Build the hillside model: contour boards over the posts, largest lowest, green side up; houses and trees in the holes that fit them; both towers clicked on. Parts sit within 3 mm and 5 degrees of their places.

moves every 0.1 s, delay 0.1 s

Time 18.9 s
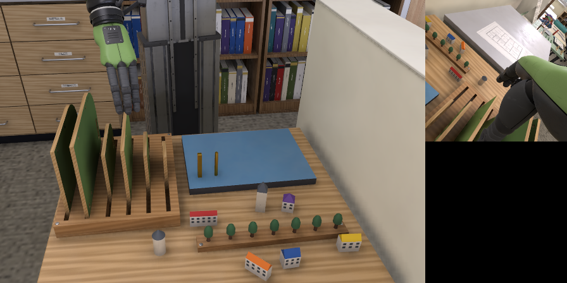C533 R459590434500600500535500406096t515488623i521606624m504606625r487607622e414478450

hold
B500500498
B500500491
B500500481
B500500471
B500500462
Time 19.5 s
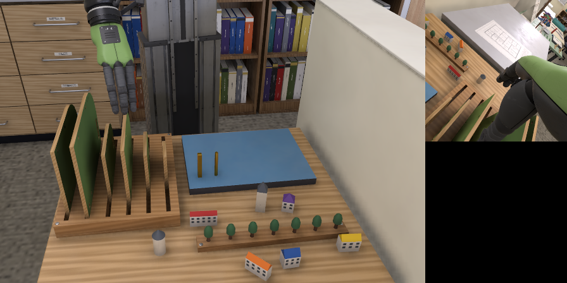C533 R455590435500600500531500405096t515488623i521606624m504606625r487607622e409478454

R499500501 B500500454
B500500446
B500500439
R499500500 B500500432
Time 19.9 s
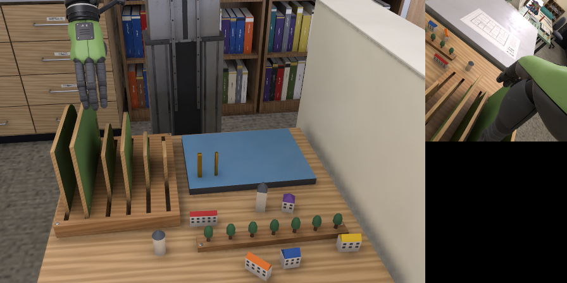C533 R439590440500600500518500402096t515488623i521606624m504606625r487607622e395479466

B500500427
B500500422
B500500418
B500500416
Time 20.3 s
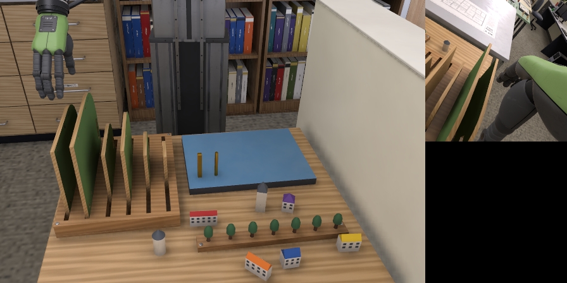C533 R416590452500600500497500400096t515488623i521606624m504606625r487607622e378479488

B500500415
B500500414
B500500414
B500500416
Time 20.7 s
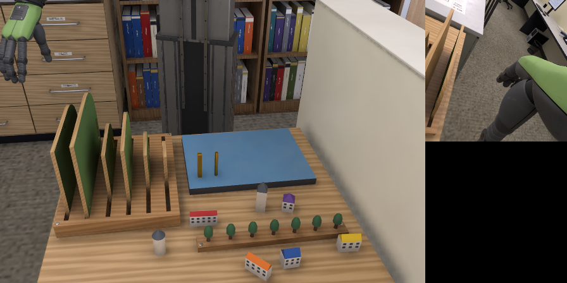C533 R396590469500600500475500403096t515488623i521606624m504606625r487607622e368479509

B500500418
B500500422
B500500427
B500500434
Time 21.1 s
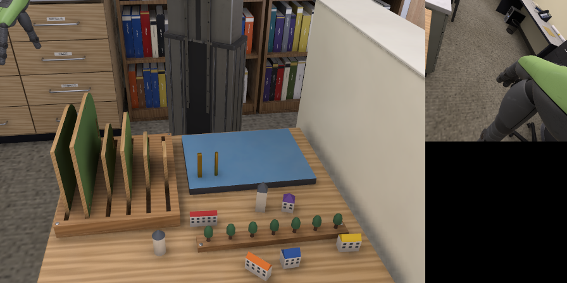C533 R378590495500600500451500413096t515488623i521606624m504606625r487607622e361479544

B500500441
B500500448
R501500499 B500500456
B500500464
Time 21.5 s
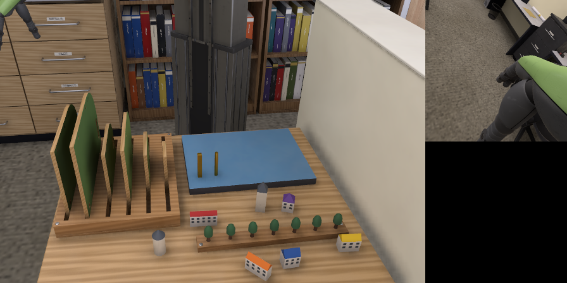C533 R371590512500600500439500421096t515488623i521606624m504606625r487607622e361479559

B500500473
B500500483
R500499498 B500500492
B494500498
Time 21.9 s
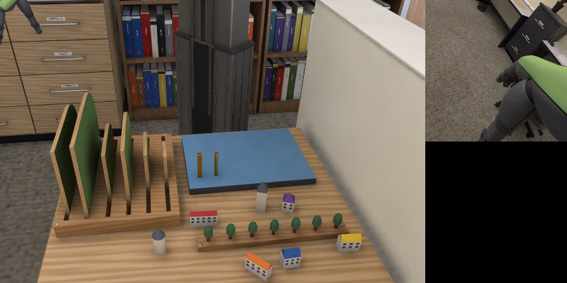C533 R368590521500600500432500427096t515488623i521606624m504606625r487607622e362479569

R500500499 B484500500
B470500501
B458500501
B448500500
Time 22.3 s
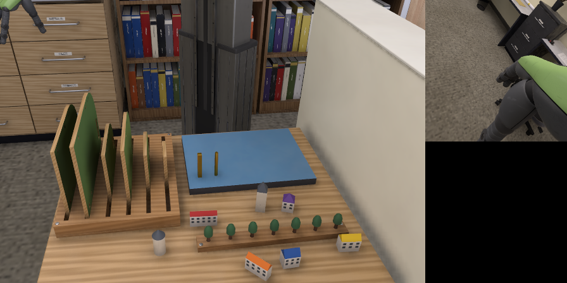C533 R371591525500600501432501427096t515488623i521606624m504606625r487607622e366478573

B441500500
R501499500 B435500500
B432500500
B433500500
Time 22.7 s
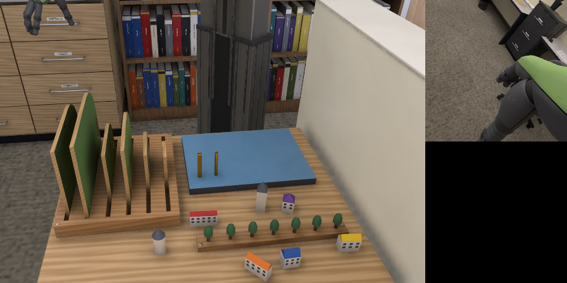C533 R390590545500600500432500427096t515488623i521606624m504606625r487607622e387478595

B437500500
B443500500
B451500499
B461500500
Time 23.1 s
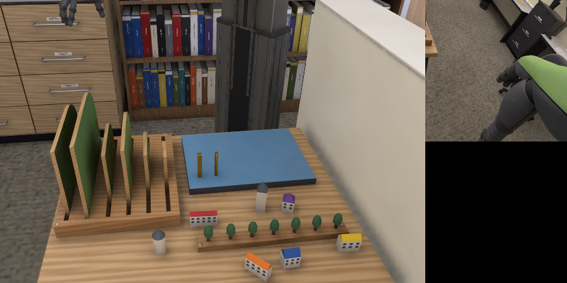C533 R408590564500600500432500427096t515488623i521606624m504606625r487607622e403478613

B473500500
B486500500
B496500502
B501500509
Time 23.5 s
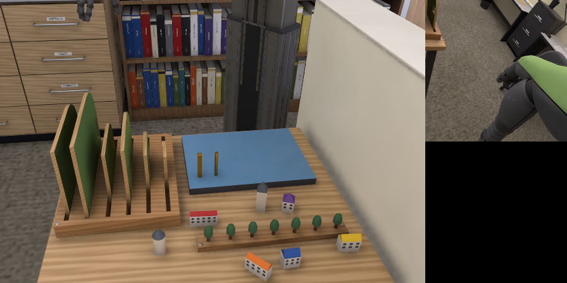C533 R415590572500600500432500427096t515488623i521606624m504606625r487607622e409478619

B501500519
B500500529
R502499500 B500500537
B500500545
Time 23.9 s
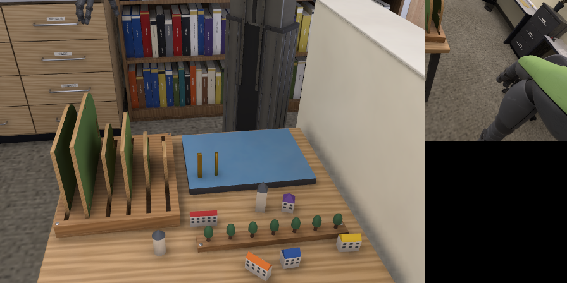C533 R416590564500600500436500423096t515488623i521606624m504606625r487607622e408478609

B500500553
B500500560
R500500499 B500500566
B500500571
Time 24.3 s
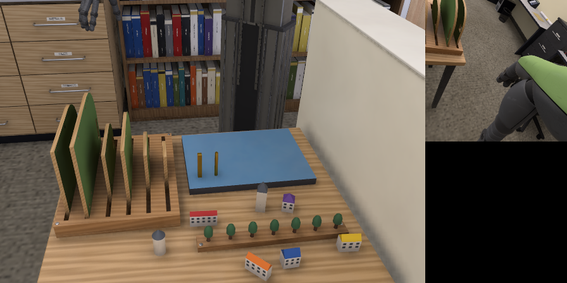C533 R422590549500600500447500415096t515488623i521606624m504606625r487607622e408478595

B500500576
R501500499 B500500581
B500500584
B500500585
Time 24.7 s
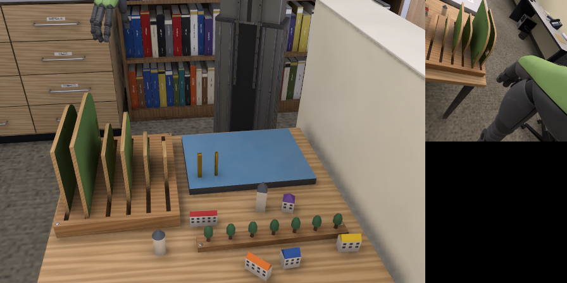C533 R438590524500600500469500405096t515488623i521606624m504606625r487607622e415478560

B500500586
B500500587
B500500587
B500500585
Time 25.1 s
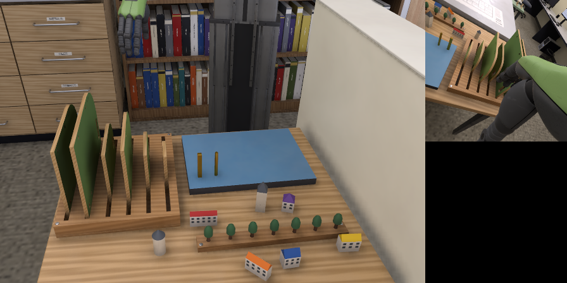C533 R457590506500600500491500400096t515488623i521606624m504606625r487607622e424478539

B500500581
B500500577
B500500573
B500500567
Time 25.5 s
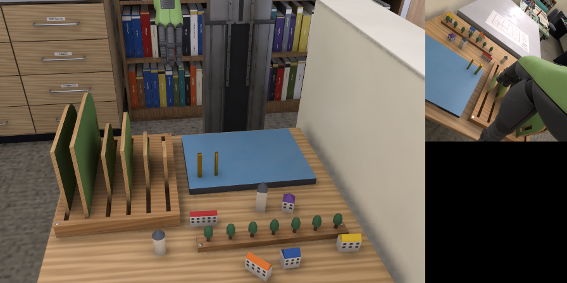C533 R482590491500600500514500401096t515488623i521606624m504606625r487607622e442478516

B500500561
B500500554
B500500547
R499499501 B500500538
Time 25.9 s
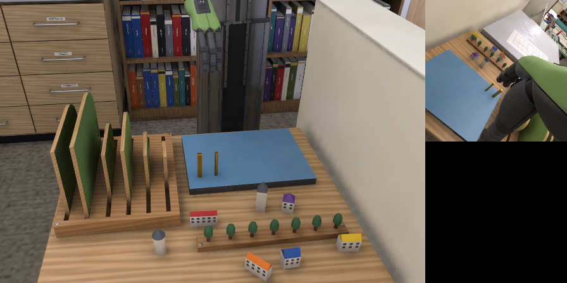C533 R504590484500600500533500406096t515488623i521606624m504606625r487607622e462478499

B500500530
B500500521
R499500500 B500500512
hold
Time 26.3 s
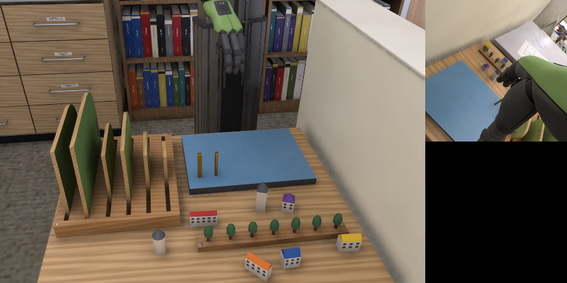C533 R514590482500600500541500409096t515488623i521606624m504606625r487607622e468478495

hold
hold
R500502500 B500500500
R501508500e500508500
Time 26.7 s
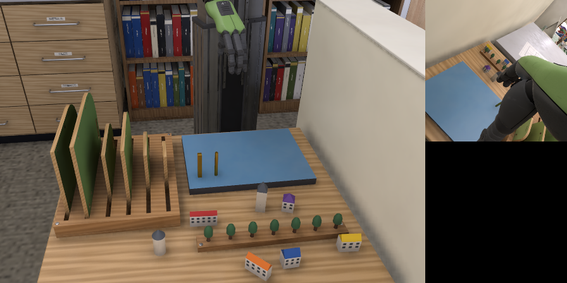C533 R514590482500600500541500409096t515488623i521606624m504606625r487607622e468478495

R501515500e499516500
R500520501e499520500
R500516500e501516500
R500509500e500509500
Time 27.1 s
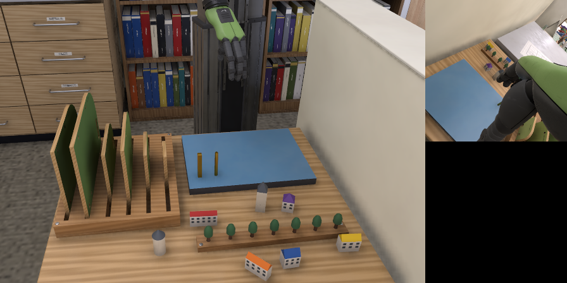C533 R514595482500600500541500409096t515488623i521606624m504606625r487607622e468484495

hold
hold
R490496497496506498500t500503501i500497501m500497500r500497500
R478492492491512496500t500511501i500489501m500488500r500488500
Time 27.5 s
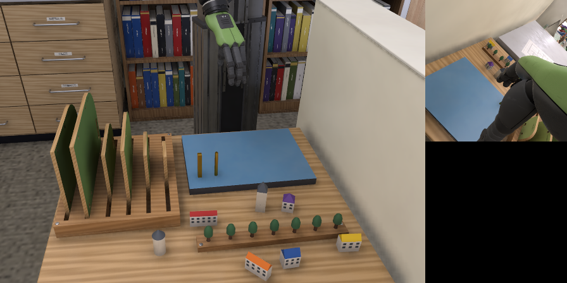C533 R514598482500600500541500409096t515488623i521606624m504606625r487607622e468486495

R464488487486518496500t500512501i500489501m500488500r500488500
R456486483484522497500t500512500i500489500m500488500r500489500
R452486480483525499500t500511500i500489500m500488500r500488500
R451487479485526501500t500512500i500489500m500488500r500488500
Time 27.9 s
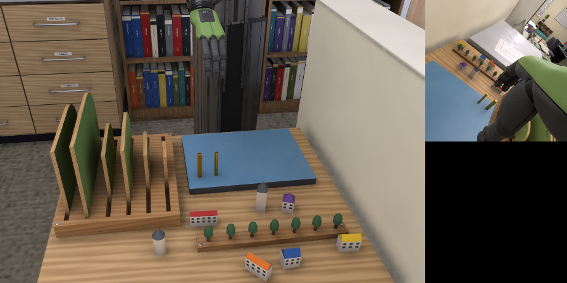C533 R499593475503598479514479403074t515503624i521591626m504591625r488592622e437502512

R449490479486527502500t500513500i500489500m500488500r500488500e459552547
R445492478488529503500t500511500i500489500m500488500r500488500e468559547
R444495478491529504500t500510500i500488500m500488500r500488500e478570547
R447499479494528504500t500509500i500488500m500489500r500489500
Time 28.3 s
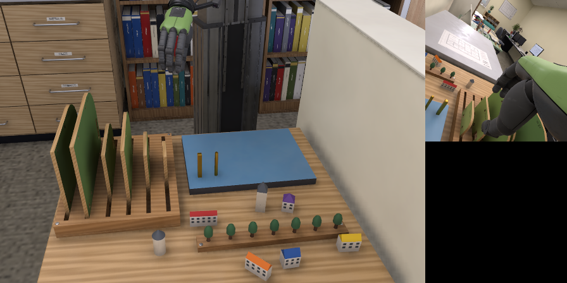C533 R480589467490593464482463409047t515516625i521578626m504577625r488578622e425519526

R449502477497529504500t500509500i500494500m500495500r500495500
R447504473500532503500t500503500i500496500m500497500r500497500
R447508469503533501500
R451510465507532498500t500505499i500495499m500497499
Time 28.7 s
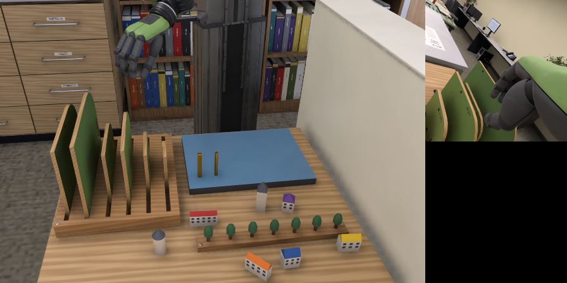C533 R455591457470591472444459428027t515525625i521567626m504567625r488568622e430555538

R456509463511530495500t500502500i500499500m500499500
R465505462513526491500i500501500
R471499462513522489500
R477493465512517487500
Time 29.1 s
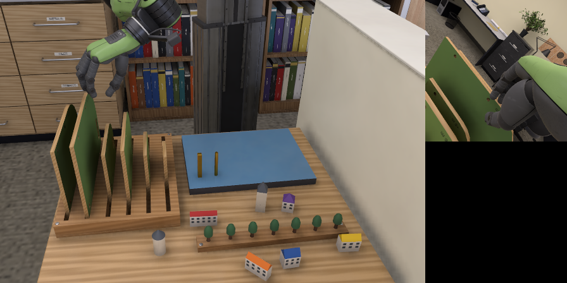C533 R440595444472596497418474448023t515527624i521565626m504566625r488567622e444566526

R481490472511514486500
R487489481508509488500
R491491488505506491500
R494495494502503495500
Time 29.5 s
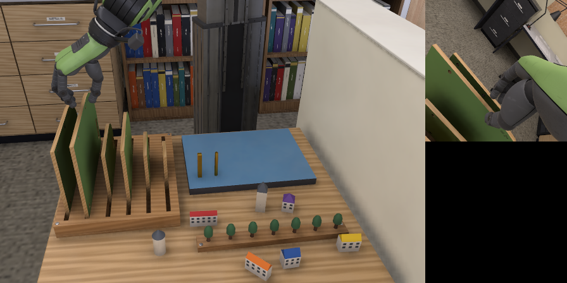C533 R434593433493598517407500464024t515527625i521566626m504566625r488567622e458560507

R497500498
hold
hold
hold
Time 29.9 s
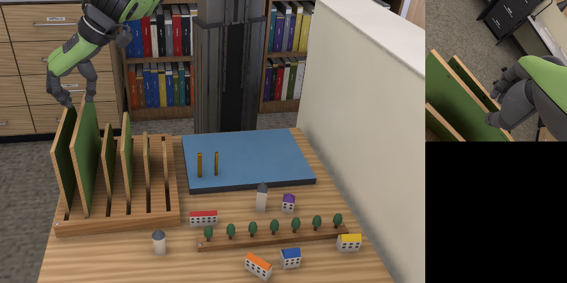C533 R433592432498598519406505466024t515527625i521566626m504566625r488567622e460557504

hold
R499499501
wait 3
R500506500
R499514500
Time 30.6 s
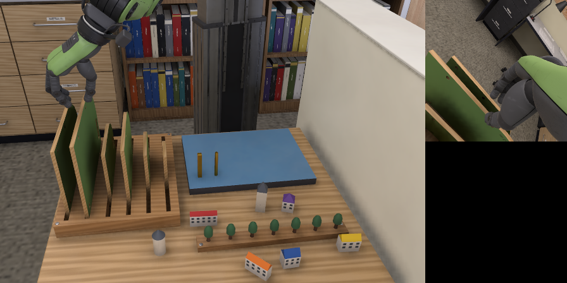C533 R433593432497598519406504466024t515527625i521566626m504566625r488567622e459557505

R500520500
R500521500500499500500t500505500i500495500m500495500r500495500
R501517500i500494500
R500511500t500505500i500494500m500494500r500494500
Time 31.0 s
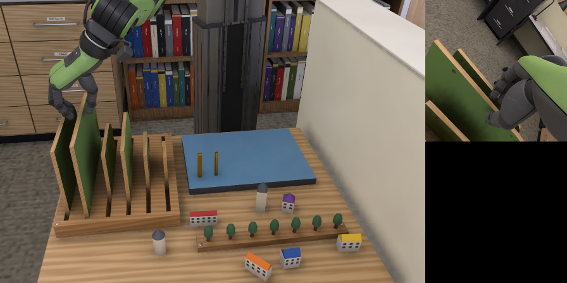C533 R433600432497598519406504466019t515530625i521564626m504564626r488564622e460559505

Rt500505500i500494500m500494500r500494500
Rt500505500i500494500m500494500r500494500
Rt500505500i500494500m500494500r500494500
Rt500500499i500498500m500494500r500494500
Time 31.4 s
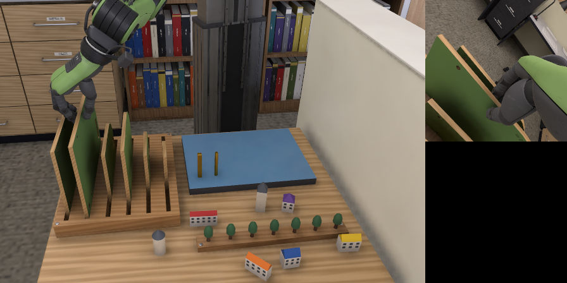C533 R433602432497598519406504466006t515535625i521557626m504555626r487556622e461560506

Rt500505498i500496498m500499499r500493500
Rt501514495i499491496m500498498
Rt502523492i499488495m500497497
Rt502524491i499486494m500495497
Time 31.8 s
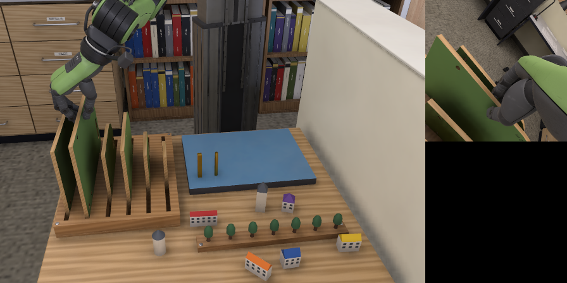C533 R432602432497598519406504466004t515536624i521556626m504553625r487550622e461560506

Rt502522491r501497498
R501500500i499485494
Rm501495498r501496498
hold
hold
R501500500
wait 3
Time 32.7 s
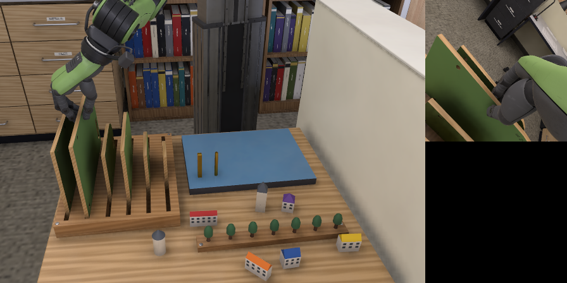C533 R433602432497598519406504465002t516537624i521556626m504553625r488550622e461560506

R501489500
R501479500500500501500
R500472500
R500471501
R499467500500500499500
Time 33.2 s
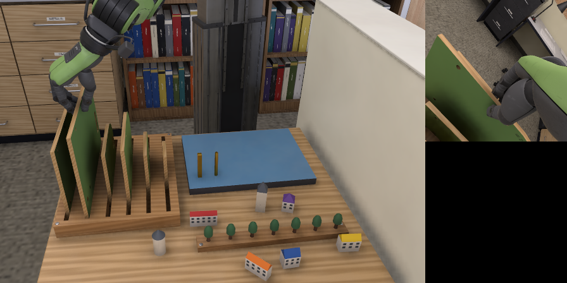C533 R433594432496598519406503465002t516537624i521556626m504553625r488550622e459558505

R497464498501501498500
R493455495501502495500
R491446494500503490500
R491440492499504484500
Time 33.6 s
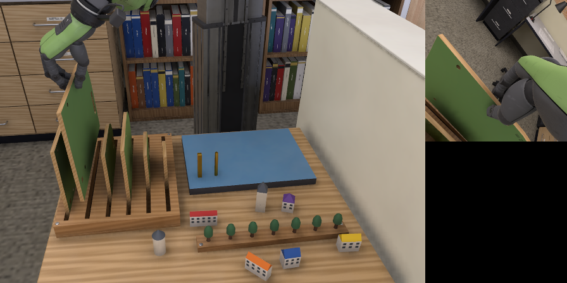C533 R431578430502598519406509467002t516537624i521556626m504553625r488550622e459547499

R496442491498506479500t500521492m500496498
R510450487495508476500
R525458483493510475500
R540466479493513479500
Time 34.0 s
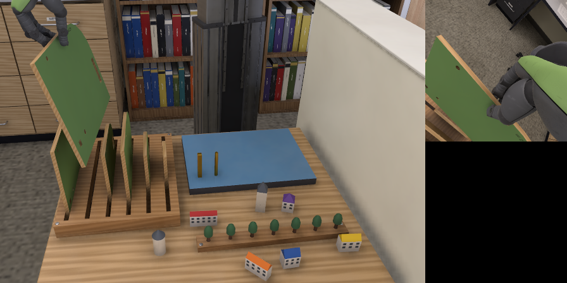C533 R433556425533593513410536475003t516537624i521556626m504553625r488549622e463523491

R548472476493516483500
R553478475494520488500
R555482475495522491500
R555488477496523494500
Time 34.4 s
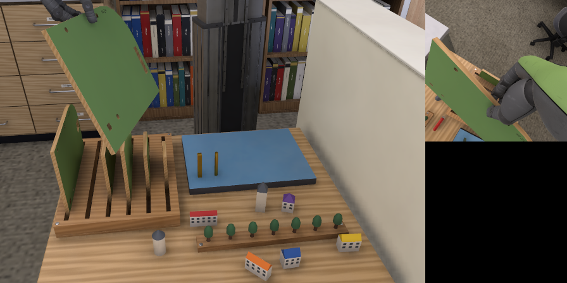C533 R451546416553585497416553489003t516536624i521556626m504553624r488549621e470513488

R554493479496524496500
R552498481497525497500
R552503484497526497500
R551506487497526498500
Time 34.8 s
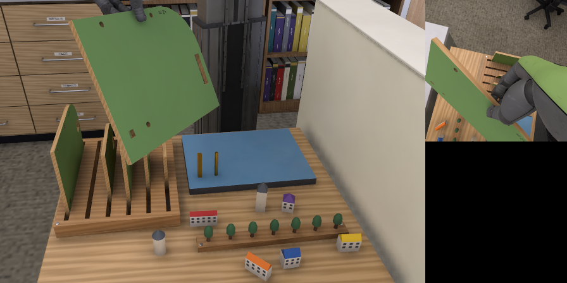C533 R473543406553580474420558515003t516536625i521556626m504553624r488549621e482513485

R550510491496525498500
R550513494496525498500t500523490m500498499
R550517498497525497500
R549520502497525496500
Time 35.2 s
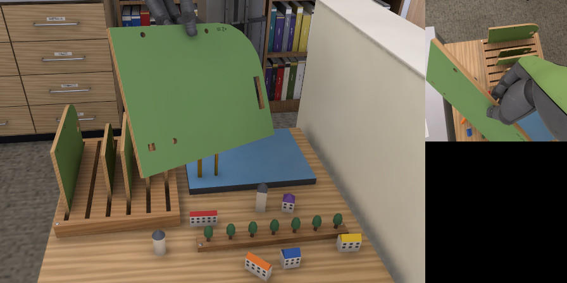C533 R496548401540577450434562542003t516536624i521556626m504553624r488549621e498524483

R548522505497524496500
R545523509497523496500
R540522511497520495500
R532518510498517496500
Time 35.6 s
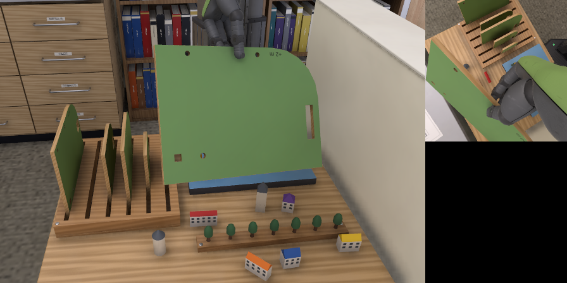C533 R514558403525573436454567559003t516536624i521556626m504553624r488549621e508536486

R524514509499512496500
R513507505499507498500
R505502502
hold
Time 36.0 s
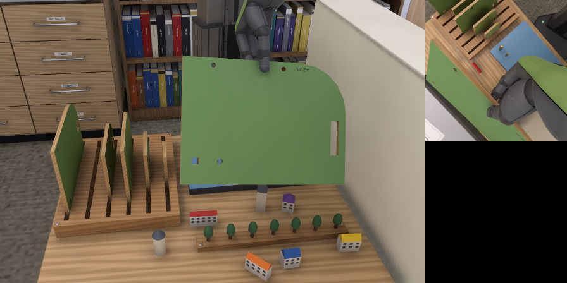C533 R522563406517571432466569564003t516536624i521556626m504553624r488549621e512541487

hold
hold
hold
R501499500
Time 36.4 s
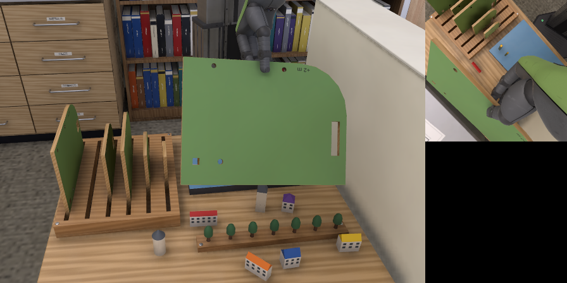C533 R522563406517571432466569564003t516536624i521556626m504553624r488549621e512540487

hold
hold
R500499500500500500500
hold
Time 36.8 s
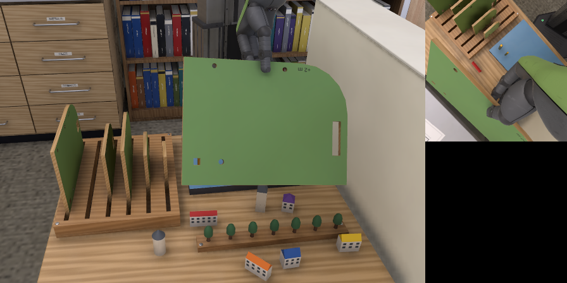C533 R522563406517571432466569564003t516536624i521556626m504553624r488549621e512540487

B499500499
R500499501 B491500493
B477500481
B461501467
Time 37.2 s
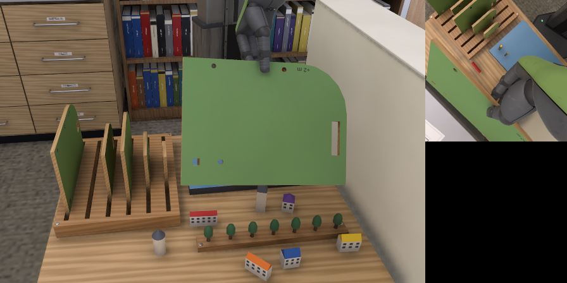C533 R521563406517571432466569564003t515536624i521556626m504553624r488549621e511540488

R495495506m500499500r500498499 B449502456
B443503452
B444502454
B452502461
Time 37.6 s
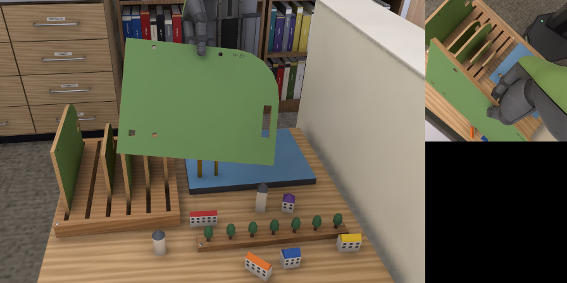C533 R491563427509571430474569567003t515537624i521556626m504553625r488549621e491540509

B464501470
B480501483
R503501497
R503502496
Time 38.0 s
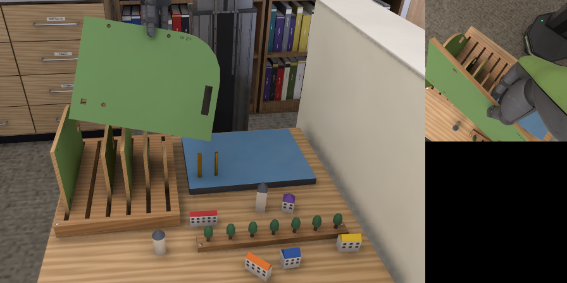C533 R470562447503571430480570569003t515537624i521556626m504554625r488549621e477540527

hold
hold
hold
hold
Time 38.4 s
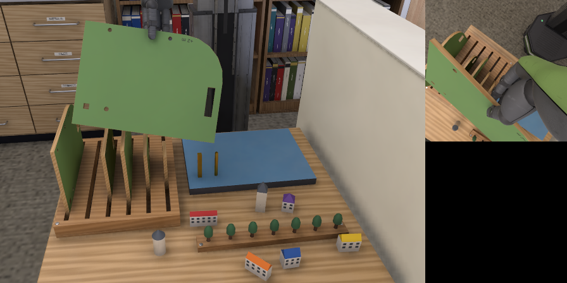C533 R471563445503571430480569569003t515537624i521556626m504554625r488549621e478540527

hold
hold
hold
hold
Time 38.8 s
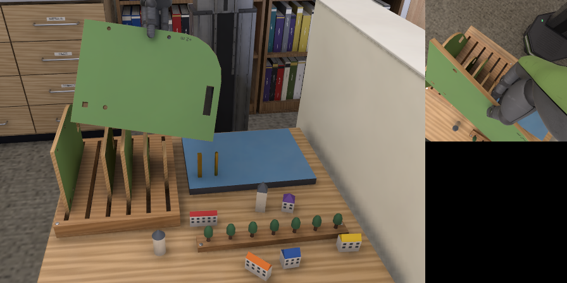C533 R471563445503571430480569569003t515537624i521556626m504554625r488549621e477540527

R505501501495498501500
R512506501490496502500
R524520501483493502500
R534533502478490501500
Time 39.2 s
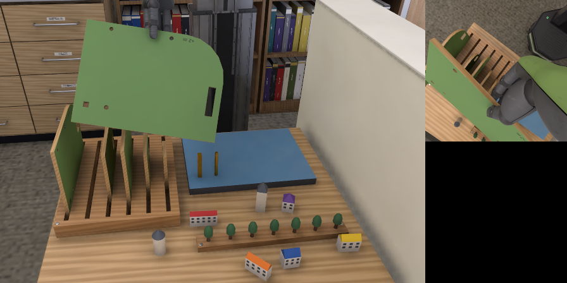C533 R473564446504567426477573564003t515537624i521556626m504554625r488549621e478545529

R540545505477489500500
R542549509477489498500
R542552514478490496500
R540552519479490494500
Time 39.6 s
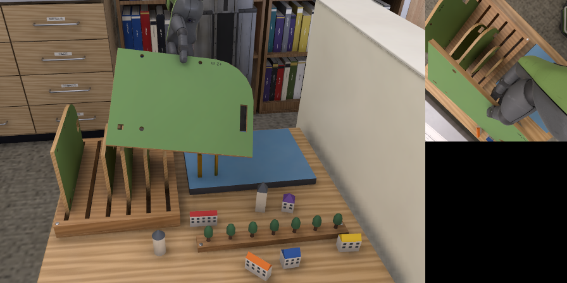C533 R491582447518537409470590531003t515536624i521556626m504554625r488549621e483577549

R538551525480492493500
R536550531481493491500
R533547537482494490500
R529543543482496490500
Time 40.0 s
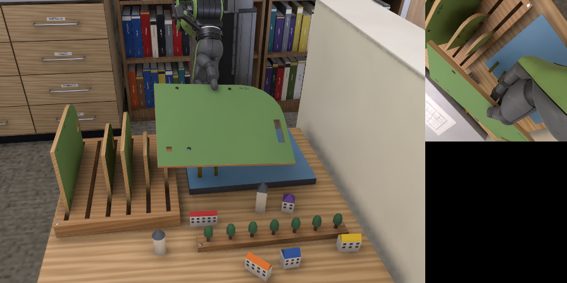C533 R506602457531509405479598503003t515536624i521556626m504554625r488549621e486594574

R523537546483498490500
R517531547484499491500
R511522539487500493500t499523491i499485494
R507514529491501495500
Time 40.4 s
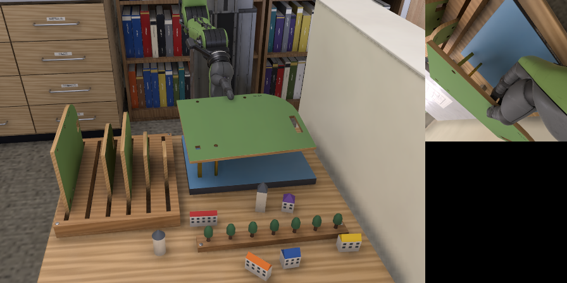C533 R515616476533484407492598480003t515536624i521556626m504554625r488549621e489601599

R504507514495501497500
R503505505
R502503500
R501503500
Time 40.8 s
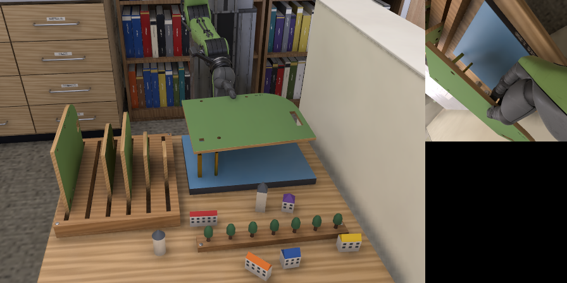C533 R516619482532478408495597475004t515536625i521555625m504554625r488549621e490601604

R500502500
R500501500
hold
hold
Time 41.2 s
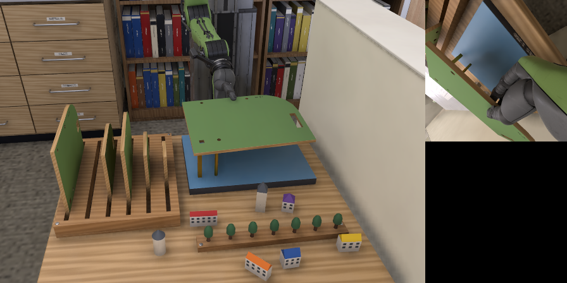C533 R516620482532478408495597475004t515536625i521555625m504554625r488549621e490601603

R500506500500501498500
R499512500500502496500
R499513500
R500508499500501498500
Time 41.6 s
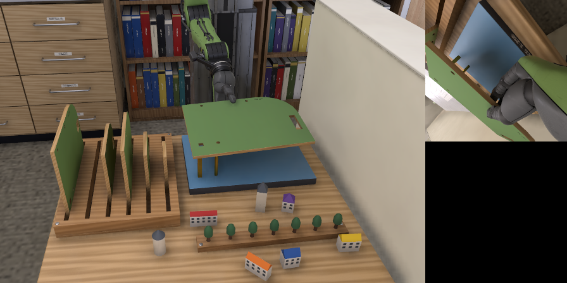C533 R516623482530477407497597476004t515536625i521555625m504554625r488549621e490601603

R500506500
R500504500
R500505501t500524490i499486494r500498499
R501504500
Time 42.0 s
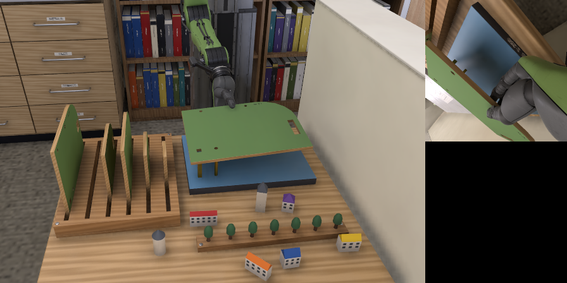C533 R515626481529477407499597476004t515536625i521555625m504554625r488549621e489601603

R501503500
R501501499
R501501500
hold
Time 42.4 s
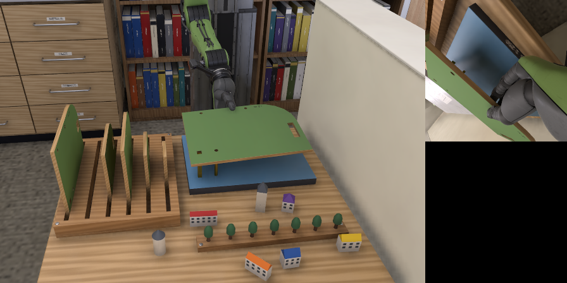C533 R516627481529477407499597476004t514536625i521555625m504554625r487550621e490601602

R500501501
hold
R499501502
R499501501
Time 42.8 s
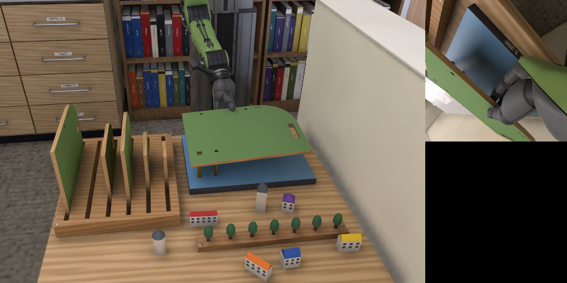C533 R516628481529477407499597476004t514536625i521555625m504554625r487550621e490601602

R499501500
R499501499
hold
R500501498
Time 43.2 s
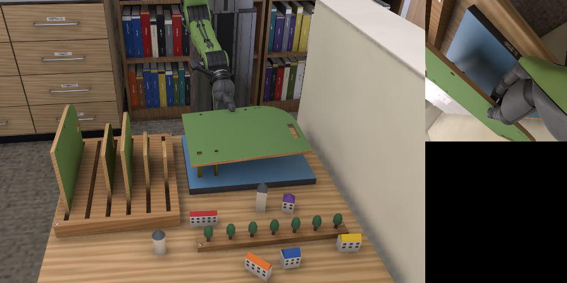C533 R515628481529477407499597476003t514536625i521555625m504554625r487550621e489601602

R501501498
R501500499t502524490m501499500
R501500500
R500501501
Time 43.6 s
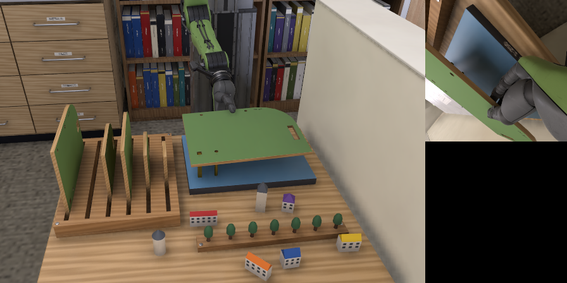C533 R516629481529477407499597476004t514536625i521555625m504554625r487550622e490601602

hold
R499501500
hold
hold
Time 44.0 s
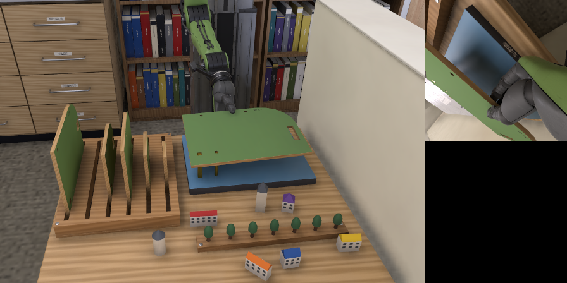C533 R515629481529477407499597476004t514536624i521555625m505554626r487550622e489601602

hold
R500502500502500500500
R500505500505500501500
R500506501507499501500
R500506501508499502500
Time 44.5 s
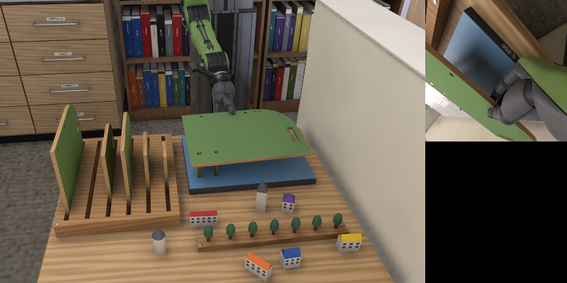C533 R515631481529482406498598481003t514536624i521555625m505555626r487551622e489601601

R500506500510499502500
R500505499510499502500
R499504499510500502500t503523490i499487495m500497499r501494498
R499503498510500502500
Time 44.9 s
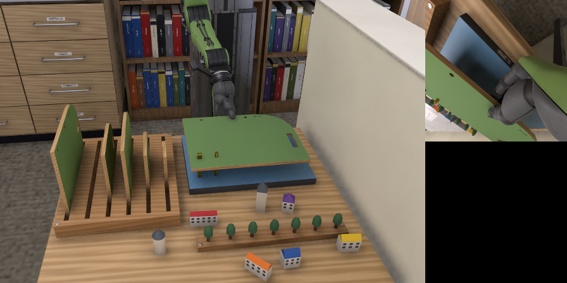C533 R516634481531494405495600492003t513537624i521555625m505555626r486552622e490601600

R499503498511499502500
R500503499511499502500t505523491m500496498r502491496
R501503501511499502500
R501503501511499502500
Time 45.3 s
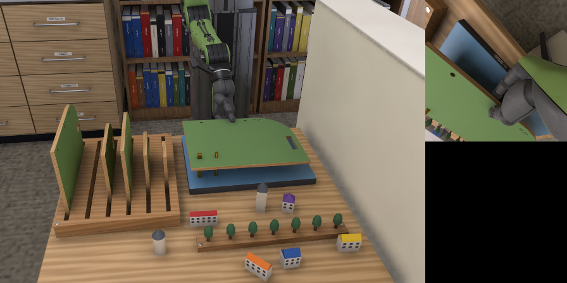C533 R515636481532509406491599507003t513537624i520555625m504555626r486554623e490601596

R501503500511499502500
R500503499512499503500
R500503498512499503500
R500503497512500503500
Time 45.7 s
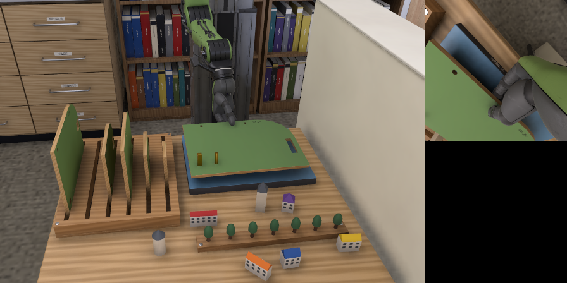C533 R515638481532525409487597522003t513538624i520555626m504555626r486554623e491599591

R501503498512500502500
R502502499512499502500t506521492r503489495
R502503500512499502500
R502503500511499502500m500494497r504486493
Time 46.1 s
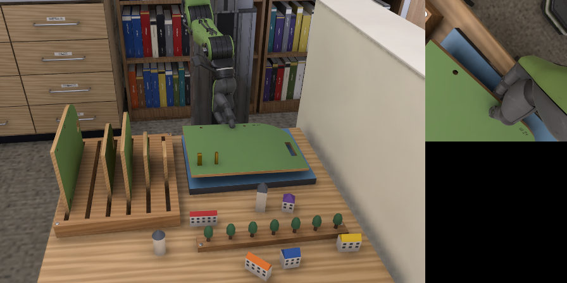C533 R515639481531541414483591537003t512538624i520555626m504556626r485556624e492597584

R502503500509499502500
R502502499508499502500t507520492r503484492
hold
R502501499503500500500
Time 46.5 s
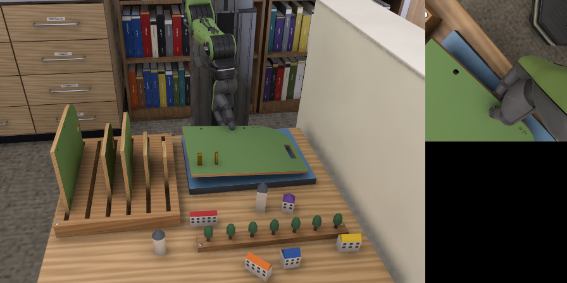C533 R515641481531552420480586548003t512538623i520556626m504556627r486557625e493595578

hold
hold
R503500499t506516495i500490496m500496498r502491496
R503499499t502505499i500497499m500498499r501496498
Rt500499500i500501500m500501500r500501500
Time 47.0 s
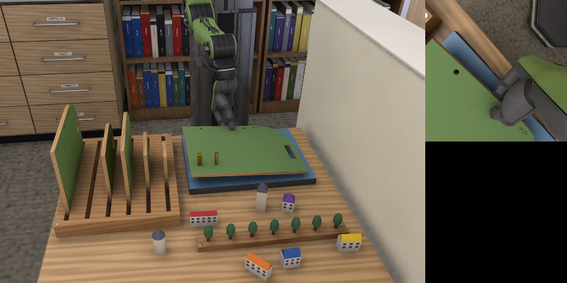C533 R515640481530553421480585549004t512537623i520556626m503557627r485558625e493595578

R502499500t500498500i500502500m500502500r500501500
R500499505t500497500i500503500m500503500r501502499
R498499510t501497500i500503500m500503500r501503499
R497500514
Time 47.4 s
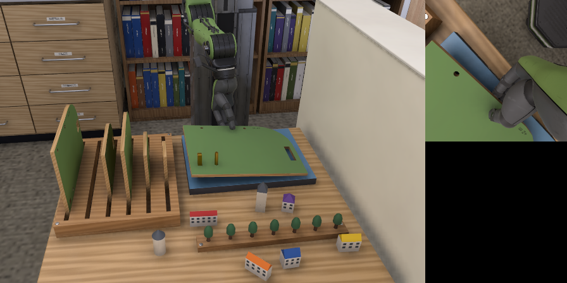C533 R514640482530554421480584550010t511534623i520559626m503560627r485561625e493595578

R497499513500500500500t501500500
R496496512t500501500
R496492511t501501500i500501499m500502499r501502499
R495487511t502500501m500501499r501502498
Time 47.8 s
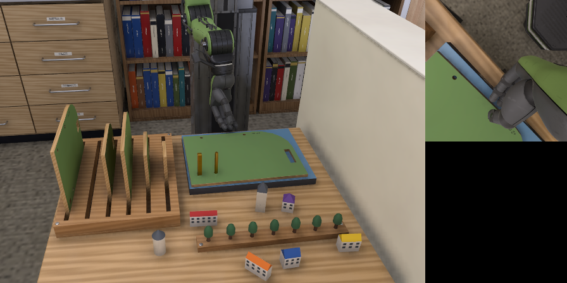C533 R513639488530554421480584550013t512534624i520561626m503562627r486563624e491598584

R496485510t502499501i501501500r501500498
R497489507m501499499r501499499
Rt501499500r501498499
hold
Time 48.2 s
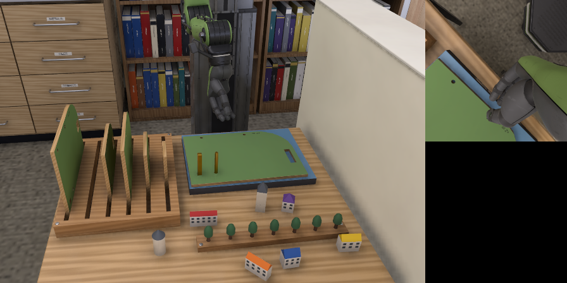C533 R512634491530554421480584550014t514533624i521562626m504562625r487563622e491598586

hold
hold
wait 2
R500501500
hold
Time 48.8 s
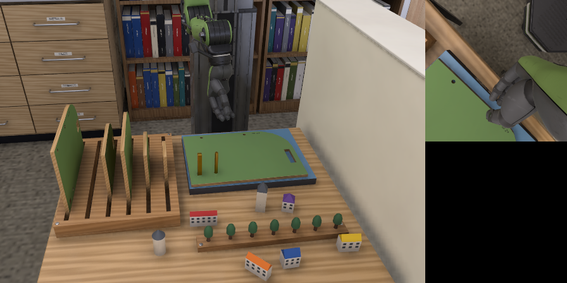C533 R512634491530554421480584550014t515532624i521562626m504561625r487562621e491598586

hold
hold
R485498499502496505500t500495500i500504500m500505500r500504500
R470496498505491511500
R453492496508486517500
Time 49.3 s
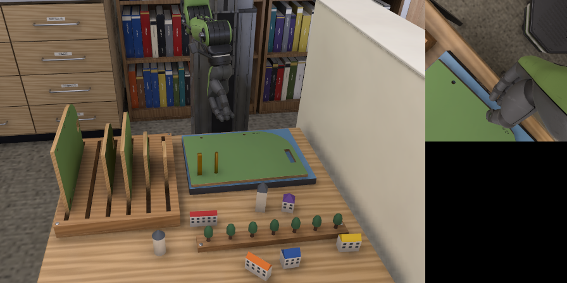C533 R508634491530557423473582551019t515530624i521564626m504564625r487564621e487598584

R443490495510483520500
R436487494512481521500r500501500
R436484494512481520500
R436481494513482518500
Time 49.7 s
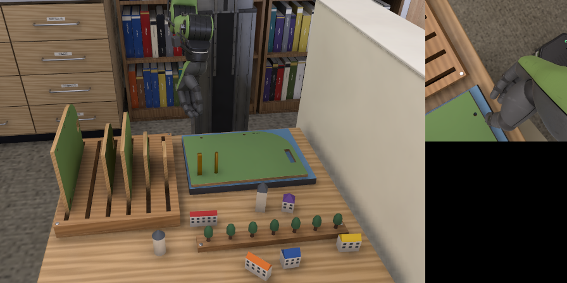C533 R488631490529573438445566551024t514527624i521566626m504566625r487566622e477595577

R436479494513483517500
R436478495514484515500
R436477496514484514500
R438475496514484512500
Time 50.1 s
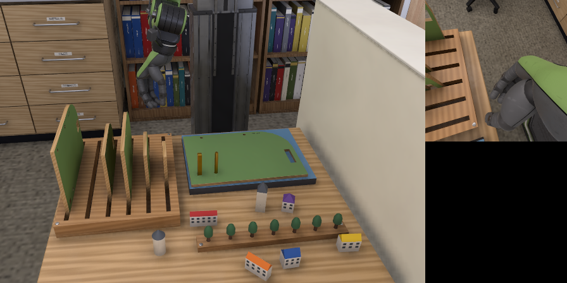C533 R462624489523589460420540544024t514527624i521566626m504566625r487567622e462588567

R438474496513484511500
R438474497513484509500
R438475498513484508500
R438475498513484507500
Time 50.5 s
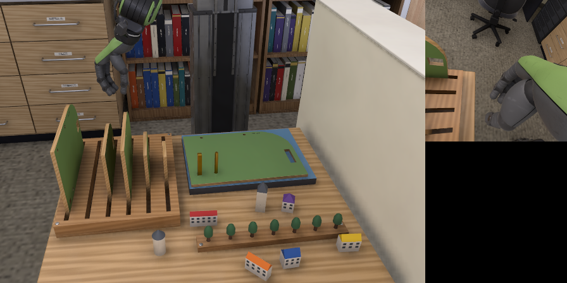C533 R433612488514598486405518527024t514527624i521566626m504566625r487567622e446576559

R438476499512484506500
R438477500512483505500
R439480501511483504500
R440483501510483504500
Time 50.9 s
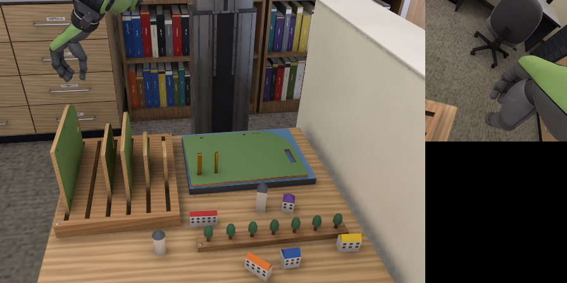C533 R410604488509600504401508509024t514527624i521566626m504566625r487567622e438567557

R445486502508484503500
R456489502506486503500
R469494502504490502500
R484498501502494502500
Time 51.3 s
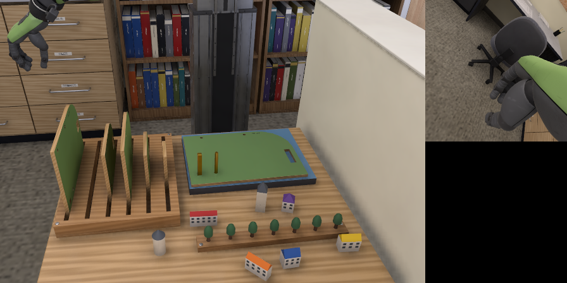C533 R385598489502598519401504486024t514527624i521566626m504566625r487567622e430557555

hold
hold
R501499500
B501500501
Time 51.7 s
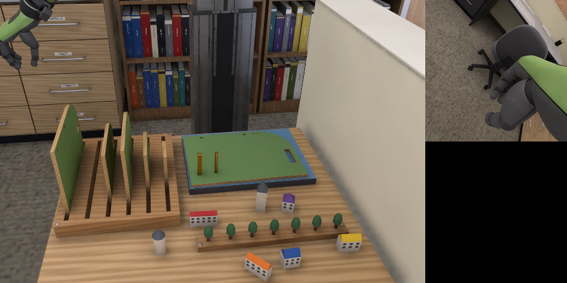C533 R383597489500598520402503483024t514527624i521566626m504566625r487567622e429557555

B508500505
B522500512
B538500518
B550500520
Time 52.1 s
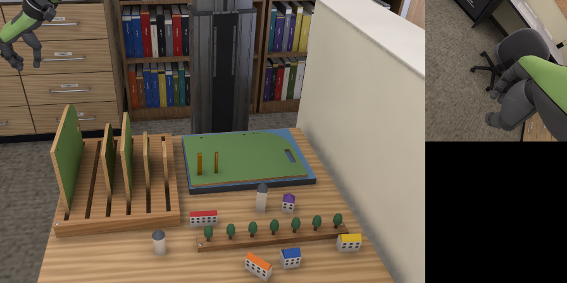C533 R389597480499598519402503479024t514527624i521566626m504566625r487567622e435557543

B557501526
R501501499 B559501529
B556500527
B547500522
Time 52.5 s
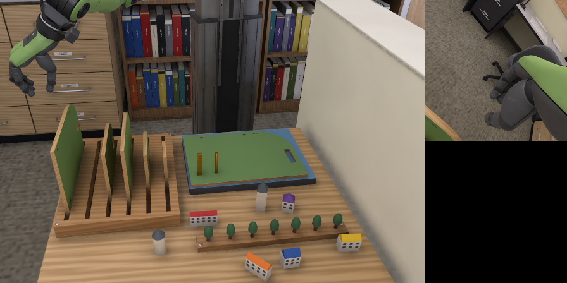C533 R408598449498598520404504471024t514527624i521566626m504566625r487567622e446557520

B536499519
B520499511
R498498504
hold
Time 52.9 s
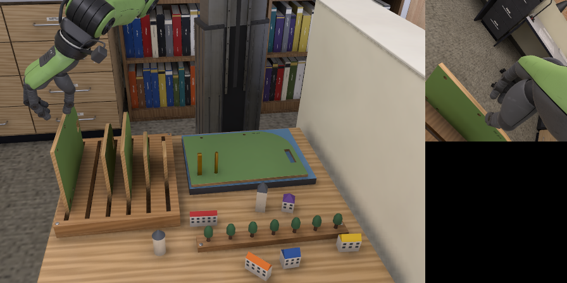C533 R422598428496598520406503467024t514527624i521566626m504566625r487567622e456557502

hold
hold
hold
hold
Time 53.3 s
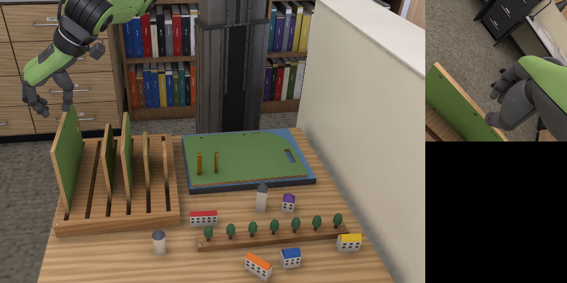C533 R422597429496598520406503467024t514527624i521566626m504566625r487567622e456557502

hold
hold
hold
hold
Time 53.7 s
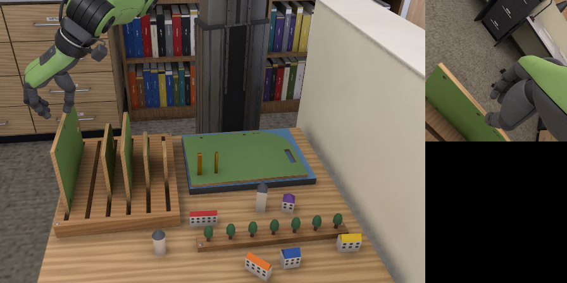C533 R422597429497598519406503466024t514527624i521566626m504566625r487567622e456557502

R501508501500501500500 B500500500
R502516503500502500500
R502521503
R501521501500500500500t501504500i500495500m500496500r500496500
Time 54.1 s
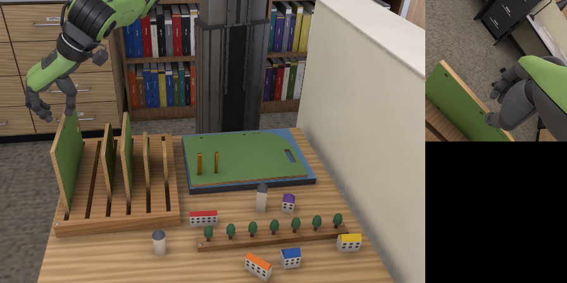C533 R422601430497598520405503468024t514527624i521566626m504566625r487567622e457559503

R501517500500499500500t501505500i500494500m500495500r500495500
R501511500i500494500m500495500r500495500
R500505500t500504500i500493500m500495500r500495500
Rt500504500i500494500m500495500r500495500
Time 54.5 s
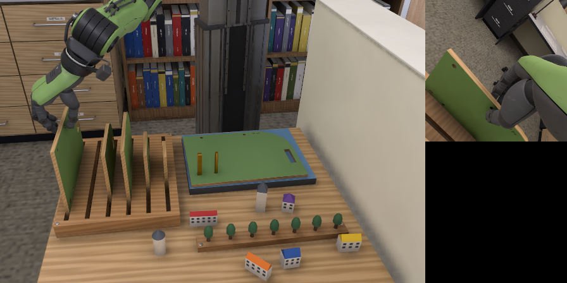C533 R423607430497598519406504467014t515532624i521560626m504562625r487562622e458560503

R500500500500500500500t500504500i500493499m500495500r500495500
Rt500499500i500497499m500495500r500495500
Rm500495500r500495500
Rm500495500r500495500
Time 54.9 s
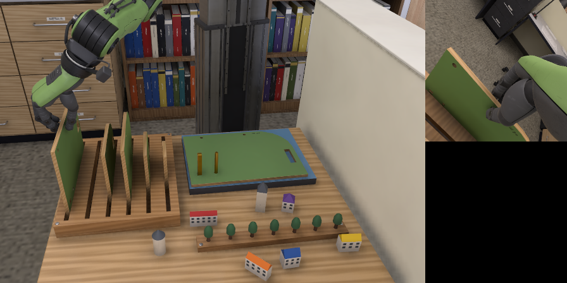C533 R423608430497598519406504467007t515533625i521555626m504555625r487555622e458560503

Rt500510498i500495499m500500499r500494500
Rt501517495i499491497m500499498
R500498500t502521492i499488495m500497497
R500489500t501519493i499487494
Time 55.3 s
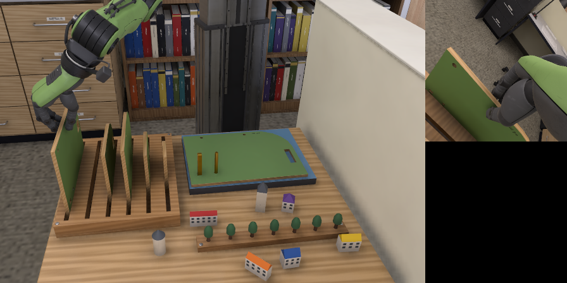C533 R423608430497598519406504467003t516535624i521555626m504553624r487550622e458560503

R500479500500500501500i499486495m500495498r501496498
R501472500
R501470500501500500500
R503466498
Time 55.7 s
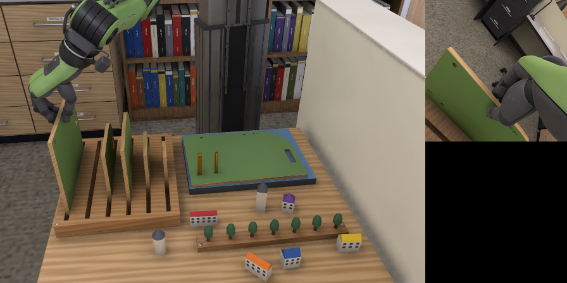C533 R423600430496598520406503467003t516536624i521554626m504552624r487549622e456558502

R505461496500498499500
R512452492499497497500
R519444489498496495500
R527441486496495492500
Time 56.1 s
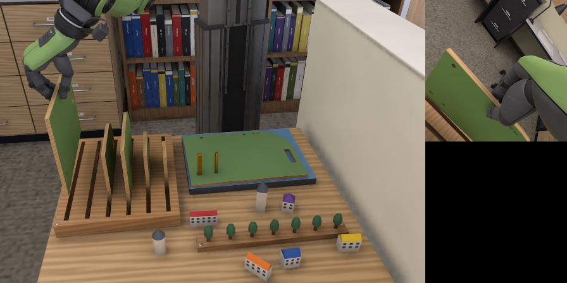C533 R426582427499598519407506464002t516536624i521554626m504552624r487549622e457551498

R534445484496496489500
R541452481496497487500
R547460480496498485500
R552468479496500484500i499486494m500497498
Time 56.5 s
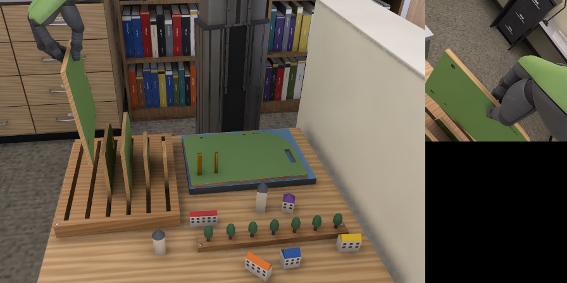C533 R441561420514598513411518459002t516536624i521554626m504552624r487549622e465540489

R556474479497502484500
R559480481498503485500
R562484482500503486500
R563487484501504487500
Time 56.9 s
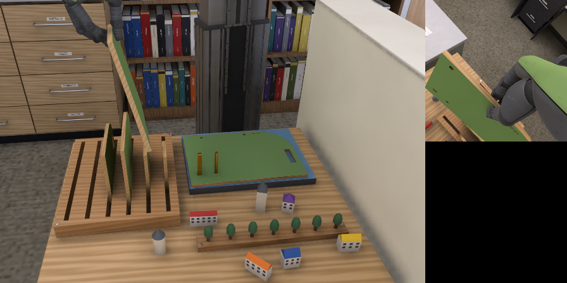C533 R462552412533594509415533460002t516535624i521554626m504552624r487549621e475532483

R564490487502504488500
R565493491503505490500
R565494494504506491500t499519493m501498499
R563496497505506492500
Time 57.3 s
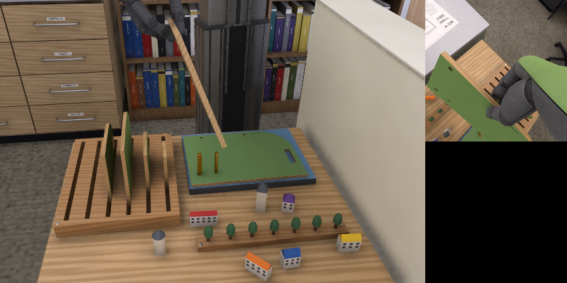C533 R492548406550586509420550467002t516535624i521554626m504552624r488548621e493521479

R559498500505505494500
R547500502504504496500
R533500503503503497500
R516499501
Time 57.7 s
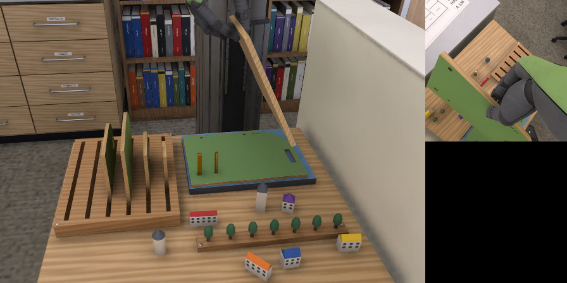C533 R515547407557582511422557477003t516535624i521554626m505552624r487549621e504514479

hold
R499499500
hold
Rm500499500
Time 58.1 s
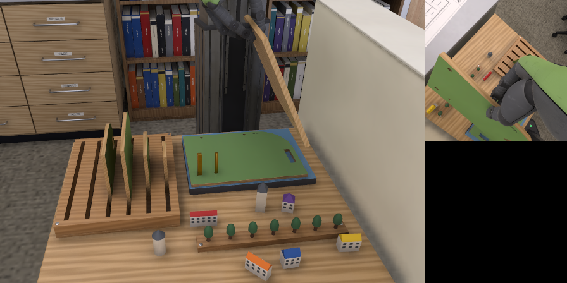C533 R517547407557581512422558478003t516535624i521553626m505552624r487549621e504513479

hold
R500503500
R500509500500501500500e500509500
R500518501e500518500
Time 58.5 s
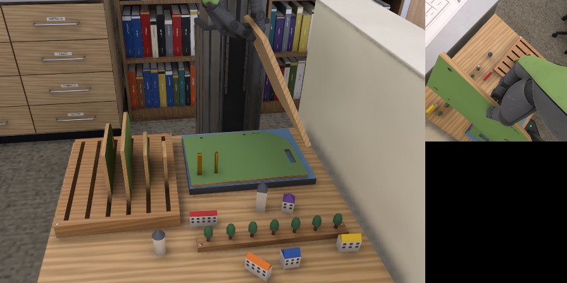C533 R517548407557581512422558478003t516535624i521553626m505553625r487549622e504513479

R500524501e500524500
R500527500e500525500
R500526500e500524500
R500524501e500523500
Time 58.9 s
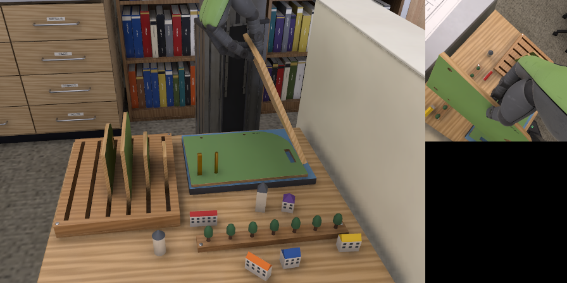C533 R517557407557581512422558479003t516535624i521553626m505553625r487549622e504522479

R500522501e500522500
R500522501e500522500
R500523500e500522500
R500523500e500522500
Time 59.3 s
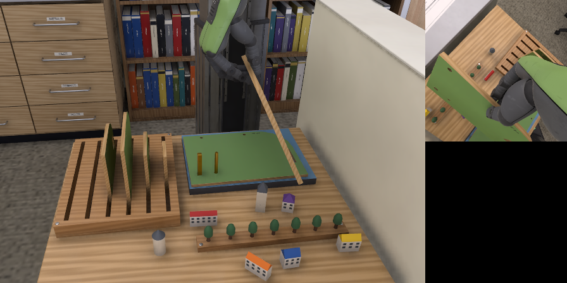C533 R517568407557581512422558479003t516535624i521553626m505553625r487549622e504535479

R500521500e500521500
R500517501e500519500
R500510501e500512500
hold
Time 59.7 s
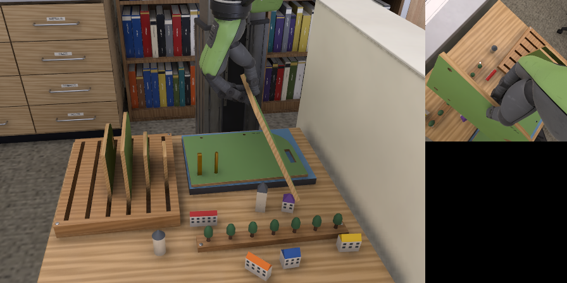C533 R517577407557581511422558479003t516535624i521553626m505553625r487549622e504543479

hold
hold
hold
hold
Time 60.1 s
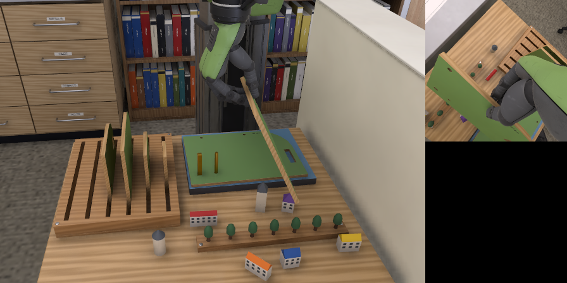C533 R517577407557581511422558478003t516535624i521553626m505553625r487549622e504543479

B498500499
B490500495
B479500489
R499497503 B466501483
B455501477
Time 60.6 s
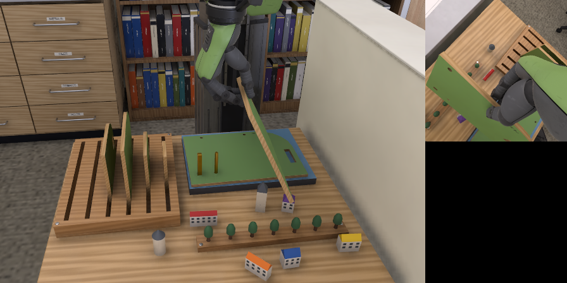C533 R512578412557581511421558480003t516535624i521553626m505553625r487549622e499543487

R498497502 B445501474
B439502471
R500498501 B434502467
R499498501 B432502467
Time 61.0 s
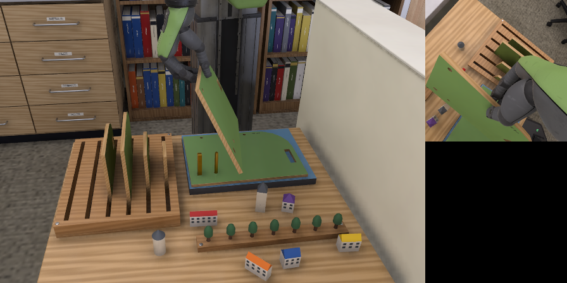C533 R489577436558581506420558486003t516535624i521553626m505553625r487549622e481543513

B432502468
B434502468
B439502470
B446501474
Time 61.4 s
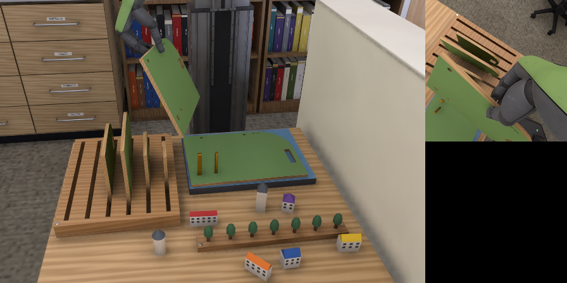C533 R468577464559581501419558493003t516535624i521553626m505553625r487549622e468543536

B455501479
B465501484
R502501498t498519493m500499500 B477501489
hold
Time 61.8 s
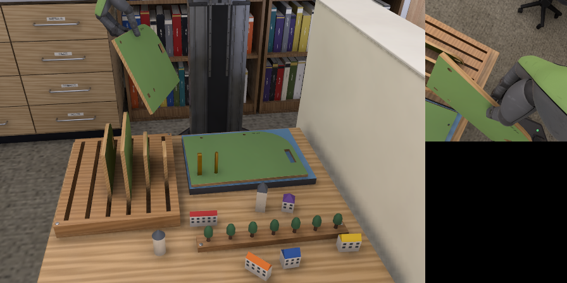C533 R451577488558581496419558498003t516535624i521553626m505553625r487549622e457543561

hold
hold
hold
hold
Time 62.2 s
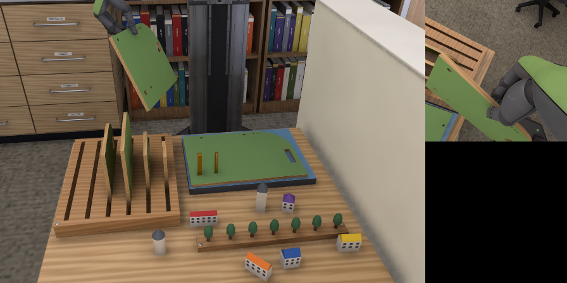C533 R452577488558581497419558499003t515535624i521553626m505553625r487549622e457543562

hold
hold
hold
hold
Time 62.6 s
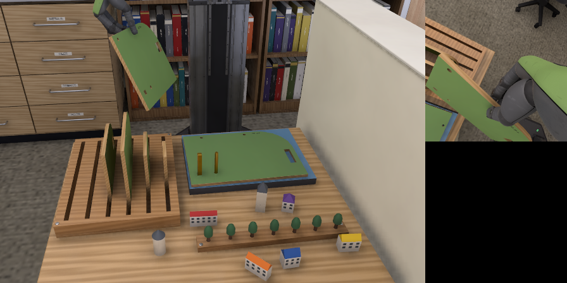C533 R451577489558581496419558499003t515535624i521553626m505553625r487549622e457543562

hold
R513496499500504499500 B500500500
R527495496500509499500
R544495492499515499500
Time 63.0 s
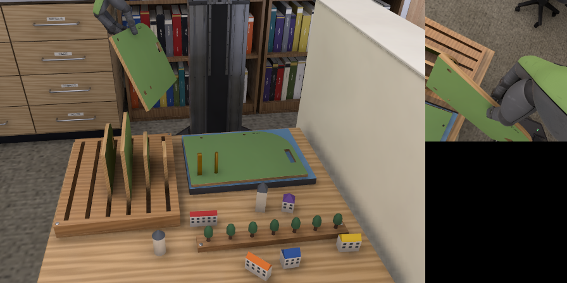C533 R452577489559581495419559500003t515535624i521553626m505553625r487549622e458543562

R552497489498520499500
R557503486495523498500
R556511483493523497500
R554521480489522496500
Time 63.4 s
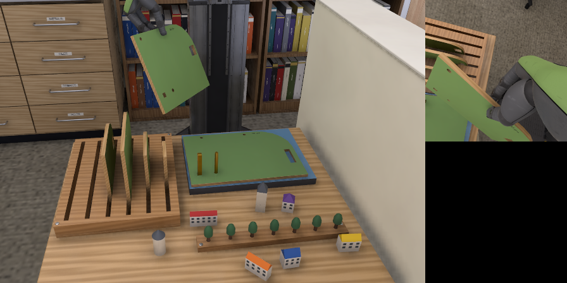C533 R475577483555579474423561522003t515535624i521553626m505553625r487549622e472549560

R552527478487522494500
R549535478484520492500
R545538479482518489500
R541543483481517487500
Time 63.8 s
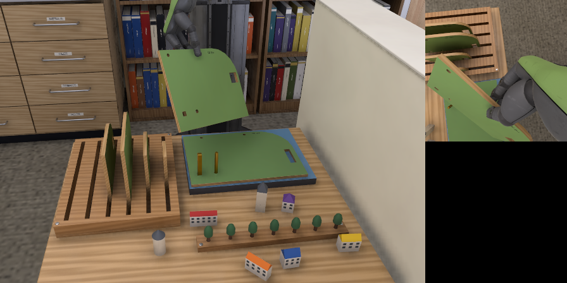C533 R493587474551569448435570530003t515535624i521553626m505553625r487549622e481559561

R536543486480516485500
R531542491479514483500
R525539497478512483500
R517536504478511483500
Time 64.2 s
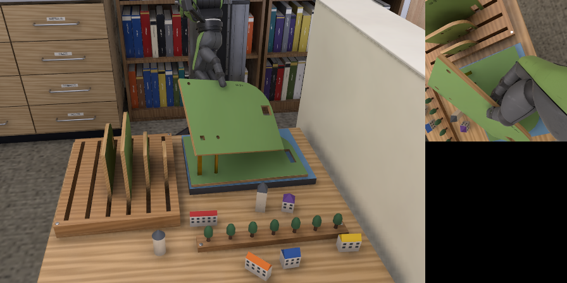C533 R509605466546537419460590518003t515535624i521553626m505553625r487549622e489588572

R511532509477510482500
R505526515478509483500
R501521519479508485500
R498514519483506488500
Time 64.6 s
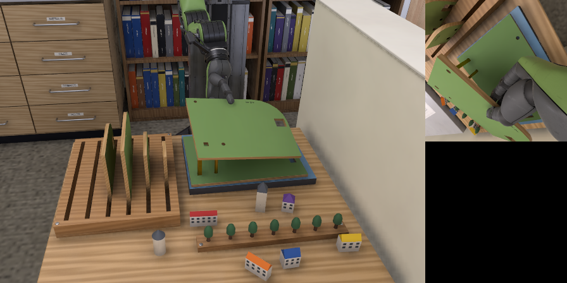C533 R513616469539504408481598496003t515535624i521553626m505553625r487549622e490604585

R497508515488504492500
R498504508
R500504502
R501503500499500500500
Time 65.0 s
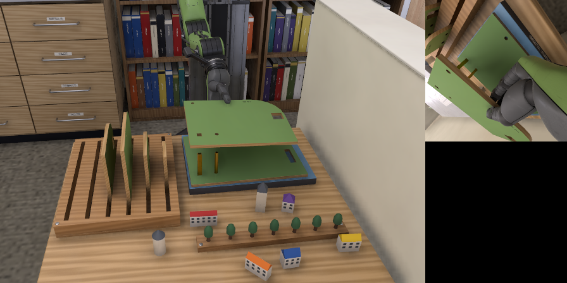C533 R512619475532483407492598480003t515535624i521553626m505553625r487549622e489614596

R501503500
hold
R500501500
hold
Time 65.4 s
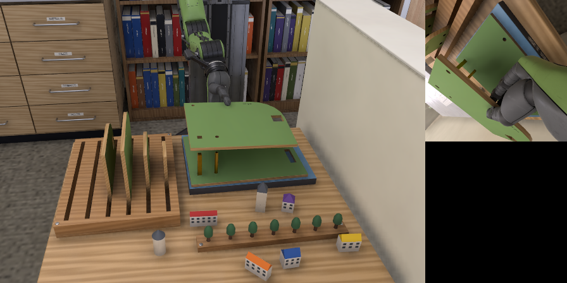C533 R512620475532483407492598480003t515535624i521553626m505553625r487549622e489614596

R500500500
hold
hold
R500507500t500519493m500499500r501496498
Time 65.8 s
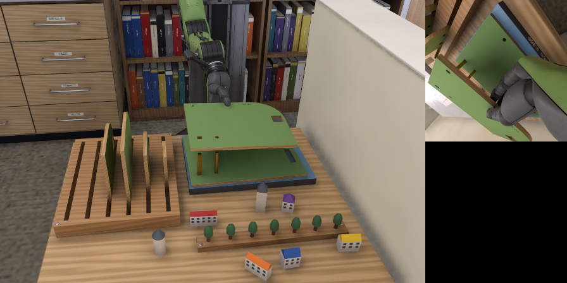C533 R512621475532483407492598480003t515535624i521553626m505553625r487549622e489614596

R501515499500500500500
R501516499501500500500
R501511500501500499500
R500508500
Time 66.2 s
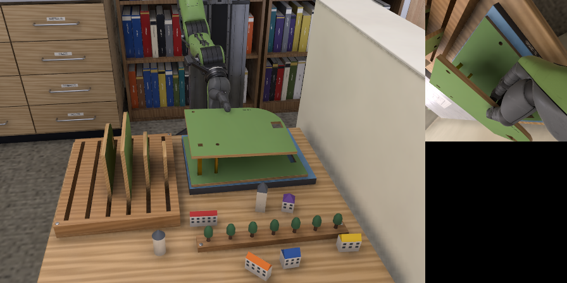C533 R512625475532484407492598480003t515535624i521553626m505553625r488549621e489614596

R500507500500500500500
R500506500
R500505500
R500503500
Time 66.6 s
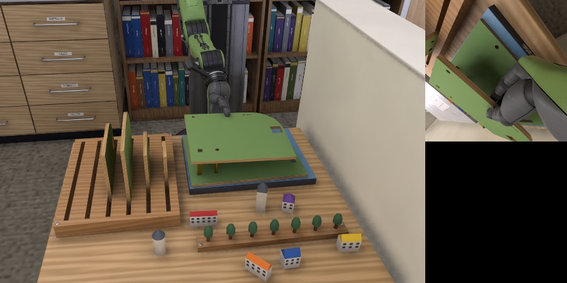C533 R512629474532484406492598481003t515535624i521553626m505553625r488549621e489614596

R501501500
R501501500
hold
R501501501
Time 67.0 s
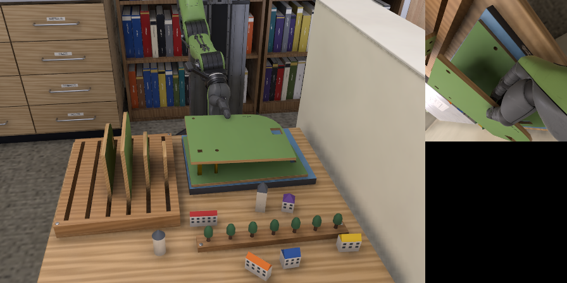C533 R512630474532484407492598481003t515535624i521553626m505553626r488549622e489614596

R500501502
R500501502
R499501501
R499501500
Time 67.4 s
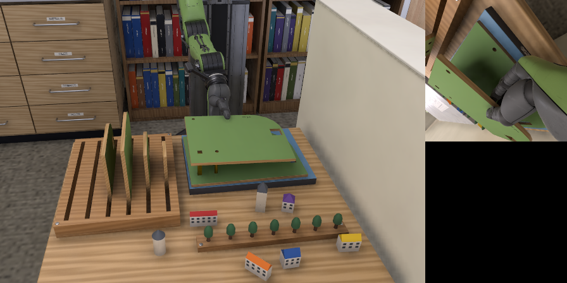C533 R512630475532484406492598481003t515535624i521553626m505553626r488549622e489615596

R499501499
R500501498
R501500498
R502500499
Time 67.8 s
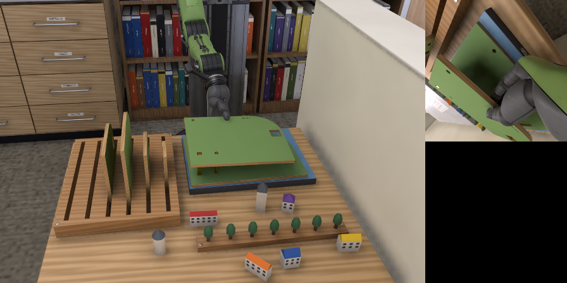C533 R512631475532485406492598481003t515535624i521553626m505553626r488549621e489614596

R502500499
R501501500
R501500501
R501500500
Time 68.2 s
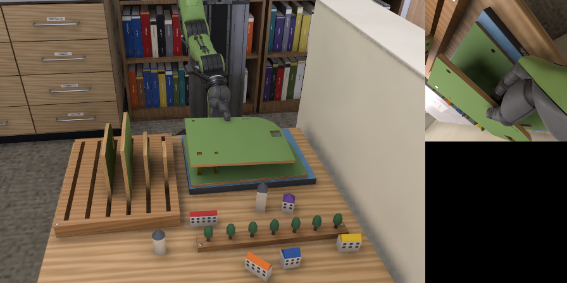C533 R512632475532484406492598481003t515535624i521553626m505553626r488549622e489614596

R500501500
hold
hold
hold
R500500500502500500500
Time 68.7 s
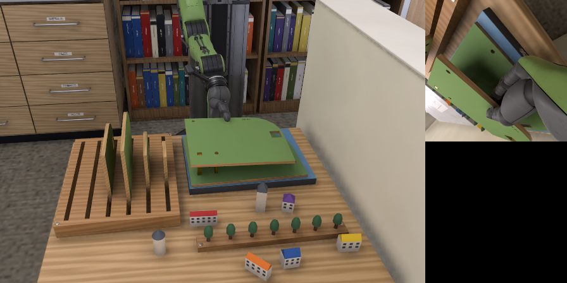C533 R512632475532484406492598481003t515535624i521553626m505553626r488549622e489615596

R500500500505499501500
R501500501507499502500
R501500502509499502500
R501501501510499502500
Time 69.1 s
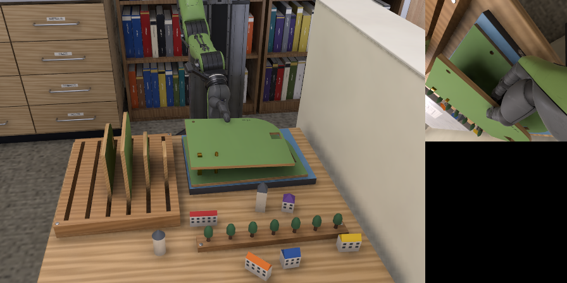C533 R512633475533494406490599490003t515535624i521553626m505553626r487550622e489613594

R500501499511499503500m500498499
R500501498512499503500
R500502498513499503500
R500503498513499503500
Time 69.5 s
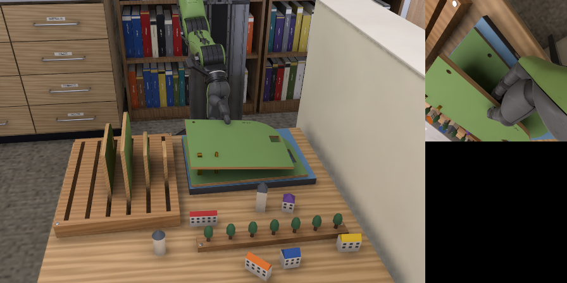C533 R512633475534509406487599504003t514535624i521553626m505553626r487552623e489610591

R501503499513499503500t502518494i499488495m500497498r501492496
R501503500513499502500
R501503501513499502500
R502505500513499503500
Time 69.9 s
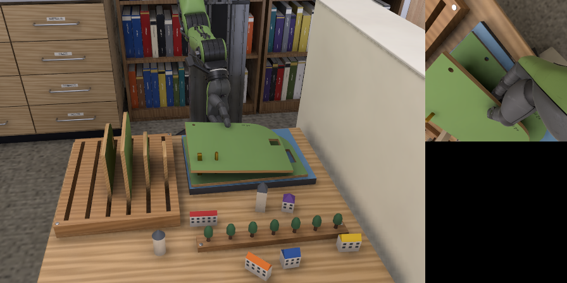C533 R512635475535526410483596522003t514535624i521553626m504554625r486552623e489604585

R502506499513499503500
R501505498512500502500
R501503497511500502500
R501502498509500502500
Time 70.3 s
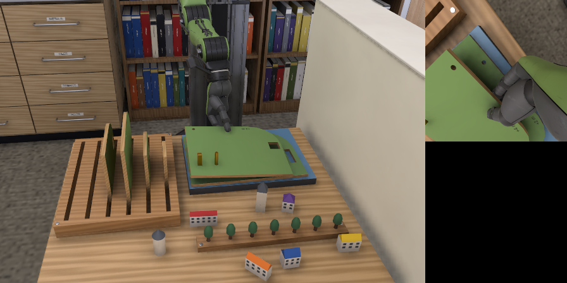C533 R512638475534544417479590539003t514535624i521553626m504554625r486553623e490593576

R502501500507500501500t504519494i499489495r503490495
R502501501506500500500
R503501501505500500500
R502501501504500501500
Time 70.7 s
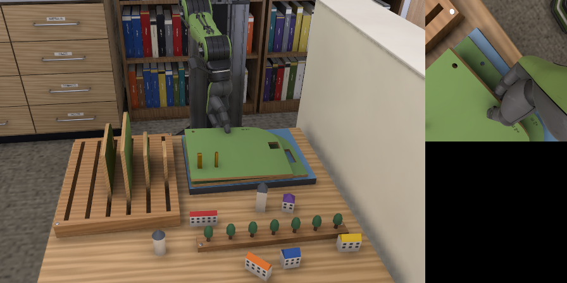C533 R512639475533550420477586545004t515535624i521554626m504554625r487553623e490589573

R501501500504500501500
R501500500
hold
hold
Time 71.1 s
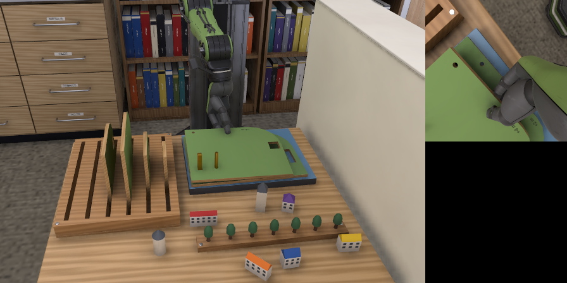C533 R512639474532553422477585548004t515535624i521554626m504554626r487553623e491584571

R501499500t502514495i499490496m500498499r501493497
R501498500t501505499i500497499m500499500r500497499
Rt500499500i500501500m500501500r500501500
R501499501t500498500i500502500m500502500r500502500
R500499505t500497500i500503500m500503500r500503500
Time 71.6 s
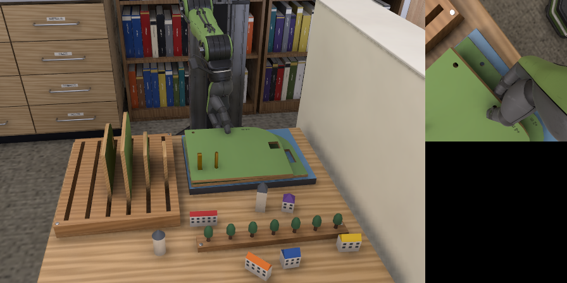C533 R512639474532554422477584548007t515533625i521556626m504555626r487555624e491584571

R498499509t500496500i500503500m500504500r500504500
R496500512t500498500i500505499m500505499r500508498
R494499513t500501500r501507498
R494497513r501503499
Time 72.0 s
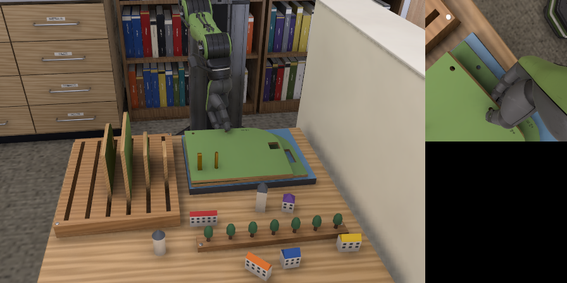C533 R511638477532554422477584549015t515530625i521560626m504560626r487560623e490590574

R495492512
R496487512500500500500i500499500r500498500
R496484511
R497489507
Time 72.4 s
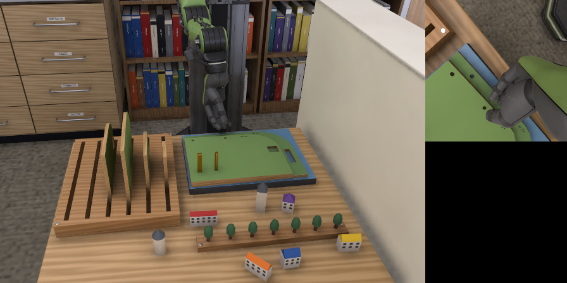C533 R509634483533554422477584549015t515532625i521562625m504562625r487562622e489598579

hold
hold
hold
R486499500502497504500t500496500i500505500m500504500r500505500
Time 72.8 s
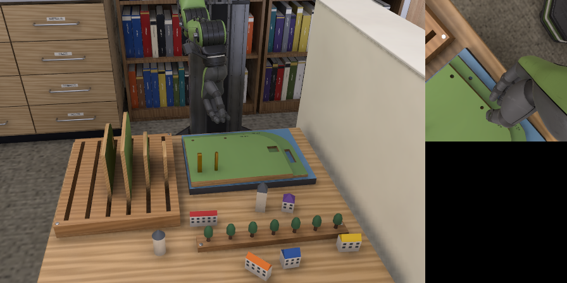C533 R508633484533554422477584549014t515532625i521561625m504562625r487562622e489599580

R470499502503495507500t500495500m500505500
R452498503505492511500
R442498505507490513500
R436495506508489513500
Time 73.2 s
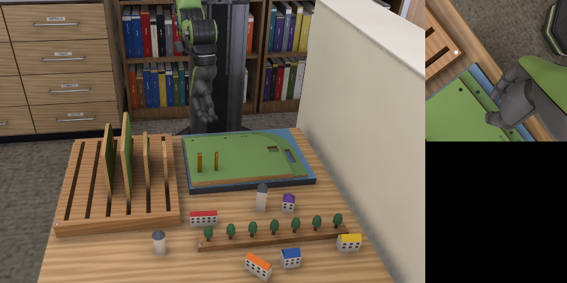C533 R497633485532560427466580550023t515528625i521566625m504566625r487566622e484598578

R435494509509489513500
R435493511509490512500
R435492512509490511500
R435491514509490510500
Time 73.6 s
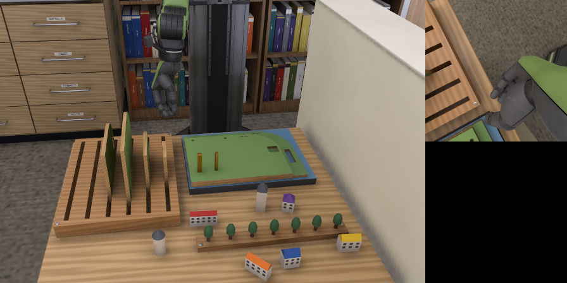C533 R468631490530575442443563552024t515527625i521566625m504567625r487567622e467596576

R435490516509490510500
R436490518510490509500
R437489520510490508500
R438488521510491507500
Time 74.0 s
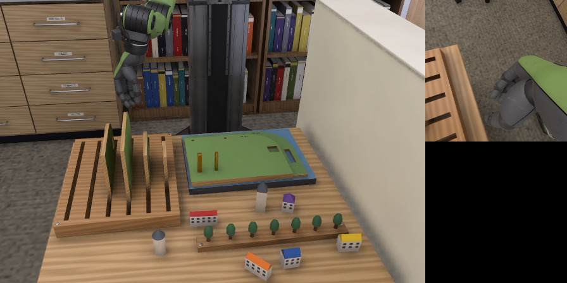C533 R441627497527586457428548550024t515527625i521566625m504567625r487567622e452592576

R439488523509491507500
R440487524509491507500
R440486526509491506500
R441485526509491505500
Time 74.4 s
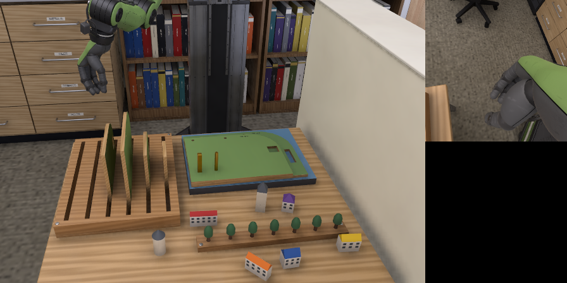C533 R419623506524593471418535546024t515527625i521566625m504567625r487567622e442589579

R442485527509491505500
R443486528508492505500
R443485529508492505500
R444484530508492505500
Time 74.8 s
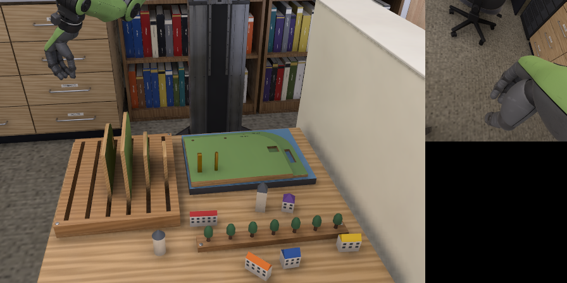C533 R395617517520597486411524539024t515527625i521566625m504567625r487567622e429584583

R445484530508491505500
R445484531508491506500
R446484531507492506500
R448484531507493506500
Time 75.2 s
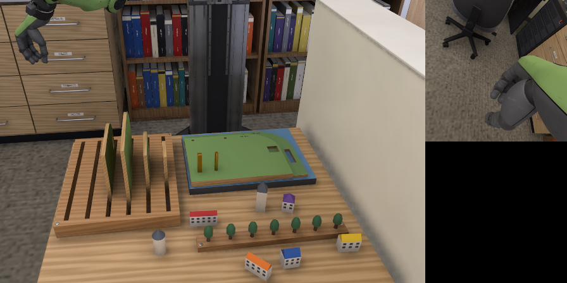C533 R368609532513599501405512528024t515527625i521566625m504567625r487567622e415577591

R453485529506493505500
R463487523505494504500
R474491516503496504500
R487495508502498503500
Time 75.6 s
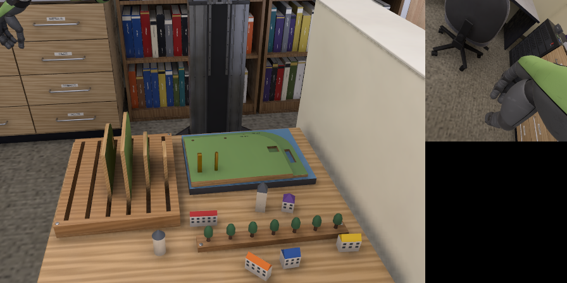C533 R351604542507599509402505521024t515527625i521566625m504567625r487567622e409573595

R496499503501499501500
hold
hold
B501500501
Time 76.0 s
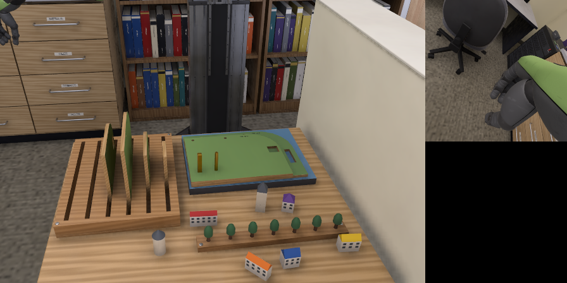C533 R348603544505599511402503518024t515527625i521566625m504567625r487567622e408572597

B505500507
B512500520
R502500497 B522501536
B531501550
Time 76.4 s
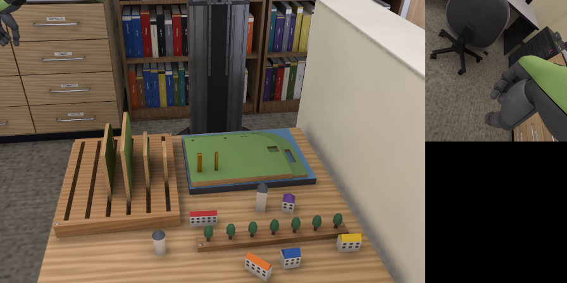C533 R351603539505599510401503516024t515527625i521566625m504567625r487567622e410572592

R504501496 B538502560
B543503569
R502499500 B546503576
B547503576
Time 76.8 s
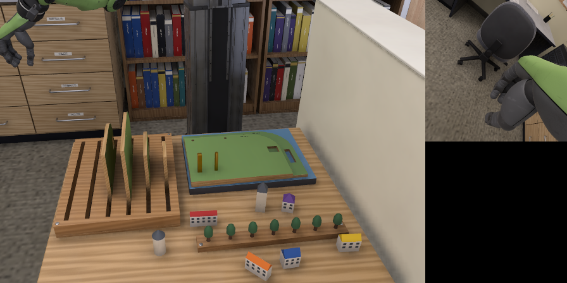C533 R378603499503599511400503500024t515527625i521566625m504567625r487567622e427572562

B547503575
R501499500 B545503572
B541503565
R500499501 B534502554
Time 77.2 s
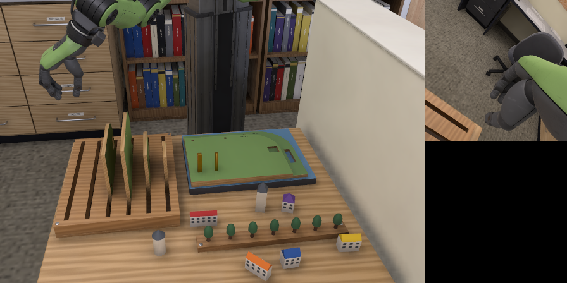C533 R423603455500599512402503478024t515527625i521566625m504567625r487567622e456572527

B526501540
R497498502 B517501526
R496498502 B508501513
R497499501
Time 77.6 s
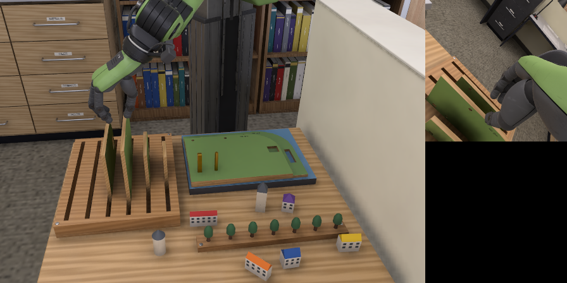C533 R454603433498599512406502465024t515527625i521566625m504567625r487567622e478572509

hold
hold
hold
hold
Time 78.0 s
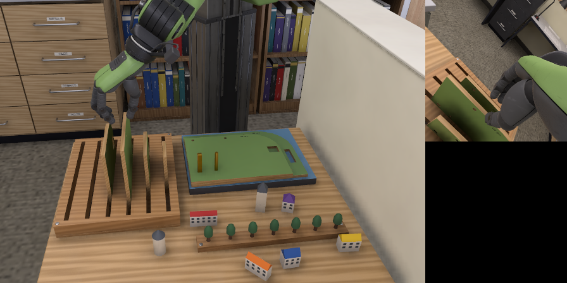C533 R453603433499599511406503466024t515527625i521566625m504567625r487567622e478572509

hold
hold
R500507501500501500500 B500500500
R501515501501501501500
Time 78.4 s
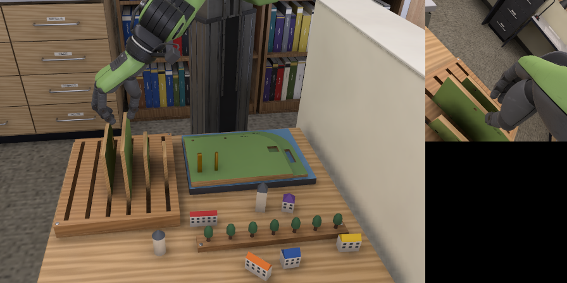C533 R454603433499599511406503465024t515527625i521566625m504567625r487567622e478572509

R501521501501502501500
R500521501t500506500i500497500m500496500r500495500
R500517501t500507500i500496500r500494500
R501511500t500506500m500495500r500494500
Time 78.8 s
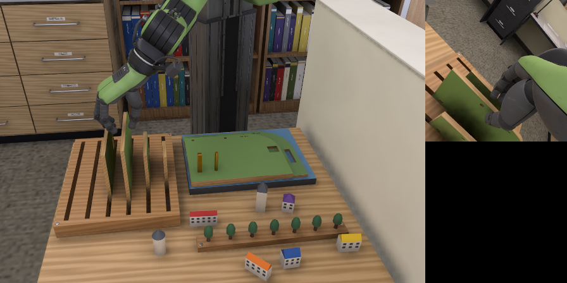C533 R454611434498599513405502468020t515530625i521565625m504565625r487564622e479575510

R500505500t500505500i500496500m500495500r500494500
Rt500505500i500496500m500495500r500494500
Rt500505500i500496500m500495500r500494500
Rt500505500i500496500m500495500r500494500
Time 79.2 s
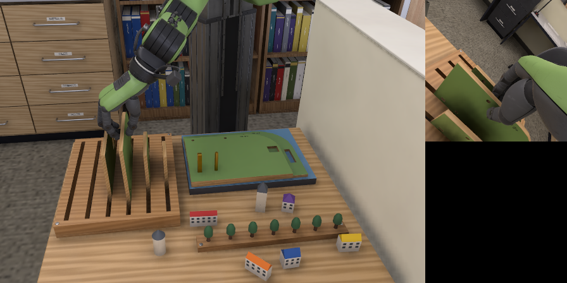C533 R454613434498599513405502468009t515536625i521560625m504559625r487557622e479576510

Rt500501499i500501500m500495500
Rt500504499i500499500m500500499r500499499
Rt501512496i500495498m500499498
Rt502519494i500491497m500497498r500499499
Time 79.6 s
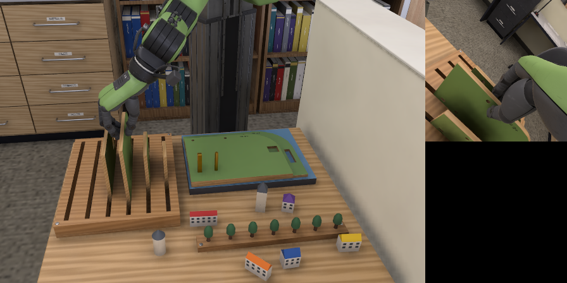C533 R454613434498599513405502468006t515537625i521559625m504555626r487552622e479575510

R501498501t502521492i499489496m500495498r501497499
R501489501m500494498
R500479501499500499500
R500473501
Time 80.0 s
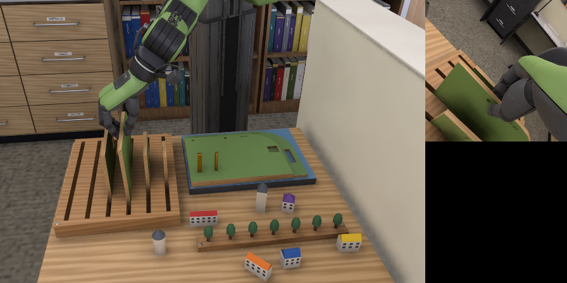C533 R454611434498599512405502468003t515540625i520559625m504556625r487553622e478574510

R500471501498500499500
R499469501498500499500
R498465502498501498500
R495456503498502495500
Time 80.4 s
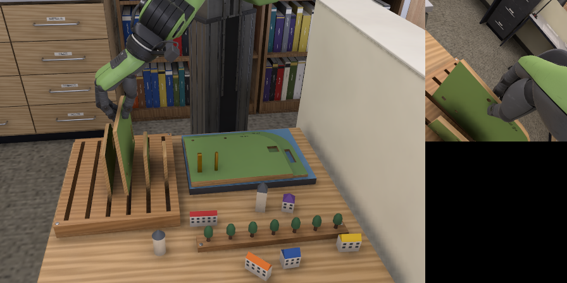C533 R454600434499599510405503468003t515540625i520559625m504556625r488552622e477571509

R495447505497503491500
R506447503495505485500
R522456498494508480500
R540472490494508480500
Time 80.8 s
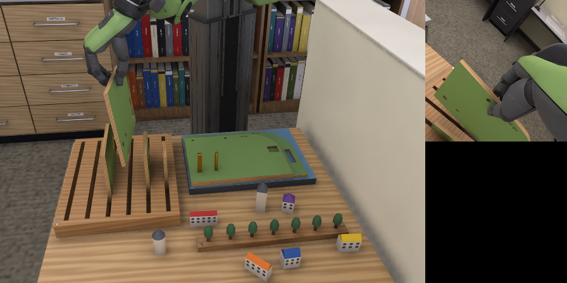C533 R455578434516599504405517473003t515540625i520559625m504556625r488552622e478558506

R552487484495507483500t500519493
R559497483497506487500
R560499484497506489500
R560499486497506491500
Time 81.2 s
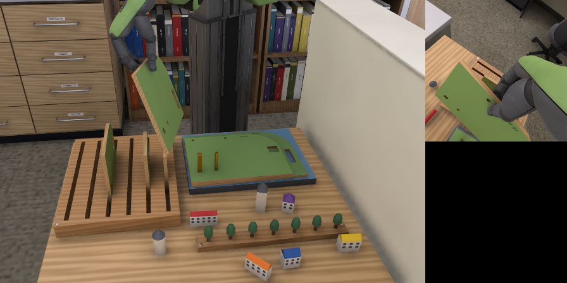C533 R477573428538592495409536481003t515540625i520559625m504556625r488552622e490553501

R561498488497506492500
R562499491498505493500
R562499493498505493500
R562500495499505493500
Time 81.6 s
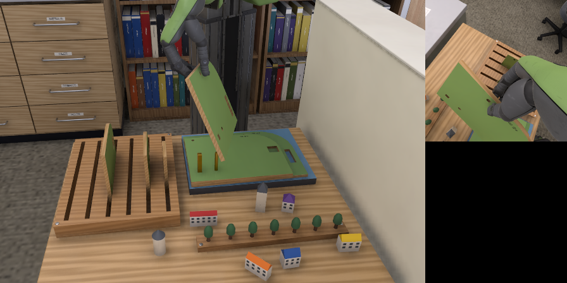C533 R499573423546588488412545486003t515540625i520559625m504556625r488552621e500552500

R561499498499505494500
R559499500499505495500
R554500502499504495500
R543500502499503496500
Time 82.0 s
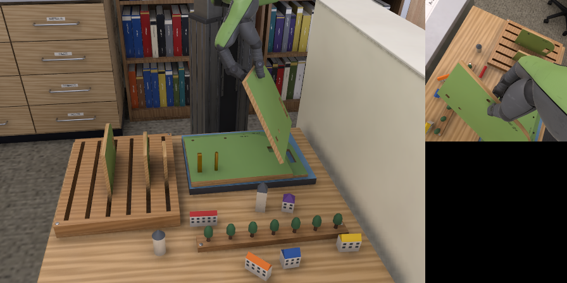C533 R528573422553583483415553492003t515539625i520559625m504556625r488552621e517552500

R530499502499502497500
R515499501
R505499500500501499500
hold
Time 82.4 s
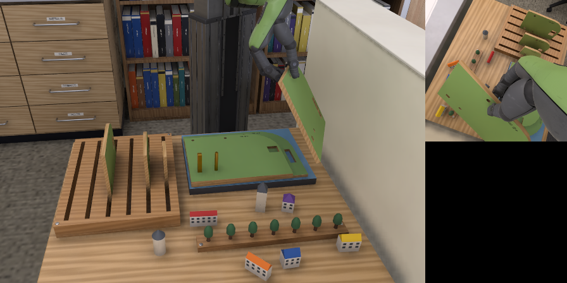C533 R538573423555581481417555494003t515539625i520559625m504556625r488552621e521552500

hold
B500500499
B500500493
Rt500519492i500489496r500499500 B500500481
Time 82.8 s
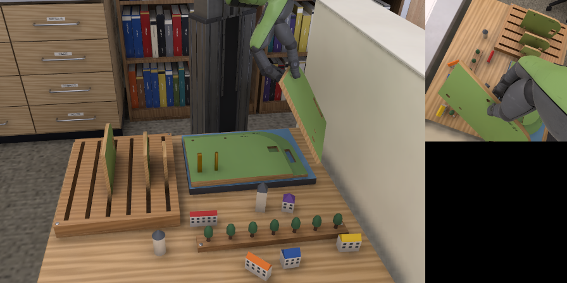C533 R538573423556581480417556494003t515539625i520559625m504556625r488552621e521552500

R498499500 B500500466
B500500452
R497499500 B500500441
R498499500 B500500432
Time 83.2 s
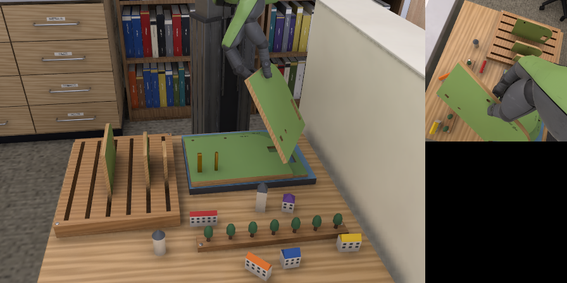C533 R521573423553581476417555501003t515539625i521559625m504556625r487552622e511552501

B500500426
B500500422
B500500422
R500499501 B500500424
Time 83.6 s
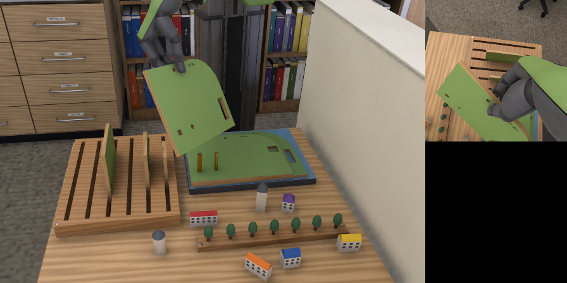C533 R479573429547581465419555519003t515539625i521559625m504556625r487553622e485552508

B500500428
B500500435
R501499500 B500500445
B500500458
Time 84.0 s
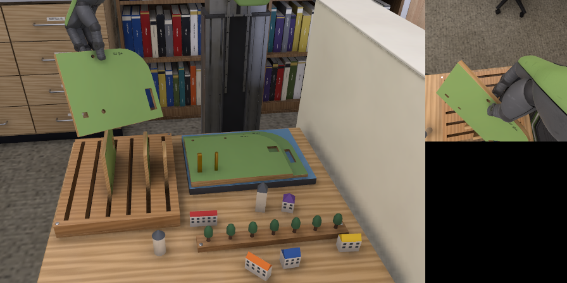C533 R440573444539581456424555535003t515539625i521559625m504556625r487553622e462552520

R502499499 B501500471
R503500499 B501500486
R504500498
R503500499t499519492
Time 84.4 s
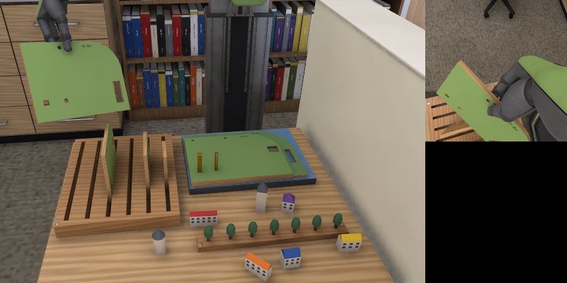C533 R424573453535581453428556542003t515539625i521559625m504556625r487553622e453551527

hold
hold
hold
hold
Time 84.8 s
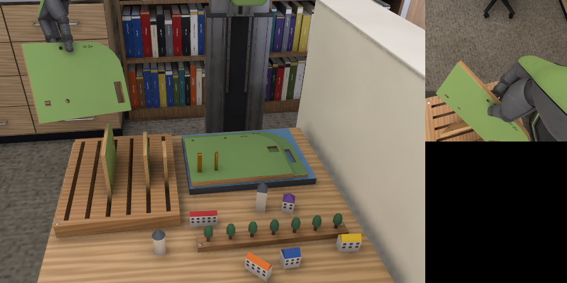C533 R424573453535581453428556542003t515539625i521559625m504556625r487553622e454552527

R504498496497506501500
R509498492492514503500
R518500488487521503500
R527505486482525502500
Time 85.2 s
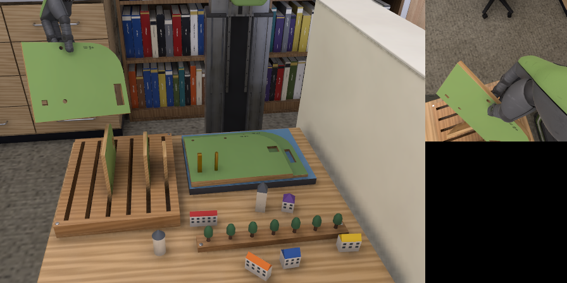C533 R426573450526578443432557546003t515539625i521559625m504556625r487553622e456559526

R540512486477526500500
R549521489474523497500
R555528494475517494500
R557532498478510492500
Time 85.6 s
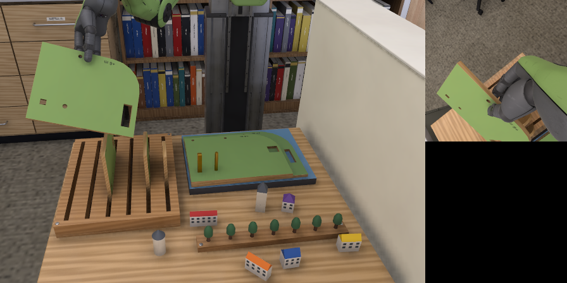C533 R439577445505558419447570548003t515539625i521559625m504556625r487553622e462576529

R557534502481505491500
R556536506483501490500
R554537510485498490500
R553537513486496490500
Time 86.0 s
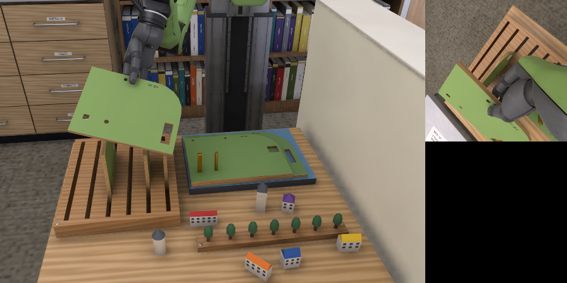C533 R465592446502530405462589527003t515539625i521558625m504556625r487553622e475603542

R552536517487494490500
R551536521488493490500
R550536525489492491500
R547534527489492492500
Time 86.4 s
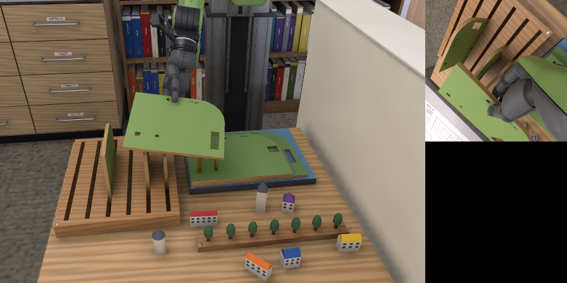C533 R483605452512514402472596510003t515539625i521558625m504556625r487553622e483616555

R544532530489492493500
R540529531489493494500
R530522527491495496500
R521514520493497497500
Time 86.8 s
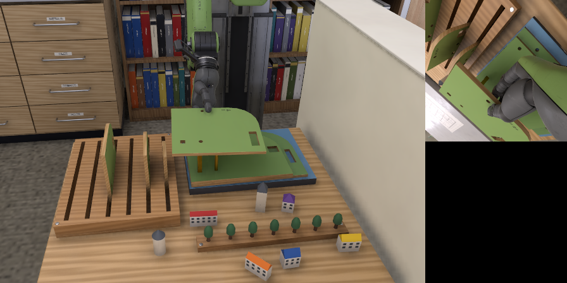C533 R503619465524495403483598491003t515539625i521558625m504556625r487553622e496629581

R511508510496498499500
R505505503
R501504500
R501504500
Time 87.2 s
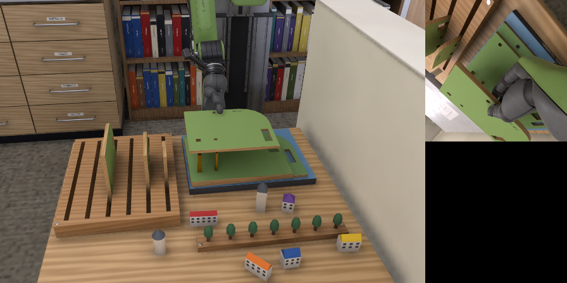C533 R507622469526490404485598486003t515539625i521558625m504556625r487553622e498630586

hold
R501501500
R500501500
hold
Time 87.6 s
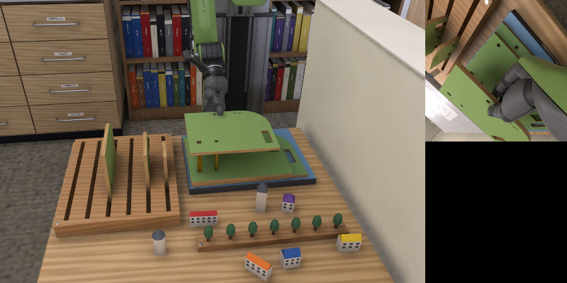C533 R507623469526490404485598486003t515539625i521558625m504556625r487553622e498630586

hold
hold
R500504500501500500500
R500509500503500501500
R500509500503499501500
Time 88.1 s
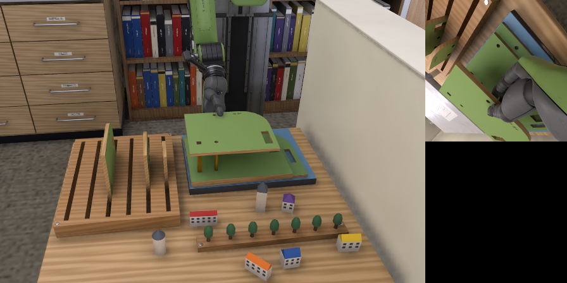C533 R507624469526492404485598487003t515539625i521558625m504556625r487553622e498630586

R501505500
R501504500
R500504500500500500500
R500504500
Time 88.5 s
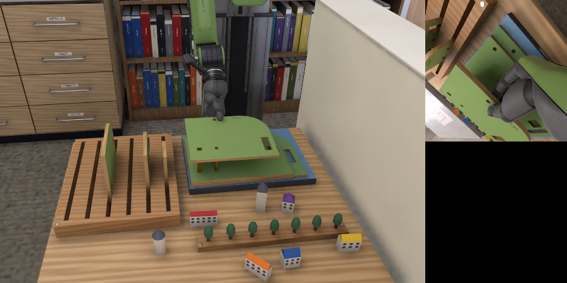C533 R507627469526494404484598490003t515539625i521558625m504556625r487553622e498630586

R500504500
R501503500
R501502500
hold
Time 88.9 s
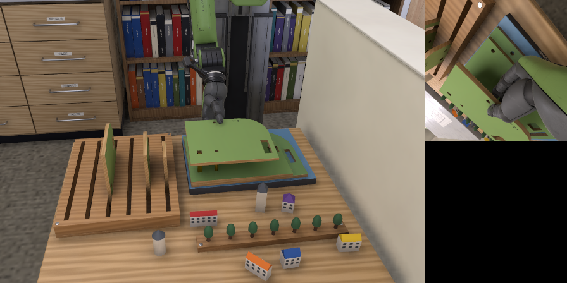C533 R507628468526494404484598490003t515539625i521558625m504556625r487553622e498630586

R501501501
hold
R500501501
R499501501
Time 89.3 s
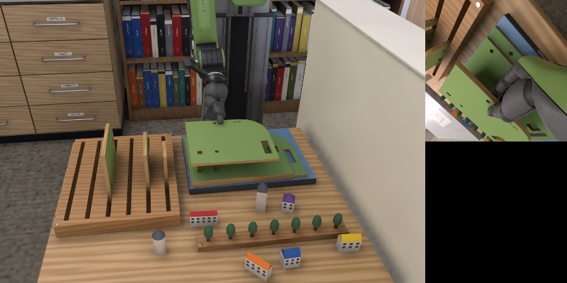C533 R507629469526494404484598490003t515539625i521558625m504556625r487553622e498630586

R498501501
hold
R499501499
R500501498
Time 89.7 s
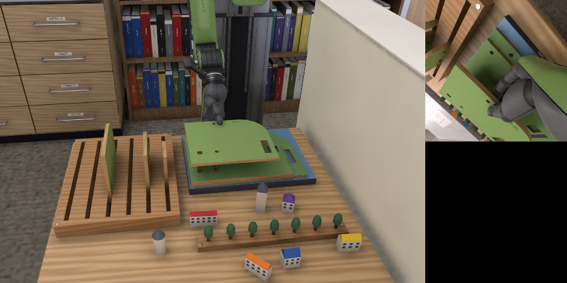C533 R507629469526494404484598490003t515539625i521558625m504556625r487553622e498630587

R501501498
R502500499
R502501500
hold
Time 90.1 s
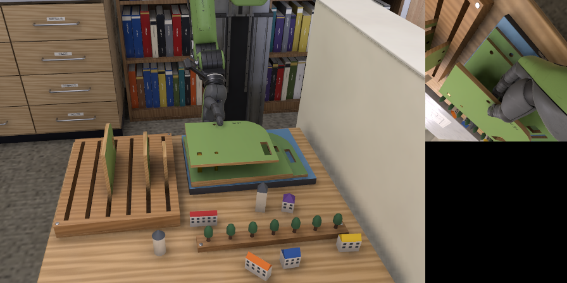C533 R507630468526494404484598490003t514539625i521558625m504555625r487553622e498630586

R500501501
R499501501
hold
hold
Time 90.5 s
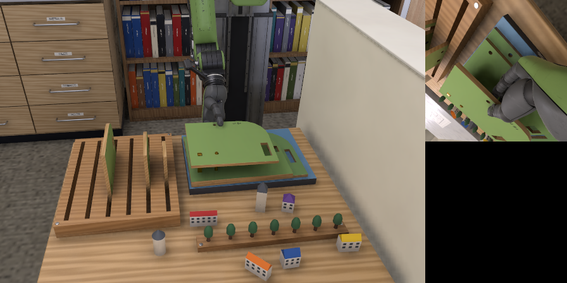C533 R507630469526494404484598490003t514539625i521558625m504555625r487553622e498630587

hold
R500500500502500500500
R500501500504500501500
R500501499506499501500
R500501499508499501500
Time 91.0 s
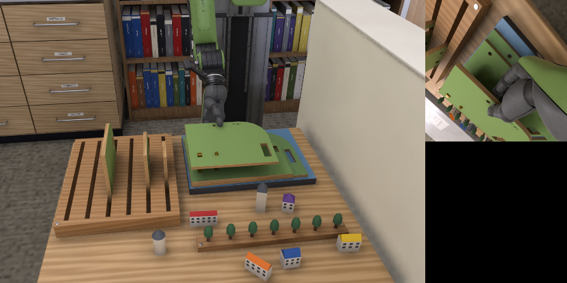C533 R507631469526497404483598492003t514539625i521558625m504555625r487553622e498630586

R500501500510499501500
R500501501510499501500
R501502502511499501500
R501502502511499501500t501519493i500491497m501494497
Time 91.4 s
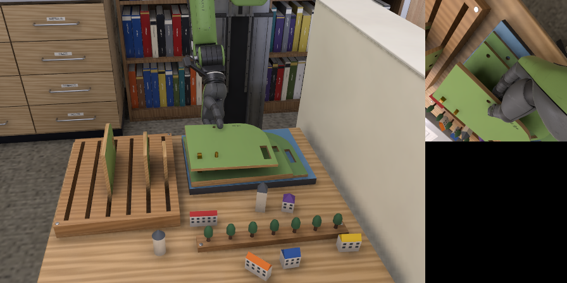C533 R507632469528512405481598507003t514539624i521558625m504556625r487554623e498628579

R500502501511499501500
R500503500512499501500
R500503499513499502500t501518493r500495498
R500504498513499502500
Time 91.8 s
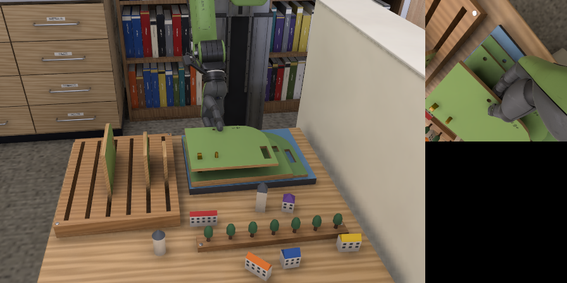C533 R507633469528525407480596520003t515540624i521559625m504557626r487555623e498626574

R500504499513500501500
R501505500513500501500
R501503502511499501500t500517493r501497498
R500502502510499501500
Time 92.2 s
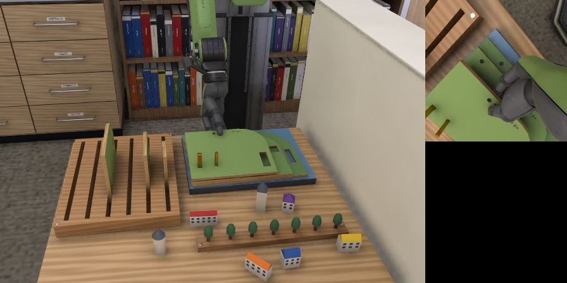C533 R507636468528544415477589539003t514540624i521559626m504557626r486555623e498622565

R500501502509500501500r501494497
R500500501507500501500
R500500501504500500500t501517494r502492497
R500500501502500500500
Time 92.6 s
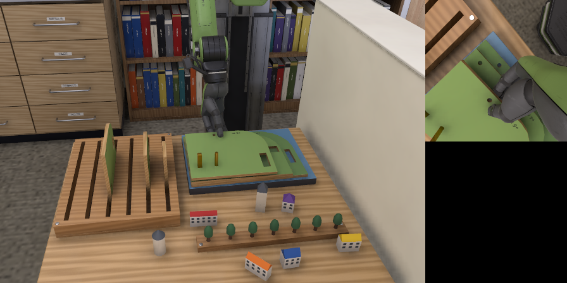C533 R507637468528553420476585547004t514539624i522559625m504557626r486556623e498620560

hold
hold
Rt501509497i499495498m500496498r501496498
R500499501t500501500i500500501m500499500r499500500
Rt500499500i500502500m500502500r500502500
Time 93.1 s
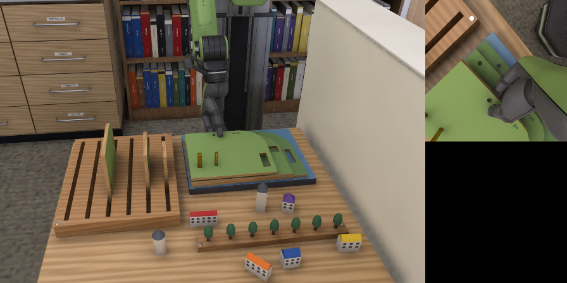C533 R507637468528553420476584548005t514538625i521559626m504558626r486557624e498620560

R500499501t500498500i500503500m500503500r500503500
R499499505t500497499i500504499m500504499r500504499
R498499510500501500500t500497500m500504500r500503499
R496500513t500497500i500501500r500502500
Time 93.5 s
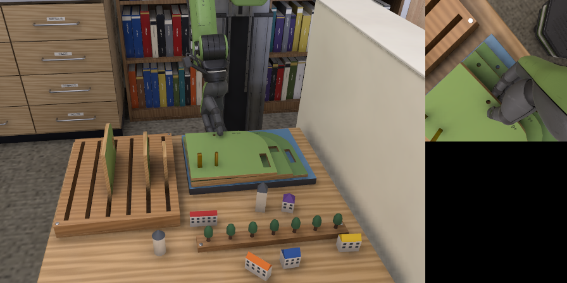C533 R506636470527554420476584548012t514535624i521563625m504560625r486561623e498620562

R496500513i500498500m500504500
R496497512
R496492511500501500500t501499500m500501500r501503499
R496486511m500498500r501501499
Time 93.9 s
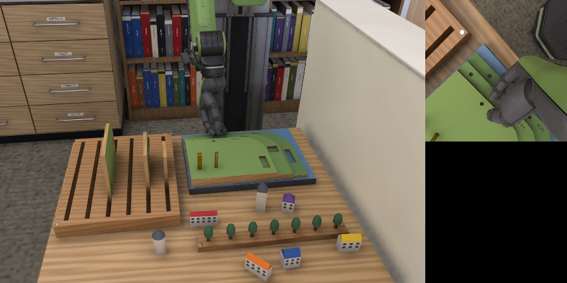C533 R505636475527554420476584548015t514533625i521562625m504564625r486562623e497622565

R496484510r501500499
R498489507
R499496502500500500500
Rr500499500
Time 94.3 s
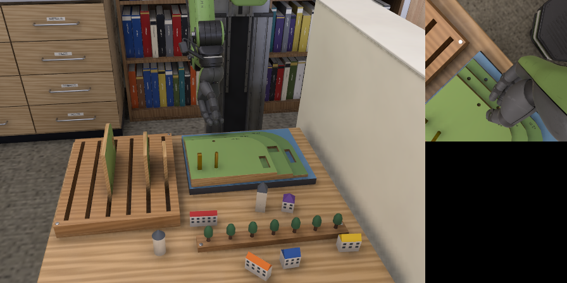C533 R503631479526554420477584549014t515532625i521561625m504562625r487563622e497623565

hold
R498500500t500496500i500504500m500504500r500503500
R488499500500498504500t500495500i500505500m500505500r500505499
R474499500501496509500
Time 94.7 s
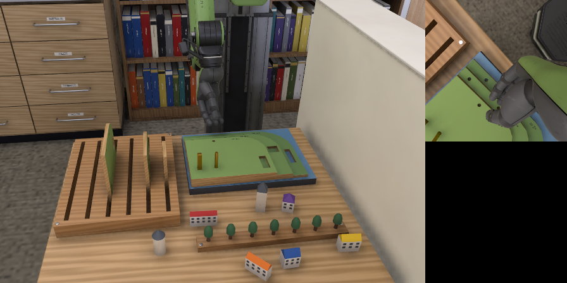C533 R502631479525554420474584549020t515529625i521564625m504565625r487565622e495623565

R458498498502493514500r500502500
R446498497503491517500
R439497496505490519500
R437496496506489520500
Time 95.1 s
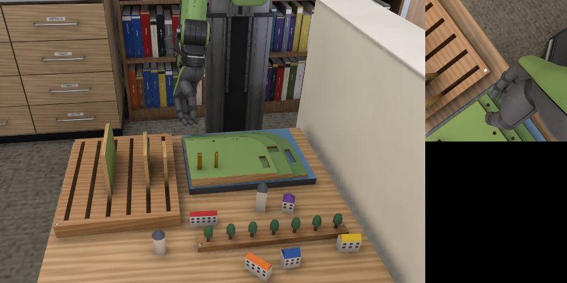C533 R481630478521563425451573548024t515528624i521566625m504567625r487567622e481621562

R437495495508489519500
R437494496510489518500
R437492497511490517500
R437492498512490515500
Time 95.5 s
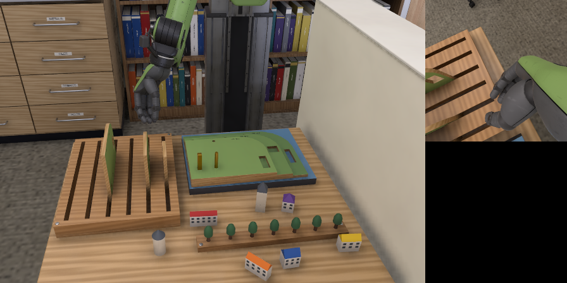C533 R459629477515575436429554546024t515528624i521566625m504567625r487567622e468616560

R437490500512490514500
R437489502513490513500
R438488504514491511500
R439487506515491509500
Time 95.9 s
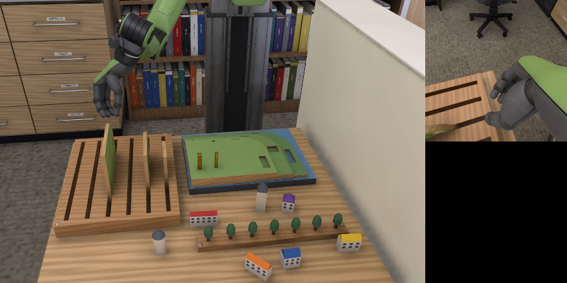C533 R430625477507589456414528542024t515528624i521566625m504567625r487567622e450605556

R440487509515491508500
R440486512515491507500
R440485515515491505500
R441484518515491503500
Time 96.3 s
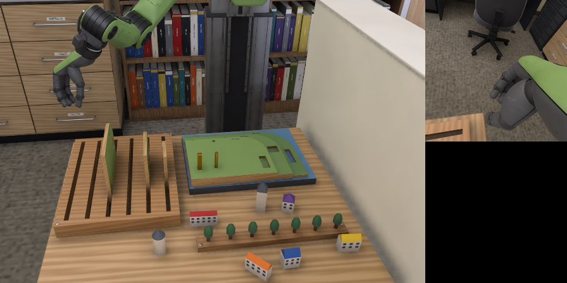C533 R408620482504597474407513535024t515528624i521566625m504567625r487567622e442597554

R444484521516490502500
R446483523515489501500
R449483524514488500500
R453483523513488500500
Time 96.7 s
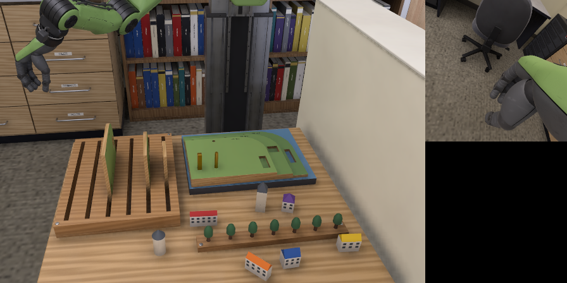C533 R384614491504600497403505523024t515528624i521566625m504567625r487567622e433586554

R464486519510489500500
R476490513507492500500
R489495507503495501500
R497498502501498501500
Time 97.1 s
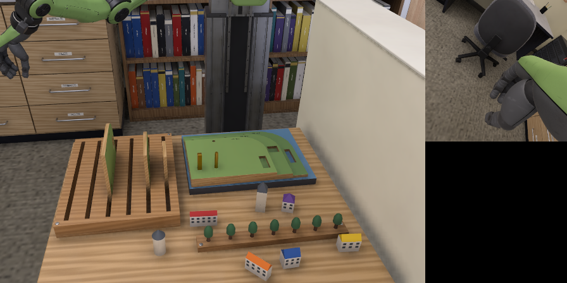C533 R370608499504599511401503510024t515528624i521566625m504567625r487567622e427578556

hold
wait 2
B500500501
B502500508
B504500522
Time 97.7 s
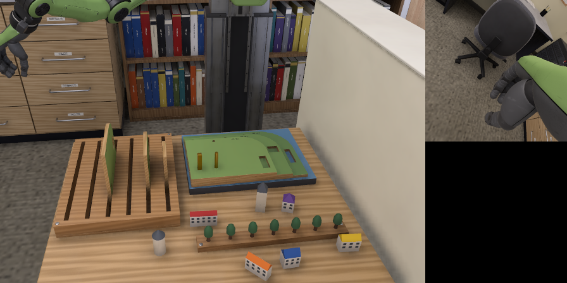C533 R371608499504599511400503509024t515528624i521566625m504567625r487567622e427578556

B507500540
R502500498 B510500555
R503500498 B512501565
B514501571
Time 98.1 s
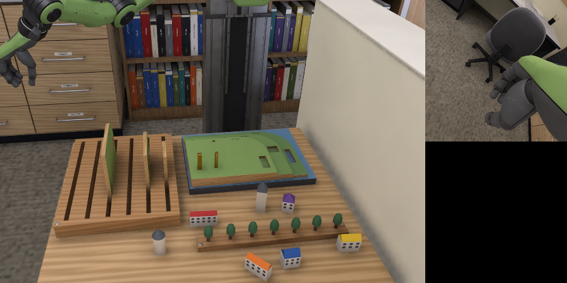C533 R388608477503599511400503497024t515528624i521566625m504567625r487567622e439578537

B514501574
R501499500 B514501572
B512501567
B510501556
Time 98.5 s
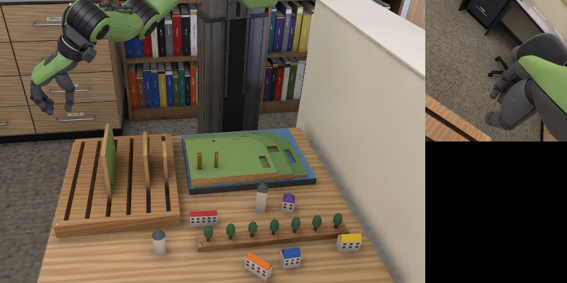C533 R423609444500599511403503476024t515528624i521566625m504567625r487567622e460578514

R499499501 B508500542
B505500527
R497499501
R497500501
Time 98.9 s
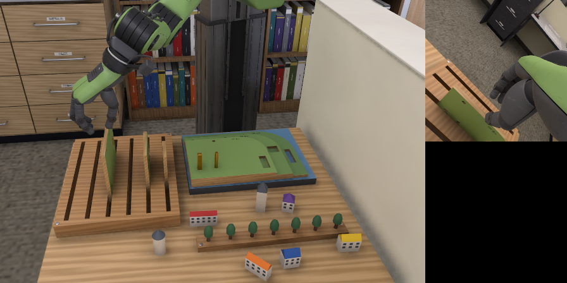C533 R443608431499599511406503466024t515528624i521566625m504567625r487567622e469578507

hold
hold
hold
hold
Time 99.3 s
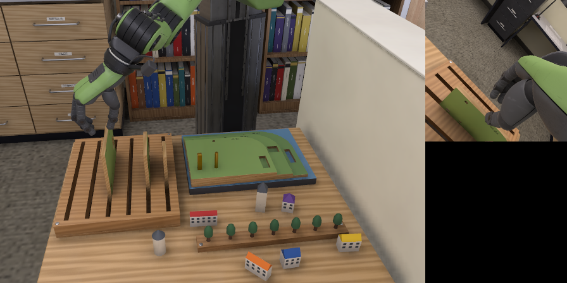C533 R443608431499599511406503466024t515528624i521566625m504567625r487567622e469578507

hold
R500501501
R501507501
R503515501501500501500
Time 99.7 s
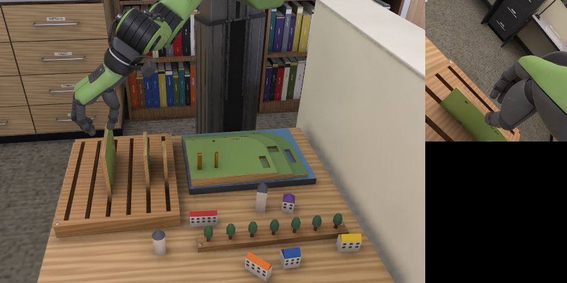C533 R443609431499599511406503466024t515528624i521566625m504567625r487567622e470578507

R502521501
R501521500t500505500i500496500m500496500r500495500
R500516500t500506500i500495500m500495500
R501511500t500506500i500495500m500495500r500495500
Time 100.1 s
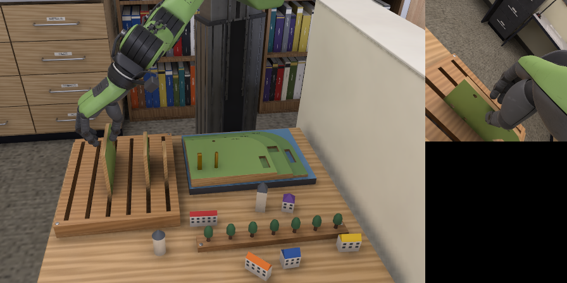C533 R443617431498599512406502466019t515530625i521564625m504565626r487564622e470581508

Rt500505500i500495500m500495500r500494500
Rt500505500i500495500m500495500r500495500
R500500500t500505500i500495500m500495500r500494500
Rt500500499i500498500m500494500r500494500
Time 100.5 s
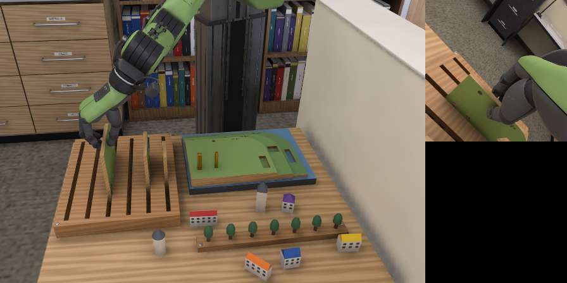C533 R444619431498599512406502466007t515536625i521558626m504557626r487557622e471582508

Ri500500499m500494500r500494500
Rt500502499i499498499m500497499r500495500
Rt501510498i499495499m500500499
Rt502517495i499491498m500499498
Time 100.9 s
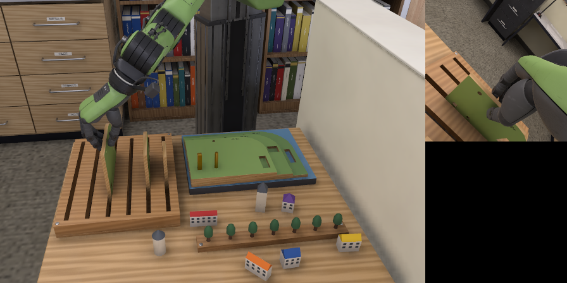C533 R443619431498599512406502466006t515535624i521557625m504554626r487551622e471582508

R500498500t502520493i500489496m500497497r501498499
R500489500t501518494m500495498
R500479500
R500473500499500499500m500496499r500497498
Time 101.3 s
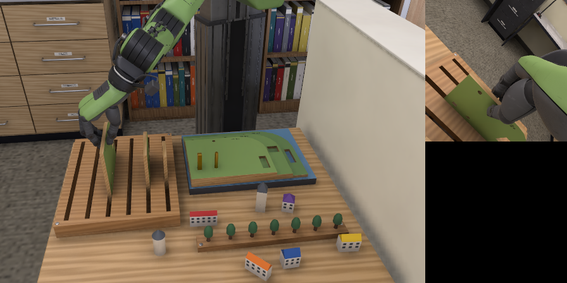C533 R443616431498599512406502466003t515538624i522557626m504554625r488551622e471581508

R500471501r500496498
R502468499498501499500
R504463497495501498500
R509455494492502496500
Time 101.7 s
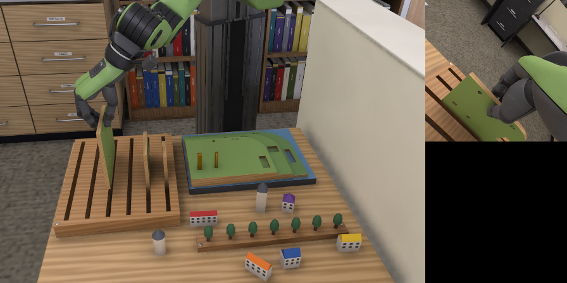C533 R444602430500600508406503467003t515537625i522557626m504554625r487550622e469576506

R514448492489503494500
R521446490487505492500
R527450489486506490500
R534463486488506488500
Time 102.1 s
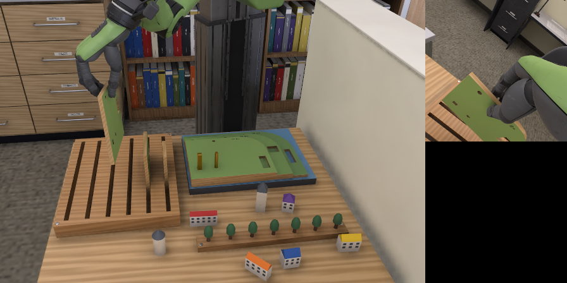C533 R452581426511599490404508472003t515537625i522557626m504554625r487550622e472568502

R539477485490506487500
R534491487494505490500
R525499490497504493500
R513502495499502496500
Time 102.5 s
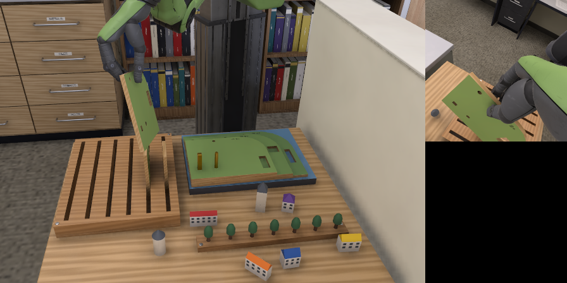C533 R466575420524595480404519478003t515537625i522557625m504554625r487550622e480565498

hold
hold
hold
B497500496
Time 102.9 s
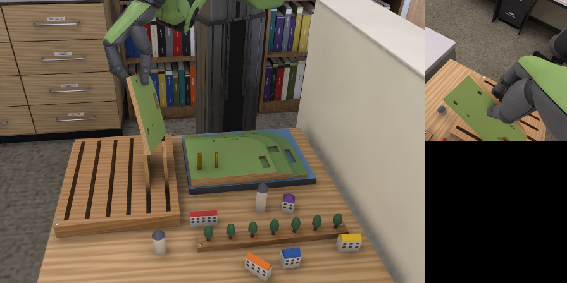C533 R467575420525595479405520478003t515537625i522557625m504554625r487550622e481565498

B489500485
B477501468
R496498503t499518493i498488495r501498499 B465502451
B455503438
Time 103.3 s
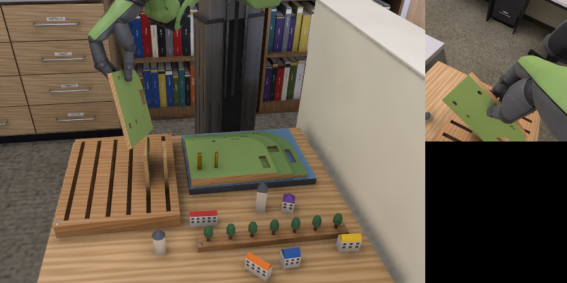C533 R454576428523595478403520484003t515537625i522557625m504554625r487550622e474565504

R496497504 B449503431
B447503429
B448503430
B452503435
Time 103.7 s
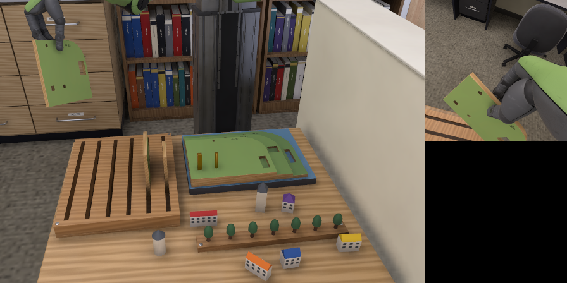C533 R410576468519595474402520503003t515537625i520557625m504554625r488550622e446565535

B460502445
R502499499 B470501461
B483501478
R504502495
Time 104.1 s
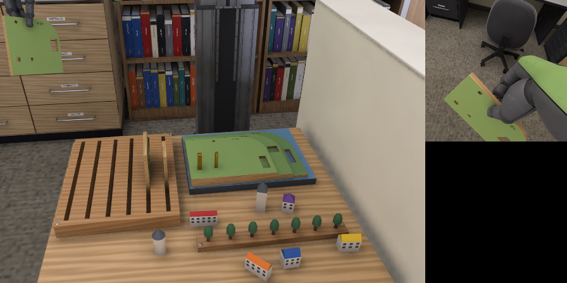C533 R383575503515594471404521517003t515537625i520557625m504554625r488550622e426565569

R503502496
hold
hold
hold
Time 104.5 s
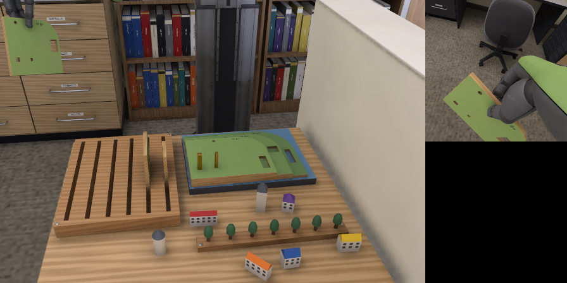C533 R383576501515595471404520517003t515537625i520557625m504554625r488550622e426565569

hold
hold
R512502493499500499500
R524504486497500498500
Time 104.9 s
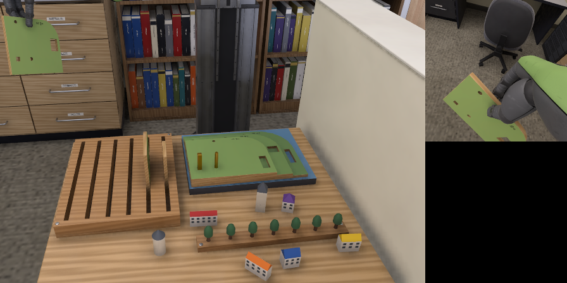C533 R385576501515594470404521517003t515537625i520557625m504554625r488550622e427566568

R538506479495501497500
R547508475494502496500
R554510473493502495500
R555510473492503494500
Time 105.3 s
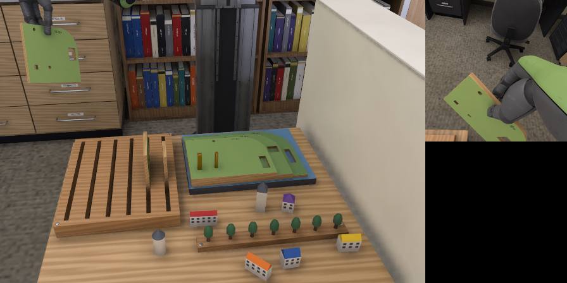C533 R403579491519591463405527517003t515537625i520557625m504554625r488550622e435571563

R556510475492503494500
R557511476492503493500
R558513477491503493500
R558513478490504492500
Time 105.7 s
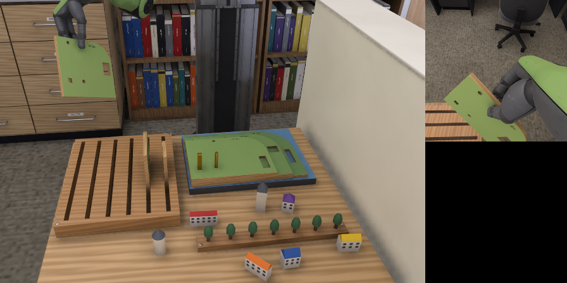C533 R426584480525583451409538518003t515537625i520557625m504554625r488550622e447578559

R558514480490505491500
R558515481490505490500
R559517482489505489500
R559519483488506488500t499517494m501498499r500498499
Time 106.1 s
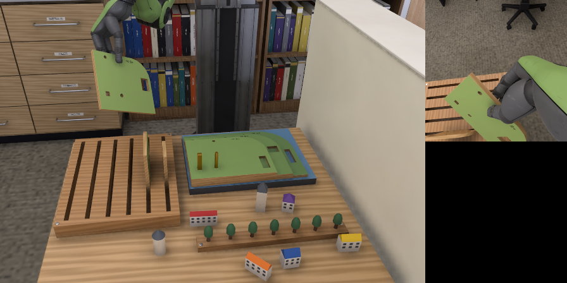C533 R450590472531571437417552517003t515537625i520557625m504554625r488550622e460586558

R559521484488507486500
R558523486488508484500
R558526487486509482500
R557529489485510480500
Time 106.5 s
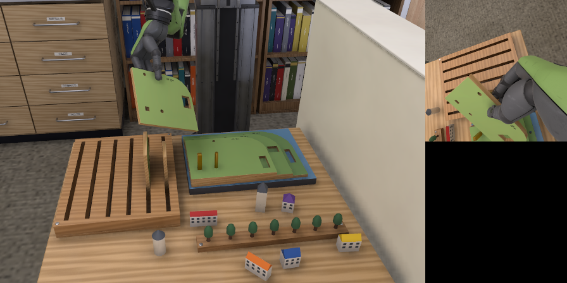C533 R474599465536551422432572515003t514537625i520556625m505554625r487551622e473596562

R555533491484512477500
R553536493484513474500
R546538496484513473500
R537537500485512475500
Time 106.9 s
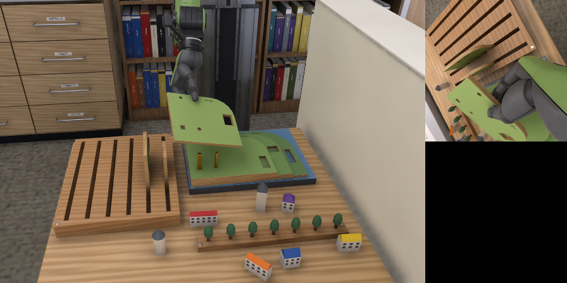C533 R493610462534523409459591508003t514537625i520556625m505554625r487551622e482605569

R525530503488509480500
R515521504492506486500
R507512502495503492500
R502507501
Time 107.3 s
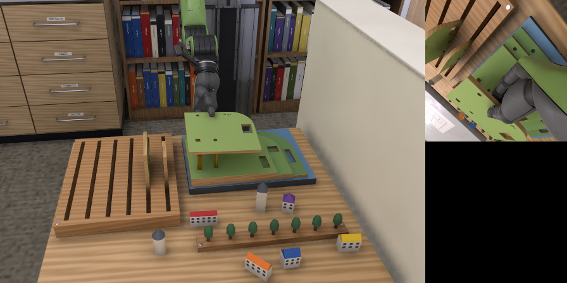C533 R502621462525500403484599496003t514537625i520556625m505554625r487551622e489614579

Rt501518493
hold
hold
R501506499500499502500
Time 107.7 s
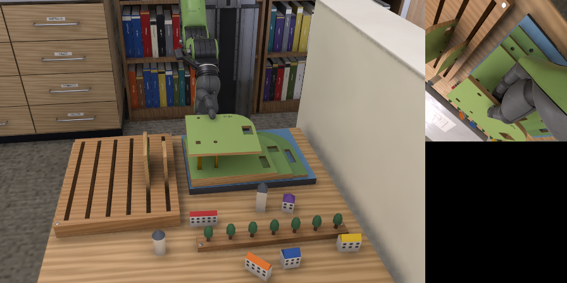C533 R502622462525500403485599496003t514537625i520556625m505554625r487551622e489614580

R501511499500498503500
R501511499500498503500
R500507500
R500505500
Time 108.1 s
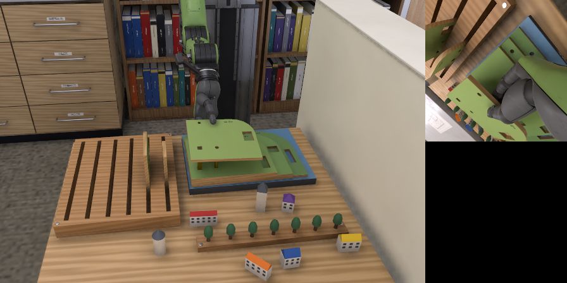C533 R502625462528501404481598496003t514537625i520556625m505554625r487551622e489614580

R500505501
R500505500
R501505500
R501503500
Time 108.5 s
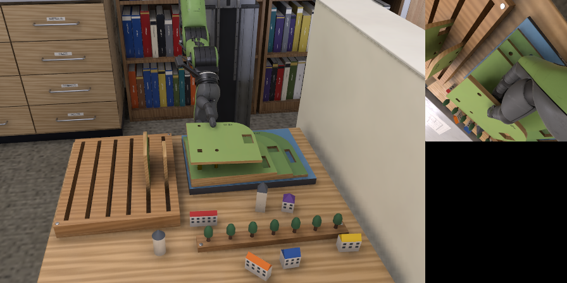C533 R502628462528501404481598496003t514537625i520556625m505554625r487551622e489615580

R501501500
hold
R501500500
R501501501
hold
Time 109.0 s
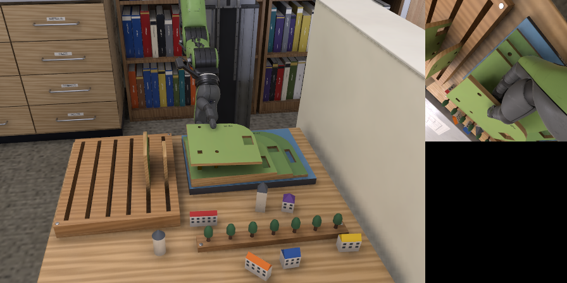C533 R502628462528501404481598495003t514537625i520556625m505554625r487551622e489615581

R499501501
hold
R499501500500500501500
R499501499
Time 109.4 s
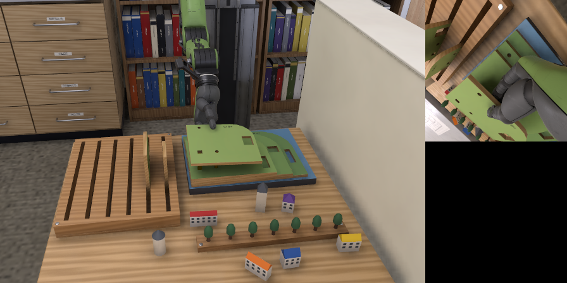C533 R502629462528501404481598495003t514537625i520556625m505554625r487551622e489615581

R500501498
hold
R502500498
R502501499500500499500
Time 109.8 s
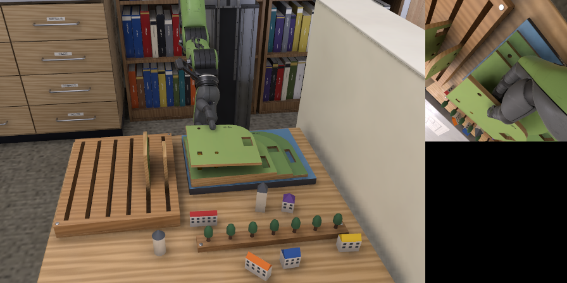C533 R502629462528501404481598496003t514537625i520556625m505554625r487551622e489615581

R502501500
R501501500
R501501500
R500501500
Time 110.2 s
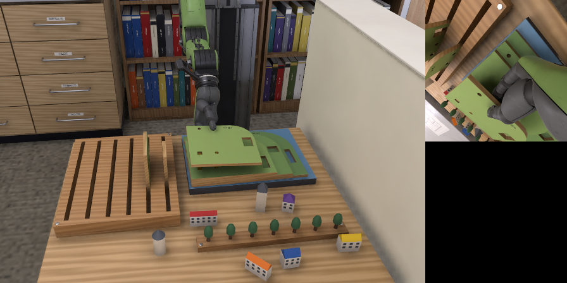C533 R502630462528501404481598496003t514537625i520556625m505554625r487551622e489615581

hold
hold
R500500498503500501500
R500500498506500501500
R501499498507500501500
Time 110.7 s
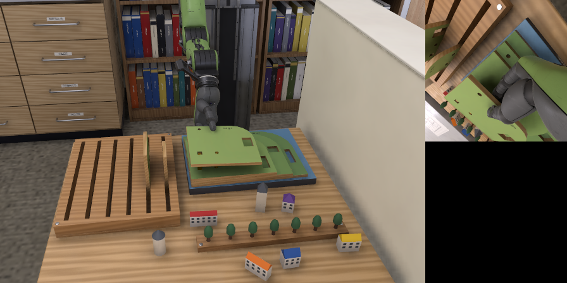C533 R502630462528502404481598497003t514537625i520556625m505554625r487551622e489615580

R501500499508500501500
R501500500508499501500
R500500500509500501500
R500502500511500502500
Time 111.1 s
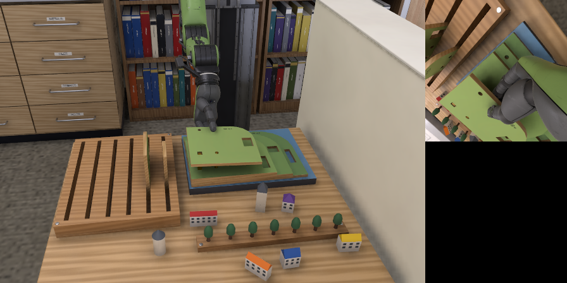C533 R502630462528513405480598507003t514537624i520556625m505555625r487552622e489612577

R500502499513500502500t502517494i501490496m499498499
R501503498514500502500
R501504498513500502500
R501505498513500502500
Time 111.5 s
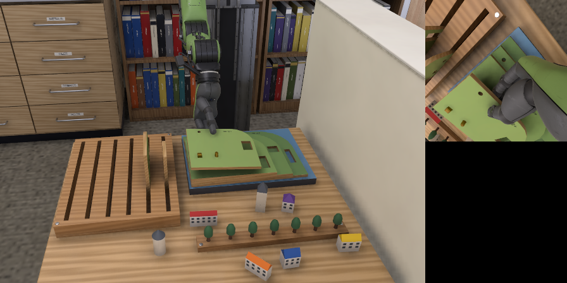C533 R502632462528530409477594524003t514538624i522556625m504555626r487553623e490606571

R501506499513500502500
R501504499512500502500i498490496r501493497
R501504500511500501500
R500502500509500501500
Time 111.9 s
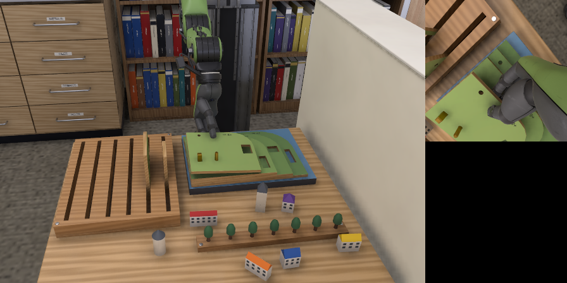C533 R502634462527545415475589539003t514538624i522557625m503556626r487555623e490599564

R501501499507500501500
hold
R501500500
Rt502515495i500488496m501495498r502491496
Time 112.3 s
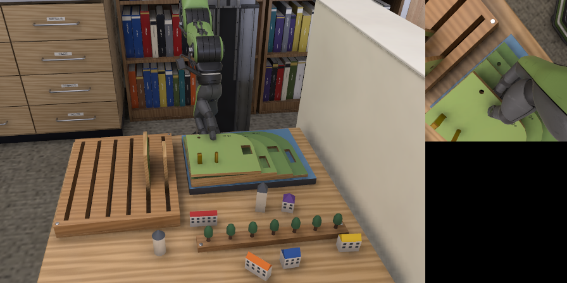C533 R502635462526553420474584547004t514538624i521557625m503556626r486555624e491593560

hold
Rt502511497i499491497m500497499r501493497
R501499500501500500500t500504499i499497499m500499500r500498499
R501498500t500499500i499501500m500501500r500501500
Rt500498500i500502500m500502500r500502500
Rt500497499i500503499m500503499r500503500
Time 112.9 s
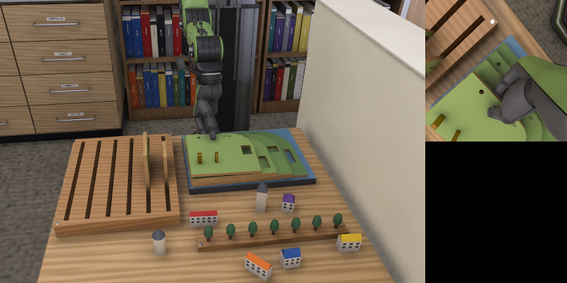C533 R502635462526554420474584548006t514537624i521559626m504557627r486556624e491593560

R499499505t500496499i500503499m500504499r500504500
R497499510t500497500r501503499
R496500513i500502500m499503500
R496500513500501500500i500501500
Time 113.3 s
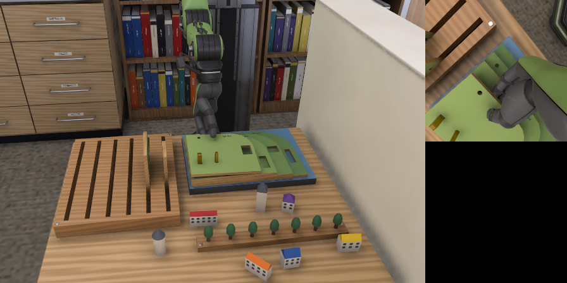C533 R502634464526554420474584548013t514533624i521562625m504560626r486560624e490595562

R496497512m499503501
R496493511i500499500
R496487512i500498500m501500500r500504499
R497484512m501499499r500502499
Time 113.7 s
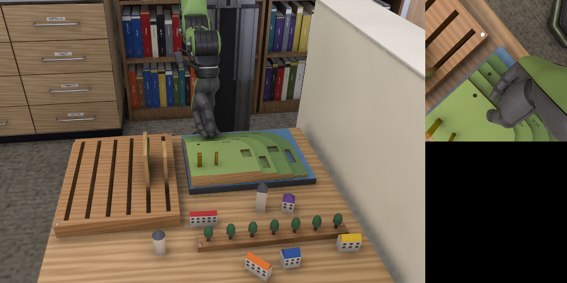C533 R500633469526554420474584548016t514532624i521563625m503563626r487561623e490601566

R498489508t501500500
Rr500499500
Rm500499500
hold
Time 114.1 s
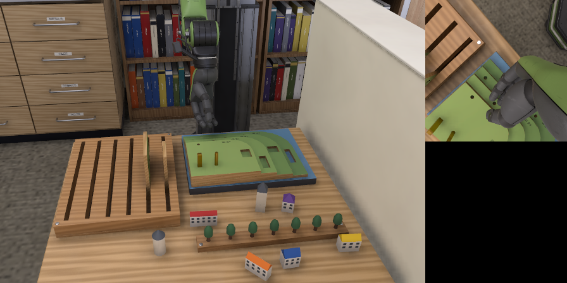C533 R499629472525554420474584548014t515532624i521562625m504562625r487563622e489603567

R498499500500500501500t500495500i500505500m500504500r500504499
R486499502502498504500m500505500
R471498504505495508500
R454498507508491511500
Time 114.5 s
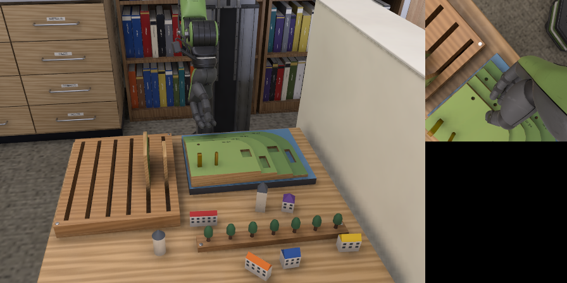C533 R495629473525556421470582549022t515528624i521566625m504566625r487566621e486602567

R442497510510489514500
R436496513511488514500
R435495515511488513500
R435495517512488512500
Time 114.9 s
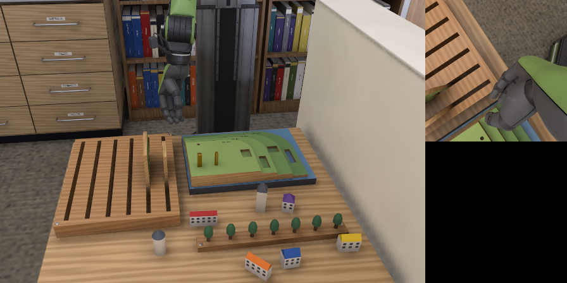C533 R472628478525571434448567553024t515528624i521566625m504566625r487567621e473600565

R435494519512488511500
R436493520512489510500
R436493521512489509500
R437492523512489509500
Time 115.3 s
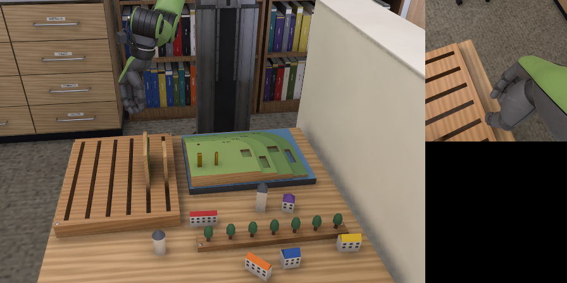C533 R446626486522585452430548553024t515528624i521566625m504566625r487567621e458596565

R438492525512489508500
R439492526512489507500
R439492527512490506500
R440491528512490506500
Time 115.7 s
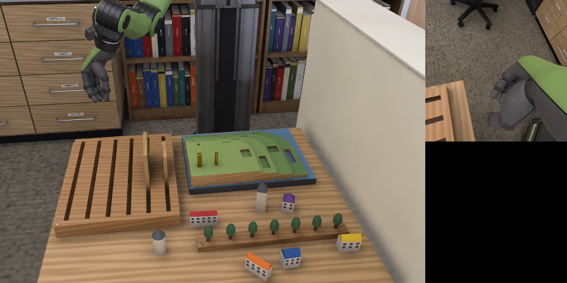C533 R420623496519594471418531547024t515528624i521566625m504566625r487567621e444591569

R441491529511490506500
R442491529511489505500
R442491530511489505500
R443490530510490505500
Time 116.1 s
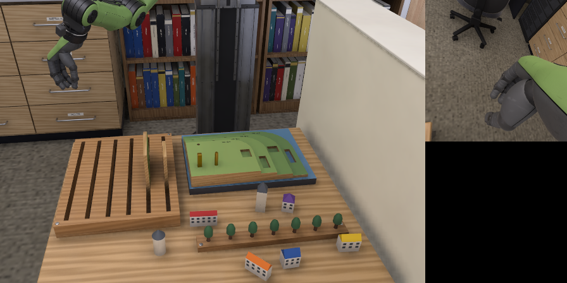C533 R398620507515598487410519540024t515528624i521566625m504566625r487567621e434587573

R443491531510490505500
R445491531509491505500
R450492529508491505500
R461493523507493504500
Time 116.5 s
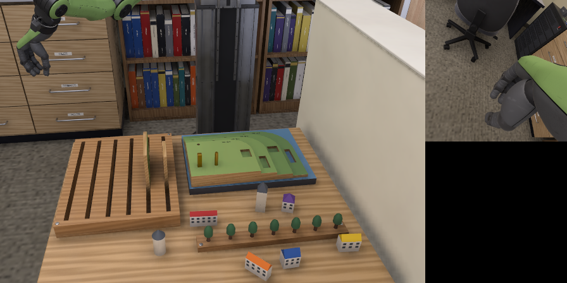C533 R375616520510599503405509528024t515528624i521566625m504566625r487567621e424581579

R473495516505495503500
R487497508502497502500
R496499503
hold
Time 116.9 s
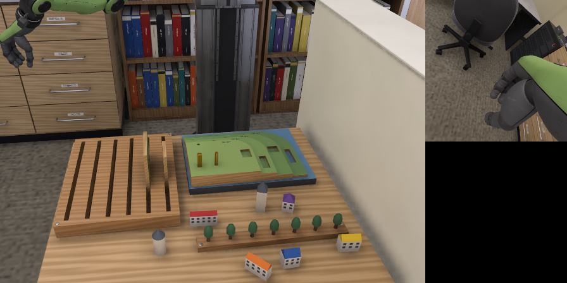C533 R362614528505599511402503521024t515528624i521566625m504566625r487567621e419578583

hold
B500500501
B503500507
B508500520
R502500498 B514500534
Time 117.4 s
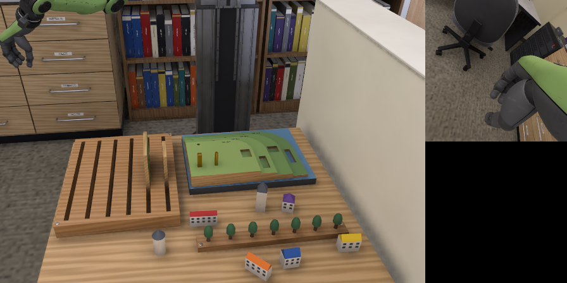C533 R363614527505599511402503520024t515528624i521566625m504566625r487567621e419578582

B519501545
R503500498 B523501554
B526501562
B528501568
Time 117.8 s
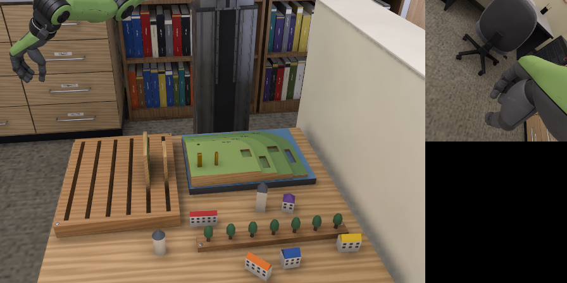C533 R387614494503599511400503504024t515528624i521566625m504566625r487567621e436578554

R501500500 B529502572
R502500499 B530502574
B528501570
B526501563
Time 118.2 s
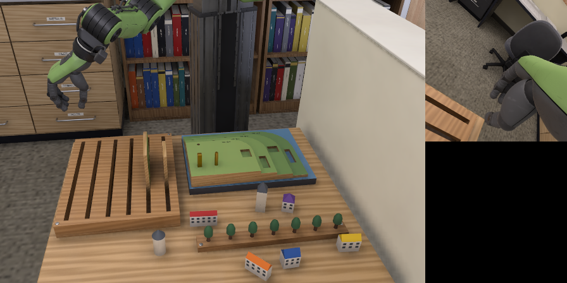C533 R423614461501599512401503485024t515528624i521566625m504566625r487567621e456579532

R499499502 B522501556
B518501547
R499499501 B512500533
R498499501 B507500519
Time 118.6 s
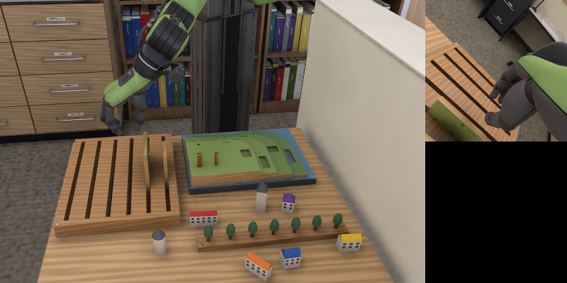C533 R458614438499599512405503469024t515528624i521566625m504566625r487567621e479579514

hold
R497499501
hold
hold
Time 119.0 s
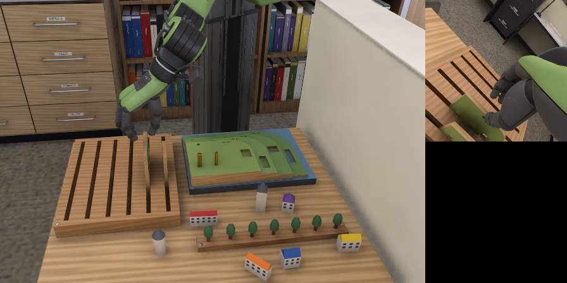C533 R464614434498599512406503466024t515528624i521566625m504566625r487567621e483579511

hold
hold
hold
hold
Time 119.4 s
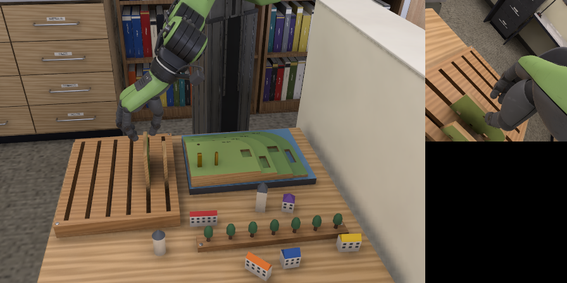C533 R465614434498599512406503466024t515528624i521566625m504566625r487567621e484578510

R500507501500500500500
R499515502501501501500
R499521502
R500522500t500504500i500496500m500495500r500497500
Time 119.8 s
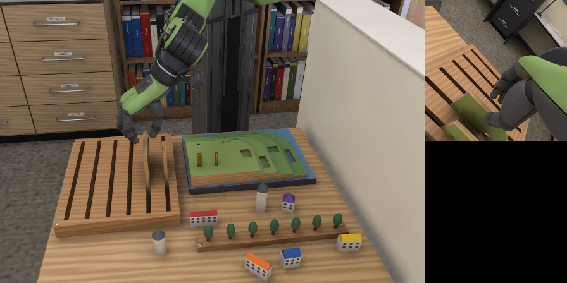C533 R464618435498599513406502467024t515528624i521566625m504566625r487567621e484580511

R501517500t500505500r500496500
R500511500i500495500m500494500r500496500
Rt500504500i500495500m500494500r500496500
R500501500t500504500i500495500m500494500r500496500
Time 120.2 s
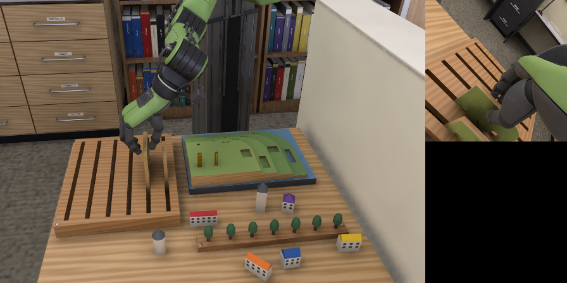C533 R464624435498599513406502467015t515532624i521562625m504561626r487563621e485582511

Rt500504500i500495500m500494500r500496500
Rt500504500i500495500m500494500r500496500
Rt500500499i500499500m500499500r500494500
Rt500506498i500497499m501499499r501493500
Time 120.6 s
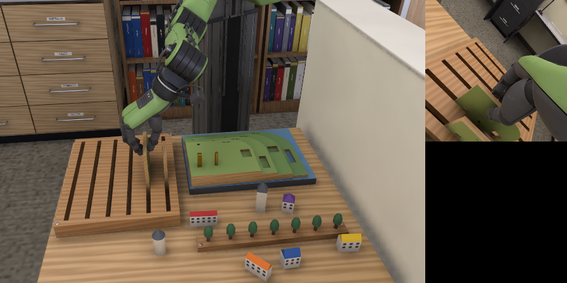C533 R464624435498599512406502467005t515535625i521557626m504554626r487557621e485582512

Rt501513496i499494497m501498498
Rt501516495i499492497m500496498r500497500
R500498500t501514495m500496498
R500489500t501514495i500490496m500495497r500498499
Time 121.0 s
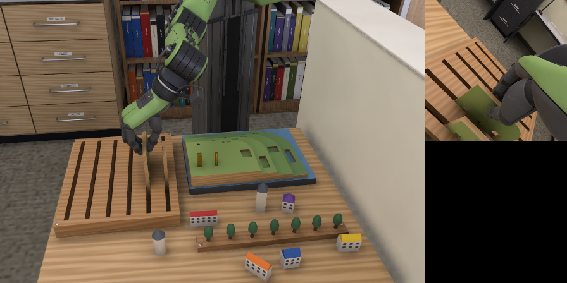C533 R464624435498599513406502467003t515537624i521557625m504554625r487552622e485582512

R500479500r501497499
R500473500
R501472500500500499500i499491497m500496498
R501469500499500499500
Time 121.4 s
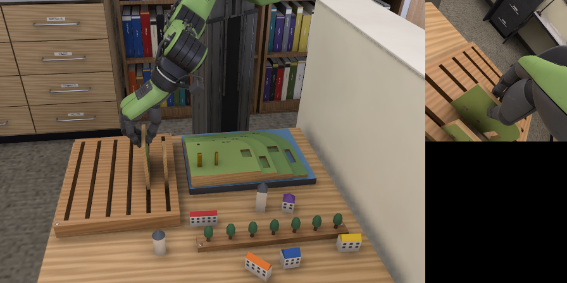C533 R464618435498599512406502467003t516537624i521556625m504553625r488551622e484580511

R501465500499500499500
R505456499498498497500
R513450498498497494500
R530458494495497492500
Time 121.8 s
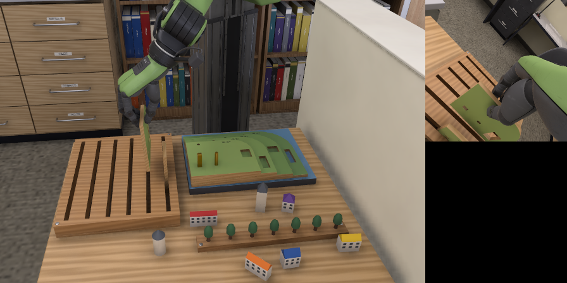C533 R465603434500599511406504466003t516537624i521557625m503553625r488550622e483575509

R547473490493497491500
R558489488493497491500
R560497489493498491500
R562502492493500491500
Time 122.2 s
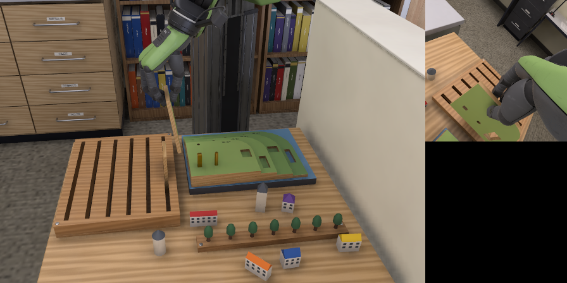C533 R482590430512599502409512461003t516537624i521557625m503553625r488550621e490571506

R562503495493501491500t500514495m501497499
R562504499493501491500
R562504501494501491500
R559504504495502491500
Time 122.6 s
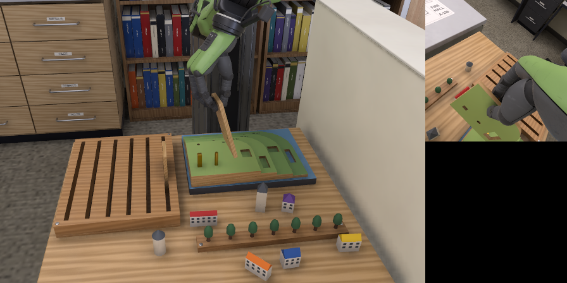C533 R508592428524597492411519460003t516537624i521557625m504553625r488550622e502576505

R554503505495502491500
R543503505496502493500
R531502504498501494500
R516500502
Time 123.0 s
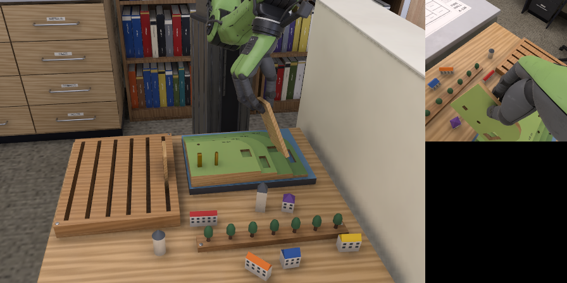C533 R532593429536592484412527460003t516537624i521557625m504553625r488550622e514581507

hold
hold
hold
B500500499
B498500493
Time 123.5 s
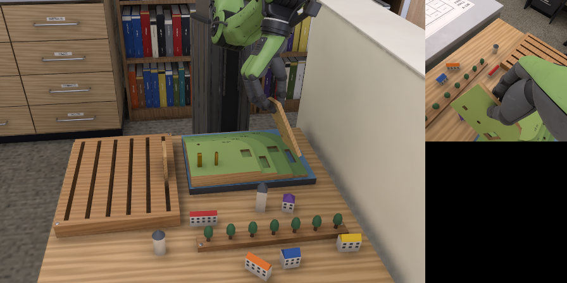C533 R534593430538591484413529461003t516537624i521557625m504553625r488550622e515581507

B495500482
B492500467
R497499501 B489500454
B486501443
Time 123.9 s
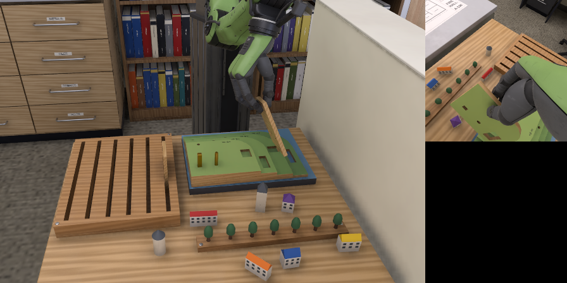C533 R521593432536591482410529466003t516537624i521557625m504553625r488550622e503581511

Rt499514495i499490496m500497499r500497498 B483501434
R499499501 B481501428
R499498501 B480501424
R499499501499501500500 B479501420
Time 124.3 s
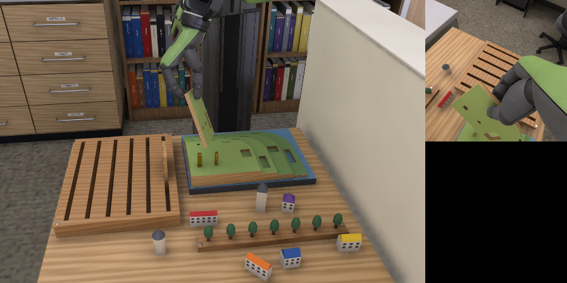C533 R485594441533591476406529481003t515537624i520557625m504553625r488550621e484581521

R500499501 B479502420
R500499501500500500500 B480501422
B482501429
R502500499 B484501437
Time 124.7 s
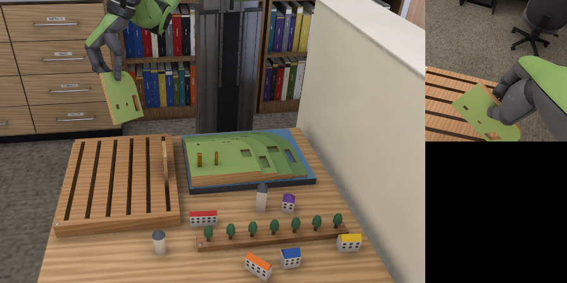C533 R440593465526591469404529504003t515537624i520556625m504553625r487550621e457581542

B486501446
B489501457
R501500500 B492501470
R502500499 B496500484
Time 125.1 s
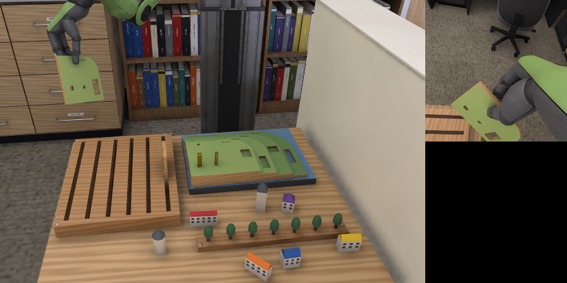C533 R410593488521591465406529520003t515537624i520556625m504553625r487550621e440581563

R503500498
hold
hold
hold
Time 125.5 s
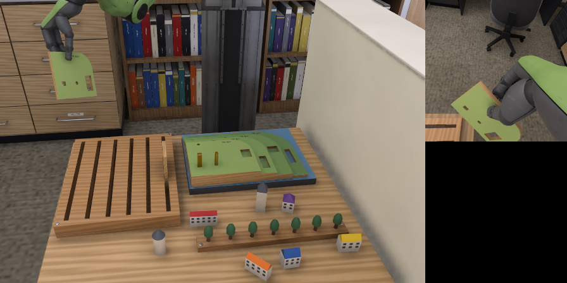C533 R409593490520591464407529521003t515537624i520556625m504553625r487550621e439581564

Ri500490496m500498500r501498499
hold
hold
R512502495497501499500
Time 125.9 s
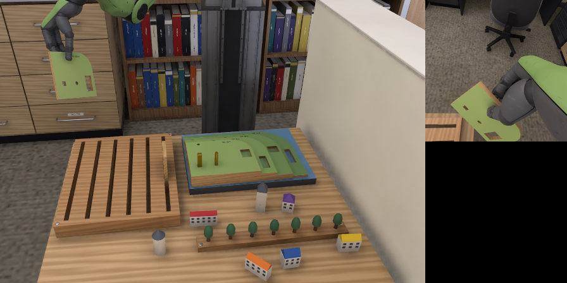C533 R408593490520591464407529521003t515537624i521556625m504554626r488550621e439581564

R524505489493503498500
R539509483490505496500
R549511479487507494500
R556512479485508492500
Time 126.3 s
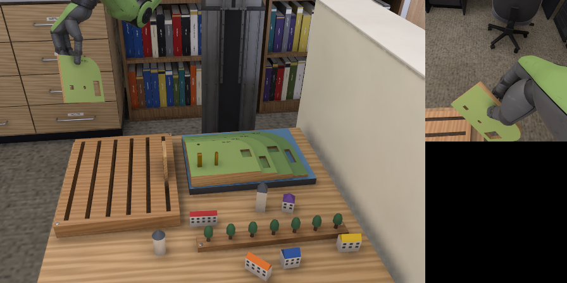C533 R417595486521587456408533522003t515537624i521556625m504554626r488550621e444585563

R557512480484508490500
R559512481484508488500
R560513482485509486500m500497498r500499499
R560513484485510484500
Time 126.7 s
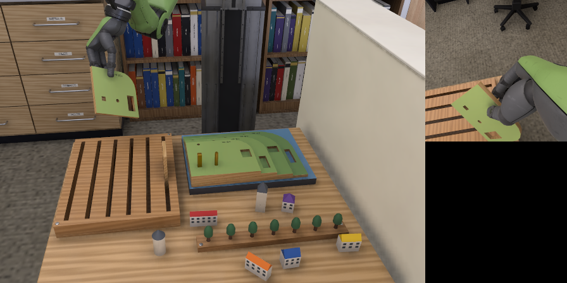C533 R443600476526570433418553524003t515537624i521556625m504554626r488550621e459596563

R561514484485510482500
R561515484485511480500
R560517483485511478500
R559520482486511477500
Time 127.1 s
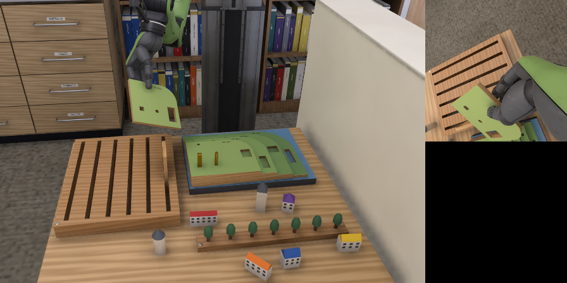C533 R465605469529550418436574521003t515537624i521556625m503554625r488551621e470603565

R557522481487510477500
R553526480488509478500
R546528481490508480500
R534525485492506485500
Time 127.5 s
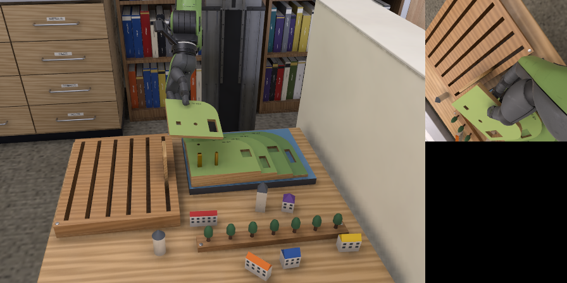C533 R490614460527521406469594512003t515537624i521556625m503554625r488551621e487608570

R523519490495503490500
R511512495
R504506498499500499500
hold
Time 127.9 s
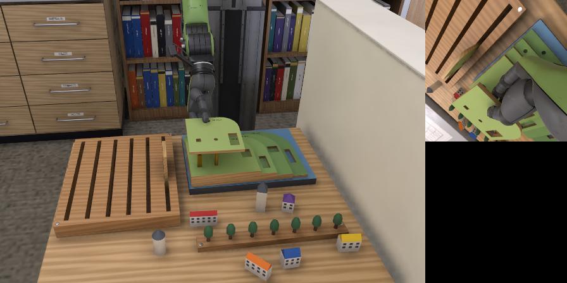C533 R498621456525512404481598507003t515537624i521556625m503554625r488551621e491609571

hold
hold
R500506500502499501500
R501511500504499501500
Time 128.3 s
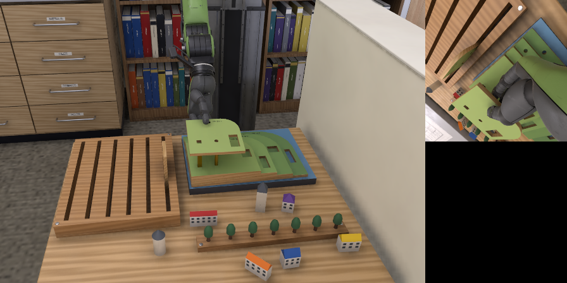C533 R498621456525511404481598507003t515537624i521556625m503554625r488551621e491609570

R500511500504499501500
R500508501503499501500
R500506501
R500505500
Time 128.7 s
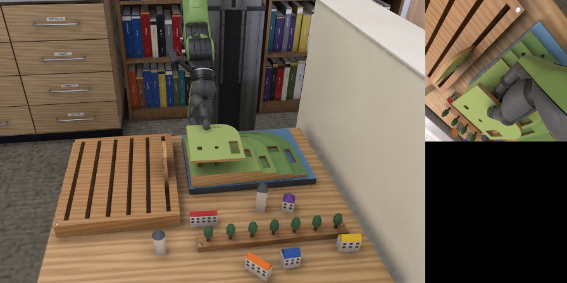C533 R498625456526516405480597511003t515537624i521556625m503554625r488551621e490608570

R500505500
R500505500
hold
R501501500
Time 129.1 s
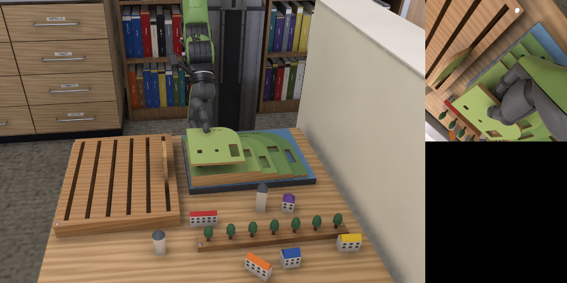C533 R498628456526517405479597512003t515537624i521556625m503554625r488551621e490609570

R501501500
hold
R501500501
R500500501
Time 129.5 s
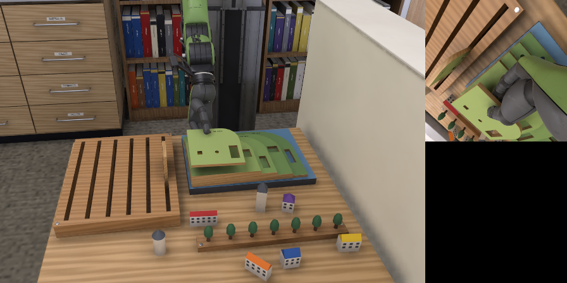C533 R498628456526517405479597511003t515537624i521556625m503554625r488551621e490609570

R499501501
hold
R499500500
hold
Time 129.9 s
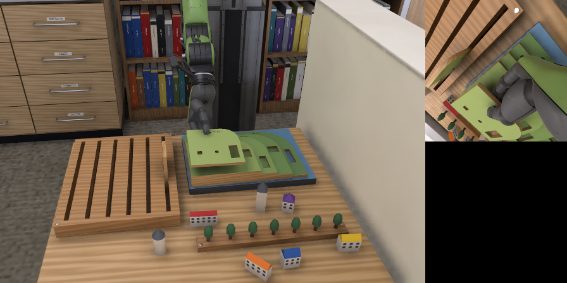C533 R498629456526517405479597511003t515537624i521556625m503554625r488551621e490609570

R500500499
R501501499
hold
R502501500
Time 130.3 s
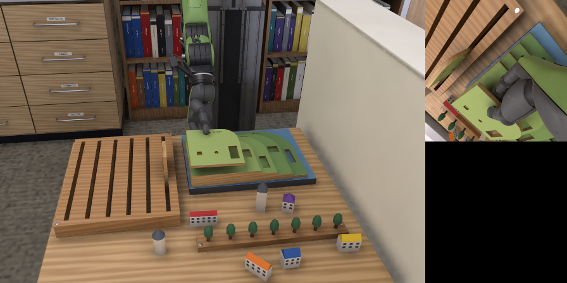C533 R498629456526517405479597511003t515537624i521556625m503554625r488551621e490609570

hold
R501501501
hold
R500501500
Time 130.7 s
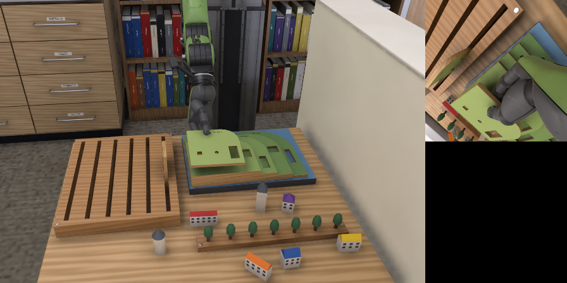C533 R498629456526517405479597511003t515537624i521556625m503554625r488551621e490609570

hold
hold
R500500499503500500500
R500500499507500501500
R500500499509499501500
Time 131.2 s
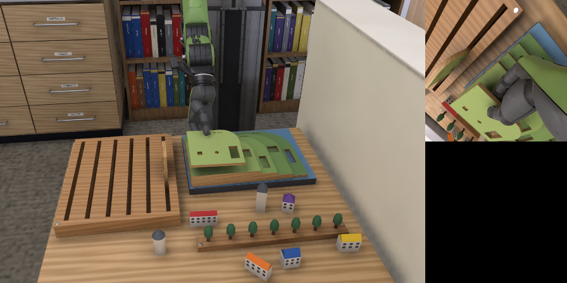C533 R498629456526519405479597514003t515537624i521556625m503554625r488551621e490607569

R500501499510499501500
R500503499512500501500
R500503499512500501500
R500504499510499501500
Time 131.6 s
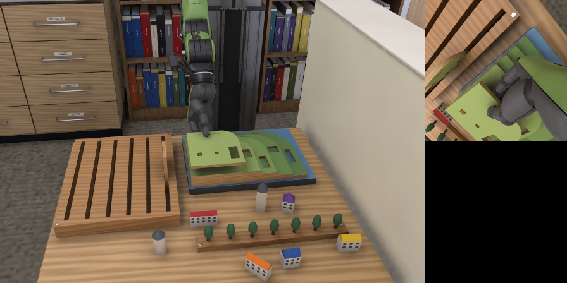C533 R498630456526532409478594526003t515537624i521556625m503554625r488552621e490603565

R500504499508499501500
R500504499507500501500
R501502499507500501500
R501502499508500501500t500512496
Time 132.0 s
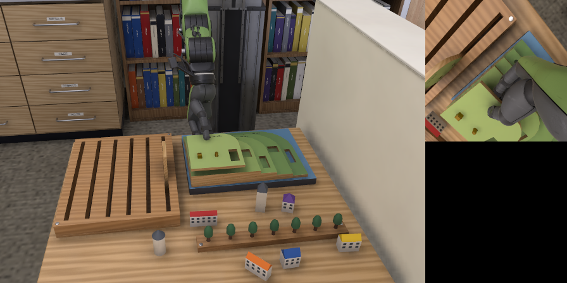C533 R498632456526542413476590537003t514538624i521557625m503554626r487553622e490598560

R501502499508500501500
R500501499507500501500
R500501500506500501500
hold
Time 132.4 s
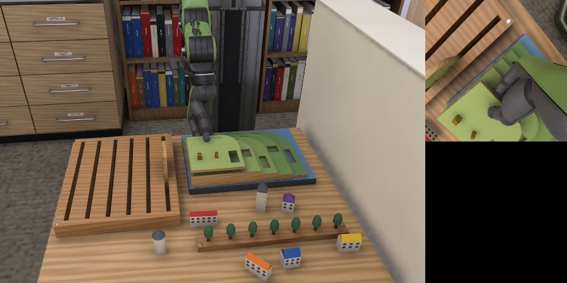C533 R498633456526552419475585546003t514537624i521557625m503554626r487554622e490590555

hold
R501501500501500500500
hold
hold
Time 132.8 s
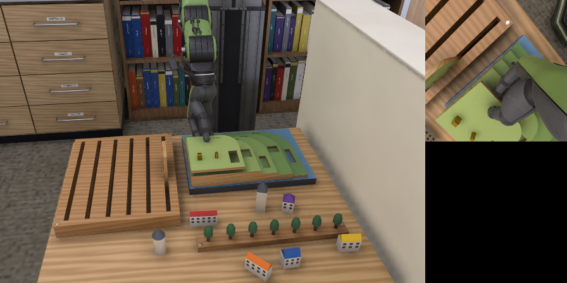C533 R498633456526553420475584548003t514537624i521557625m503554626r487554622e490590555

R501500500t501509497i500493497
R501499500t500503499i500497499m500499499r500498499
Rt500499500i500501500m500501500r500501500
R500498500t500498500i500502500m500502500r500502500
R499498504t500497500i500503500m500503500r500503500
R497499509t500497500m500503500r500503500
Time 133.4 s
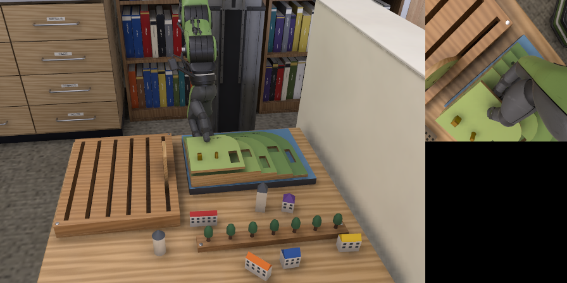C533 R498633456526554420475584548008t514535624i521559626m503557626r487557622e490590555

R496500513t500499500i500502500
R496499513i500501500
R496496512t500501500
R496492511i500499500m500502500r500502500
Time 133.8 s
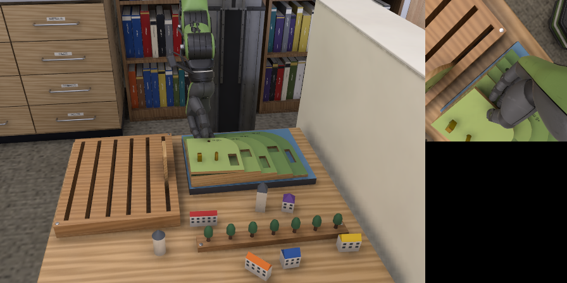C533 R497632461526554420475584548012t514533624i521562626m503559626r487559623e490595558

R496487511500501500500t500500501m500503500r500504499
R496485511t500499501r500503499
R498489507m501501499
R499496503t501499500
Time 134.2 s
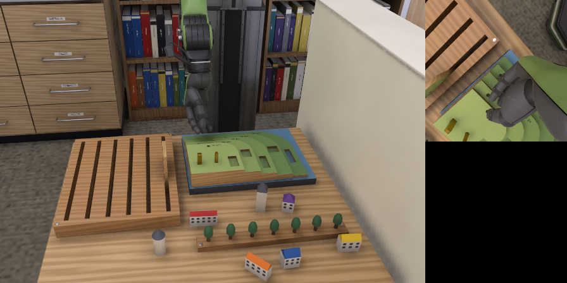C533 R495627466525554420476584549013t514533625i521561626m503562626r487562622e489600562

hold
hold
R487500503502498503500t500496500i500504500m500503500r500503500
R473500506505495507500t500495500i500505500m500505500r500504500
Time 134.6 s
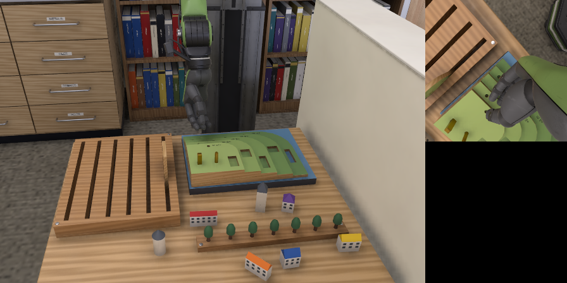C533 R495627466525554420475584549014t515533624i521561626m504562625r487562622e489600562

R457501511508493510500
R447502514510491511500
R440502517511490512500i500501500
R439500518511490511500
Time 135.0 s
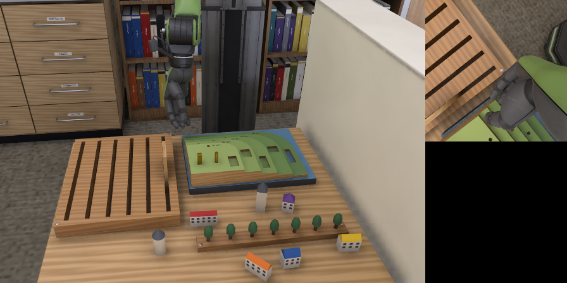C533 R479628470525565428461575554023t515528624i521566626m504566625r487566622e481599561

R439500520511491510500
R439499522511491510500
R440498524512490509500
R441498525512491508500
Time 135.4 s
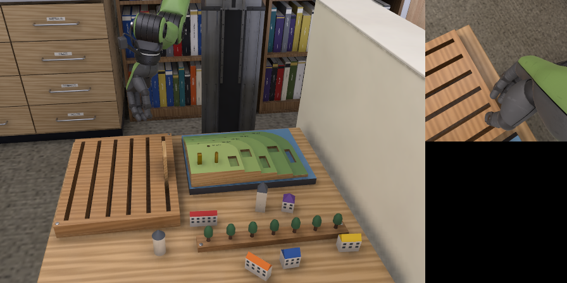C533 R454628479523579443443559558024t515528624i521566626m504567625r487566622e467597561

R441497526512491507500
R442497528511491507500
R443496529511491506500
R444497530511492505500
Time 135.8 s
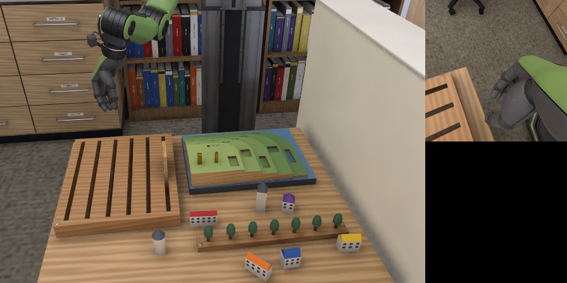C533 R427627492521590462428540557024t515528624i521566626m504567625r487566622e450594565

R444496530511492505500
R445495532511492505500
R445495533510492505500
R446494533510492504500
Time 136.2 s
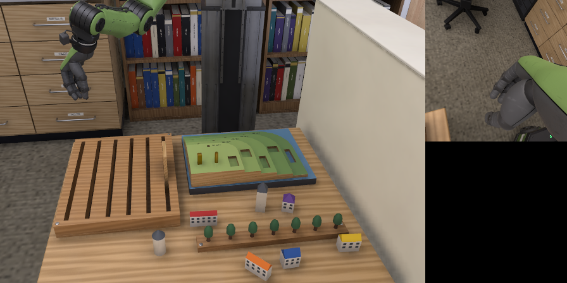C533 R404626505518596479420527553024t515528624i521566626m504567625r487566622e437590571

R447494534510492504500
R448493534509492504500
R448493535509492504500
R449492535509491504500
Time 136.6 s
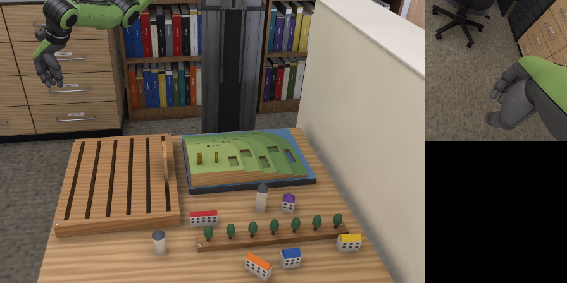C533 R382623519514599495413515546024t515528624i521566626m504567625r487566622e427586578

R451492534509492505500
R456493531508493505500
R466494525506494504500
R476495517504496502500
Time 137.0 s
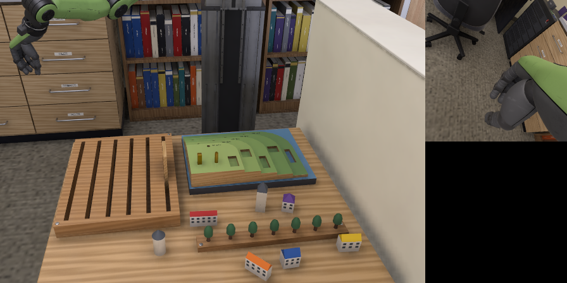C533 R362620533509599508407505537024t515528624i521566626m504567625r487566622e419582584

R488497509502498501500
R496499503501499501500
hold
hold
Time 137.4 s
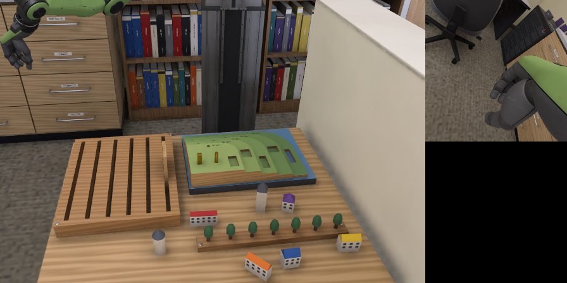C533 R357619537507599511406503534024t515528624i521566626m504567625r487566622e418581585

hold
B501500506
B504500518
B507500532
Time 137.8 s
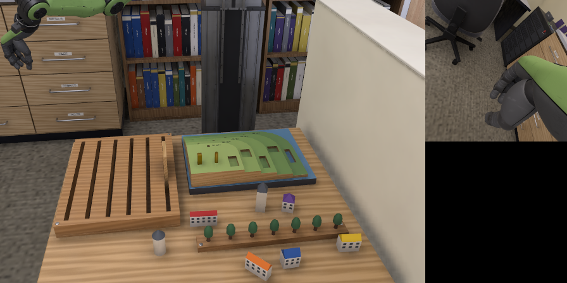C533 R359619533507599511405503532024t515528624i521566626m504567625r487566622e419581583

R502500498 B509500544
R503500498 B511501555
B513501565
B514501571
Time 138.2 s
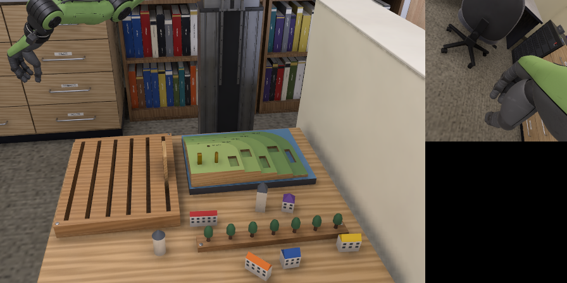C533 R379619505505599512402503518024t515528624i521566626m504567625r487566622e430581563

R501500499 B516501576
B517501580
B517501582
B516501581
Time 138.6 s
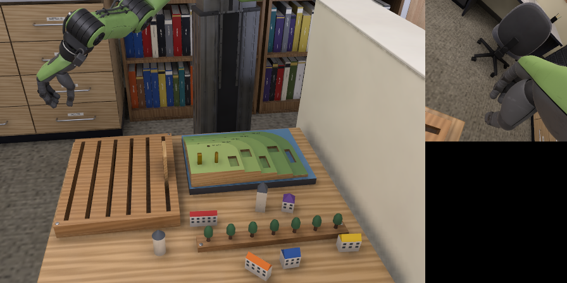C533 R410619474503599512400503498024t515528624i521566626m504567625r487566622e446581544

B516501577
B515501571
B513501564
B511501554
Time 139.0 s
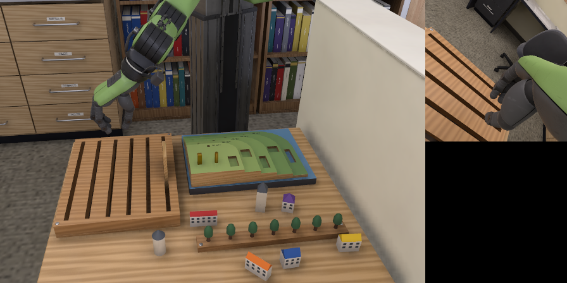C533 R455620444499599513403503475024t515528624i521566626m504567625r487566622e477581519

B509501542
R499499501 B506501529
R498499500 B503500516
R497499500
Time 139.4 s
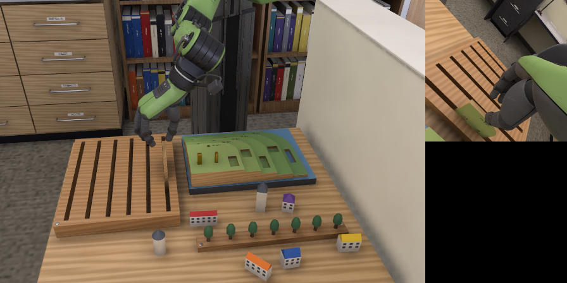C533 R474619436498599513406502466024t515528624i521566626m504567625r487566622e488581513

hold
hold
hold
hold
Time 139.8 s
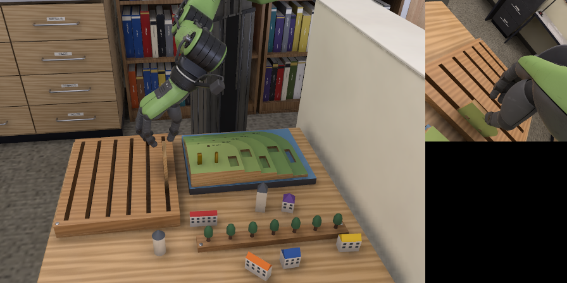C533 R474619436498599513406503466024t515528624i521566626m504567625r487566622e489581512

R501508501
R501516501
R500522501
R500521500t500505500i500495500m500496500r500496500
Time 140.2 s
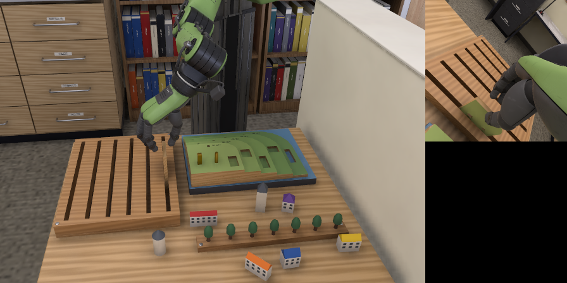C533 R474624436498599513406503466024t515528624i521566626m504567625r487566622e490582513

R500516500i500494500r500495500
R501510500t500505500i500494500m500495500r500495500
R500505500t500505500i500494500m500495500r500495500
Rt500504500i500494500m500495500r500495500
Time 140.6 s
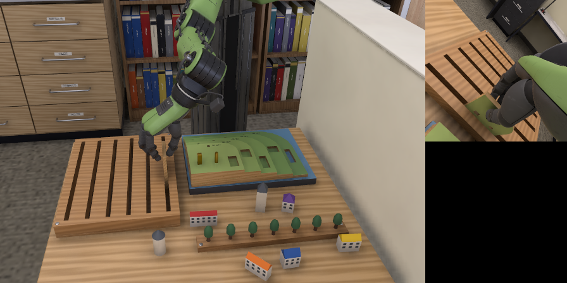C533 R474630436498599513406503466011t515534625i521559626m504561625r487560622e491584513

R500500500t500505500i500494500m500495500r500495500
Rt500500499i500498499m500495500r500495500
Rt500500499m500495500r500495500
Rm500495500r501495500
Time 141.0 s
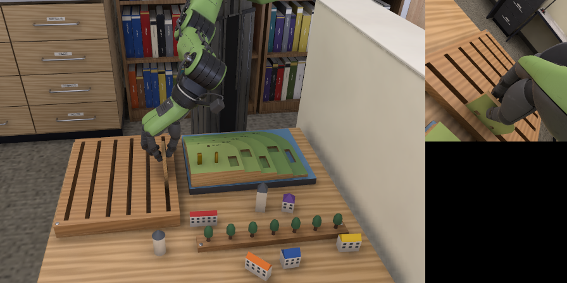C533 R474630436498599513406503466007t515534624i521557626m504554625r487554622e491584513

Rt500504499i499497499m500500499r501496500
Rt501510498i499494499m500500499
R500498500t501516495i499491497m500498498
R500489500t501516494i500490496
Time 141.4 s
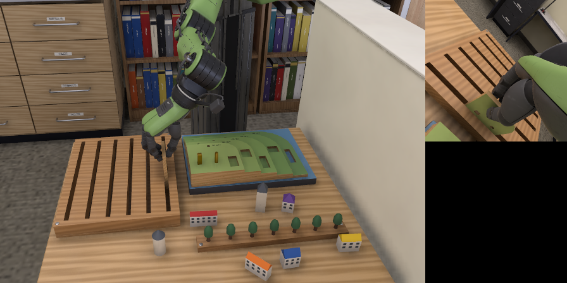C533 R474630436498599513406503466004t515536624i521556626m504554625r488551622e491584513

R500479500t501515495i500489496m500496498r500497498
R500473500i499489496
R502471500
R506468499499499499500
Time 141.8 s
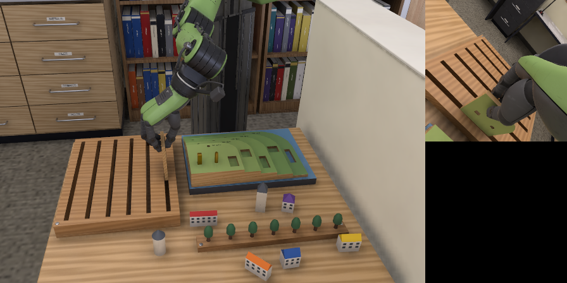C533 R475620436498599513406503466003t516536624i521555626m504553624r487550621e489581512

R513464498498498498500
R528460495496498495500
R541460494493499491500
R551469494491503489500
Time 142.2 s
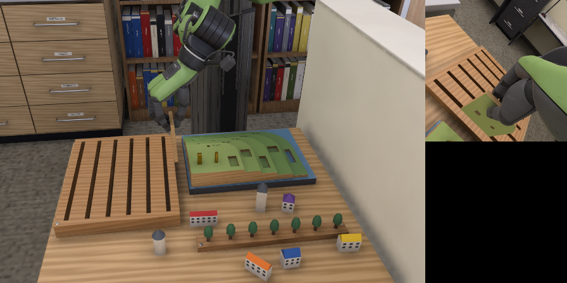C533 R485604434505600506407507464003t516536624i521555626m504553624r487550621e492577510

R552481494491507489500
R544493496492508490500
R531499497494508493500
R516501499497505496500
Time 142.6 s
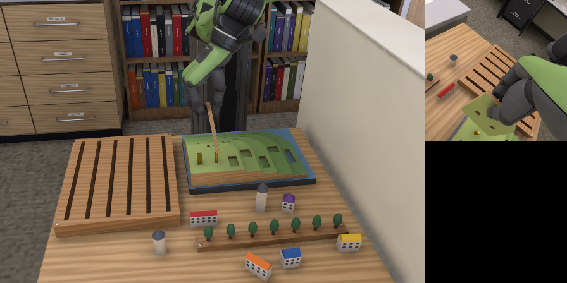C533 R503600432518598494405516472003t516536624i521555626m504553624r487550621e501578508

hold
Rt500515495r500499500
hold
hold
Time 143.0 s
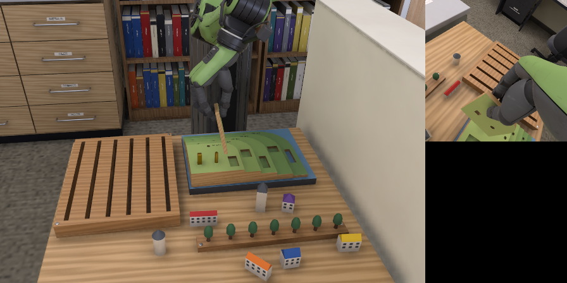C533 R505600432519598493405517474003t515536624i521555626m504553624r487550621e501578508

hold
R501500500
Rt500515495r501497499
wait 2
B500500498
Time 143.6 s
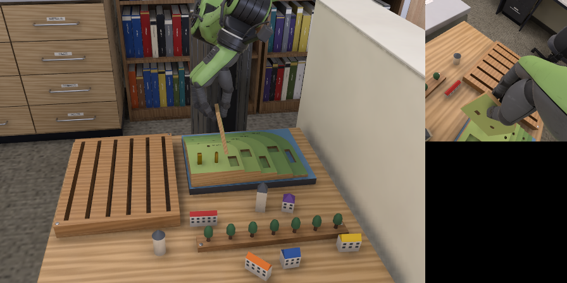C533 R505600432519598493405517473003t515536624i521555626m504553624r488550622e501578508

B498500490
B497500477
B495500463
R497499500 B493500452
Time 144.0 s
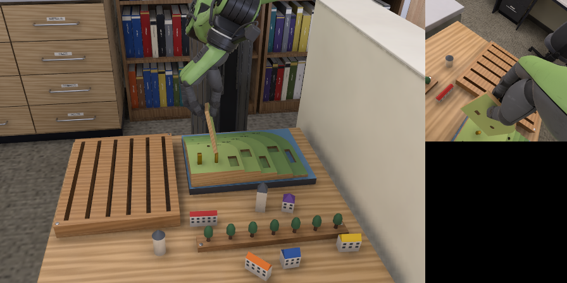C533 R497600434519598492404517477003t515536624i521555626m504553624r488550622e498578510

B492500442
B491501433
B490501426
R499500501500501500500 B489501422
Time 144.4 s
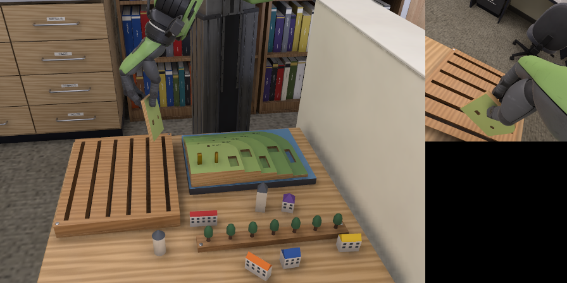C533 R461600445517598489402517494003t515536624i521555626m504553624r488550622e477578519

R499499501 B488501420
B488501419
B489501420
B489501423
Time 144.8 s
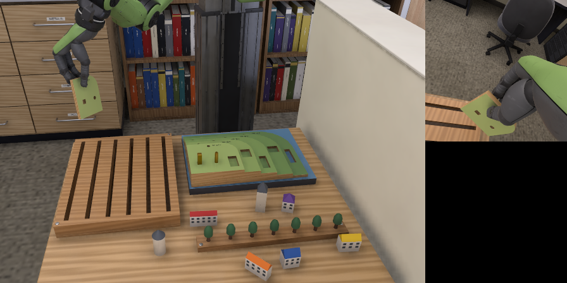C533 R418600471514598485403517518003t515536624i521555626m504553624r488550622e451578538

Rt499515495 B490501428
B491501435
B492501444
R502500499 B493500455
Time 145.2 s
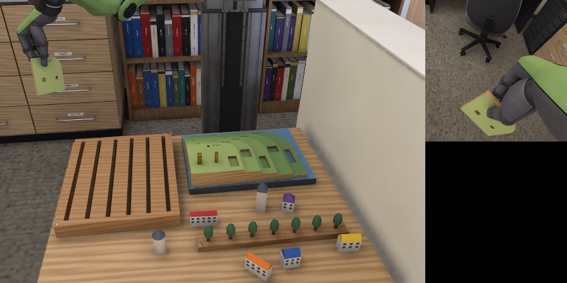C533 R384600503511598482409517538003t515536624i521555626m504553624r488550622e429577565

B495500467
R502500499 B497500479
hold
R502500498500499500500
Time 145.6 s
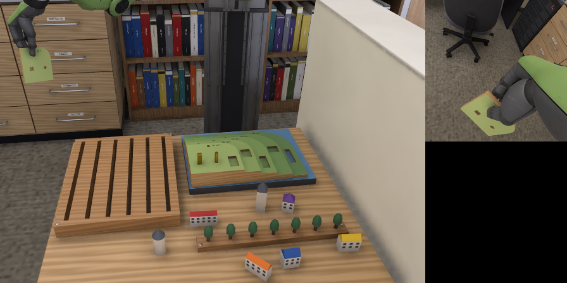C533 R375600515510598481412517545003t515536624i521555626m504553624r488550622e424578573

R502500499
hold
hold
hold
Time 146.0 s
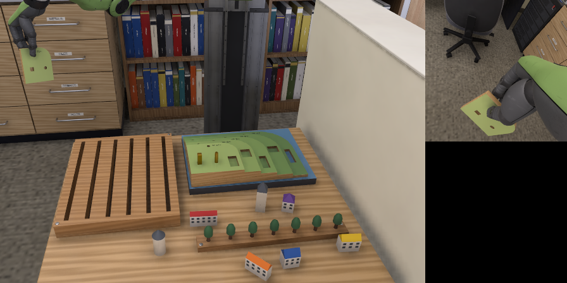C533 R375600514510598482412517544003t515536624i521555626m504553624r488550622e424578573

R509501492498501499500
R519503482495503498500
R532505472492505497500
R540505466490506497500
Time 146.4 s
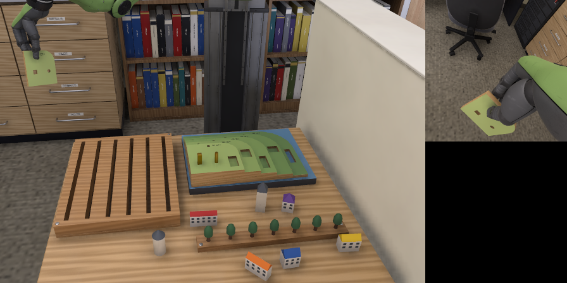C533 R380601509511597477413521545003t515536624i521555626m504553624r488550622e426578571

R546504463489506496500
R549504463488506495500
R550504464488506495500
R551504464488506494500
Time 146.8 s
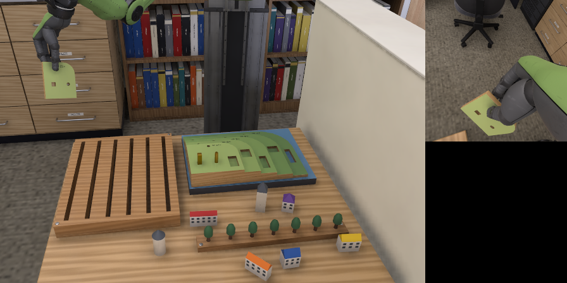C533 R399603494514591461419533548003t515536624i521555626m504553624r488550622e436582565

R552503465488506494500m500498499
R553503467488506493500
R554503469489506493500
R555504469488506492500
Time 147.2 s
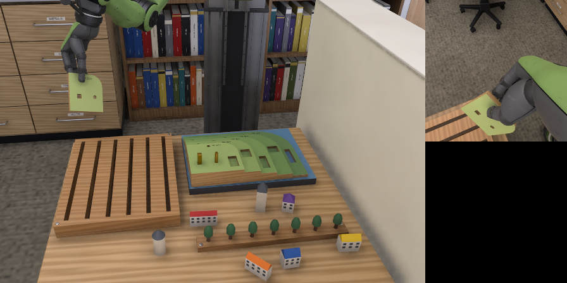C533 R424604478517580443428550548003t515536624i521555626m504553624r488550622e451586557

R556505470488506491500
R557506472488506491500
R557506474488506490500
R558508476488506489500
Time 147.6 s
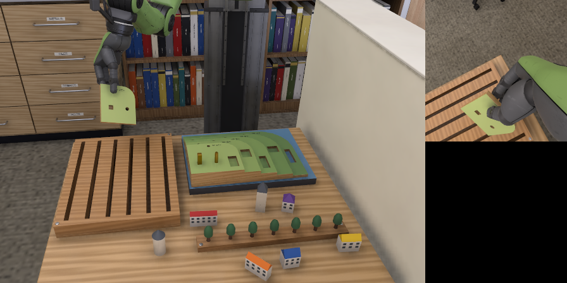C533 R444606467520569430438564545003t515536624i521555626m504553624r488550622e460589555

R559510477488506489500
R559512478487506488500
R559515480487506487500
R558518483487506486500
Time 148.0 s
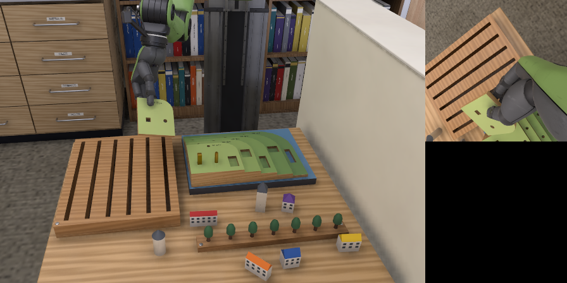C533 R470610456523549416456582536003t515536624i521555626m504553624r488550622e477594554

R555521486488506486500
R550522488488505486500
R540520492490504489500
R528515496493503492500
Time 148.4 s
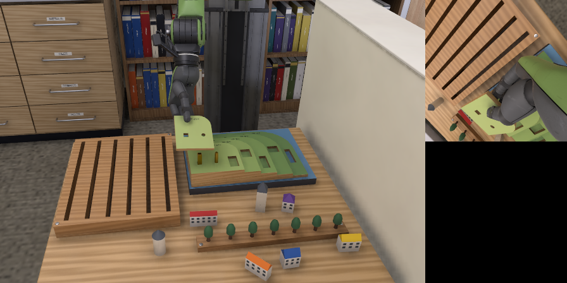C533 R489617451524532408473593525003t515536624i521555626m504553624r488550622e486599557

R514509499496501496500
R505506500
R501503500500500500500
hold
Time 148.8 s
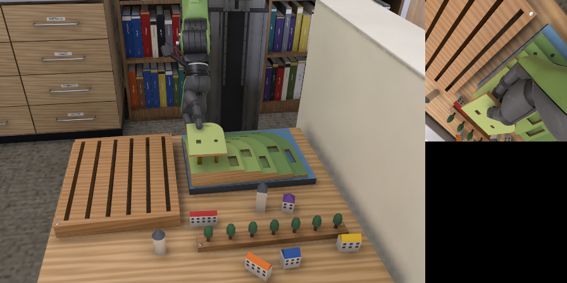C533 R494621450524526406478595521003t515536624i521555626m504553624r488550622e490602560

hold
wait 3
R499499501
hold
hold
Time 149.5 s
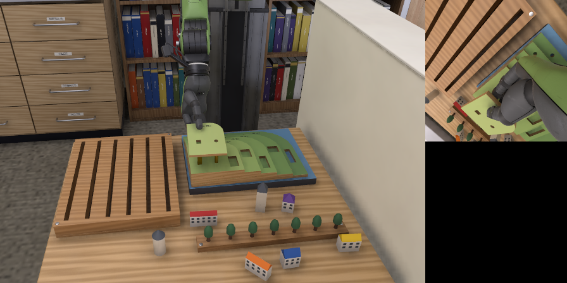C533 R494621450524526406479595521003t515536624i521555626m504553624r488550622e490602560

hold
R501506499501499501500t498515495
R501512499503498502500
R501512499
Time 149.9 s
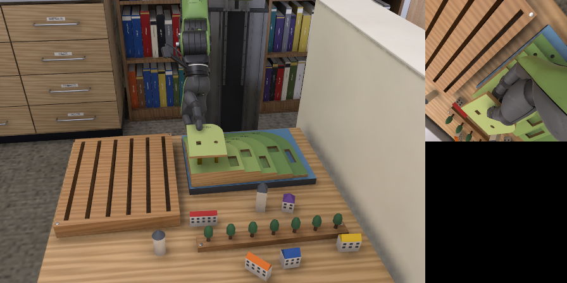C533 R494623450525527407478595522003t514536624i521555626m504553624r488550622e490602560

R500508499502499501500
R501506500
R500505500
R500505500
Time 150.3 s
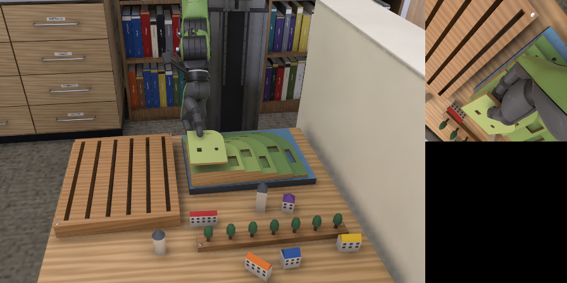C533 R494626450525530408476594524003t514536624i521555626m504553624r488550622e490601559

R500504500
R501504500
hold
hold
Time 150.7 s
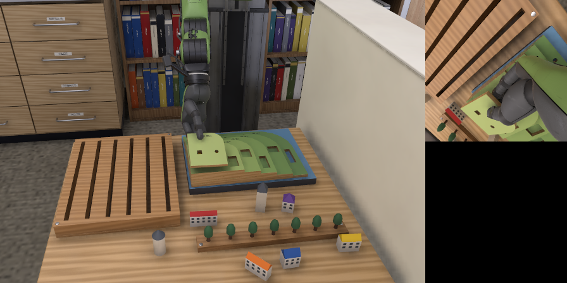C533 R494628449525530408476594524003t514536624i521555626m504553624r488550622e490601559

hold
R501500501
R500501502
hold
R498500501
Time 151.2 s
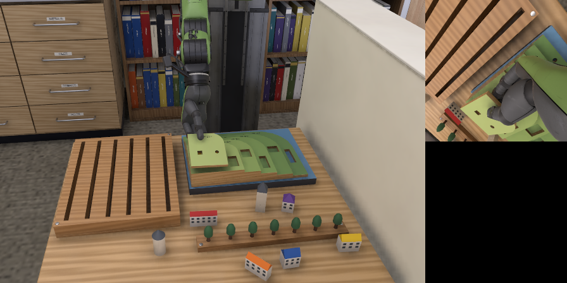C533 R494628450525530408476594524003t514536624i521555626m504553624r488550622e490602560

hold
R499500499
hold
R500500499
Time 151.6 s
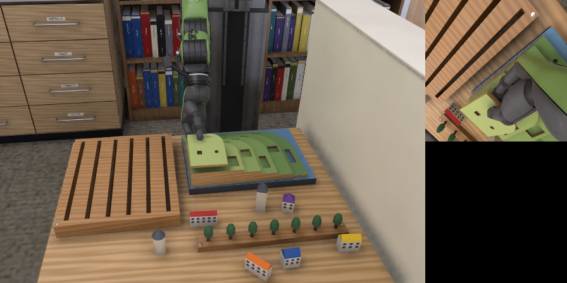C533 R494628449525530408476594524003t514536624i521555626m504553624r488550622e490601559

R501500499
R502500500
hold
R501501501
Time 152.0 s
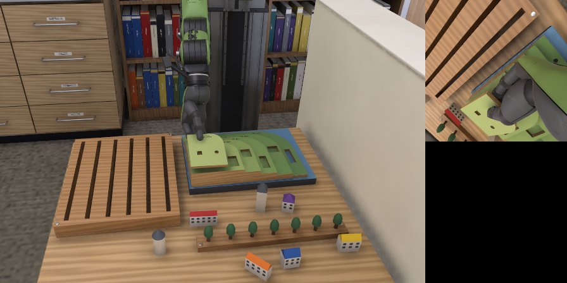C533 R494628449525530408476594524003t514536624i521555626m504553624r488550622e490601559

hold
R499501500
Rt500515495i500490497m501498500r500496498
hold
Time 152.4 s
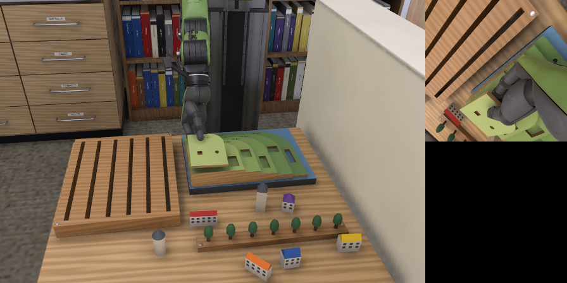C533 R494628450525530408476594524003t514536624i521555626m504553624r488550622e490601560

hold
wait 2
R500500499502500500500
R500500499505500500500
R500500499506499501500
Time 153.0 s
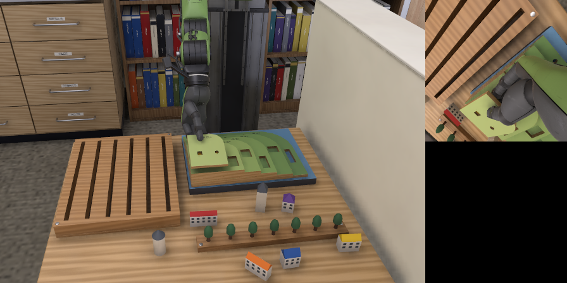C533 R494629450525531408476594525003t514536624i521555626m504553625r487550622e490601559

R500501499506499501500
R500502499506500501500
R500502499506500500500
R500502499505500500500
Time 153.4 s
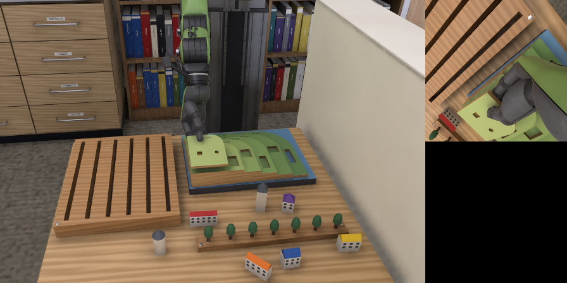C533 R494629450526538411475591532003t514536624i521555626m504553625r487550622e489597556

R500503499505500500500
R500503499505500501500
R500504498506499501500
R501504498507499501500
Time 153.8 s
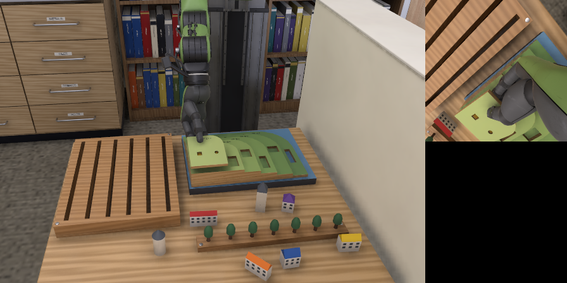C533 R494630450526545415475588539003t514536624i521555626m504554626r486551622e489592553

R501503498507500500500
R501503498506500500500
R501503499505500500500t501515495i499491496m500497498r502494497
hold
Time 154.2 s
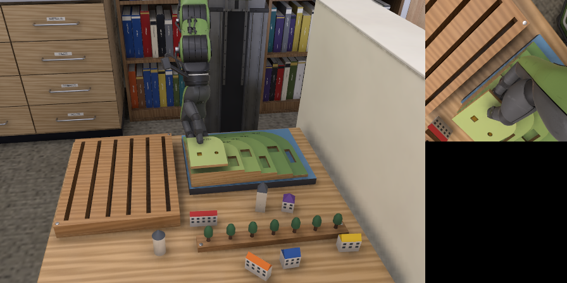C533 R494630450525551418474585545004t514536624i521555626m504554626r486552623e489587550

hold
hold
R500502499t500511497i500493498m500497499r501495498
R500501499t500504499i500497499m500499499r500498499
Rt500499500i500501500m500501500r500501500
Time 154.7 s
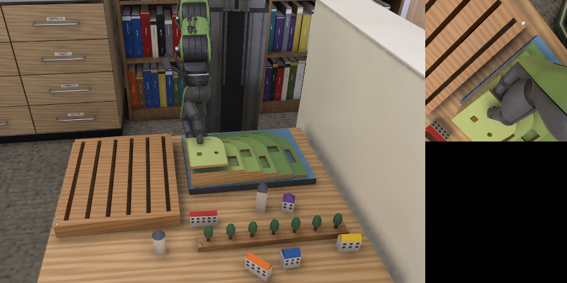C533 R494630450525553419474584547004t514536624i522556626m504554626r487552623e489586549

R500501500t500498500i500502500m500502500r500502500
R499501504501500500500t500497500i500503500m500503500r500503500
R497500509t500497500i500504500m500504500r500504500
R496500512
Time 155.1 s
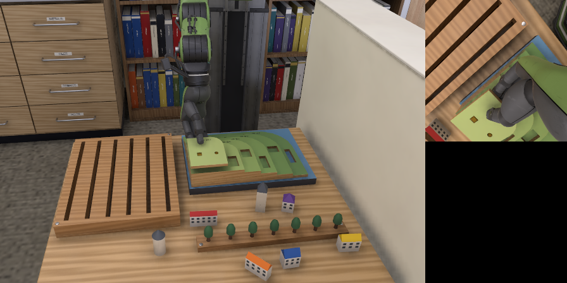C533 R494631450525554419474584548010t514533625i521558626m504556625r487555623e489586549

R496499513t500500499
R497495511t500501500i500502500m500502500r500502499
R498490509r500504499
R498480508i500500499r501505499
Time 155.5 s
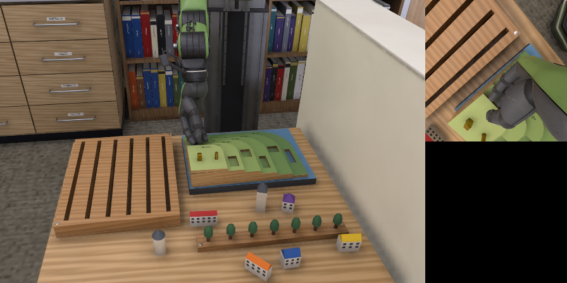C533 R492629456525554420474584548014t514532624i521562626m504560626r487558622e489594554

R497471508m500501500
R497469508500501500500t501500500r500501500
R498474507
R499484504
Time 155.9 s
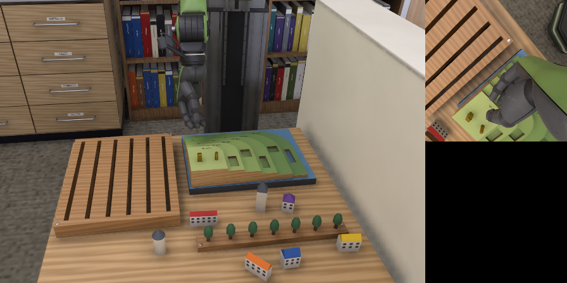C533 R491620459525554419474584548014t514532625i521562625m504561626r488562622e488594554

hold
hold
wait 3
Rt499496501i499506502m500497497r500499499
Rt499482502i498521503m501486485r501489492
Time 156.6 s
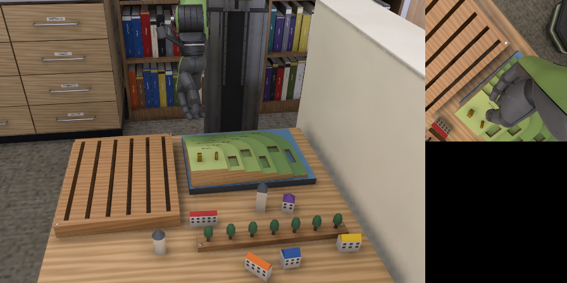C533 R491615460524554419474584548014t515532625i521562625m504561626r487562622e488594554

Rt500467501i496532501m501482468r502478474
Rt501463498i495534497m501489460r503480458
Rt501473496i496523495m501497471r501490460
Rm501499485r501499476
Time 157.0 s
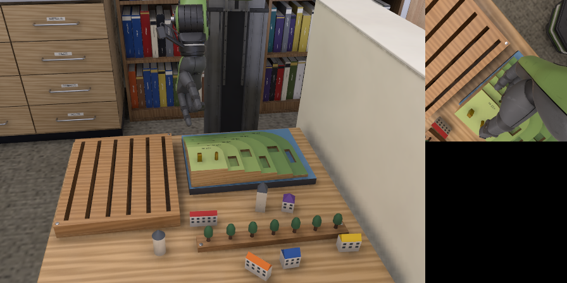C533 R491616460524554419474584548053t515501626i517595627m505543592r489540593e488594554

Rm501499494r500500490
Rm500500495r500501495
R498501501t500504501i500496500m500501497r500502496
R489505508501499502500t500512501i500489500
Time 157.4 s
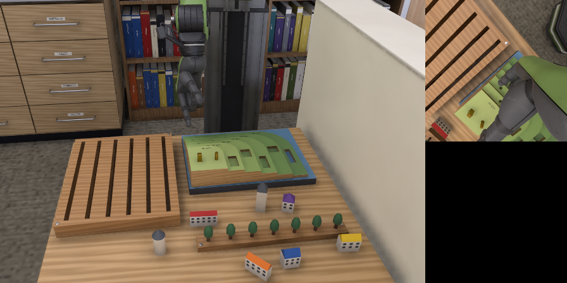C533 R491616460524554419474584548069t515488623i515601625m506543575r490539567e488594554

R477510517502497505500t500514501
R465517528502496508500t500513500i500494498
R458521537503495509500t500512500i500491499
R457524543505494511500t500513500i500487500
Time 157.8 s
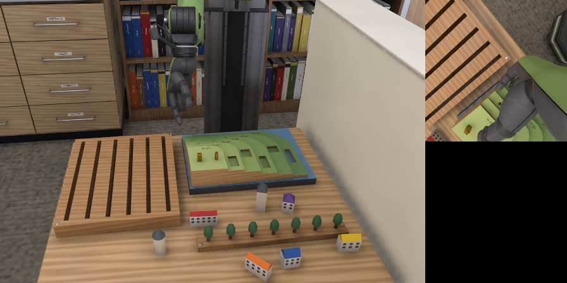C533 R480621468523558422466580549047t515504624i515589625m506544574r490541566e481604561

R458524545506493511500t500512500i500487500
R461525547507492512500t500511500i500488500
R462525549507491512500t500509500i500491500
R465525551508490512500t500508500i500496500
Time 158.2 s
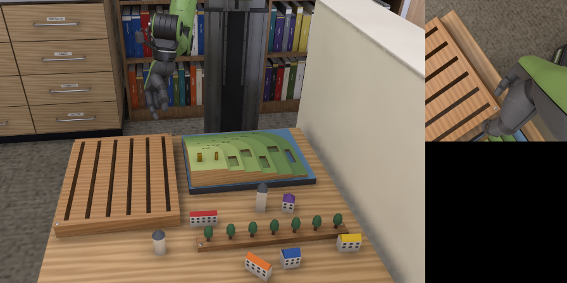C533 R464631487521568429448569551024t515519624i515573625m506544574r490541566e470615576

R467524553509490512500t500502500i500497500
R469523554510489512500t500503500
R470523554510488513500t500503499i500496499
R472522554511487512500t500502500i500499500
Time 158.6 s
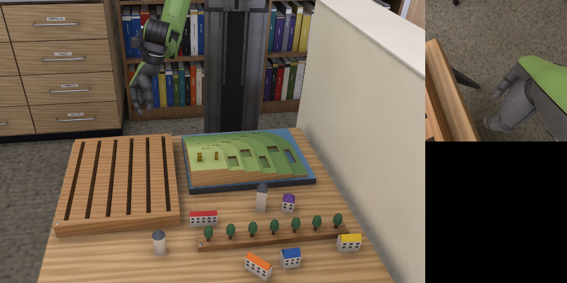C533 R451641510518579442430552549017t515524624i516569625m506544574r490541566e459622595

R473522555513486512500t500505499i500496499m500500499
R474522556514486512500t500500501i500501501m500500501
R474523556515485511500t500504499i500497499m500500499
R474523555515484511500t499498500i499502500m500500501
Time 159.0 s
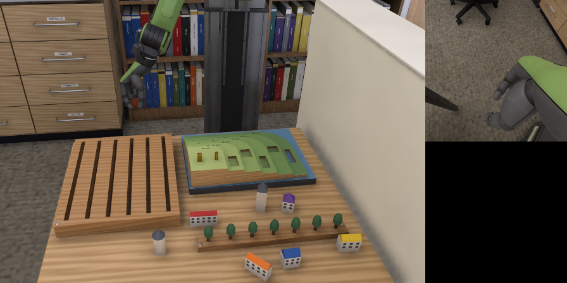C533 R441650531514590458415533542012t515528624i516566625m506543574r490541566e451623610

R474523555516484510500t500498500i499501500
R474523555517484509500
R474523553518483508500
R472525552518483508500
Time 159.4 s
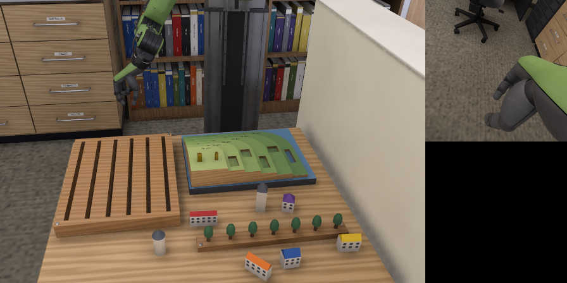C533 R429661557507599485403510523015t515526624i515568625m506543575r490541566e438617634

R471525552518484507500
R471524550517486506500
R472522546516487504500
R477517537512490503500
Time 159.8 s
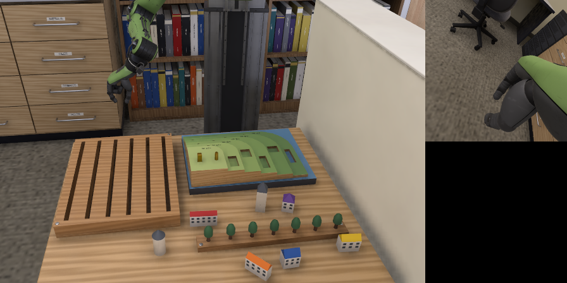C533 R417671580498599511400498502015t515526624i515568625m506543575r490541566e430608647

R484511526508494502500
R491505513504497501500
hold
hold
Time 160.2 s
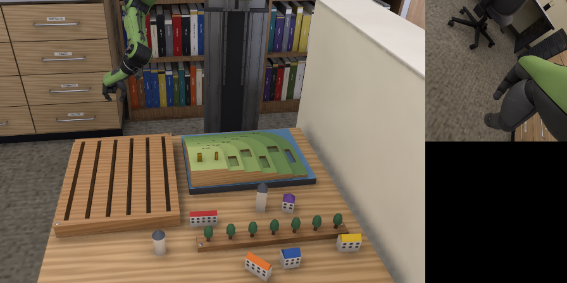C533 R410676589495598521400496493015t515526624i515568625m506543575r490541566e428604651

hold
hold
R501495500e500496500
R501489500e500490500
R500483500e500483500
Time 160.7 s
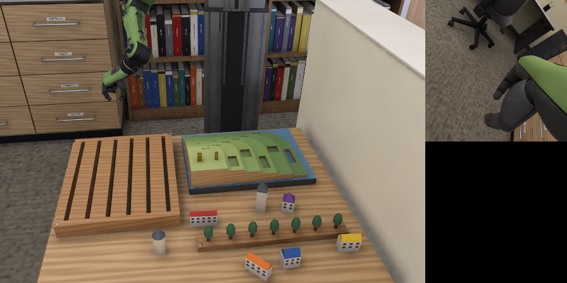C533 R411674589495598521400496493015t515526624i515568625m506543575r490541566e428604651

R499479500e500479500
R499474500e499476500
R500471500e498474500
R500471500e498475500
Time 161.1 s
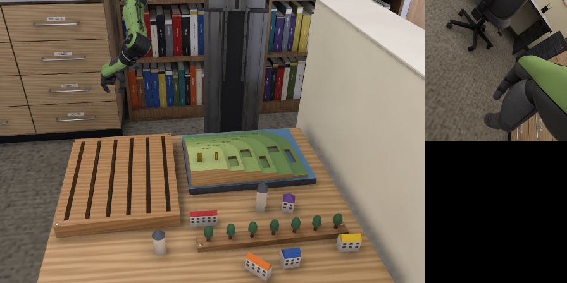C533 R411665589494598521400496493015t515526624i515568625m506543575r490541566e428596651

R500474501e499476500
R500476501e500477500
R500475500e499477500
R499475500e499477499
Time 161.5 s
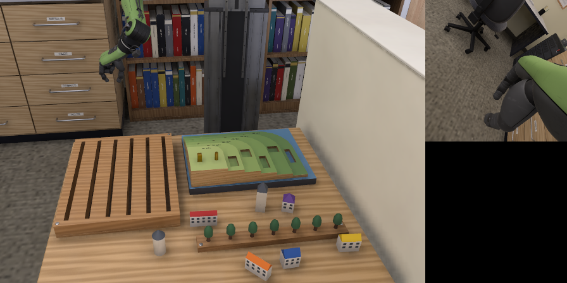C533 R411653589494598521400495493015t515526624i515568625m506543575r490541566e427583651

R499476500e500477500
R500477500e500477500
R500475500e500477500
R500475500e500477500
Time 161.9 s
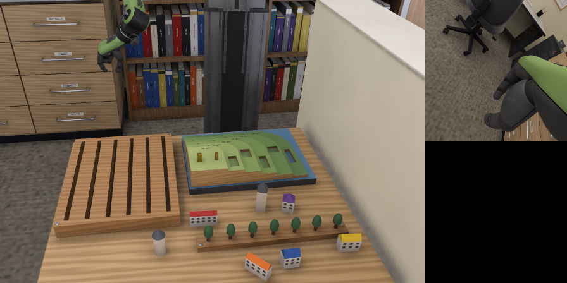C533 R411643589494598521400495493015t515526624i515568625m506543575r490541566e427573651

R499476500e500477500
R500477500e500477500
R500476500e500477500
R500475500e500476500
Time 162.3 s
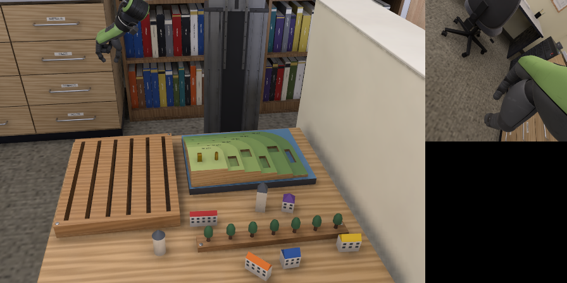C533 R411634589494598521400495493015t515526624i515568625m506543575r490541566e427565651

R499476500e500476500
R499479501e501478500
R500483501e502481500
R500489500e501488500
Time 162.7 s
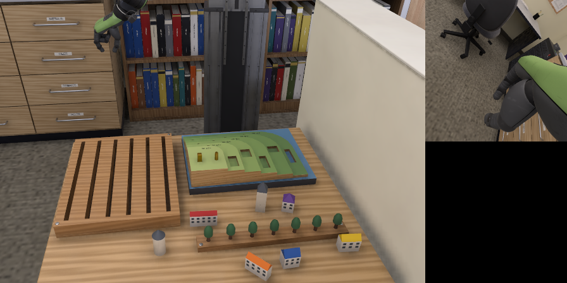C533 R411624589494598521400496493015t515526624i515568625m506543575r490541566e428553651

hold
hold
hold
hold
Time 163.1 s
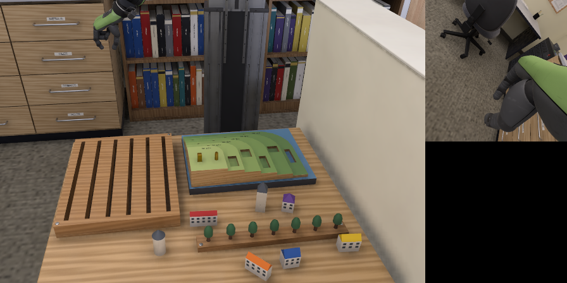C533 R410623589495598521400496493015t515526624i515568625m506543575r490541566e428552651

hold
B504500495
B512500486
B522500475
R500500498 B531499465
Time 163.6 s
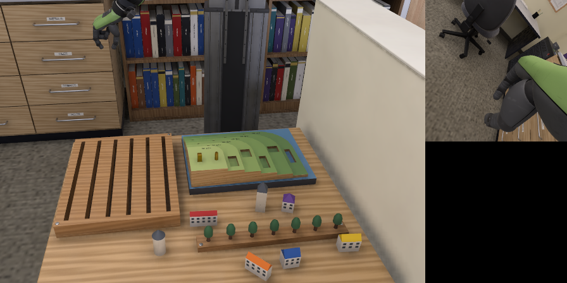C533 R409623590495598521400496495015t515526624i515568625m506543575r490541566e428552650

R500500498 B540498455
R500500500 B548498446
B555497439
B562496431
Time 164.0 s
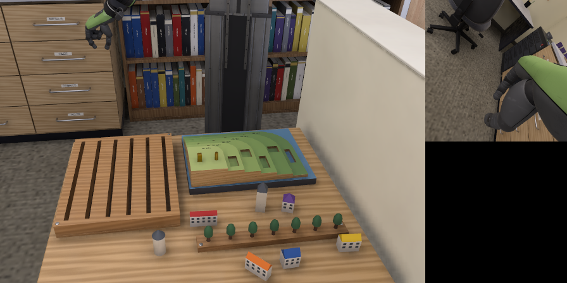C533 R402623589498598521400496509015t515526624i515568625m506543575r490541566e429552646

B566496425
B570495422
R499500500 B572495419
B573494418
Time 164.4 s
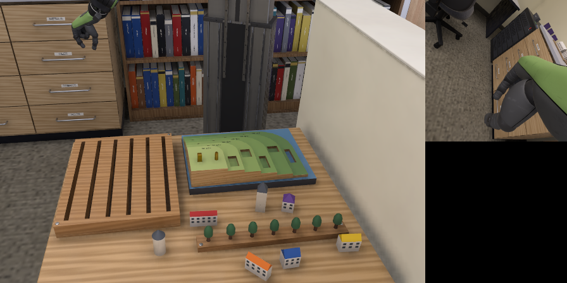C533 R392623589502598522404496528015t515526624i515568625m506543575r490541566e429552641

B572494419
B571495420
B567495426
B563495429
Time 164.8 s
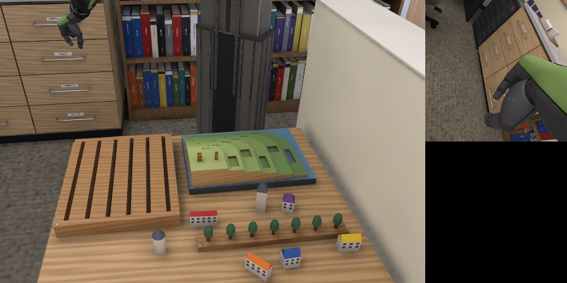C533 R379623593507598521413496549015t515526624i515568625m506543575r490541566e428552635

B558496435
B551497444
B543497452
B535498461
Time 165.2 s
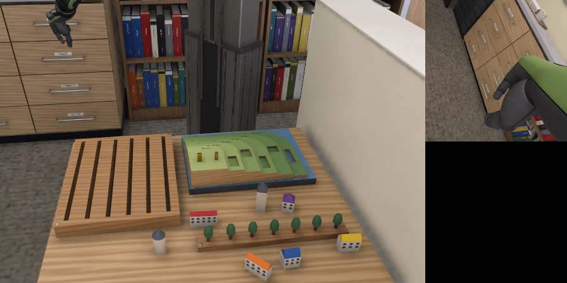C533 R369623599511598519426496567015t515526624i515568625m506543575r490541566e426552629

R501499500 B527498472
B517499483
hold
B501499501
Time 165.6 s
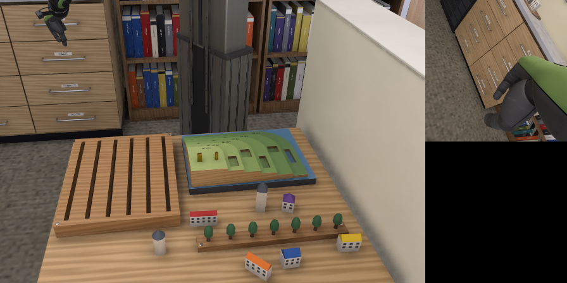C533 R365623600513598518431496572015t515526624i515568625m506543575r490541566e424552627

R501499501 B499499505
B499499509
B499499515
B500499521
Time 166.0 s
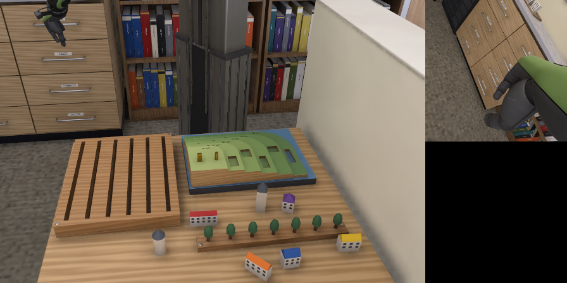C533 R365623599512598518429496571015t515526624i515568625m506543575r490541566e423552626

B500499526
B500499531
R500499499 B500499536
B500499542
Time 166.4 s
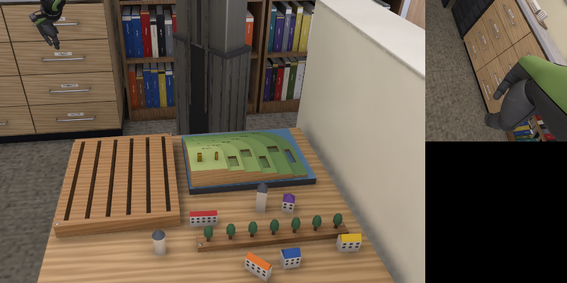C533 R361623589511598519424496564015t515526624i515568625m506543575r490541566e415552620

R500500499 B500499546
B500499550
B501499554
B501499558
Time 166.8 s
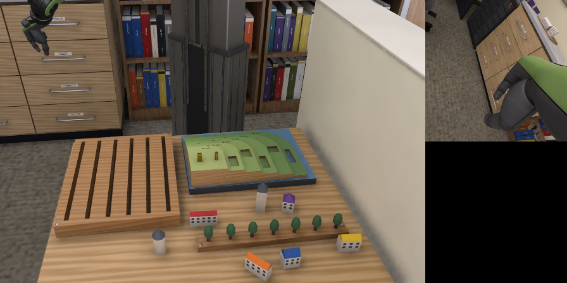C533 R356623572508598520416496553015t515526624i515568625m506543575r490541566e405552610

R500500499 B501499563
B500499566
B500499570
B500499572
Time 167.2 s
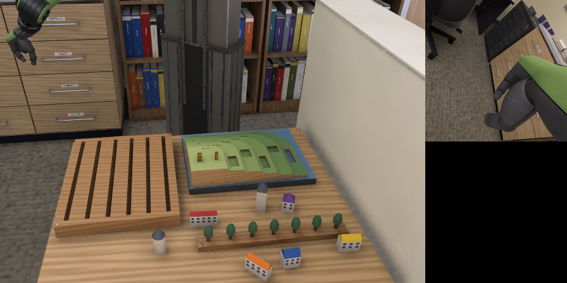C533 R353623552505598521408496540015t515526624i515568625m506543575r490541566e397552598

B501499575
B501499578
B501499581
B501499583
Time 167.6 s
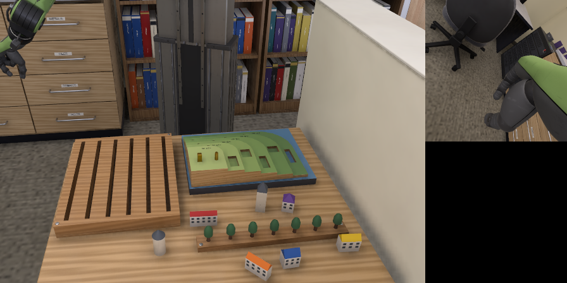C533 R355623521500598522401496516015t515526624i515568625m506543575r490541566e386552574

B501499585
B501499587
B501499589
B501499589
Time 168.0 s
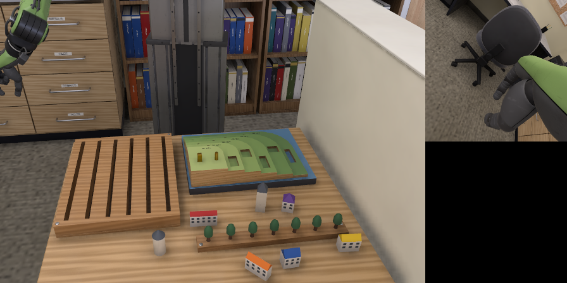C533 R365623491494598521400496492015t515526624i515568625m506543575r490541566e382552550

B501499590
R500499500500499500500 B501498591
B501498592
B501498592
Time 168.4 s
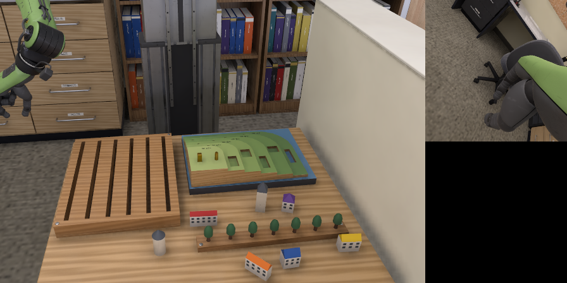C533 R383623463489598519406496465015t515526624i515568625m506543575r490541566e384552524

R501500500 B501498592
B501498591
B501498590
B501498589
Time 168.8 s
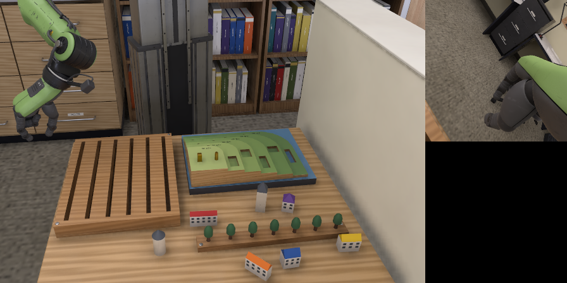C533 R408623440485598515419496442015t515526624i515568625m506543575r490541566e393552499

B501498588
B501498586
B501498584
B501498582
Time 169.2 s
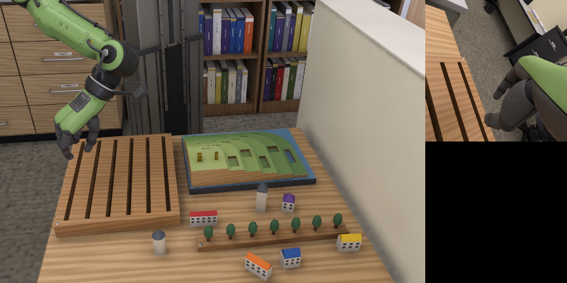C533 R437623426481598511436496424015t515526624i515568625m506543575r490541566e407552479

B501498580
B500498577
B500498574
B501498570
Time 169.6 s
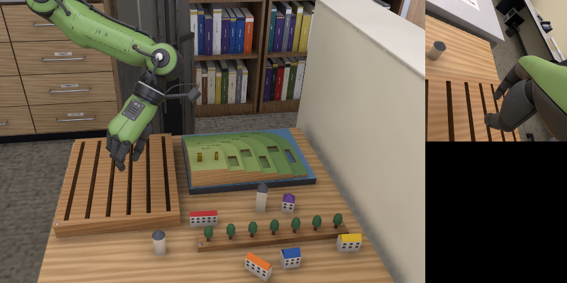C533 R465623419479598506455496411015t515526624i515568625m506543575r490541566e423552464

R499500500 B501498566
B501497564
B501497560
B502497555
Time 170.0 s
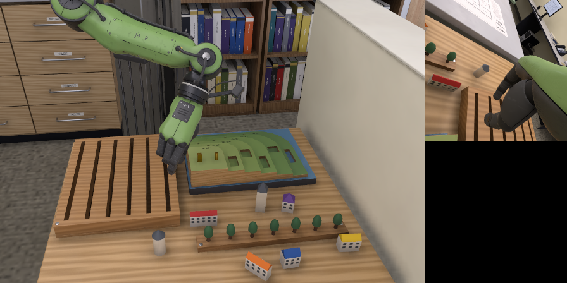C533 R489623418478598502472496404015t515526624i515568625m506543575r490541566e439552455

B502497551
B502497548
B502497544
B502497539
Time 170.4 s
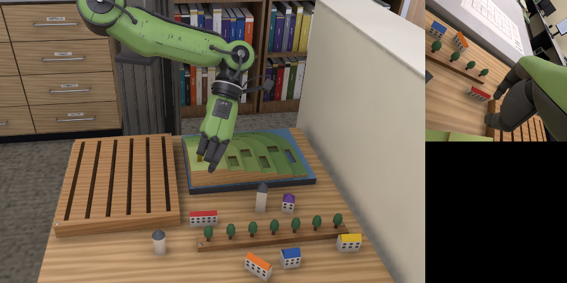C533 R507623421478598499487496401015t515526624i515568625m506543575r490541566e452552450

R499500501500501500500 B502497534
B502497529
B502497524
B502497519
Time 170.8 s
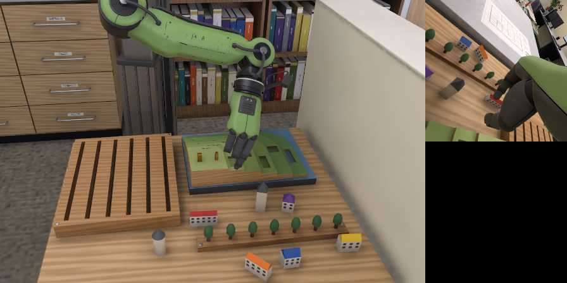C533 R519623424478598497495496400015t515526624i515568625m506543575r490541566e460552449

B502497514
R499500500 B501497509
B501497505
hold
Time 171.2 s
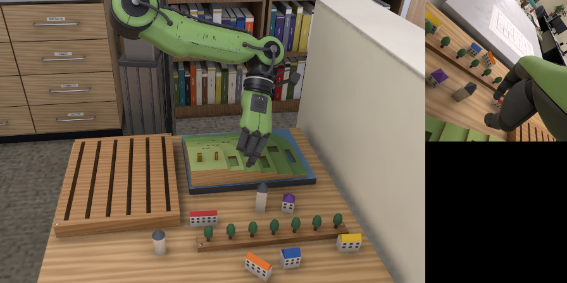C533 R523623426478598496499496400015t515526624i515568625m506543575r490541566e463552448

hold
hold
R494501489498496502500 B500500500
R486503478497492505500
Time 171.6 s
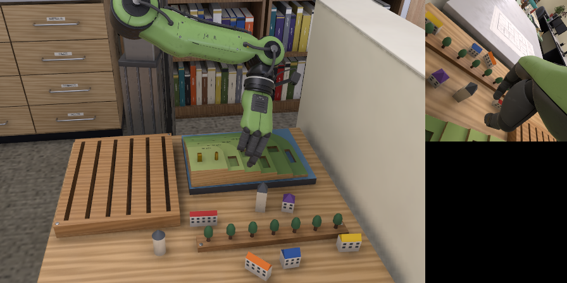C533 R523623425479598496499496400015t515526624i515568625m506543575r490541566e463551447

R475511467497490507500
R467520463498491508500
R461525464500493508500
R461524471501495507500
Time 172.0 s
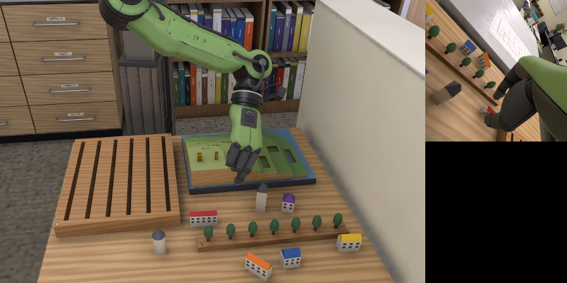C533 R514628413471595490512493401015t515526624i515568625m506543575r490541566e460545443

R467519479501497505500
R476513486501499503500
R487507493
R496503498
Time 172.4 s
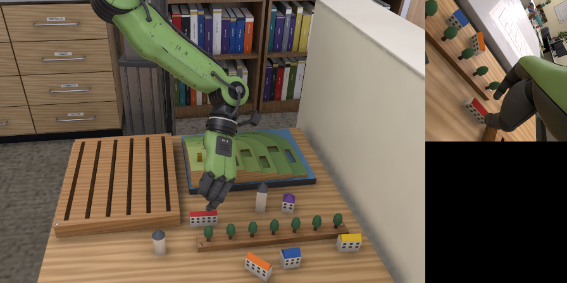C533 R500636404464593490517496402015t515526624i515568625m506543575r490541566e458543443

R500501500
hold
hold
R500505500500502500500
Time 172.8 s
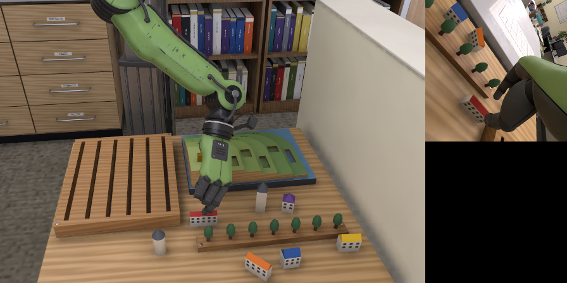C533 R499637403464593490517496402015t515526624i515568625m506543575r490541566e457543443

R501510500501504500500
R501515501502504500500
R501516500502504500500t500504500i500497500
R500514500501503500500t500505500i500496500
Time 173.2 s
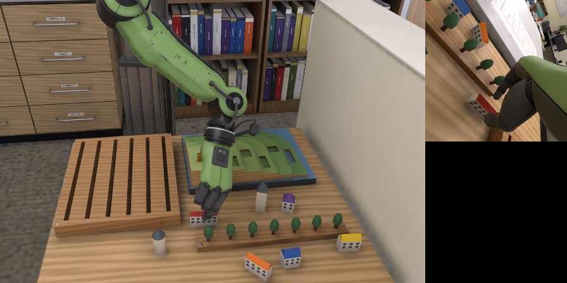C533 R499642404463593493512498401015t515526624i515568625m506543575r490541566e459547445

R500509500501502500500i500496500
Rt500504500i500496500
R500501500t500503500i501496500
Rt500503500i501496500
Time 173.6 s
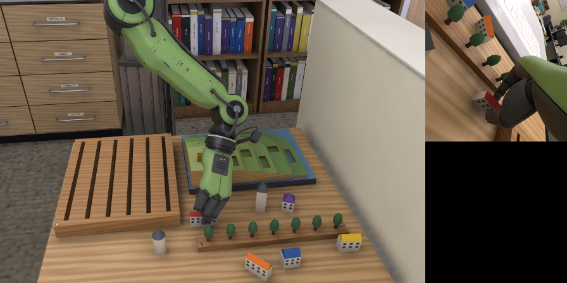C533 R499645404463593495510499400007t515531624i515563625m506543575r490541566e461551448

Rt499504500i500496500
Rt500504500i500496500
Rt500501500i500499500
Rt501510496i502489496m500500498r500500499
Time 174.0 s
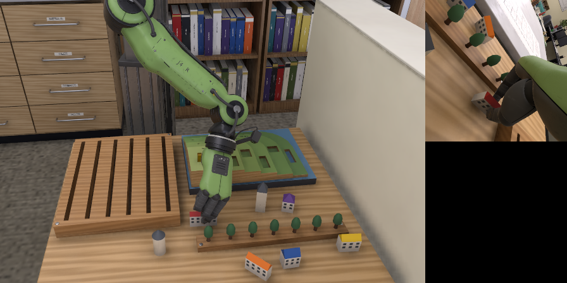C533 R499645404463593495510499400003t515534625i516560626m506543575r490541566e461551448

Rt503520492i504480491m500500497r500500497
Rt503527488i505474487m500500497
Rt503526489i504475488m500500497r500500497
R500498500m500500497r500500497
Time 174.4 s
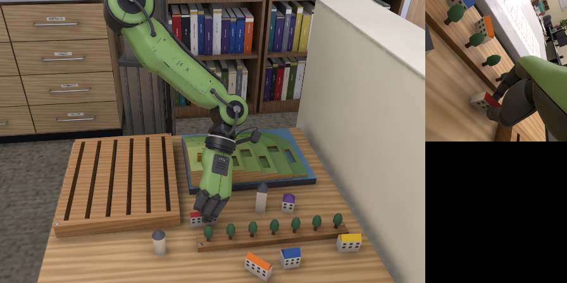C533 R499645404463593495510499400000t514535624i516558625m506544571r490541563e461551448

R500490500499498500500t504526489m500500497
R502481501499494500500m500500497r500500497
R509477505500487501500
R518478511503481502500m500500497r500501497
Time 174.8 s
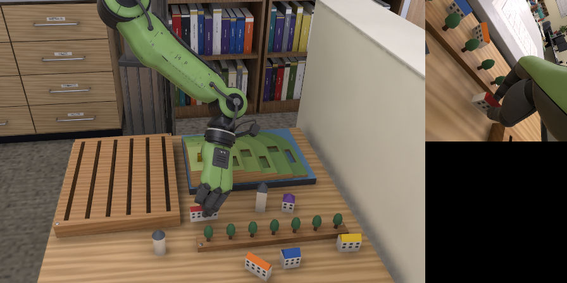C533 R500640404463593492516498401001t514535624i516558625m506544568r490541559e459547445

R529477520505474504500
R536476528506468504500m500500497r500501498
R540477536507465504500
R540480542507465503500
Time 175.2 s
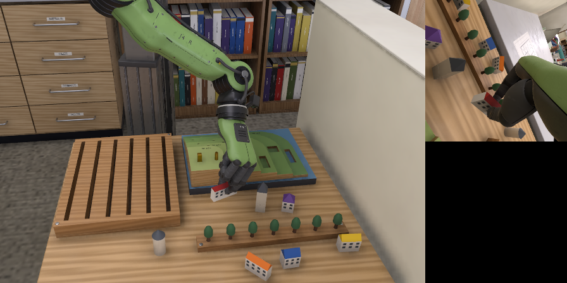C533 R514629414464592483558507419001t514535624i516558625m507544564r490542556e458537439

R542483545507466501500t505526489m500501498r500501499
R543487545506466499500
R545493544505467497500
R545499542503469495500
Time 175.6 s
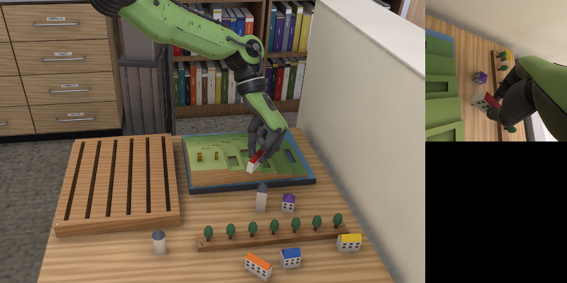C533 R530623430473593475586512451001t515535624i516558625m507545563r490543556e458538439

R545507541501471493500
R542514541500472492500
R533520541498474493500
R522523540496476495500
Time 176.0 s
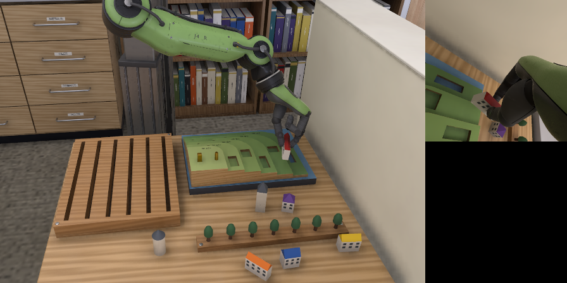C533 R549627446493595468599504490001t515535624i516558625m507545562r490543556e459553452

R510521534496481496500
R502516524497487498500
R498511513498493499500
R498508505
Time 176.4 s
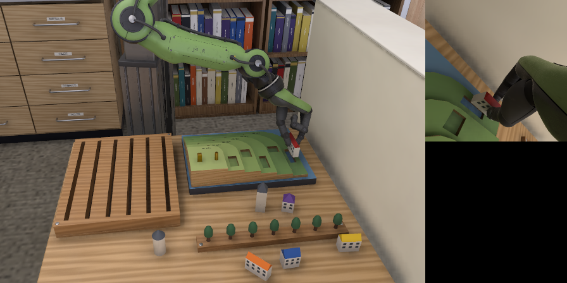C533 R554635458506593463599500515001t515535624i516558625m507545562r490543556e459564469

R499505501
R499503501
hold
R499501501
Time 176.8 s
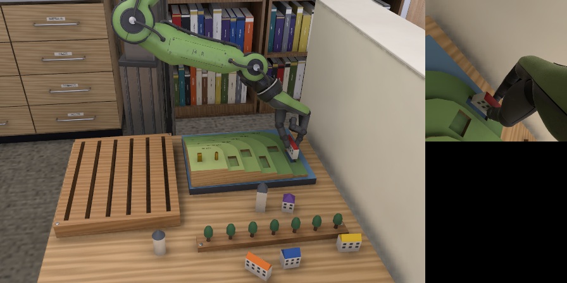C533 R553636458506593463599500515001t515535624i516558625m507545562r490543556e459564470

hold
R500500500
hold
R500501500501501499500
R500503500
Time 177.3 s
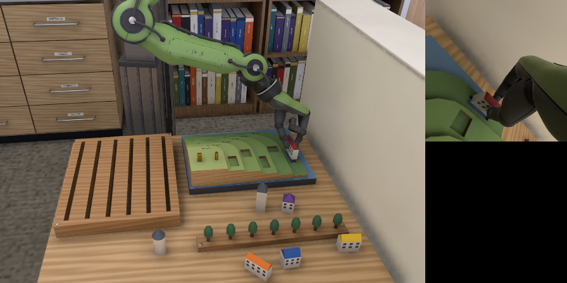C533 R553636458506593463599500515001t515535624i516558625m507545562r490543556e459565470

R499504500501501499500
R500504500501501499500
R500503500
R500503500
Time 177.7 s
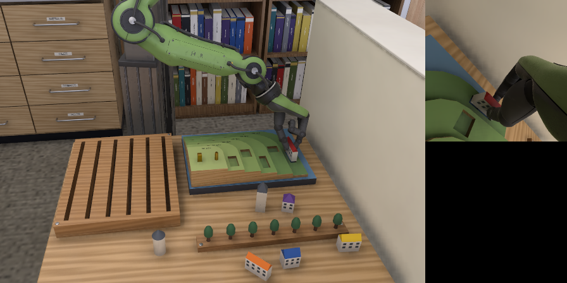C533 R553638458507593465599498514001t515535624i516558625m507545562r490543556e459565470

R500503500
R500503500
R500503500
R500503499
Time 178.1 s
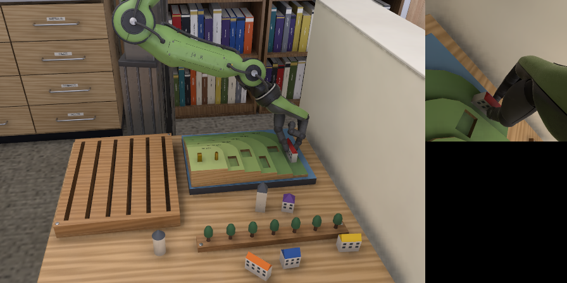C533 R553639458507593465599498514001t515535624i516558625m507545562r490543556e459565471

R501504498
R502504498
Rt504527488i504477489
hold
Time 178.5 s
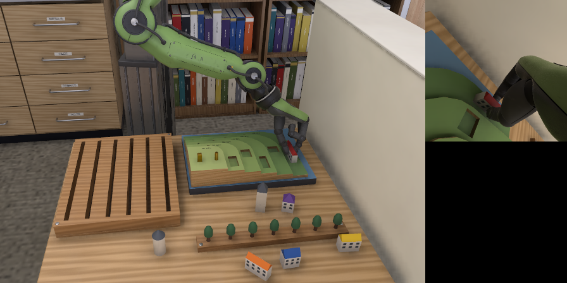C533 R553640458507593465599498514001t515535624i516558625m507545562r490543556e460566471

hold
R501502499
R501502499
R501502498
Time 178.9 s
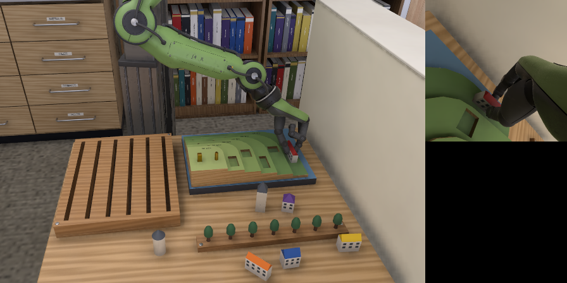C533 R554640458507593465599498514001t517536624i519558625m507545562r490543556e460566471

hold
R501502498t503526489i502476489
hold
R501502499
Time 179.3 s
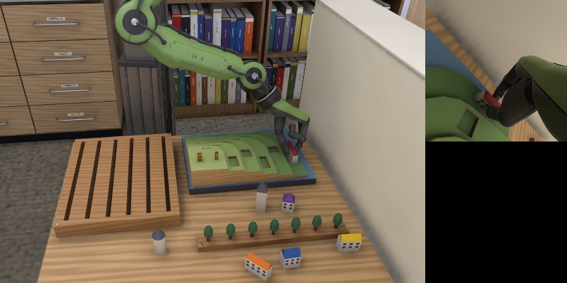C533 R554640457507593464599498513001t516536624i516558625m507545562r490543556e460566471

hold
hold
R501500500
hold
hold
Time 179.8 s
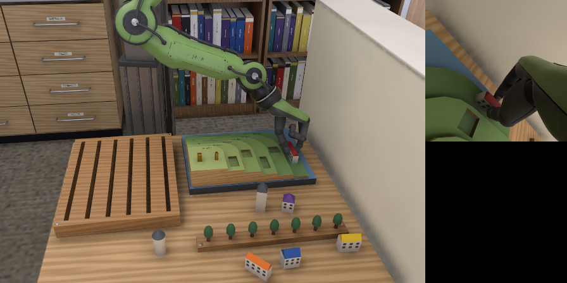C533 R554640457507593464599498514001t515536624i516558625m507545562r490543556e460566471

hold
R500500500
hold
hold
hold
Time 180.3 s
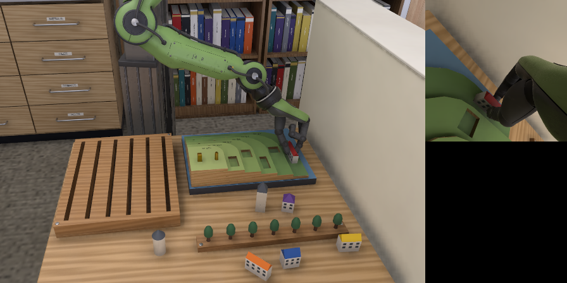C533 R554640457507593465599498514001t515536624i516558625m507545562r490543556e460566471

Rt504525490i504477490
Rt502512496i502488496
Rt500499500i499500500
Rt499498500i498501500
Rt500498500i499503500
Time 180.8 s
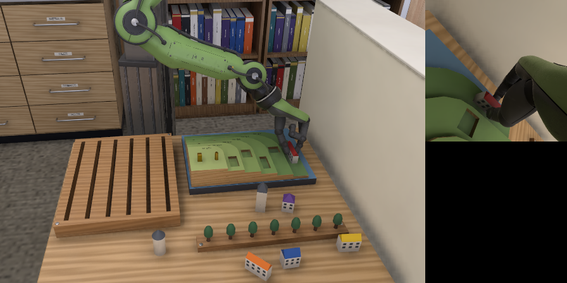C533 R554640457507593465599498514004t515533624i516560625m507545562r490543556e460566471

Rt500499500
Rt500499500
Ri500500499
Ri500499500
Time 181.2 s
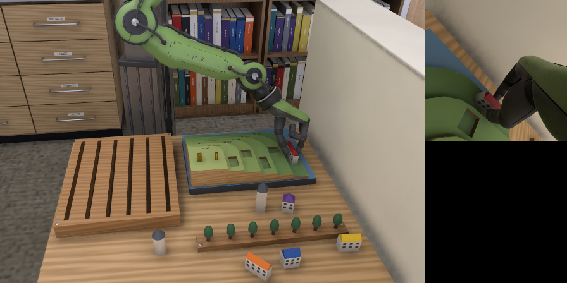C533 R554640457507593465599498514006t515532624i515562625m507545562r490543556e460566471

R500496500t500496500i500502500m500500502r500498504
R500491500i500503500m500499507r500499505
R500486500i500503500m500499505r500499505
R500483500m500499507r500499506
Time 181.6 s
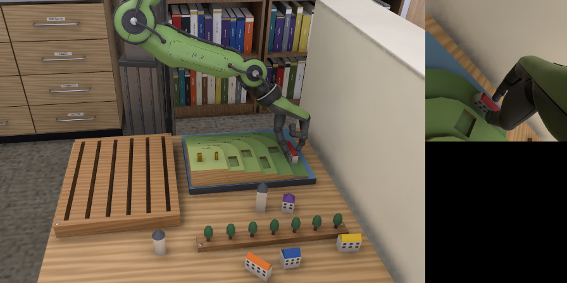C533 R554637457507593464599498514010t515529624i515565625m507544568r490541560e459564469

R497482496501501500500t500491500i499509500m500500505r500499505
R492481491502503500500m499500505
R482484481504506501500i500507500r500500502
R472489469506510502500
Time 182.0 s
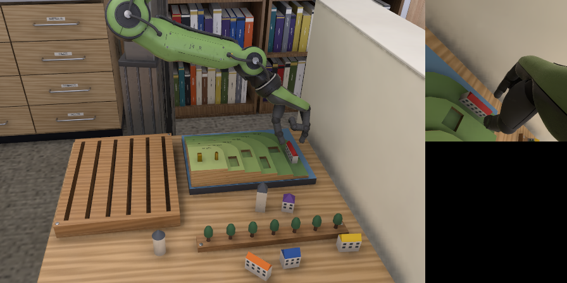C533 R552630455506594466599497511022t515521624i515573625m506543573r490540565e457560464

R468494461506511504500m500500501
R469496458505511504500
R476498464504509504500
R484498474502506503500
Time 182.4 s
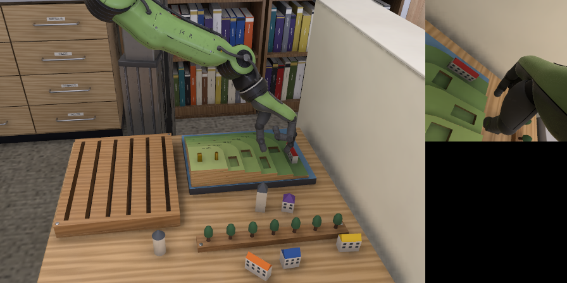C533 R537628438496597475600503495024t515520624i515574625m506543574r490540566e455539441

R491498485501503502500
hold
R499500499
hold
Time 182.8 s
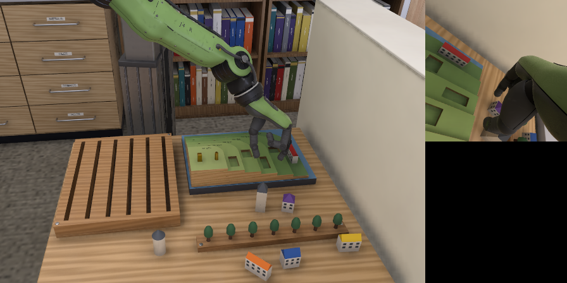C533 R535628434493597476600505492024t515520624i515574625m506543574r490540566e457534437

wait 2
B500500502
B498500511
B494500528
B489500546
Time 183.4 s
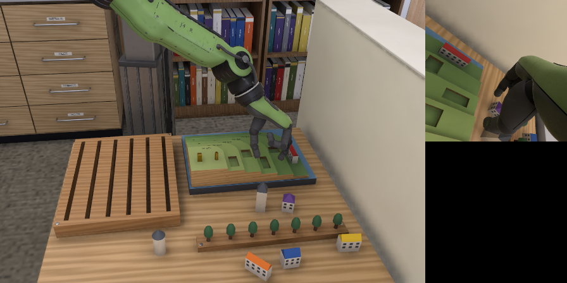C533 R537628435494597476600505494024t515520624i515574625m506543574r490540566e459534436

R500499501 B486499559
R500499501 B485499566
B485499566
B487499559
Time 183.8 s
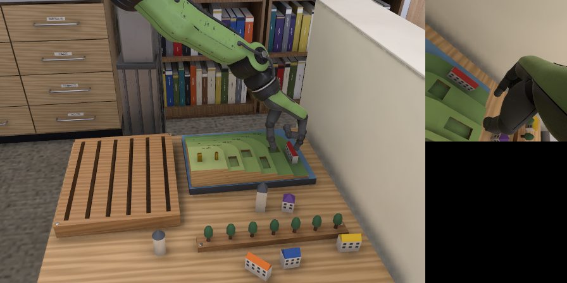C533 R549627447498597475599505511024t515520624i515574625m506543574r490540566e473534434

B489499548
B493500532
hold
R499500499
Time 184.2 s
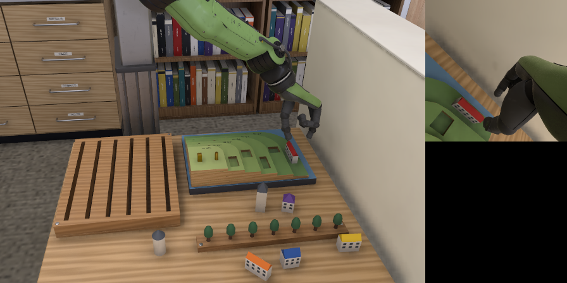C533 R557627456501597475597505523024t515520624i515574625m506543574r490540566e481534434

hold
hold
hold
R499500499
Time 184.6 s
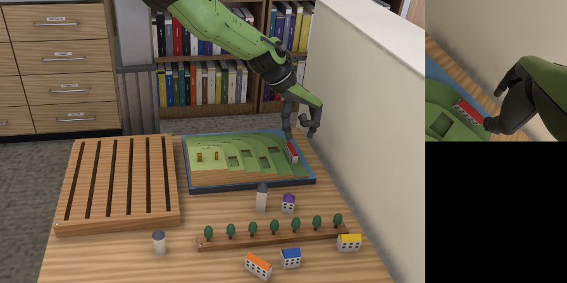C533 R557628455501597475597505523024t515520624i515574625m506543574r490540566e481534434

R497503489502503501500
R494506477505506502500
R491510464508510502500
R490512455510512502500
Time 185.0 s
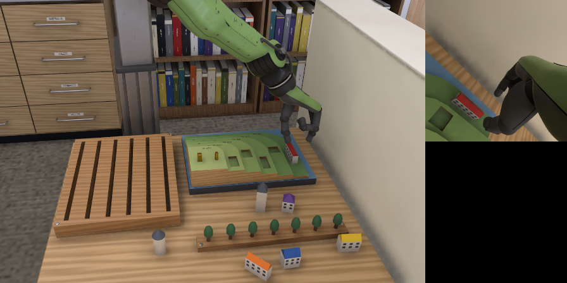C533 R555629450498598479598505518024t515520624i515574625m506543574r490540566e484529431

R489512448511514501500
R487510446511515501500
R487507449510515500500
R487504454508514500500
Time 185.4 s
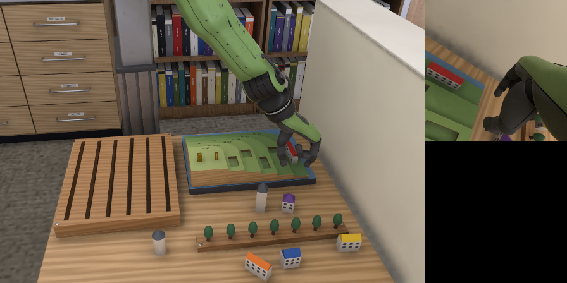C533 R550634431494600494600506501024t515520624i515574625m506543574r490540566e486525429

R490502465506511500500
R492501476503507500500
R496502488501504499500
R499502496500502499500
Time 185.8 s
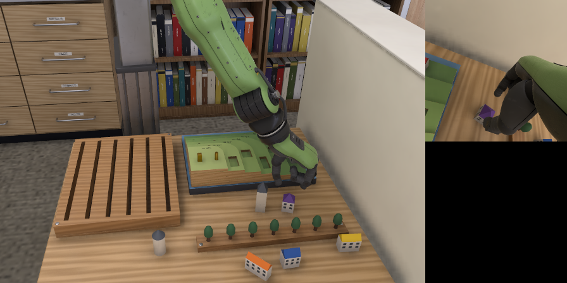C533 R545635416494600504599506485024t515520624i515574625m506543574r490540566e486525429

R500502501
hold
hold
hold
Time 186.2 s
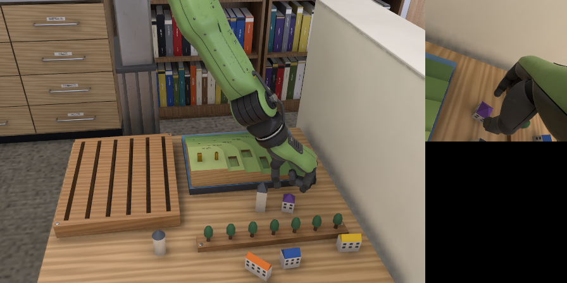C533 R545635416495600504599505484024t515520624i515574625m506543574r490540566e486526429

hold
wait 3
R500505501499502499500
R501510501499504498500
R501515501498506497500
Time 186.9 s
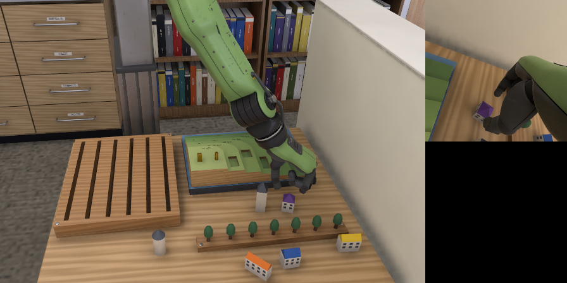C533 R546637416497600504598504481024t515520624i515574625m506543574r490540566e484528431

R500517500498505497500
R500516500498504497500
R500512501499503498500t500504500i500497500
R500508501i500496500
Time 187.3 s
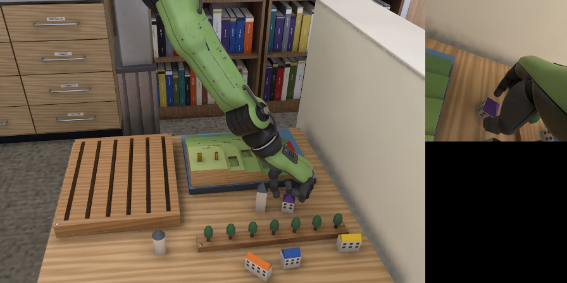C533 R546643416501600502597500475023t515521624i515574625m506543574r490540566e482537436

R500506500499501499500t500504500i500496500
R500504500t500503500i500496500
Rt500503500i500496500
Ri500496500
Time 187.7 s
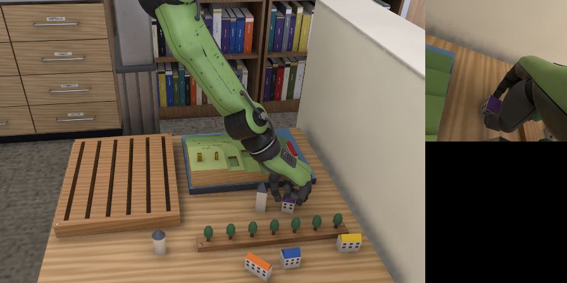C533 R546645416501600501597499474016t515525624i516569625m506543574r490540566e481539437

Rt500503500i500496500
Rt500503500i500496500
Rt500503500i500496500
Rt500503499i500495499
Rt501514496i502485495m500500497r500500498
Rt503524492i504476491r500500497
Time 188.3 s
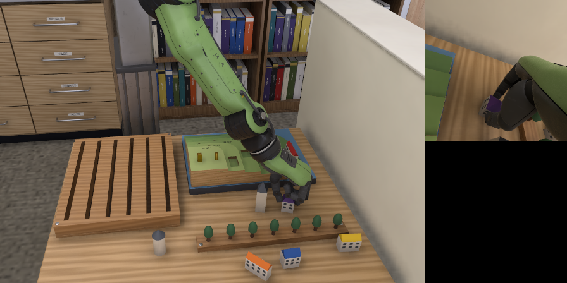C533 R546645416501600501597499474011t515528624i516564625m506543573r490540566e482539437

Rt503527490i504475489m500500497r500500497
R500498500t503527490i504475489m500500497r500500497
R500490500501497501500m500500497r500500497
R501480501502493502500i499475489m500500497r500500497
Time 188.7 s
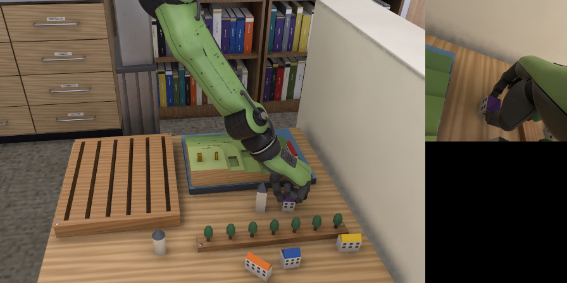C533 R546644416501600501597499476005t511532623i532560624m506543569r490540561e482537436

R503472506503490504500t509524491i488477489m500500497r500500497
R505470515504489506500t514521492i488476488m500500497r500501497
R506472533505487508500t517521492m500500497r500501497
R504476550505485508500t518524491i496474488m500500497
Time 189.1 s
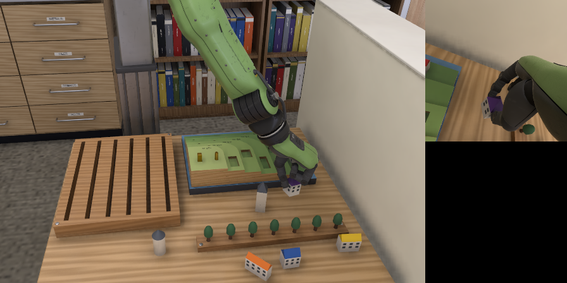C533 R547633422493600506599508491009t512529623i520563625m506544565r490541558e489521428

R499485561504484505500i500475490m500501498r500501499
R494493563501486501500t506528490i502477491r500501499
R490502561498490496500t498527490m500501499r500501499
R489507556497494493500t494525491
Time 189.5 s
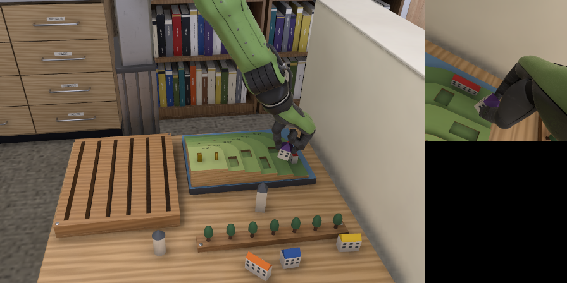C533 R546629448489599505599510511008t526531624i515564625m506544563r490542556e489519427

R490509544498497493500t494524491i505475490
R493508530499499495500
R497507516
R500506506500500498500t502526490i494473487
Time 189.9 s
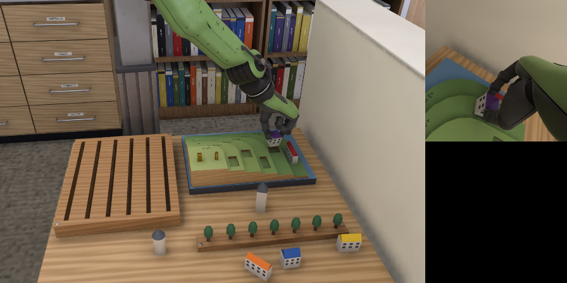C533 R543633461497600503599503513008t514531624i529562625m506545563r490543556e475531434

R500504500t508525490i491473487
R500503499t511525490
R500501500i502474489
hold
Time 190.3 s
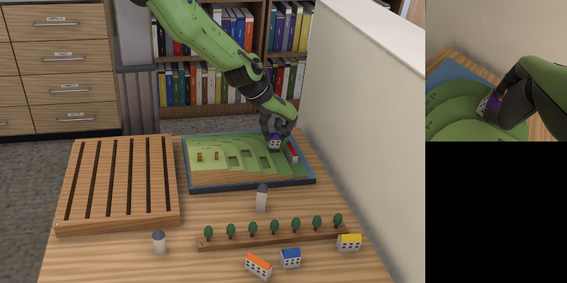C533 R543634461498600503599502513010t521529624i518563625m506545563r490543556e474532435

R500500500500500500500t500527490i499474488
R500500500t503527490i492472487
hold
R500501500501498499500t507527489i502475489
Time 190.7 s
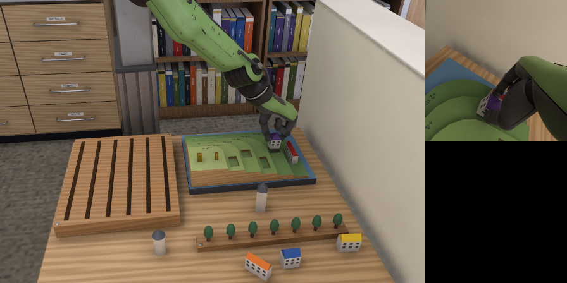C533 R543634461498600503599502513010t521529624i515563625m506545563r490543556e474533435

R501503499501496497500t502527490i504476491
R501504498501495496500t499527490i501475490
R501503498501496497500i499474488
R500503499501498498500i505476490
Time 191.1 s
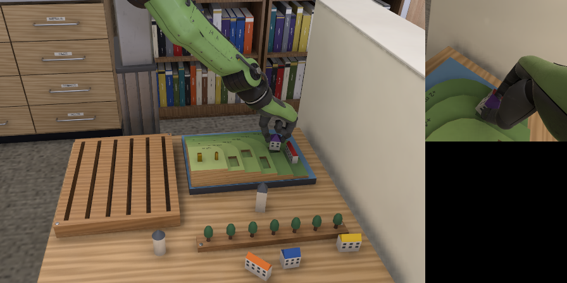C533 R544635461501600504598498518009t523530624i515564625m506545562r490543556e474533436

R500504500
R499504501500500499500t498526490i504475490
R499504501500501499500
R499505502
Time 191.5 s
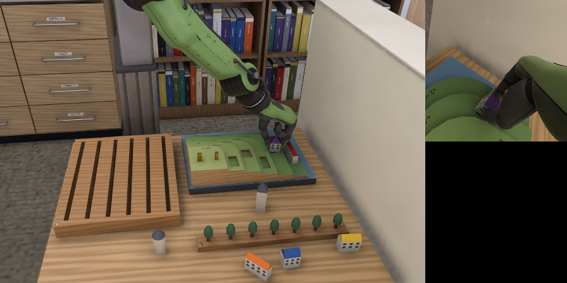C533 R543637461503600505598496519010t522530624i517564625m506545563r490543556e472535437

R500500500500500500500t498526490
hold
R501500499
hold
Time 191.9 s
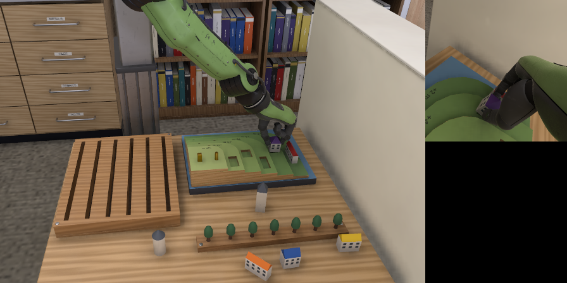C533 R543637461503600505598496519010t520529624i517564625m506545563r490543556e472535438

hold
Rt499526490i503474489
R501500500
R501500499
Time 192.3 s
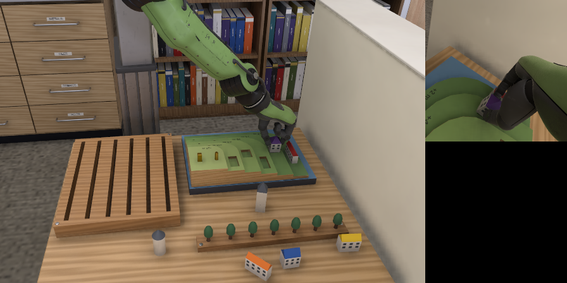C533 R543637461503600505598496519010t519529624i516564625m506545562r490543556e472535437

R501499499
hold
R501499499
R501500498
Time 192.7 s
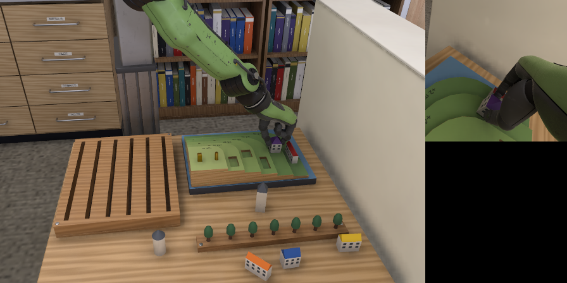C533 R544637461503600505598496519010t518529624i515564625m506545562r490543556e473535437

R500501497t499526490
R500501497
hold
R500501500
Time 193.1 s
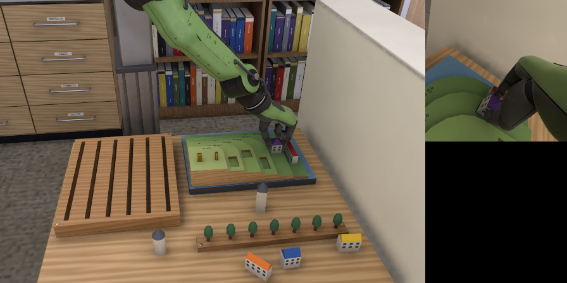C533 R544637460503600505598496519010t517529624i515564625m506545562r490543556e473535437

R500502501
R500503501499500499500
R500504502
R500504502499500499500
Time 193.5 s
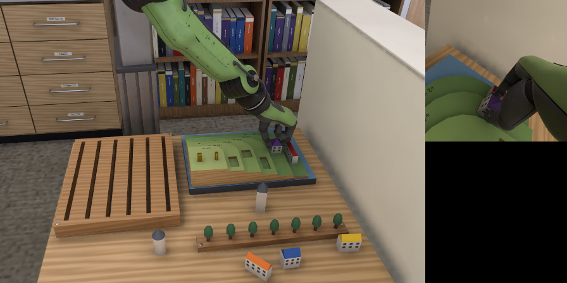C533 R544638460504600504598495519010t517529624i515564625m506545562r490543556e472536438

R500503501
R500502501t499526491
R500501501
R500501501
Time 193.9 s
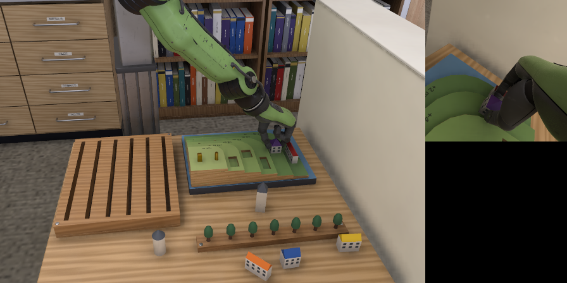C533 R544638461505600503598494519010t517529624i515564625m506545562r490543556e471537439

hold
hold
R499501502
R499501503
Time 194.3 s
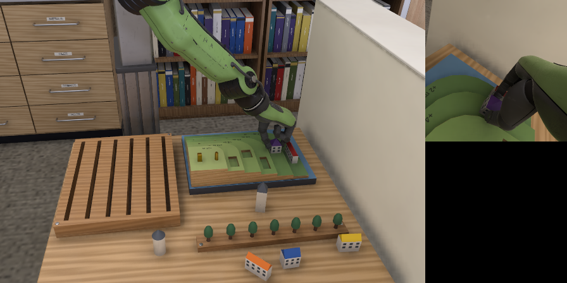C533 R544638461505600503598495519010t516529624i515564625m506545562r490543556e471538439

R498501503
R498501503
hold
hold
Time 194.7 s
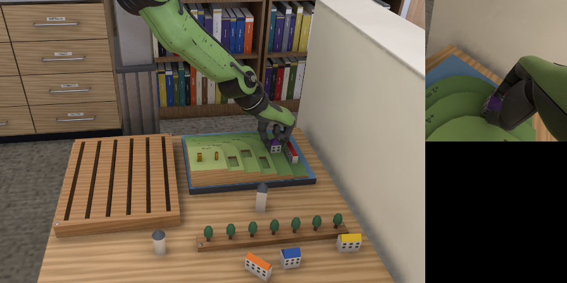C533 R543639462505600503598495519010t515529624i515564625m506545562r490543556e471538440

hold
R500501500
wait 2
R499501501
R498501502
R498501503
R497501503
hold
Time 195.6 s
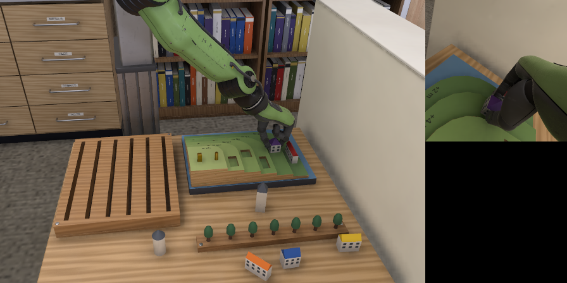C533 R543639462505600503598495519010t514529624i515564625m506545562r490543556e470538440

hold
R499501500
R500501499
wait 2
R501500500
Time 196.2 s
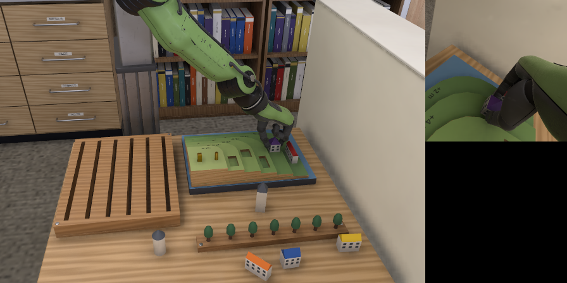C533 R543639462505600503598495519010t515529624i515564625m506545562r490543556e470538440

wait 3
Rt500523492i504478491
Rt500510497i502490497
Rt500499500i500501500
Rt500498500i500502500
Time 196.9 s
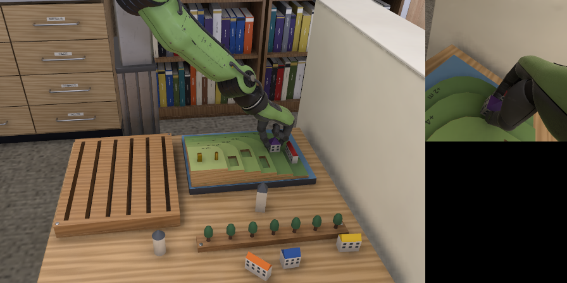C533 R543639462505600503598495519011t515528624i516564625m506545562r490543556e470538440

Rt500497500i500503500
Rt500497500i500503500
Rt500497500
Rt500496500i500501500
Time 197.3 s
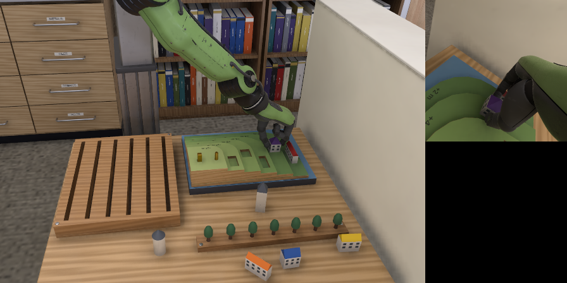C533 R543639462505600503598495519014t515527624i516567625m506545563r490543556e470538440

hold
Rt500496501
Rt500495501
R499500500t500493501i500502500m500500502r500499502
R498494499500497501500t500492501m500499506r500499505
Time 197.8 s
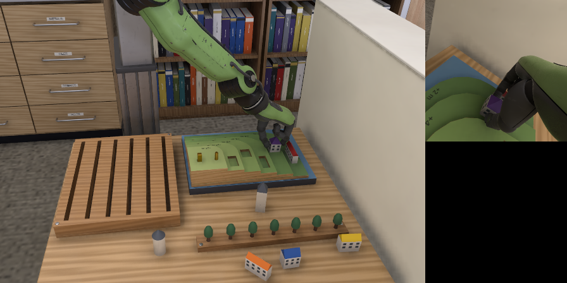C533 R543638462505600504598495519016t515526624i516569625m506545563r490542556e470538440

R497486499501493501500i499502500m500498507r500498506
R498481500501489502500t499496501m500499507r500498506
R500479500501488502500t500499500i500504500m500500505r500499505
R502482488499490505500t500492500i500512500m500501503
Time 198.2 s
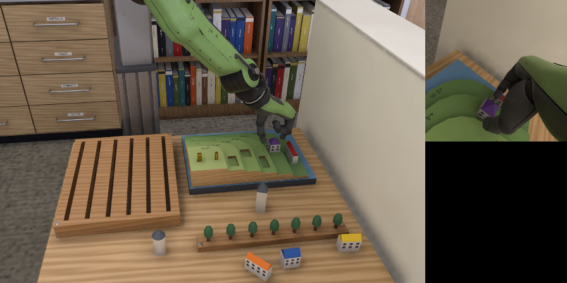C533 R542632462502600505595497532024t515519625i515572625m506543572r490540564e477528432

R504487472496494509500t500489500i500513500m500500502r500500502
R507494454493502509500t500491500m500500502r500500501
R510500442491509508500i500504500
R511503435490515505500
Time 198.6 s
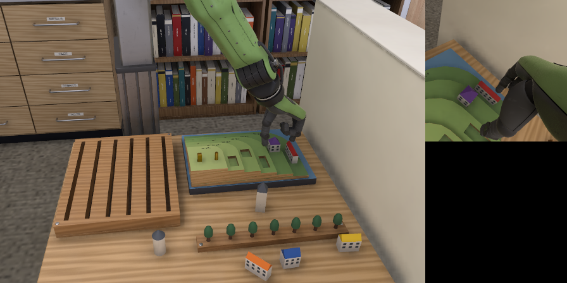C533 R544629448491600498594509533040t515509625i515584625m506543574r490540566e488518427

R511503433489518503500
R508501432488521500500
R504500433488522499500
R498500433489523498500
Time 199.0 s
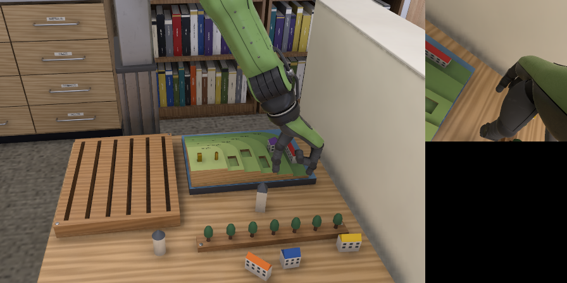C533 R548629416485598485599515501041t515508625i515585625m506543574r490540566e495515425

R492501433489523497500
R484503434489525496500
R475504438489526496500
R466507445490526497500
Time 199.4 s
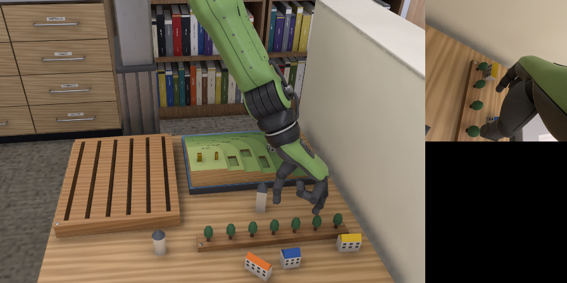C533 R543630392483596478595510469041t515508625i515585625m506543574r490540566e493518426

R460510453491525497500
R463512466493520498500
R471511479495515499500
R483507490497508500500
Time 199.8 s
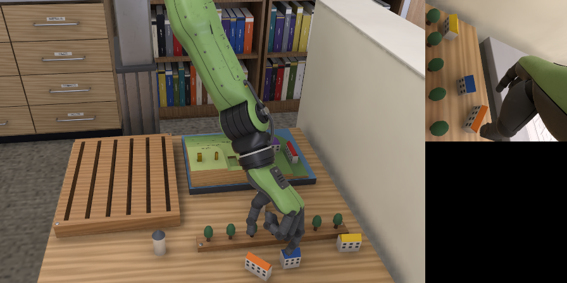C533 R528633374478594474580502441041t515508625i515585625m506543574r490540566e486527430

hold
hold
R501500501500500500500
hold
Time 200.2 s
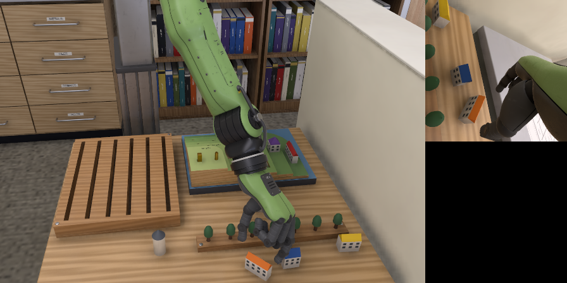C533 R525634373477594473577501437041t515508625i515585625m506543574r490540566e485530431

R500502501
R500505501e500506501
R500506500e500506501
hold
hold
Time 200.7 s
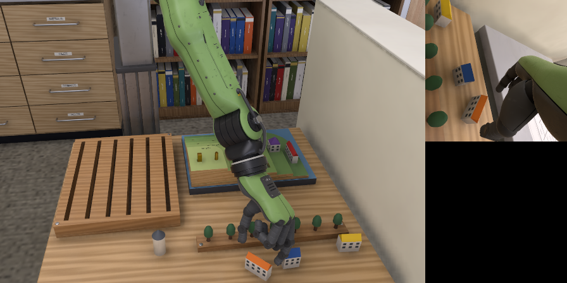C533 R525636373477594473577501437041t515508625i515585625m506543574r490540566e485532432

hold
R500506502
R500512502500500499500
R500517501
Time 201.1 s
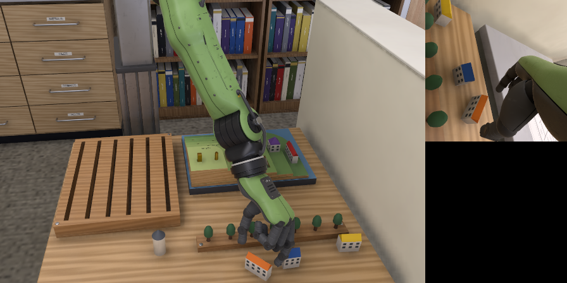C533 R525637373477594473578501437041t515508625i515585625m506543574r490540566e485533432

R501518500500499499500t500504500i500496500
R500516500t500505500i500495500
R500510500i500495500
R500504500t500504500i500495500
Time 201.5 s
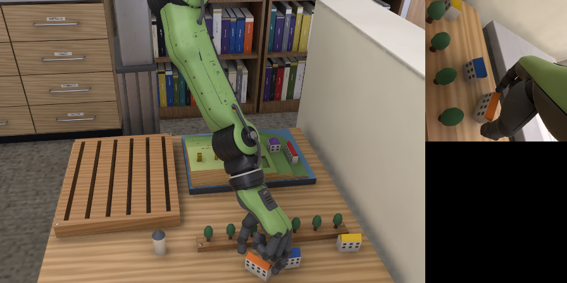C533 R525644373479594473578500437035t515512625i515581625m506543574r490540566e487543438

Ri500495500
Rt500503500i500495500
Rt500504500i500495500
Rt501500500i500499500
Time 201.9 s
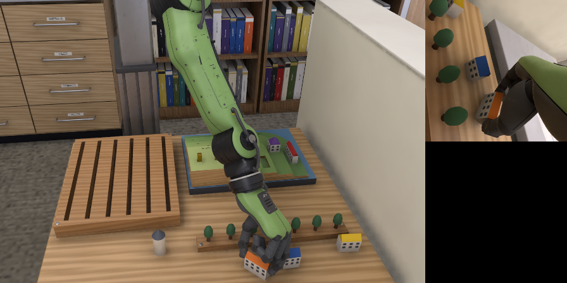C533 R525645373479594473578500437030t515515625i515576626m506543574r490540566e487544438

Rt501510498i501490498m500500499r500500499
Rt502521496i503479495m500500497r500500497
R500500500t502529493i504472492
Rm500500497r500500497
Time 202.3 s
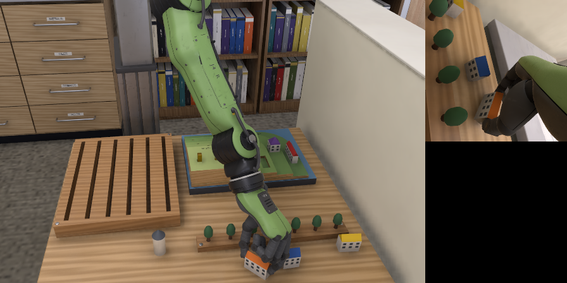C533 R525645373479594473578500437027t515517624i516574625m506543572r490540564e487544438

Rt502529493i503472492m500500497r500500497
R500498500m500500497
R500490500m500500497r500500497
R500481500499501501500
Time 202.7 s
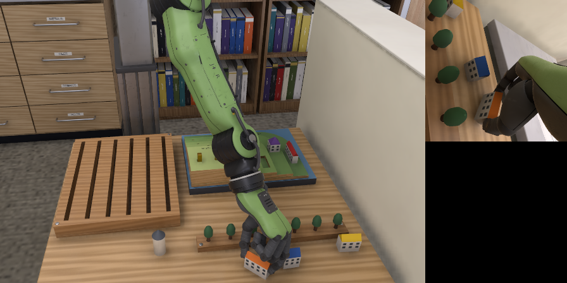C533 R525644373479594473578500437027t514517624i517573625m506543569r490540560e487543438

R502475501496502503500t504529492i502472491m500500497r500501497
R503473505493503505500
R505472516490505506500m500500497
R505472530488506506500t503529493m500501498r500501499
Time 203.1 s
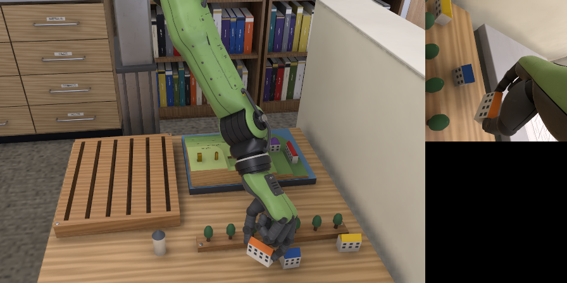C533 R526634374473591468576500435026t515517624i516574625m506543565r490541557e485532432

R504473545488508503500
R501476555490510500500
R500480561492512496500m500501499r500501499
R501483563495514493500
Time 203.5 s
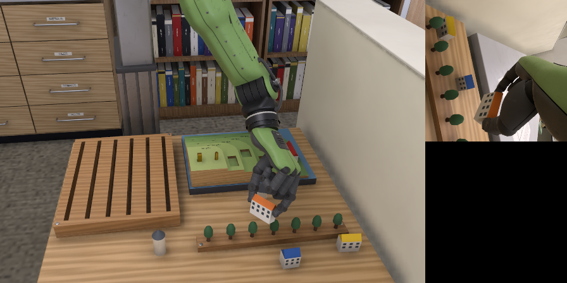C533 R528623392466584458567491427027t515517624i516573625m506544564r490542556e488521427

R505488563499517490500
R508494563502520489500
R513504562506522489500
R516512560509521490500
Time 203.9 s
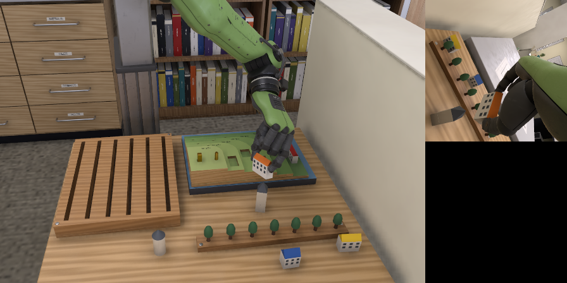C533 R531619421469590468541482411027t515517624i516573625m506545563r490543556e482534433

R516521556511519494500
R513525550511516498500
R507524538510511502500
R501519526507507503500
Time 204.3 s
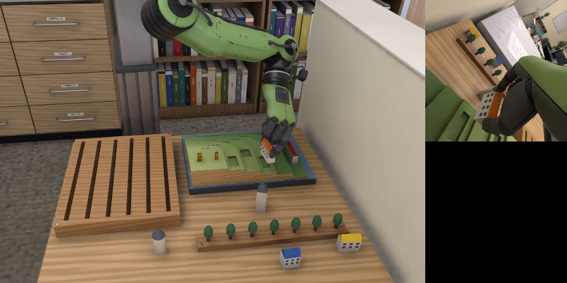C533 R536628442468594489519495402027t515517624i516573625m506545563r490543556e481556449

R499513513504504502500
R499508504502501501500
R500505500
R500504500501500500500
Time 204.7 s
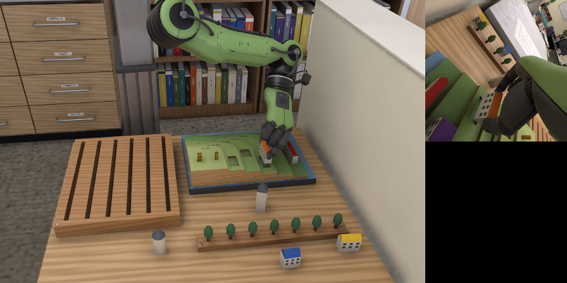C533 R536632445466594493516499401027t515517624i516573625m506545563r490543556e482559453

hold
hold
hold
R499501500
R498502500
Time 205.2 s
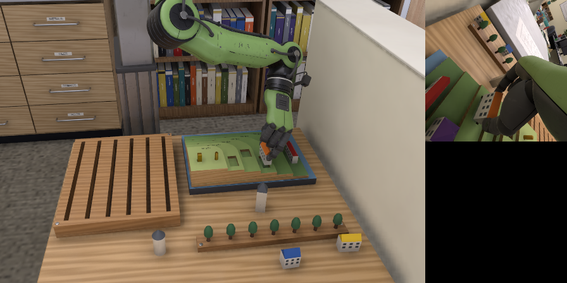C533 R536633445466594494516499401027t515517624i516573625m506545563r490543556e482560453

R498504500500501500500
R499504500
R500504500
R500504500501500500500
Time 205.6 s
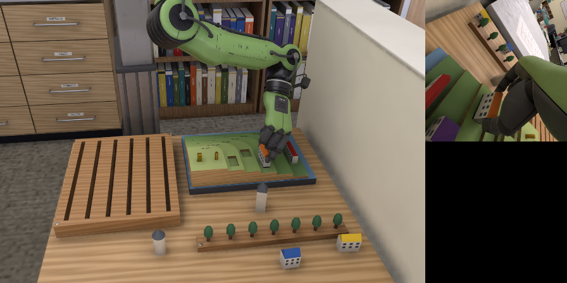C533 R535634445466594495515500401027t515517624i516573625m506545563r490543556e482560454

R501505500
R501505499
R501504499
R500502499
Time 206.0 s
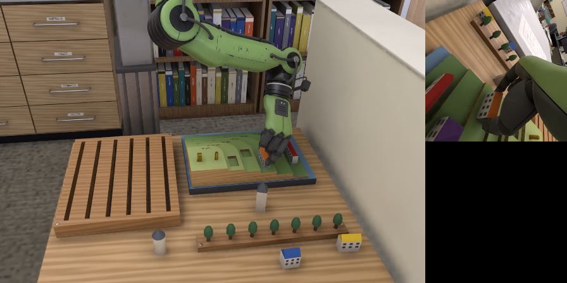C533 R535636445465594496514501401027t515517624i516573625m506545563r490543556e482561455

hold
hold
R500501500t503525494i502476493
Rt501511498i500490498
Rt500499500i500501500
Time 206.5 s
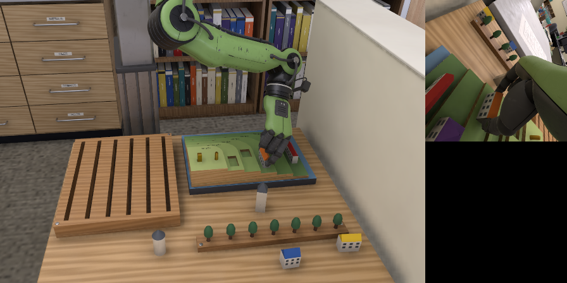C533 R535636445466594496515501401028t516516624i515574625m506545563r490543556e482561454

Rt500498500i501502500
Rt500497500i501503500
Rt500497500i501503500
Rt500497500i500504500m500499504r500499504
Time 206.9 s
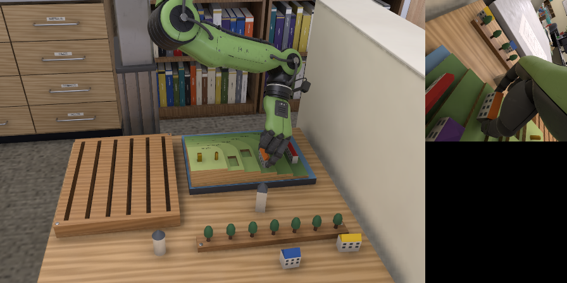C533 R535636445466594496515501401033t516513624i516577625m506545563r490543556e482561455

Rt500499500m500499506r500498506
Rt499499500i499503500m500500506r500498507
R500494500500498499500t499496500i499506500m500500506r500499505
R500487501499497499500t500497500m500499505r500500504
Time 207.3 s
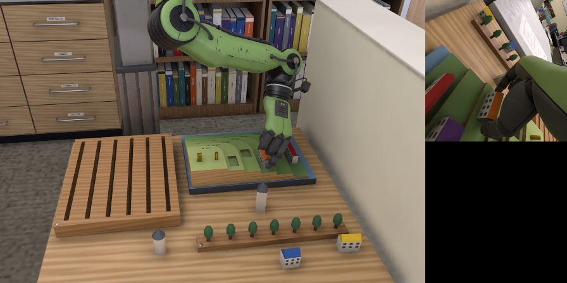C533 R535636445466594496515501401036t515511624i515581625m506544569r490540562e482561455

R500483501498496500500m500499504
R501482500498495500500t500504500i500497500r500500502
R507479494497492501500t500512500i500488500
R515477488496488502500t500507500i500494500
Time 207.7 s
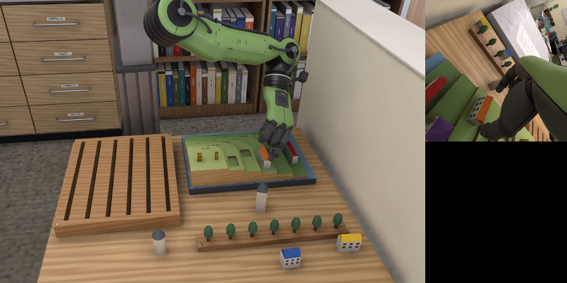C533 R536628444467594490523498403033t515513624i515580625m506543574r490540566e481556450

R522478487496488502500t500499500i500499500
R523481489497490502500t500502500i500496500
R516488494498494501500
R507495498
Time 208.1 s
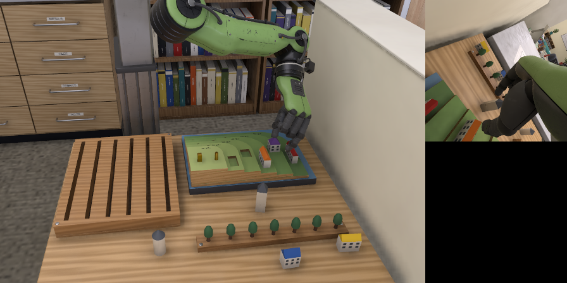C533 R544621439466592481536494407028t515516624i515576625m506543574r490540566e485553445

Rt500504500i500496500
R499499499t501514498i502486498m500500498r500500498
Rt500501500i500499500m500500501r499500500
Rt500498500i500504500m500500501r500500501 B501500493
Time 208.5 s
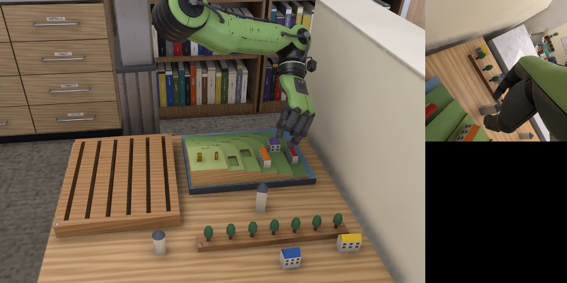C533 R545620439467592480537494407013t515526624i516565625m506543573r490540565e486552445

Ri499508501r500500501 B503500480
B506500462
R499500500500501500500 B509500446
B511499434
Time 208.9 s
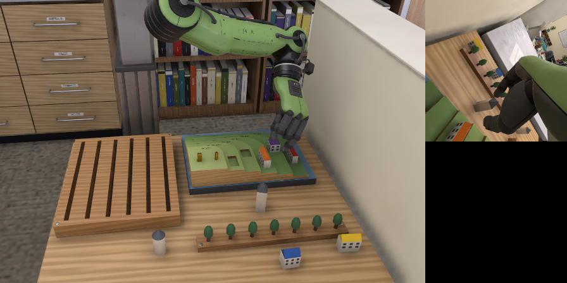C533 R539620435465592483531494405022t515521624i515573626m506543574r490540566e482552444

B512499428
B512499426
R499500500 B512499429
B511499436
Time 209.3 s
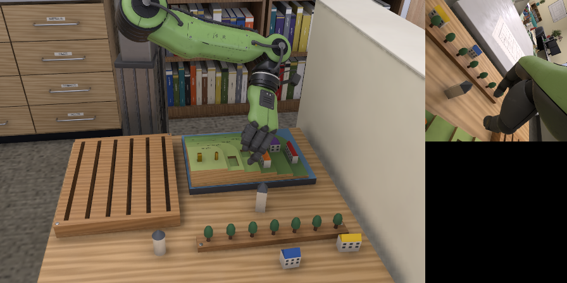C533 R520620424462592490510494401022t515521624i515573626m506543574r490540566e467552445

B509500448
R501499500 B506500463
R501499500 B503500481
hold
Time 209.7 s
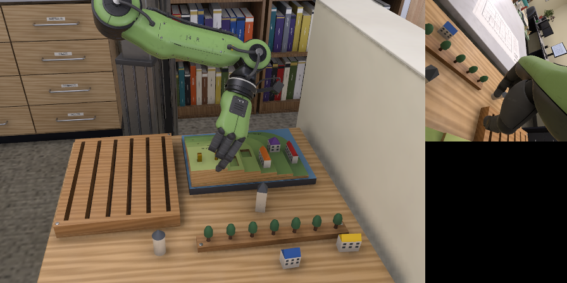C533 R506620419461592495496494400022t515521624i515573626m506543574r490540566e454552447

R501500500
hold
hold
hold
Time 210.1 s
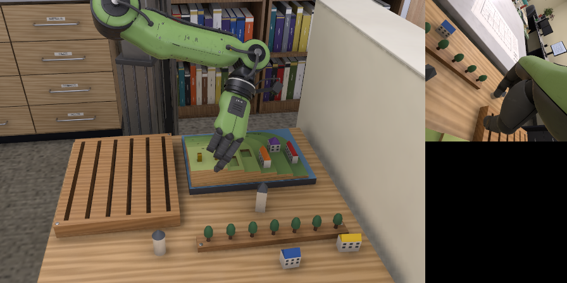C533 R506620419461592496497494400022t515521624i515573626m506543574r490540566e455553447

hold
hold
R500503500e500503500
R500509500e500510500
R500515500e500515500
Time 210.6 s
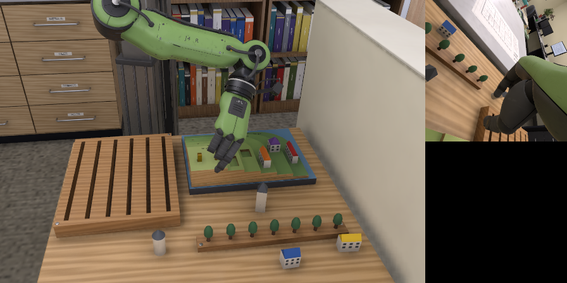C533 R506622418461592495497494400022t515521624i515573626m506543574r490540566e455554447

R500515501e500516500
R500509501e500510500
hold
hold
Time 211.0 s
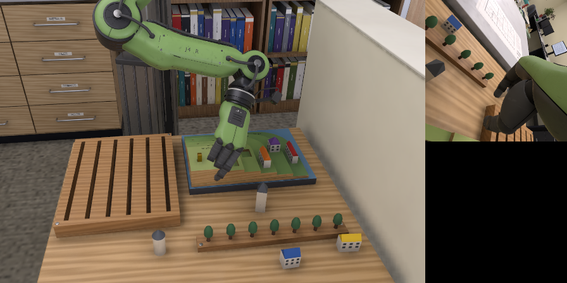C533 R506626419461592495497494400022t515521624i515573626m506543574r490540566e455558447

R509496492499498500500
R520494483499496500500
R532491472498494500500
R537491465498493499500
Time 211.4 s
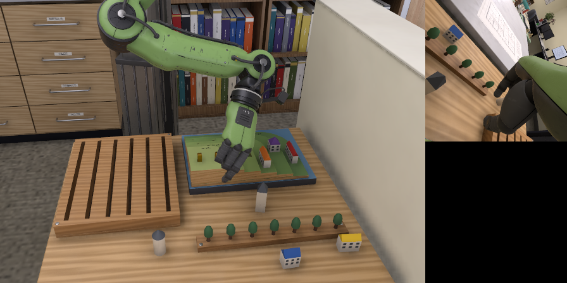C533 R511624414462592493500493400022t515521624i515573626m506543574r490540566e458558446

R540493459498493498500
R539497456499494498500
R537503454500495497500
R533510454501496496500
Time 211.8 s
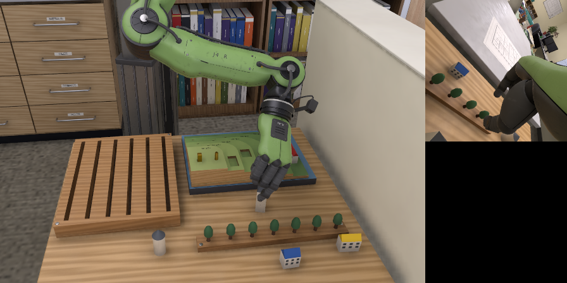C533 R530623394465593489510491401022t515521624i515573626m506543574r490540566e474561442

R528520457503496495500
R523526463504497495500
R516526475504497496500
R509520486503498497500
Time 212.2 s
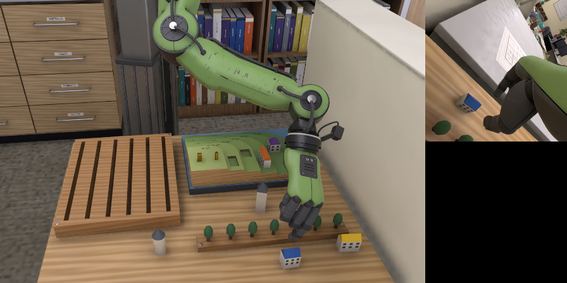C533 R540632379470595492513496401022t515521624i515573626m506543574r490540566e489564443

R503512494
R500505498500499498500
R499502500
hold
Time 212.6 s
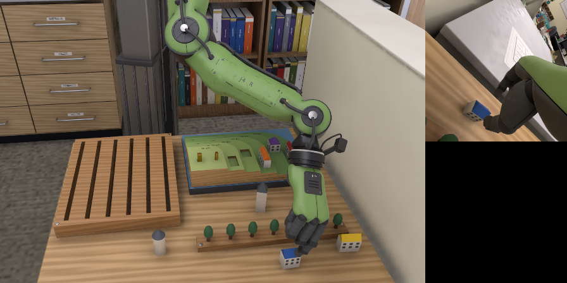C533 R541636378472596493515497401022t515521624i515573626m506543574r490540566e491564443

hold
R500505500501499500500
R500511501
R499518501502498499500
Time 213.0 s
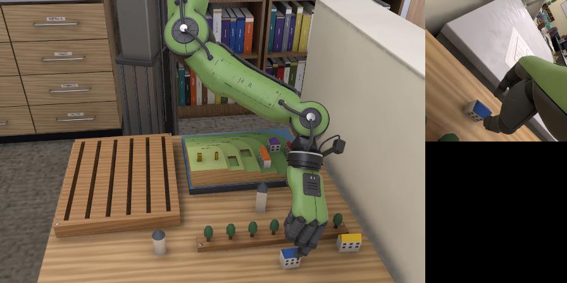C533 R541638378473596494516498401022t515521624i515573626m506543574r490540566e492565444

R500520500502497498500t500504501i500495500
R500517500502497499500
R500511500t500505500i500494500
R500505500t500506500i500494500
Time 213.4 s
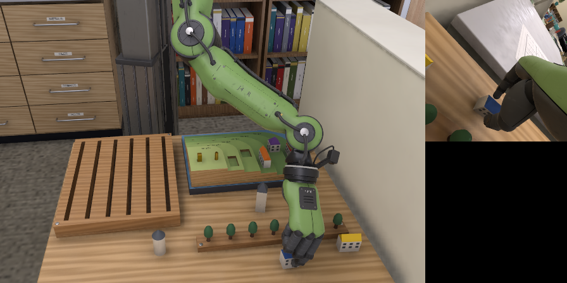C533 R541644378474596496519501402017t515525625i515569626m506543574r490540566e494566445

Rt500506500i500494500
R500500501500500500500t500505500i500494500
Rt500501499i500498499
Rt501511496i502488496m500500498r500500499
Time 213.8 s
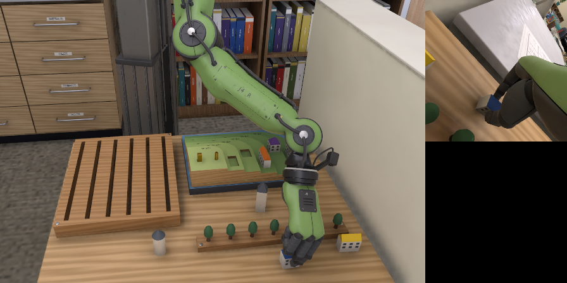C533 R541645378474597496519501402010t515529625i515564626m506543574r490540566e495566445

Rt502522493i504478492m500500497r500500497
Rt503529489i505473488m500500497
Rm500500497r500500497
Rm500500497r500500497
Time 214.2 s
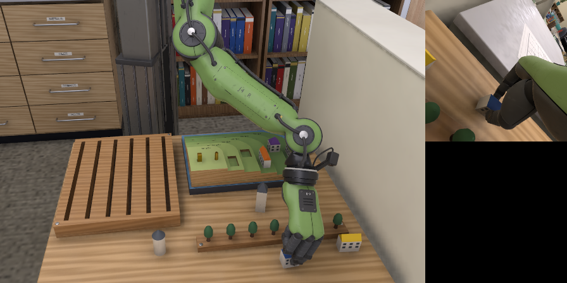C533 R541645378474597496519501402007t515530624i515562625m506543571r490540563e495566445

Rm500500497
R500498500m500500497r500500497
R500490500499502500500
R500481500497503501500m500500497r500501497
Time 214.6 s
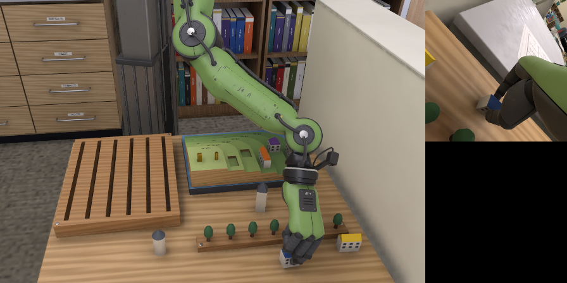C533 R541645378474597496519501402007t515531624i515562625m507544568r490541560e495566445

R500474503496497502500
R500471509495489503500m500500497r500501498
R501469522494478505500
R501468536494470506500
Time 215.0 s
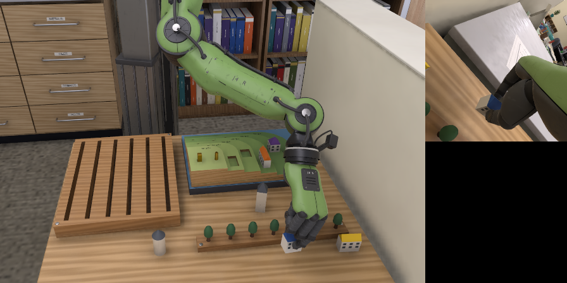C533 R541632381472595485533494406007t515531624i515562625m507544564r490542557e482563442

R499473551496466507500m500501499r500501499
R497479561499464507500
R495486567501464507500
R492490568503466506500
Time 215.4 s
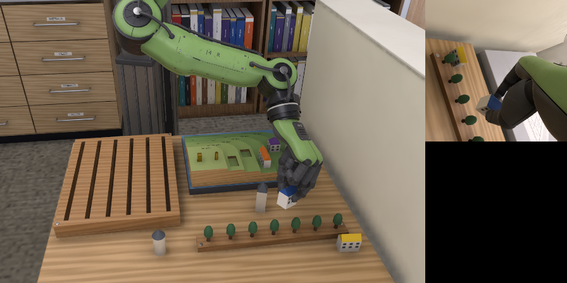C533 R540622400474591469570495429008t515531624i515562625m507545563r490543556e467557440

R488495568505468505500
R485498568506469504500
R481501568507470503500
R478503566508470502500
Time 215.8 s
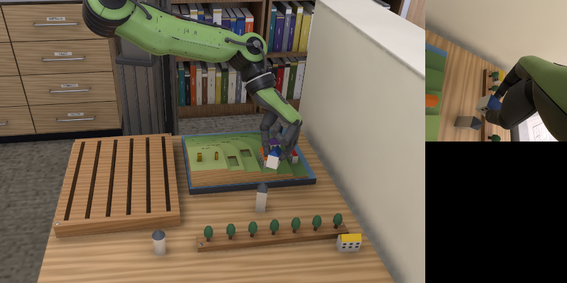C533 R535620430485592465596505472008t515531624i515562625m507545563r490543556e451546439

R475510560510470500500
R472517550510472498500
R475521532508479497500
R482520514505487497500
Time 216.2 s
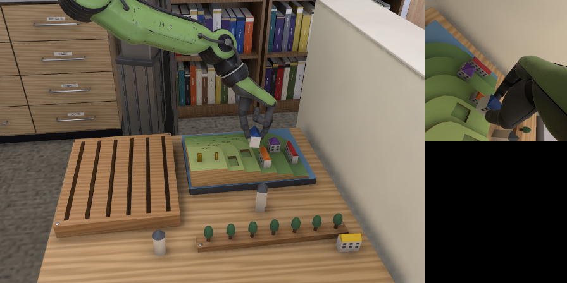C533 R527624450497596472600506508008t515531624i515562625m507545563r490543556e443542442

R490516502503494497500
R496510499
R499505499
R500503500
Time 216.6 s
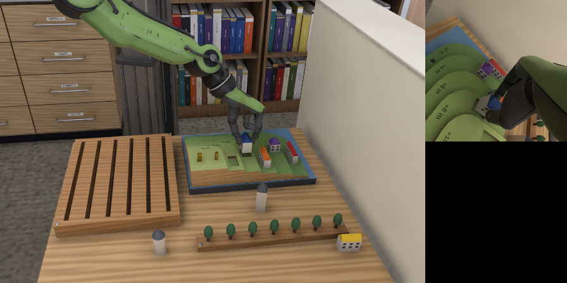C533 R524630452502597475599502516008t515531624i515562625m507545563r490543556e439542446

R500502500500500500500
hold
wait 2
R501501501500500499500
R501502501
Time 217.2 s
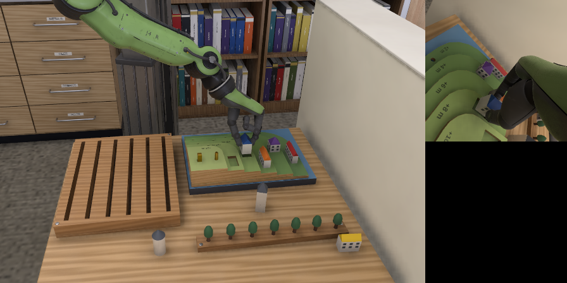C533 R523631452503597475599501516008t515531624i515562625m507545563r490543556e438543447

R501503501501501499500
R501503500501501499500
R501504500
R500504500500500499500
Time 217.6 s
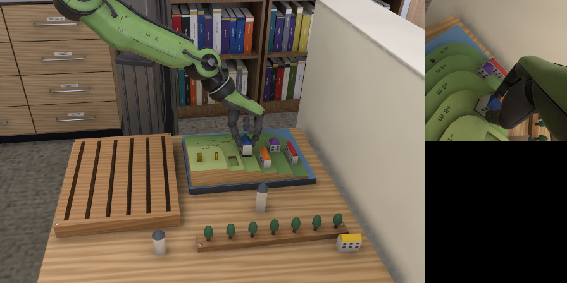C533 R524632452504597475599500515008t515531624i515562625m507545563r490543556e438544448

R500504500
R500504500
R500505500499501500500
R501505500
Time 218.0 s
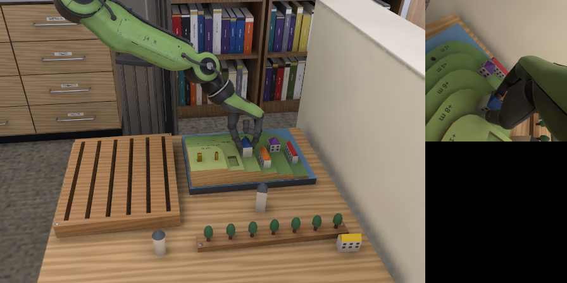C533 R524634452505597475599498515008t515531624i515562625m507545563r490543556e437547451

R501504500
R501502500500500499500
R500501500
R500501500500500500500
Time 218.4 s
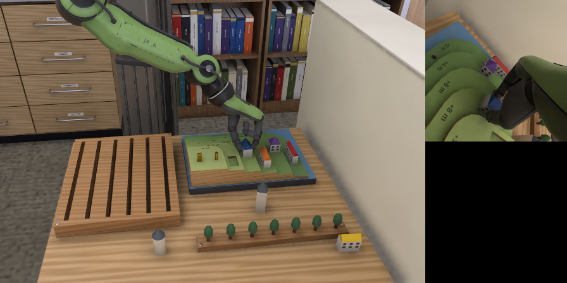C533 R524635452506596474599498514008t515531624i515562625m507545563r490543556e437548452

hold
hold
R500500500
hold
hold
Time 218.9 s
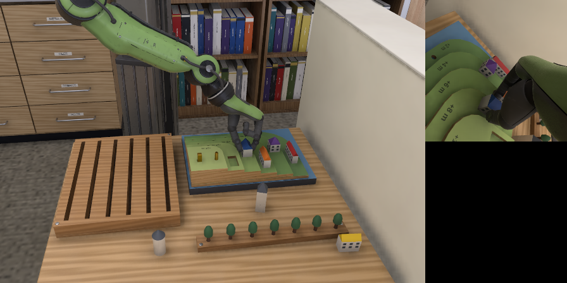C533 R524635452505596474599498514008t515531624i515562625m507545563r490543556e437548452

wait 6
Rt502516495i503485495
Rt500501500i500498500
Rt500499500i500501500
Rt500497500i500502500
Rt500496500i500503500
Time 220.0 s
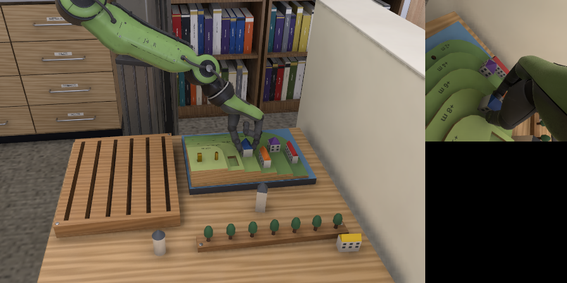C533 R524634452505596474599498514010t514530624i515564626m507545563r490543556e437548452

hold
Rt500496500
Rt500496500i500500499
Rt500495500
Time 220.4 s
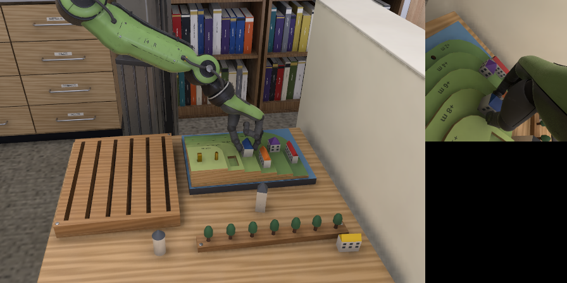C533 R524635452505596474599498514012t515529623i515567625m507545563r490543556e437548452

Rt500495501
Rt500494501
hold
Rt500494501
R499500500t500491502i500502501m500500502r500499502
R499494499500498500500t501490502i500503501m500499506r500499505
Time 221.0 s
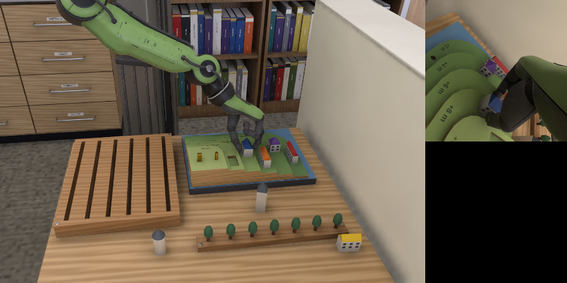C533 R524634452505596474599498514014t515527623i515567625m507545564r490542556e437548452

R498488498501496501500m500500506r500498506
R499483498501494502500t501497501m500500506r500499506
R500481499501494503500t500501500i500502500m499500505r500499505
R505482490500497504500t500494499i500510500m499499504
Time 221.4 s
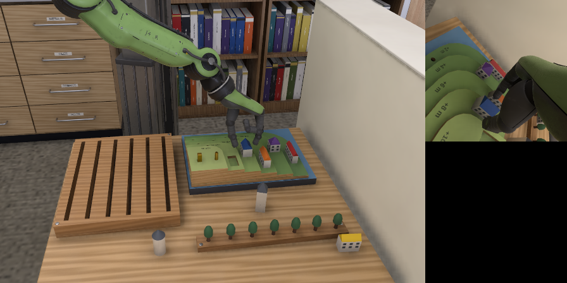C533 R524628451505597476598501521022t516520625i515570626m507544571r490540564e440539442

R511486477499502504500i500511500m500500502
R514491461497507504500m500500501r500500501
R513496448496510504500m500500501
R509500441495512503500
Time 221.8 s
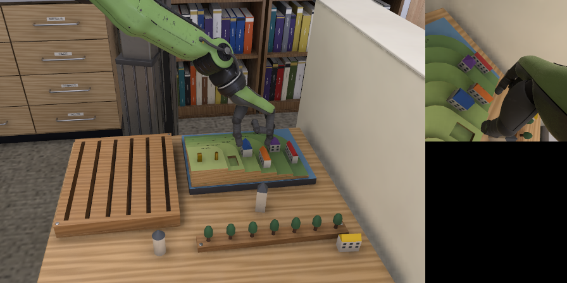C533 R528624437497596473599507513034t515513624i515581626m506544574r490540566e453528428

R505502439494512502500
R499504439493511501500
R495505439492511501500
R490507441493510500500
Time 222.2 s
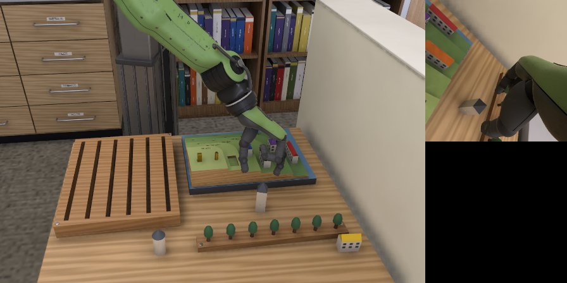C533 R528625414490594467600510498034t515513624i515581626m506543574r490540566e459523424

R486507442493509500500
R483509442492508500500
R480510444492508499500
R478513448492507498500
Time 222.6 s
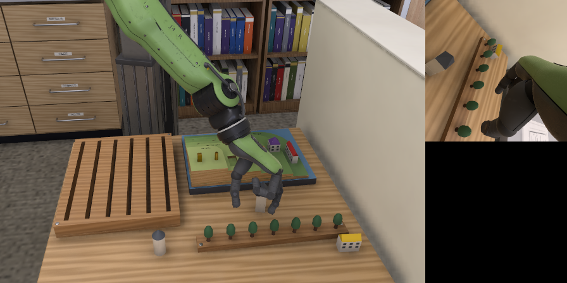C533 R521629387485590458598508483034t515513624i515581626m506543574r490540566e458528426

R479516452492506498500
R484517463493504498500
R491516475495502498500
R497511487497501498500
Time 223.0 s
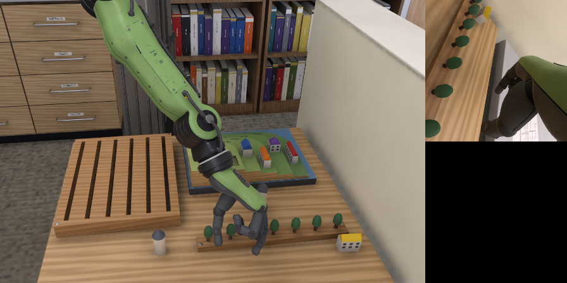C533 R513635371485586452597504476034t515513624i515581626m506543574r490540566e457540432

hold
hold
hold
hold
B501500507
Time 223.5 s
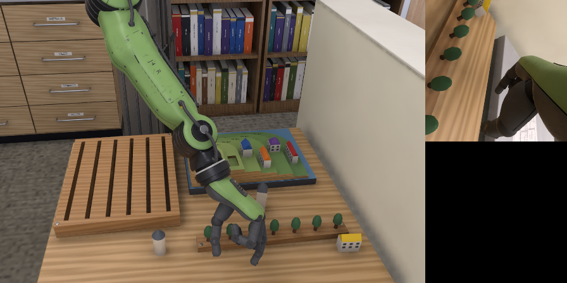C533 R513636369486586451597502476034t515513624i515581626m506543574r490540566e458542433

B503500522
R502499501 B505500541
B507500556
R503500501 B508500565
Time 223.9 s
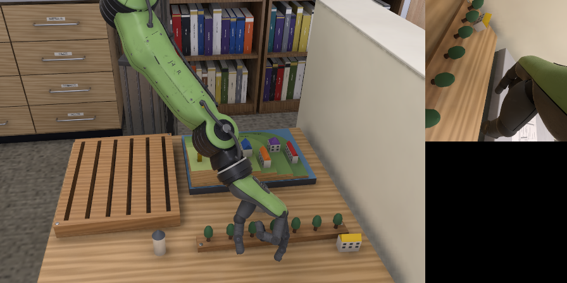C533 R528636372490586450599502483034t515513624i515581626m506543574r490540566e465543432

B509501568
B508500564
B506500552
B504500536
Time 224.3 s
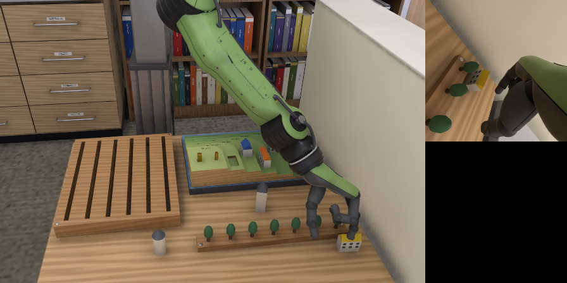C533 R566636386500586448600503503034t515513624i515581626m506543574r490540566e495543431

B503500518
R498499499
R498500498
R499500499
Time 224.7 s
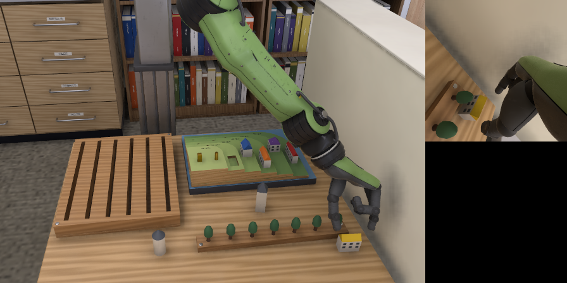C533 R572636388501586448600503507034t515513624i515581626m506543574r490540566e499542431

hold
hold
R500505501
R500511502500500499500
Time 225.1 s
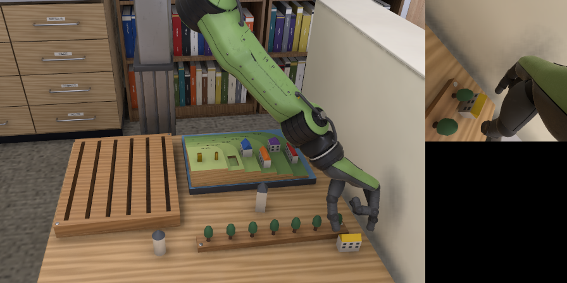C533 R572636388501586448600502507034t515513624i515581626m506543574r490540566e499542431

R500518502499500498500
R500520501t500505500i500496500
R500516501t500506500i500495500
R500510501i500495500
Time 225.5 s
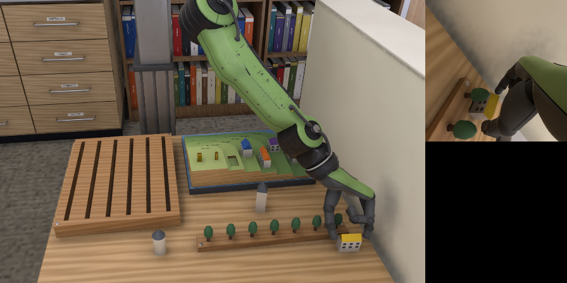C533 R571644388503585448600500507029t516516624i515578626m506543574r490540566e500552437

R500505500500500500500t500504500i500494500
Rt500503500i500494500
R501500500t500503500i500494500
R501500501500500500500t500499500i500498499
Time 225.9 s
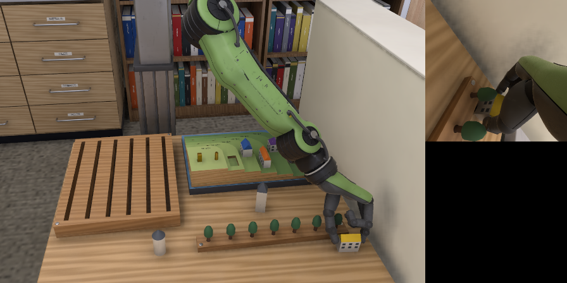C533 R571645388503585447600500506023t516520624i515573626m506543574r490540566e501553438

Rt500510498i501489497m500500499r500500499
R500500500t501521495i502480494m500500497r500500497
Rt502530491i503473491
Rt503528492m500500497r500500497
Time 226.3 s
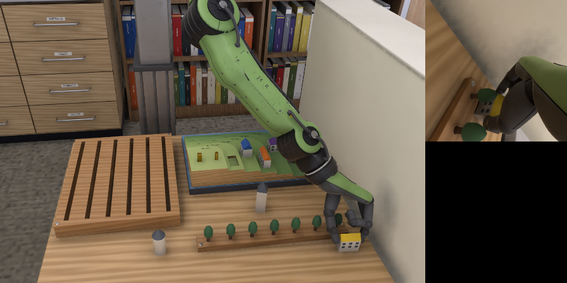C533 R572645389503585447600500506021t515521624i515570625m506544572r490540564e501553438

Rt503528492m500500497r500500497
Rm500500497
R500498500t502528492m500500497r500500497
R500489500500499501500
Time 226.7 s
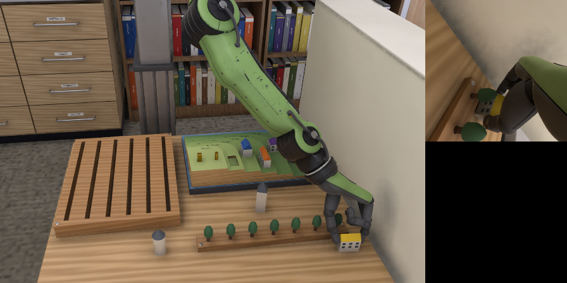C533 R572645389503585447600500506020t516521624i514570625m506544568r490540561e501553438

R499480499500499502500m500500497r500501497
R495475496499504505500
R489474494496511507500m500500497r500501498
R483472500493518509500
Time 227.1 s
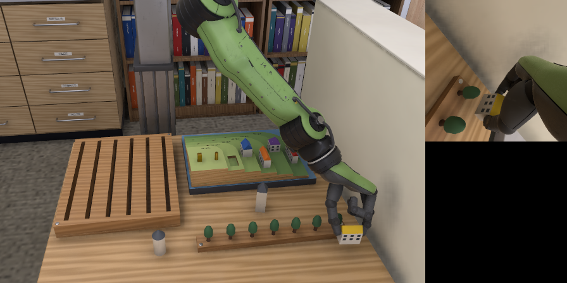C533 R569636387495584446600506500020t515521624i514570625m506544565r490541557e499542431

R476471509492522508500
R467472520491526506500m500501499r500501499
R459476528490528502500
R452480535491530498500
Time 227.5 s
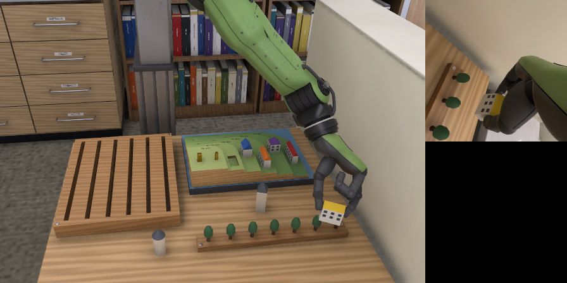C533 R559626392472577442595512470021t515521624i514570625m506544563r490542556e500531426

R448484538492532495500
R446489541493534493500
R446494543495535491500
R450500546497535491500
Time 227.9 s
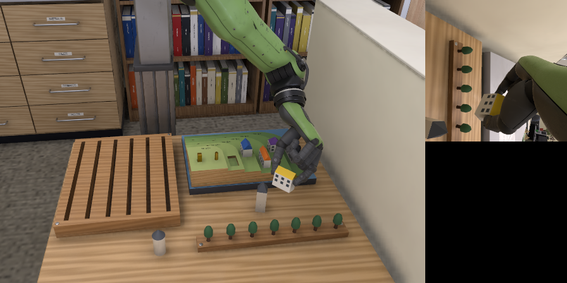C533 R537619408454574452572500431021t515521624i514570625m506545563r490543556e495529426

R455506549500534491500
R463513553503532491500
R472517552504528492500
R482516544505522495500
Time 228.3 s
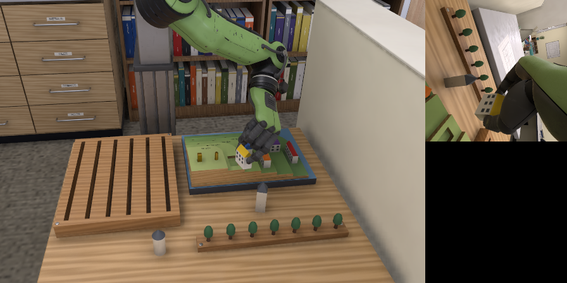C533 R520622429447582476533493406021t515521624i514570625m506545563r490543556e481542436

R490513532504514497500
R496510517503507499500t501528492r500501500
R499508506502503500500
R500505501
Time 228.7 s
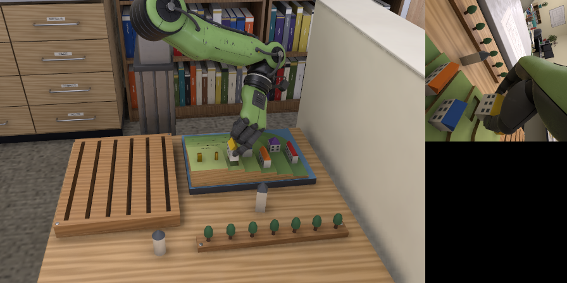C533 R516627440448584489516497401021t515521624i514570625m506545563r490543556e475553446

R500503500
hold
R500501501
hold
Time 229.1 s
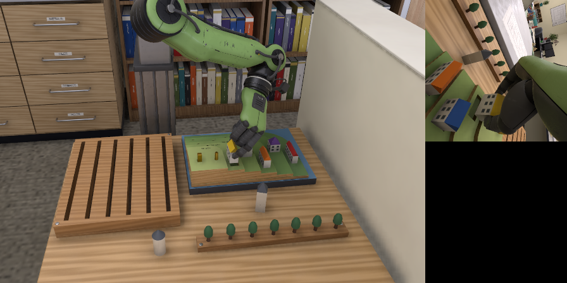C533 R516628440447584490515498401021t514522624i514570625m506545563r490543556e475554447

hold
hold
hold
R500499500
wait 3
R501501500
R501502501501499499500
R501502501
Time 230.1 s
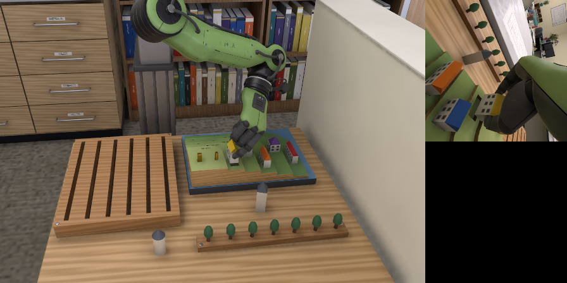C533 R516629440447585490515498401021t514522624i514570625m506545563r490543556e475554447

R501502501501499498500
R501503501
R501503501501499499500
R500504500501500500500
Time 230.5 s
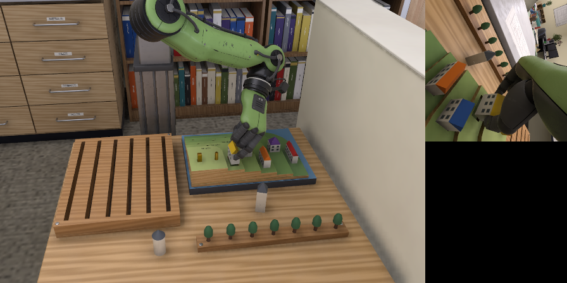C533 R517630441449586491516499401021t514522624i514570625m506545563r490543556e475554447

R500504500
R500505500
R501505500501500500500
R501505500
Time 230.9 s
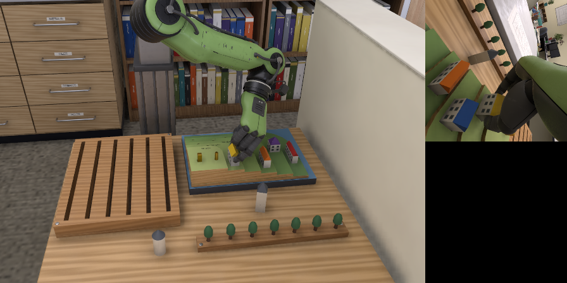C533 R517632441449586492516501401021t514522624i514570625m506545563r490543556e475555448

hold
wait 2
Rt501516497i503485497
Rt500501500i500498500
Rt500499500i500501500
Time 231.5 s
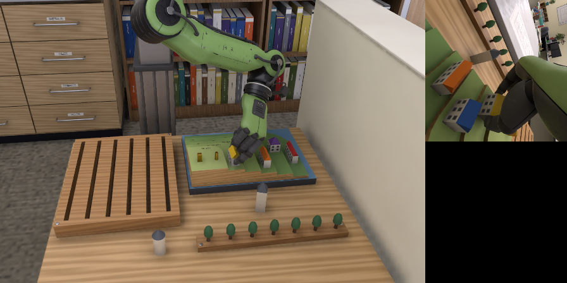C533 R517633441449586492516501401023t514520624i514571625m506545563r490543556e475555448

Rt500498500i500502500
Rt500497500i500503500
hold
Rt500497500m500500501
Rt500499500i500501500m500499505r500498504
R500496500500499500500t501495500i501506500m500498507r500499505
R500490500499497500500m500499507r500499505
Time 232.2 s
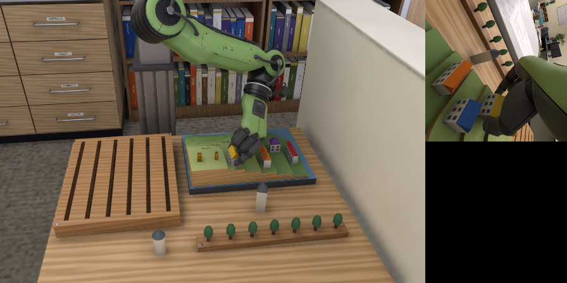C533 R517633441449586492516501401028t514516624i514575625m506544566r490542558e475555448

R500484500499496500500m500500506r500499505
R499481501499495500500i500502500r500499505
R503482501499494500500t500507500i500495500m500501503r500499504
R511486500500492500500t500506500i500491500
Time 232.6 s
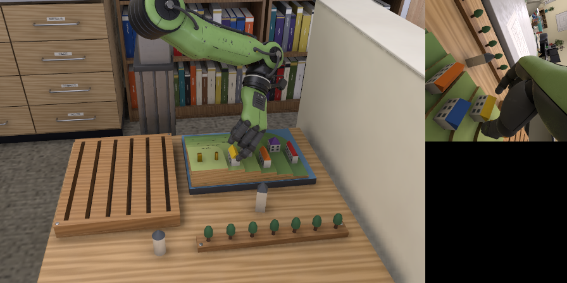C533 R517626441450586488523499403034t515512624i515581625m506543573r490541565e475550444

R517491499501492500500t500505500i500495500
R519496499501493500500t500504500i500495500
R516499500501496500500
R508500501501498500500t500504500i500497500
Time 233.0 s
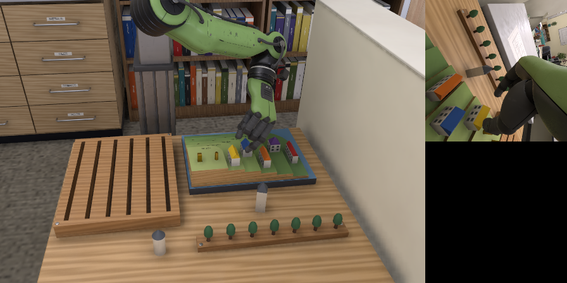C533 R523623440451586484532500405025t515519624i515573625m506544574r490540566e478549442

R502500501t500502500i500498500
Rt501510498i501490498m500500498r500500498
Rt500502500i500498500m500500499r500499500
R500498500i500502500m500500501r500500501
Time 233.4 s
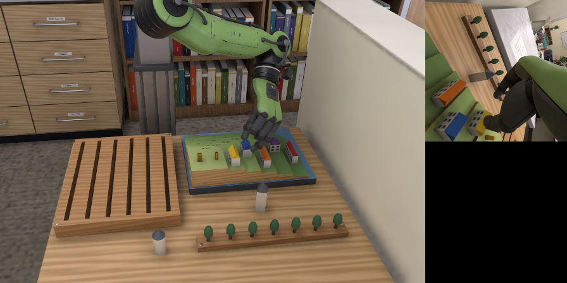C533 R525623440452586484534501406017t515524624i516568625m506544574r490541566e478550442

R500492500i499505501m500500501r500500501e500492500
R500483500e500483500
R500476500t500499500e500476500
R500473500e500475499
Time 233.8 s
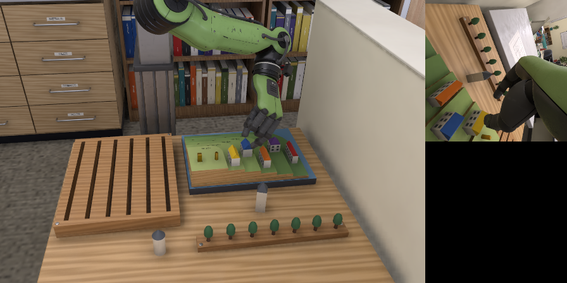C533 R525618440452586484533501406018t515524624i515570625m506544574r490540566e478544442

R500474500e500475498
R500478499e500477500
R500486499e500486500
R500495500
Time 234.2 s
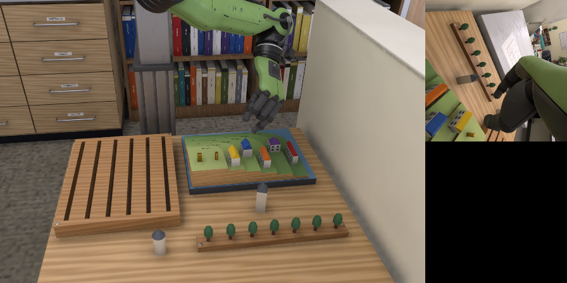C533 R525608440452586484533501406019t515523624i515570625m506544574r490540566e479535442

hold
hold
hold
hold
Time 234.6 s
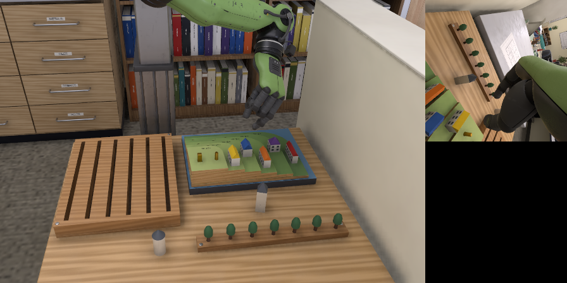C533 R525608440452586484533501406019t515523624i515570625m506544574r490540566e478535442

B501500490
B502500473
R499500500 B504500455
B504500446
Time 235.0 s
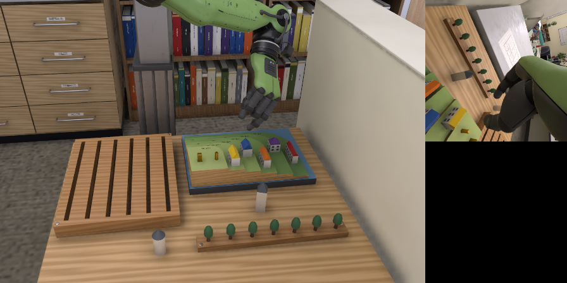C533 R520608439451586486529501404019t515523624i515570625m506544574r490540566e476535442

B504500447
B503500459
B502500479
hold
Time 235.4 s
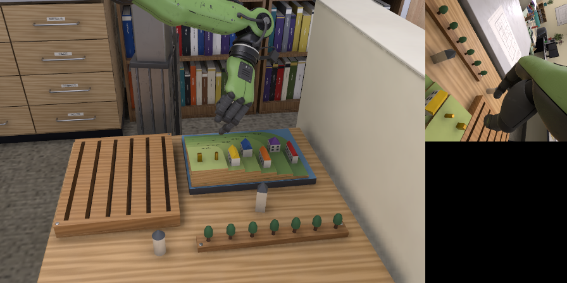C533 R506608435450586493515501401019t515523624i515570625m506544574r490540566e461535445

R502499500
hold
hold
hold
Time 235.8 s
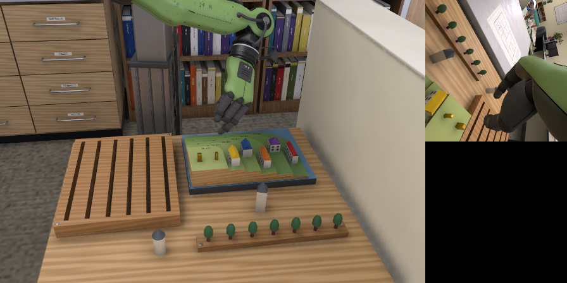C533 R507608435450586493516501401019t515523624i515570625m506544574r490540566e462535445

R510505495501497499500
R523511489503493498500
R536517481504488498500
R544520476505485497500
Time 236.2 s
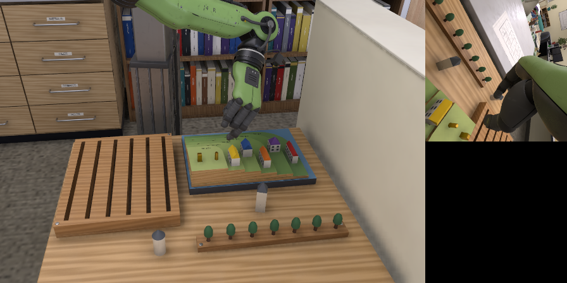C533 R515612431452587491525504403019t515523624i515570625m506544574r490540566e466537445

R549521472504484496500
R550520470504484495500
R550519469503483495500
R551517469502483495500
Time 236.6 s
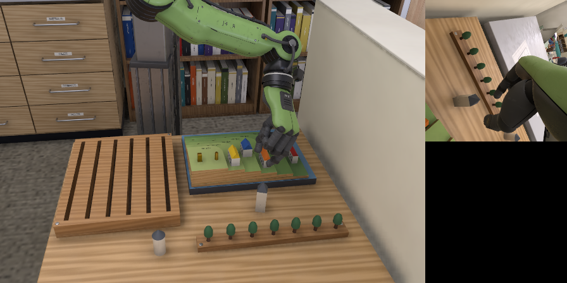C533 R536621418459590486547507412019t515523624i515570625m506544574r490540566e476544445

R551516468501482495500
R550516468501482494500
R547516469500482494500
R544515472499483494500
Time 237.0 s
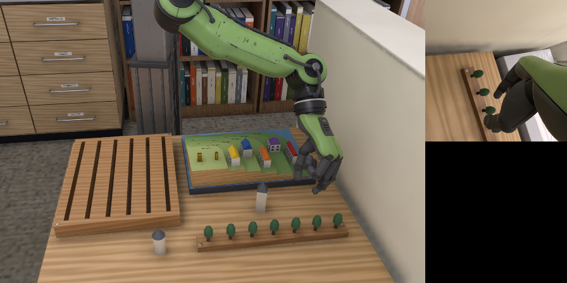C533 R554627407468593480565506424019t515523624i515570625m506544574r490540566e485548446

R535511478499487495500
R524508486499491496500
R512504492499494497500
R503503497
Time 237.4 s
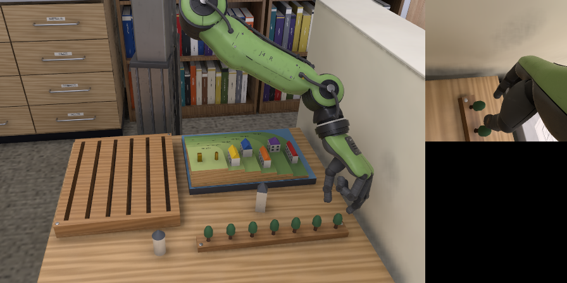C533 R568633399478594474577501437019t515523624i515570625m506544574r490540566e498552448

hold
R499500500500499500500
hold
R500500500500500500500
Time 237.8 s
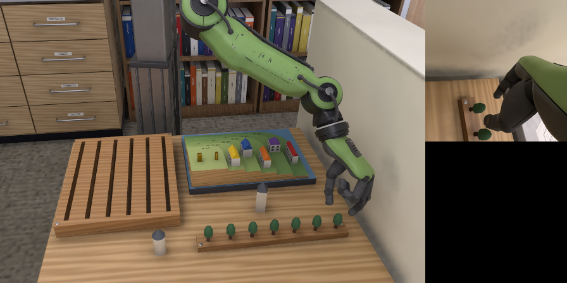C533 R568633398479594473578500438019t515523624i515570625m506544574r490540566e497552448

R500501500
R501504500500498500500
R501509501500495500500
R500516501500493500500
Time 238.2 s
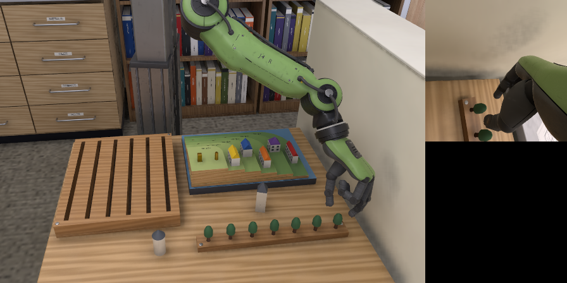C533 R568635398479594472580500440019t515523624i515570625m506544574r490540566e498553449

R500519500500492500500t500504500i500496500
R500516500500494500500t500505500i500495500
R500510501500496500500t500505500i500495500
R500504500t500504500i500495500
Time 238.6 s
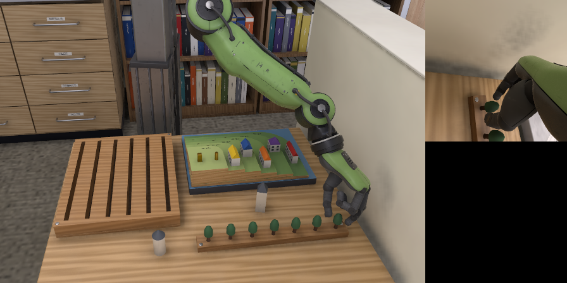C533 R568641398482594471585500447013t515527624i515567626m506544574r490540566e500555451

Rt500504500i500495500
Rt500504500i501494500
Rt500504500i501494500
Rt500502499i500497499
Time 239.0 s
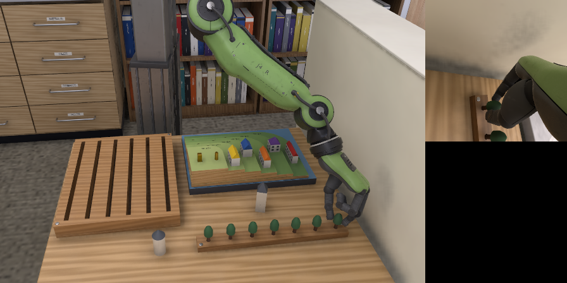C533 R568642398482594471585500448006t515531625i516561626m506544574r490540566e501555452

Rt501508498i501492497m500500498r500500498
Rt501514496i502487495m500500497r500500497
Rt501516495i502486495m500500497r500500497
R500499500t501516495i502485495m500500497r500500497
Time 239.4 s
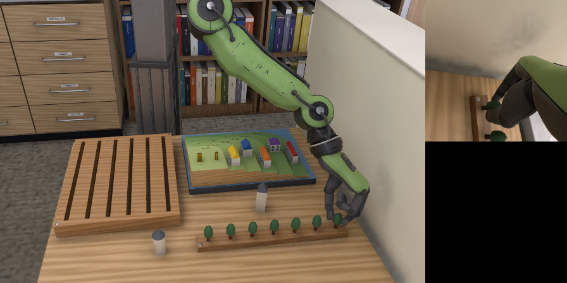C533 R568642398482594471585500448005t515532624i516560625m506544572r490540564e501555452

R500495500500501499500m500500497r500500497
R500490501m500500497r500500497
R500488501499502500500t502516495m500500497r500500497
R500488501
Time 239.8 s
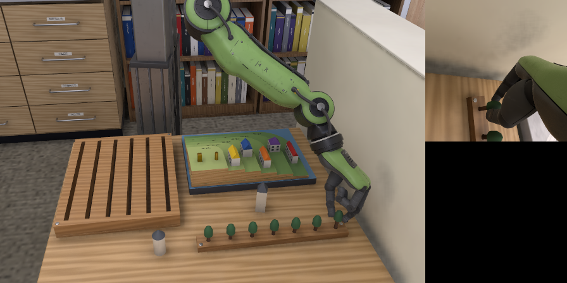C533 R568638398482594471585499447005t515532624i516560625m507544568r490540560e498554450

R497485505498496501500m500500497r500501497
R492481512497489501500
R484479527496480503500m500500497
R478480543497473504500m500500497r500501499
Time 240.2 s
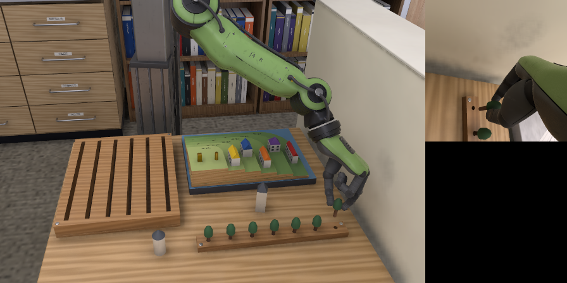C533 R566632401484593466589499455005t515532624i516560625m507544565r490541557e493551448

R474484555499471505500
R473488560500472505500
R472491561502474504500
R470493561504476503500
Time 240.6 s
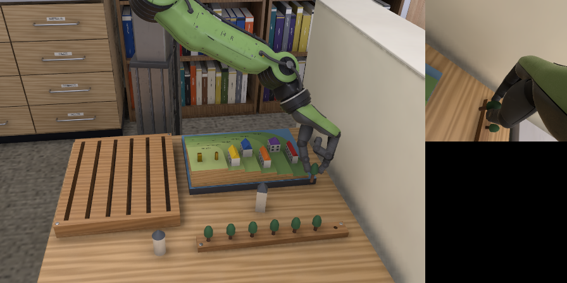C533 R557625423493591459600505494005t515532624i516560625m507544563r490542556e475542444

R468493559505478502500
R466492558505480502500
R465492558505482501500
R465493557505483500500
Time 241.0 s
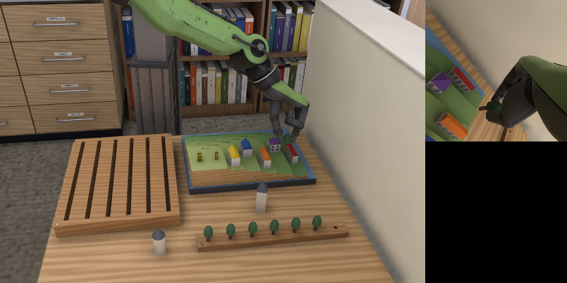C533 R543622450503593464596507527005t515532624i516560625m507544563r490542556e460534446

R464496556505485498500
R464502554504488497500
R467515549501495496500
R474526542500500496500
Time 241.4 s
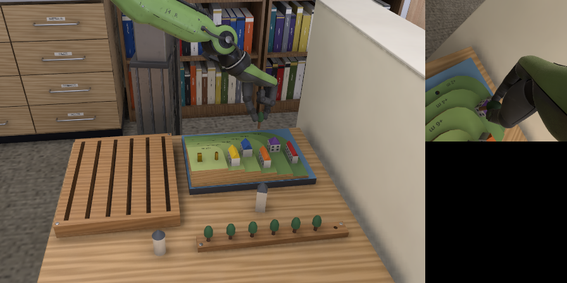C533 R532622470512595470590503543005t515532624i516560625m507544563r490542556e448533456

R484527531500503497500
R492522521500503499500
R497515510
R498509502501502500500
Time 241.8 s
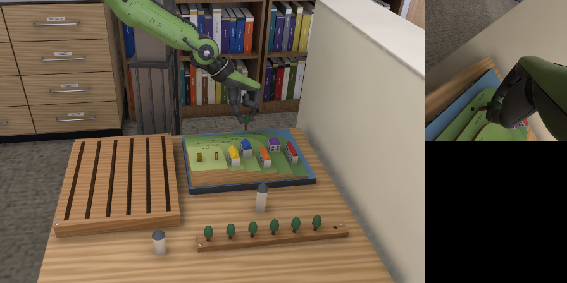C533 R526633482514594468592500539005t515532624i516560625m507544563r490542556e441541481

R498505499
R499503499
R500502500
hold
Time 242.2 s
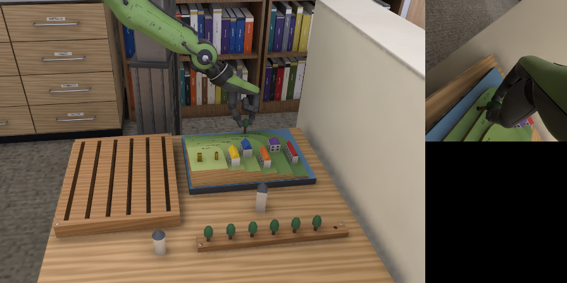C533 R526635482513594469592499538005t515532624i516560625m507544563r490542556e442543483

hold
hold
R500501501
R500502501501501500500t503516495m500501500r500501500
hold
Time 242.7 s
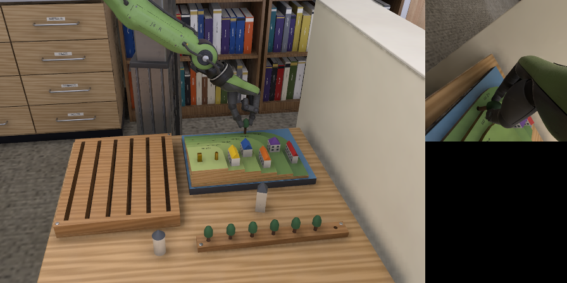C533 R526635482513594469592499538005t515532624i516560625m507544563r490542556e442543483

R501501500
R501502500
R501503500500501500500
R500503500
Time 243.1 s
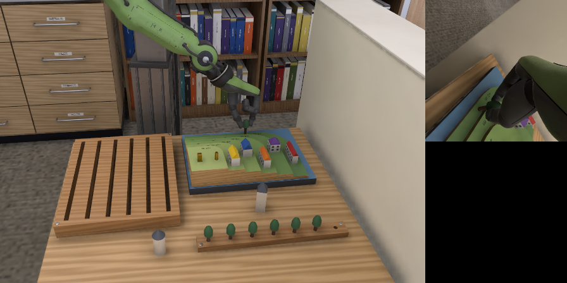C533 R526636482513594469593499537005t516532624i516560625m507545563r490543556e442543484

R500503500
hold
R500501500
hold
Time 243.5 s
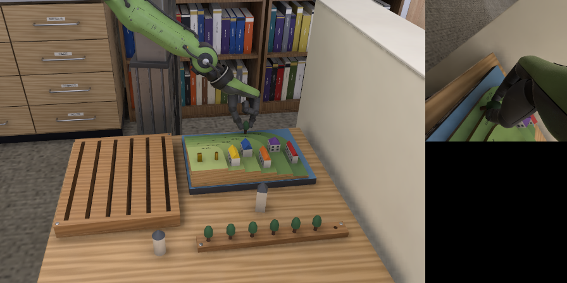C533 R526637482513594469593499536005t516532624i516560625m507545563r490543556e443544484

hold
R500501500
R500502500500501500500
R500502500
R500502500t502512496i502489496
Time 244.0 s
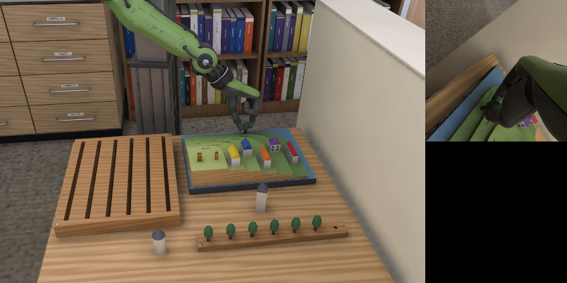C533 R526638482513594470593499536005t516532624i516560625m507545563r490543556e443544484

Rt501504499i501496499
Rt500499500i500501500
Rt500498500i500502500
Rt500497500i499503500
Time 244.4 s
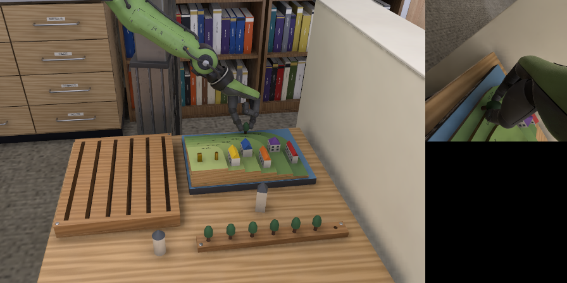C533 R526638482513594470593499536007t516531624i516561626m507545563r490543556e443545485

Rt500496500i499504500
Rt500496500i500505500m500498503r500498504
Rt500498500m500497505r500497506
Ri500502500m500500506r500498507
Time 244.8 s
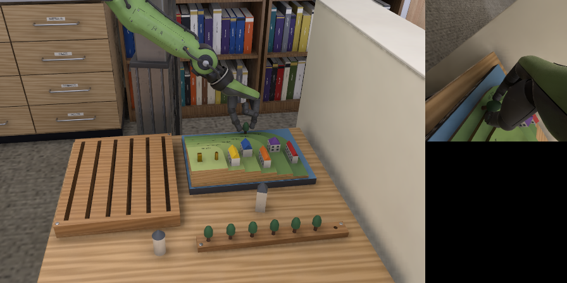C533 R526638482513594470593499536013t515527624i515566626m507544564r490542558e443545485

Rm499500506r500499505
R500498500t500497500i500503500m500500502r500500504
R500491501500499500500m500500502
R500483501500498500500m500500502
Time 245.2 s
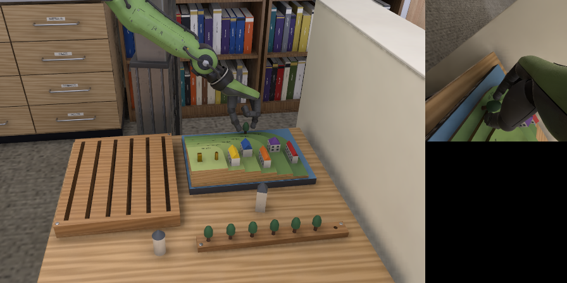C533 R526638482513594470593499536016t515525624i515569626m507543570r490540565e442544484

R500479500500498500500
R502480499500498500500m500500502
R510482496501500500500m500500502
R521485492502503500500
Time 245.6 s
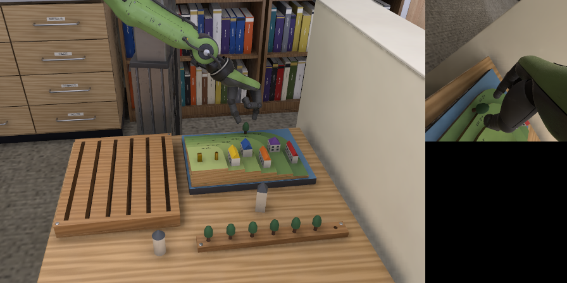C533 R526631482513594470592499538018t515524624i515570626m506543572r490540566e441540481

R536488485503508501500
R546490479503513502500m500501501
R548490474503515503500
R544490474501515503500
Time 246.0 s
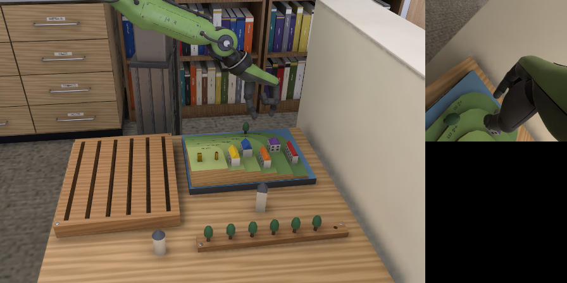C533 R541625475508596473597500526018t515524624i515570626m507543574r490540566e451546470

R533492478500512503500
R522493484499509502500
R511496490499505501500
hold
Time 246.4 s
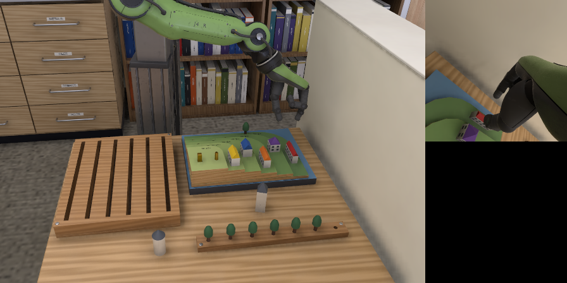C533 R552622468500596473599503511019t515524624i515570626m507544574r490540566e459550467

R501500499
R501500500500500500500
B500500499
R500500500 B497500490
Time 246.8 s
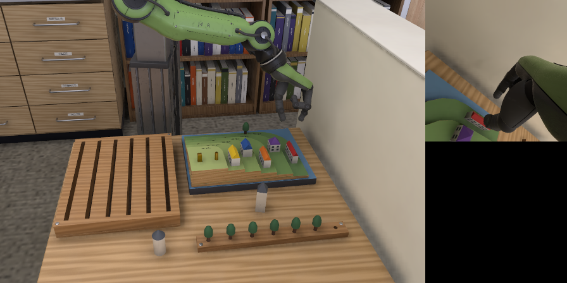C533 R553621466500596472600503509019t515524624i515570626m507544574r490540566e461551466

B491500474
B485501455
R496499500 B481501441
R496499500 B478501434
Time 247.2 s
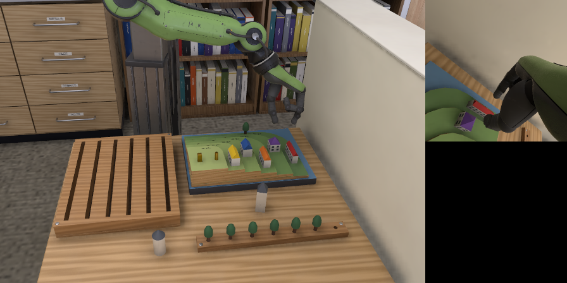C533 R542622461497596473600504500019t515524624i515570626m507544574r490540566e446551470

B478501434
R501500500 B479501438
B483501450
B489500466
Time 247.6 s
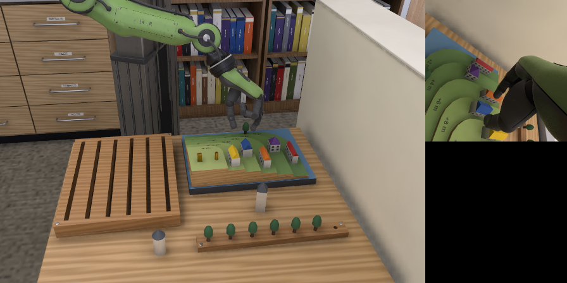C533 R519621455493596473599503484019t515524624i515570626m507544574r490540566e429551477

R502500500 B495500485
hold
hold
hold
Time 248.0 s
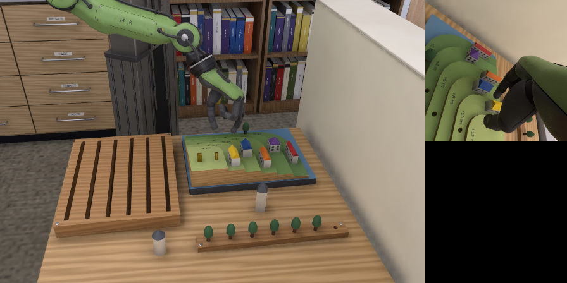C533 R510621453491596474597503478019t515524624i515570626m507544574r490540566e422551481

hold
hold
R510499491500504499500
R522498480500508497500
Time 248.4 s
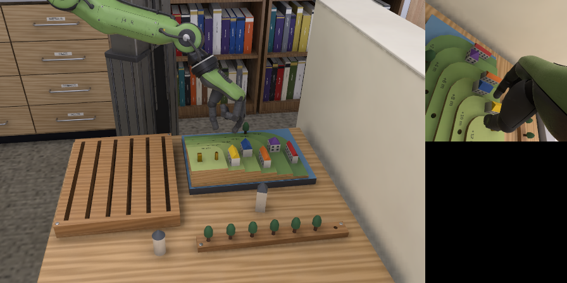C533 R511621453491596474598503478019t515524624i515570626m507544574r490540566e422551481

R534497468501513496500
R539498459501517495500
R542500453502519494500
R542501449502520494500
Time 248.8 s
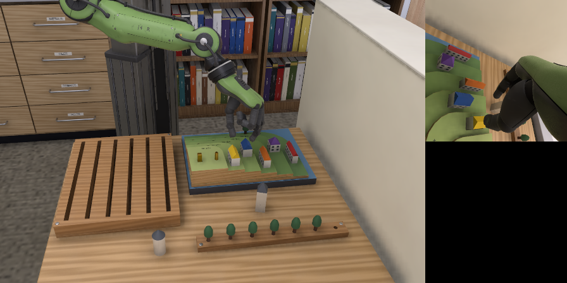C533 R525621439492597477591498459019t515524624i515570626m507544574r490540566e438559475

R541503447503520494500
R540505446504521494500
R538509445505522494500
R535511445506522494500
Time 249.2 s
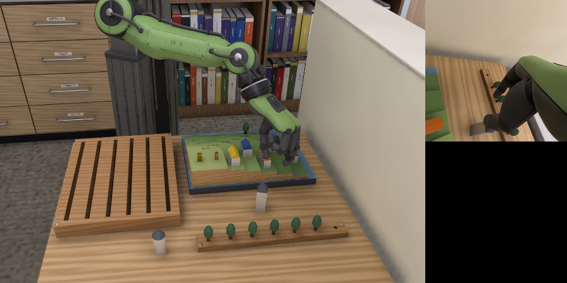C533 R541623419495599485575494434019t515524624i515570626m507544574r490540566e461563467

R532515449507522495500
R527517455508521495500
R519514468507517496500
R511510481505511498500
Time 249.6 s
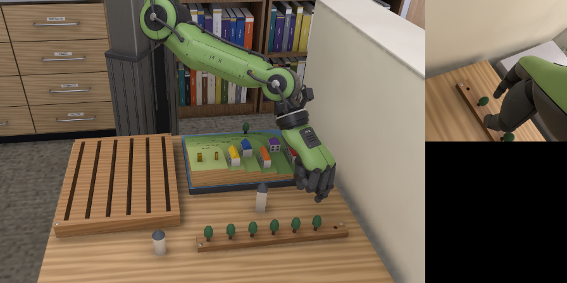C533 R553629401498600495554497416019t515524624i515570626m507544574r490540566e480561462

R504506491502505499500
R500503496
R498502499
hold
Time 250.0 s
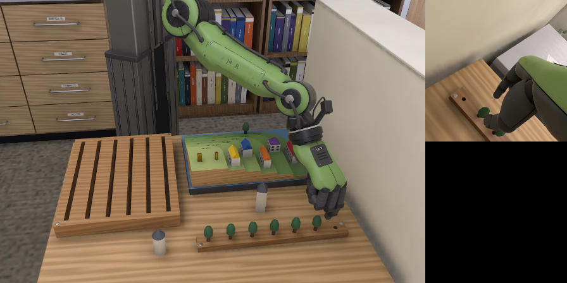C533 R556633397500600500545500411019t515524624i515570626m507544574r490540566e489558460

R499500500500500500500
hold
R500500500
R500505500500499500500
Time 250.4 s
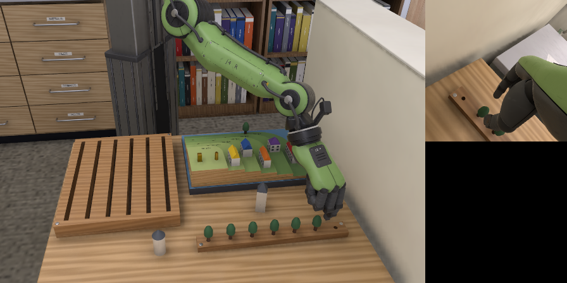C533 R556633396500600500545500411019t515524624i515570626m507544574r490540566e489558460

R501510500500498500500
R501515500500498500500
R501516500500497500500
R500514501
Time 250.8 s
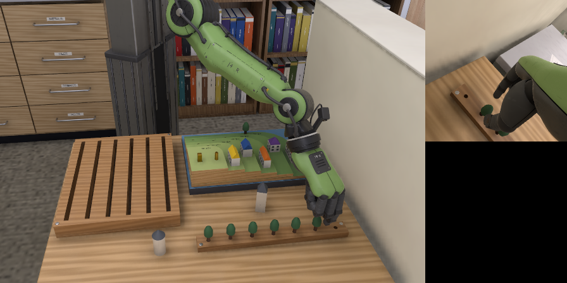C533 R557638396500600500547500412019t515524624i515570626m507544574r490540566e493557460

R499509501t500504500i500495500
R499506500500499500500t500505500i500494500
R500505500i500494500
Rt500504500i500494500
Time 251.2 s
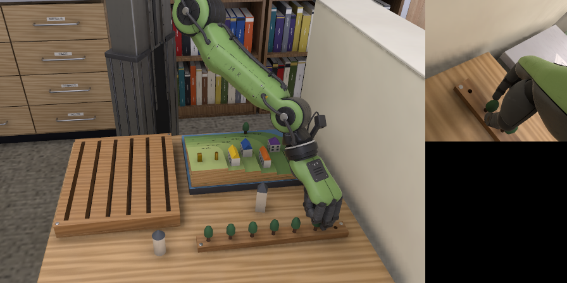C533 R557641396500600500549500413012t515528624i516565626m507544574r490540566e496557459

Rt499504500i500494500
Ri500494500
hold
Rt501505499i501493498m500500499
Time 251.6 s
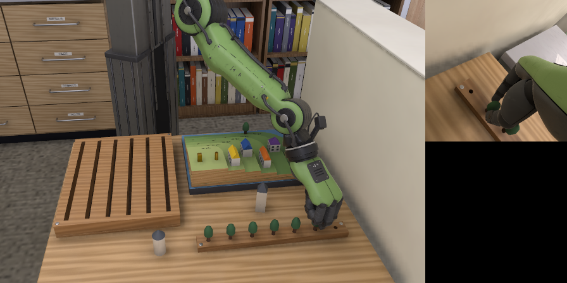C533 R557642396500600500549500413007t515530625i515560626m507544574r490540566e496557459

Rt502511496i502488495m500500497r500500497
Rt502516495i503484494
Ri503486495m500500497r500500497
R500499500t501516495i502485494m500500497r500500497
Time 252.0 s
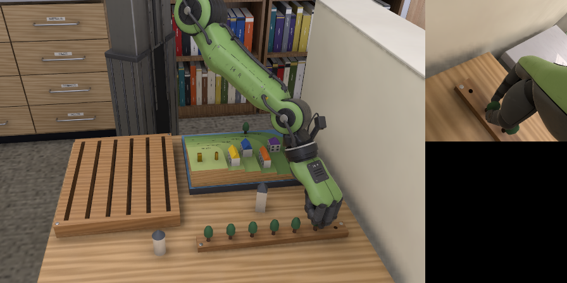C533 R557642396500600500549500413005t515531624i516559625m507544571r490540563e496557459

R500495500m500500497
R500491500500501500500t502516495m500500497r500500497
R500488500
R500487501499501500500i503485495m500500497r500501497
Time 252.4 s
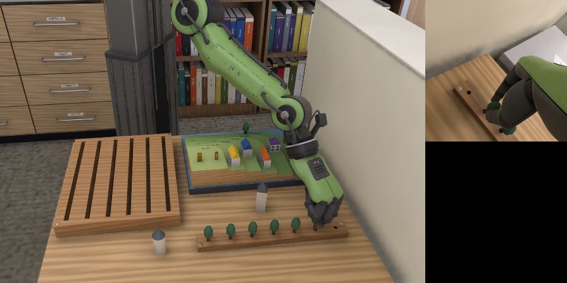C533 R556639396500600500548500412005t515531624i516559625m507544568r490540560e494557460

R499487506498498498500
R498486513495494496500m500500497r500501498
R493483527493489493500
R489480540492485492500m500501497r500501499
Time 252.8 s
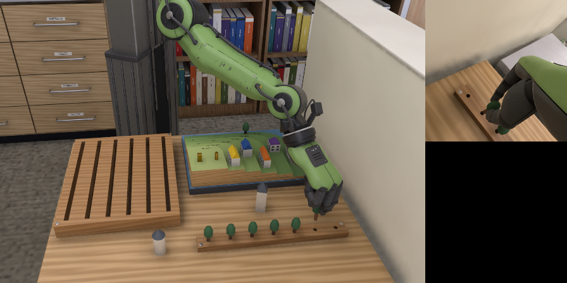C533 R556632401505600494555492417005t515532624i517559626m507544565r490542557e481561463

R484480551494483492500
R482480557495483492500
R479483560497484493500
R477485560499485495500
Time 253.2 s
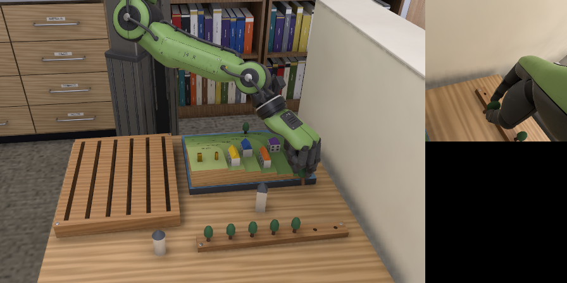C533 R550625420517598489569480431005t515532624i517559626m507545563r490542556e462564469

R473487560500487496500
R470488559500487497500
R466491557501488499500t503515495r500501499
R462494555502490501500
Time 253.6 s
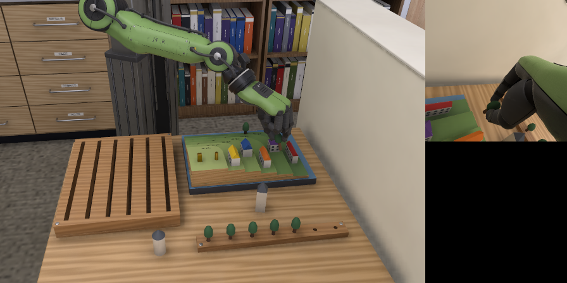C533 R539619443523597492580476445005t515532624i517559626m507545562r490542556e441561477

R458500552502491503500
R454505548502492504500
R451512542502493507500
R449518536502495509500
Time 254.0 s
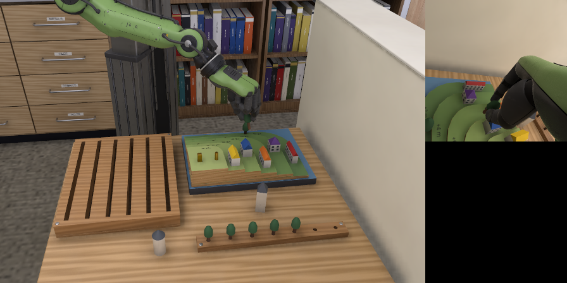C533 R522619463519598497587481455005t516532624i517559626m507545562r490543555e425554488

R450523529501496510500
R453526523501497511500
R462523517501498509500
R472517512501499507500
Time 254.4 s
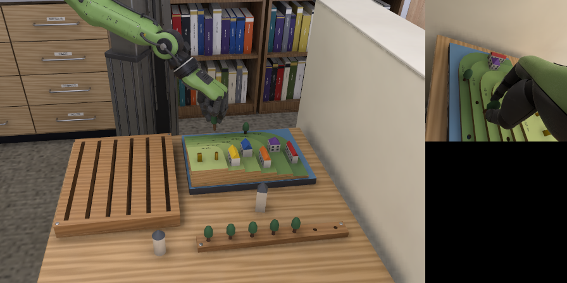C533 R500630475504600499592496460005t516532624i517559626m507545562r490543555e414547499

R484511507
R494508503500500502500
R499506501t503515496
R500505500
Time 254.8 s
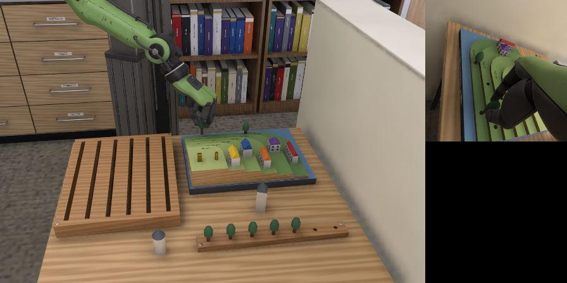C533 R496634477500600500592500460005t516532624i517559626m507545562r490543555e414546501

R500503500
hold
hold
R502501501499498501500
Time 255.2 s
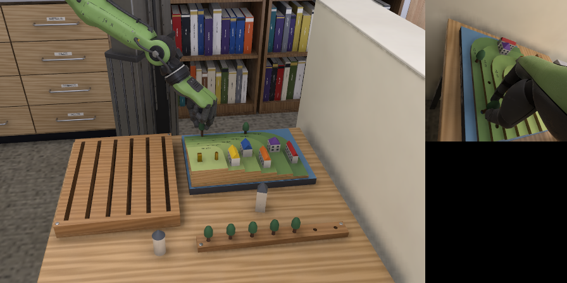C533 R496635477500600500592500460005t516532624i517559626m507545562r490543555e414547501

R503502502498497502500
R502502502498497502500
R501502500
R500502499500500500500
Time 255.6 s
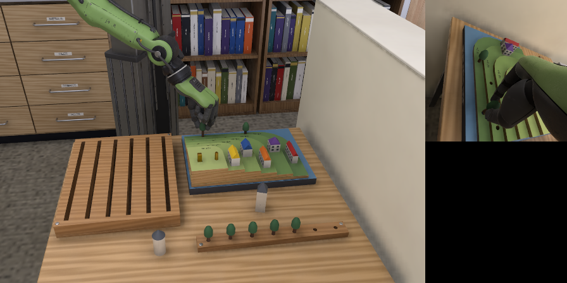C533 R497636478498600497593501463005t516532624i517559626m507545562r490543555e415548503

R500502499
R500503500
R500504501
hold
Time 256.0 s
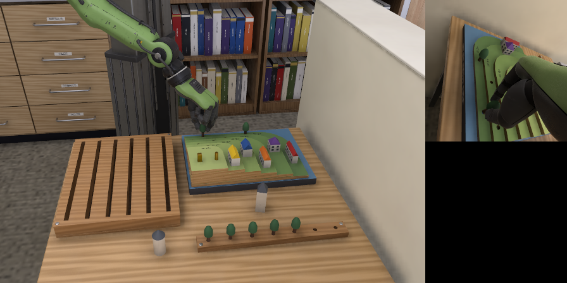C533 R497637477498600497593501463005t516532624i517559626m507545562r490543555e416549503

hold
hold
R500502500
R500503500500500499500
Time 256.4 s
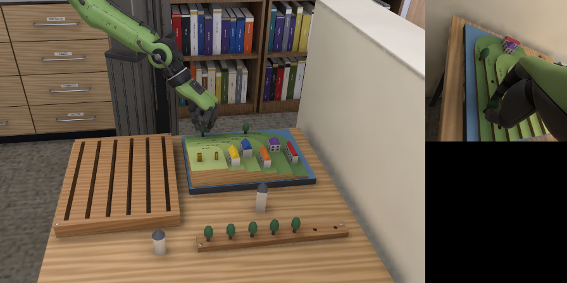C533 R497637477498600497593501463005t516532624i517559626m507545562r490543555e416549503

R500503500
Rt502511497i501488496
R500501500t501504499i500496499
Rt500499500i500501500
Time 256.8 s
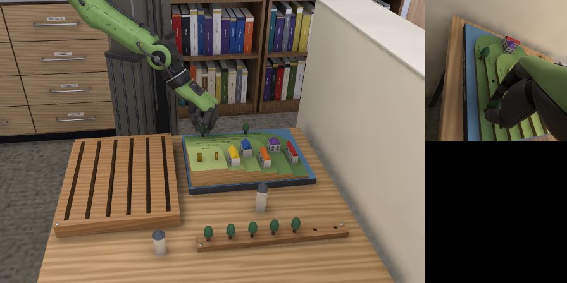C533 R497638477499600497593500463006t516531624i516560626m507545562r490543555e416549503

Rt500498500i500502500
Rt500497500i500503500
Rt500496500i500504500
Rt499496500i499506500m500499505r500498504
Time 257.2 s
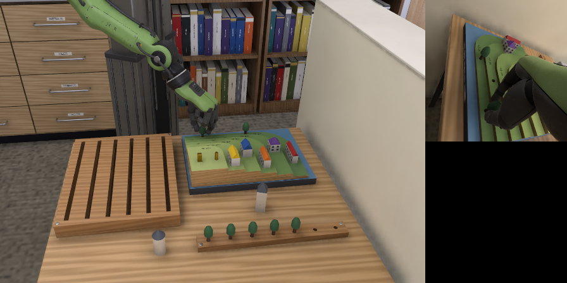C533 R497638477499600497593500463010t516529624i517562626m507545562r490543555e416549503

Rt499498500m500499506r500497506
Rm500500506r500498508
R500500500i499500499m500500503
Rm500500502r500500504
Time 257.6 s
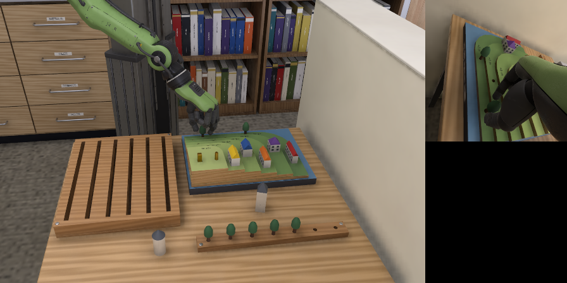C533 R497638477499600497593500463015t516526624i516568626m507544569r490540563e416549503

Rm499500502
Rm499500502
Rm500500502r500500501
Rm500500502
R500498500t500497500i500503500m500500502
R500490500500499501500m500500502
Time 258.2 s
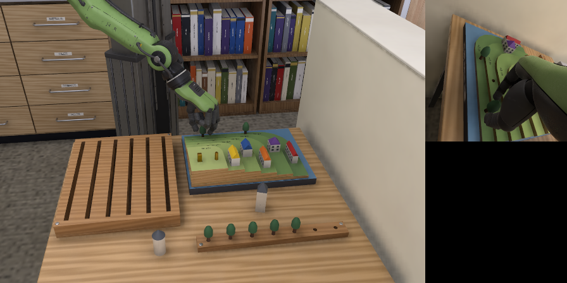C533 R497638477499600497593500463015t515526624i515567625m506544572r490540566e416549503

R499481500
R499478500500499501500
R501479498
R509481492501502500500
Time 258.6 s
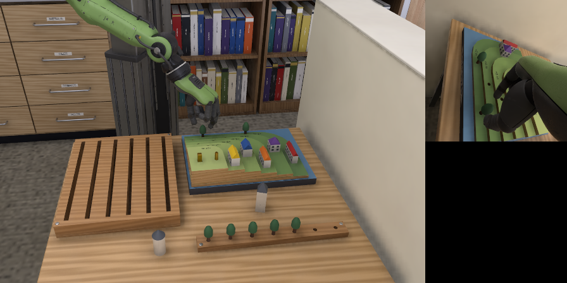C533 R496632477498600497593501464019t515523624i515570625m506544574r490540566e413546501

R518482483502506500500
R529484470502512501500
R536486459502516501500
R539489452501517500500
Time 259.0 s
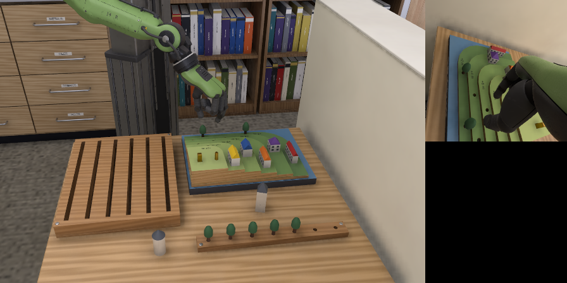C533 R503625471497600500590502456019t515523624i515570625m506544574r490540566e415547493

R537492449499517500500
R535495447498517500500
R534497446498517499500
R532500444498517499500
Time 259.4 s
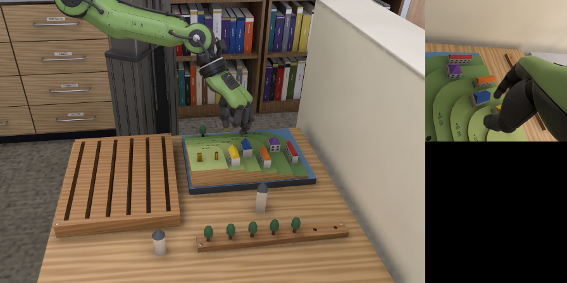C533 R520622448497600500574502433019t515523624i515570625m506544574r490540566e433557477

R530501443498516499500
R528503442498515499500
R527505442498514499500
R525507442499514499500
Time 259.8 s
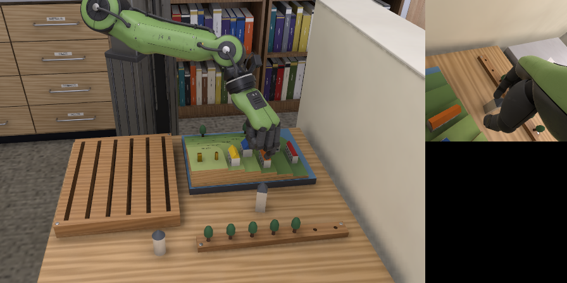C533 R532623425499600498557499418019t515523624i515570625m506544574r490540566e451561468

R524510443499514499500
R522513446500512499500
R520516452501510499500
R514514464501507500500
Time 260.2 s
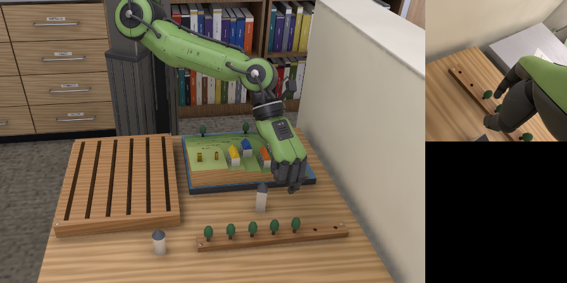C533 R542628403500600499541499409019t515523624i515570625m506544574r490540566e472561461

R508511478501504500500
R502506490
R499503496
R499501499
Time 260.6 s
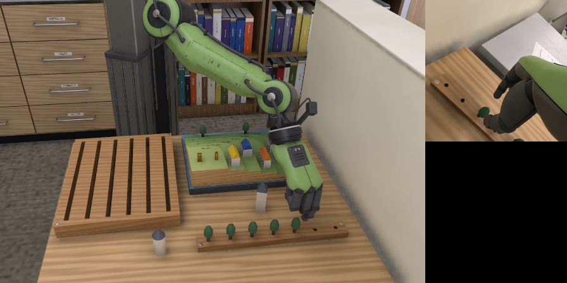C533 R546632395500600500536500407019t515523624i515570625m506544574r490540566e480559459

hold
hold
hold
hold
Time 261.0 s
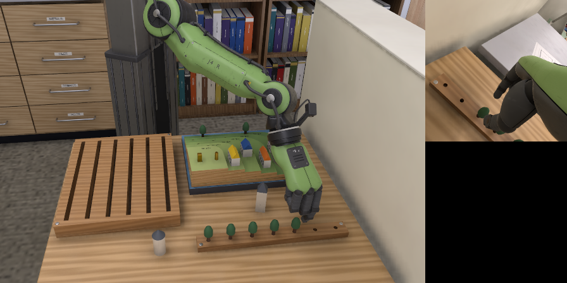C533 R546633395500600500536500407019t515523624i515570625m506544574r490540566e480559459

hold
R499500500
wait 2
R500500501
hold
R500501501
R501505500500499500500
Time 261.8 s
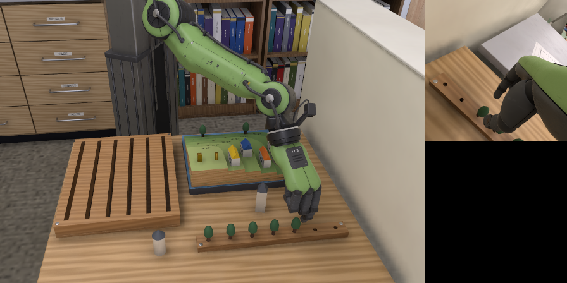C533 R545633395500600500536500407019t515523624i515570625m506544574r490540566e480559459

R502510500
R501516501500497500500
R500519501500496500500t500505500i500497500
R500516500500497500500t500506500i500496500
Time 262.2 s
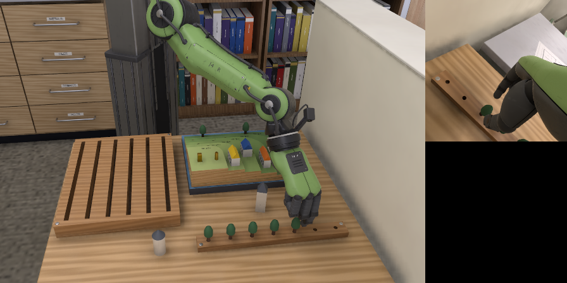C533 R545638395500600500539500408019t515523624i515570625m506544574r490540566e483559459

R500510500i500496500
R500504500500499500500t500505500i500496500
Ri500496500
Rt499504500i500496500
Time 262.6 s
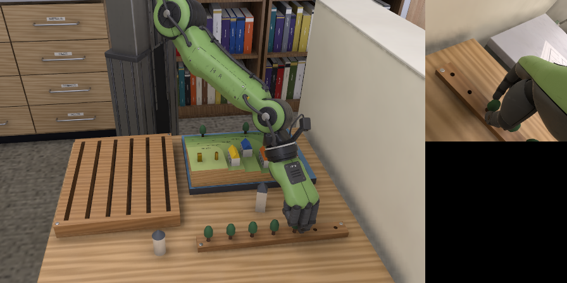C533 R545642395500600500541501409010t516530624i515565625m506544574r490540566e485559459

R500500500t499504500i500496500
Rt500504500i501495500
Rt501503499i501497499
Rt501509497i501491497m500500498r500500498
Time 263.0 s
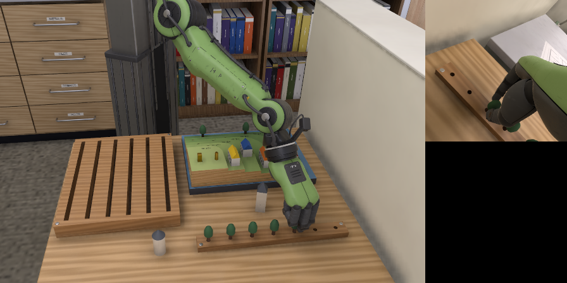C533 R545642395500600500541500409006t515532625i515562626m506544574r490540566e485559459

Rt502515495i502486495m500500497r500500497
R500499500i502486495m500500497r500500497
R500495500500501500500t501515495i502485495m500500497r500500497
R500490500m500500497r500500497
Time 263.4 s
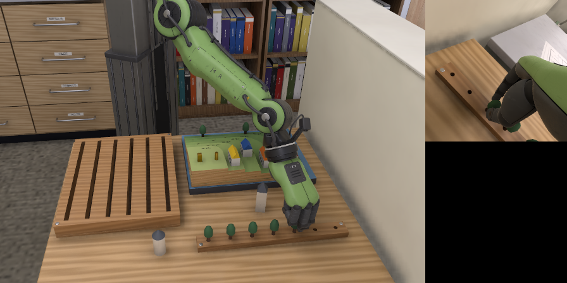C533 R546642395500600500541500409004t515534624i516561625m506544571r490540563e485559459

R500488500500502500500m500500497r500500497
R500487502499501500500m500500497r500500497
R498487509498497499500
R497486520497493498500m500500497r500501497
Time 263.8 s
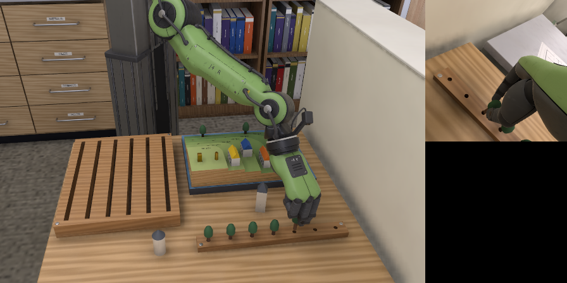C533 R545636396500600500540500408004t515534624i515561625m507544567r490541559e479560460

R492483538496488498500
R488479552496483497500t502515495m500500497
R483477561496481497500r500501499
R481477563497481497500
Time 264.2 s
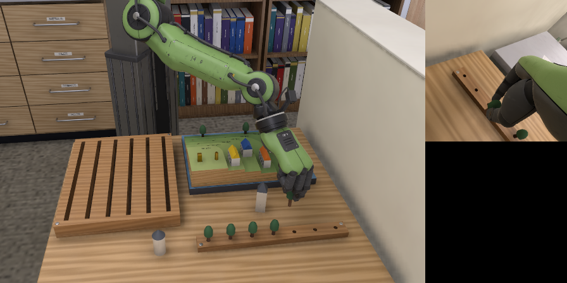C533 R543630408503600495553494416004t515534624i515561625m507544564r490541557e465562465

R478478564498482498500
R476479564499482499500
R473482564500483499500
R471486564501484500500
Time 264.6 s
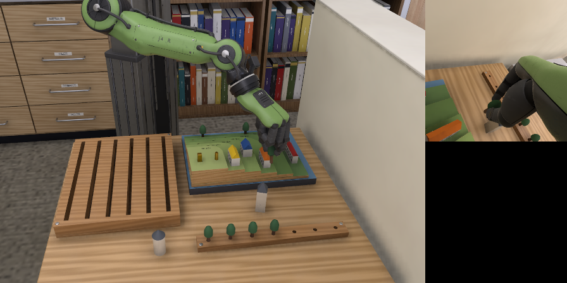C533 R534620433508599492573489433004t515534624i515561625m507544563r490542556e442559472

R467495563502485502500
R465506560502487504500
R466522554503490505500
R470534547503493505500
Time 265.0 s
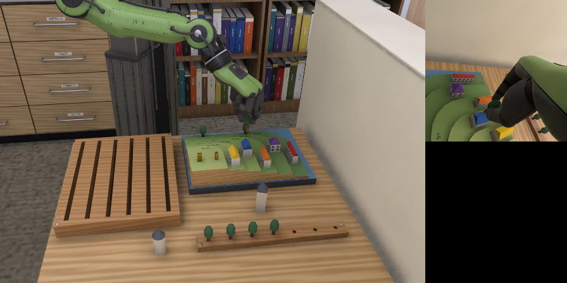C533 R522617458507600496586492449004t515534624i515561625m507544563r490542556e426554484

R478534536503496505500
R487527526
R494518515502499502500
R497512506501500501500
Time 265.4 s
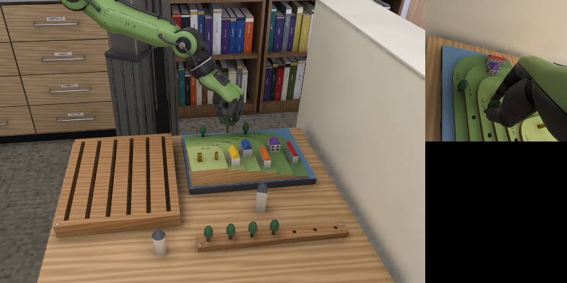C533 R512629473501600499589499455004t515534624i515561625m507544563r490542556e423555500

R500506501
R500504501
hold
hold
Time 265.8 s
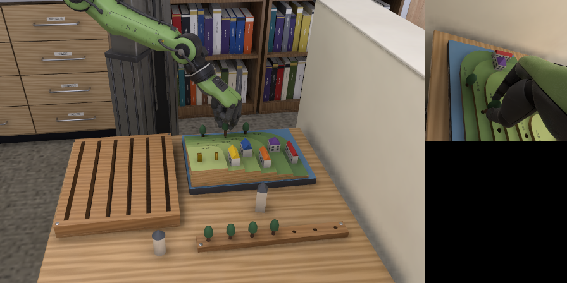C533 R512633474500600500589500455004t515534624i515561625m507544563r490542556e424556503

hold
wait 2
R501500499
hold
hold
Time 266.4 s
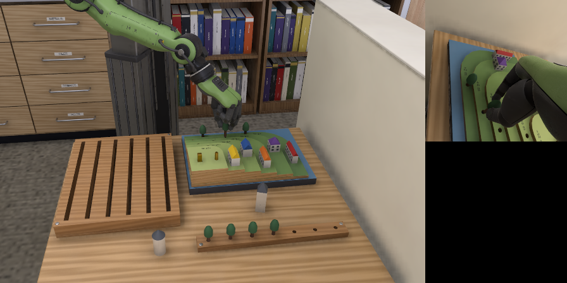C533 R512633474500600500589500455004t515534624i515561625m507544563r490542556e425556503

hold
R500502502496494498500
R500503503493490496500
R499503503494492497500
hold
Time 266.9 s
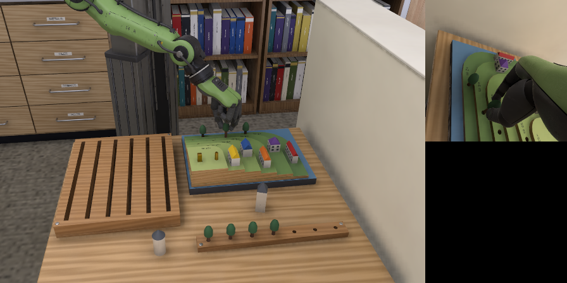C533 R512634475503600495592496462004t515534624i515561625m507544563r490542556e424555504

R500502500
R500503500
R500504500
R500504500
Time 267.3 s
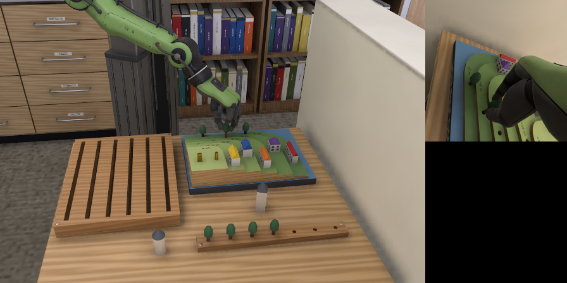C533 R512634475504600493593494464004t515534624i515561625m507544563r490542556e424555504

hold
hold
hold
R498501500502503500500
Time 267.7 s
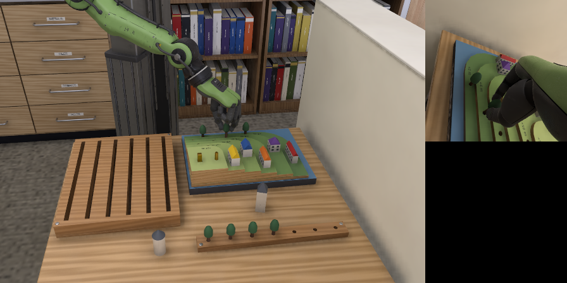C533 R512635475504600493593493464004t515534624i515561625m507544563r490542556e424556504

R498499500504505499500
hold
R499500499
hold
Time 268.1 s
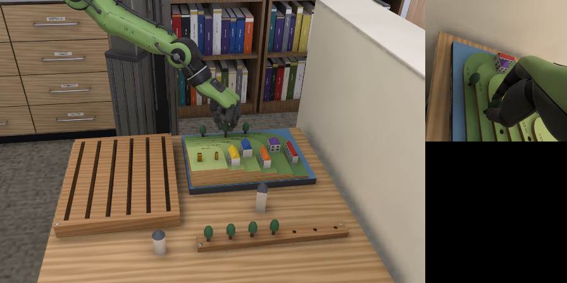C533 R512634475505600496592494460004t515534624i515561625m507544563r490542556e424555504

hold
R500499501501501500500
R501498501502502501500
R501499500
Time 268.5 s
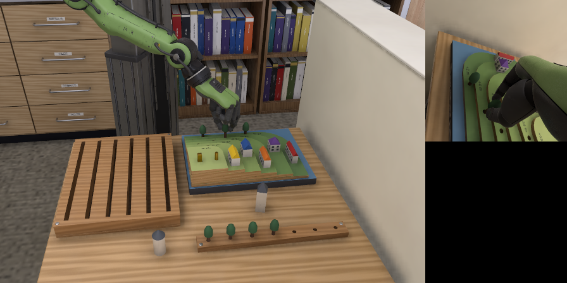C533 R512634475505600497591494459004t515534624i515561625m507544563r490542556e424555504

R501502499
R500504499
R500504500
hold
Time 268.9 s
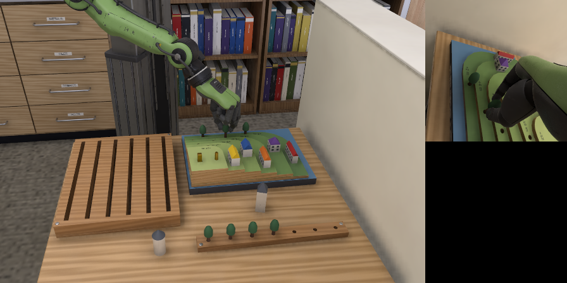C533 R512635475504600498591495458004t515534624i515561625m507544563r490542556e424556503

hold
hold
R500501500
R501503501
R501503501499499500500
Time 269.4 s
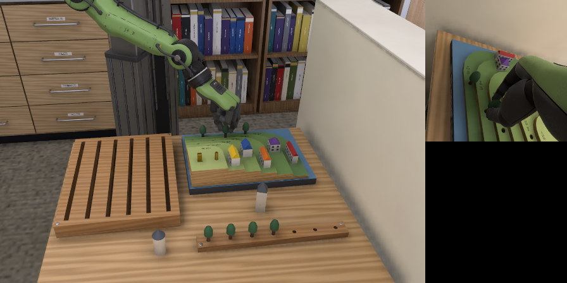C533 R512636475504600498591495458004t515534624i515561625m507544563r490542556e425556504

R500502500t501511497i502488496r500501500
R500501500500500500500t500504499i500496499r500501500
Rt500499500i500501500r500499500
Rt500498500i500502500r500499500
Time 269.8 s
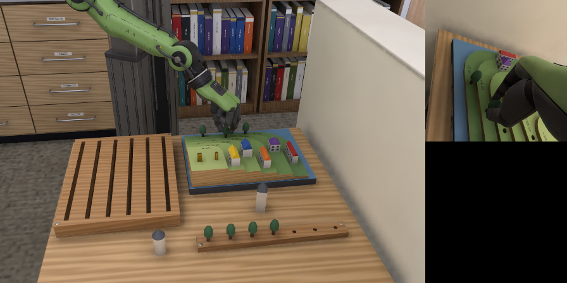C533 R512636475504600497591495459004t515533624i515561625m507544563r490543556e425556504

Rt500497500i500503500
Rt500496500i500504500
Rt500496500i500503500m500500501r500500501
Rt500497500m500499505r500499505
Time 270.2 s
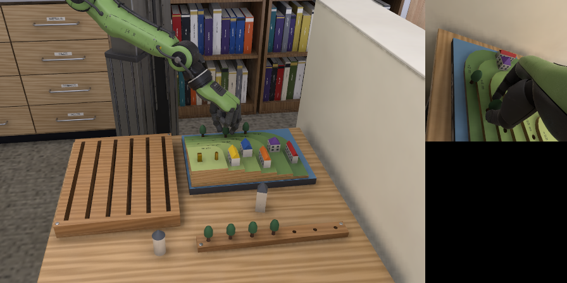C533 R512637475504600497591495459011t515529624i515566625m507544563r490542556e425556504

Rt500498500m500498507r500498506
Rr500498506
Rt500499500m500499504r500499505
hold
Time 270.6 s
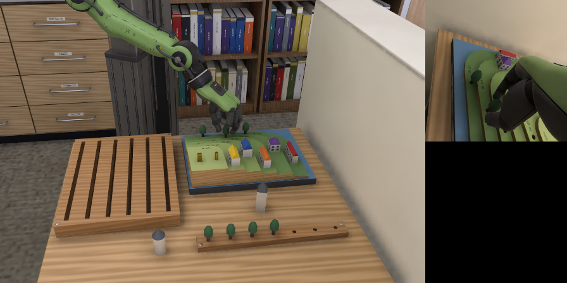C533 R512637475504600497591495459013t515527624i515567625m507542570r490540562e425556504

Rm500500502
hold
R500496499t500497500i499503500m499501502r500500501
R499487499
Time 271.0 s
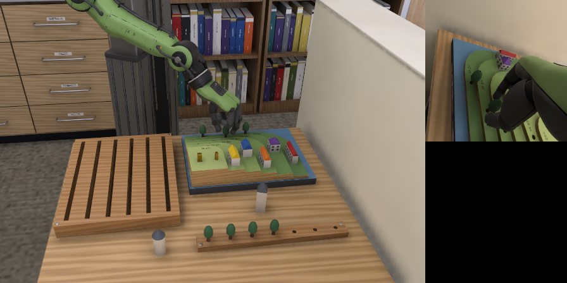C533 R512637475504600497591495459013t515527624i515567625m507542572r490540565e425556504

R498480499t500497500
R499478499i500501500m500501501
R501480495
R505483485499501501500
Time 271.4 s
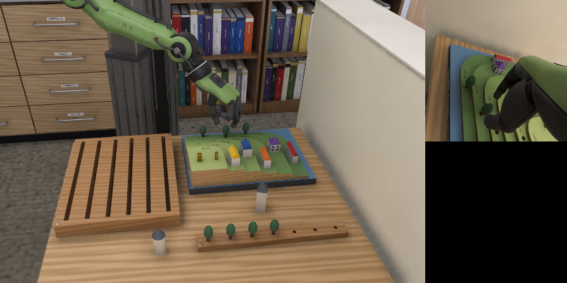C533 R512629474504600497591495459018t515523624i515570625m506543574r490540566e421553501

R510486472498502502500
R516487457497504503500
R520488447495506502500
R521490441494508502500
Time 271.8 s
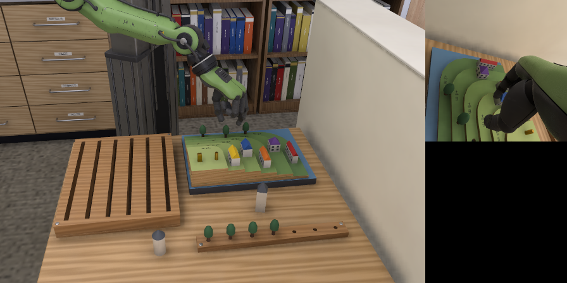C533 R515623464502600495590496456019t515523624i515571625m506543574r490540566e423554491

R521494440494509502500
R521496440494510502500
R520499439495511502500
R519502438495513502500
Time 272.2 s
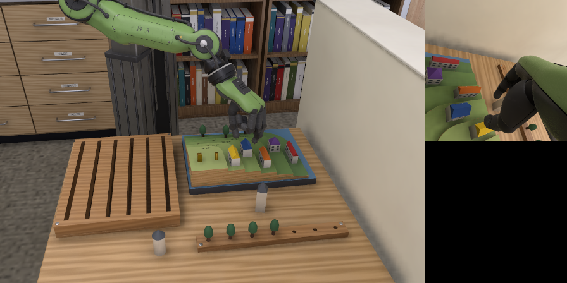C533 R523621440498599487584495446019t515523624i515571625m506543574r490540566e433555474

R517506437496514502500
R515509436498515502500
R514513438499516502500
R513517443501517502500
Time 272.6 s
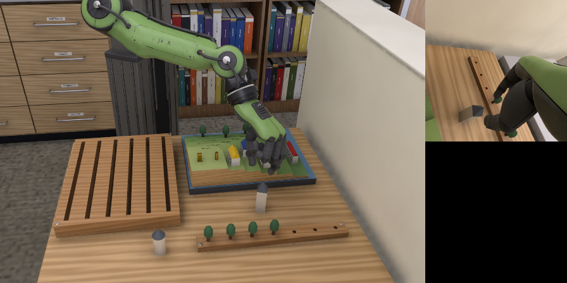C533 R530624411491598484570494428019t515523624i515571625m506543574r490540566e454559462

R511518452503516502500
R508516466503513502500
R505511480503508501500
R501507492
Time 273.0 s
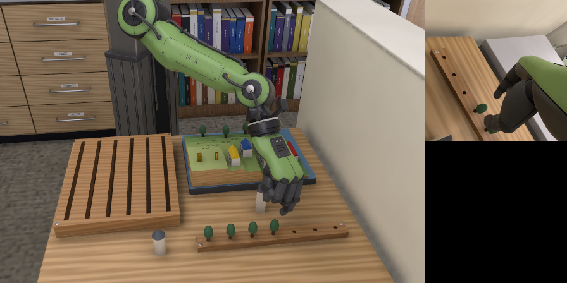C533 R535632394485598490554499416019t515523624i515571625m506543574r490540566e471559458

hold
hold
R499500500
hold
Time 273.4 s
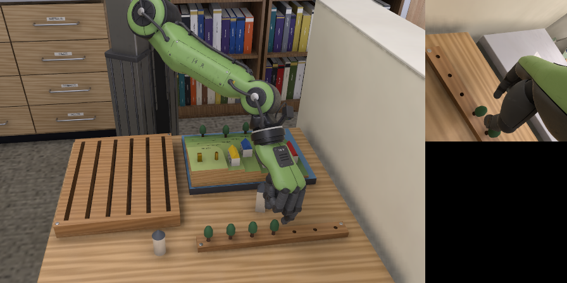C533 R535633393485598491552500415019t515523624i515571625m506543574r490540566e472559458

hold
R500505501500499501500
R500511501500498501500
R500517501500496500500
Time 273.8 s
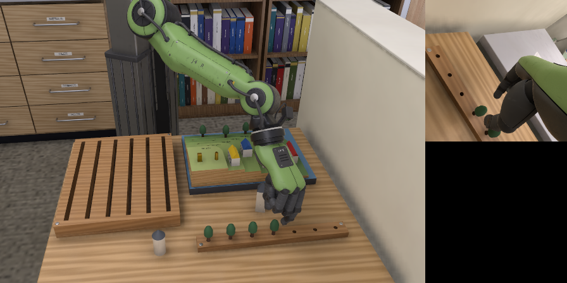C533 R535634393485598491553500415019t515523624i515571625m506543574r490540566e473559458

R500520500500495500500t500504500i500496500
R500516501t500505500i500495500
R501510501500498500500i500495500
R500505500t500504500i500495500
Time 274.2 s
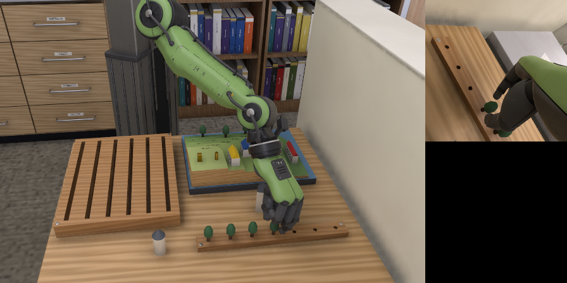C533 R535641393485598490557501418013t515527624i515567626m506543574r490540566e476560459

Rt500504500i500495500
Ri500494500
R500499500t500503500i500494500
Rt500499500i500498500
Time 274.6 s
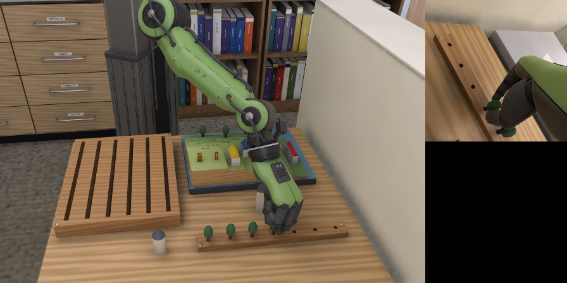C533 R535642393485598490558501419007t515531624i515562626m506544574r490540566e477560459

Rt501506499i501494498m500500499r500501499
Rt501512496i502489495m500500497r500500497
Rt502517494i503486494
R500499500t501516495m500500497r500500497
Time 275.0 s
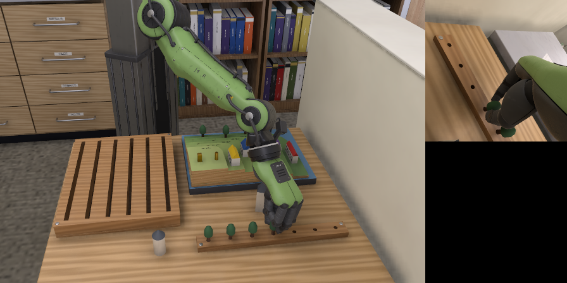C533 R535642393485598490558501419006t515531624i516559625m506544573r490540565e477560459

R500495500i502486495m500500497r500500497
R500490500500501500500m500500497r500500497
R500488501500502500500t502515496i502485495m500500497r500500497
R499487501500502500500
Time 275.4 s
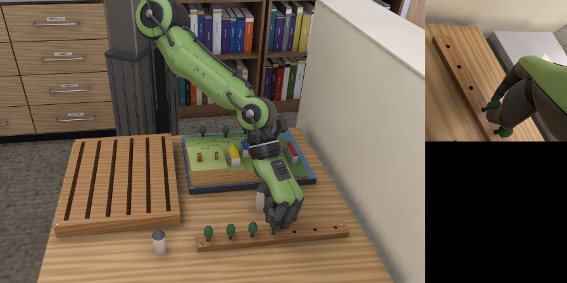C533 R535640393485598490557500418005t515532624i516560625m506544569r490540561e475560459

R497484502499500500500m500500497r500501497
R494478506497498501500
R487470517496493502500m500500497r500501498
R482464531495489503500
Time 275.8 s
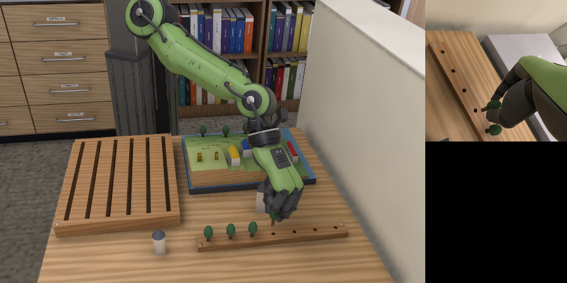C533 R533633394485598488557499418004t515532624i516560625m506544566r490541557e469559459

R478466545496485504500
R477472555497482504500t503514495m500501498r500502499
R477480560499481504500
R477485562501481503500
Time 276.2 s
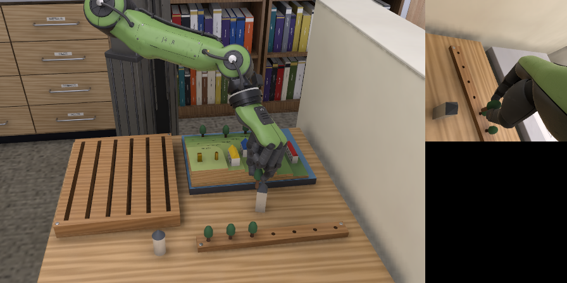C533 R524618413484596478575497434005t515532624i516560625m506545563r490543556e442553461

R476491563503481502500
R474496563504481502500
R471501563505481501500
R469507562506482500500
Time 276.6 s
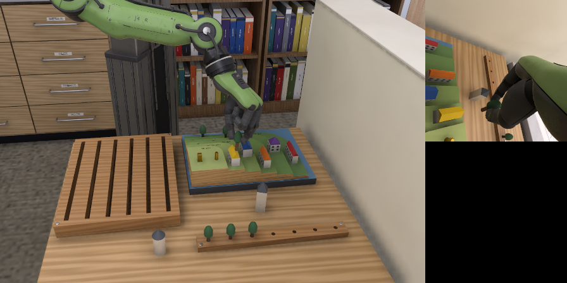C533 R515614434486596477588501453005t516532624i516560625m506545562r490543556e429548466

R466515559506483499500
R464522555505485499500
R462528547504487498500
R463531539503491497500
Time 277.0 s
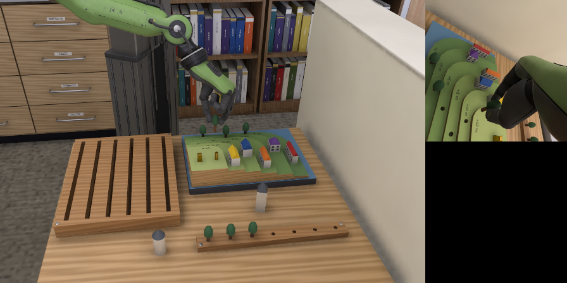C533 R503619458492598481597503476005t516532624i516560625m506545562r490543556e415543479

R469527529502494497500
R478520519501497498500
R488513509
R495509503
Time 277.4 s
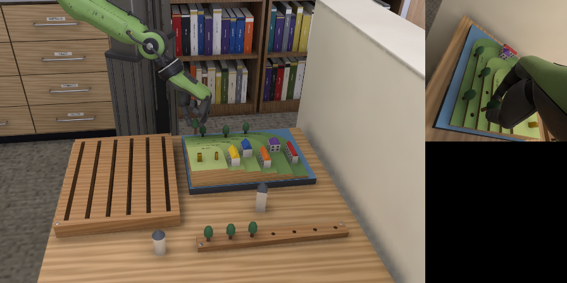C533 R491631471498598483599500486005t516532624i516560625m506545562r490543556e409541493

R499506500
R500504500500501500500
hold
hold
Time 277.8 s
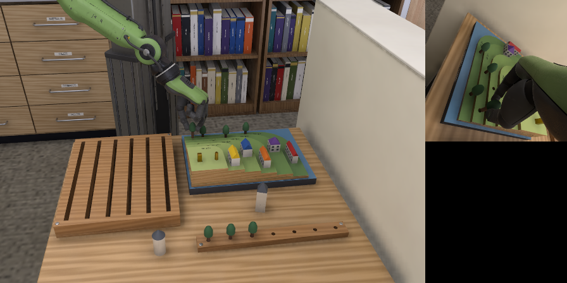C533 R490633471498598483599500485005t516532624i516560625m506545562r490543556e410542494

hold
R500502500
R500504500500500499500
R500505500
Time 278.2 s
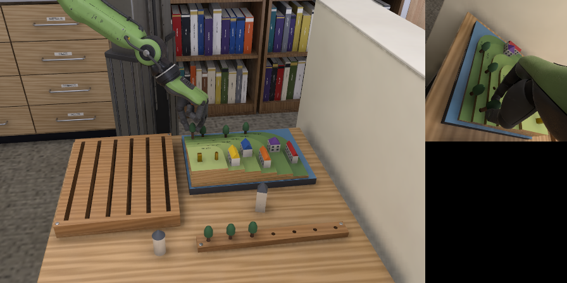C533 R490634471498598483599499485005t516532624i516560625m506545562r490543556e410542495

R501504500
R501503500
R500503500500501500500
hold
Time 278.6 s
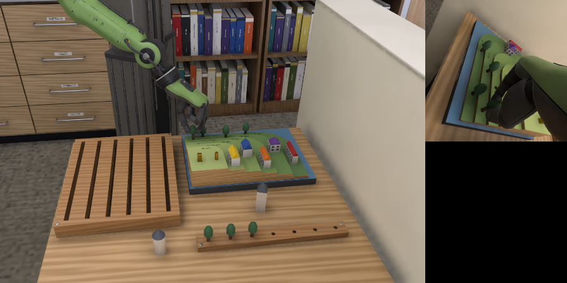C533 R490635471498598483599499484005t516532624i516560625m506545562r490543556e411543495

R500501500
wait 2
R500501500
R500502501499499500500
R500502501
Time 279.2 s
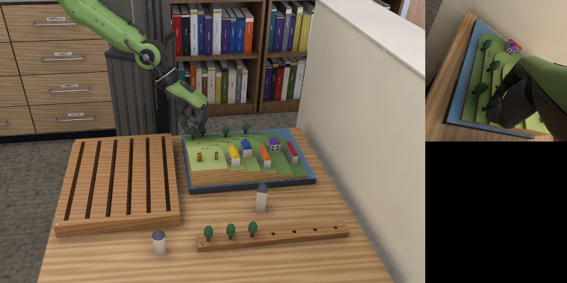C533 R490636471498598483599499484005t516532624i516560625m506545562r490543556e411543496

Rt501511497i501489496
R500501500t500504499i500496499
Rt500499500i500501500
Rt500498500i500502500
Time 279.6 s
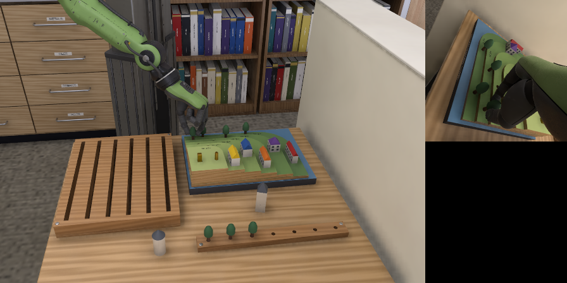C533 R490636471498598482599499485006t516532624i516560625m506545562r490543556e411544496

Rt500497500i500503500
Rt500496500i500504500
Ri500504500m500500501r500499501
Rm500499505r500498505
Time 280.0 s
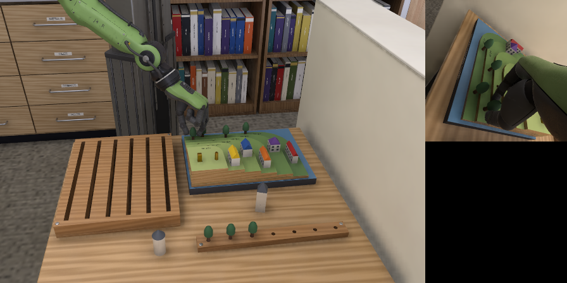C533 R490637471498598482599499485012t516528624i516565626m506545562r490543556e411544496

Ri499502500m500499506r500497506
Rm500500506r500498506
Rm500501504r500499505
Rm500501503r500500504
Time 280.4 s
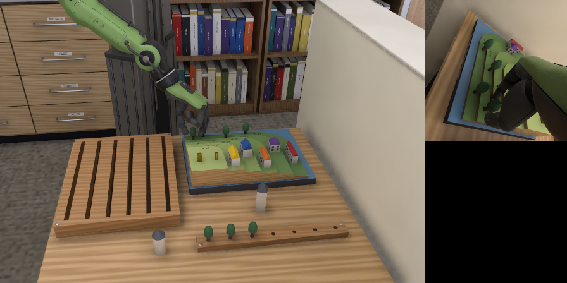C533 R490637471498598482599499485014t515527624i515567626m506544568r490540562e411544496

Rm500500502
R500498500t500497500i500503500m500500502
R500490499
R499482499501499500500m500500502
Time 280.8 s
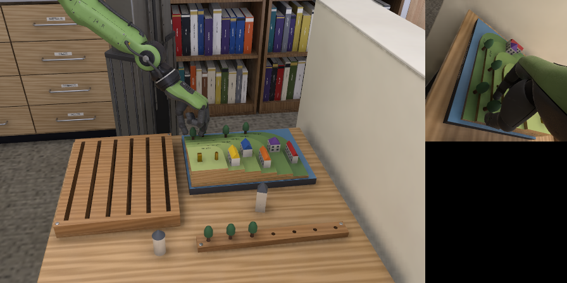C533 R490636471498598482599499485015t515526624i515568626m507544572r490540566e411544496

R499479499501498500500
R501480498m500499501
R506481490500499501500m500499501
R513481478500501502500
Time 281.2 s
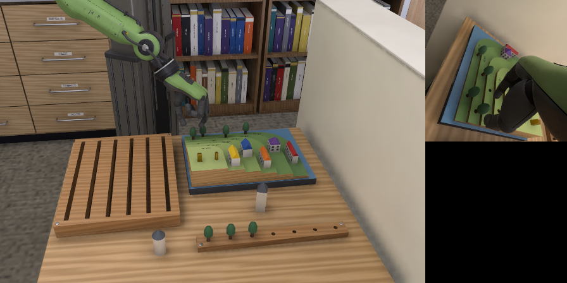C533 R490628471499599483599499487018t515524624i515570626m507544574r490540566e408538488

R521484463499505502500
R525489450497510503500
R526496443496513503500
R526500441495516502500
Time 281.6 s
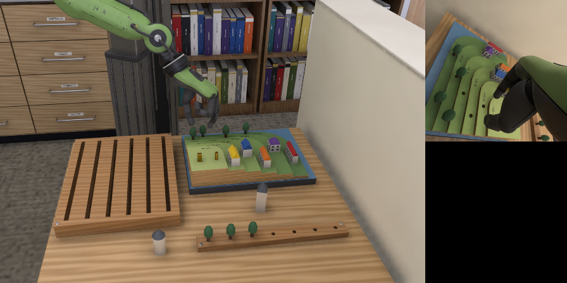C533 R497622457494598482598502480018t515524624i515570626m507543574r490540566e412538475

R525502441495517501500
R523503440495519500500
R522505438496521499500
R522506437497522498500
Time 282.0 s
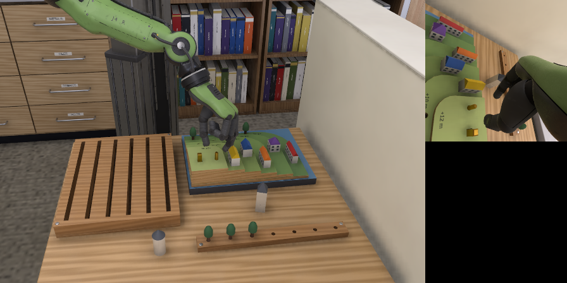C533 R506622433488597478590502457018t515524624i515570626m507543574r490540566e424543464

R522508436498524498500
R522509437499526497500
R524512441501528496500
R524514448503528496500
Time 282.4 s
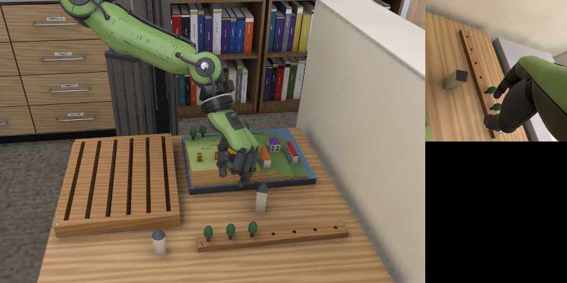C533 R514626408484597481571498429018t515524624i515570626m507543574r490540566e441552460

R521514463505523497500
R516511479504516497500
R508507491503508498500
R502503497
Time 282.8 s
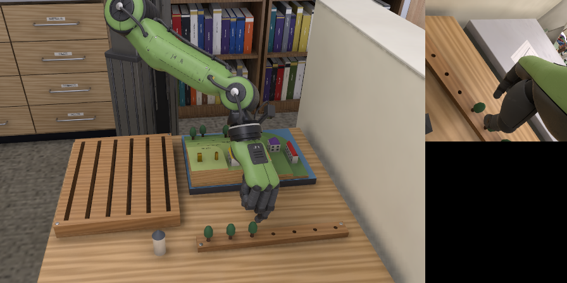C533 R523632392484598492544500410018t515524624i515570626m507543574r490540566e462557457

hold
R499500500
hold
hold
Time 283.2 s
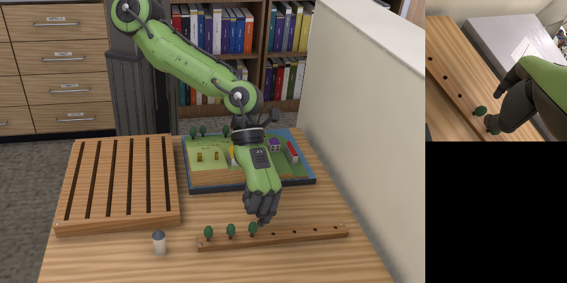C533 R523633392484598493542500409018t515524624i515570626m507543574r490540566e464557457

R500505501500498500500
R500511501500496500500
R500517501500494500500
R500519501500494500500t500503501i500495500
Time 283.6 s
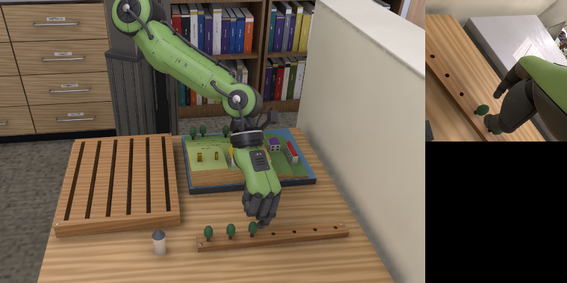C533 R523635392484598492544500410018t515524624i515570626m507543574r490540566e465558457

R500517501500495500500t500504501
R500510500500497500500t500504500i500494500
R500504500t500506500i500494500
Rt499506500i500494500
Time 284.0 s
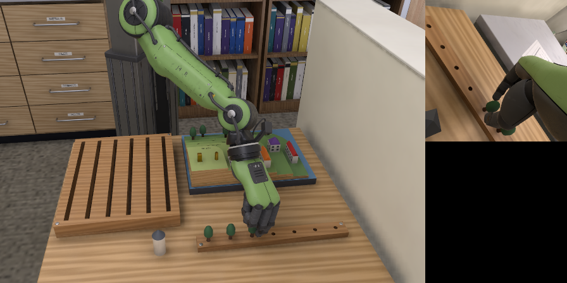C533 R523642392485598491551500414011t515528625i515565626m507543574r490540566e468559458

Ri500494500
R500500500t500501499i500498499
Rt501507497i501492497m500500499r500500499
Rt502513496i502487496m500500497r500500497
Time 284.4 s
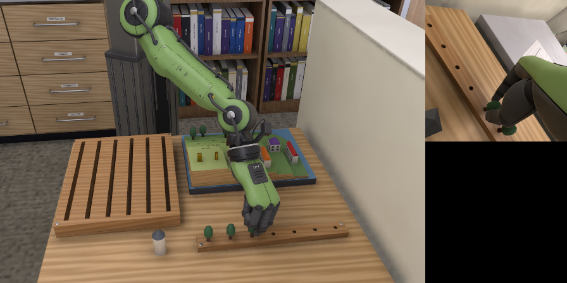C533 R523642392485598491551500414007t515531625i515561626m507543574r490540566e468559458

Rt502517495i503485495
Rm500500497r500500497
R500499500i502485494m500500497r500500497
R500495500i502484494m500500497
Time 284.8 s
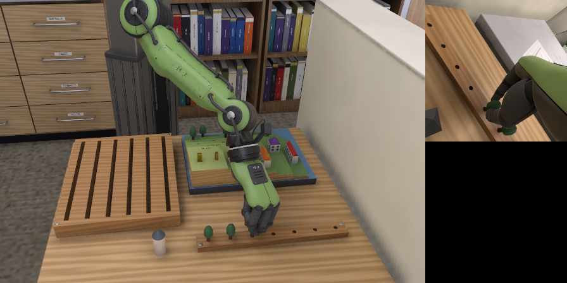C533 R523642392485598491551500414004t515532624i516560626m507544571r490540563e468559458

R500491500500501500500m500500497r500500497
R500488500500502500500
R500487501499502500500m500500497r500501497
R497483505498499501500
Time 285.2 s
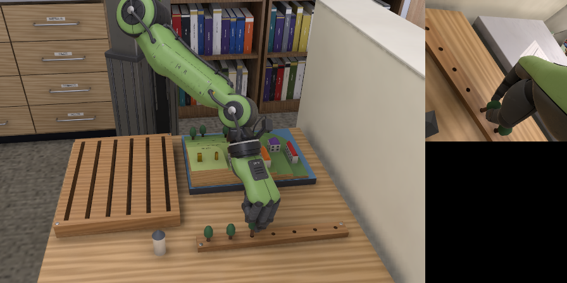C533 R523639392485598491549500413004t515532624i516559625m507544568r490540559e466559458

R493479511497495502500m500500497
R489473525496488503500m500500497r500501499
R487469540496482504500
R485471554497479505500m500501499r500501499
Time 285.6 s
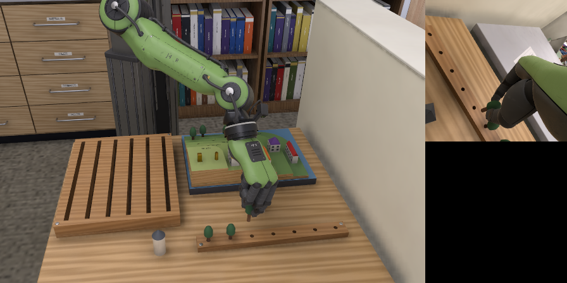C533 R521630396483598486556498417004t515532624i516559625m507544564r490542557e455556458

R486476561499478504500
R486482564501479503500
R486486565502479503500
R484490566503480502500
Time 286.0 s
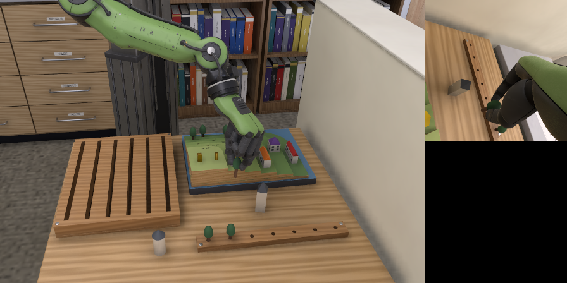C533 R515619419483596478578499437005t515532624i516559625m507545563r490542556e435550461

R483494566504481501500
R482500566505482500500
R481506565505482499500
R483519559505486497500
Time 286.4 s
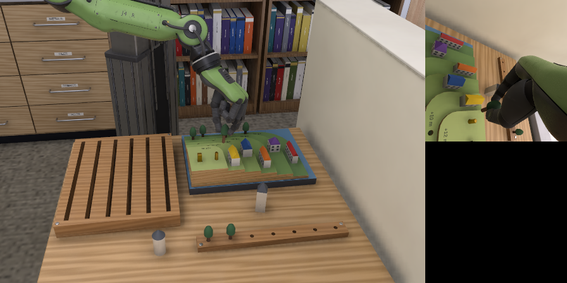C533 R508616448488597480593504464005t515532624i516559625m507545563r490542556e420545474

R486529550504490496500
R491530537502494496500
R494524524501497497500
R497517512
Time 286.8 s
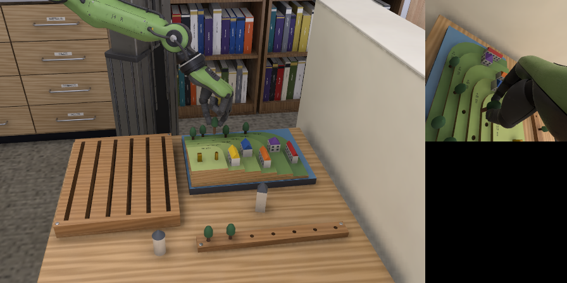C533 R504625465495598482597501477005t515532624i516559625m507545563r490542556e417548490

R498511504
R500506501
R500504501
R500502501
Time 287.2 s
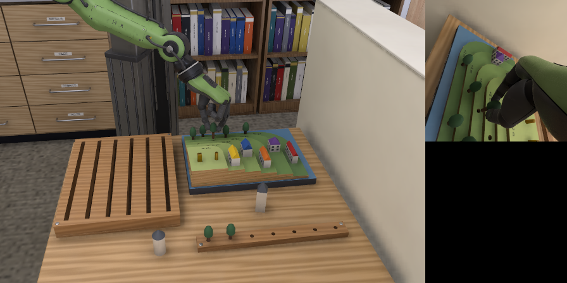C533 R504630468496598483597500477005t515532624i516559625m507545563r490542556e418550495

Rt503516495r500501500
hold
hold
R499502500
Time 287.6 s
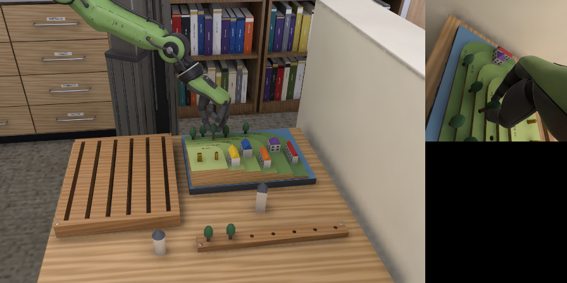C533 R504631468496598483597500477005t516532624i516559625m507545563r490543556e418550495

R500504501501501499500
R500505500
R501504500
R501503500
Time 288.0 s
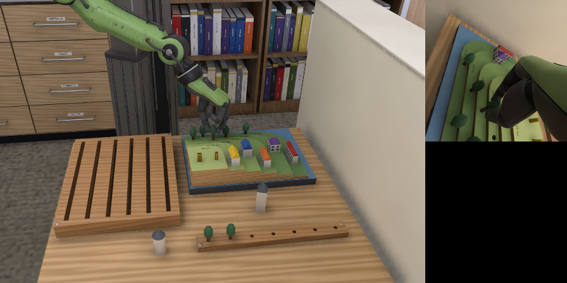C533 R504632468497599484597499476005t516532624i516559625m507545563r490543556e418551496

R500503500500500500500
hold
R500501500
hold
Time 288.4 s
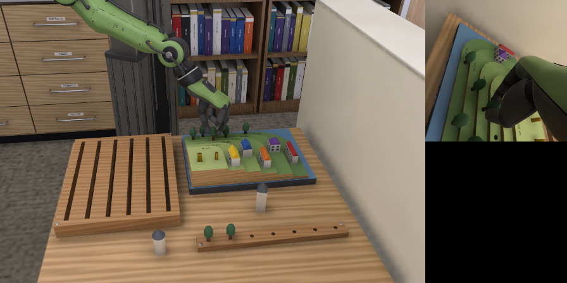C533 R504634468497599484597499476005t516532624i516559625m507545563r490543556e419551496

hold
R501501500
R501502500500500501500
hold
R500501500t501512496i502489496
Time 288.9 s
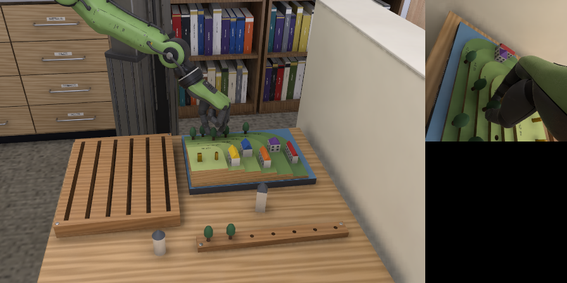C533 R504634468496599483597500476005t516532624i516559625m507545563r490543556e419552496

Rt500504499i500496499
Rt500499500i500501500
Rt500498500i500502500
Rt500497500i500503500
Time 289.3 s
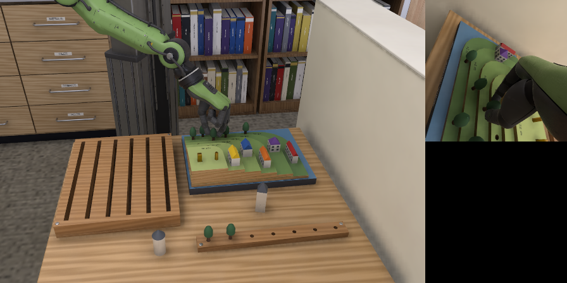C533 R504634468496599483597500476007t516531624i516561626m507545563r490543556e420552496

Rt500496500i499504500
Ri499505500m500498503r500498504
Rt499498500m500497505r500499505
Rm499499507r500499505
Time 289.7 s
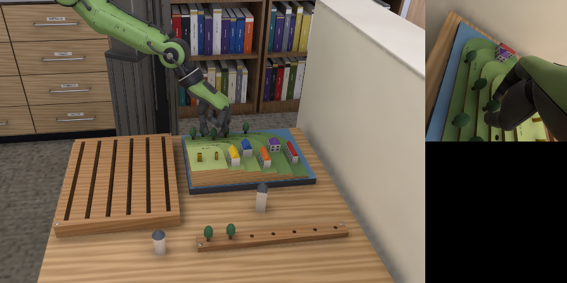C533 R504634468496599483597500476013t516527624i515566626m507543565r490542558e420552496

Rr500499505
Rm500500503r500499505
Rm500500502r500499504
Rm500501503
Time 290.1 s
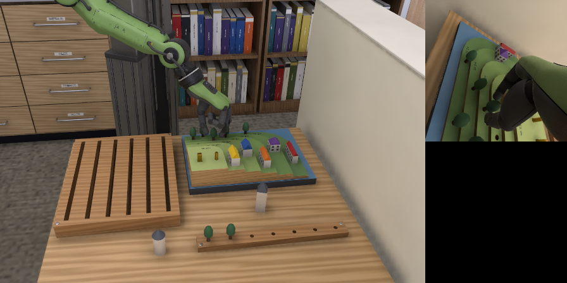C533 R504634468496599483597500476014t515526624i515568626m506542571r490541566e420552496

Rm500500502
Rm500500502
R500499500t500497500i500502500m500501502
R500491500500499499500
R499483500i500502500
R499479500
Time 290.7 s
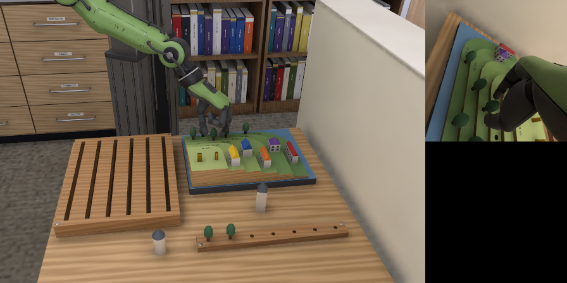C533 R504633468497599483597499477017t515524624i515569626m506543574r490540566e419551496

R499480498
R501481487500502502500
R501483472500505504500
R504489453499510505500
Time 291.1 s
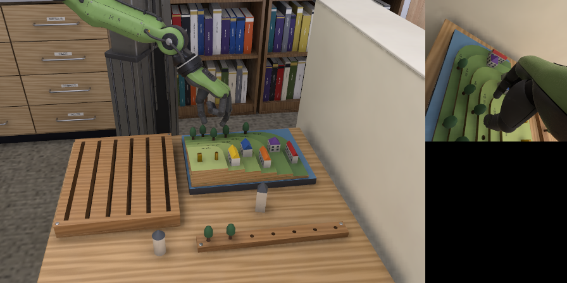C533 R504624464495599484597501475019t515523624i515570626m506544575r490540566e416546485

R506495440498515505500
R509500433497519504500
R510503432496521502500
R511505432496523501500
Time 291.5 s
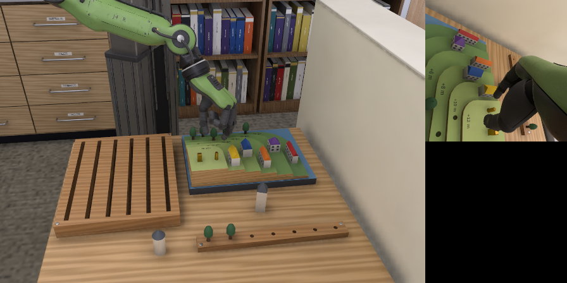C533 R505622444487598483590505458019t515523624i515570626m506544575r490540566e421545471

R511506431496525500500
R510507430497527498500
R509509430497528497500
R508512433499530496500
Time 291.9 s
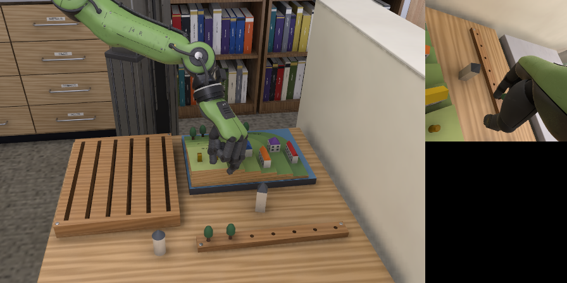C533 R509625413481597485567501426019t515523624i515570626m506544575r490540566e438550459

R508514440501531495500
R507513456502526495500
R506511472502519496500
R502507487
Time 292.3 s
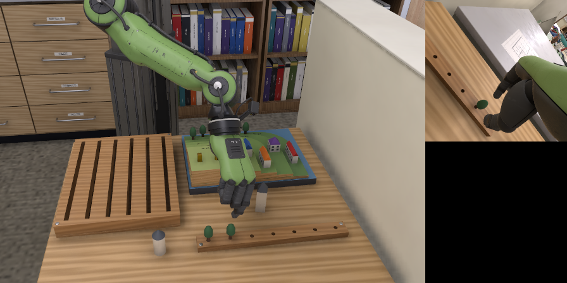C533 R512631393482598492536499407019t515523624i515570626m506544575r490540566e453554456

R500503495
hold
hold
hold
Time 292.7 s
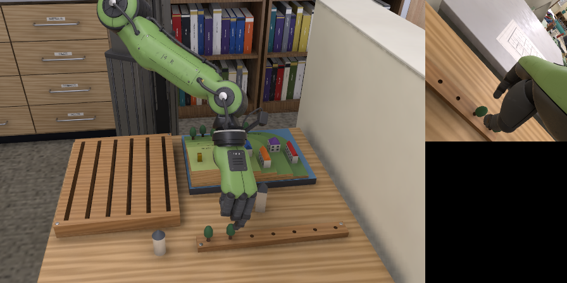C533 R513633390484599495529500404019t515523624i515570626m506544575r490540566e457555455

R499505501500497500500
R499511501500494500500
R498517501500492500500
R500519501500491500500t500505500i500495500
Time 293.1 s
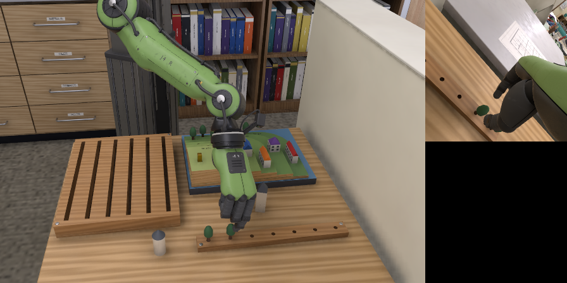C533 R512635390484598494533500405019t515523624i515570626m506544575r490540566e457556456

R500516501500493500500i500494500
R501510500500496500500t500505500i500494500
R500505500500498500500t500504500i500493500
Rt499504500i500493500
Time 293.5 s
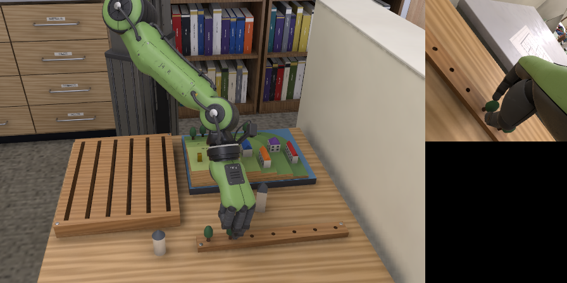C533 R512641390484598493541500409011t515528624i515565626m506544575r490540566e460557457

Rt500504500i501493500
Rt500501500i501497499
Rt501507498i501491497m500500498r500500499
Rt501513496i502486495m500500497r500500497
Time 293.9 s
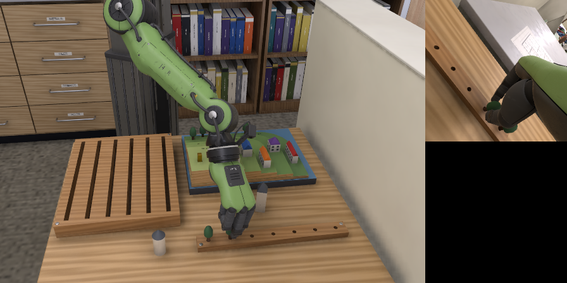C533 R512642390484598493542500409007t515530625i516560626m506544575r490540566e460557457

Rt502517494i503484494m500500497
Rt502516495m500500497r500500497
R500499500t502516495i503483494m500500497r500500497
R500495500500501500500i502483494m500500497r500500497
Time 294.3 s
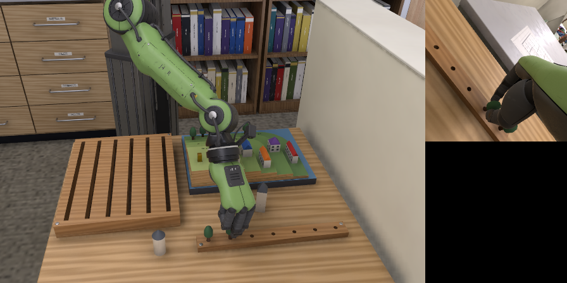C533 R512642390484598493542500409005t515532624i517559626m506544571r490541562e460557457

R500490501m500500497r500500497
R500488501499502500500
R500487502m500500497r500501497
R498483506498497501500
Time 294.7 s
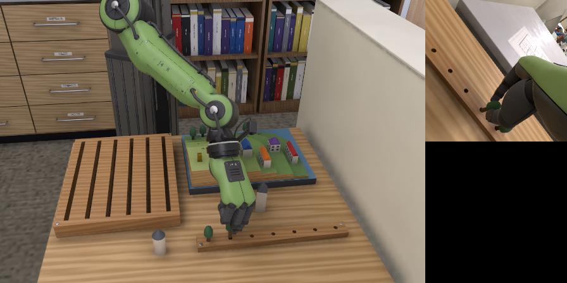C533 R512638390484598492540499408005t515531624i517559626m506544567r490541559e457556457

R495479515497491502500m500500497
R491475532497482502500m500500497r500501499
R489471549497474503500
R488472561499471503500
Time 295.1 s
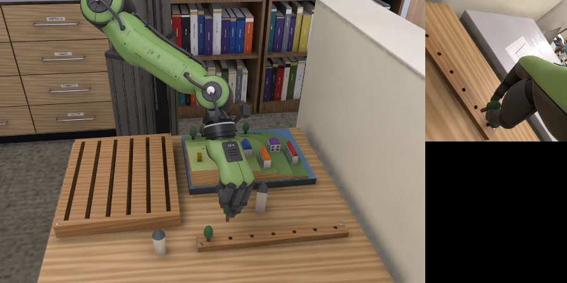C533 R510629399484598485556497417005t515531624i517559626m507544564r490542557e440550457

R489476567501472503500
R489481569503473503500
R487484569504474503500
R483489569505474502500
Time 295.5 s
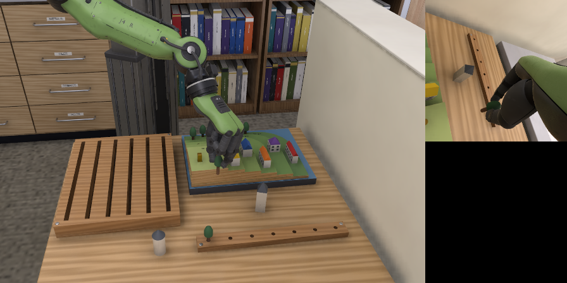C533 R506618425486597480584500445005t515531624i517559626m507544563r490542556e424538458

R479496569505475501500t503516495m500501500r499501499
R477511562505479500500
R476524553503484498500
R481527540502489496500
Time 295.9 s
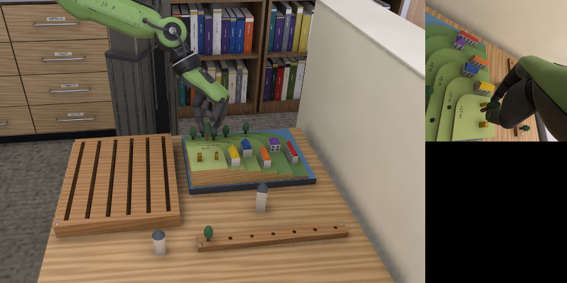C533 R499618448491598482596504472005t515531624i517559626m507545563r489543556e415535465

R487521528502494496500
R493513515
R497509505501501499500
R499506500
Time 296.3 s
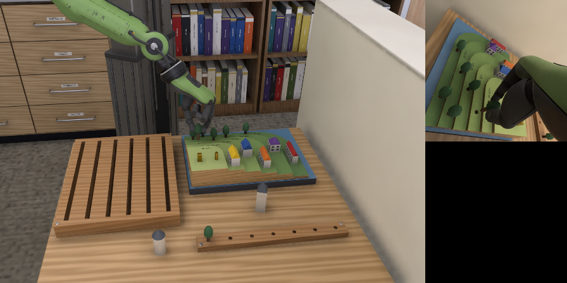C533 R494627461497598483598500482005t516531624i517559626m507545563r489543556e411539481

R499504500
hold
hold
R501500500
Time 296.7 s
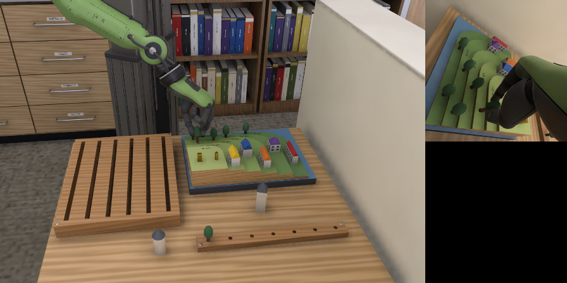C533 R494629461497599483598500481005t516531624i517559626m507545563r489543556e411540482

hold
Rt504516495i502484494
R501501500499500501500
R502502500
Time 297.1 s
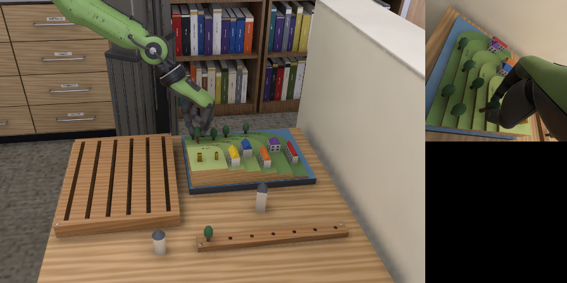C533 R494629461497599483598500481005t516531624i516559626m507545563r489543556e411540482

R502502501
R500502500
R500502500
R501503499
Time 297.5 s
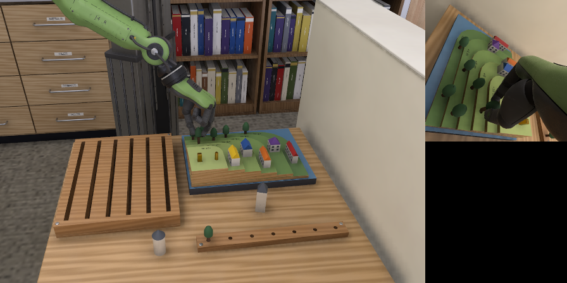C533 R494630461496598482598500481006t518531624i516559626m507545563r489543556e412542483

R501503500500501500500
R500503500
Rt501516495
R500501500
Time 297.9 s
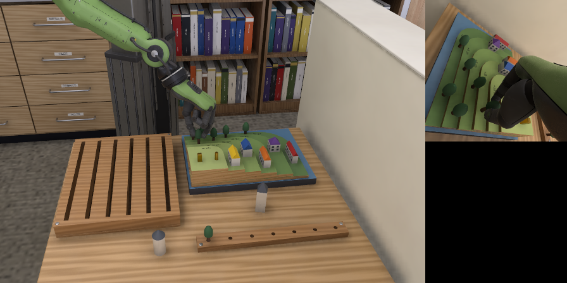C533 R495631461496598482598500480006t518531624i516559626m507545563r489543556e413543484

hold
hold
R500501500
R500502500
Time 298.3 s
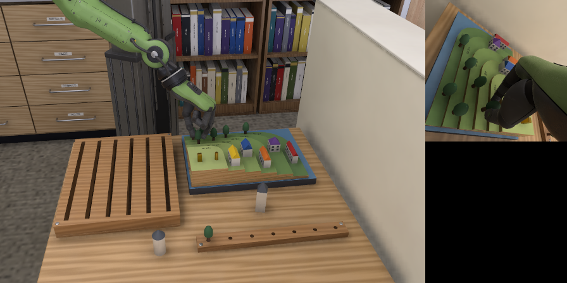C533 R495632461496598482598500480006t517531624i516559626m507545563r489543556e413543484

R500503500499500501500
Rt501512497i502488496
R500501501t500504499i500496499
Rt500499500i500501500
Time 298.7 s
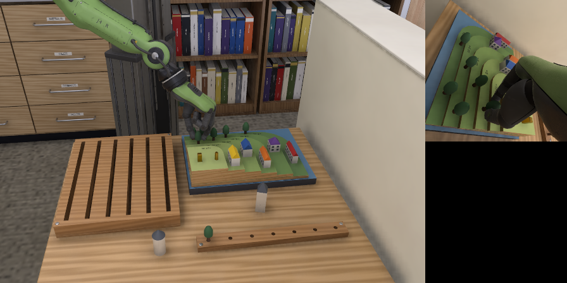C533 R495632460495598481598501480006t517531624i516559626m507545563r489543556e413543485

Rt500498500i500502500
Rt500497500i500503500
R500500500t500496500i499504500
Rt499496500i499507500m500498503r500498504
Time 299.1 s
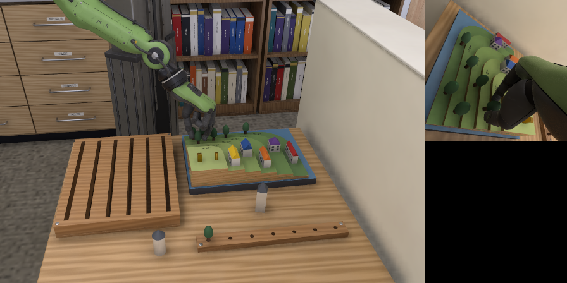C533 R494633461495598482598501480012t517527624i516563626m507545563r489543556e413544485

Rt499499500i499505499m500499503r501497506
Rm500499507r501498507
Rt499501500m500500505r500499506
Rr500500504
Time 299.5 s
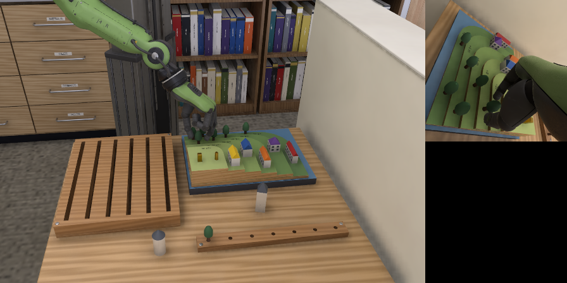C533 R494632461495598482598501480014t516526624i515568625m507543569r490540563e413544485

Rm500500502
Ri500499500m500500502r500500501
Rm500500502
Rm500500502
R500499500t500497500i500503500m499500502
R500491500501499499500m499500502
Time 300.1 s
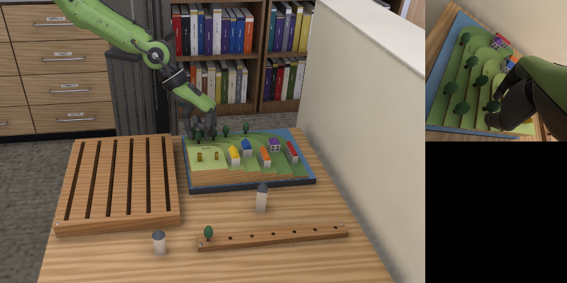C533 R495632461495598482598501480015t515526624i515568625m507543573r490540566e413543485

R500482500501498499500i500502500
R500478500501497499500
R500480498501498500500
R502483487500502503500
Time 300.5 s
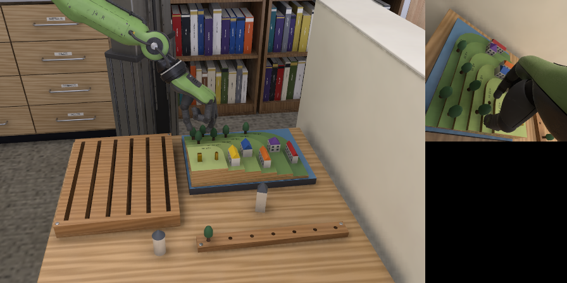C533 R495625461497598483599500483018t515524624i515570625m506543574r490540566e411539480

R504487475499506506500
R508493459497511506500
R509500447495515506500
R510504440494517505500
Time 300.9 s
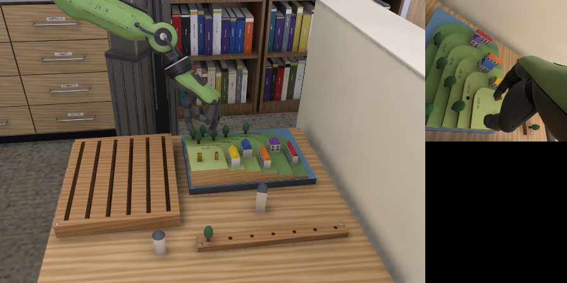C533 R496621445486597481595507469018t515523624i515570625m506543574r490540566e416536465

R510507439493517503500
R510508438493517501500
R509509438494518501500
R509510437494518500500
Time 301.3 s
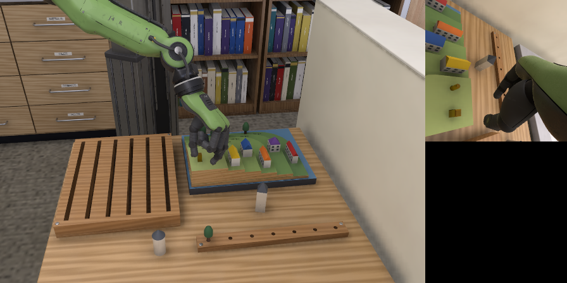C533 R499624423479595477586506449018t515523624i515570625m506543574r490540566e423539460

R508511438495518499500
R506512441496518498500
R504513445497517498500
R503511457498514499500
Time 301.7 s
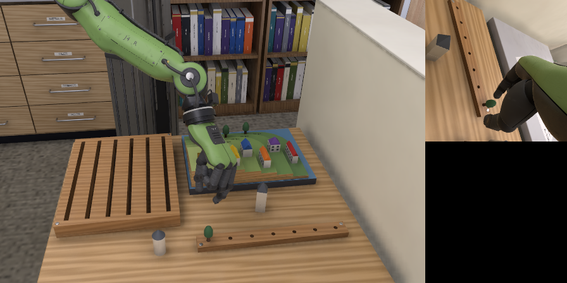C533 R501629399475594477570502429018t515523624i515570625m506543574r490540566e436546456

R502508470499510499500
R501505485
R500503494
hold
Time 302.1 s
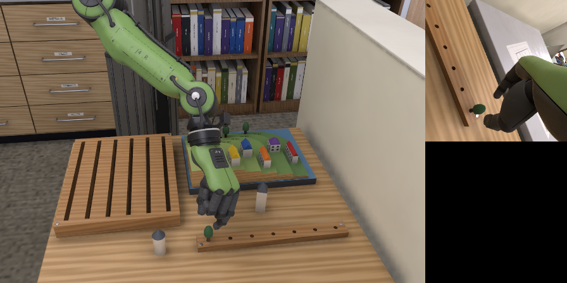C533 R502633389473594479561500421018t515523624i515570625m506543574r490540566e446551455

R500500500500499500500
R500500500
hold
R500501500
R499505500500498500500
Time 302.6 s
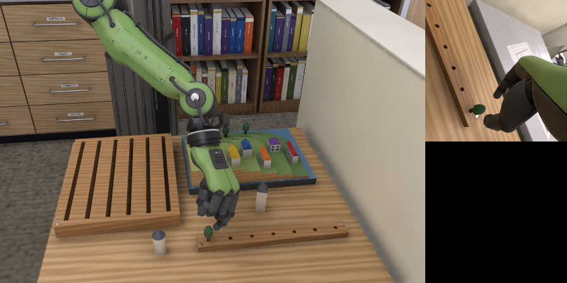C533 R502633389473594479562500421018t515523624i515570625m506543574r490540566e446551455

R499511500500495500500
R499516501500493500500
R500519501500493500500t500505500i500496500
R500516501500495500500t500506500
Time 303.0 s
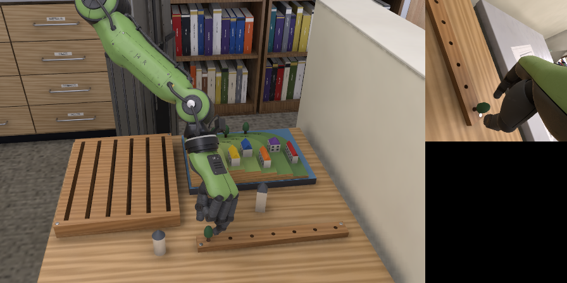C533 R501637389474594477566500425018t515523624i515570625m506543574r490540566e447552456

R500510500500497500500i500496500
R500505500500498500500t500505500i500495500
Rt500504500
Rt500504500i500495500
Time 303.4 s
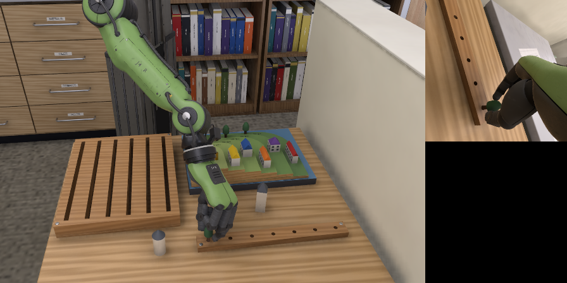C533 R501642389476594476570500429010t515530625i515566625m506543574r490540566e450554457

Rt499504500i500495500
Rt500501499i500498499
Rt501507498i501494498m500500499r500500499
Rt502513496i502488496m500500497r500500497
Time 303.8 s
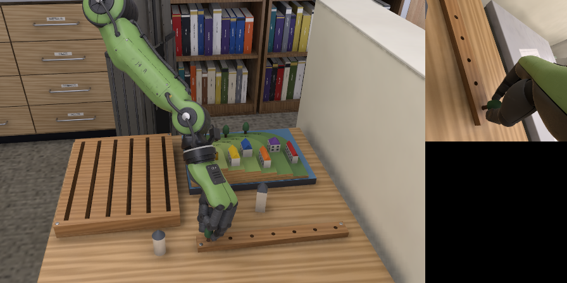C533 R501642389476594476570500429006t515532625i515562625m506543574r490540566e450554457

Rt501516495i502486495
R500499500t501515495i502486495m500500497r500500497
R500495500500501500500t501515495i502486495m500500497r500500497
R501490500m500500497
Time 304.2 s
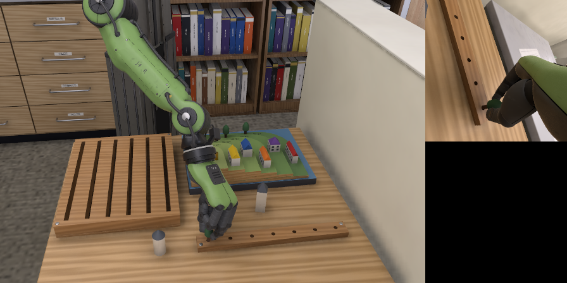C533 R501642389476594476570500429003t515534624i515561625m506543571r490540562e449554457

R501488501499501500500m500500497r500501497
R500488502
R499485508499496501500t502515495m500500497r500501497
R499481518499490501500
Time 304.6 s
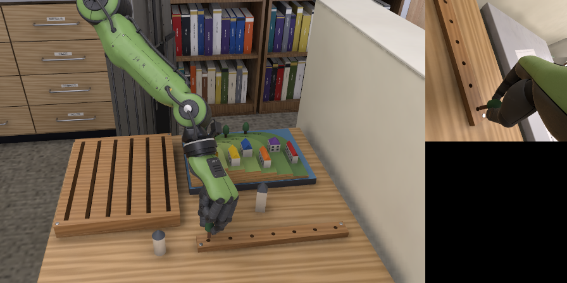C533 R501637389476594475570499428004t515534624i515561625m506544567r490541559e445551456

R499477535499483501500m500500497r500501498
R499475548500478501500
R500475557501476502500
R500477560502477502500m500501499r500501499
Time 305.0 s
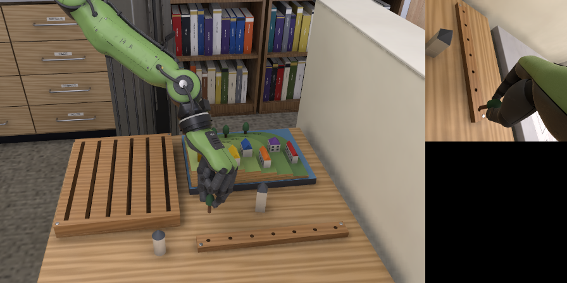C533 R502628401480593469583500445004t515534624i515561625m506544564r490542556e434544455

R499479562503478502500
R498481563504478501500
R496484565504478501500
R494489564503479500500
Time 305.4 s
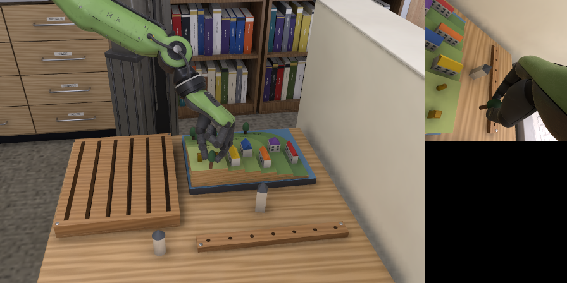C533 R502618429489594467597504478004t515534624i515561625m506545563r490543555e420533457

R493505558501483499500
R494520551499487498500
R495522540499492497500
R497515527500496497500
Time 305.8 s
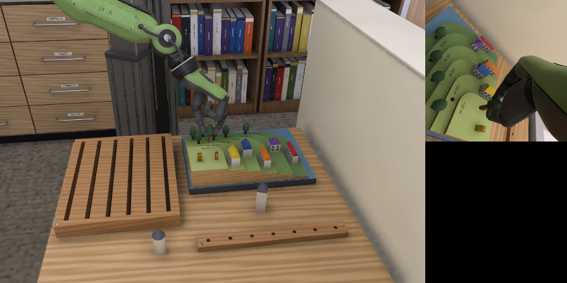C533 R501622451498594466600502500004t515534624i515561625m506545563r490543555e414541476

R498510514
R499509505
R499506500
R499504500501501500500
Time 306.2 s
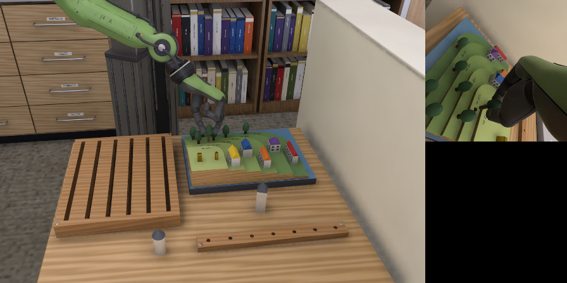C533 R501626456501594466600500502004t515534624i515561625m506545563r490543555e414543482

hold
hold
hold
R499502500500499499500
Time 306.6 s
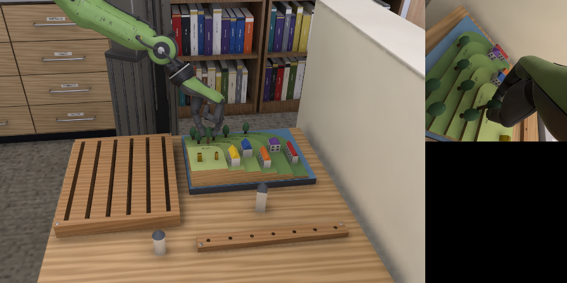C533 R500627457501594466600500501004t515534624i515561625m506545563r490543555e414543482

R498504500500499497500
R499504499
R500503499
R501504500
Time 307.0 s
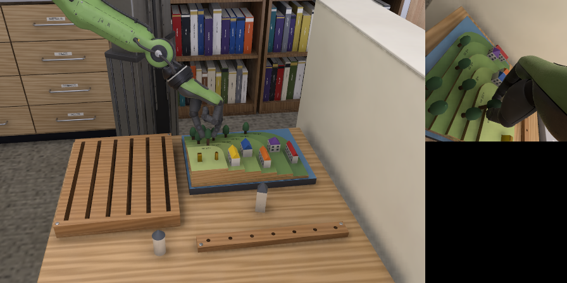C533 R500628456503594466600497502004t515534624i515561625m506545563r490543555e414543482

R501504501500501500500
hold
hold
hold
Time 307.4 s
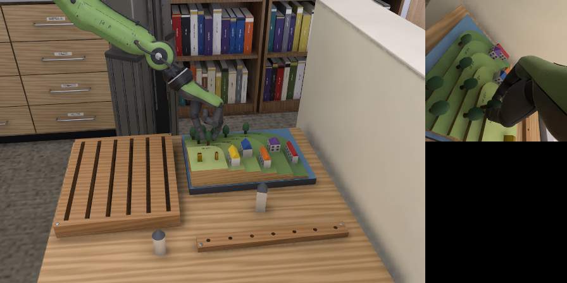C533 R500630456503594466600497501004t515534624i515561625m506545563r490543555e415544483

R500501499
R500503499501501499500
R500503500
Rt501511497i502489497
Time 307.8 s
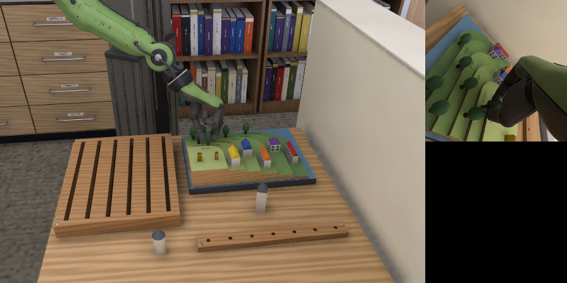C533 R500631456504594467600496500004t515534624i515561625m506545563r490543555e415545483

R500501500t500504499i500496499
Rt500499500i500501500
Rt500498500i500502500
Rt500497500i500503500
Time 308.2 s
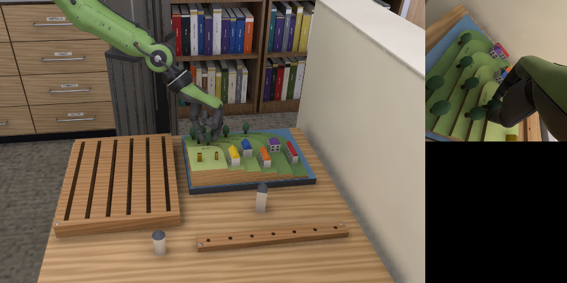C533 R500631456504594467600496500006t515532624i515563625m506545563r490543555e415545483

Rt500496500i500503500
Rt500496500m500500501r500499501
Rt500497500m500500502r500499505
Rt500498500i500501500m500499507r500498507
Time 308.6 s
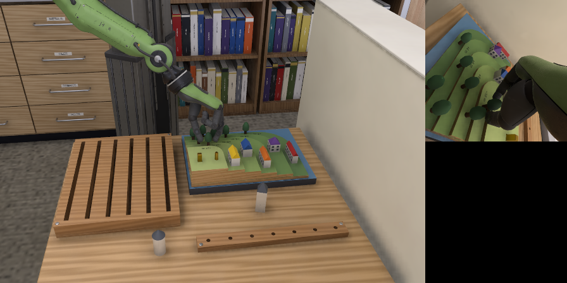C533 R500631456504594467600496500012t515528624i515566625m506545564r490543556e415545484

Rm500499505r500498507
Rm500498505r500499505
Rm500499504r500499503
Rr500500502
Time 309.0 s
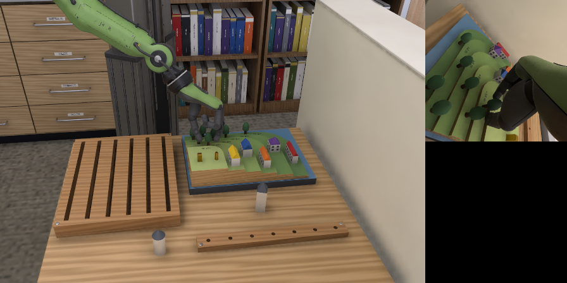C533 R500631456504594467600496500013t515527624i515567625m506542571r490540565e415545484

hold
Rm500501502
R500498500t500496500i499503500
R499490501499498501500
R499481501499496502500i500502500
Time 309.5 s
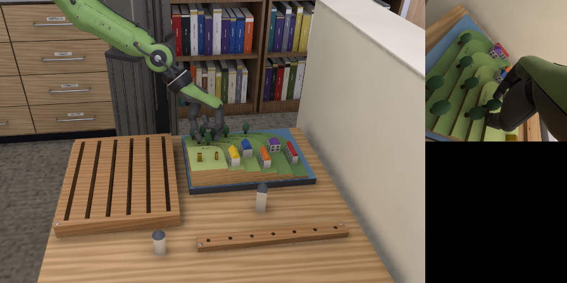C533 R500630456504594467600496500016t515525624i515569625m506543574r490540566e415545483

R499478500499496501500t500499500i500501500
R499480498500497501500t500497500i500504500
R498485486502500501500t500496500
R497491472504503501500i500503500
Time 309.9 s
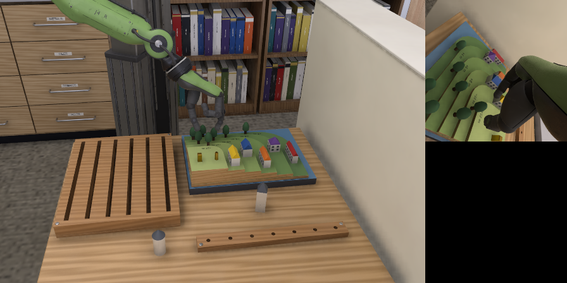C533 R499621454503594467600499505022t515521624i515573625m506543574r490540566e412537473

R495499455503507501500
R493506444502510502500
R492509439500511502500
R491511438498512502500
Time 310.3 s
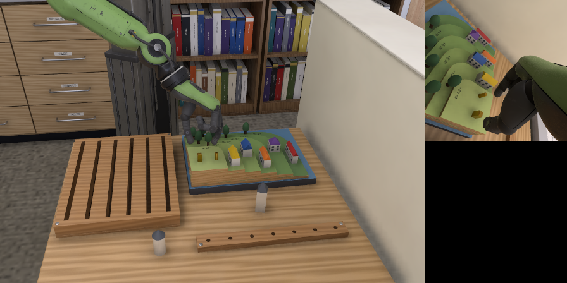C533 R497622436498596471600501495024t515519624i515574625m506543574r490540566e416530459

R488511439496512501500
R486511439496512501500
R483511440495512501500
R480511441495513501500
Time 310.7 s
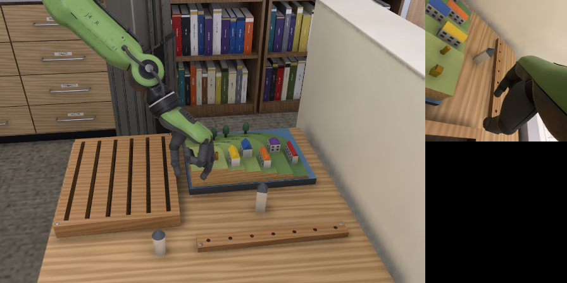C533 R490627408490594467597501476024t515519624i515574625m506543574r490540566e423529450

R476511445495513501500
R475510451495512501500
R478509463496510501500
R484507476497508501500
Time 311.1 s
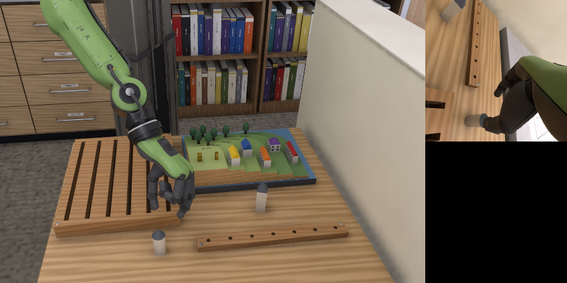C533 R479630388484592464592501460024t515519624i515574625m506543574r490540566e427533449

R492505488
R498504495499503500500
hold
hold
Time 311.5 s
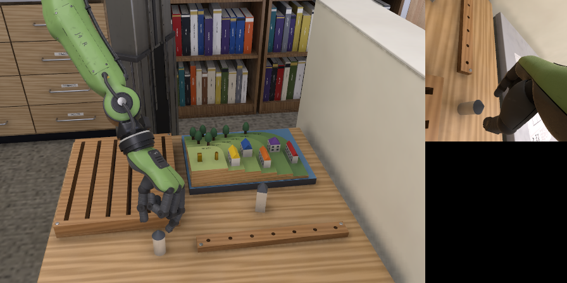C533 R477632385481591464589500455024t515519624i515574625m506543574r490540566e429534449

hold
R501505501500502500500
R502511501500505500500
R502516501500506500500
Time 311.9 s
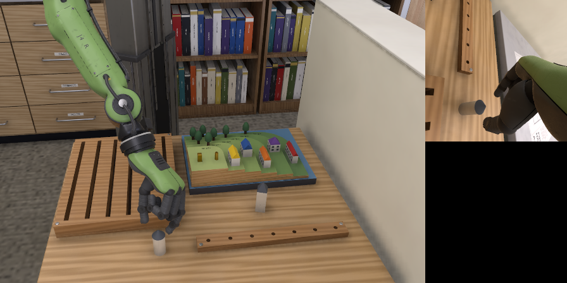C533 R477634385480591464588500452024t515519624i515574625m506543574r490540566e430537451

R501518500500506500500
R501516500500504500500
R501512500500503500500t501505500i500496500
R500508500i500495500
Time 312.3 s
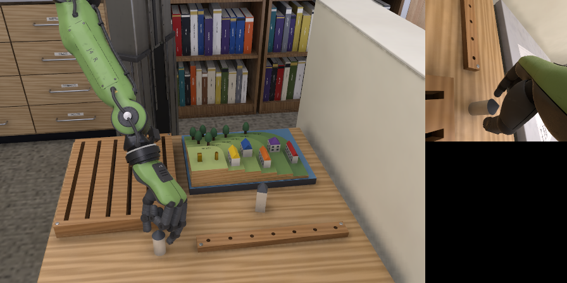C533 R477640385478591465585500447024t515519624i515574625m506543574r490540566e434543453

R500506500t500505500i500495500
R500503500t500504500i500495500
R501501500t500504500i500495500
Rt500504500i500495500
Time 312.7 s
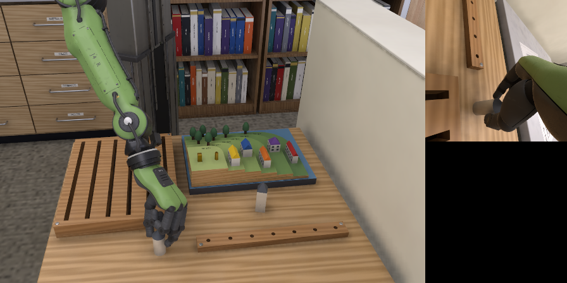C533 R477642385478591466584500446014t515526624i515567626m506543574r490540566e436546455

Rt500504500i500494500
Rt500504500i500494500
Rt500505499i501493498
Rt501517494i503483493m500500498r500500498
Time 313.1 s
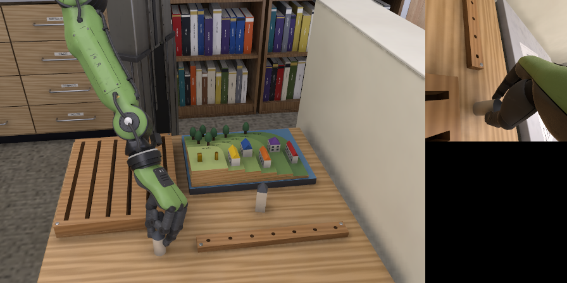C533 R478642385478591466584500446010t515528625i515563626m506543574r490540566e436546455

Rt503529489i505474488m500500497r500500497
Rt503531487i505472487m500500497r500500497
Rt503531488m500500497r500500497
R500498500m500500497r500500497
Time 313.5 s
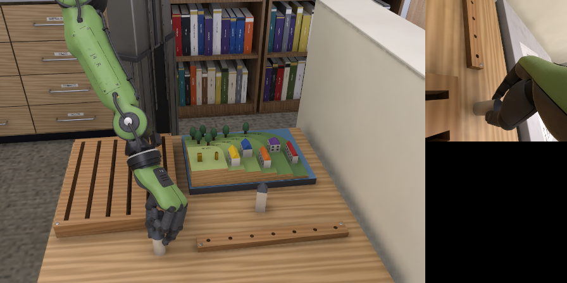C533 R477642385478591466584500446008t515530624i516562625m506543571r490541562e436546455

R500490500t504530488m500500497
R501481501500499500500m500500497r500501497
R509476508500494501500
R518475518499488502500m500500497r500501497
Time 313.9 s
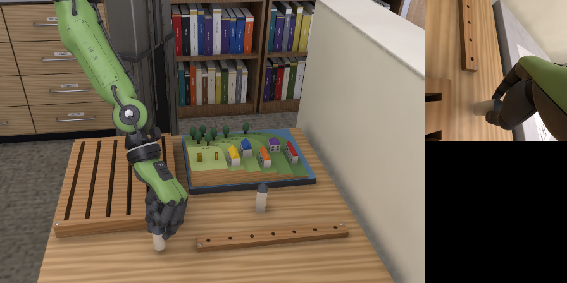C533 R479636386479591465586501449008t515530624i516562625m507544567r490541559e432540452

R527473531499483503500
R531473543500479504500
R530475553501478503500m500501498r500501499
R527477558501479502500
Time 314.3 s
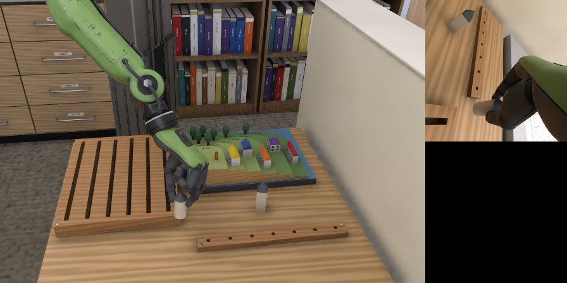C533 R490626399483590460595504470008t515530624i516562625m507544565r490542557e427533450

R523479560502480501500
R519481561502482500500
R517484560502484499500
R515487557502486497500
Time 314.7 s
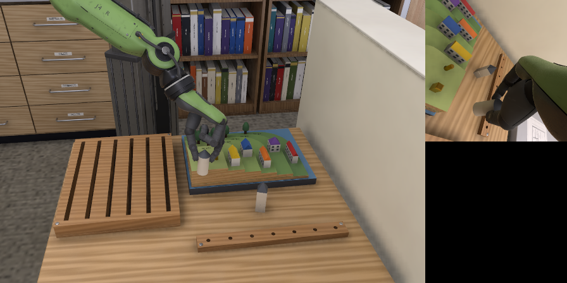C533 R501617426495591459600506500008t515530624i516562625m507545563r490543556e420528451

R512493544501490496500
R509500530501495495500
R506505515501499497500t506530488
R502507505501502499500
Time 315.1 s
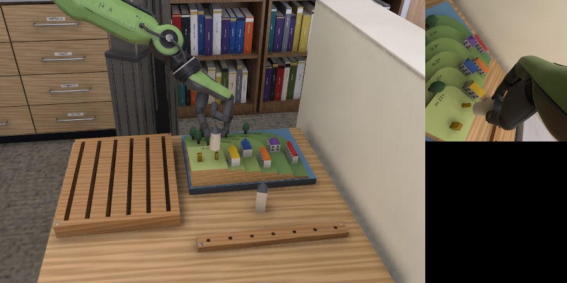C533 R505616440503591459600501509008t515530624i516562625m507545563r490543556e418532458

R500506500
R500504500500502500500
R500502500
hold
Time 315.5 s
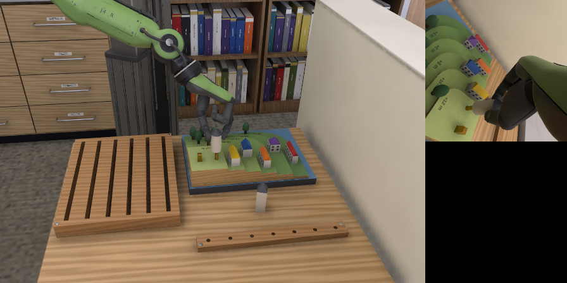C533 R505619440502591459600500506009t517530624i516562625m507545563r490543556e418536463

hold
R501503501499500500500
R501505502498499501500
R501505502498500501500
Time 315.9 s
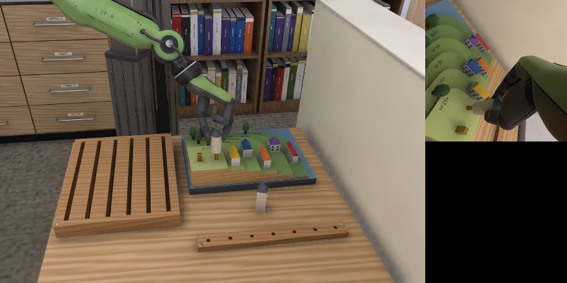C533 R505620440502591458600501507009t517530624i516562625m507545563r490543556e418538465

R501504501
R501504500500501500500
R500504500500501500500
hold
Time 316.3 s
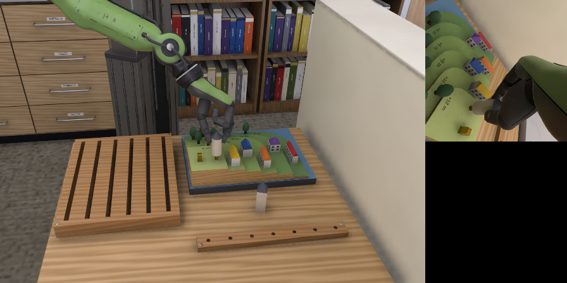C533 R505621440501590457600501506009t517530624i516562625m507545563r490543556e418540467

hold
Rt503531487
hold
R500500500
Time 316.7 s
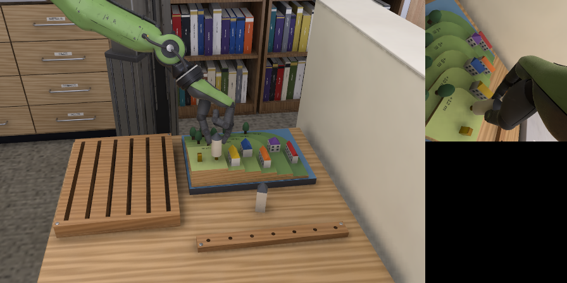C533 R505622440501590457600501506008t517530624i516562625m507545563r490543556e418540467

R501502500500501500500
R501504500500502500500
R500506500500502500500
R500506500500502500500
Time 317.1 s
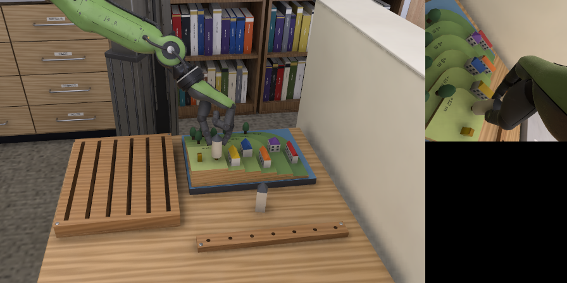C533 R506623440500591458600501504008t516530624i516562625m507545563r490543556e419541468

R500505500500502500500
R501505500500502501500
R500505500
R500505501500501500500
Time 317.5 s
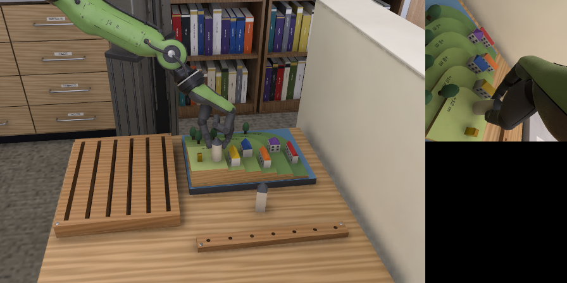C533 R506625440499591458600502501008t516530624i516562625m507545563r490543556e420543470

R500506500
R499506499
R499507499
R499508498
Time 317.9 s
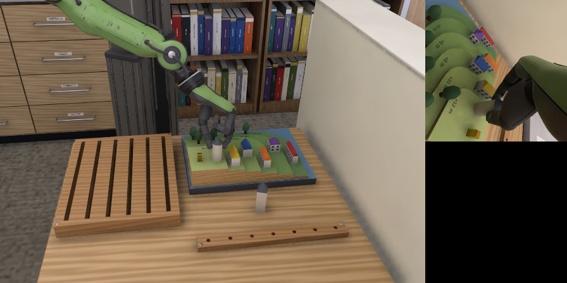C533 R506626441499591457600502501008t514530624i516562625m507545563r490543556e420545472

R499509498
R500501499t505530488i505472487
R500500498
hold
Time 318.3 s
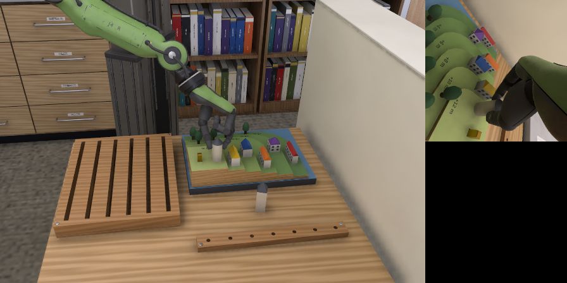C533 R506626441499591458600502501009t514529624i516561625m507545563r490543556e420545472

hold
hold
hold
R499499498
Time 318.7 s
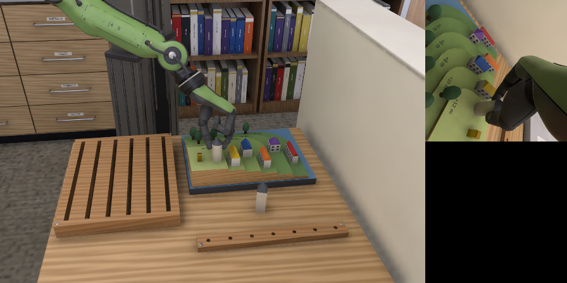C533 R506626441499591458600502501009t514528624i516560624m507545563r490543556e420545472

R499497498
hold
Rt502531488
hold
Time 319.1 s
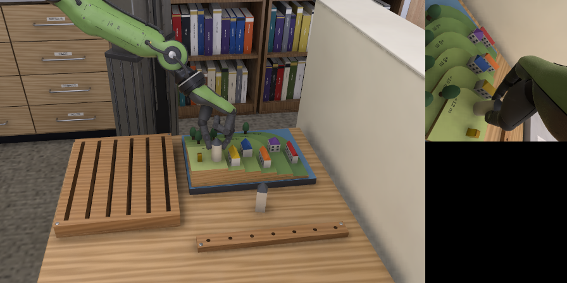C533 R506625440499591458600502501009t515529624i516561625m507545563r490543556e420544471

hold
R500500500500500500500
hold
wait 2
R500500500
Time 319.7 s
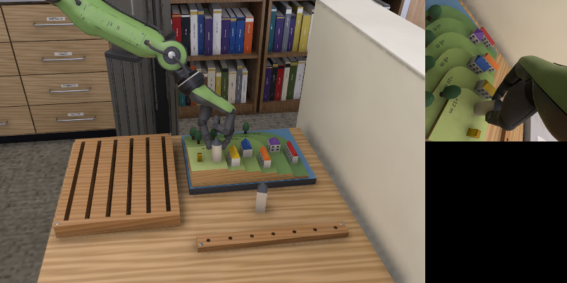C533 R506626441499591458600502501009t515529624i516561625m507545563r490543556e420544471

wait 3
Rt501522493i503480492
Rt500507498i501494498
Rt500499500i500501500
Rt500498500i500502500
Rt500497500i500503500
Rt500496500i500504500m500500501
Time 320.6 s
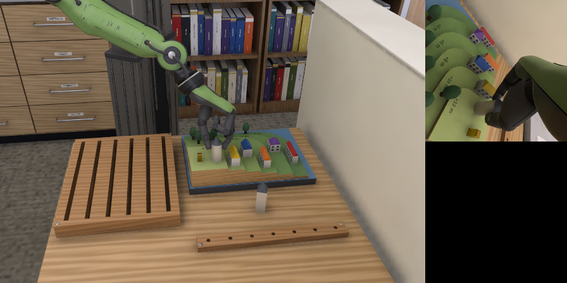C533 R506626441499591458600502501012t515527624i516563625m507545563r490543556e420544471

Rt500497500i500505500m500499505r500498505
Rt501499500m500500506r500497506
R500498500t501496500i500506500m500500506r500498506
R500490499500499500500t500496500i499506500m500500506r500500505
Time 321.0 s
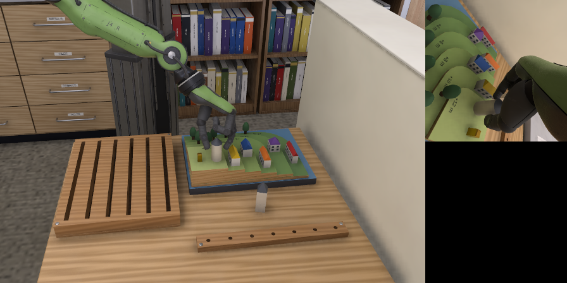C533 R506626441499591458600502501018t515523624i516569625m507544568r490540561e420544471

R500481499500498501500
R500478500500498501500
R500479499501499501500t500502500m500500501r500500501
R500484492503506501500t501507499i501495500
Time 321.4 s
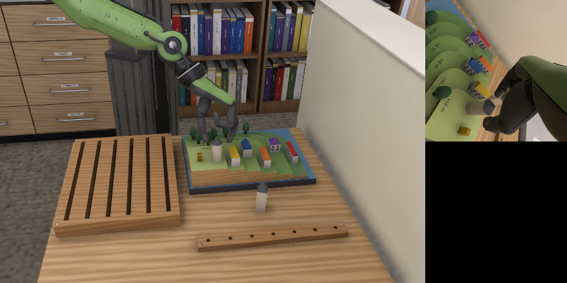C533 R506618440499591458600503503024t515520624i515574625m507544573r490541565e418537463

R499490484505516501500t500501500i500498500r500500501
R499495475506526501500t500505499i501495499r500500499
R497499470506533500500t500497500i500501500r500500501
R496501468505537499500
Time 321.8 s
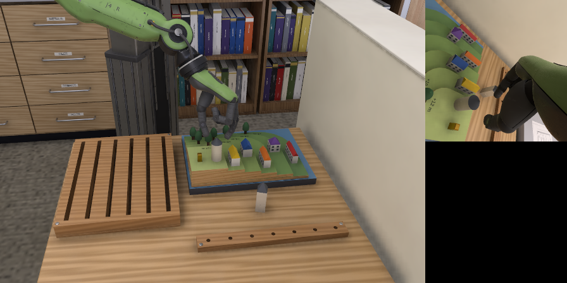C533 R505615433488594467597505478017t515524624i515570624m507544574r490540565e422535457

R496502468504537498500t500497501r500500501
R496502470502536497500
R495502473501533497500
R496501479500526498500
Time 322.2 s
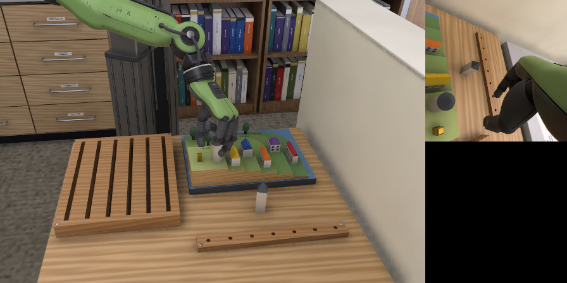C533 R502616421477596482573505432022t515521624i515572625m507544574r490540566e427540456

R497500486500517498500
R498499493500508499500
hold
R500499499
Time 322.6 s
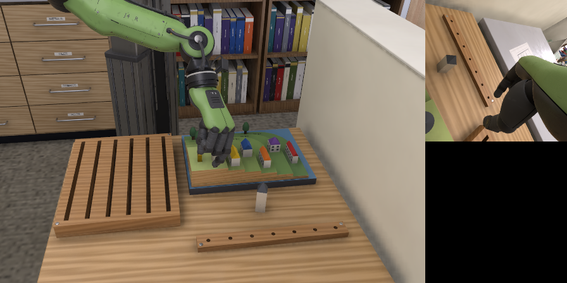C533 R501616417476596487557503418022t515521625i515572625m507544574r490540566e429541455

R501499499500500500500
B500500502
R500500500 B496500510
B491500526
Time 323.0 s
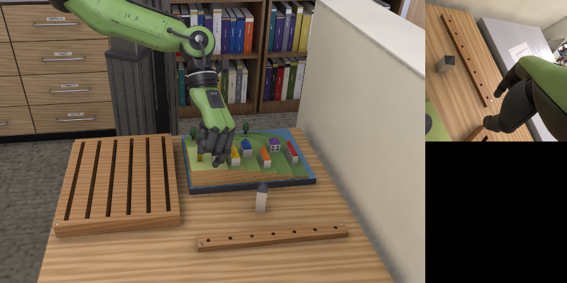C533 R502616417476596487558503418022t515521625i515572625m507544574r490540566e430541455

R500500501 B484499543
R500499501 B479499556
R501499501 B476499565
B475498569
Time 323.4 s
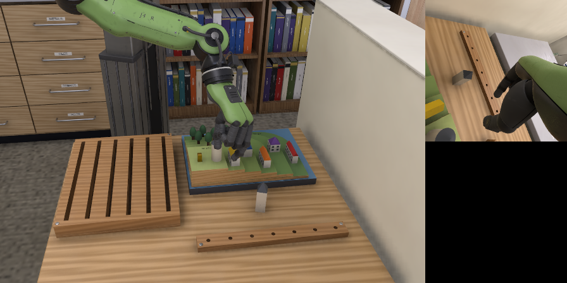C533 R514616425479596483569503428022t515521625i515572625m507544574r490540566e437541452

B474498570
B476499564
B480499553
B486499541
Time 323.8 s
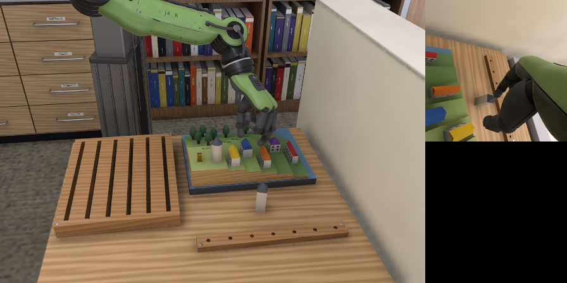C533 R525616436482596480581503441022t515521625i515572625m507544574r490540566e444542450

B491500524
hold
R499500499
R499500499
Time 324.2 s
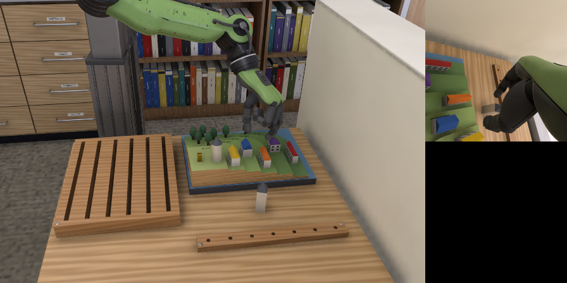C533 R529616440483596479584503446022t515521625i515572625m507544574r490540566e448542449

hold
hold
hold
R501503493500507499500
R502507485501515498500
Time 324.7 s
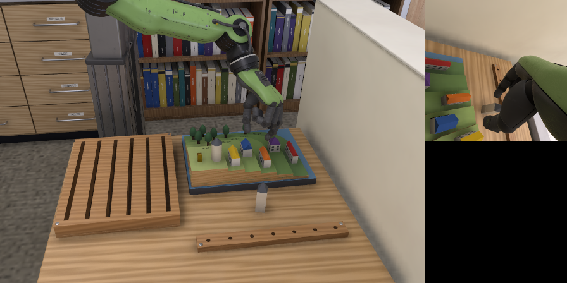C533 R529616440483596479584503446022t515521625i515572625m507544574r490540566e448541449

R502510477501523496500
R503510472501529495500
R503510470500533495500
R503509471500535494500
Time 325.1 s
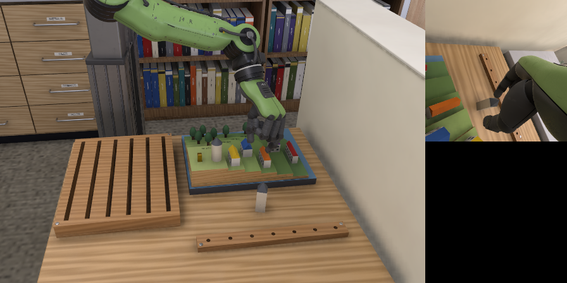C533 R530621430482598487560500420022t515521625i515572625m507544574r490540566e455547452

R501508473499535494500
R501507475498534494500
R500506478498533494500
R499505482498530495500
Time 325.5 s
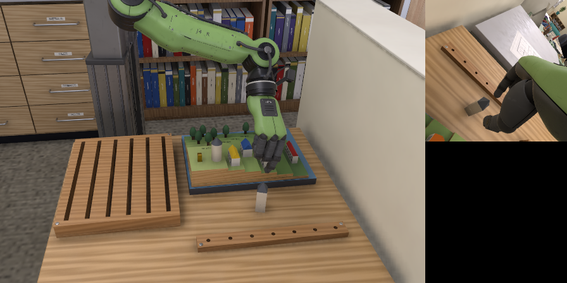C533 R530624421486599494520497402022t515521625i515572625m507544574r490540566e463551455

R499503488498523496500
R499502493498516498500
R499501496499508499500
R499501498
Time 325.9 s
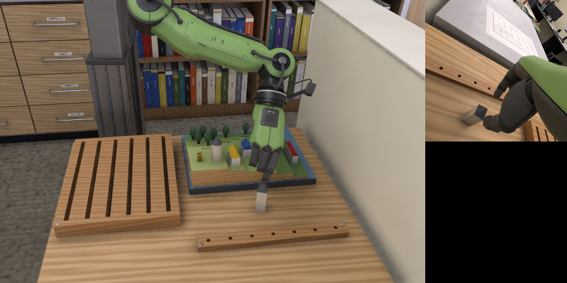C533 R531626416490599496485494401022t515521625i515572625m507544574r490540566e471553457

R499501499500500500500
hold
hold
hold
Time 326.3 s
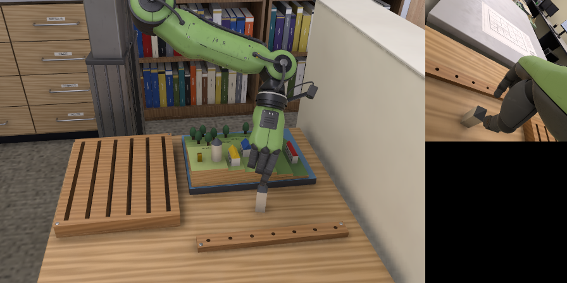C533 R530627415490599496482494402022t515521625i515572625m507544574r490540566e471553457

R501504501501501499500
R501510501
R500516501502501499500
R499519500503501499500
R500518500503501499500
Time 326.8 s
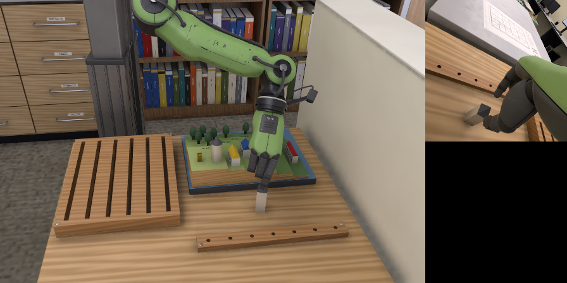C533 R530632416491600499481497402022t515521625i515572625m507544574r490540566e474555459

R500515500t500505500i500498501
R500511500502500499500t500506500i500497501
R500507500t500506500i500496500
R500503500t500505500i500494500
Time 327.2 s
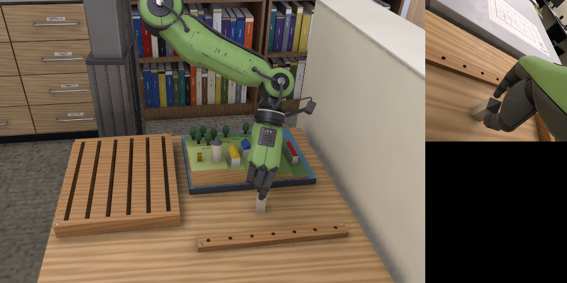C533 R530637416492600502480500402017t515525625i515571626m507544574r490540566e476556461

Rt500505500i500494500
Rt500504500i500494500
Rt499504500i500493500
R500500500t500506498i501492498r500500499
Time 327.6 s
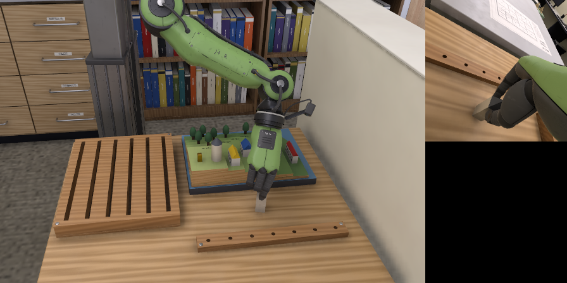C533 R531638416492600502480500402009t515530625i515565626m507544574r490540566e476556461

Rt502518493i503482493m500500498r500500497
Rt503529487i505473487m500500497
Rt503531487i505472487m500500497r500500497
Ri505471487m500500497r500500497
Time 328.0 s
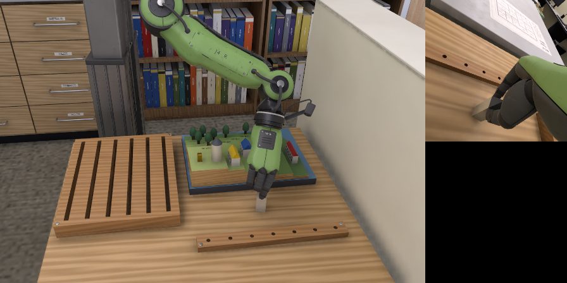C533 R531638416492600502480500402006t515532624i516562625m507544572r490540564e476556461

Rt504529488m500500497r500500497
R500498500m500500497r500500497
R500490500498500501500t505530487m500500497r500501497
R498481501497499501500
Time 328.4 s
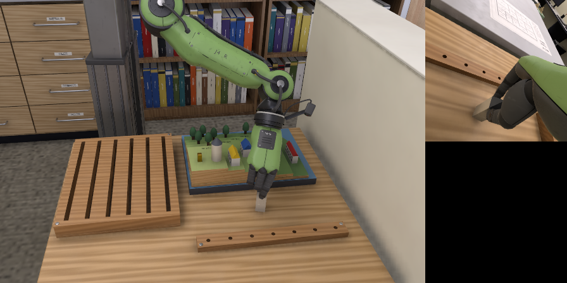C533 R531638416492600502480500402006t515532624i515562625m507544568r490541560e475556461

R490477504496498500500m500500497r500501497
R479477507495497500500
R464475510494496502500m500500497r500501498
R452473513494493504500
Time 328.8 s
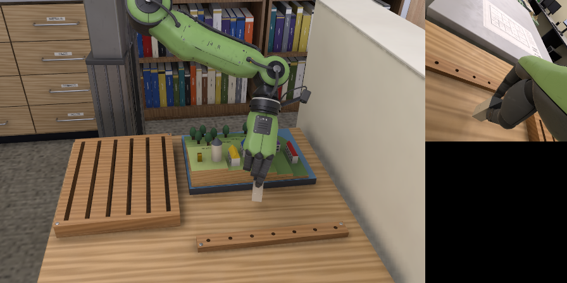C533 R527629417492600496483494402006t515532624i515562625m507544565r490542557e467553457

R448471518495490505500
R449471523497488505500
R454475530501486503500
R462480535505485501500
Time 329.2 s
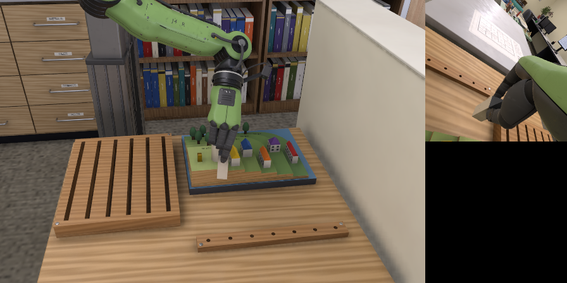C533 R506617423488598487496486401006t515532624i515563625m507544563r490543556e447540448

R476490534508488498500
R489500528509492496500
R496507516507496497500
R499509506
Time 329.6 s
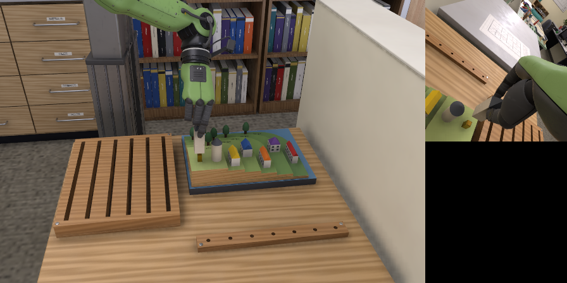C533 R496612436492599494513495401006t515532624i515563625m507544563r490543556e438525442

R499508502502500500500
R500505501
hold
hold
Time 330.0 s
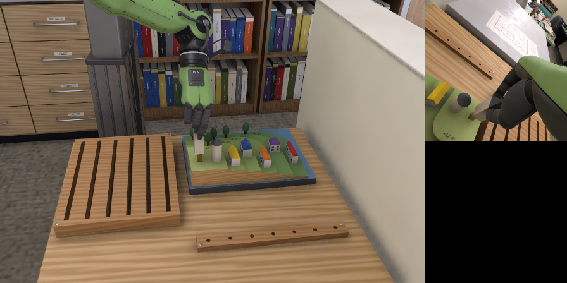C533 R495615438493600497514498401006t515532624i515563625m507544563r490543556e437526443

hold
R501502501500501500500
R501504502
R501504502500501500500
R501502501500501500500
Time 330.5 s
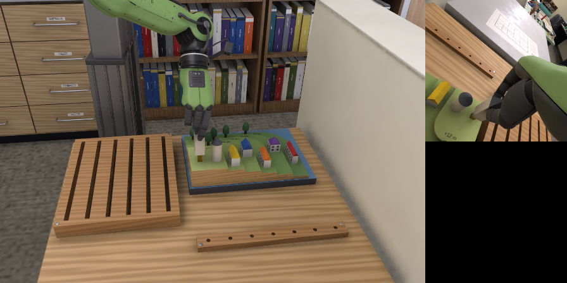C533 R496616438492600498513499401006t515532624i515563625m507544563r490543556e436528445

R500502500
R500502499
R500503500500500500500
R500504500
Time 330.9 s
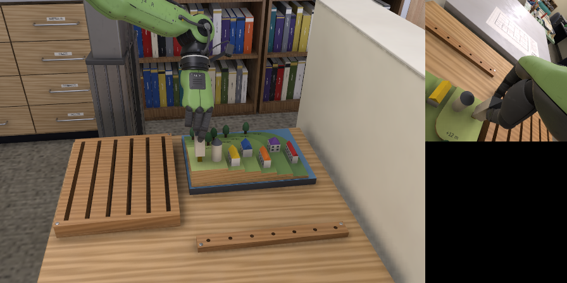C533 R496617438492600498512499401006t515532624i515563625m507544563r490543556e436529446

R500503500500500500500
hold
R500500501500500500500
hold
hold
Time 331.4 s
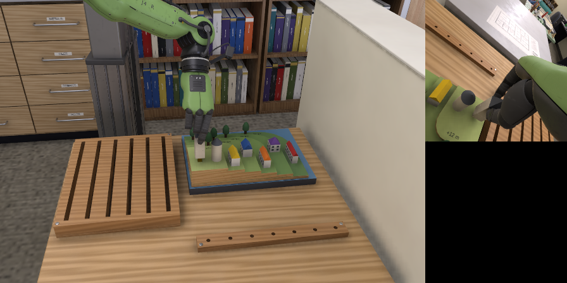C533 R496618438492600499512500401006t515532624i515563625m507544563r490543556e436530446

hold
R501501500
R500503500500501500500
R500505500500502500500
R499505500
R500505500501501500500
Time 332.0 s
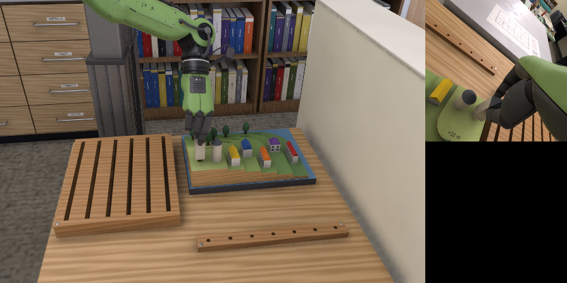C533 R496619438492600499511500401006t515532624i515563625m507544563r490543556e436531447

R500506500
R500506500501501500500
R500505500
R500505499500501500500
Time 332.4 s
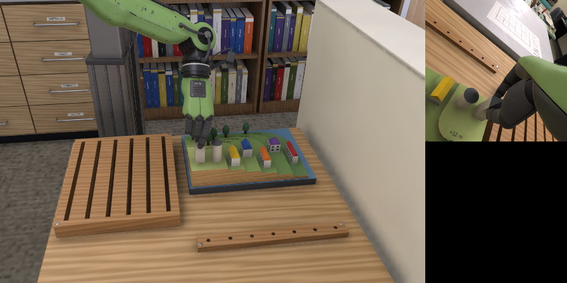C533 R496621438492600500510501400006t515532624i515563625m507544563r490543556e436533449

R500506498
R500507498501501500500t506529488m500501500r500501500
R500508498
R501501499500500500500t504529488
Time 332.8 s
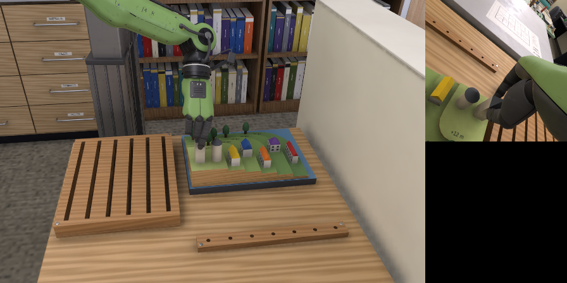C533 R496622438492600500508501400006t515533624i515563625m507545563r490543556e436534449

R500500499
hold
R500501500
hold
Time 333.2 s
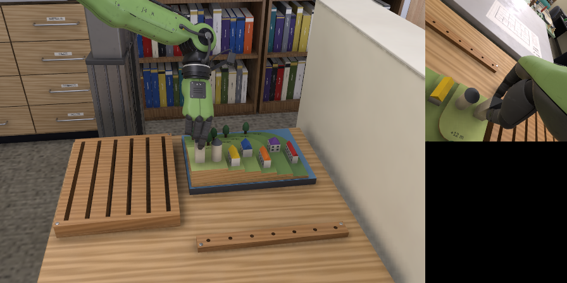C533 R496622438492600500509501400007t515532624i515562625m507545563r490543556e436534449

hold
R499500500
R499498500
hold
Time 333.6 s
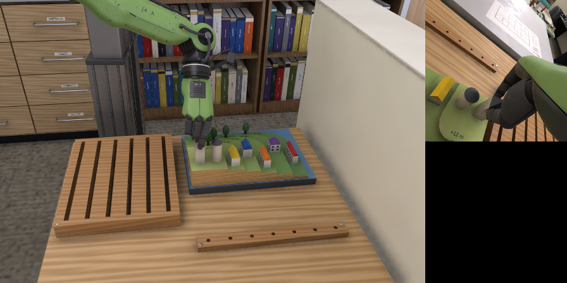C533 R496621438492600500509501400007t515532624i515562625m507545563r490543556e436533449

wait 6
Rt502519494i503482494
Rt500503499i500497499
Rt500499500i500501500
R500500501t500498500i500502500
Rt500497500i500503500
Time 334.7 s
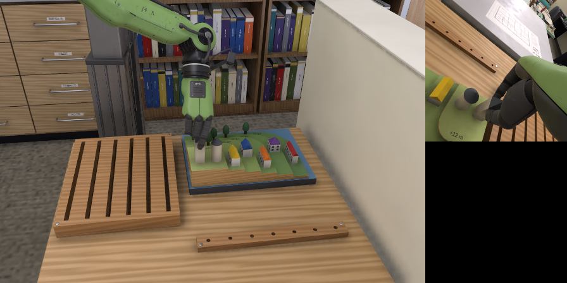C533 R496621438492600500509501400010t515529624i515563625m507545563r490543556e436533449

Ri500503500
hold
R500500500t500498500m500499504r500498504
R500497500500499500500t500494500i500505500m500498507r500497506
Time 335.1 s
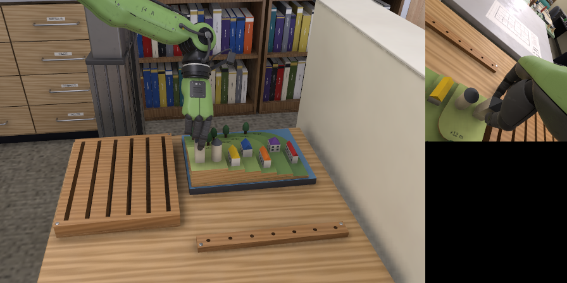C533 R496621438492600500509501400014t515527624i515567625m507545563r490543556e436534449

R499490500499497500500m499498507r500497507
R499484500498496499500m499500506r500499505
R500482501498495499500m499501504r500500504
R500482501498495499500m500500502
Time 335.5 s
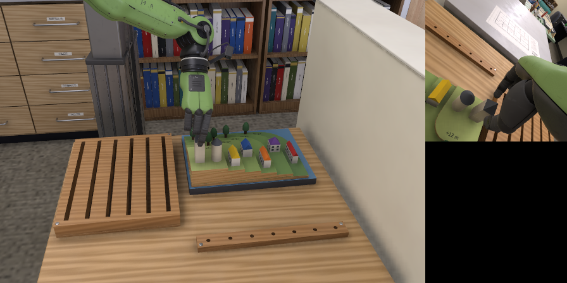C533 R495616438493600498514499401021t515521624i515572625m506543572r490540564e436527444

R500482501499494499500m500500502
R499482505499492501500t501494500i500506500
R498482515499489507500t501486500i500515500
R497480525498484514500t500484500i500516500
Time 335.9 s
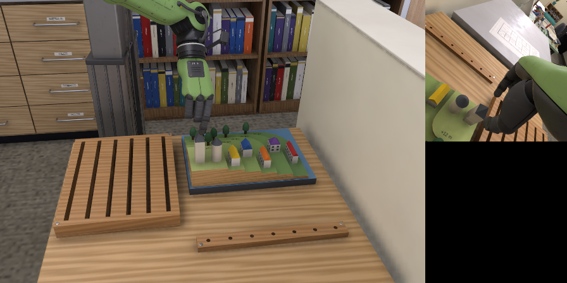C533 R495609439492600496523498403027t515518624i515576626m506543574r490540566e439519439

R495475533497480521500
R492469536497479524500
R490468534498481525500
R490471528500484523500
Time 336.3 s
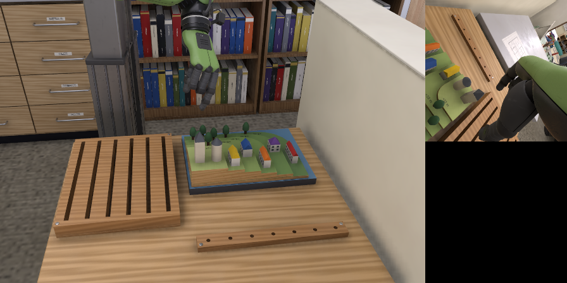C533 R491596454463592486550507414047t515504624i515589626m506543574r490540566e437527443

R492478520500489518500
R494486513501494512500
R497494506500498506500
hold
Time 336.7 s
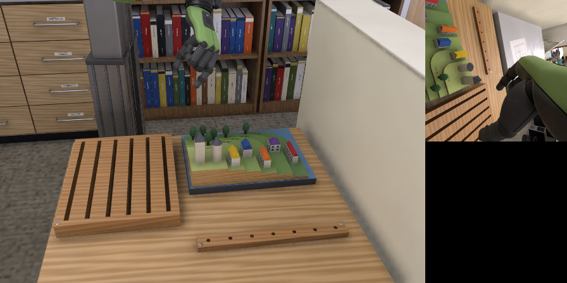C533 R488589459448584482557518420048t515504624i515589626m506543574r490540566e437534449

R500500500
hold
R500500500500500500500
hold
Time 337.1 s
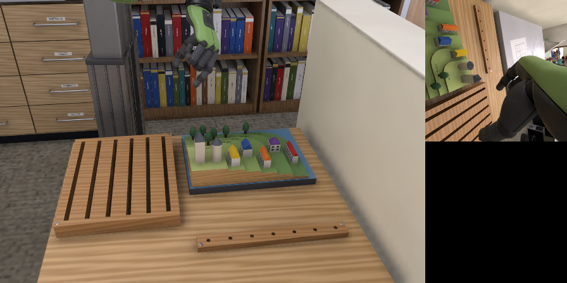C533 R488589459448583482557518420048t515504624i515589626m506543574r490540566e437534449

hold
hold
hold
hold
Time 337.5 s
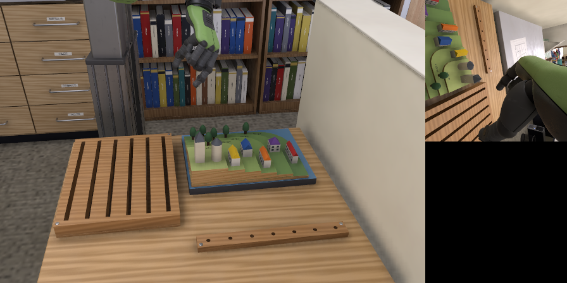C533 R488589459448583481557518420048t515504624i515589626m506543574r490540566e437534449

done
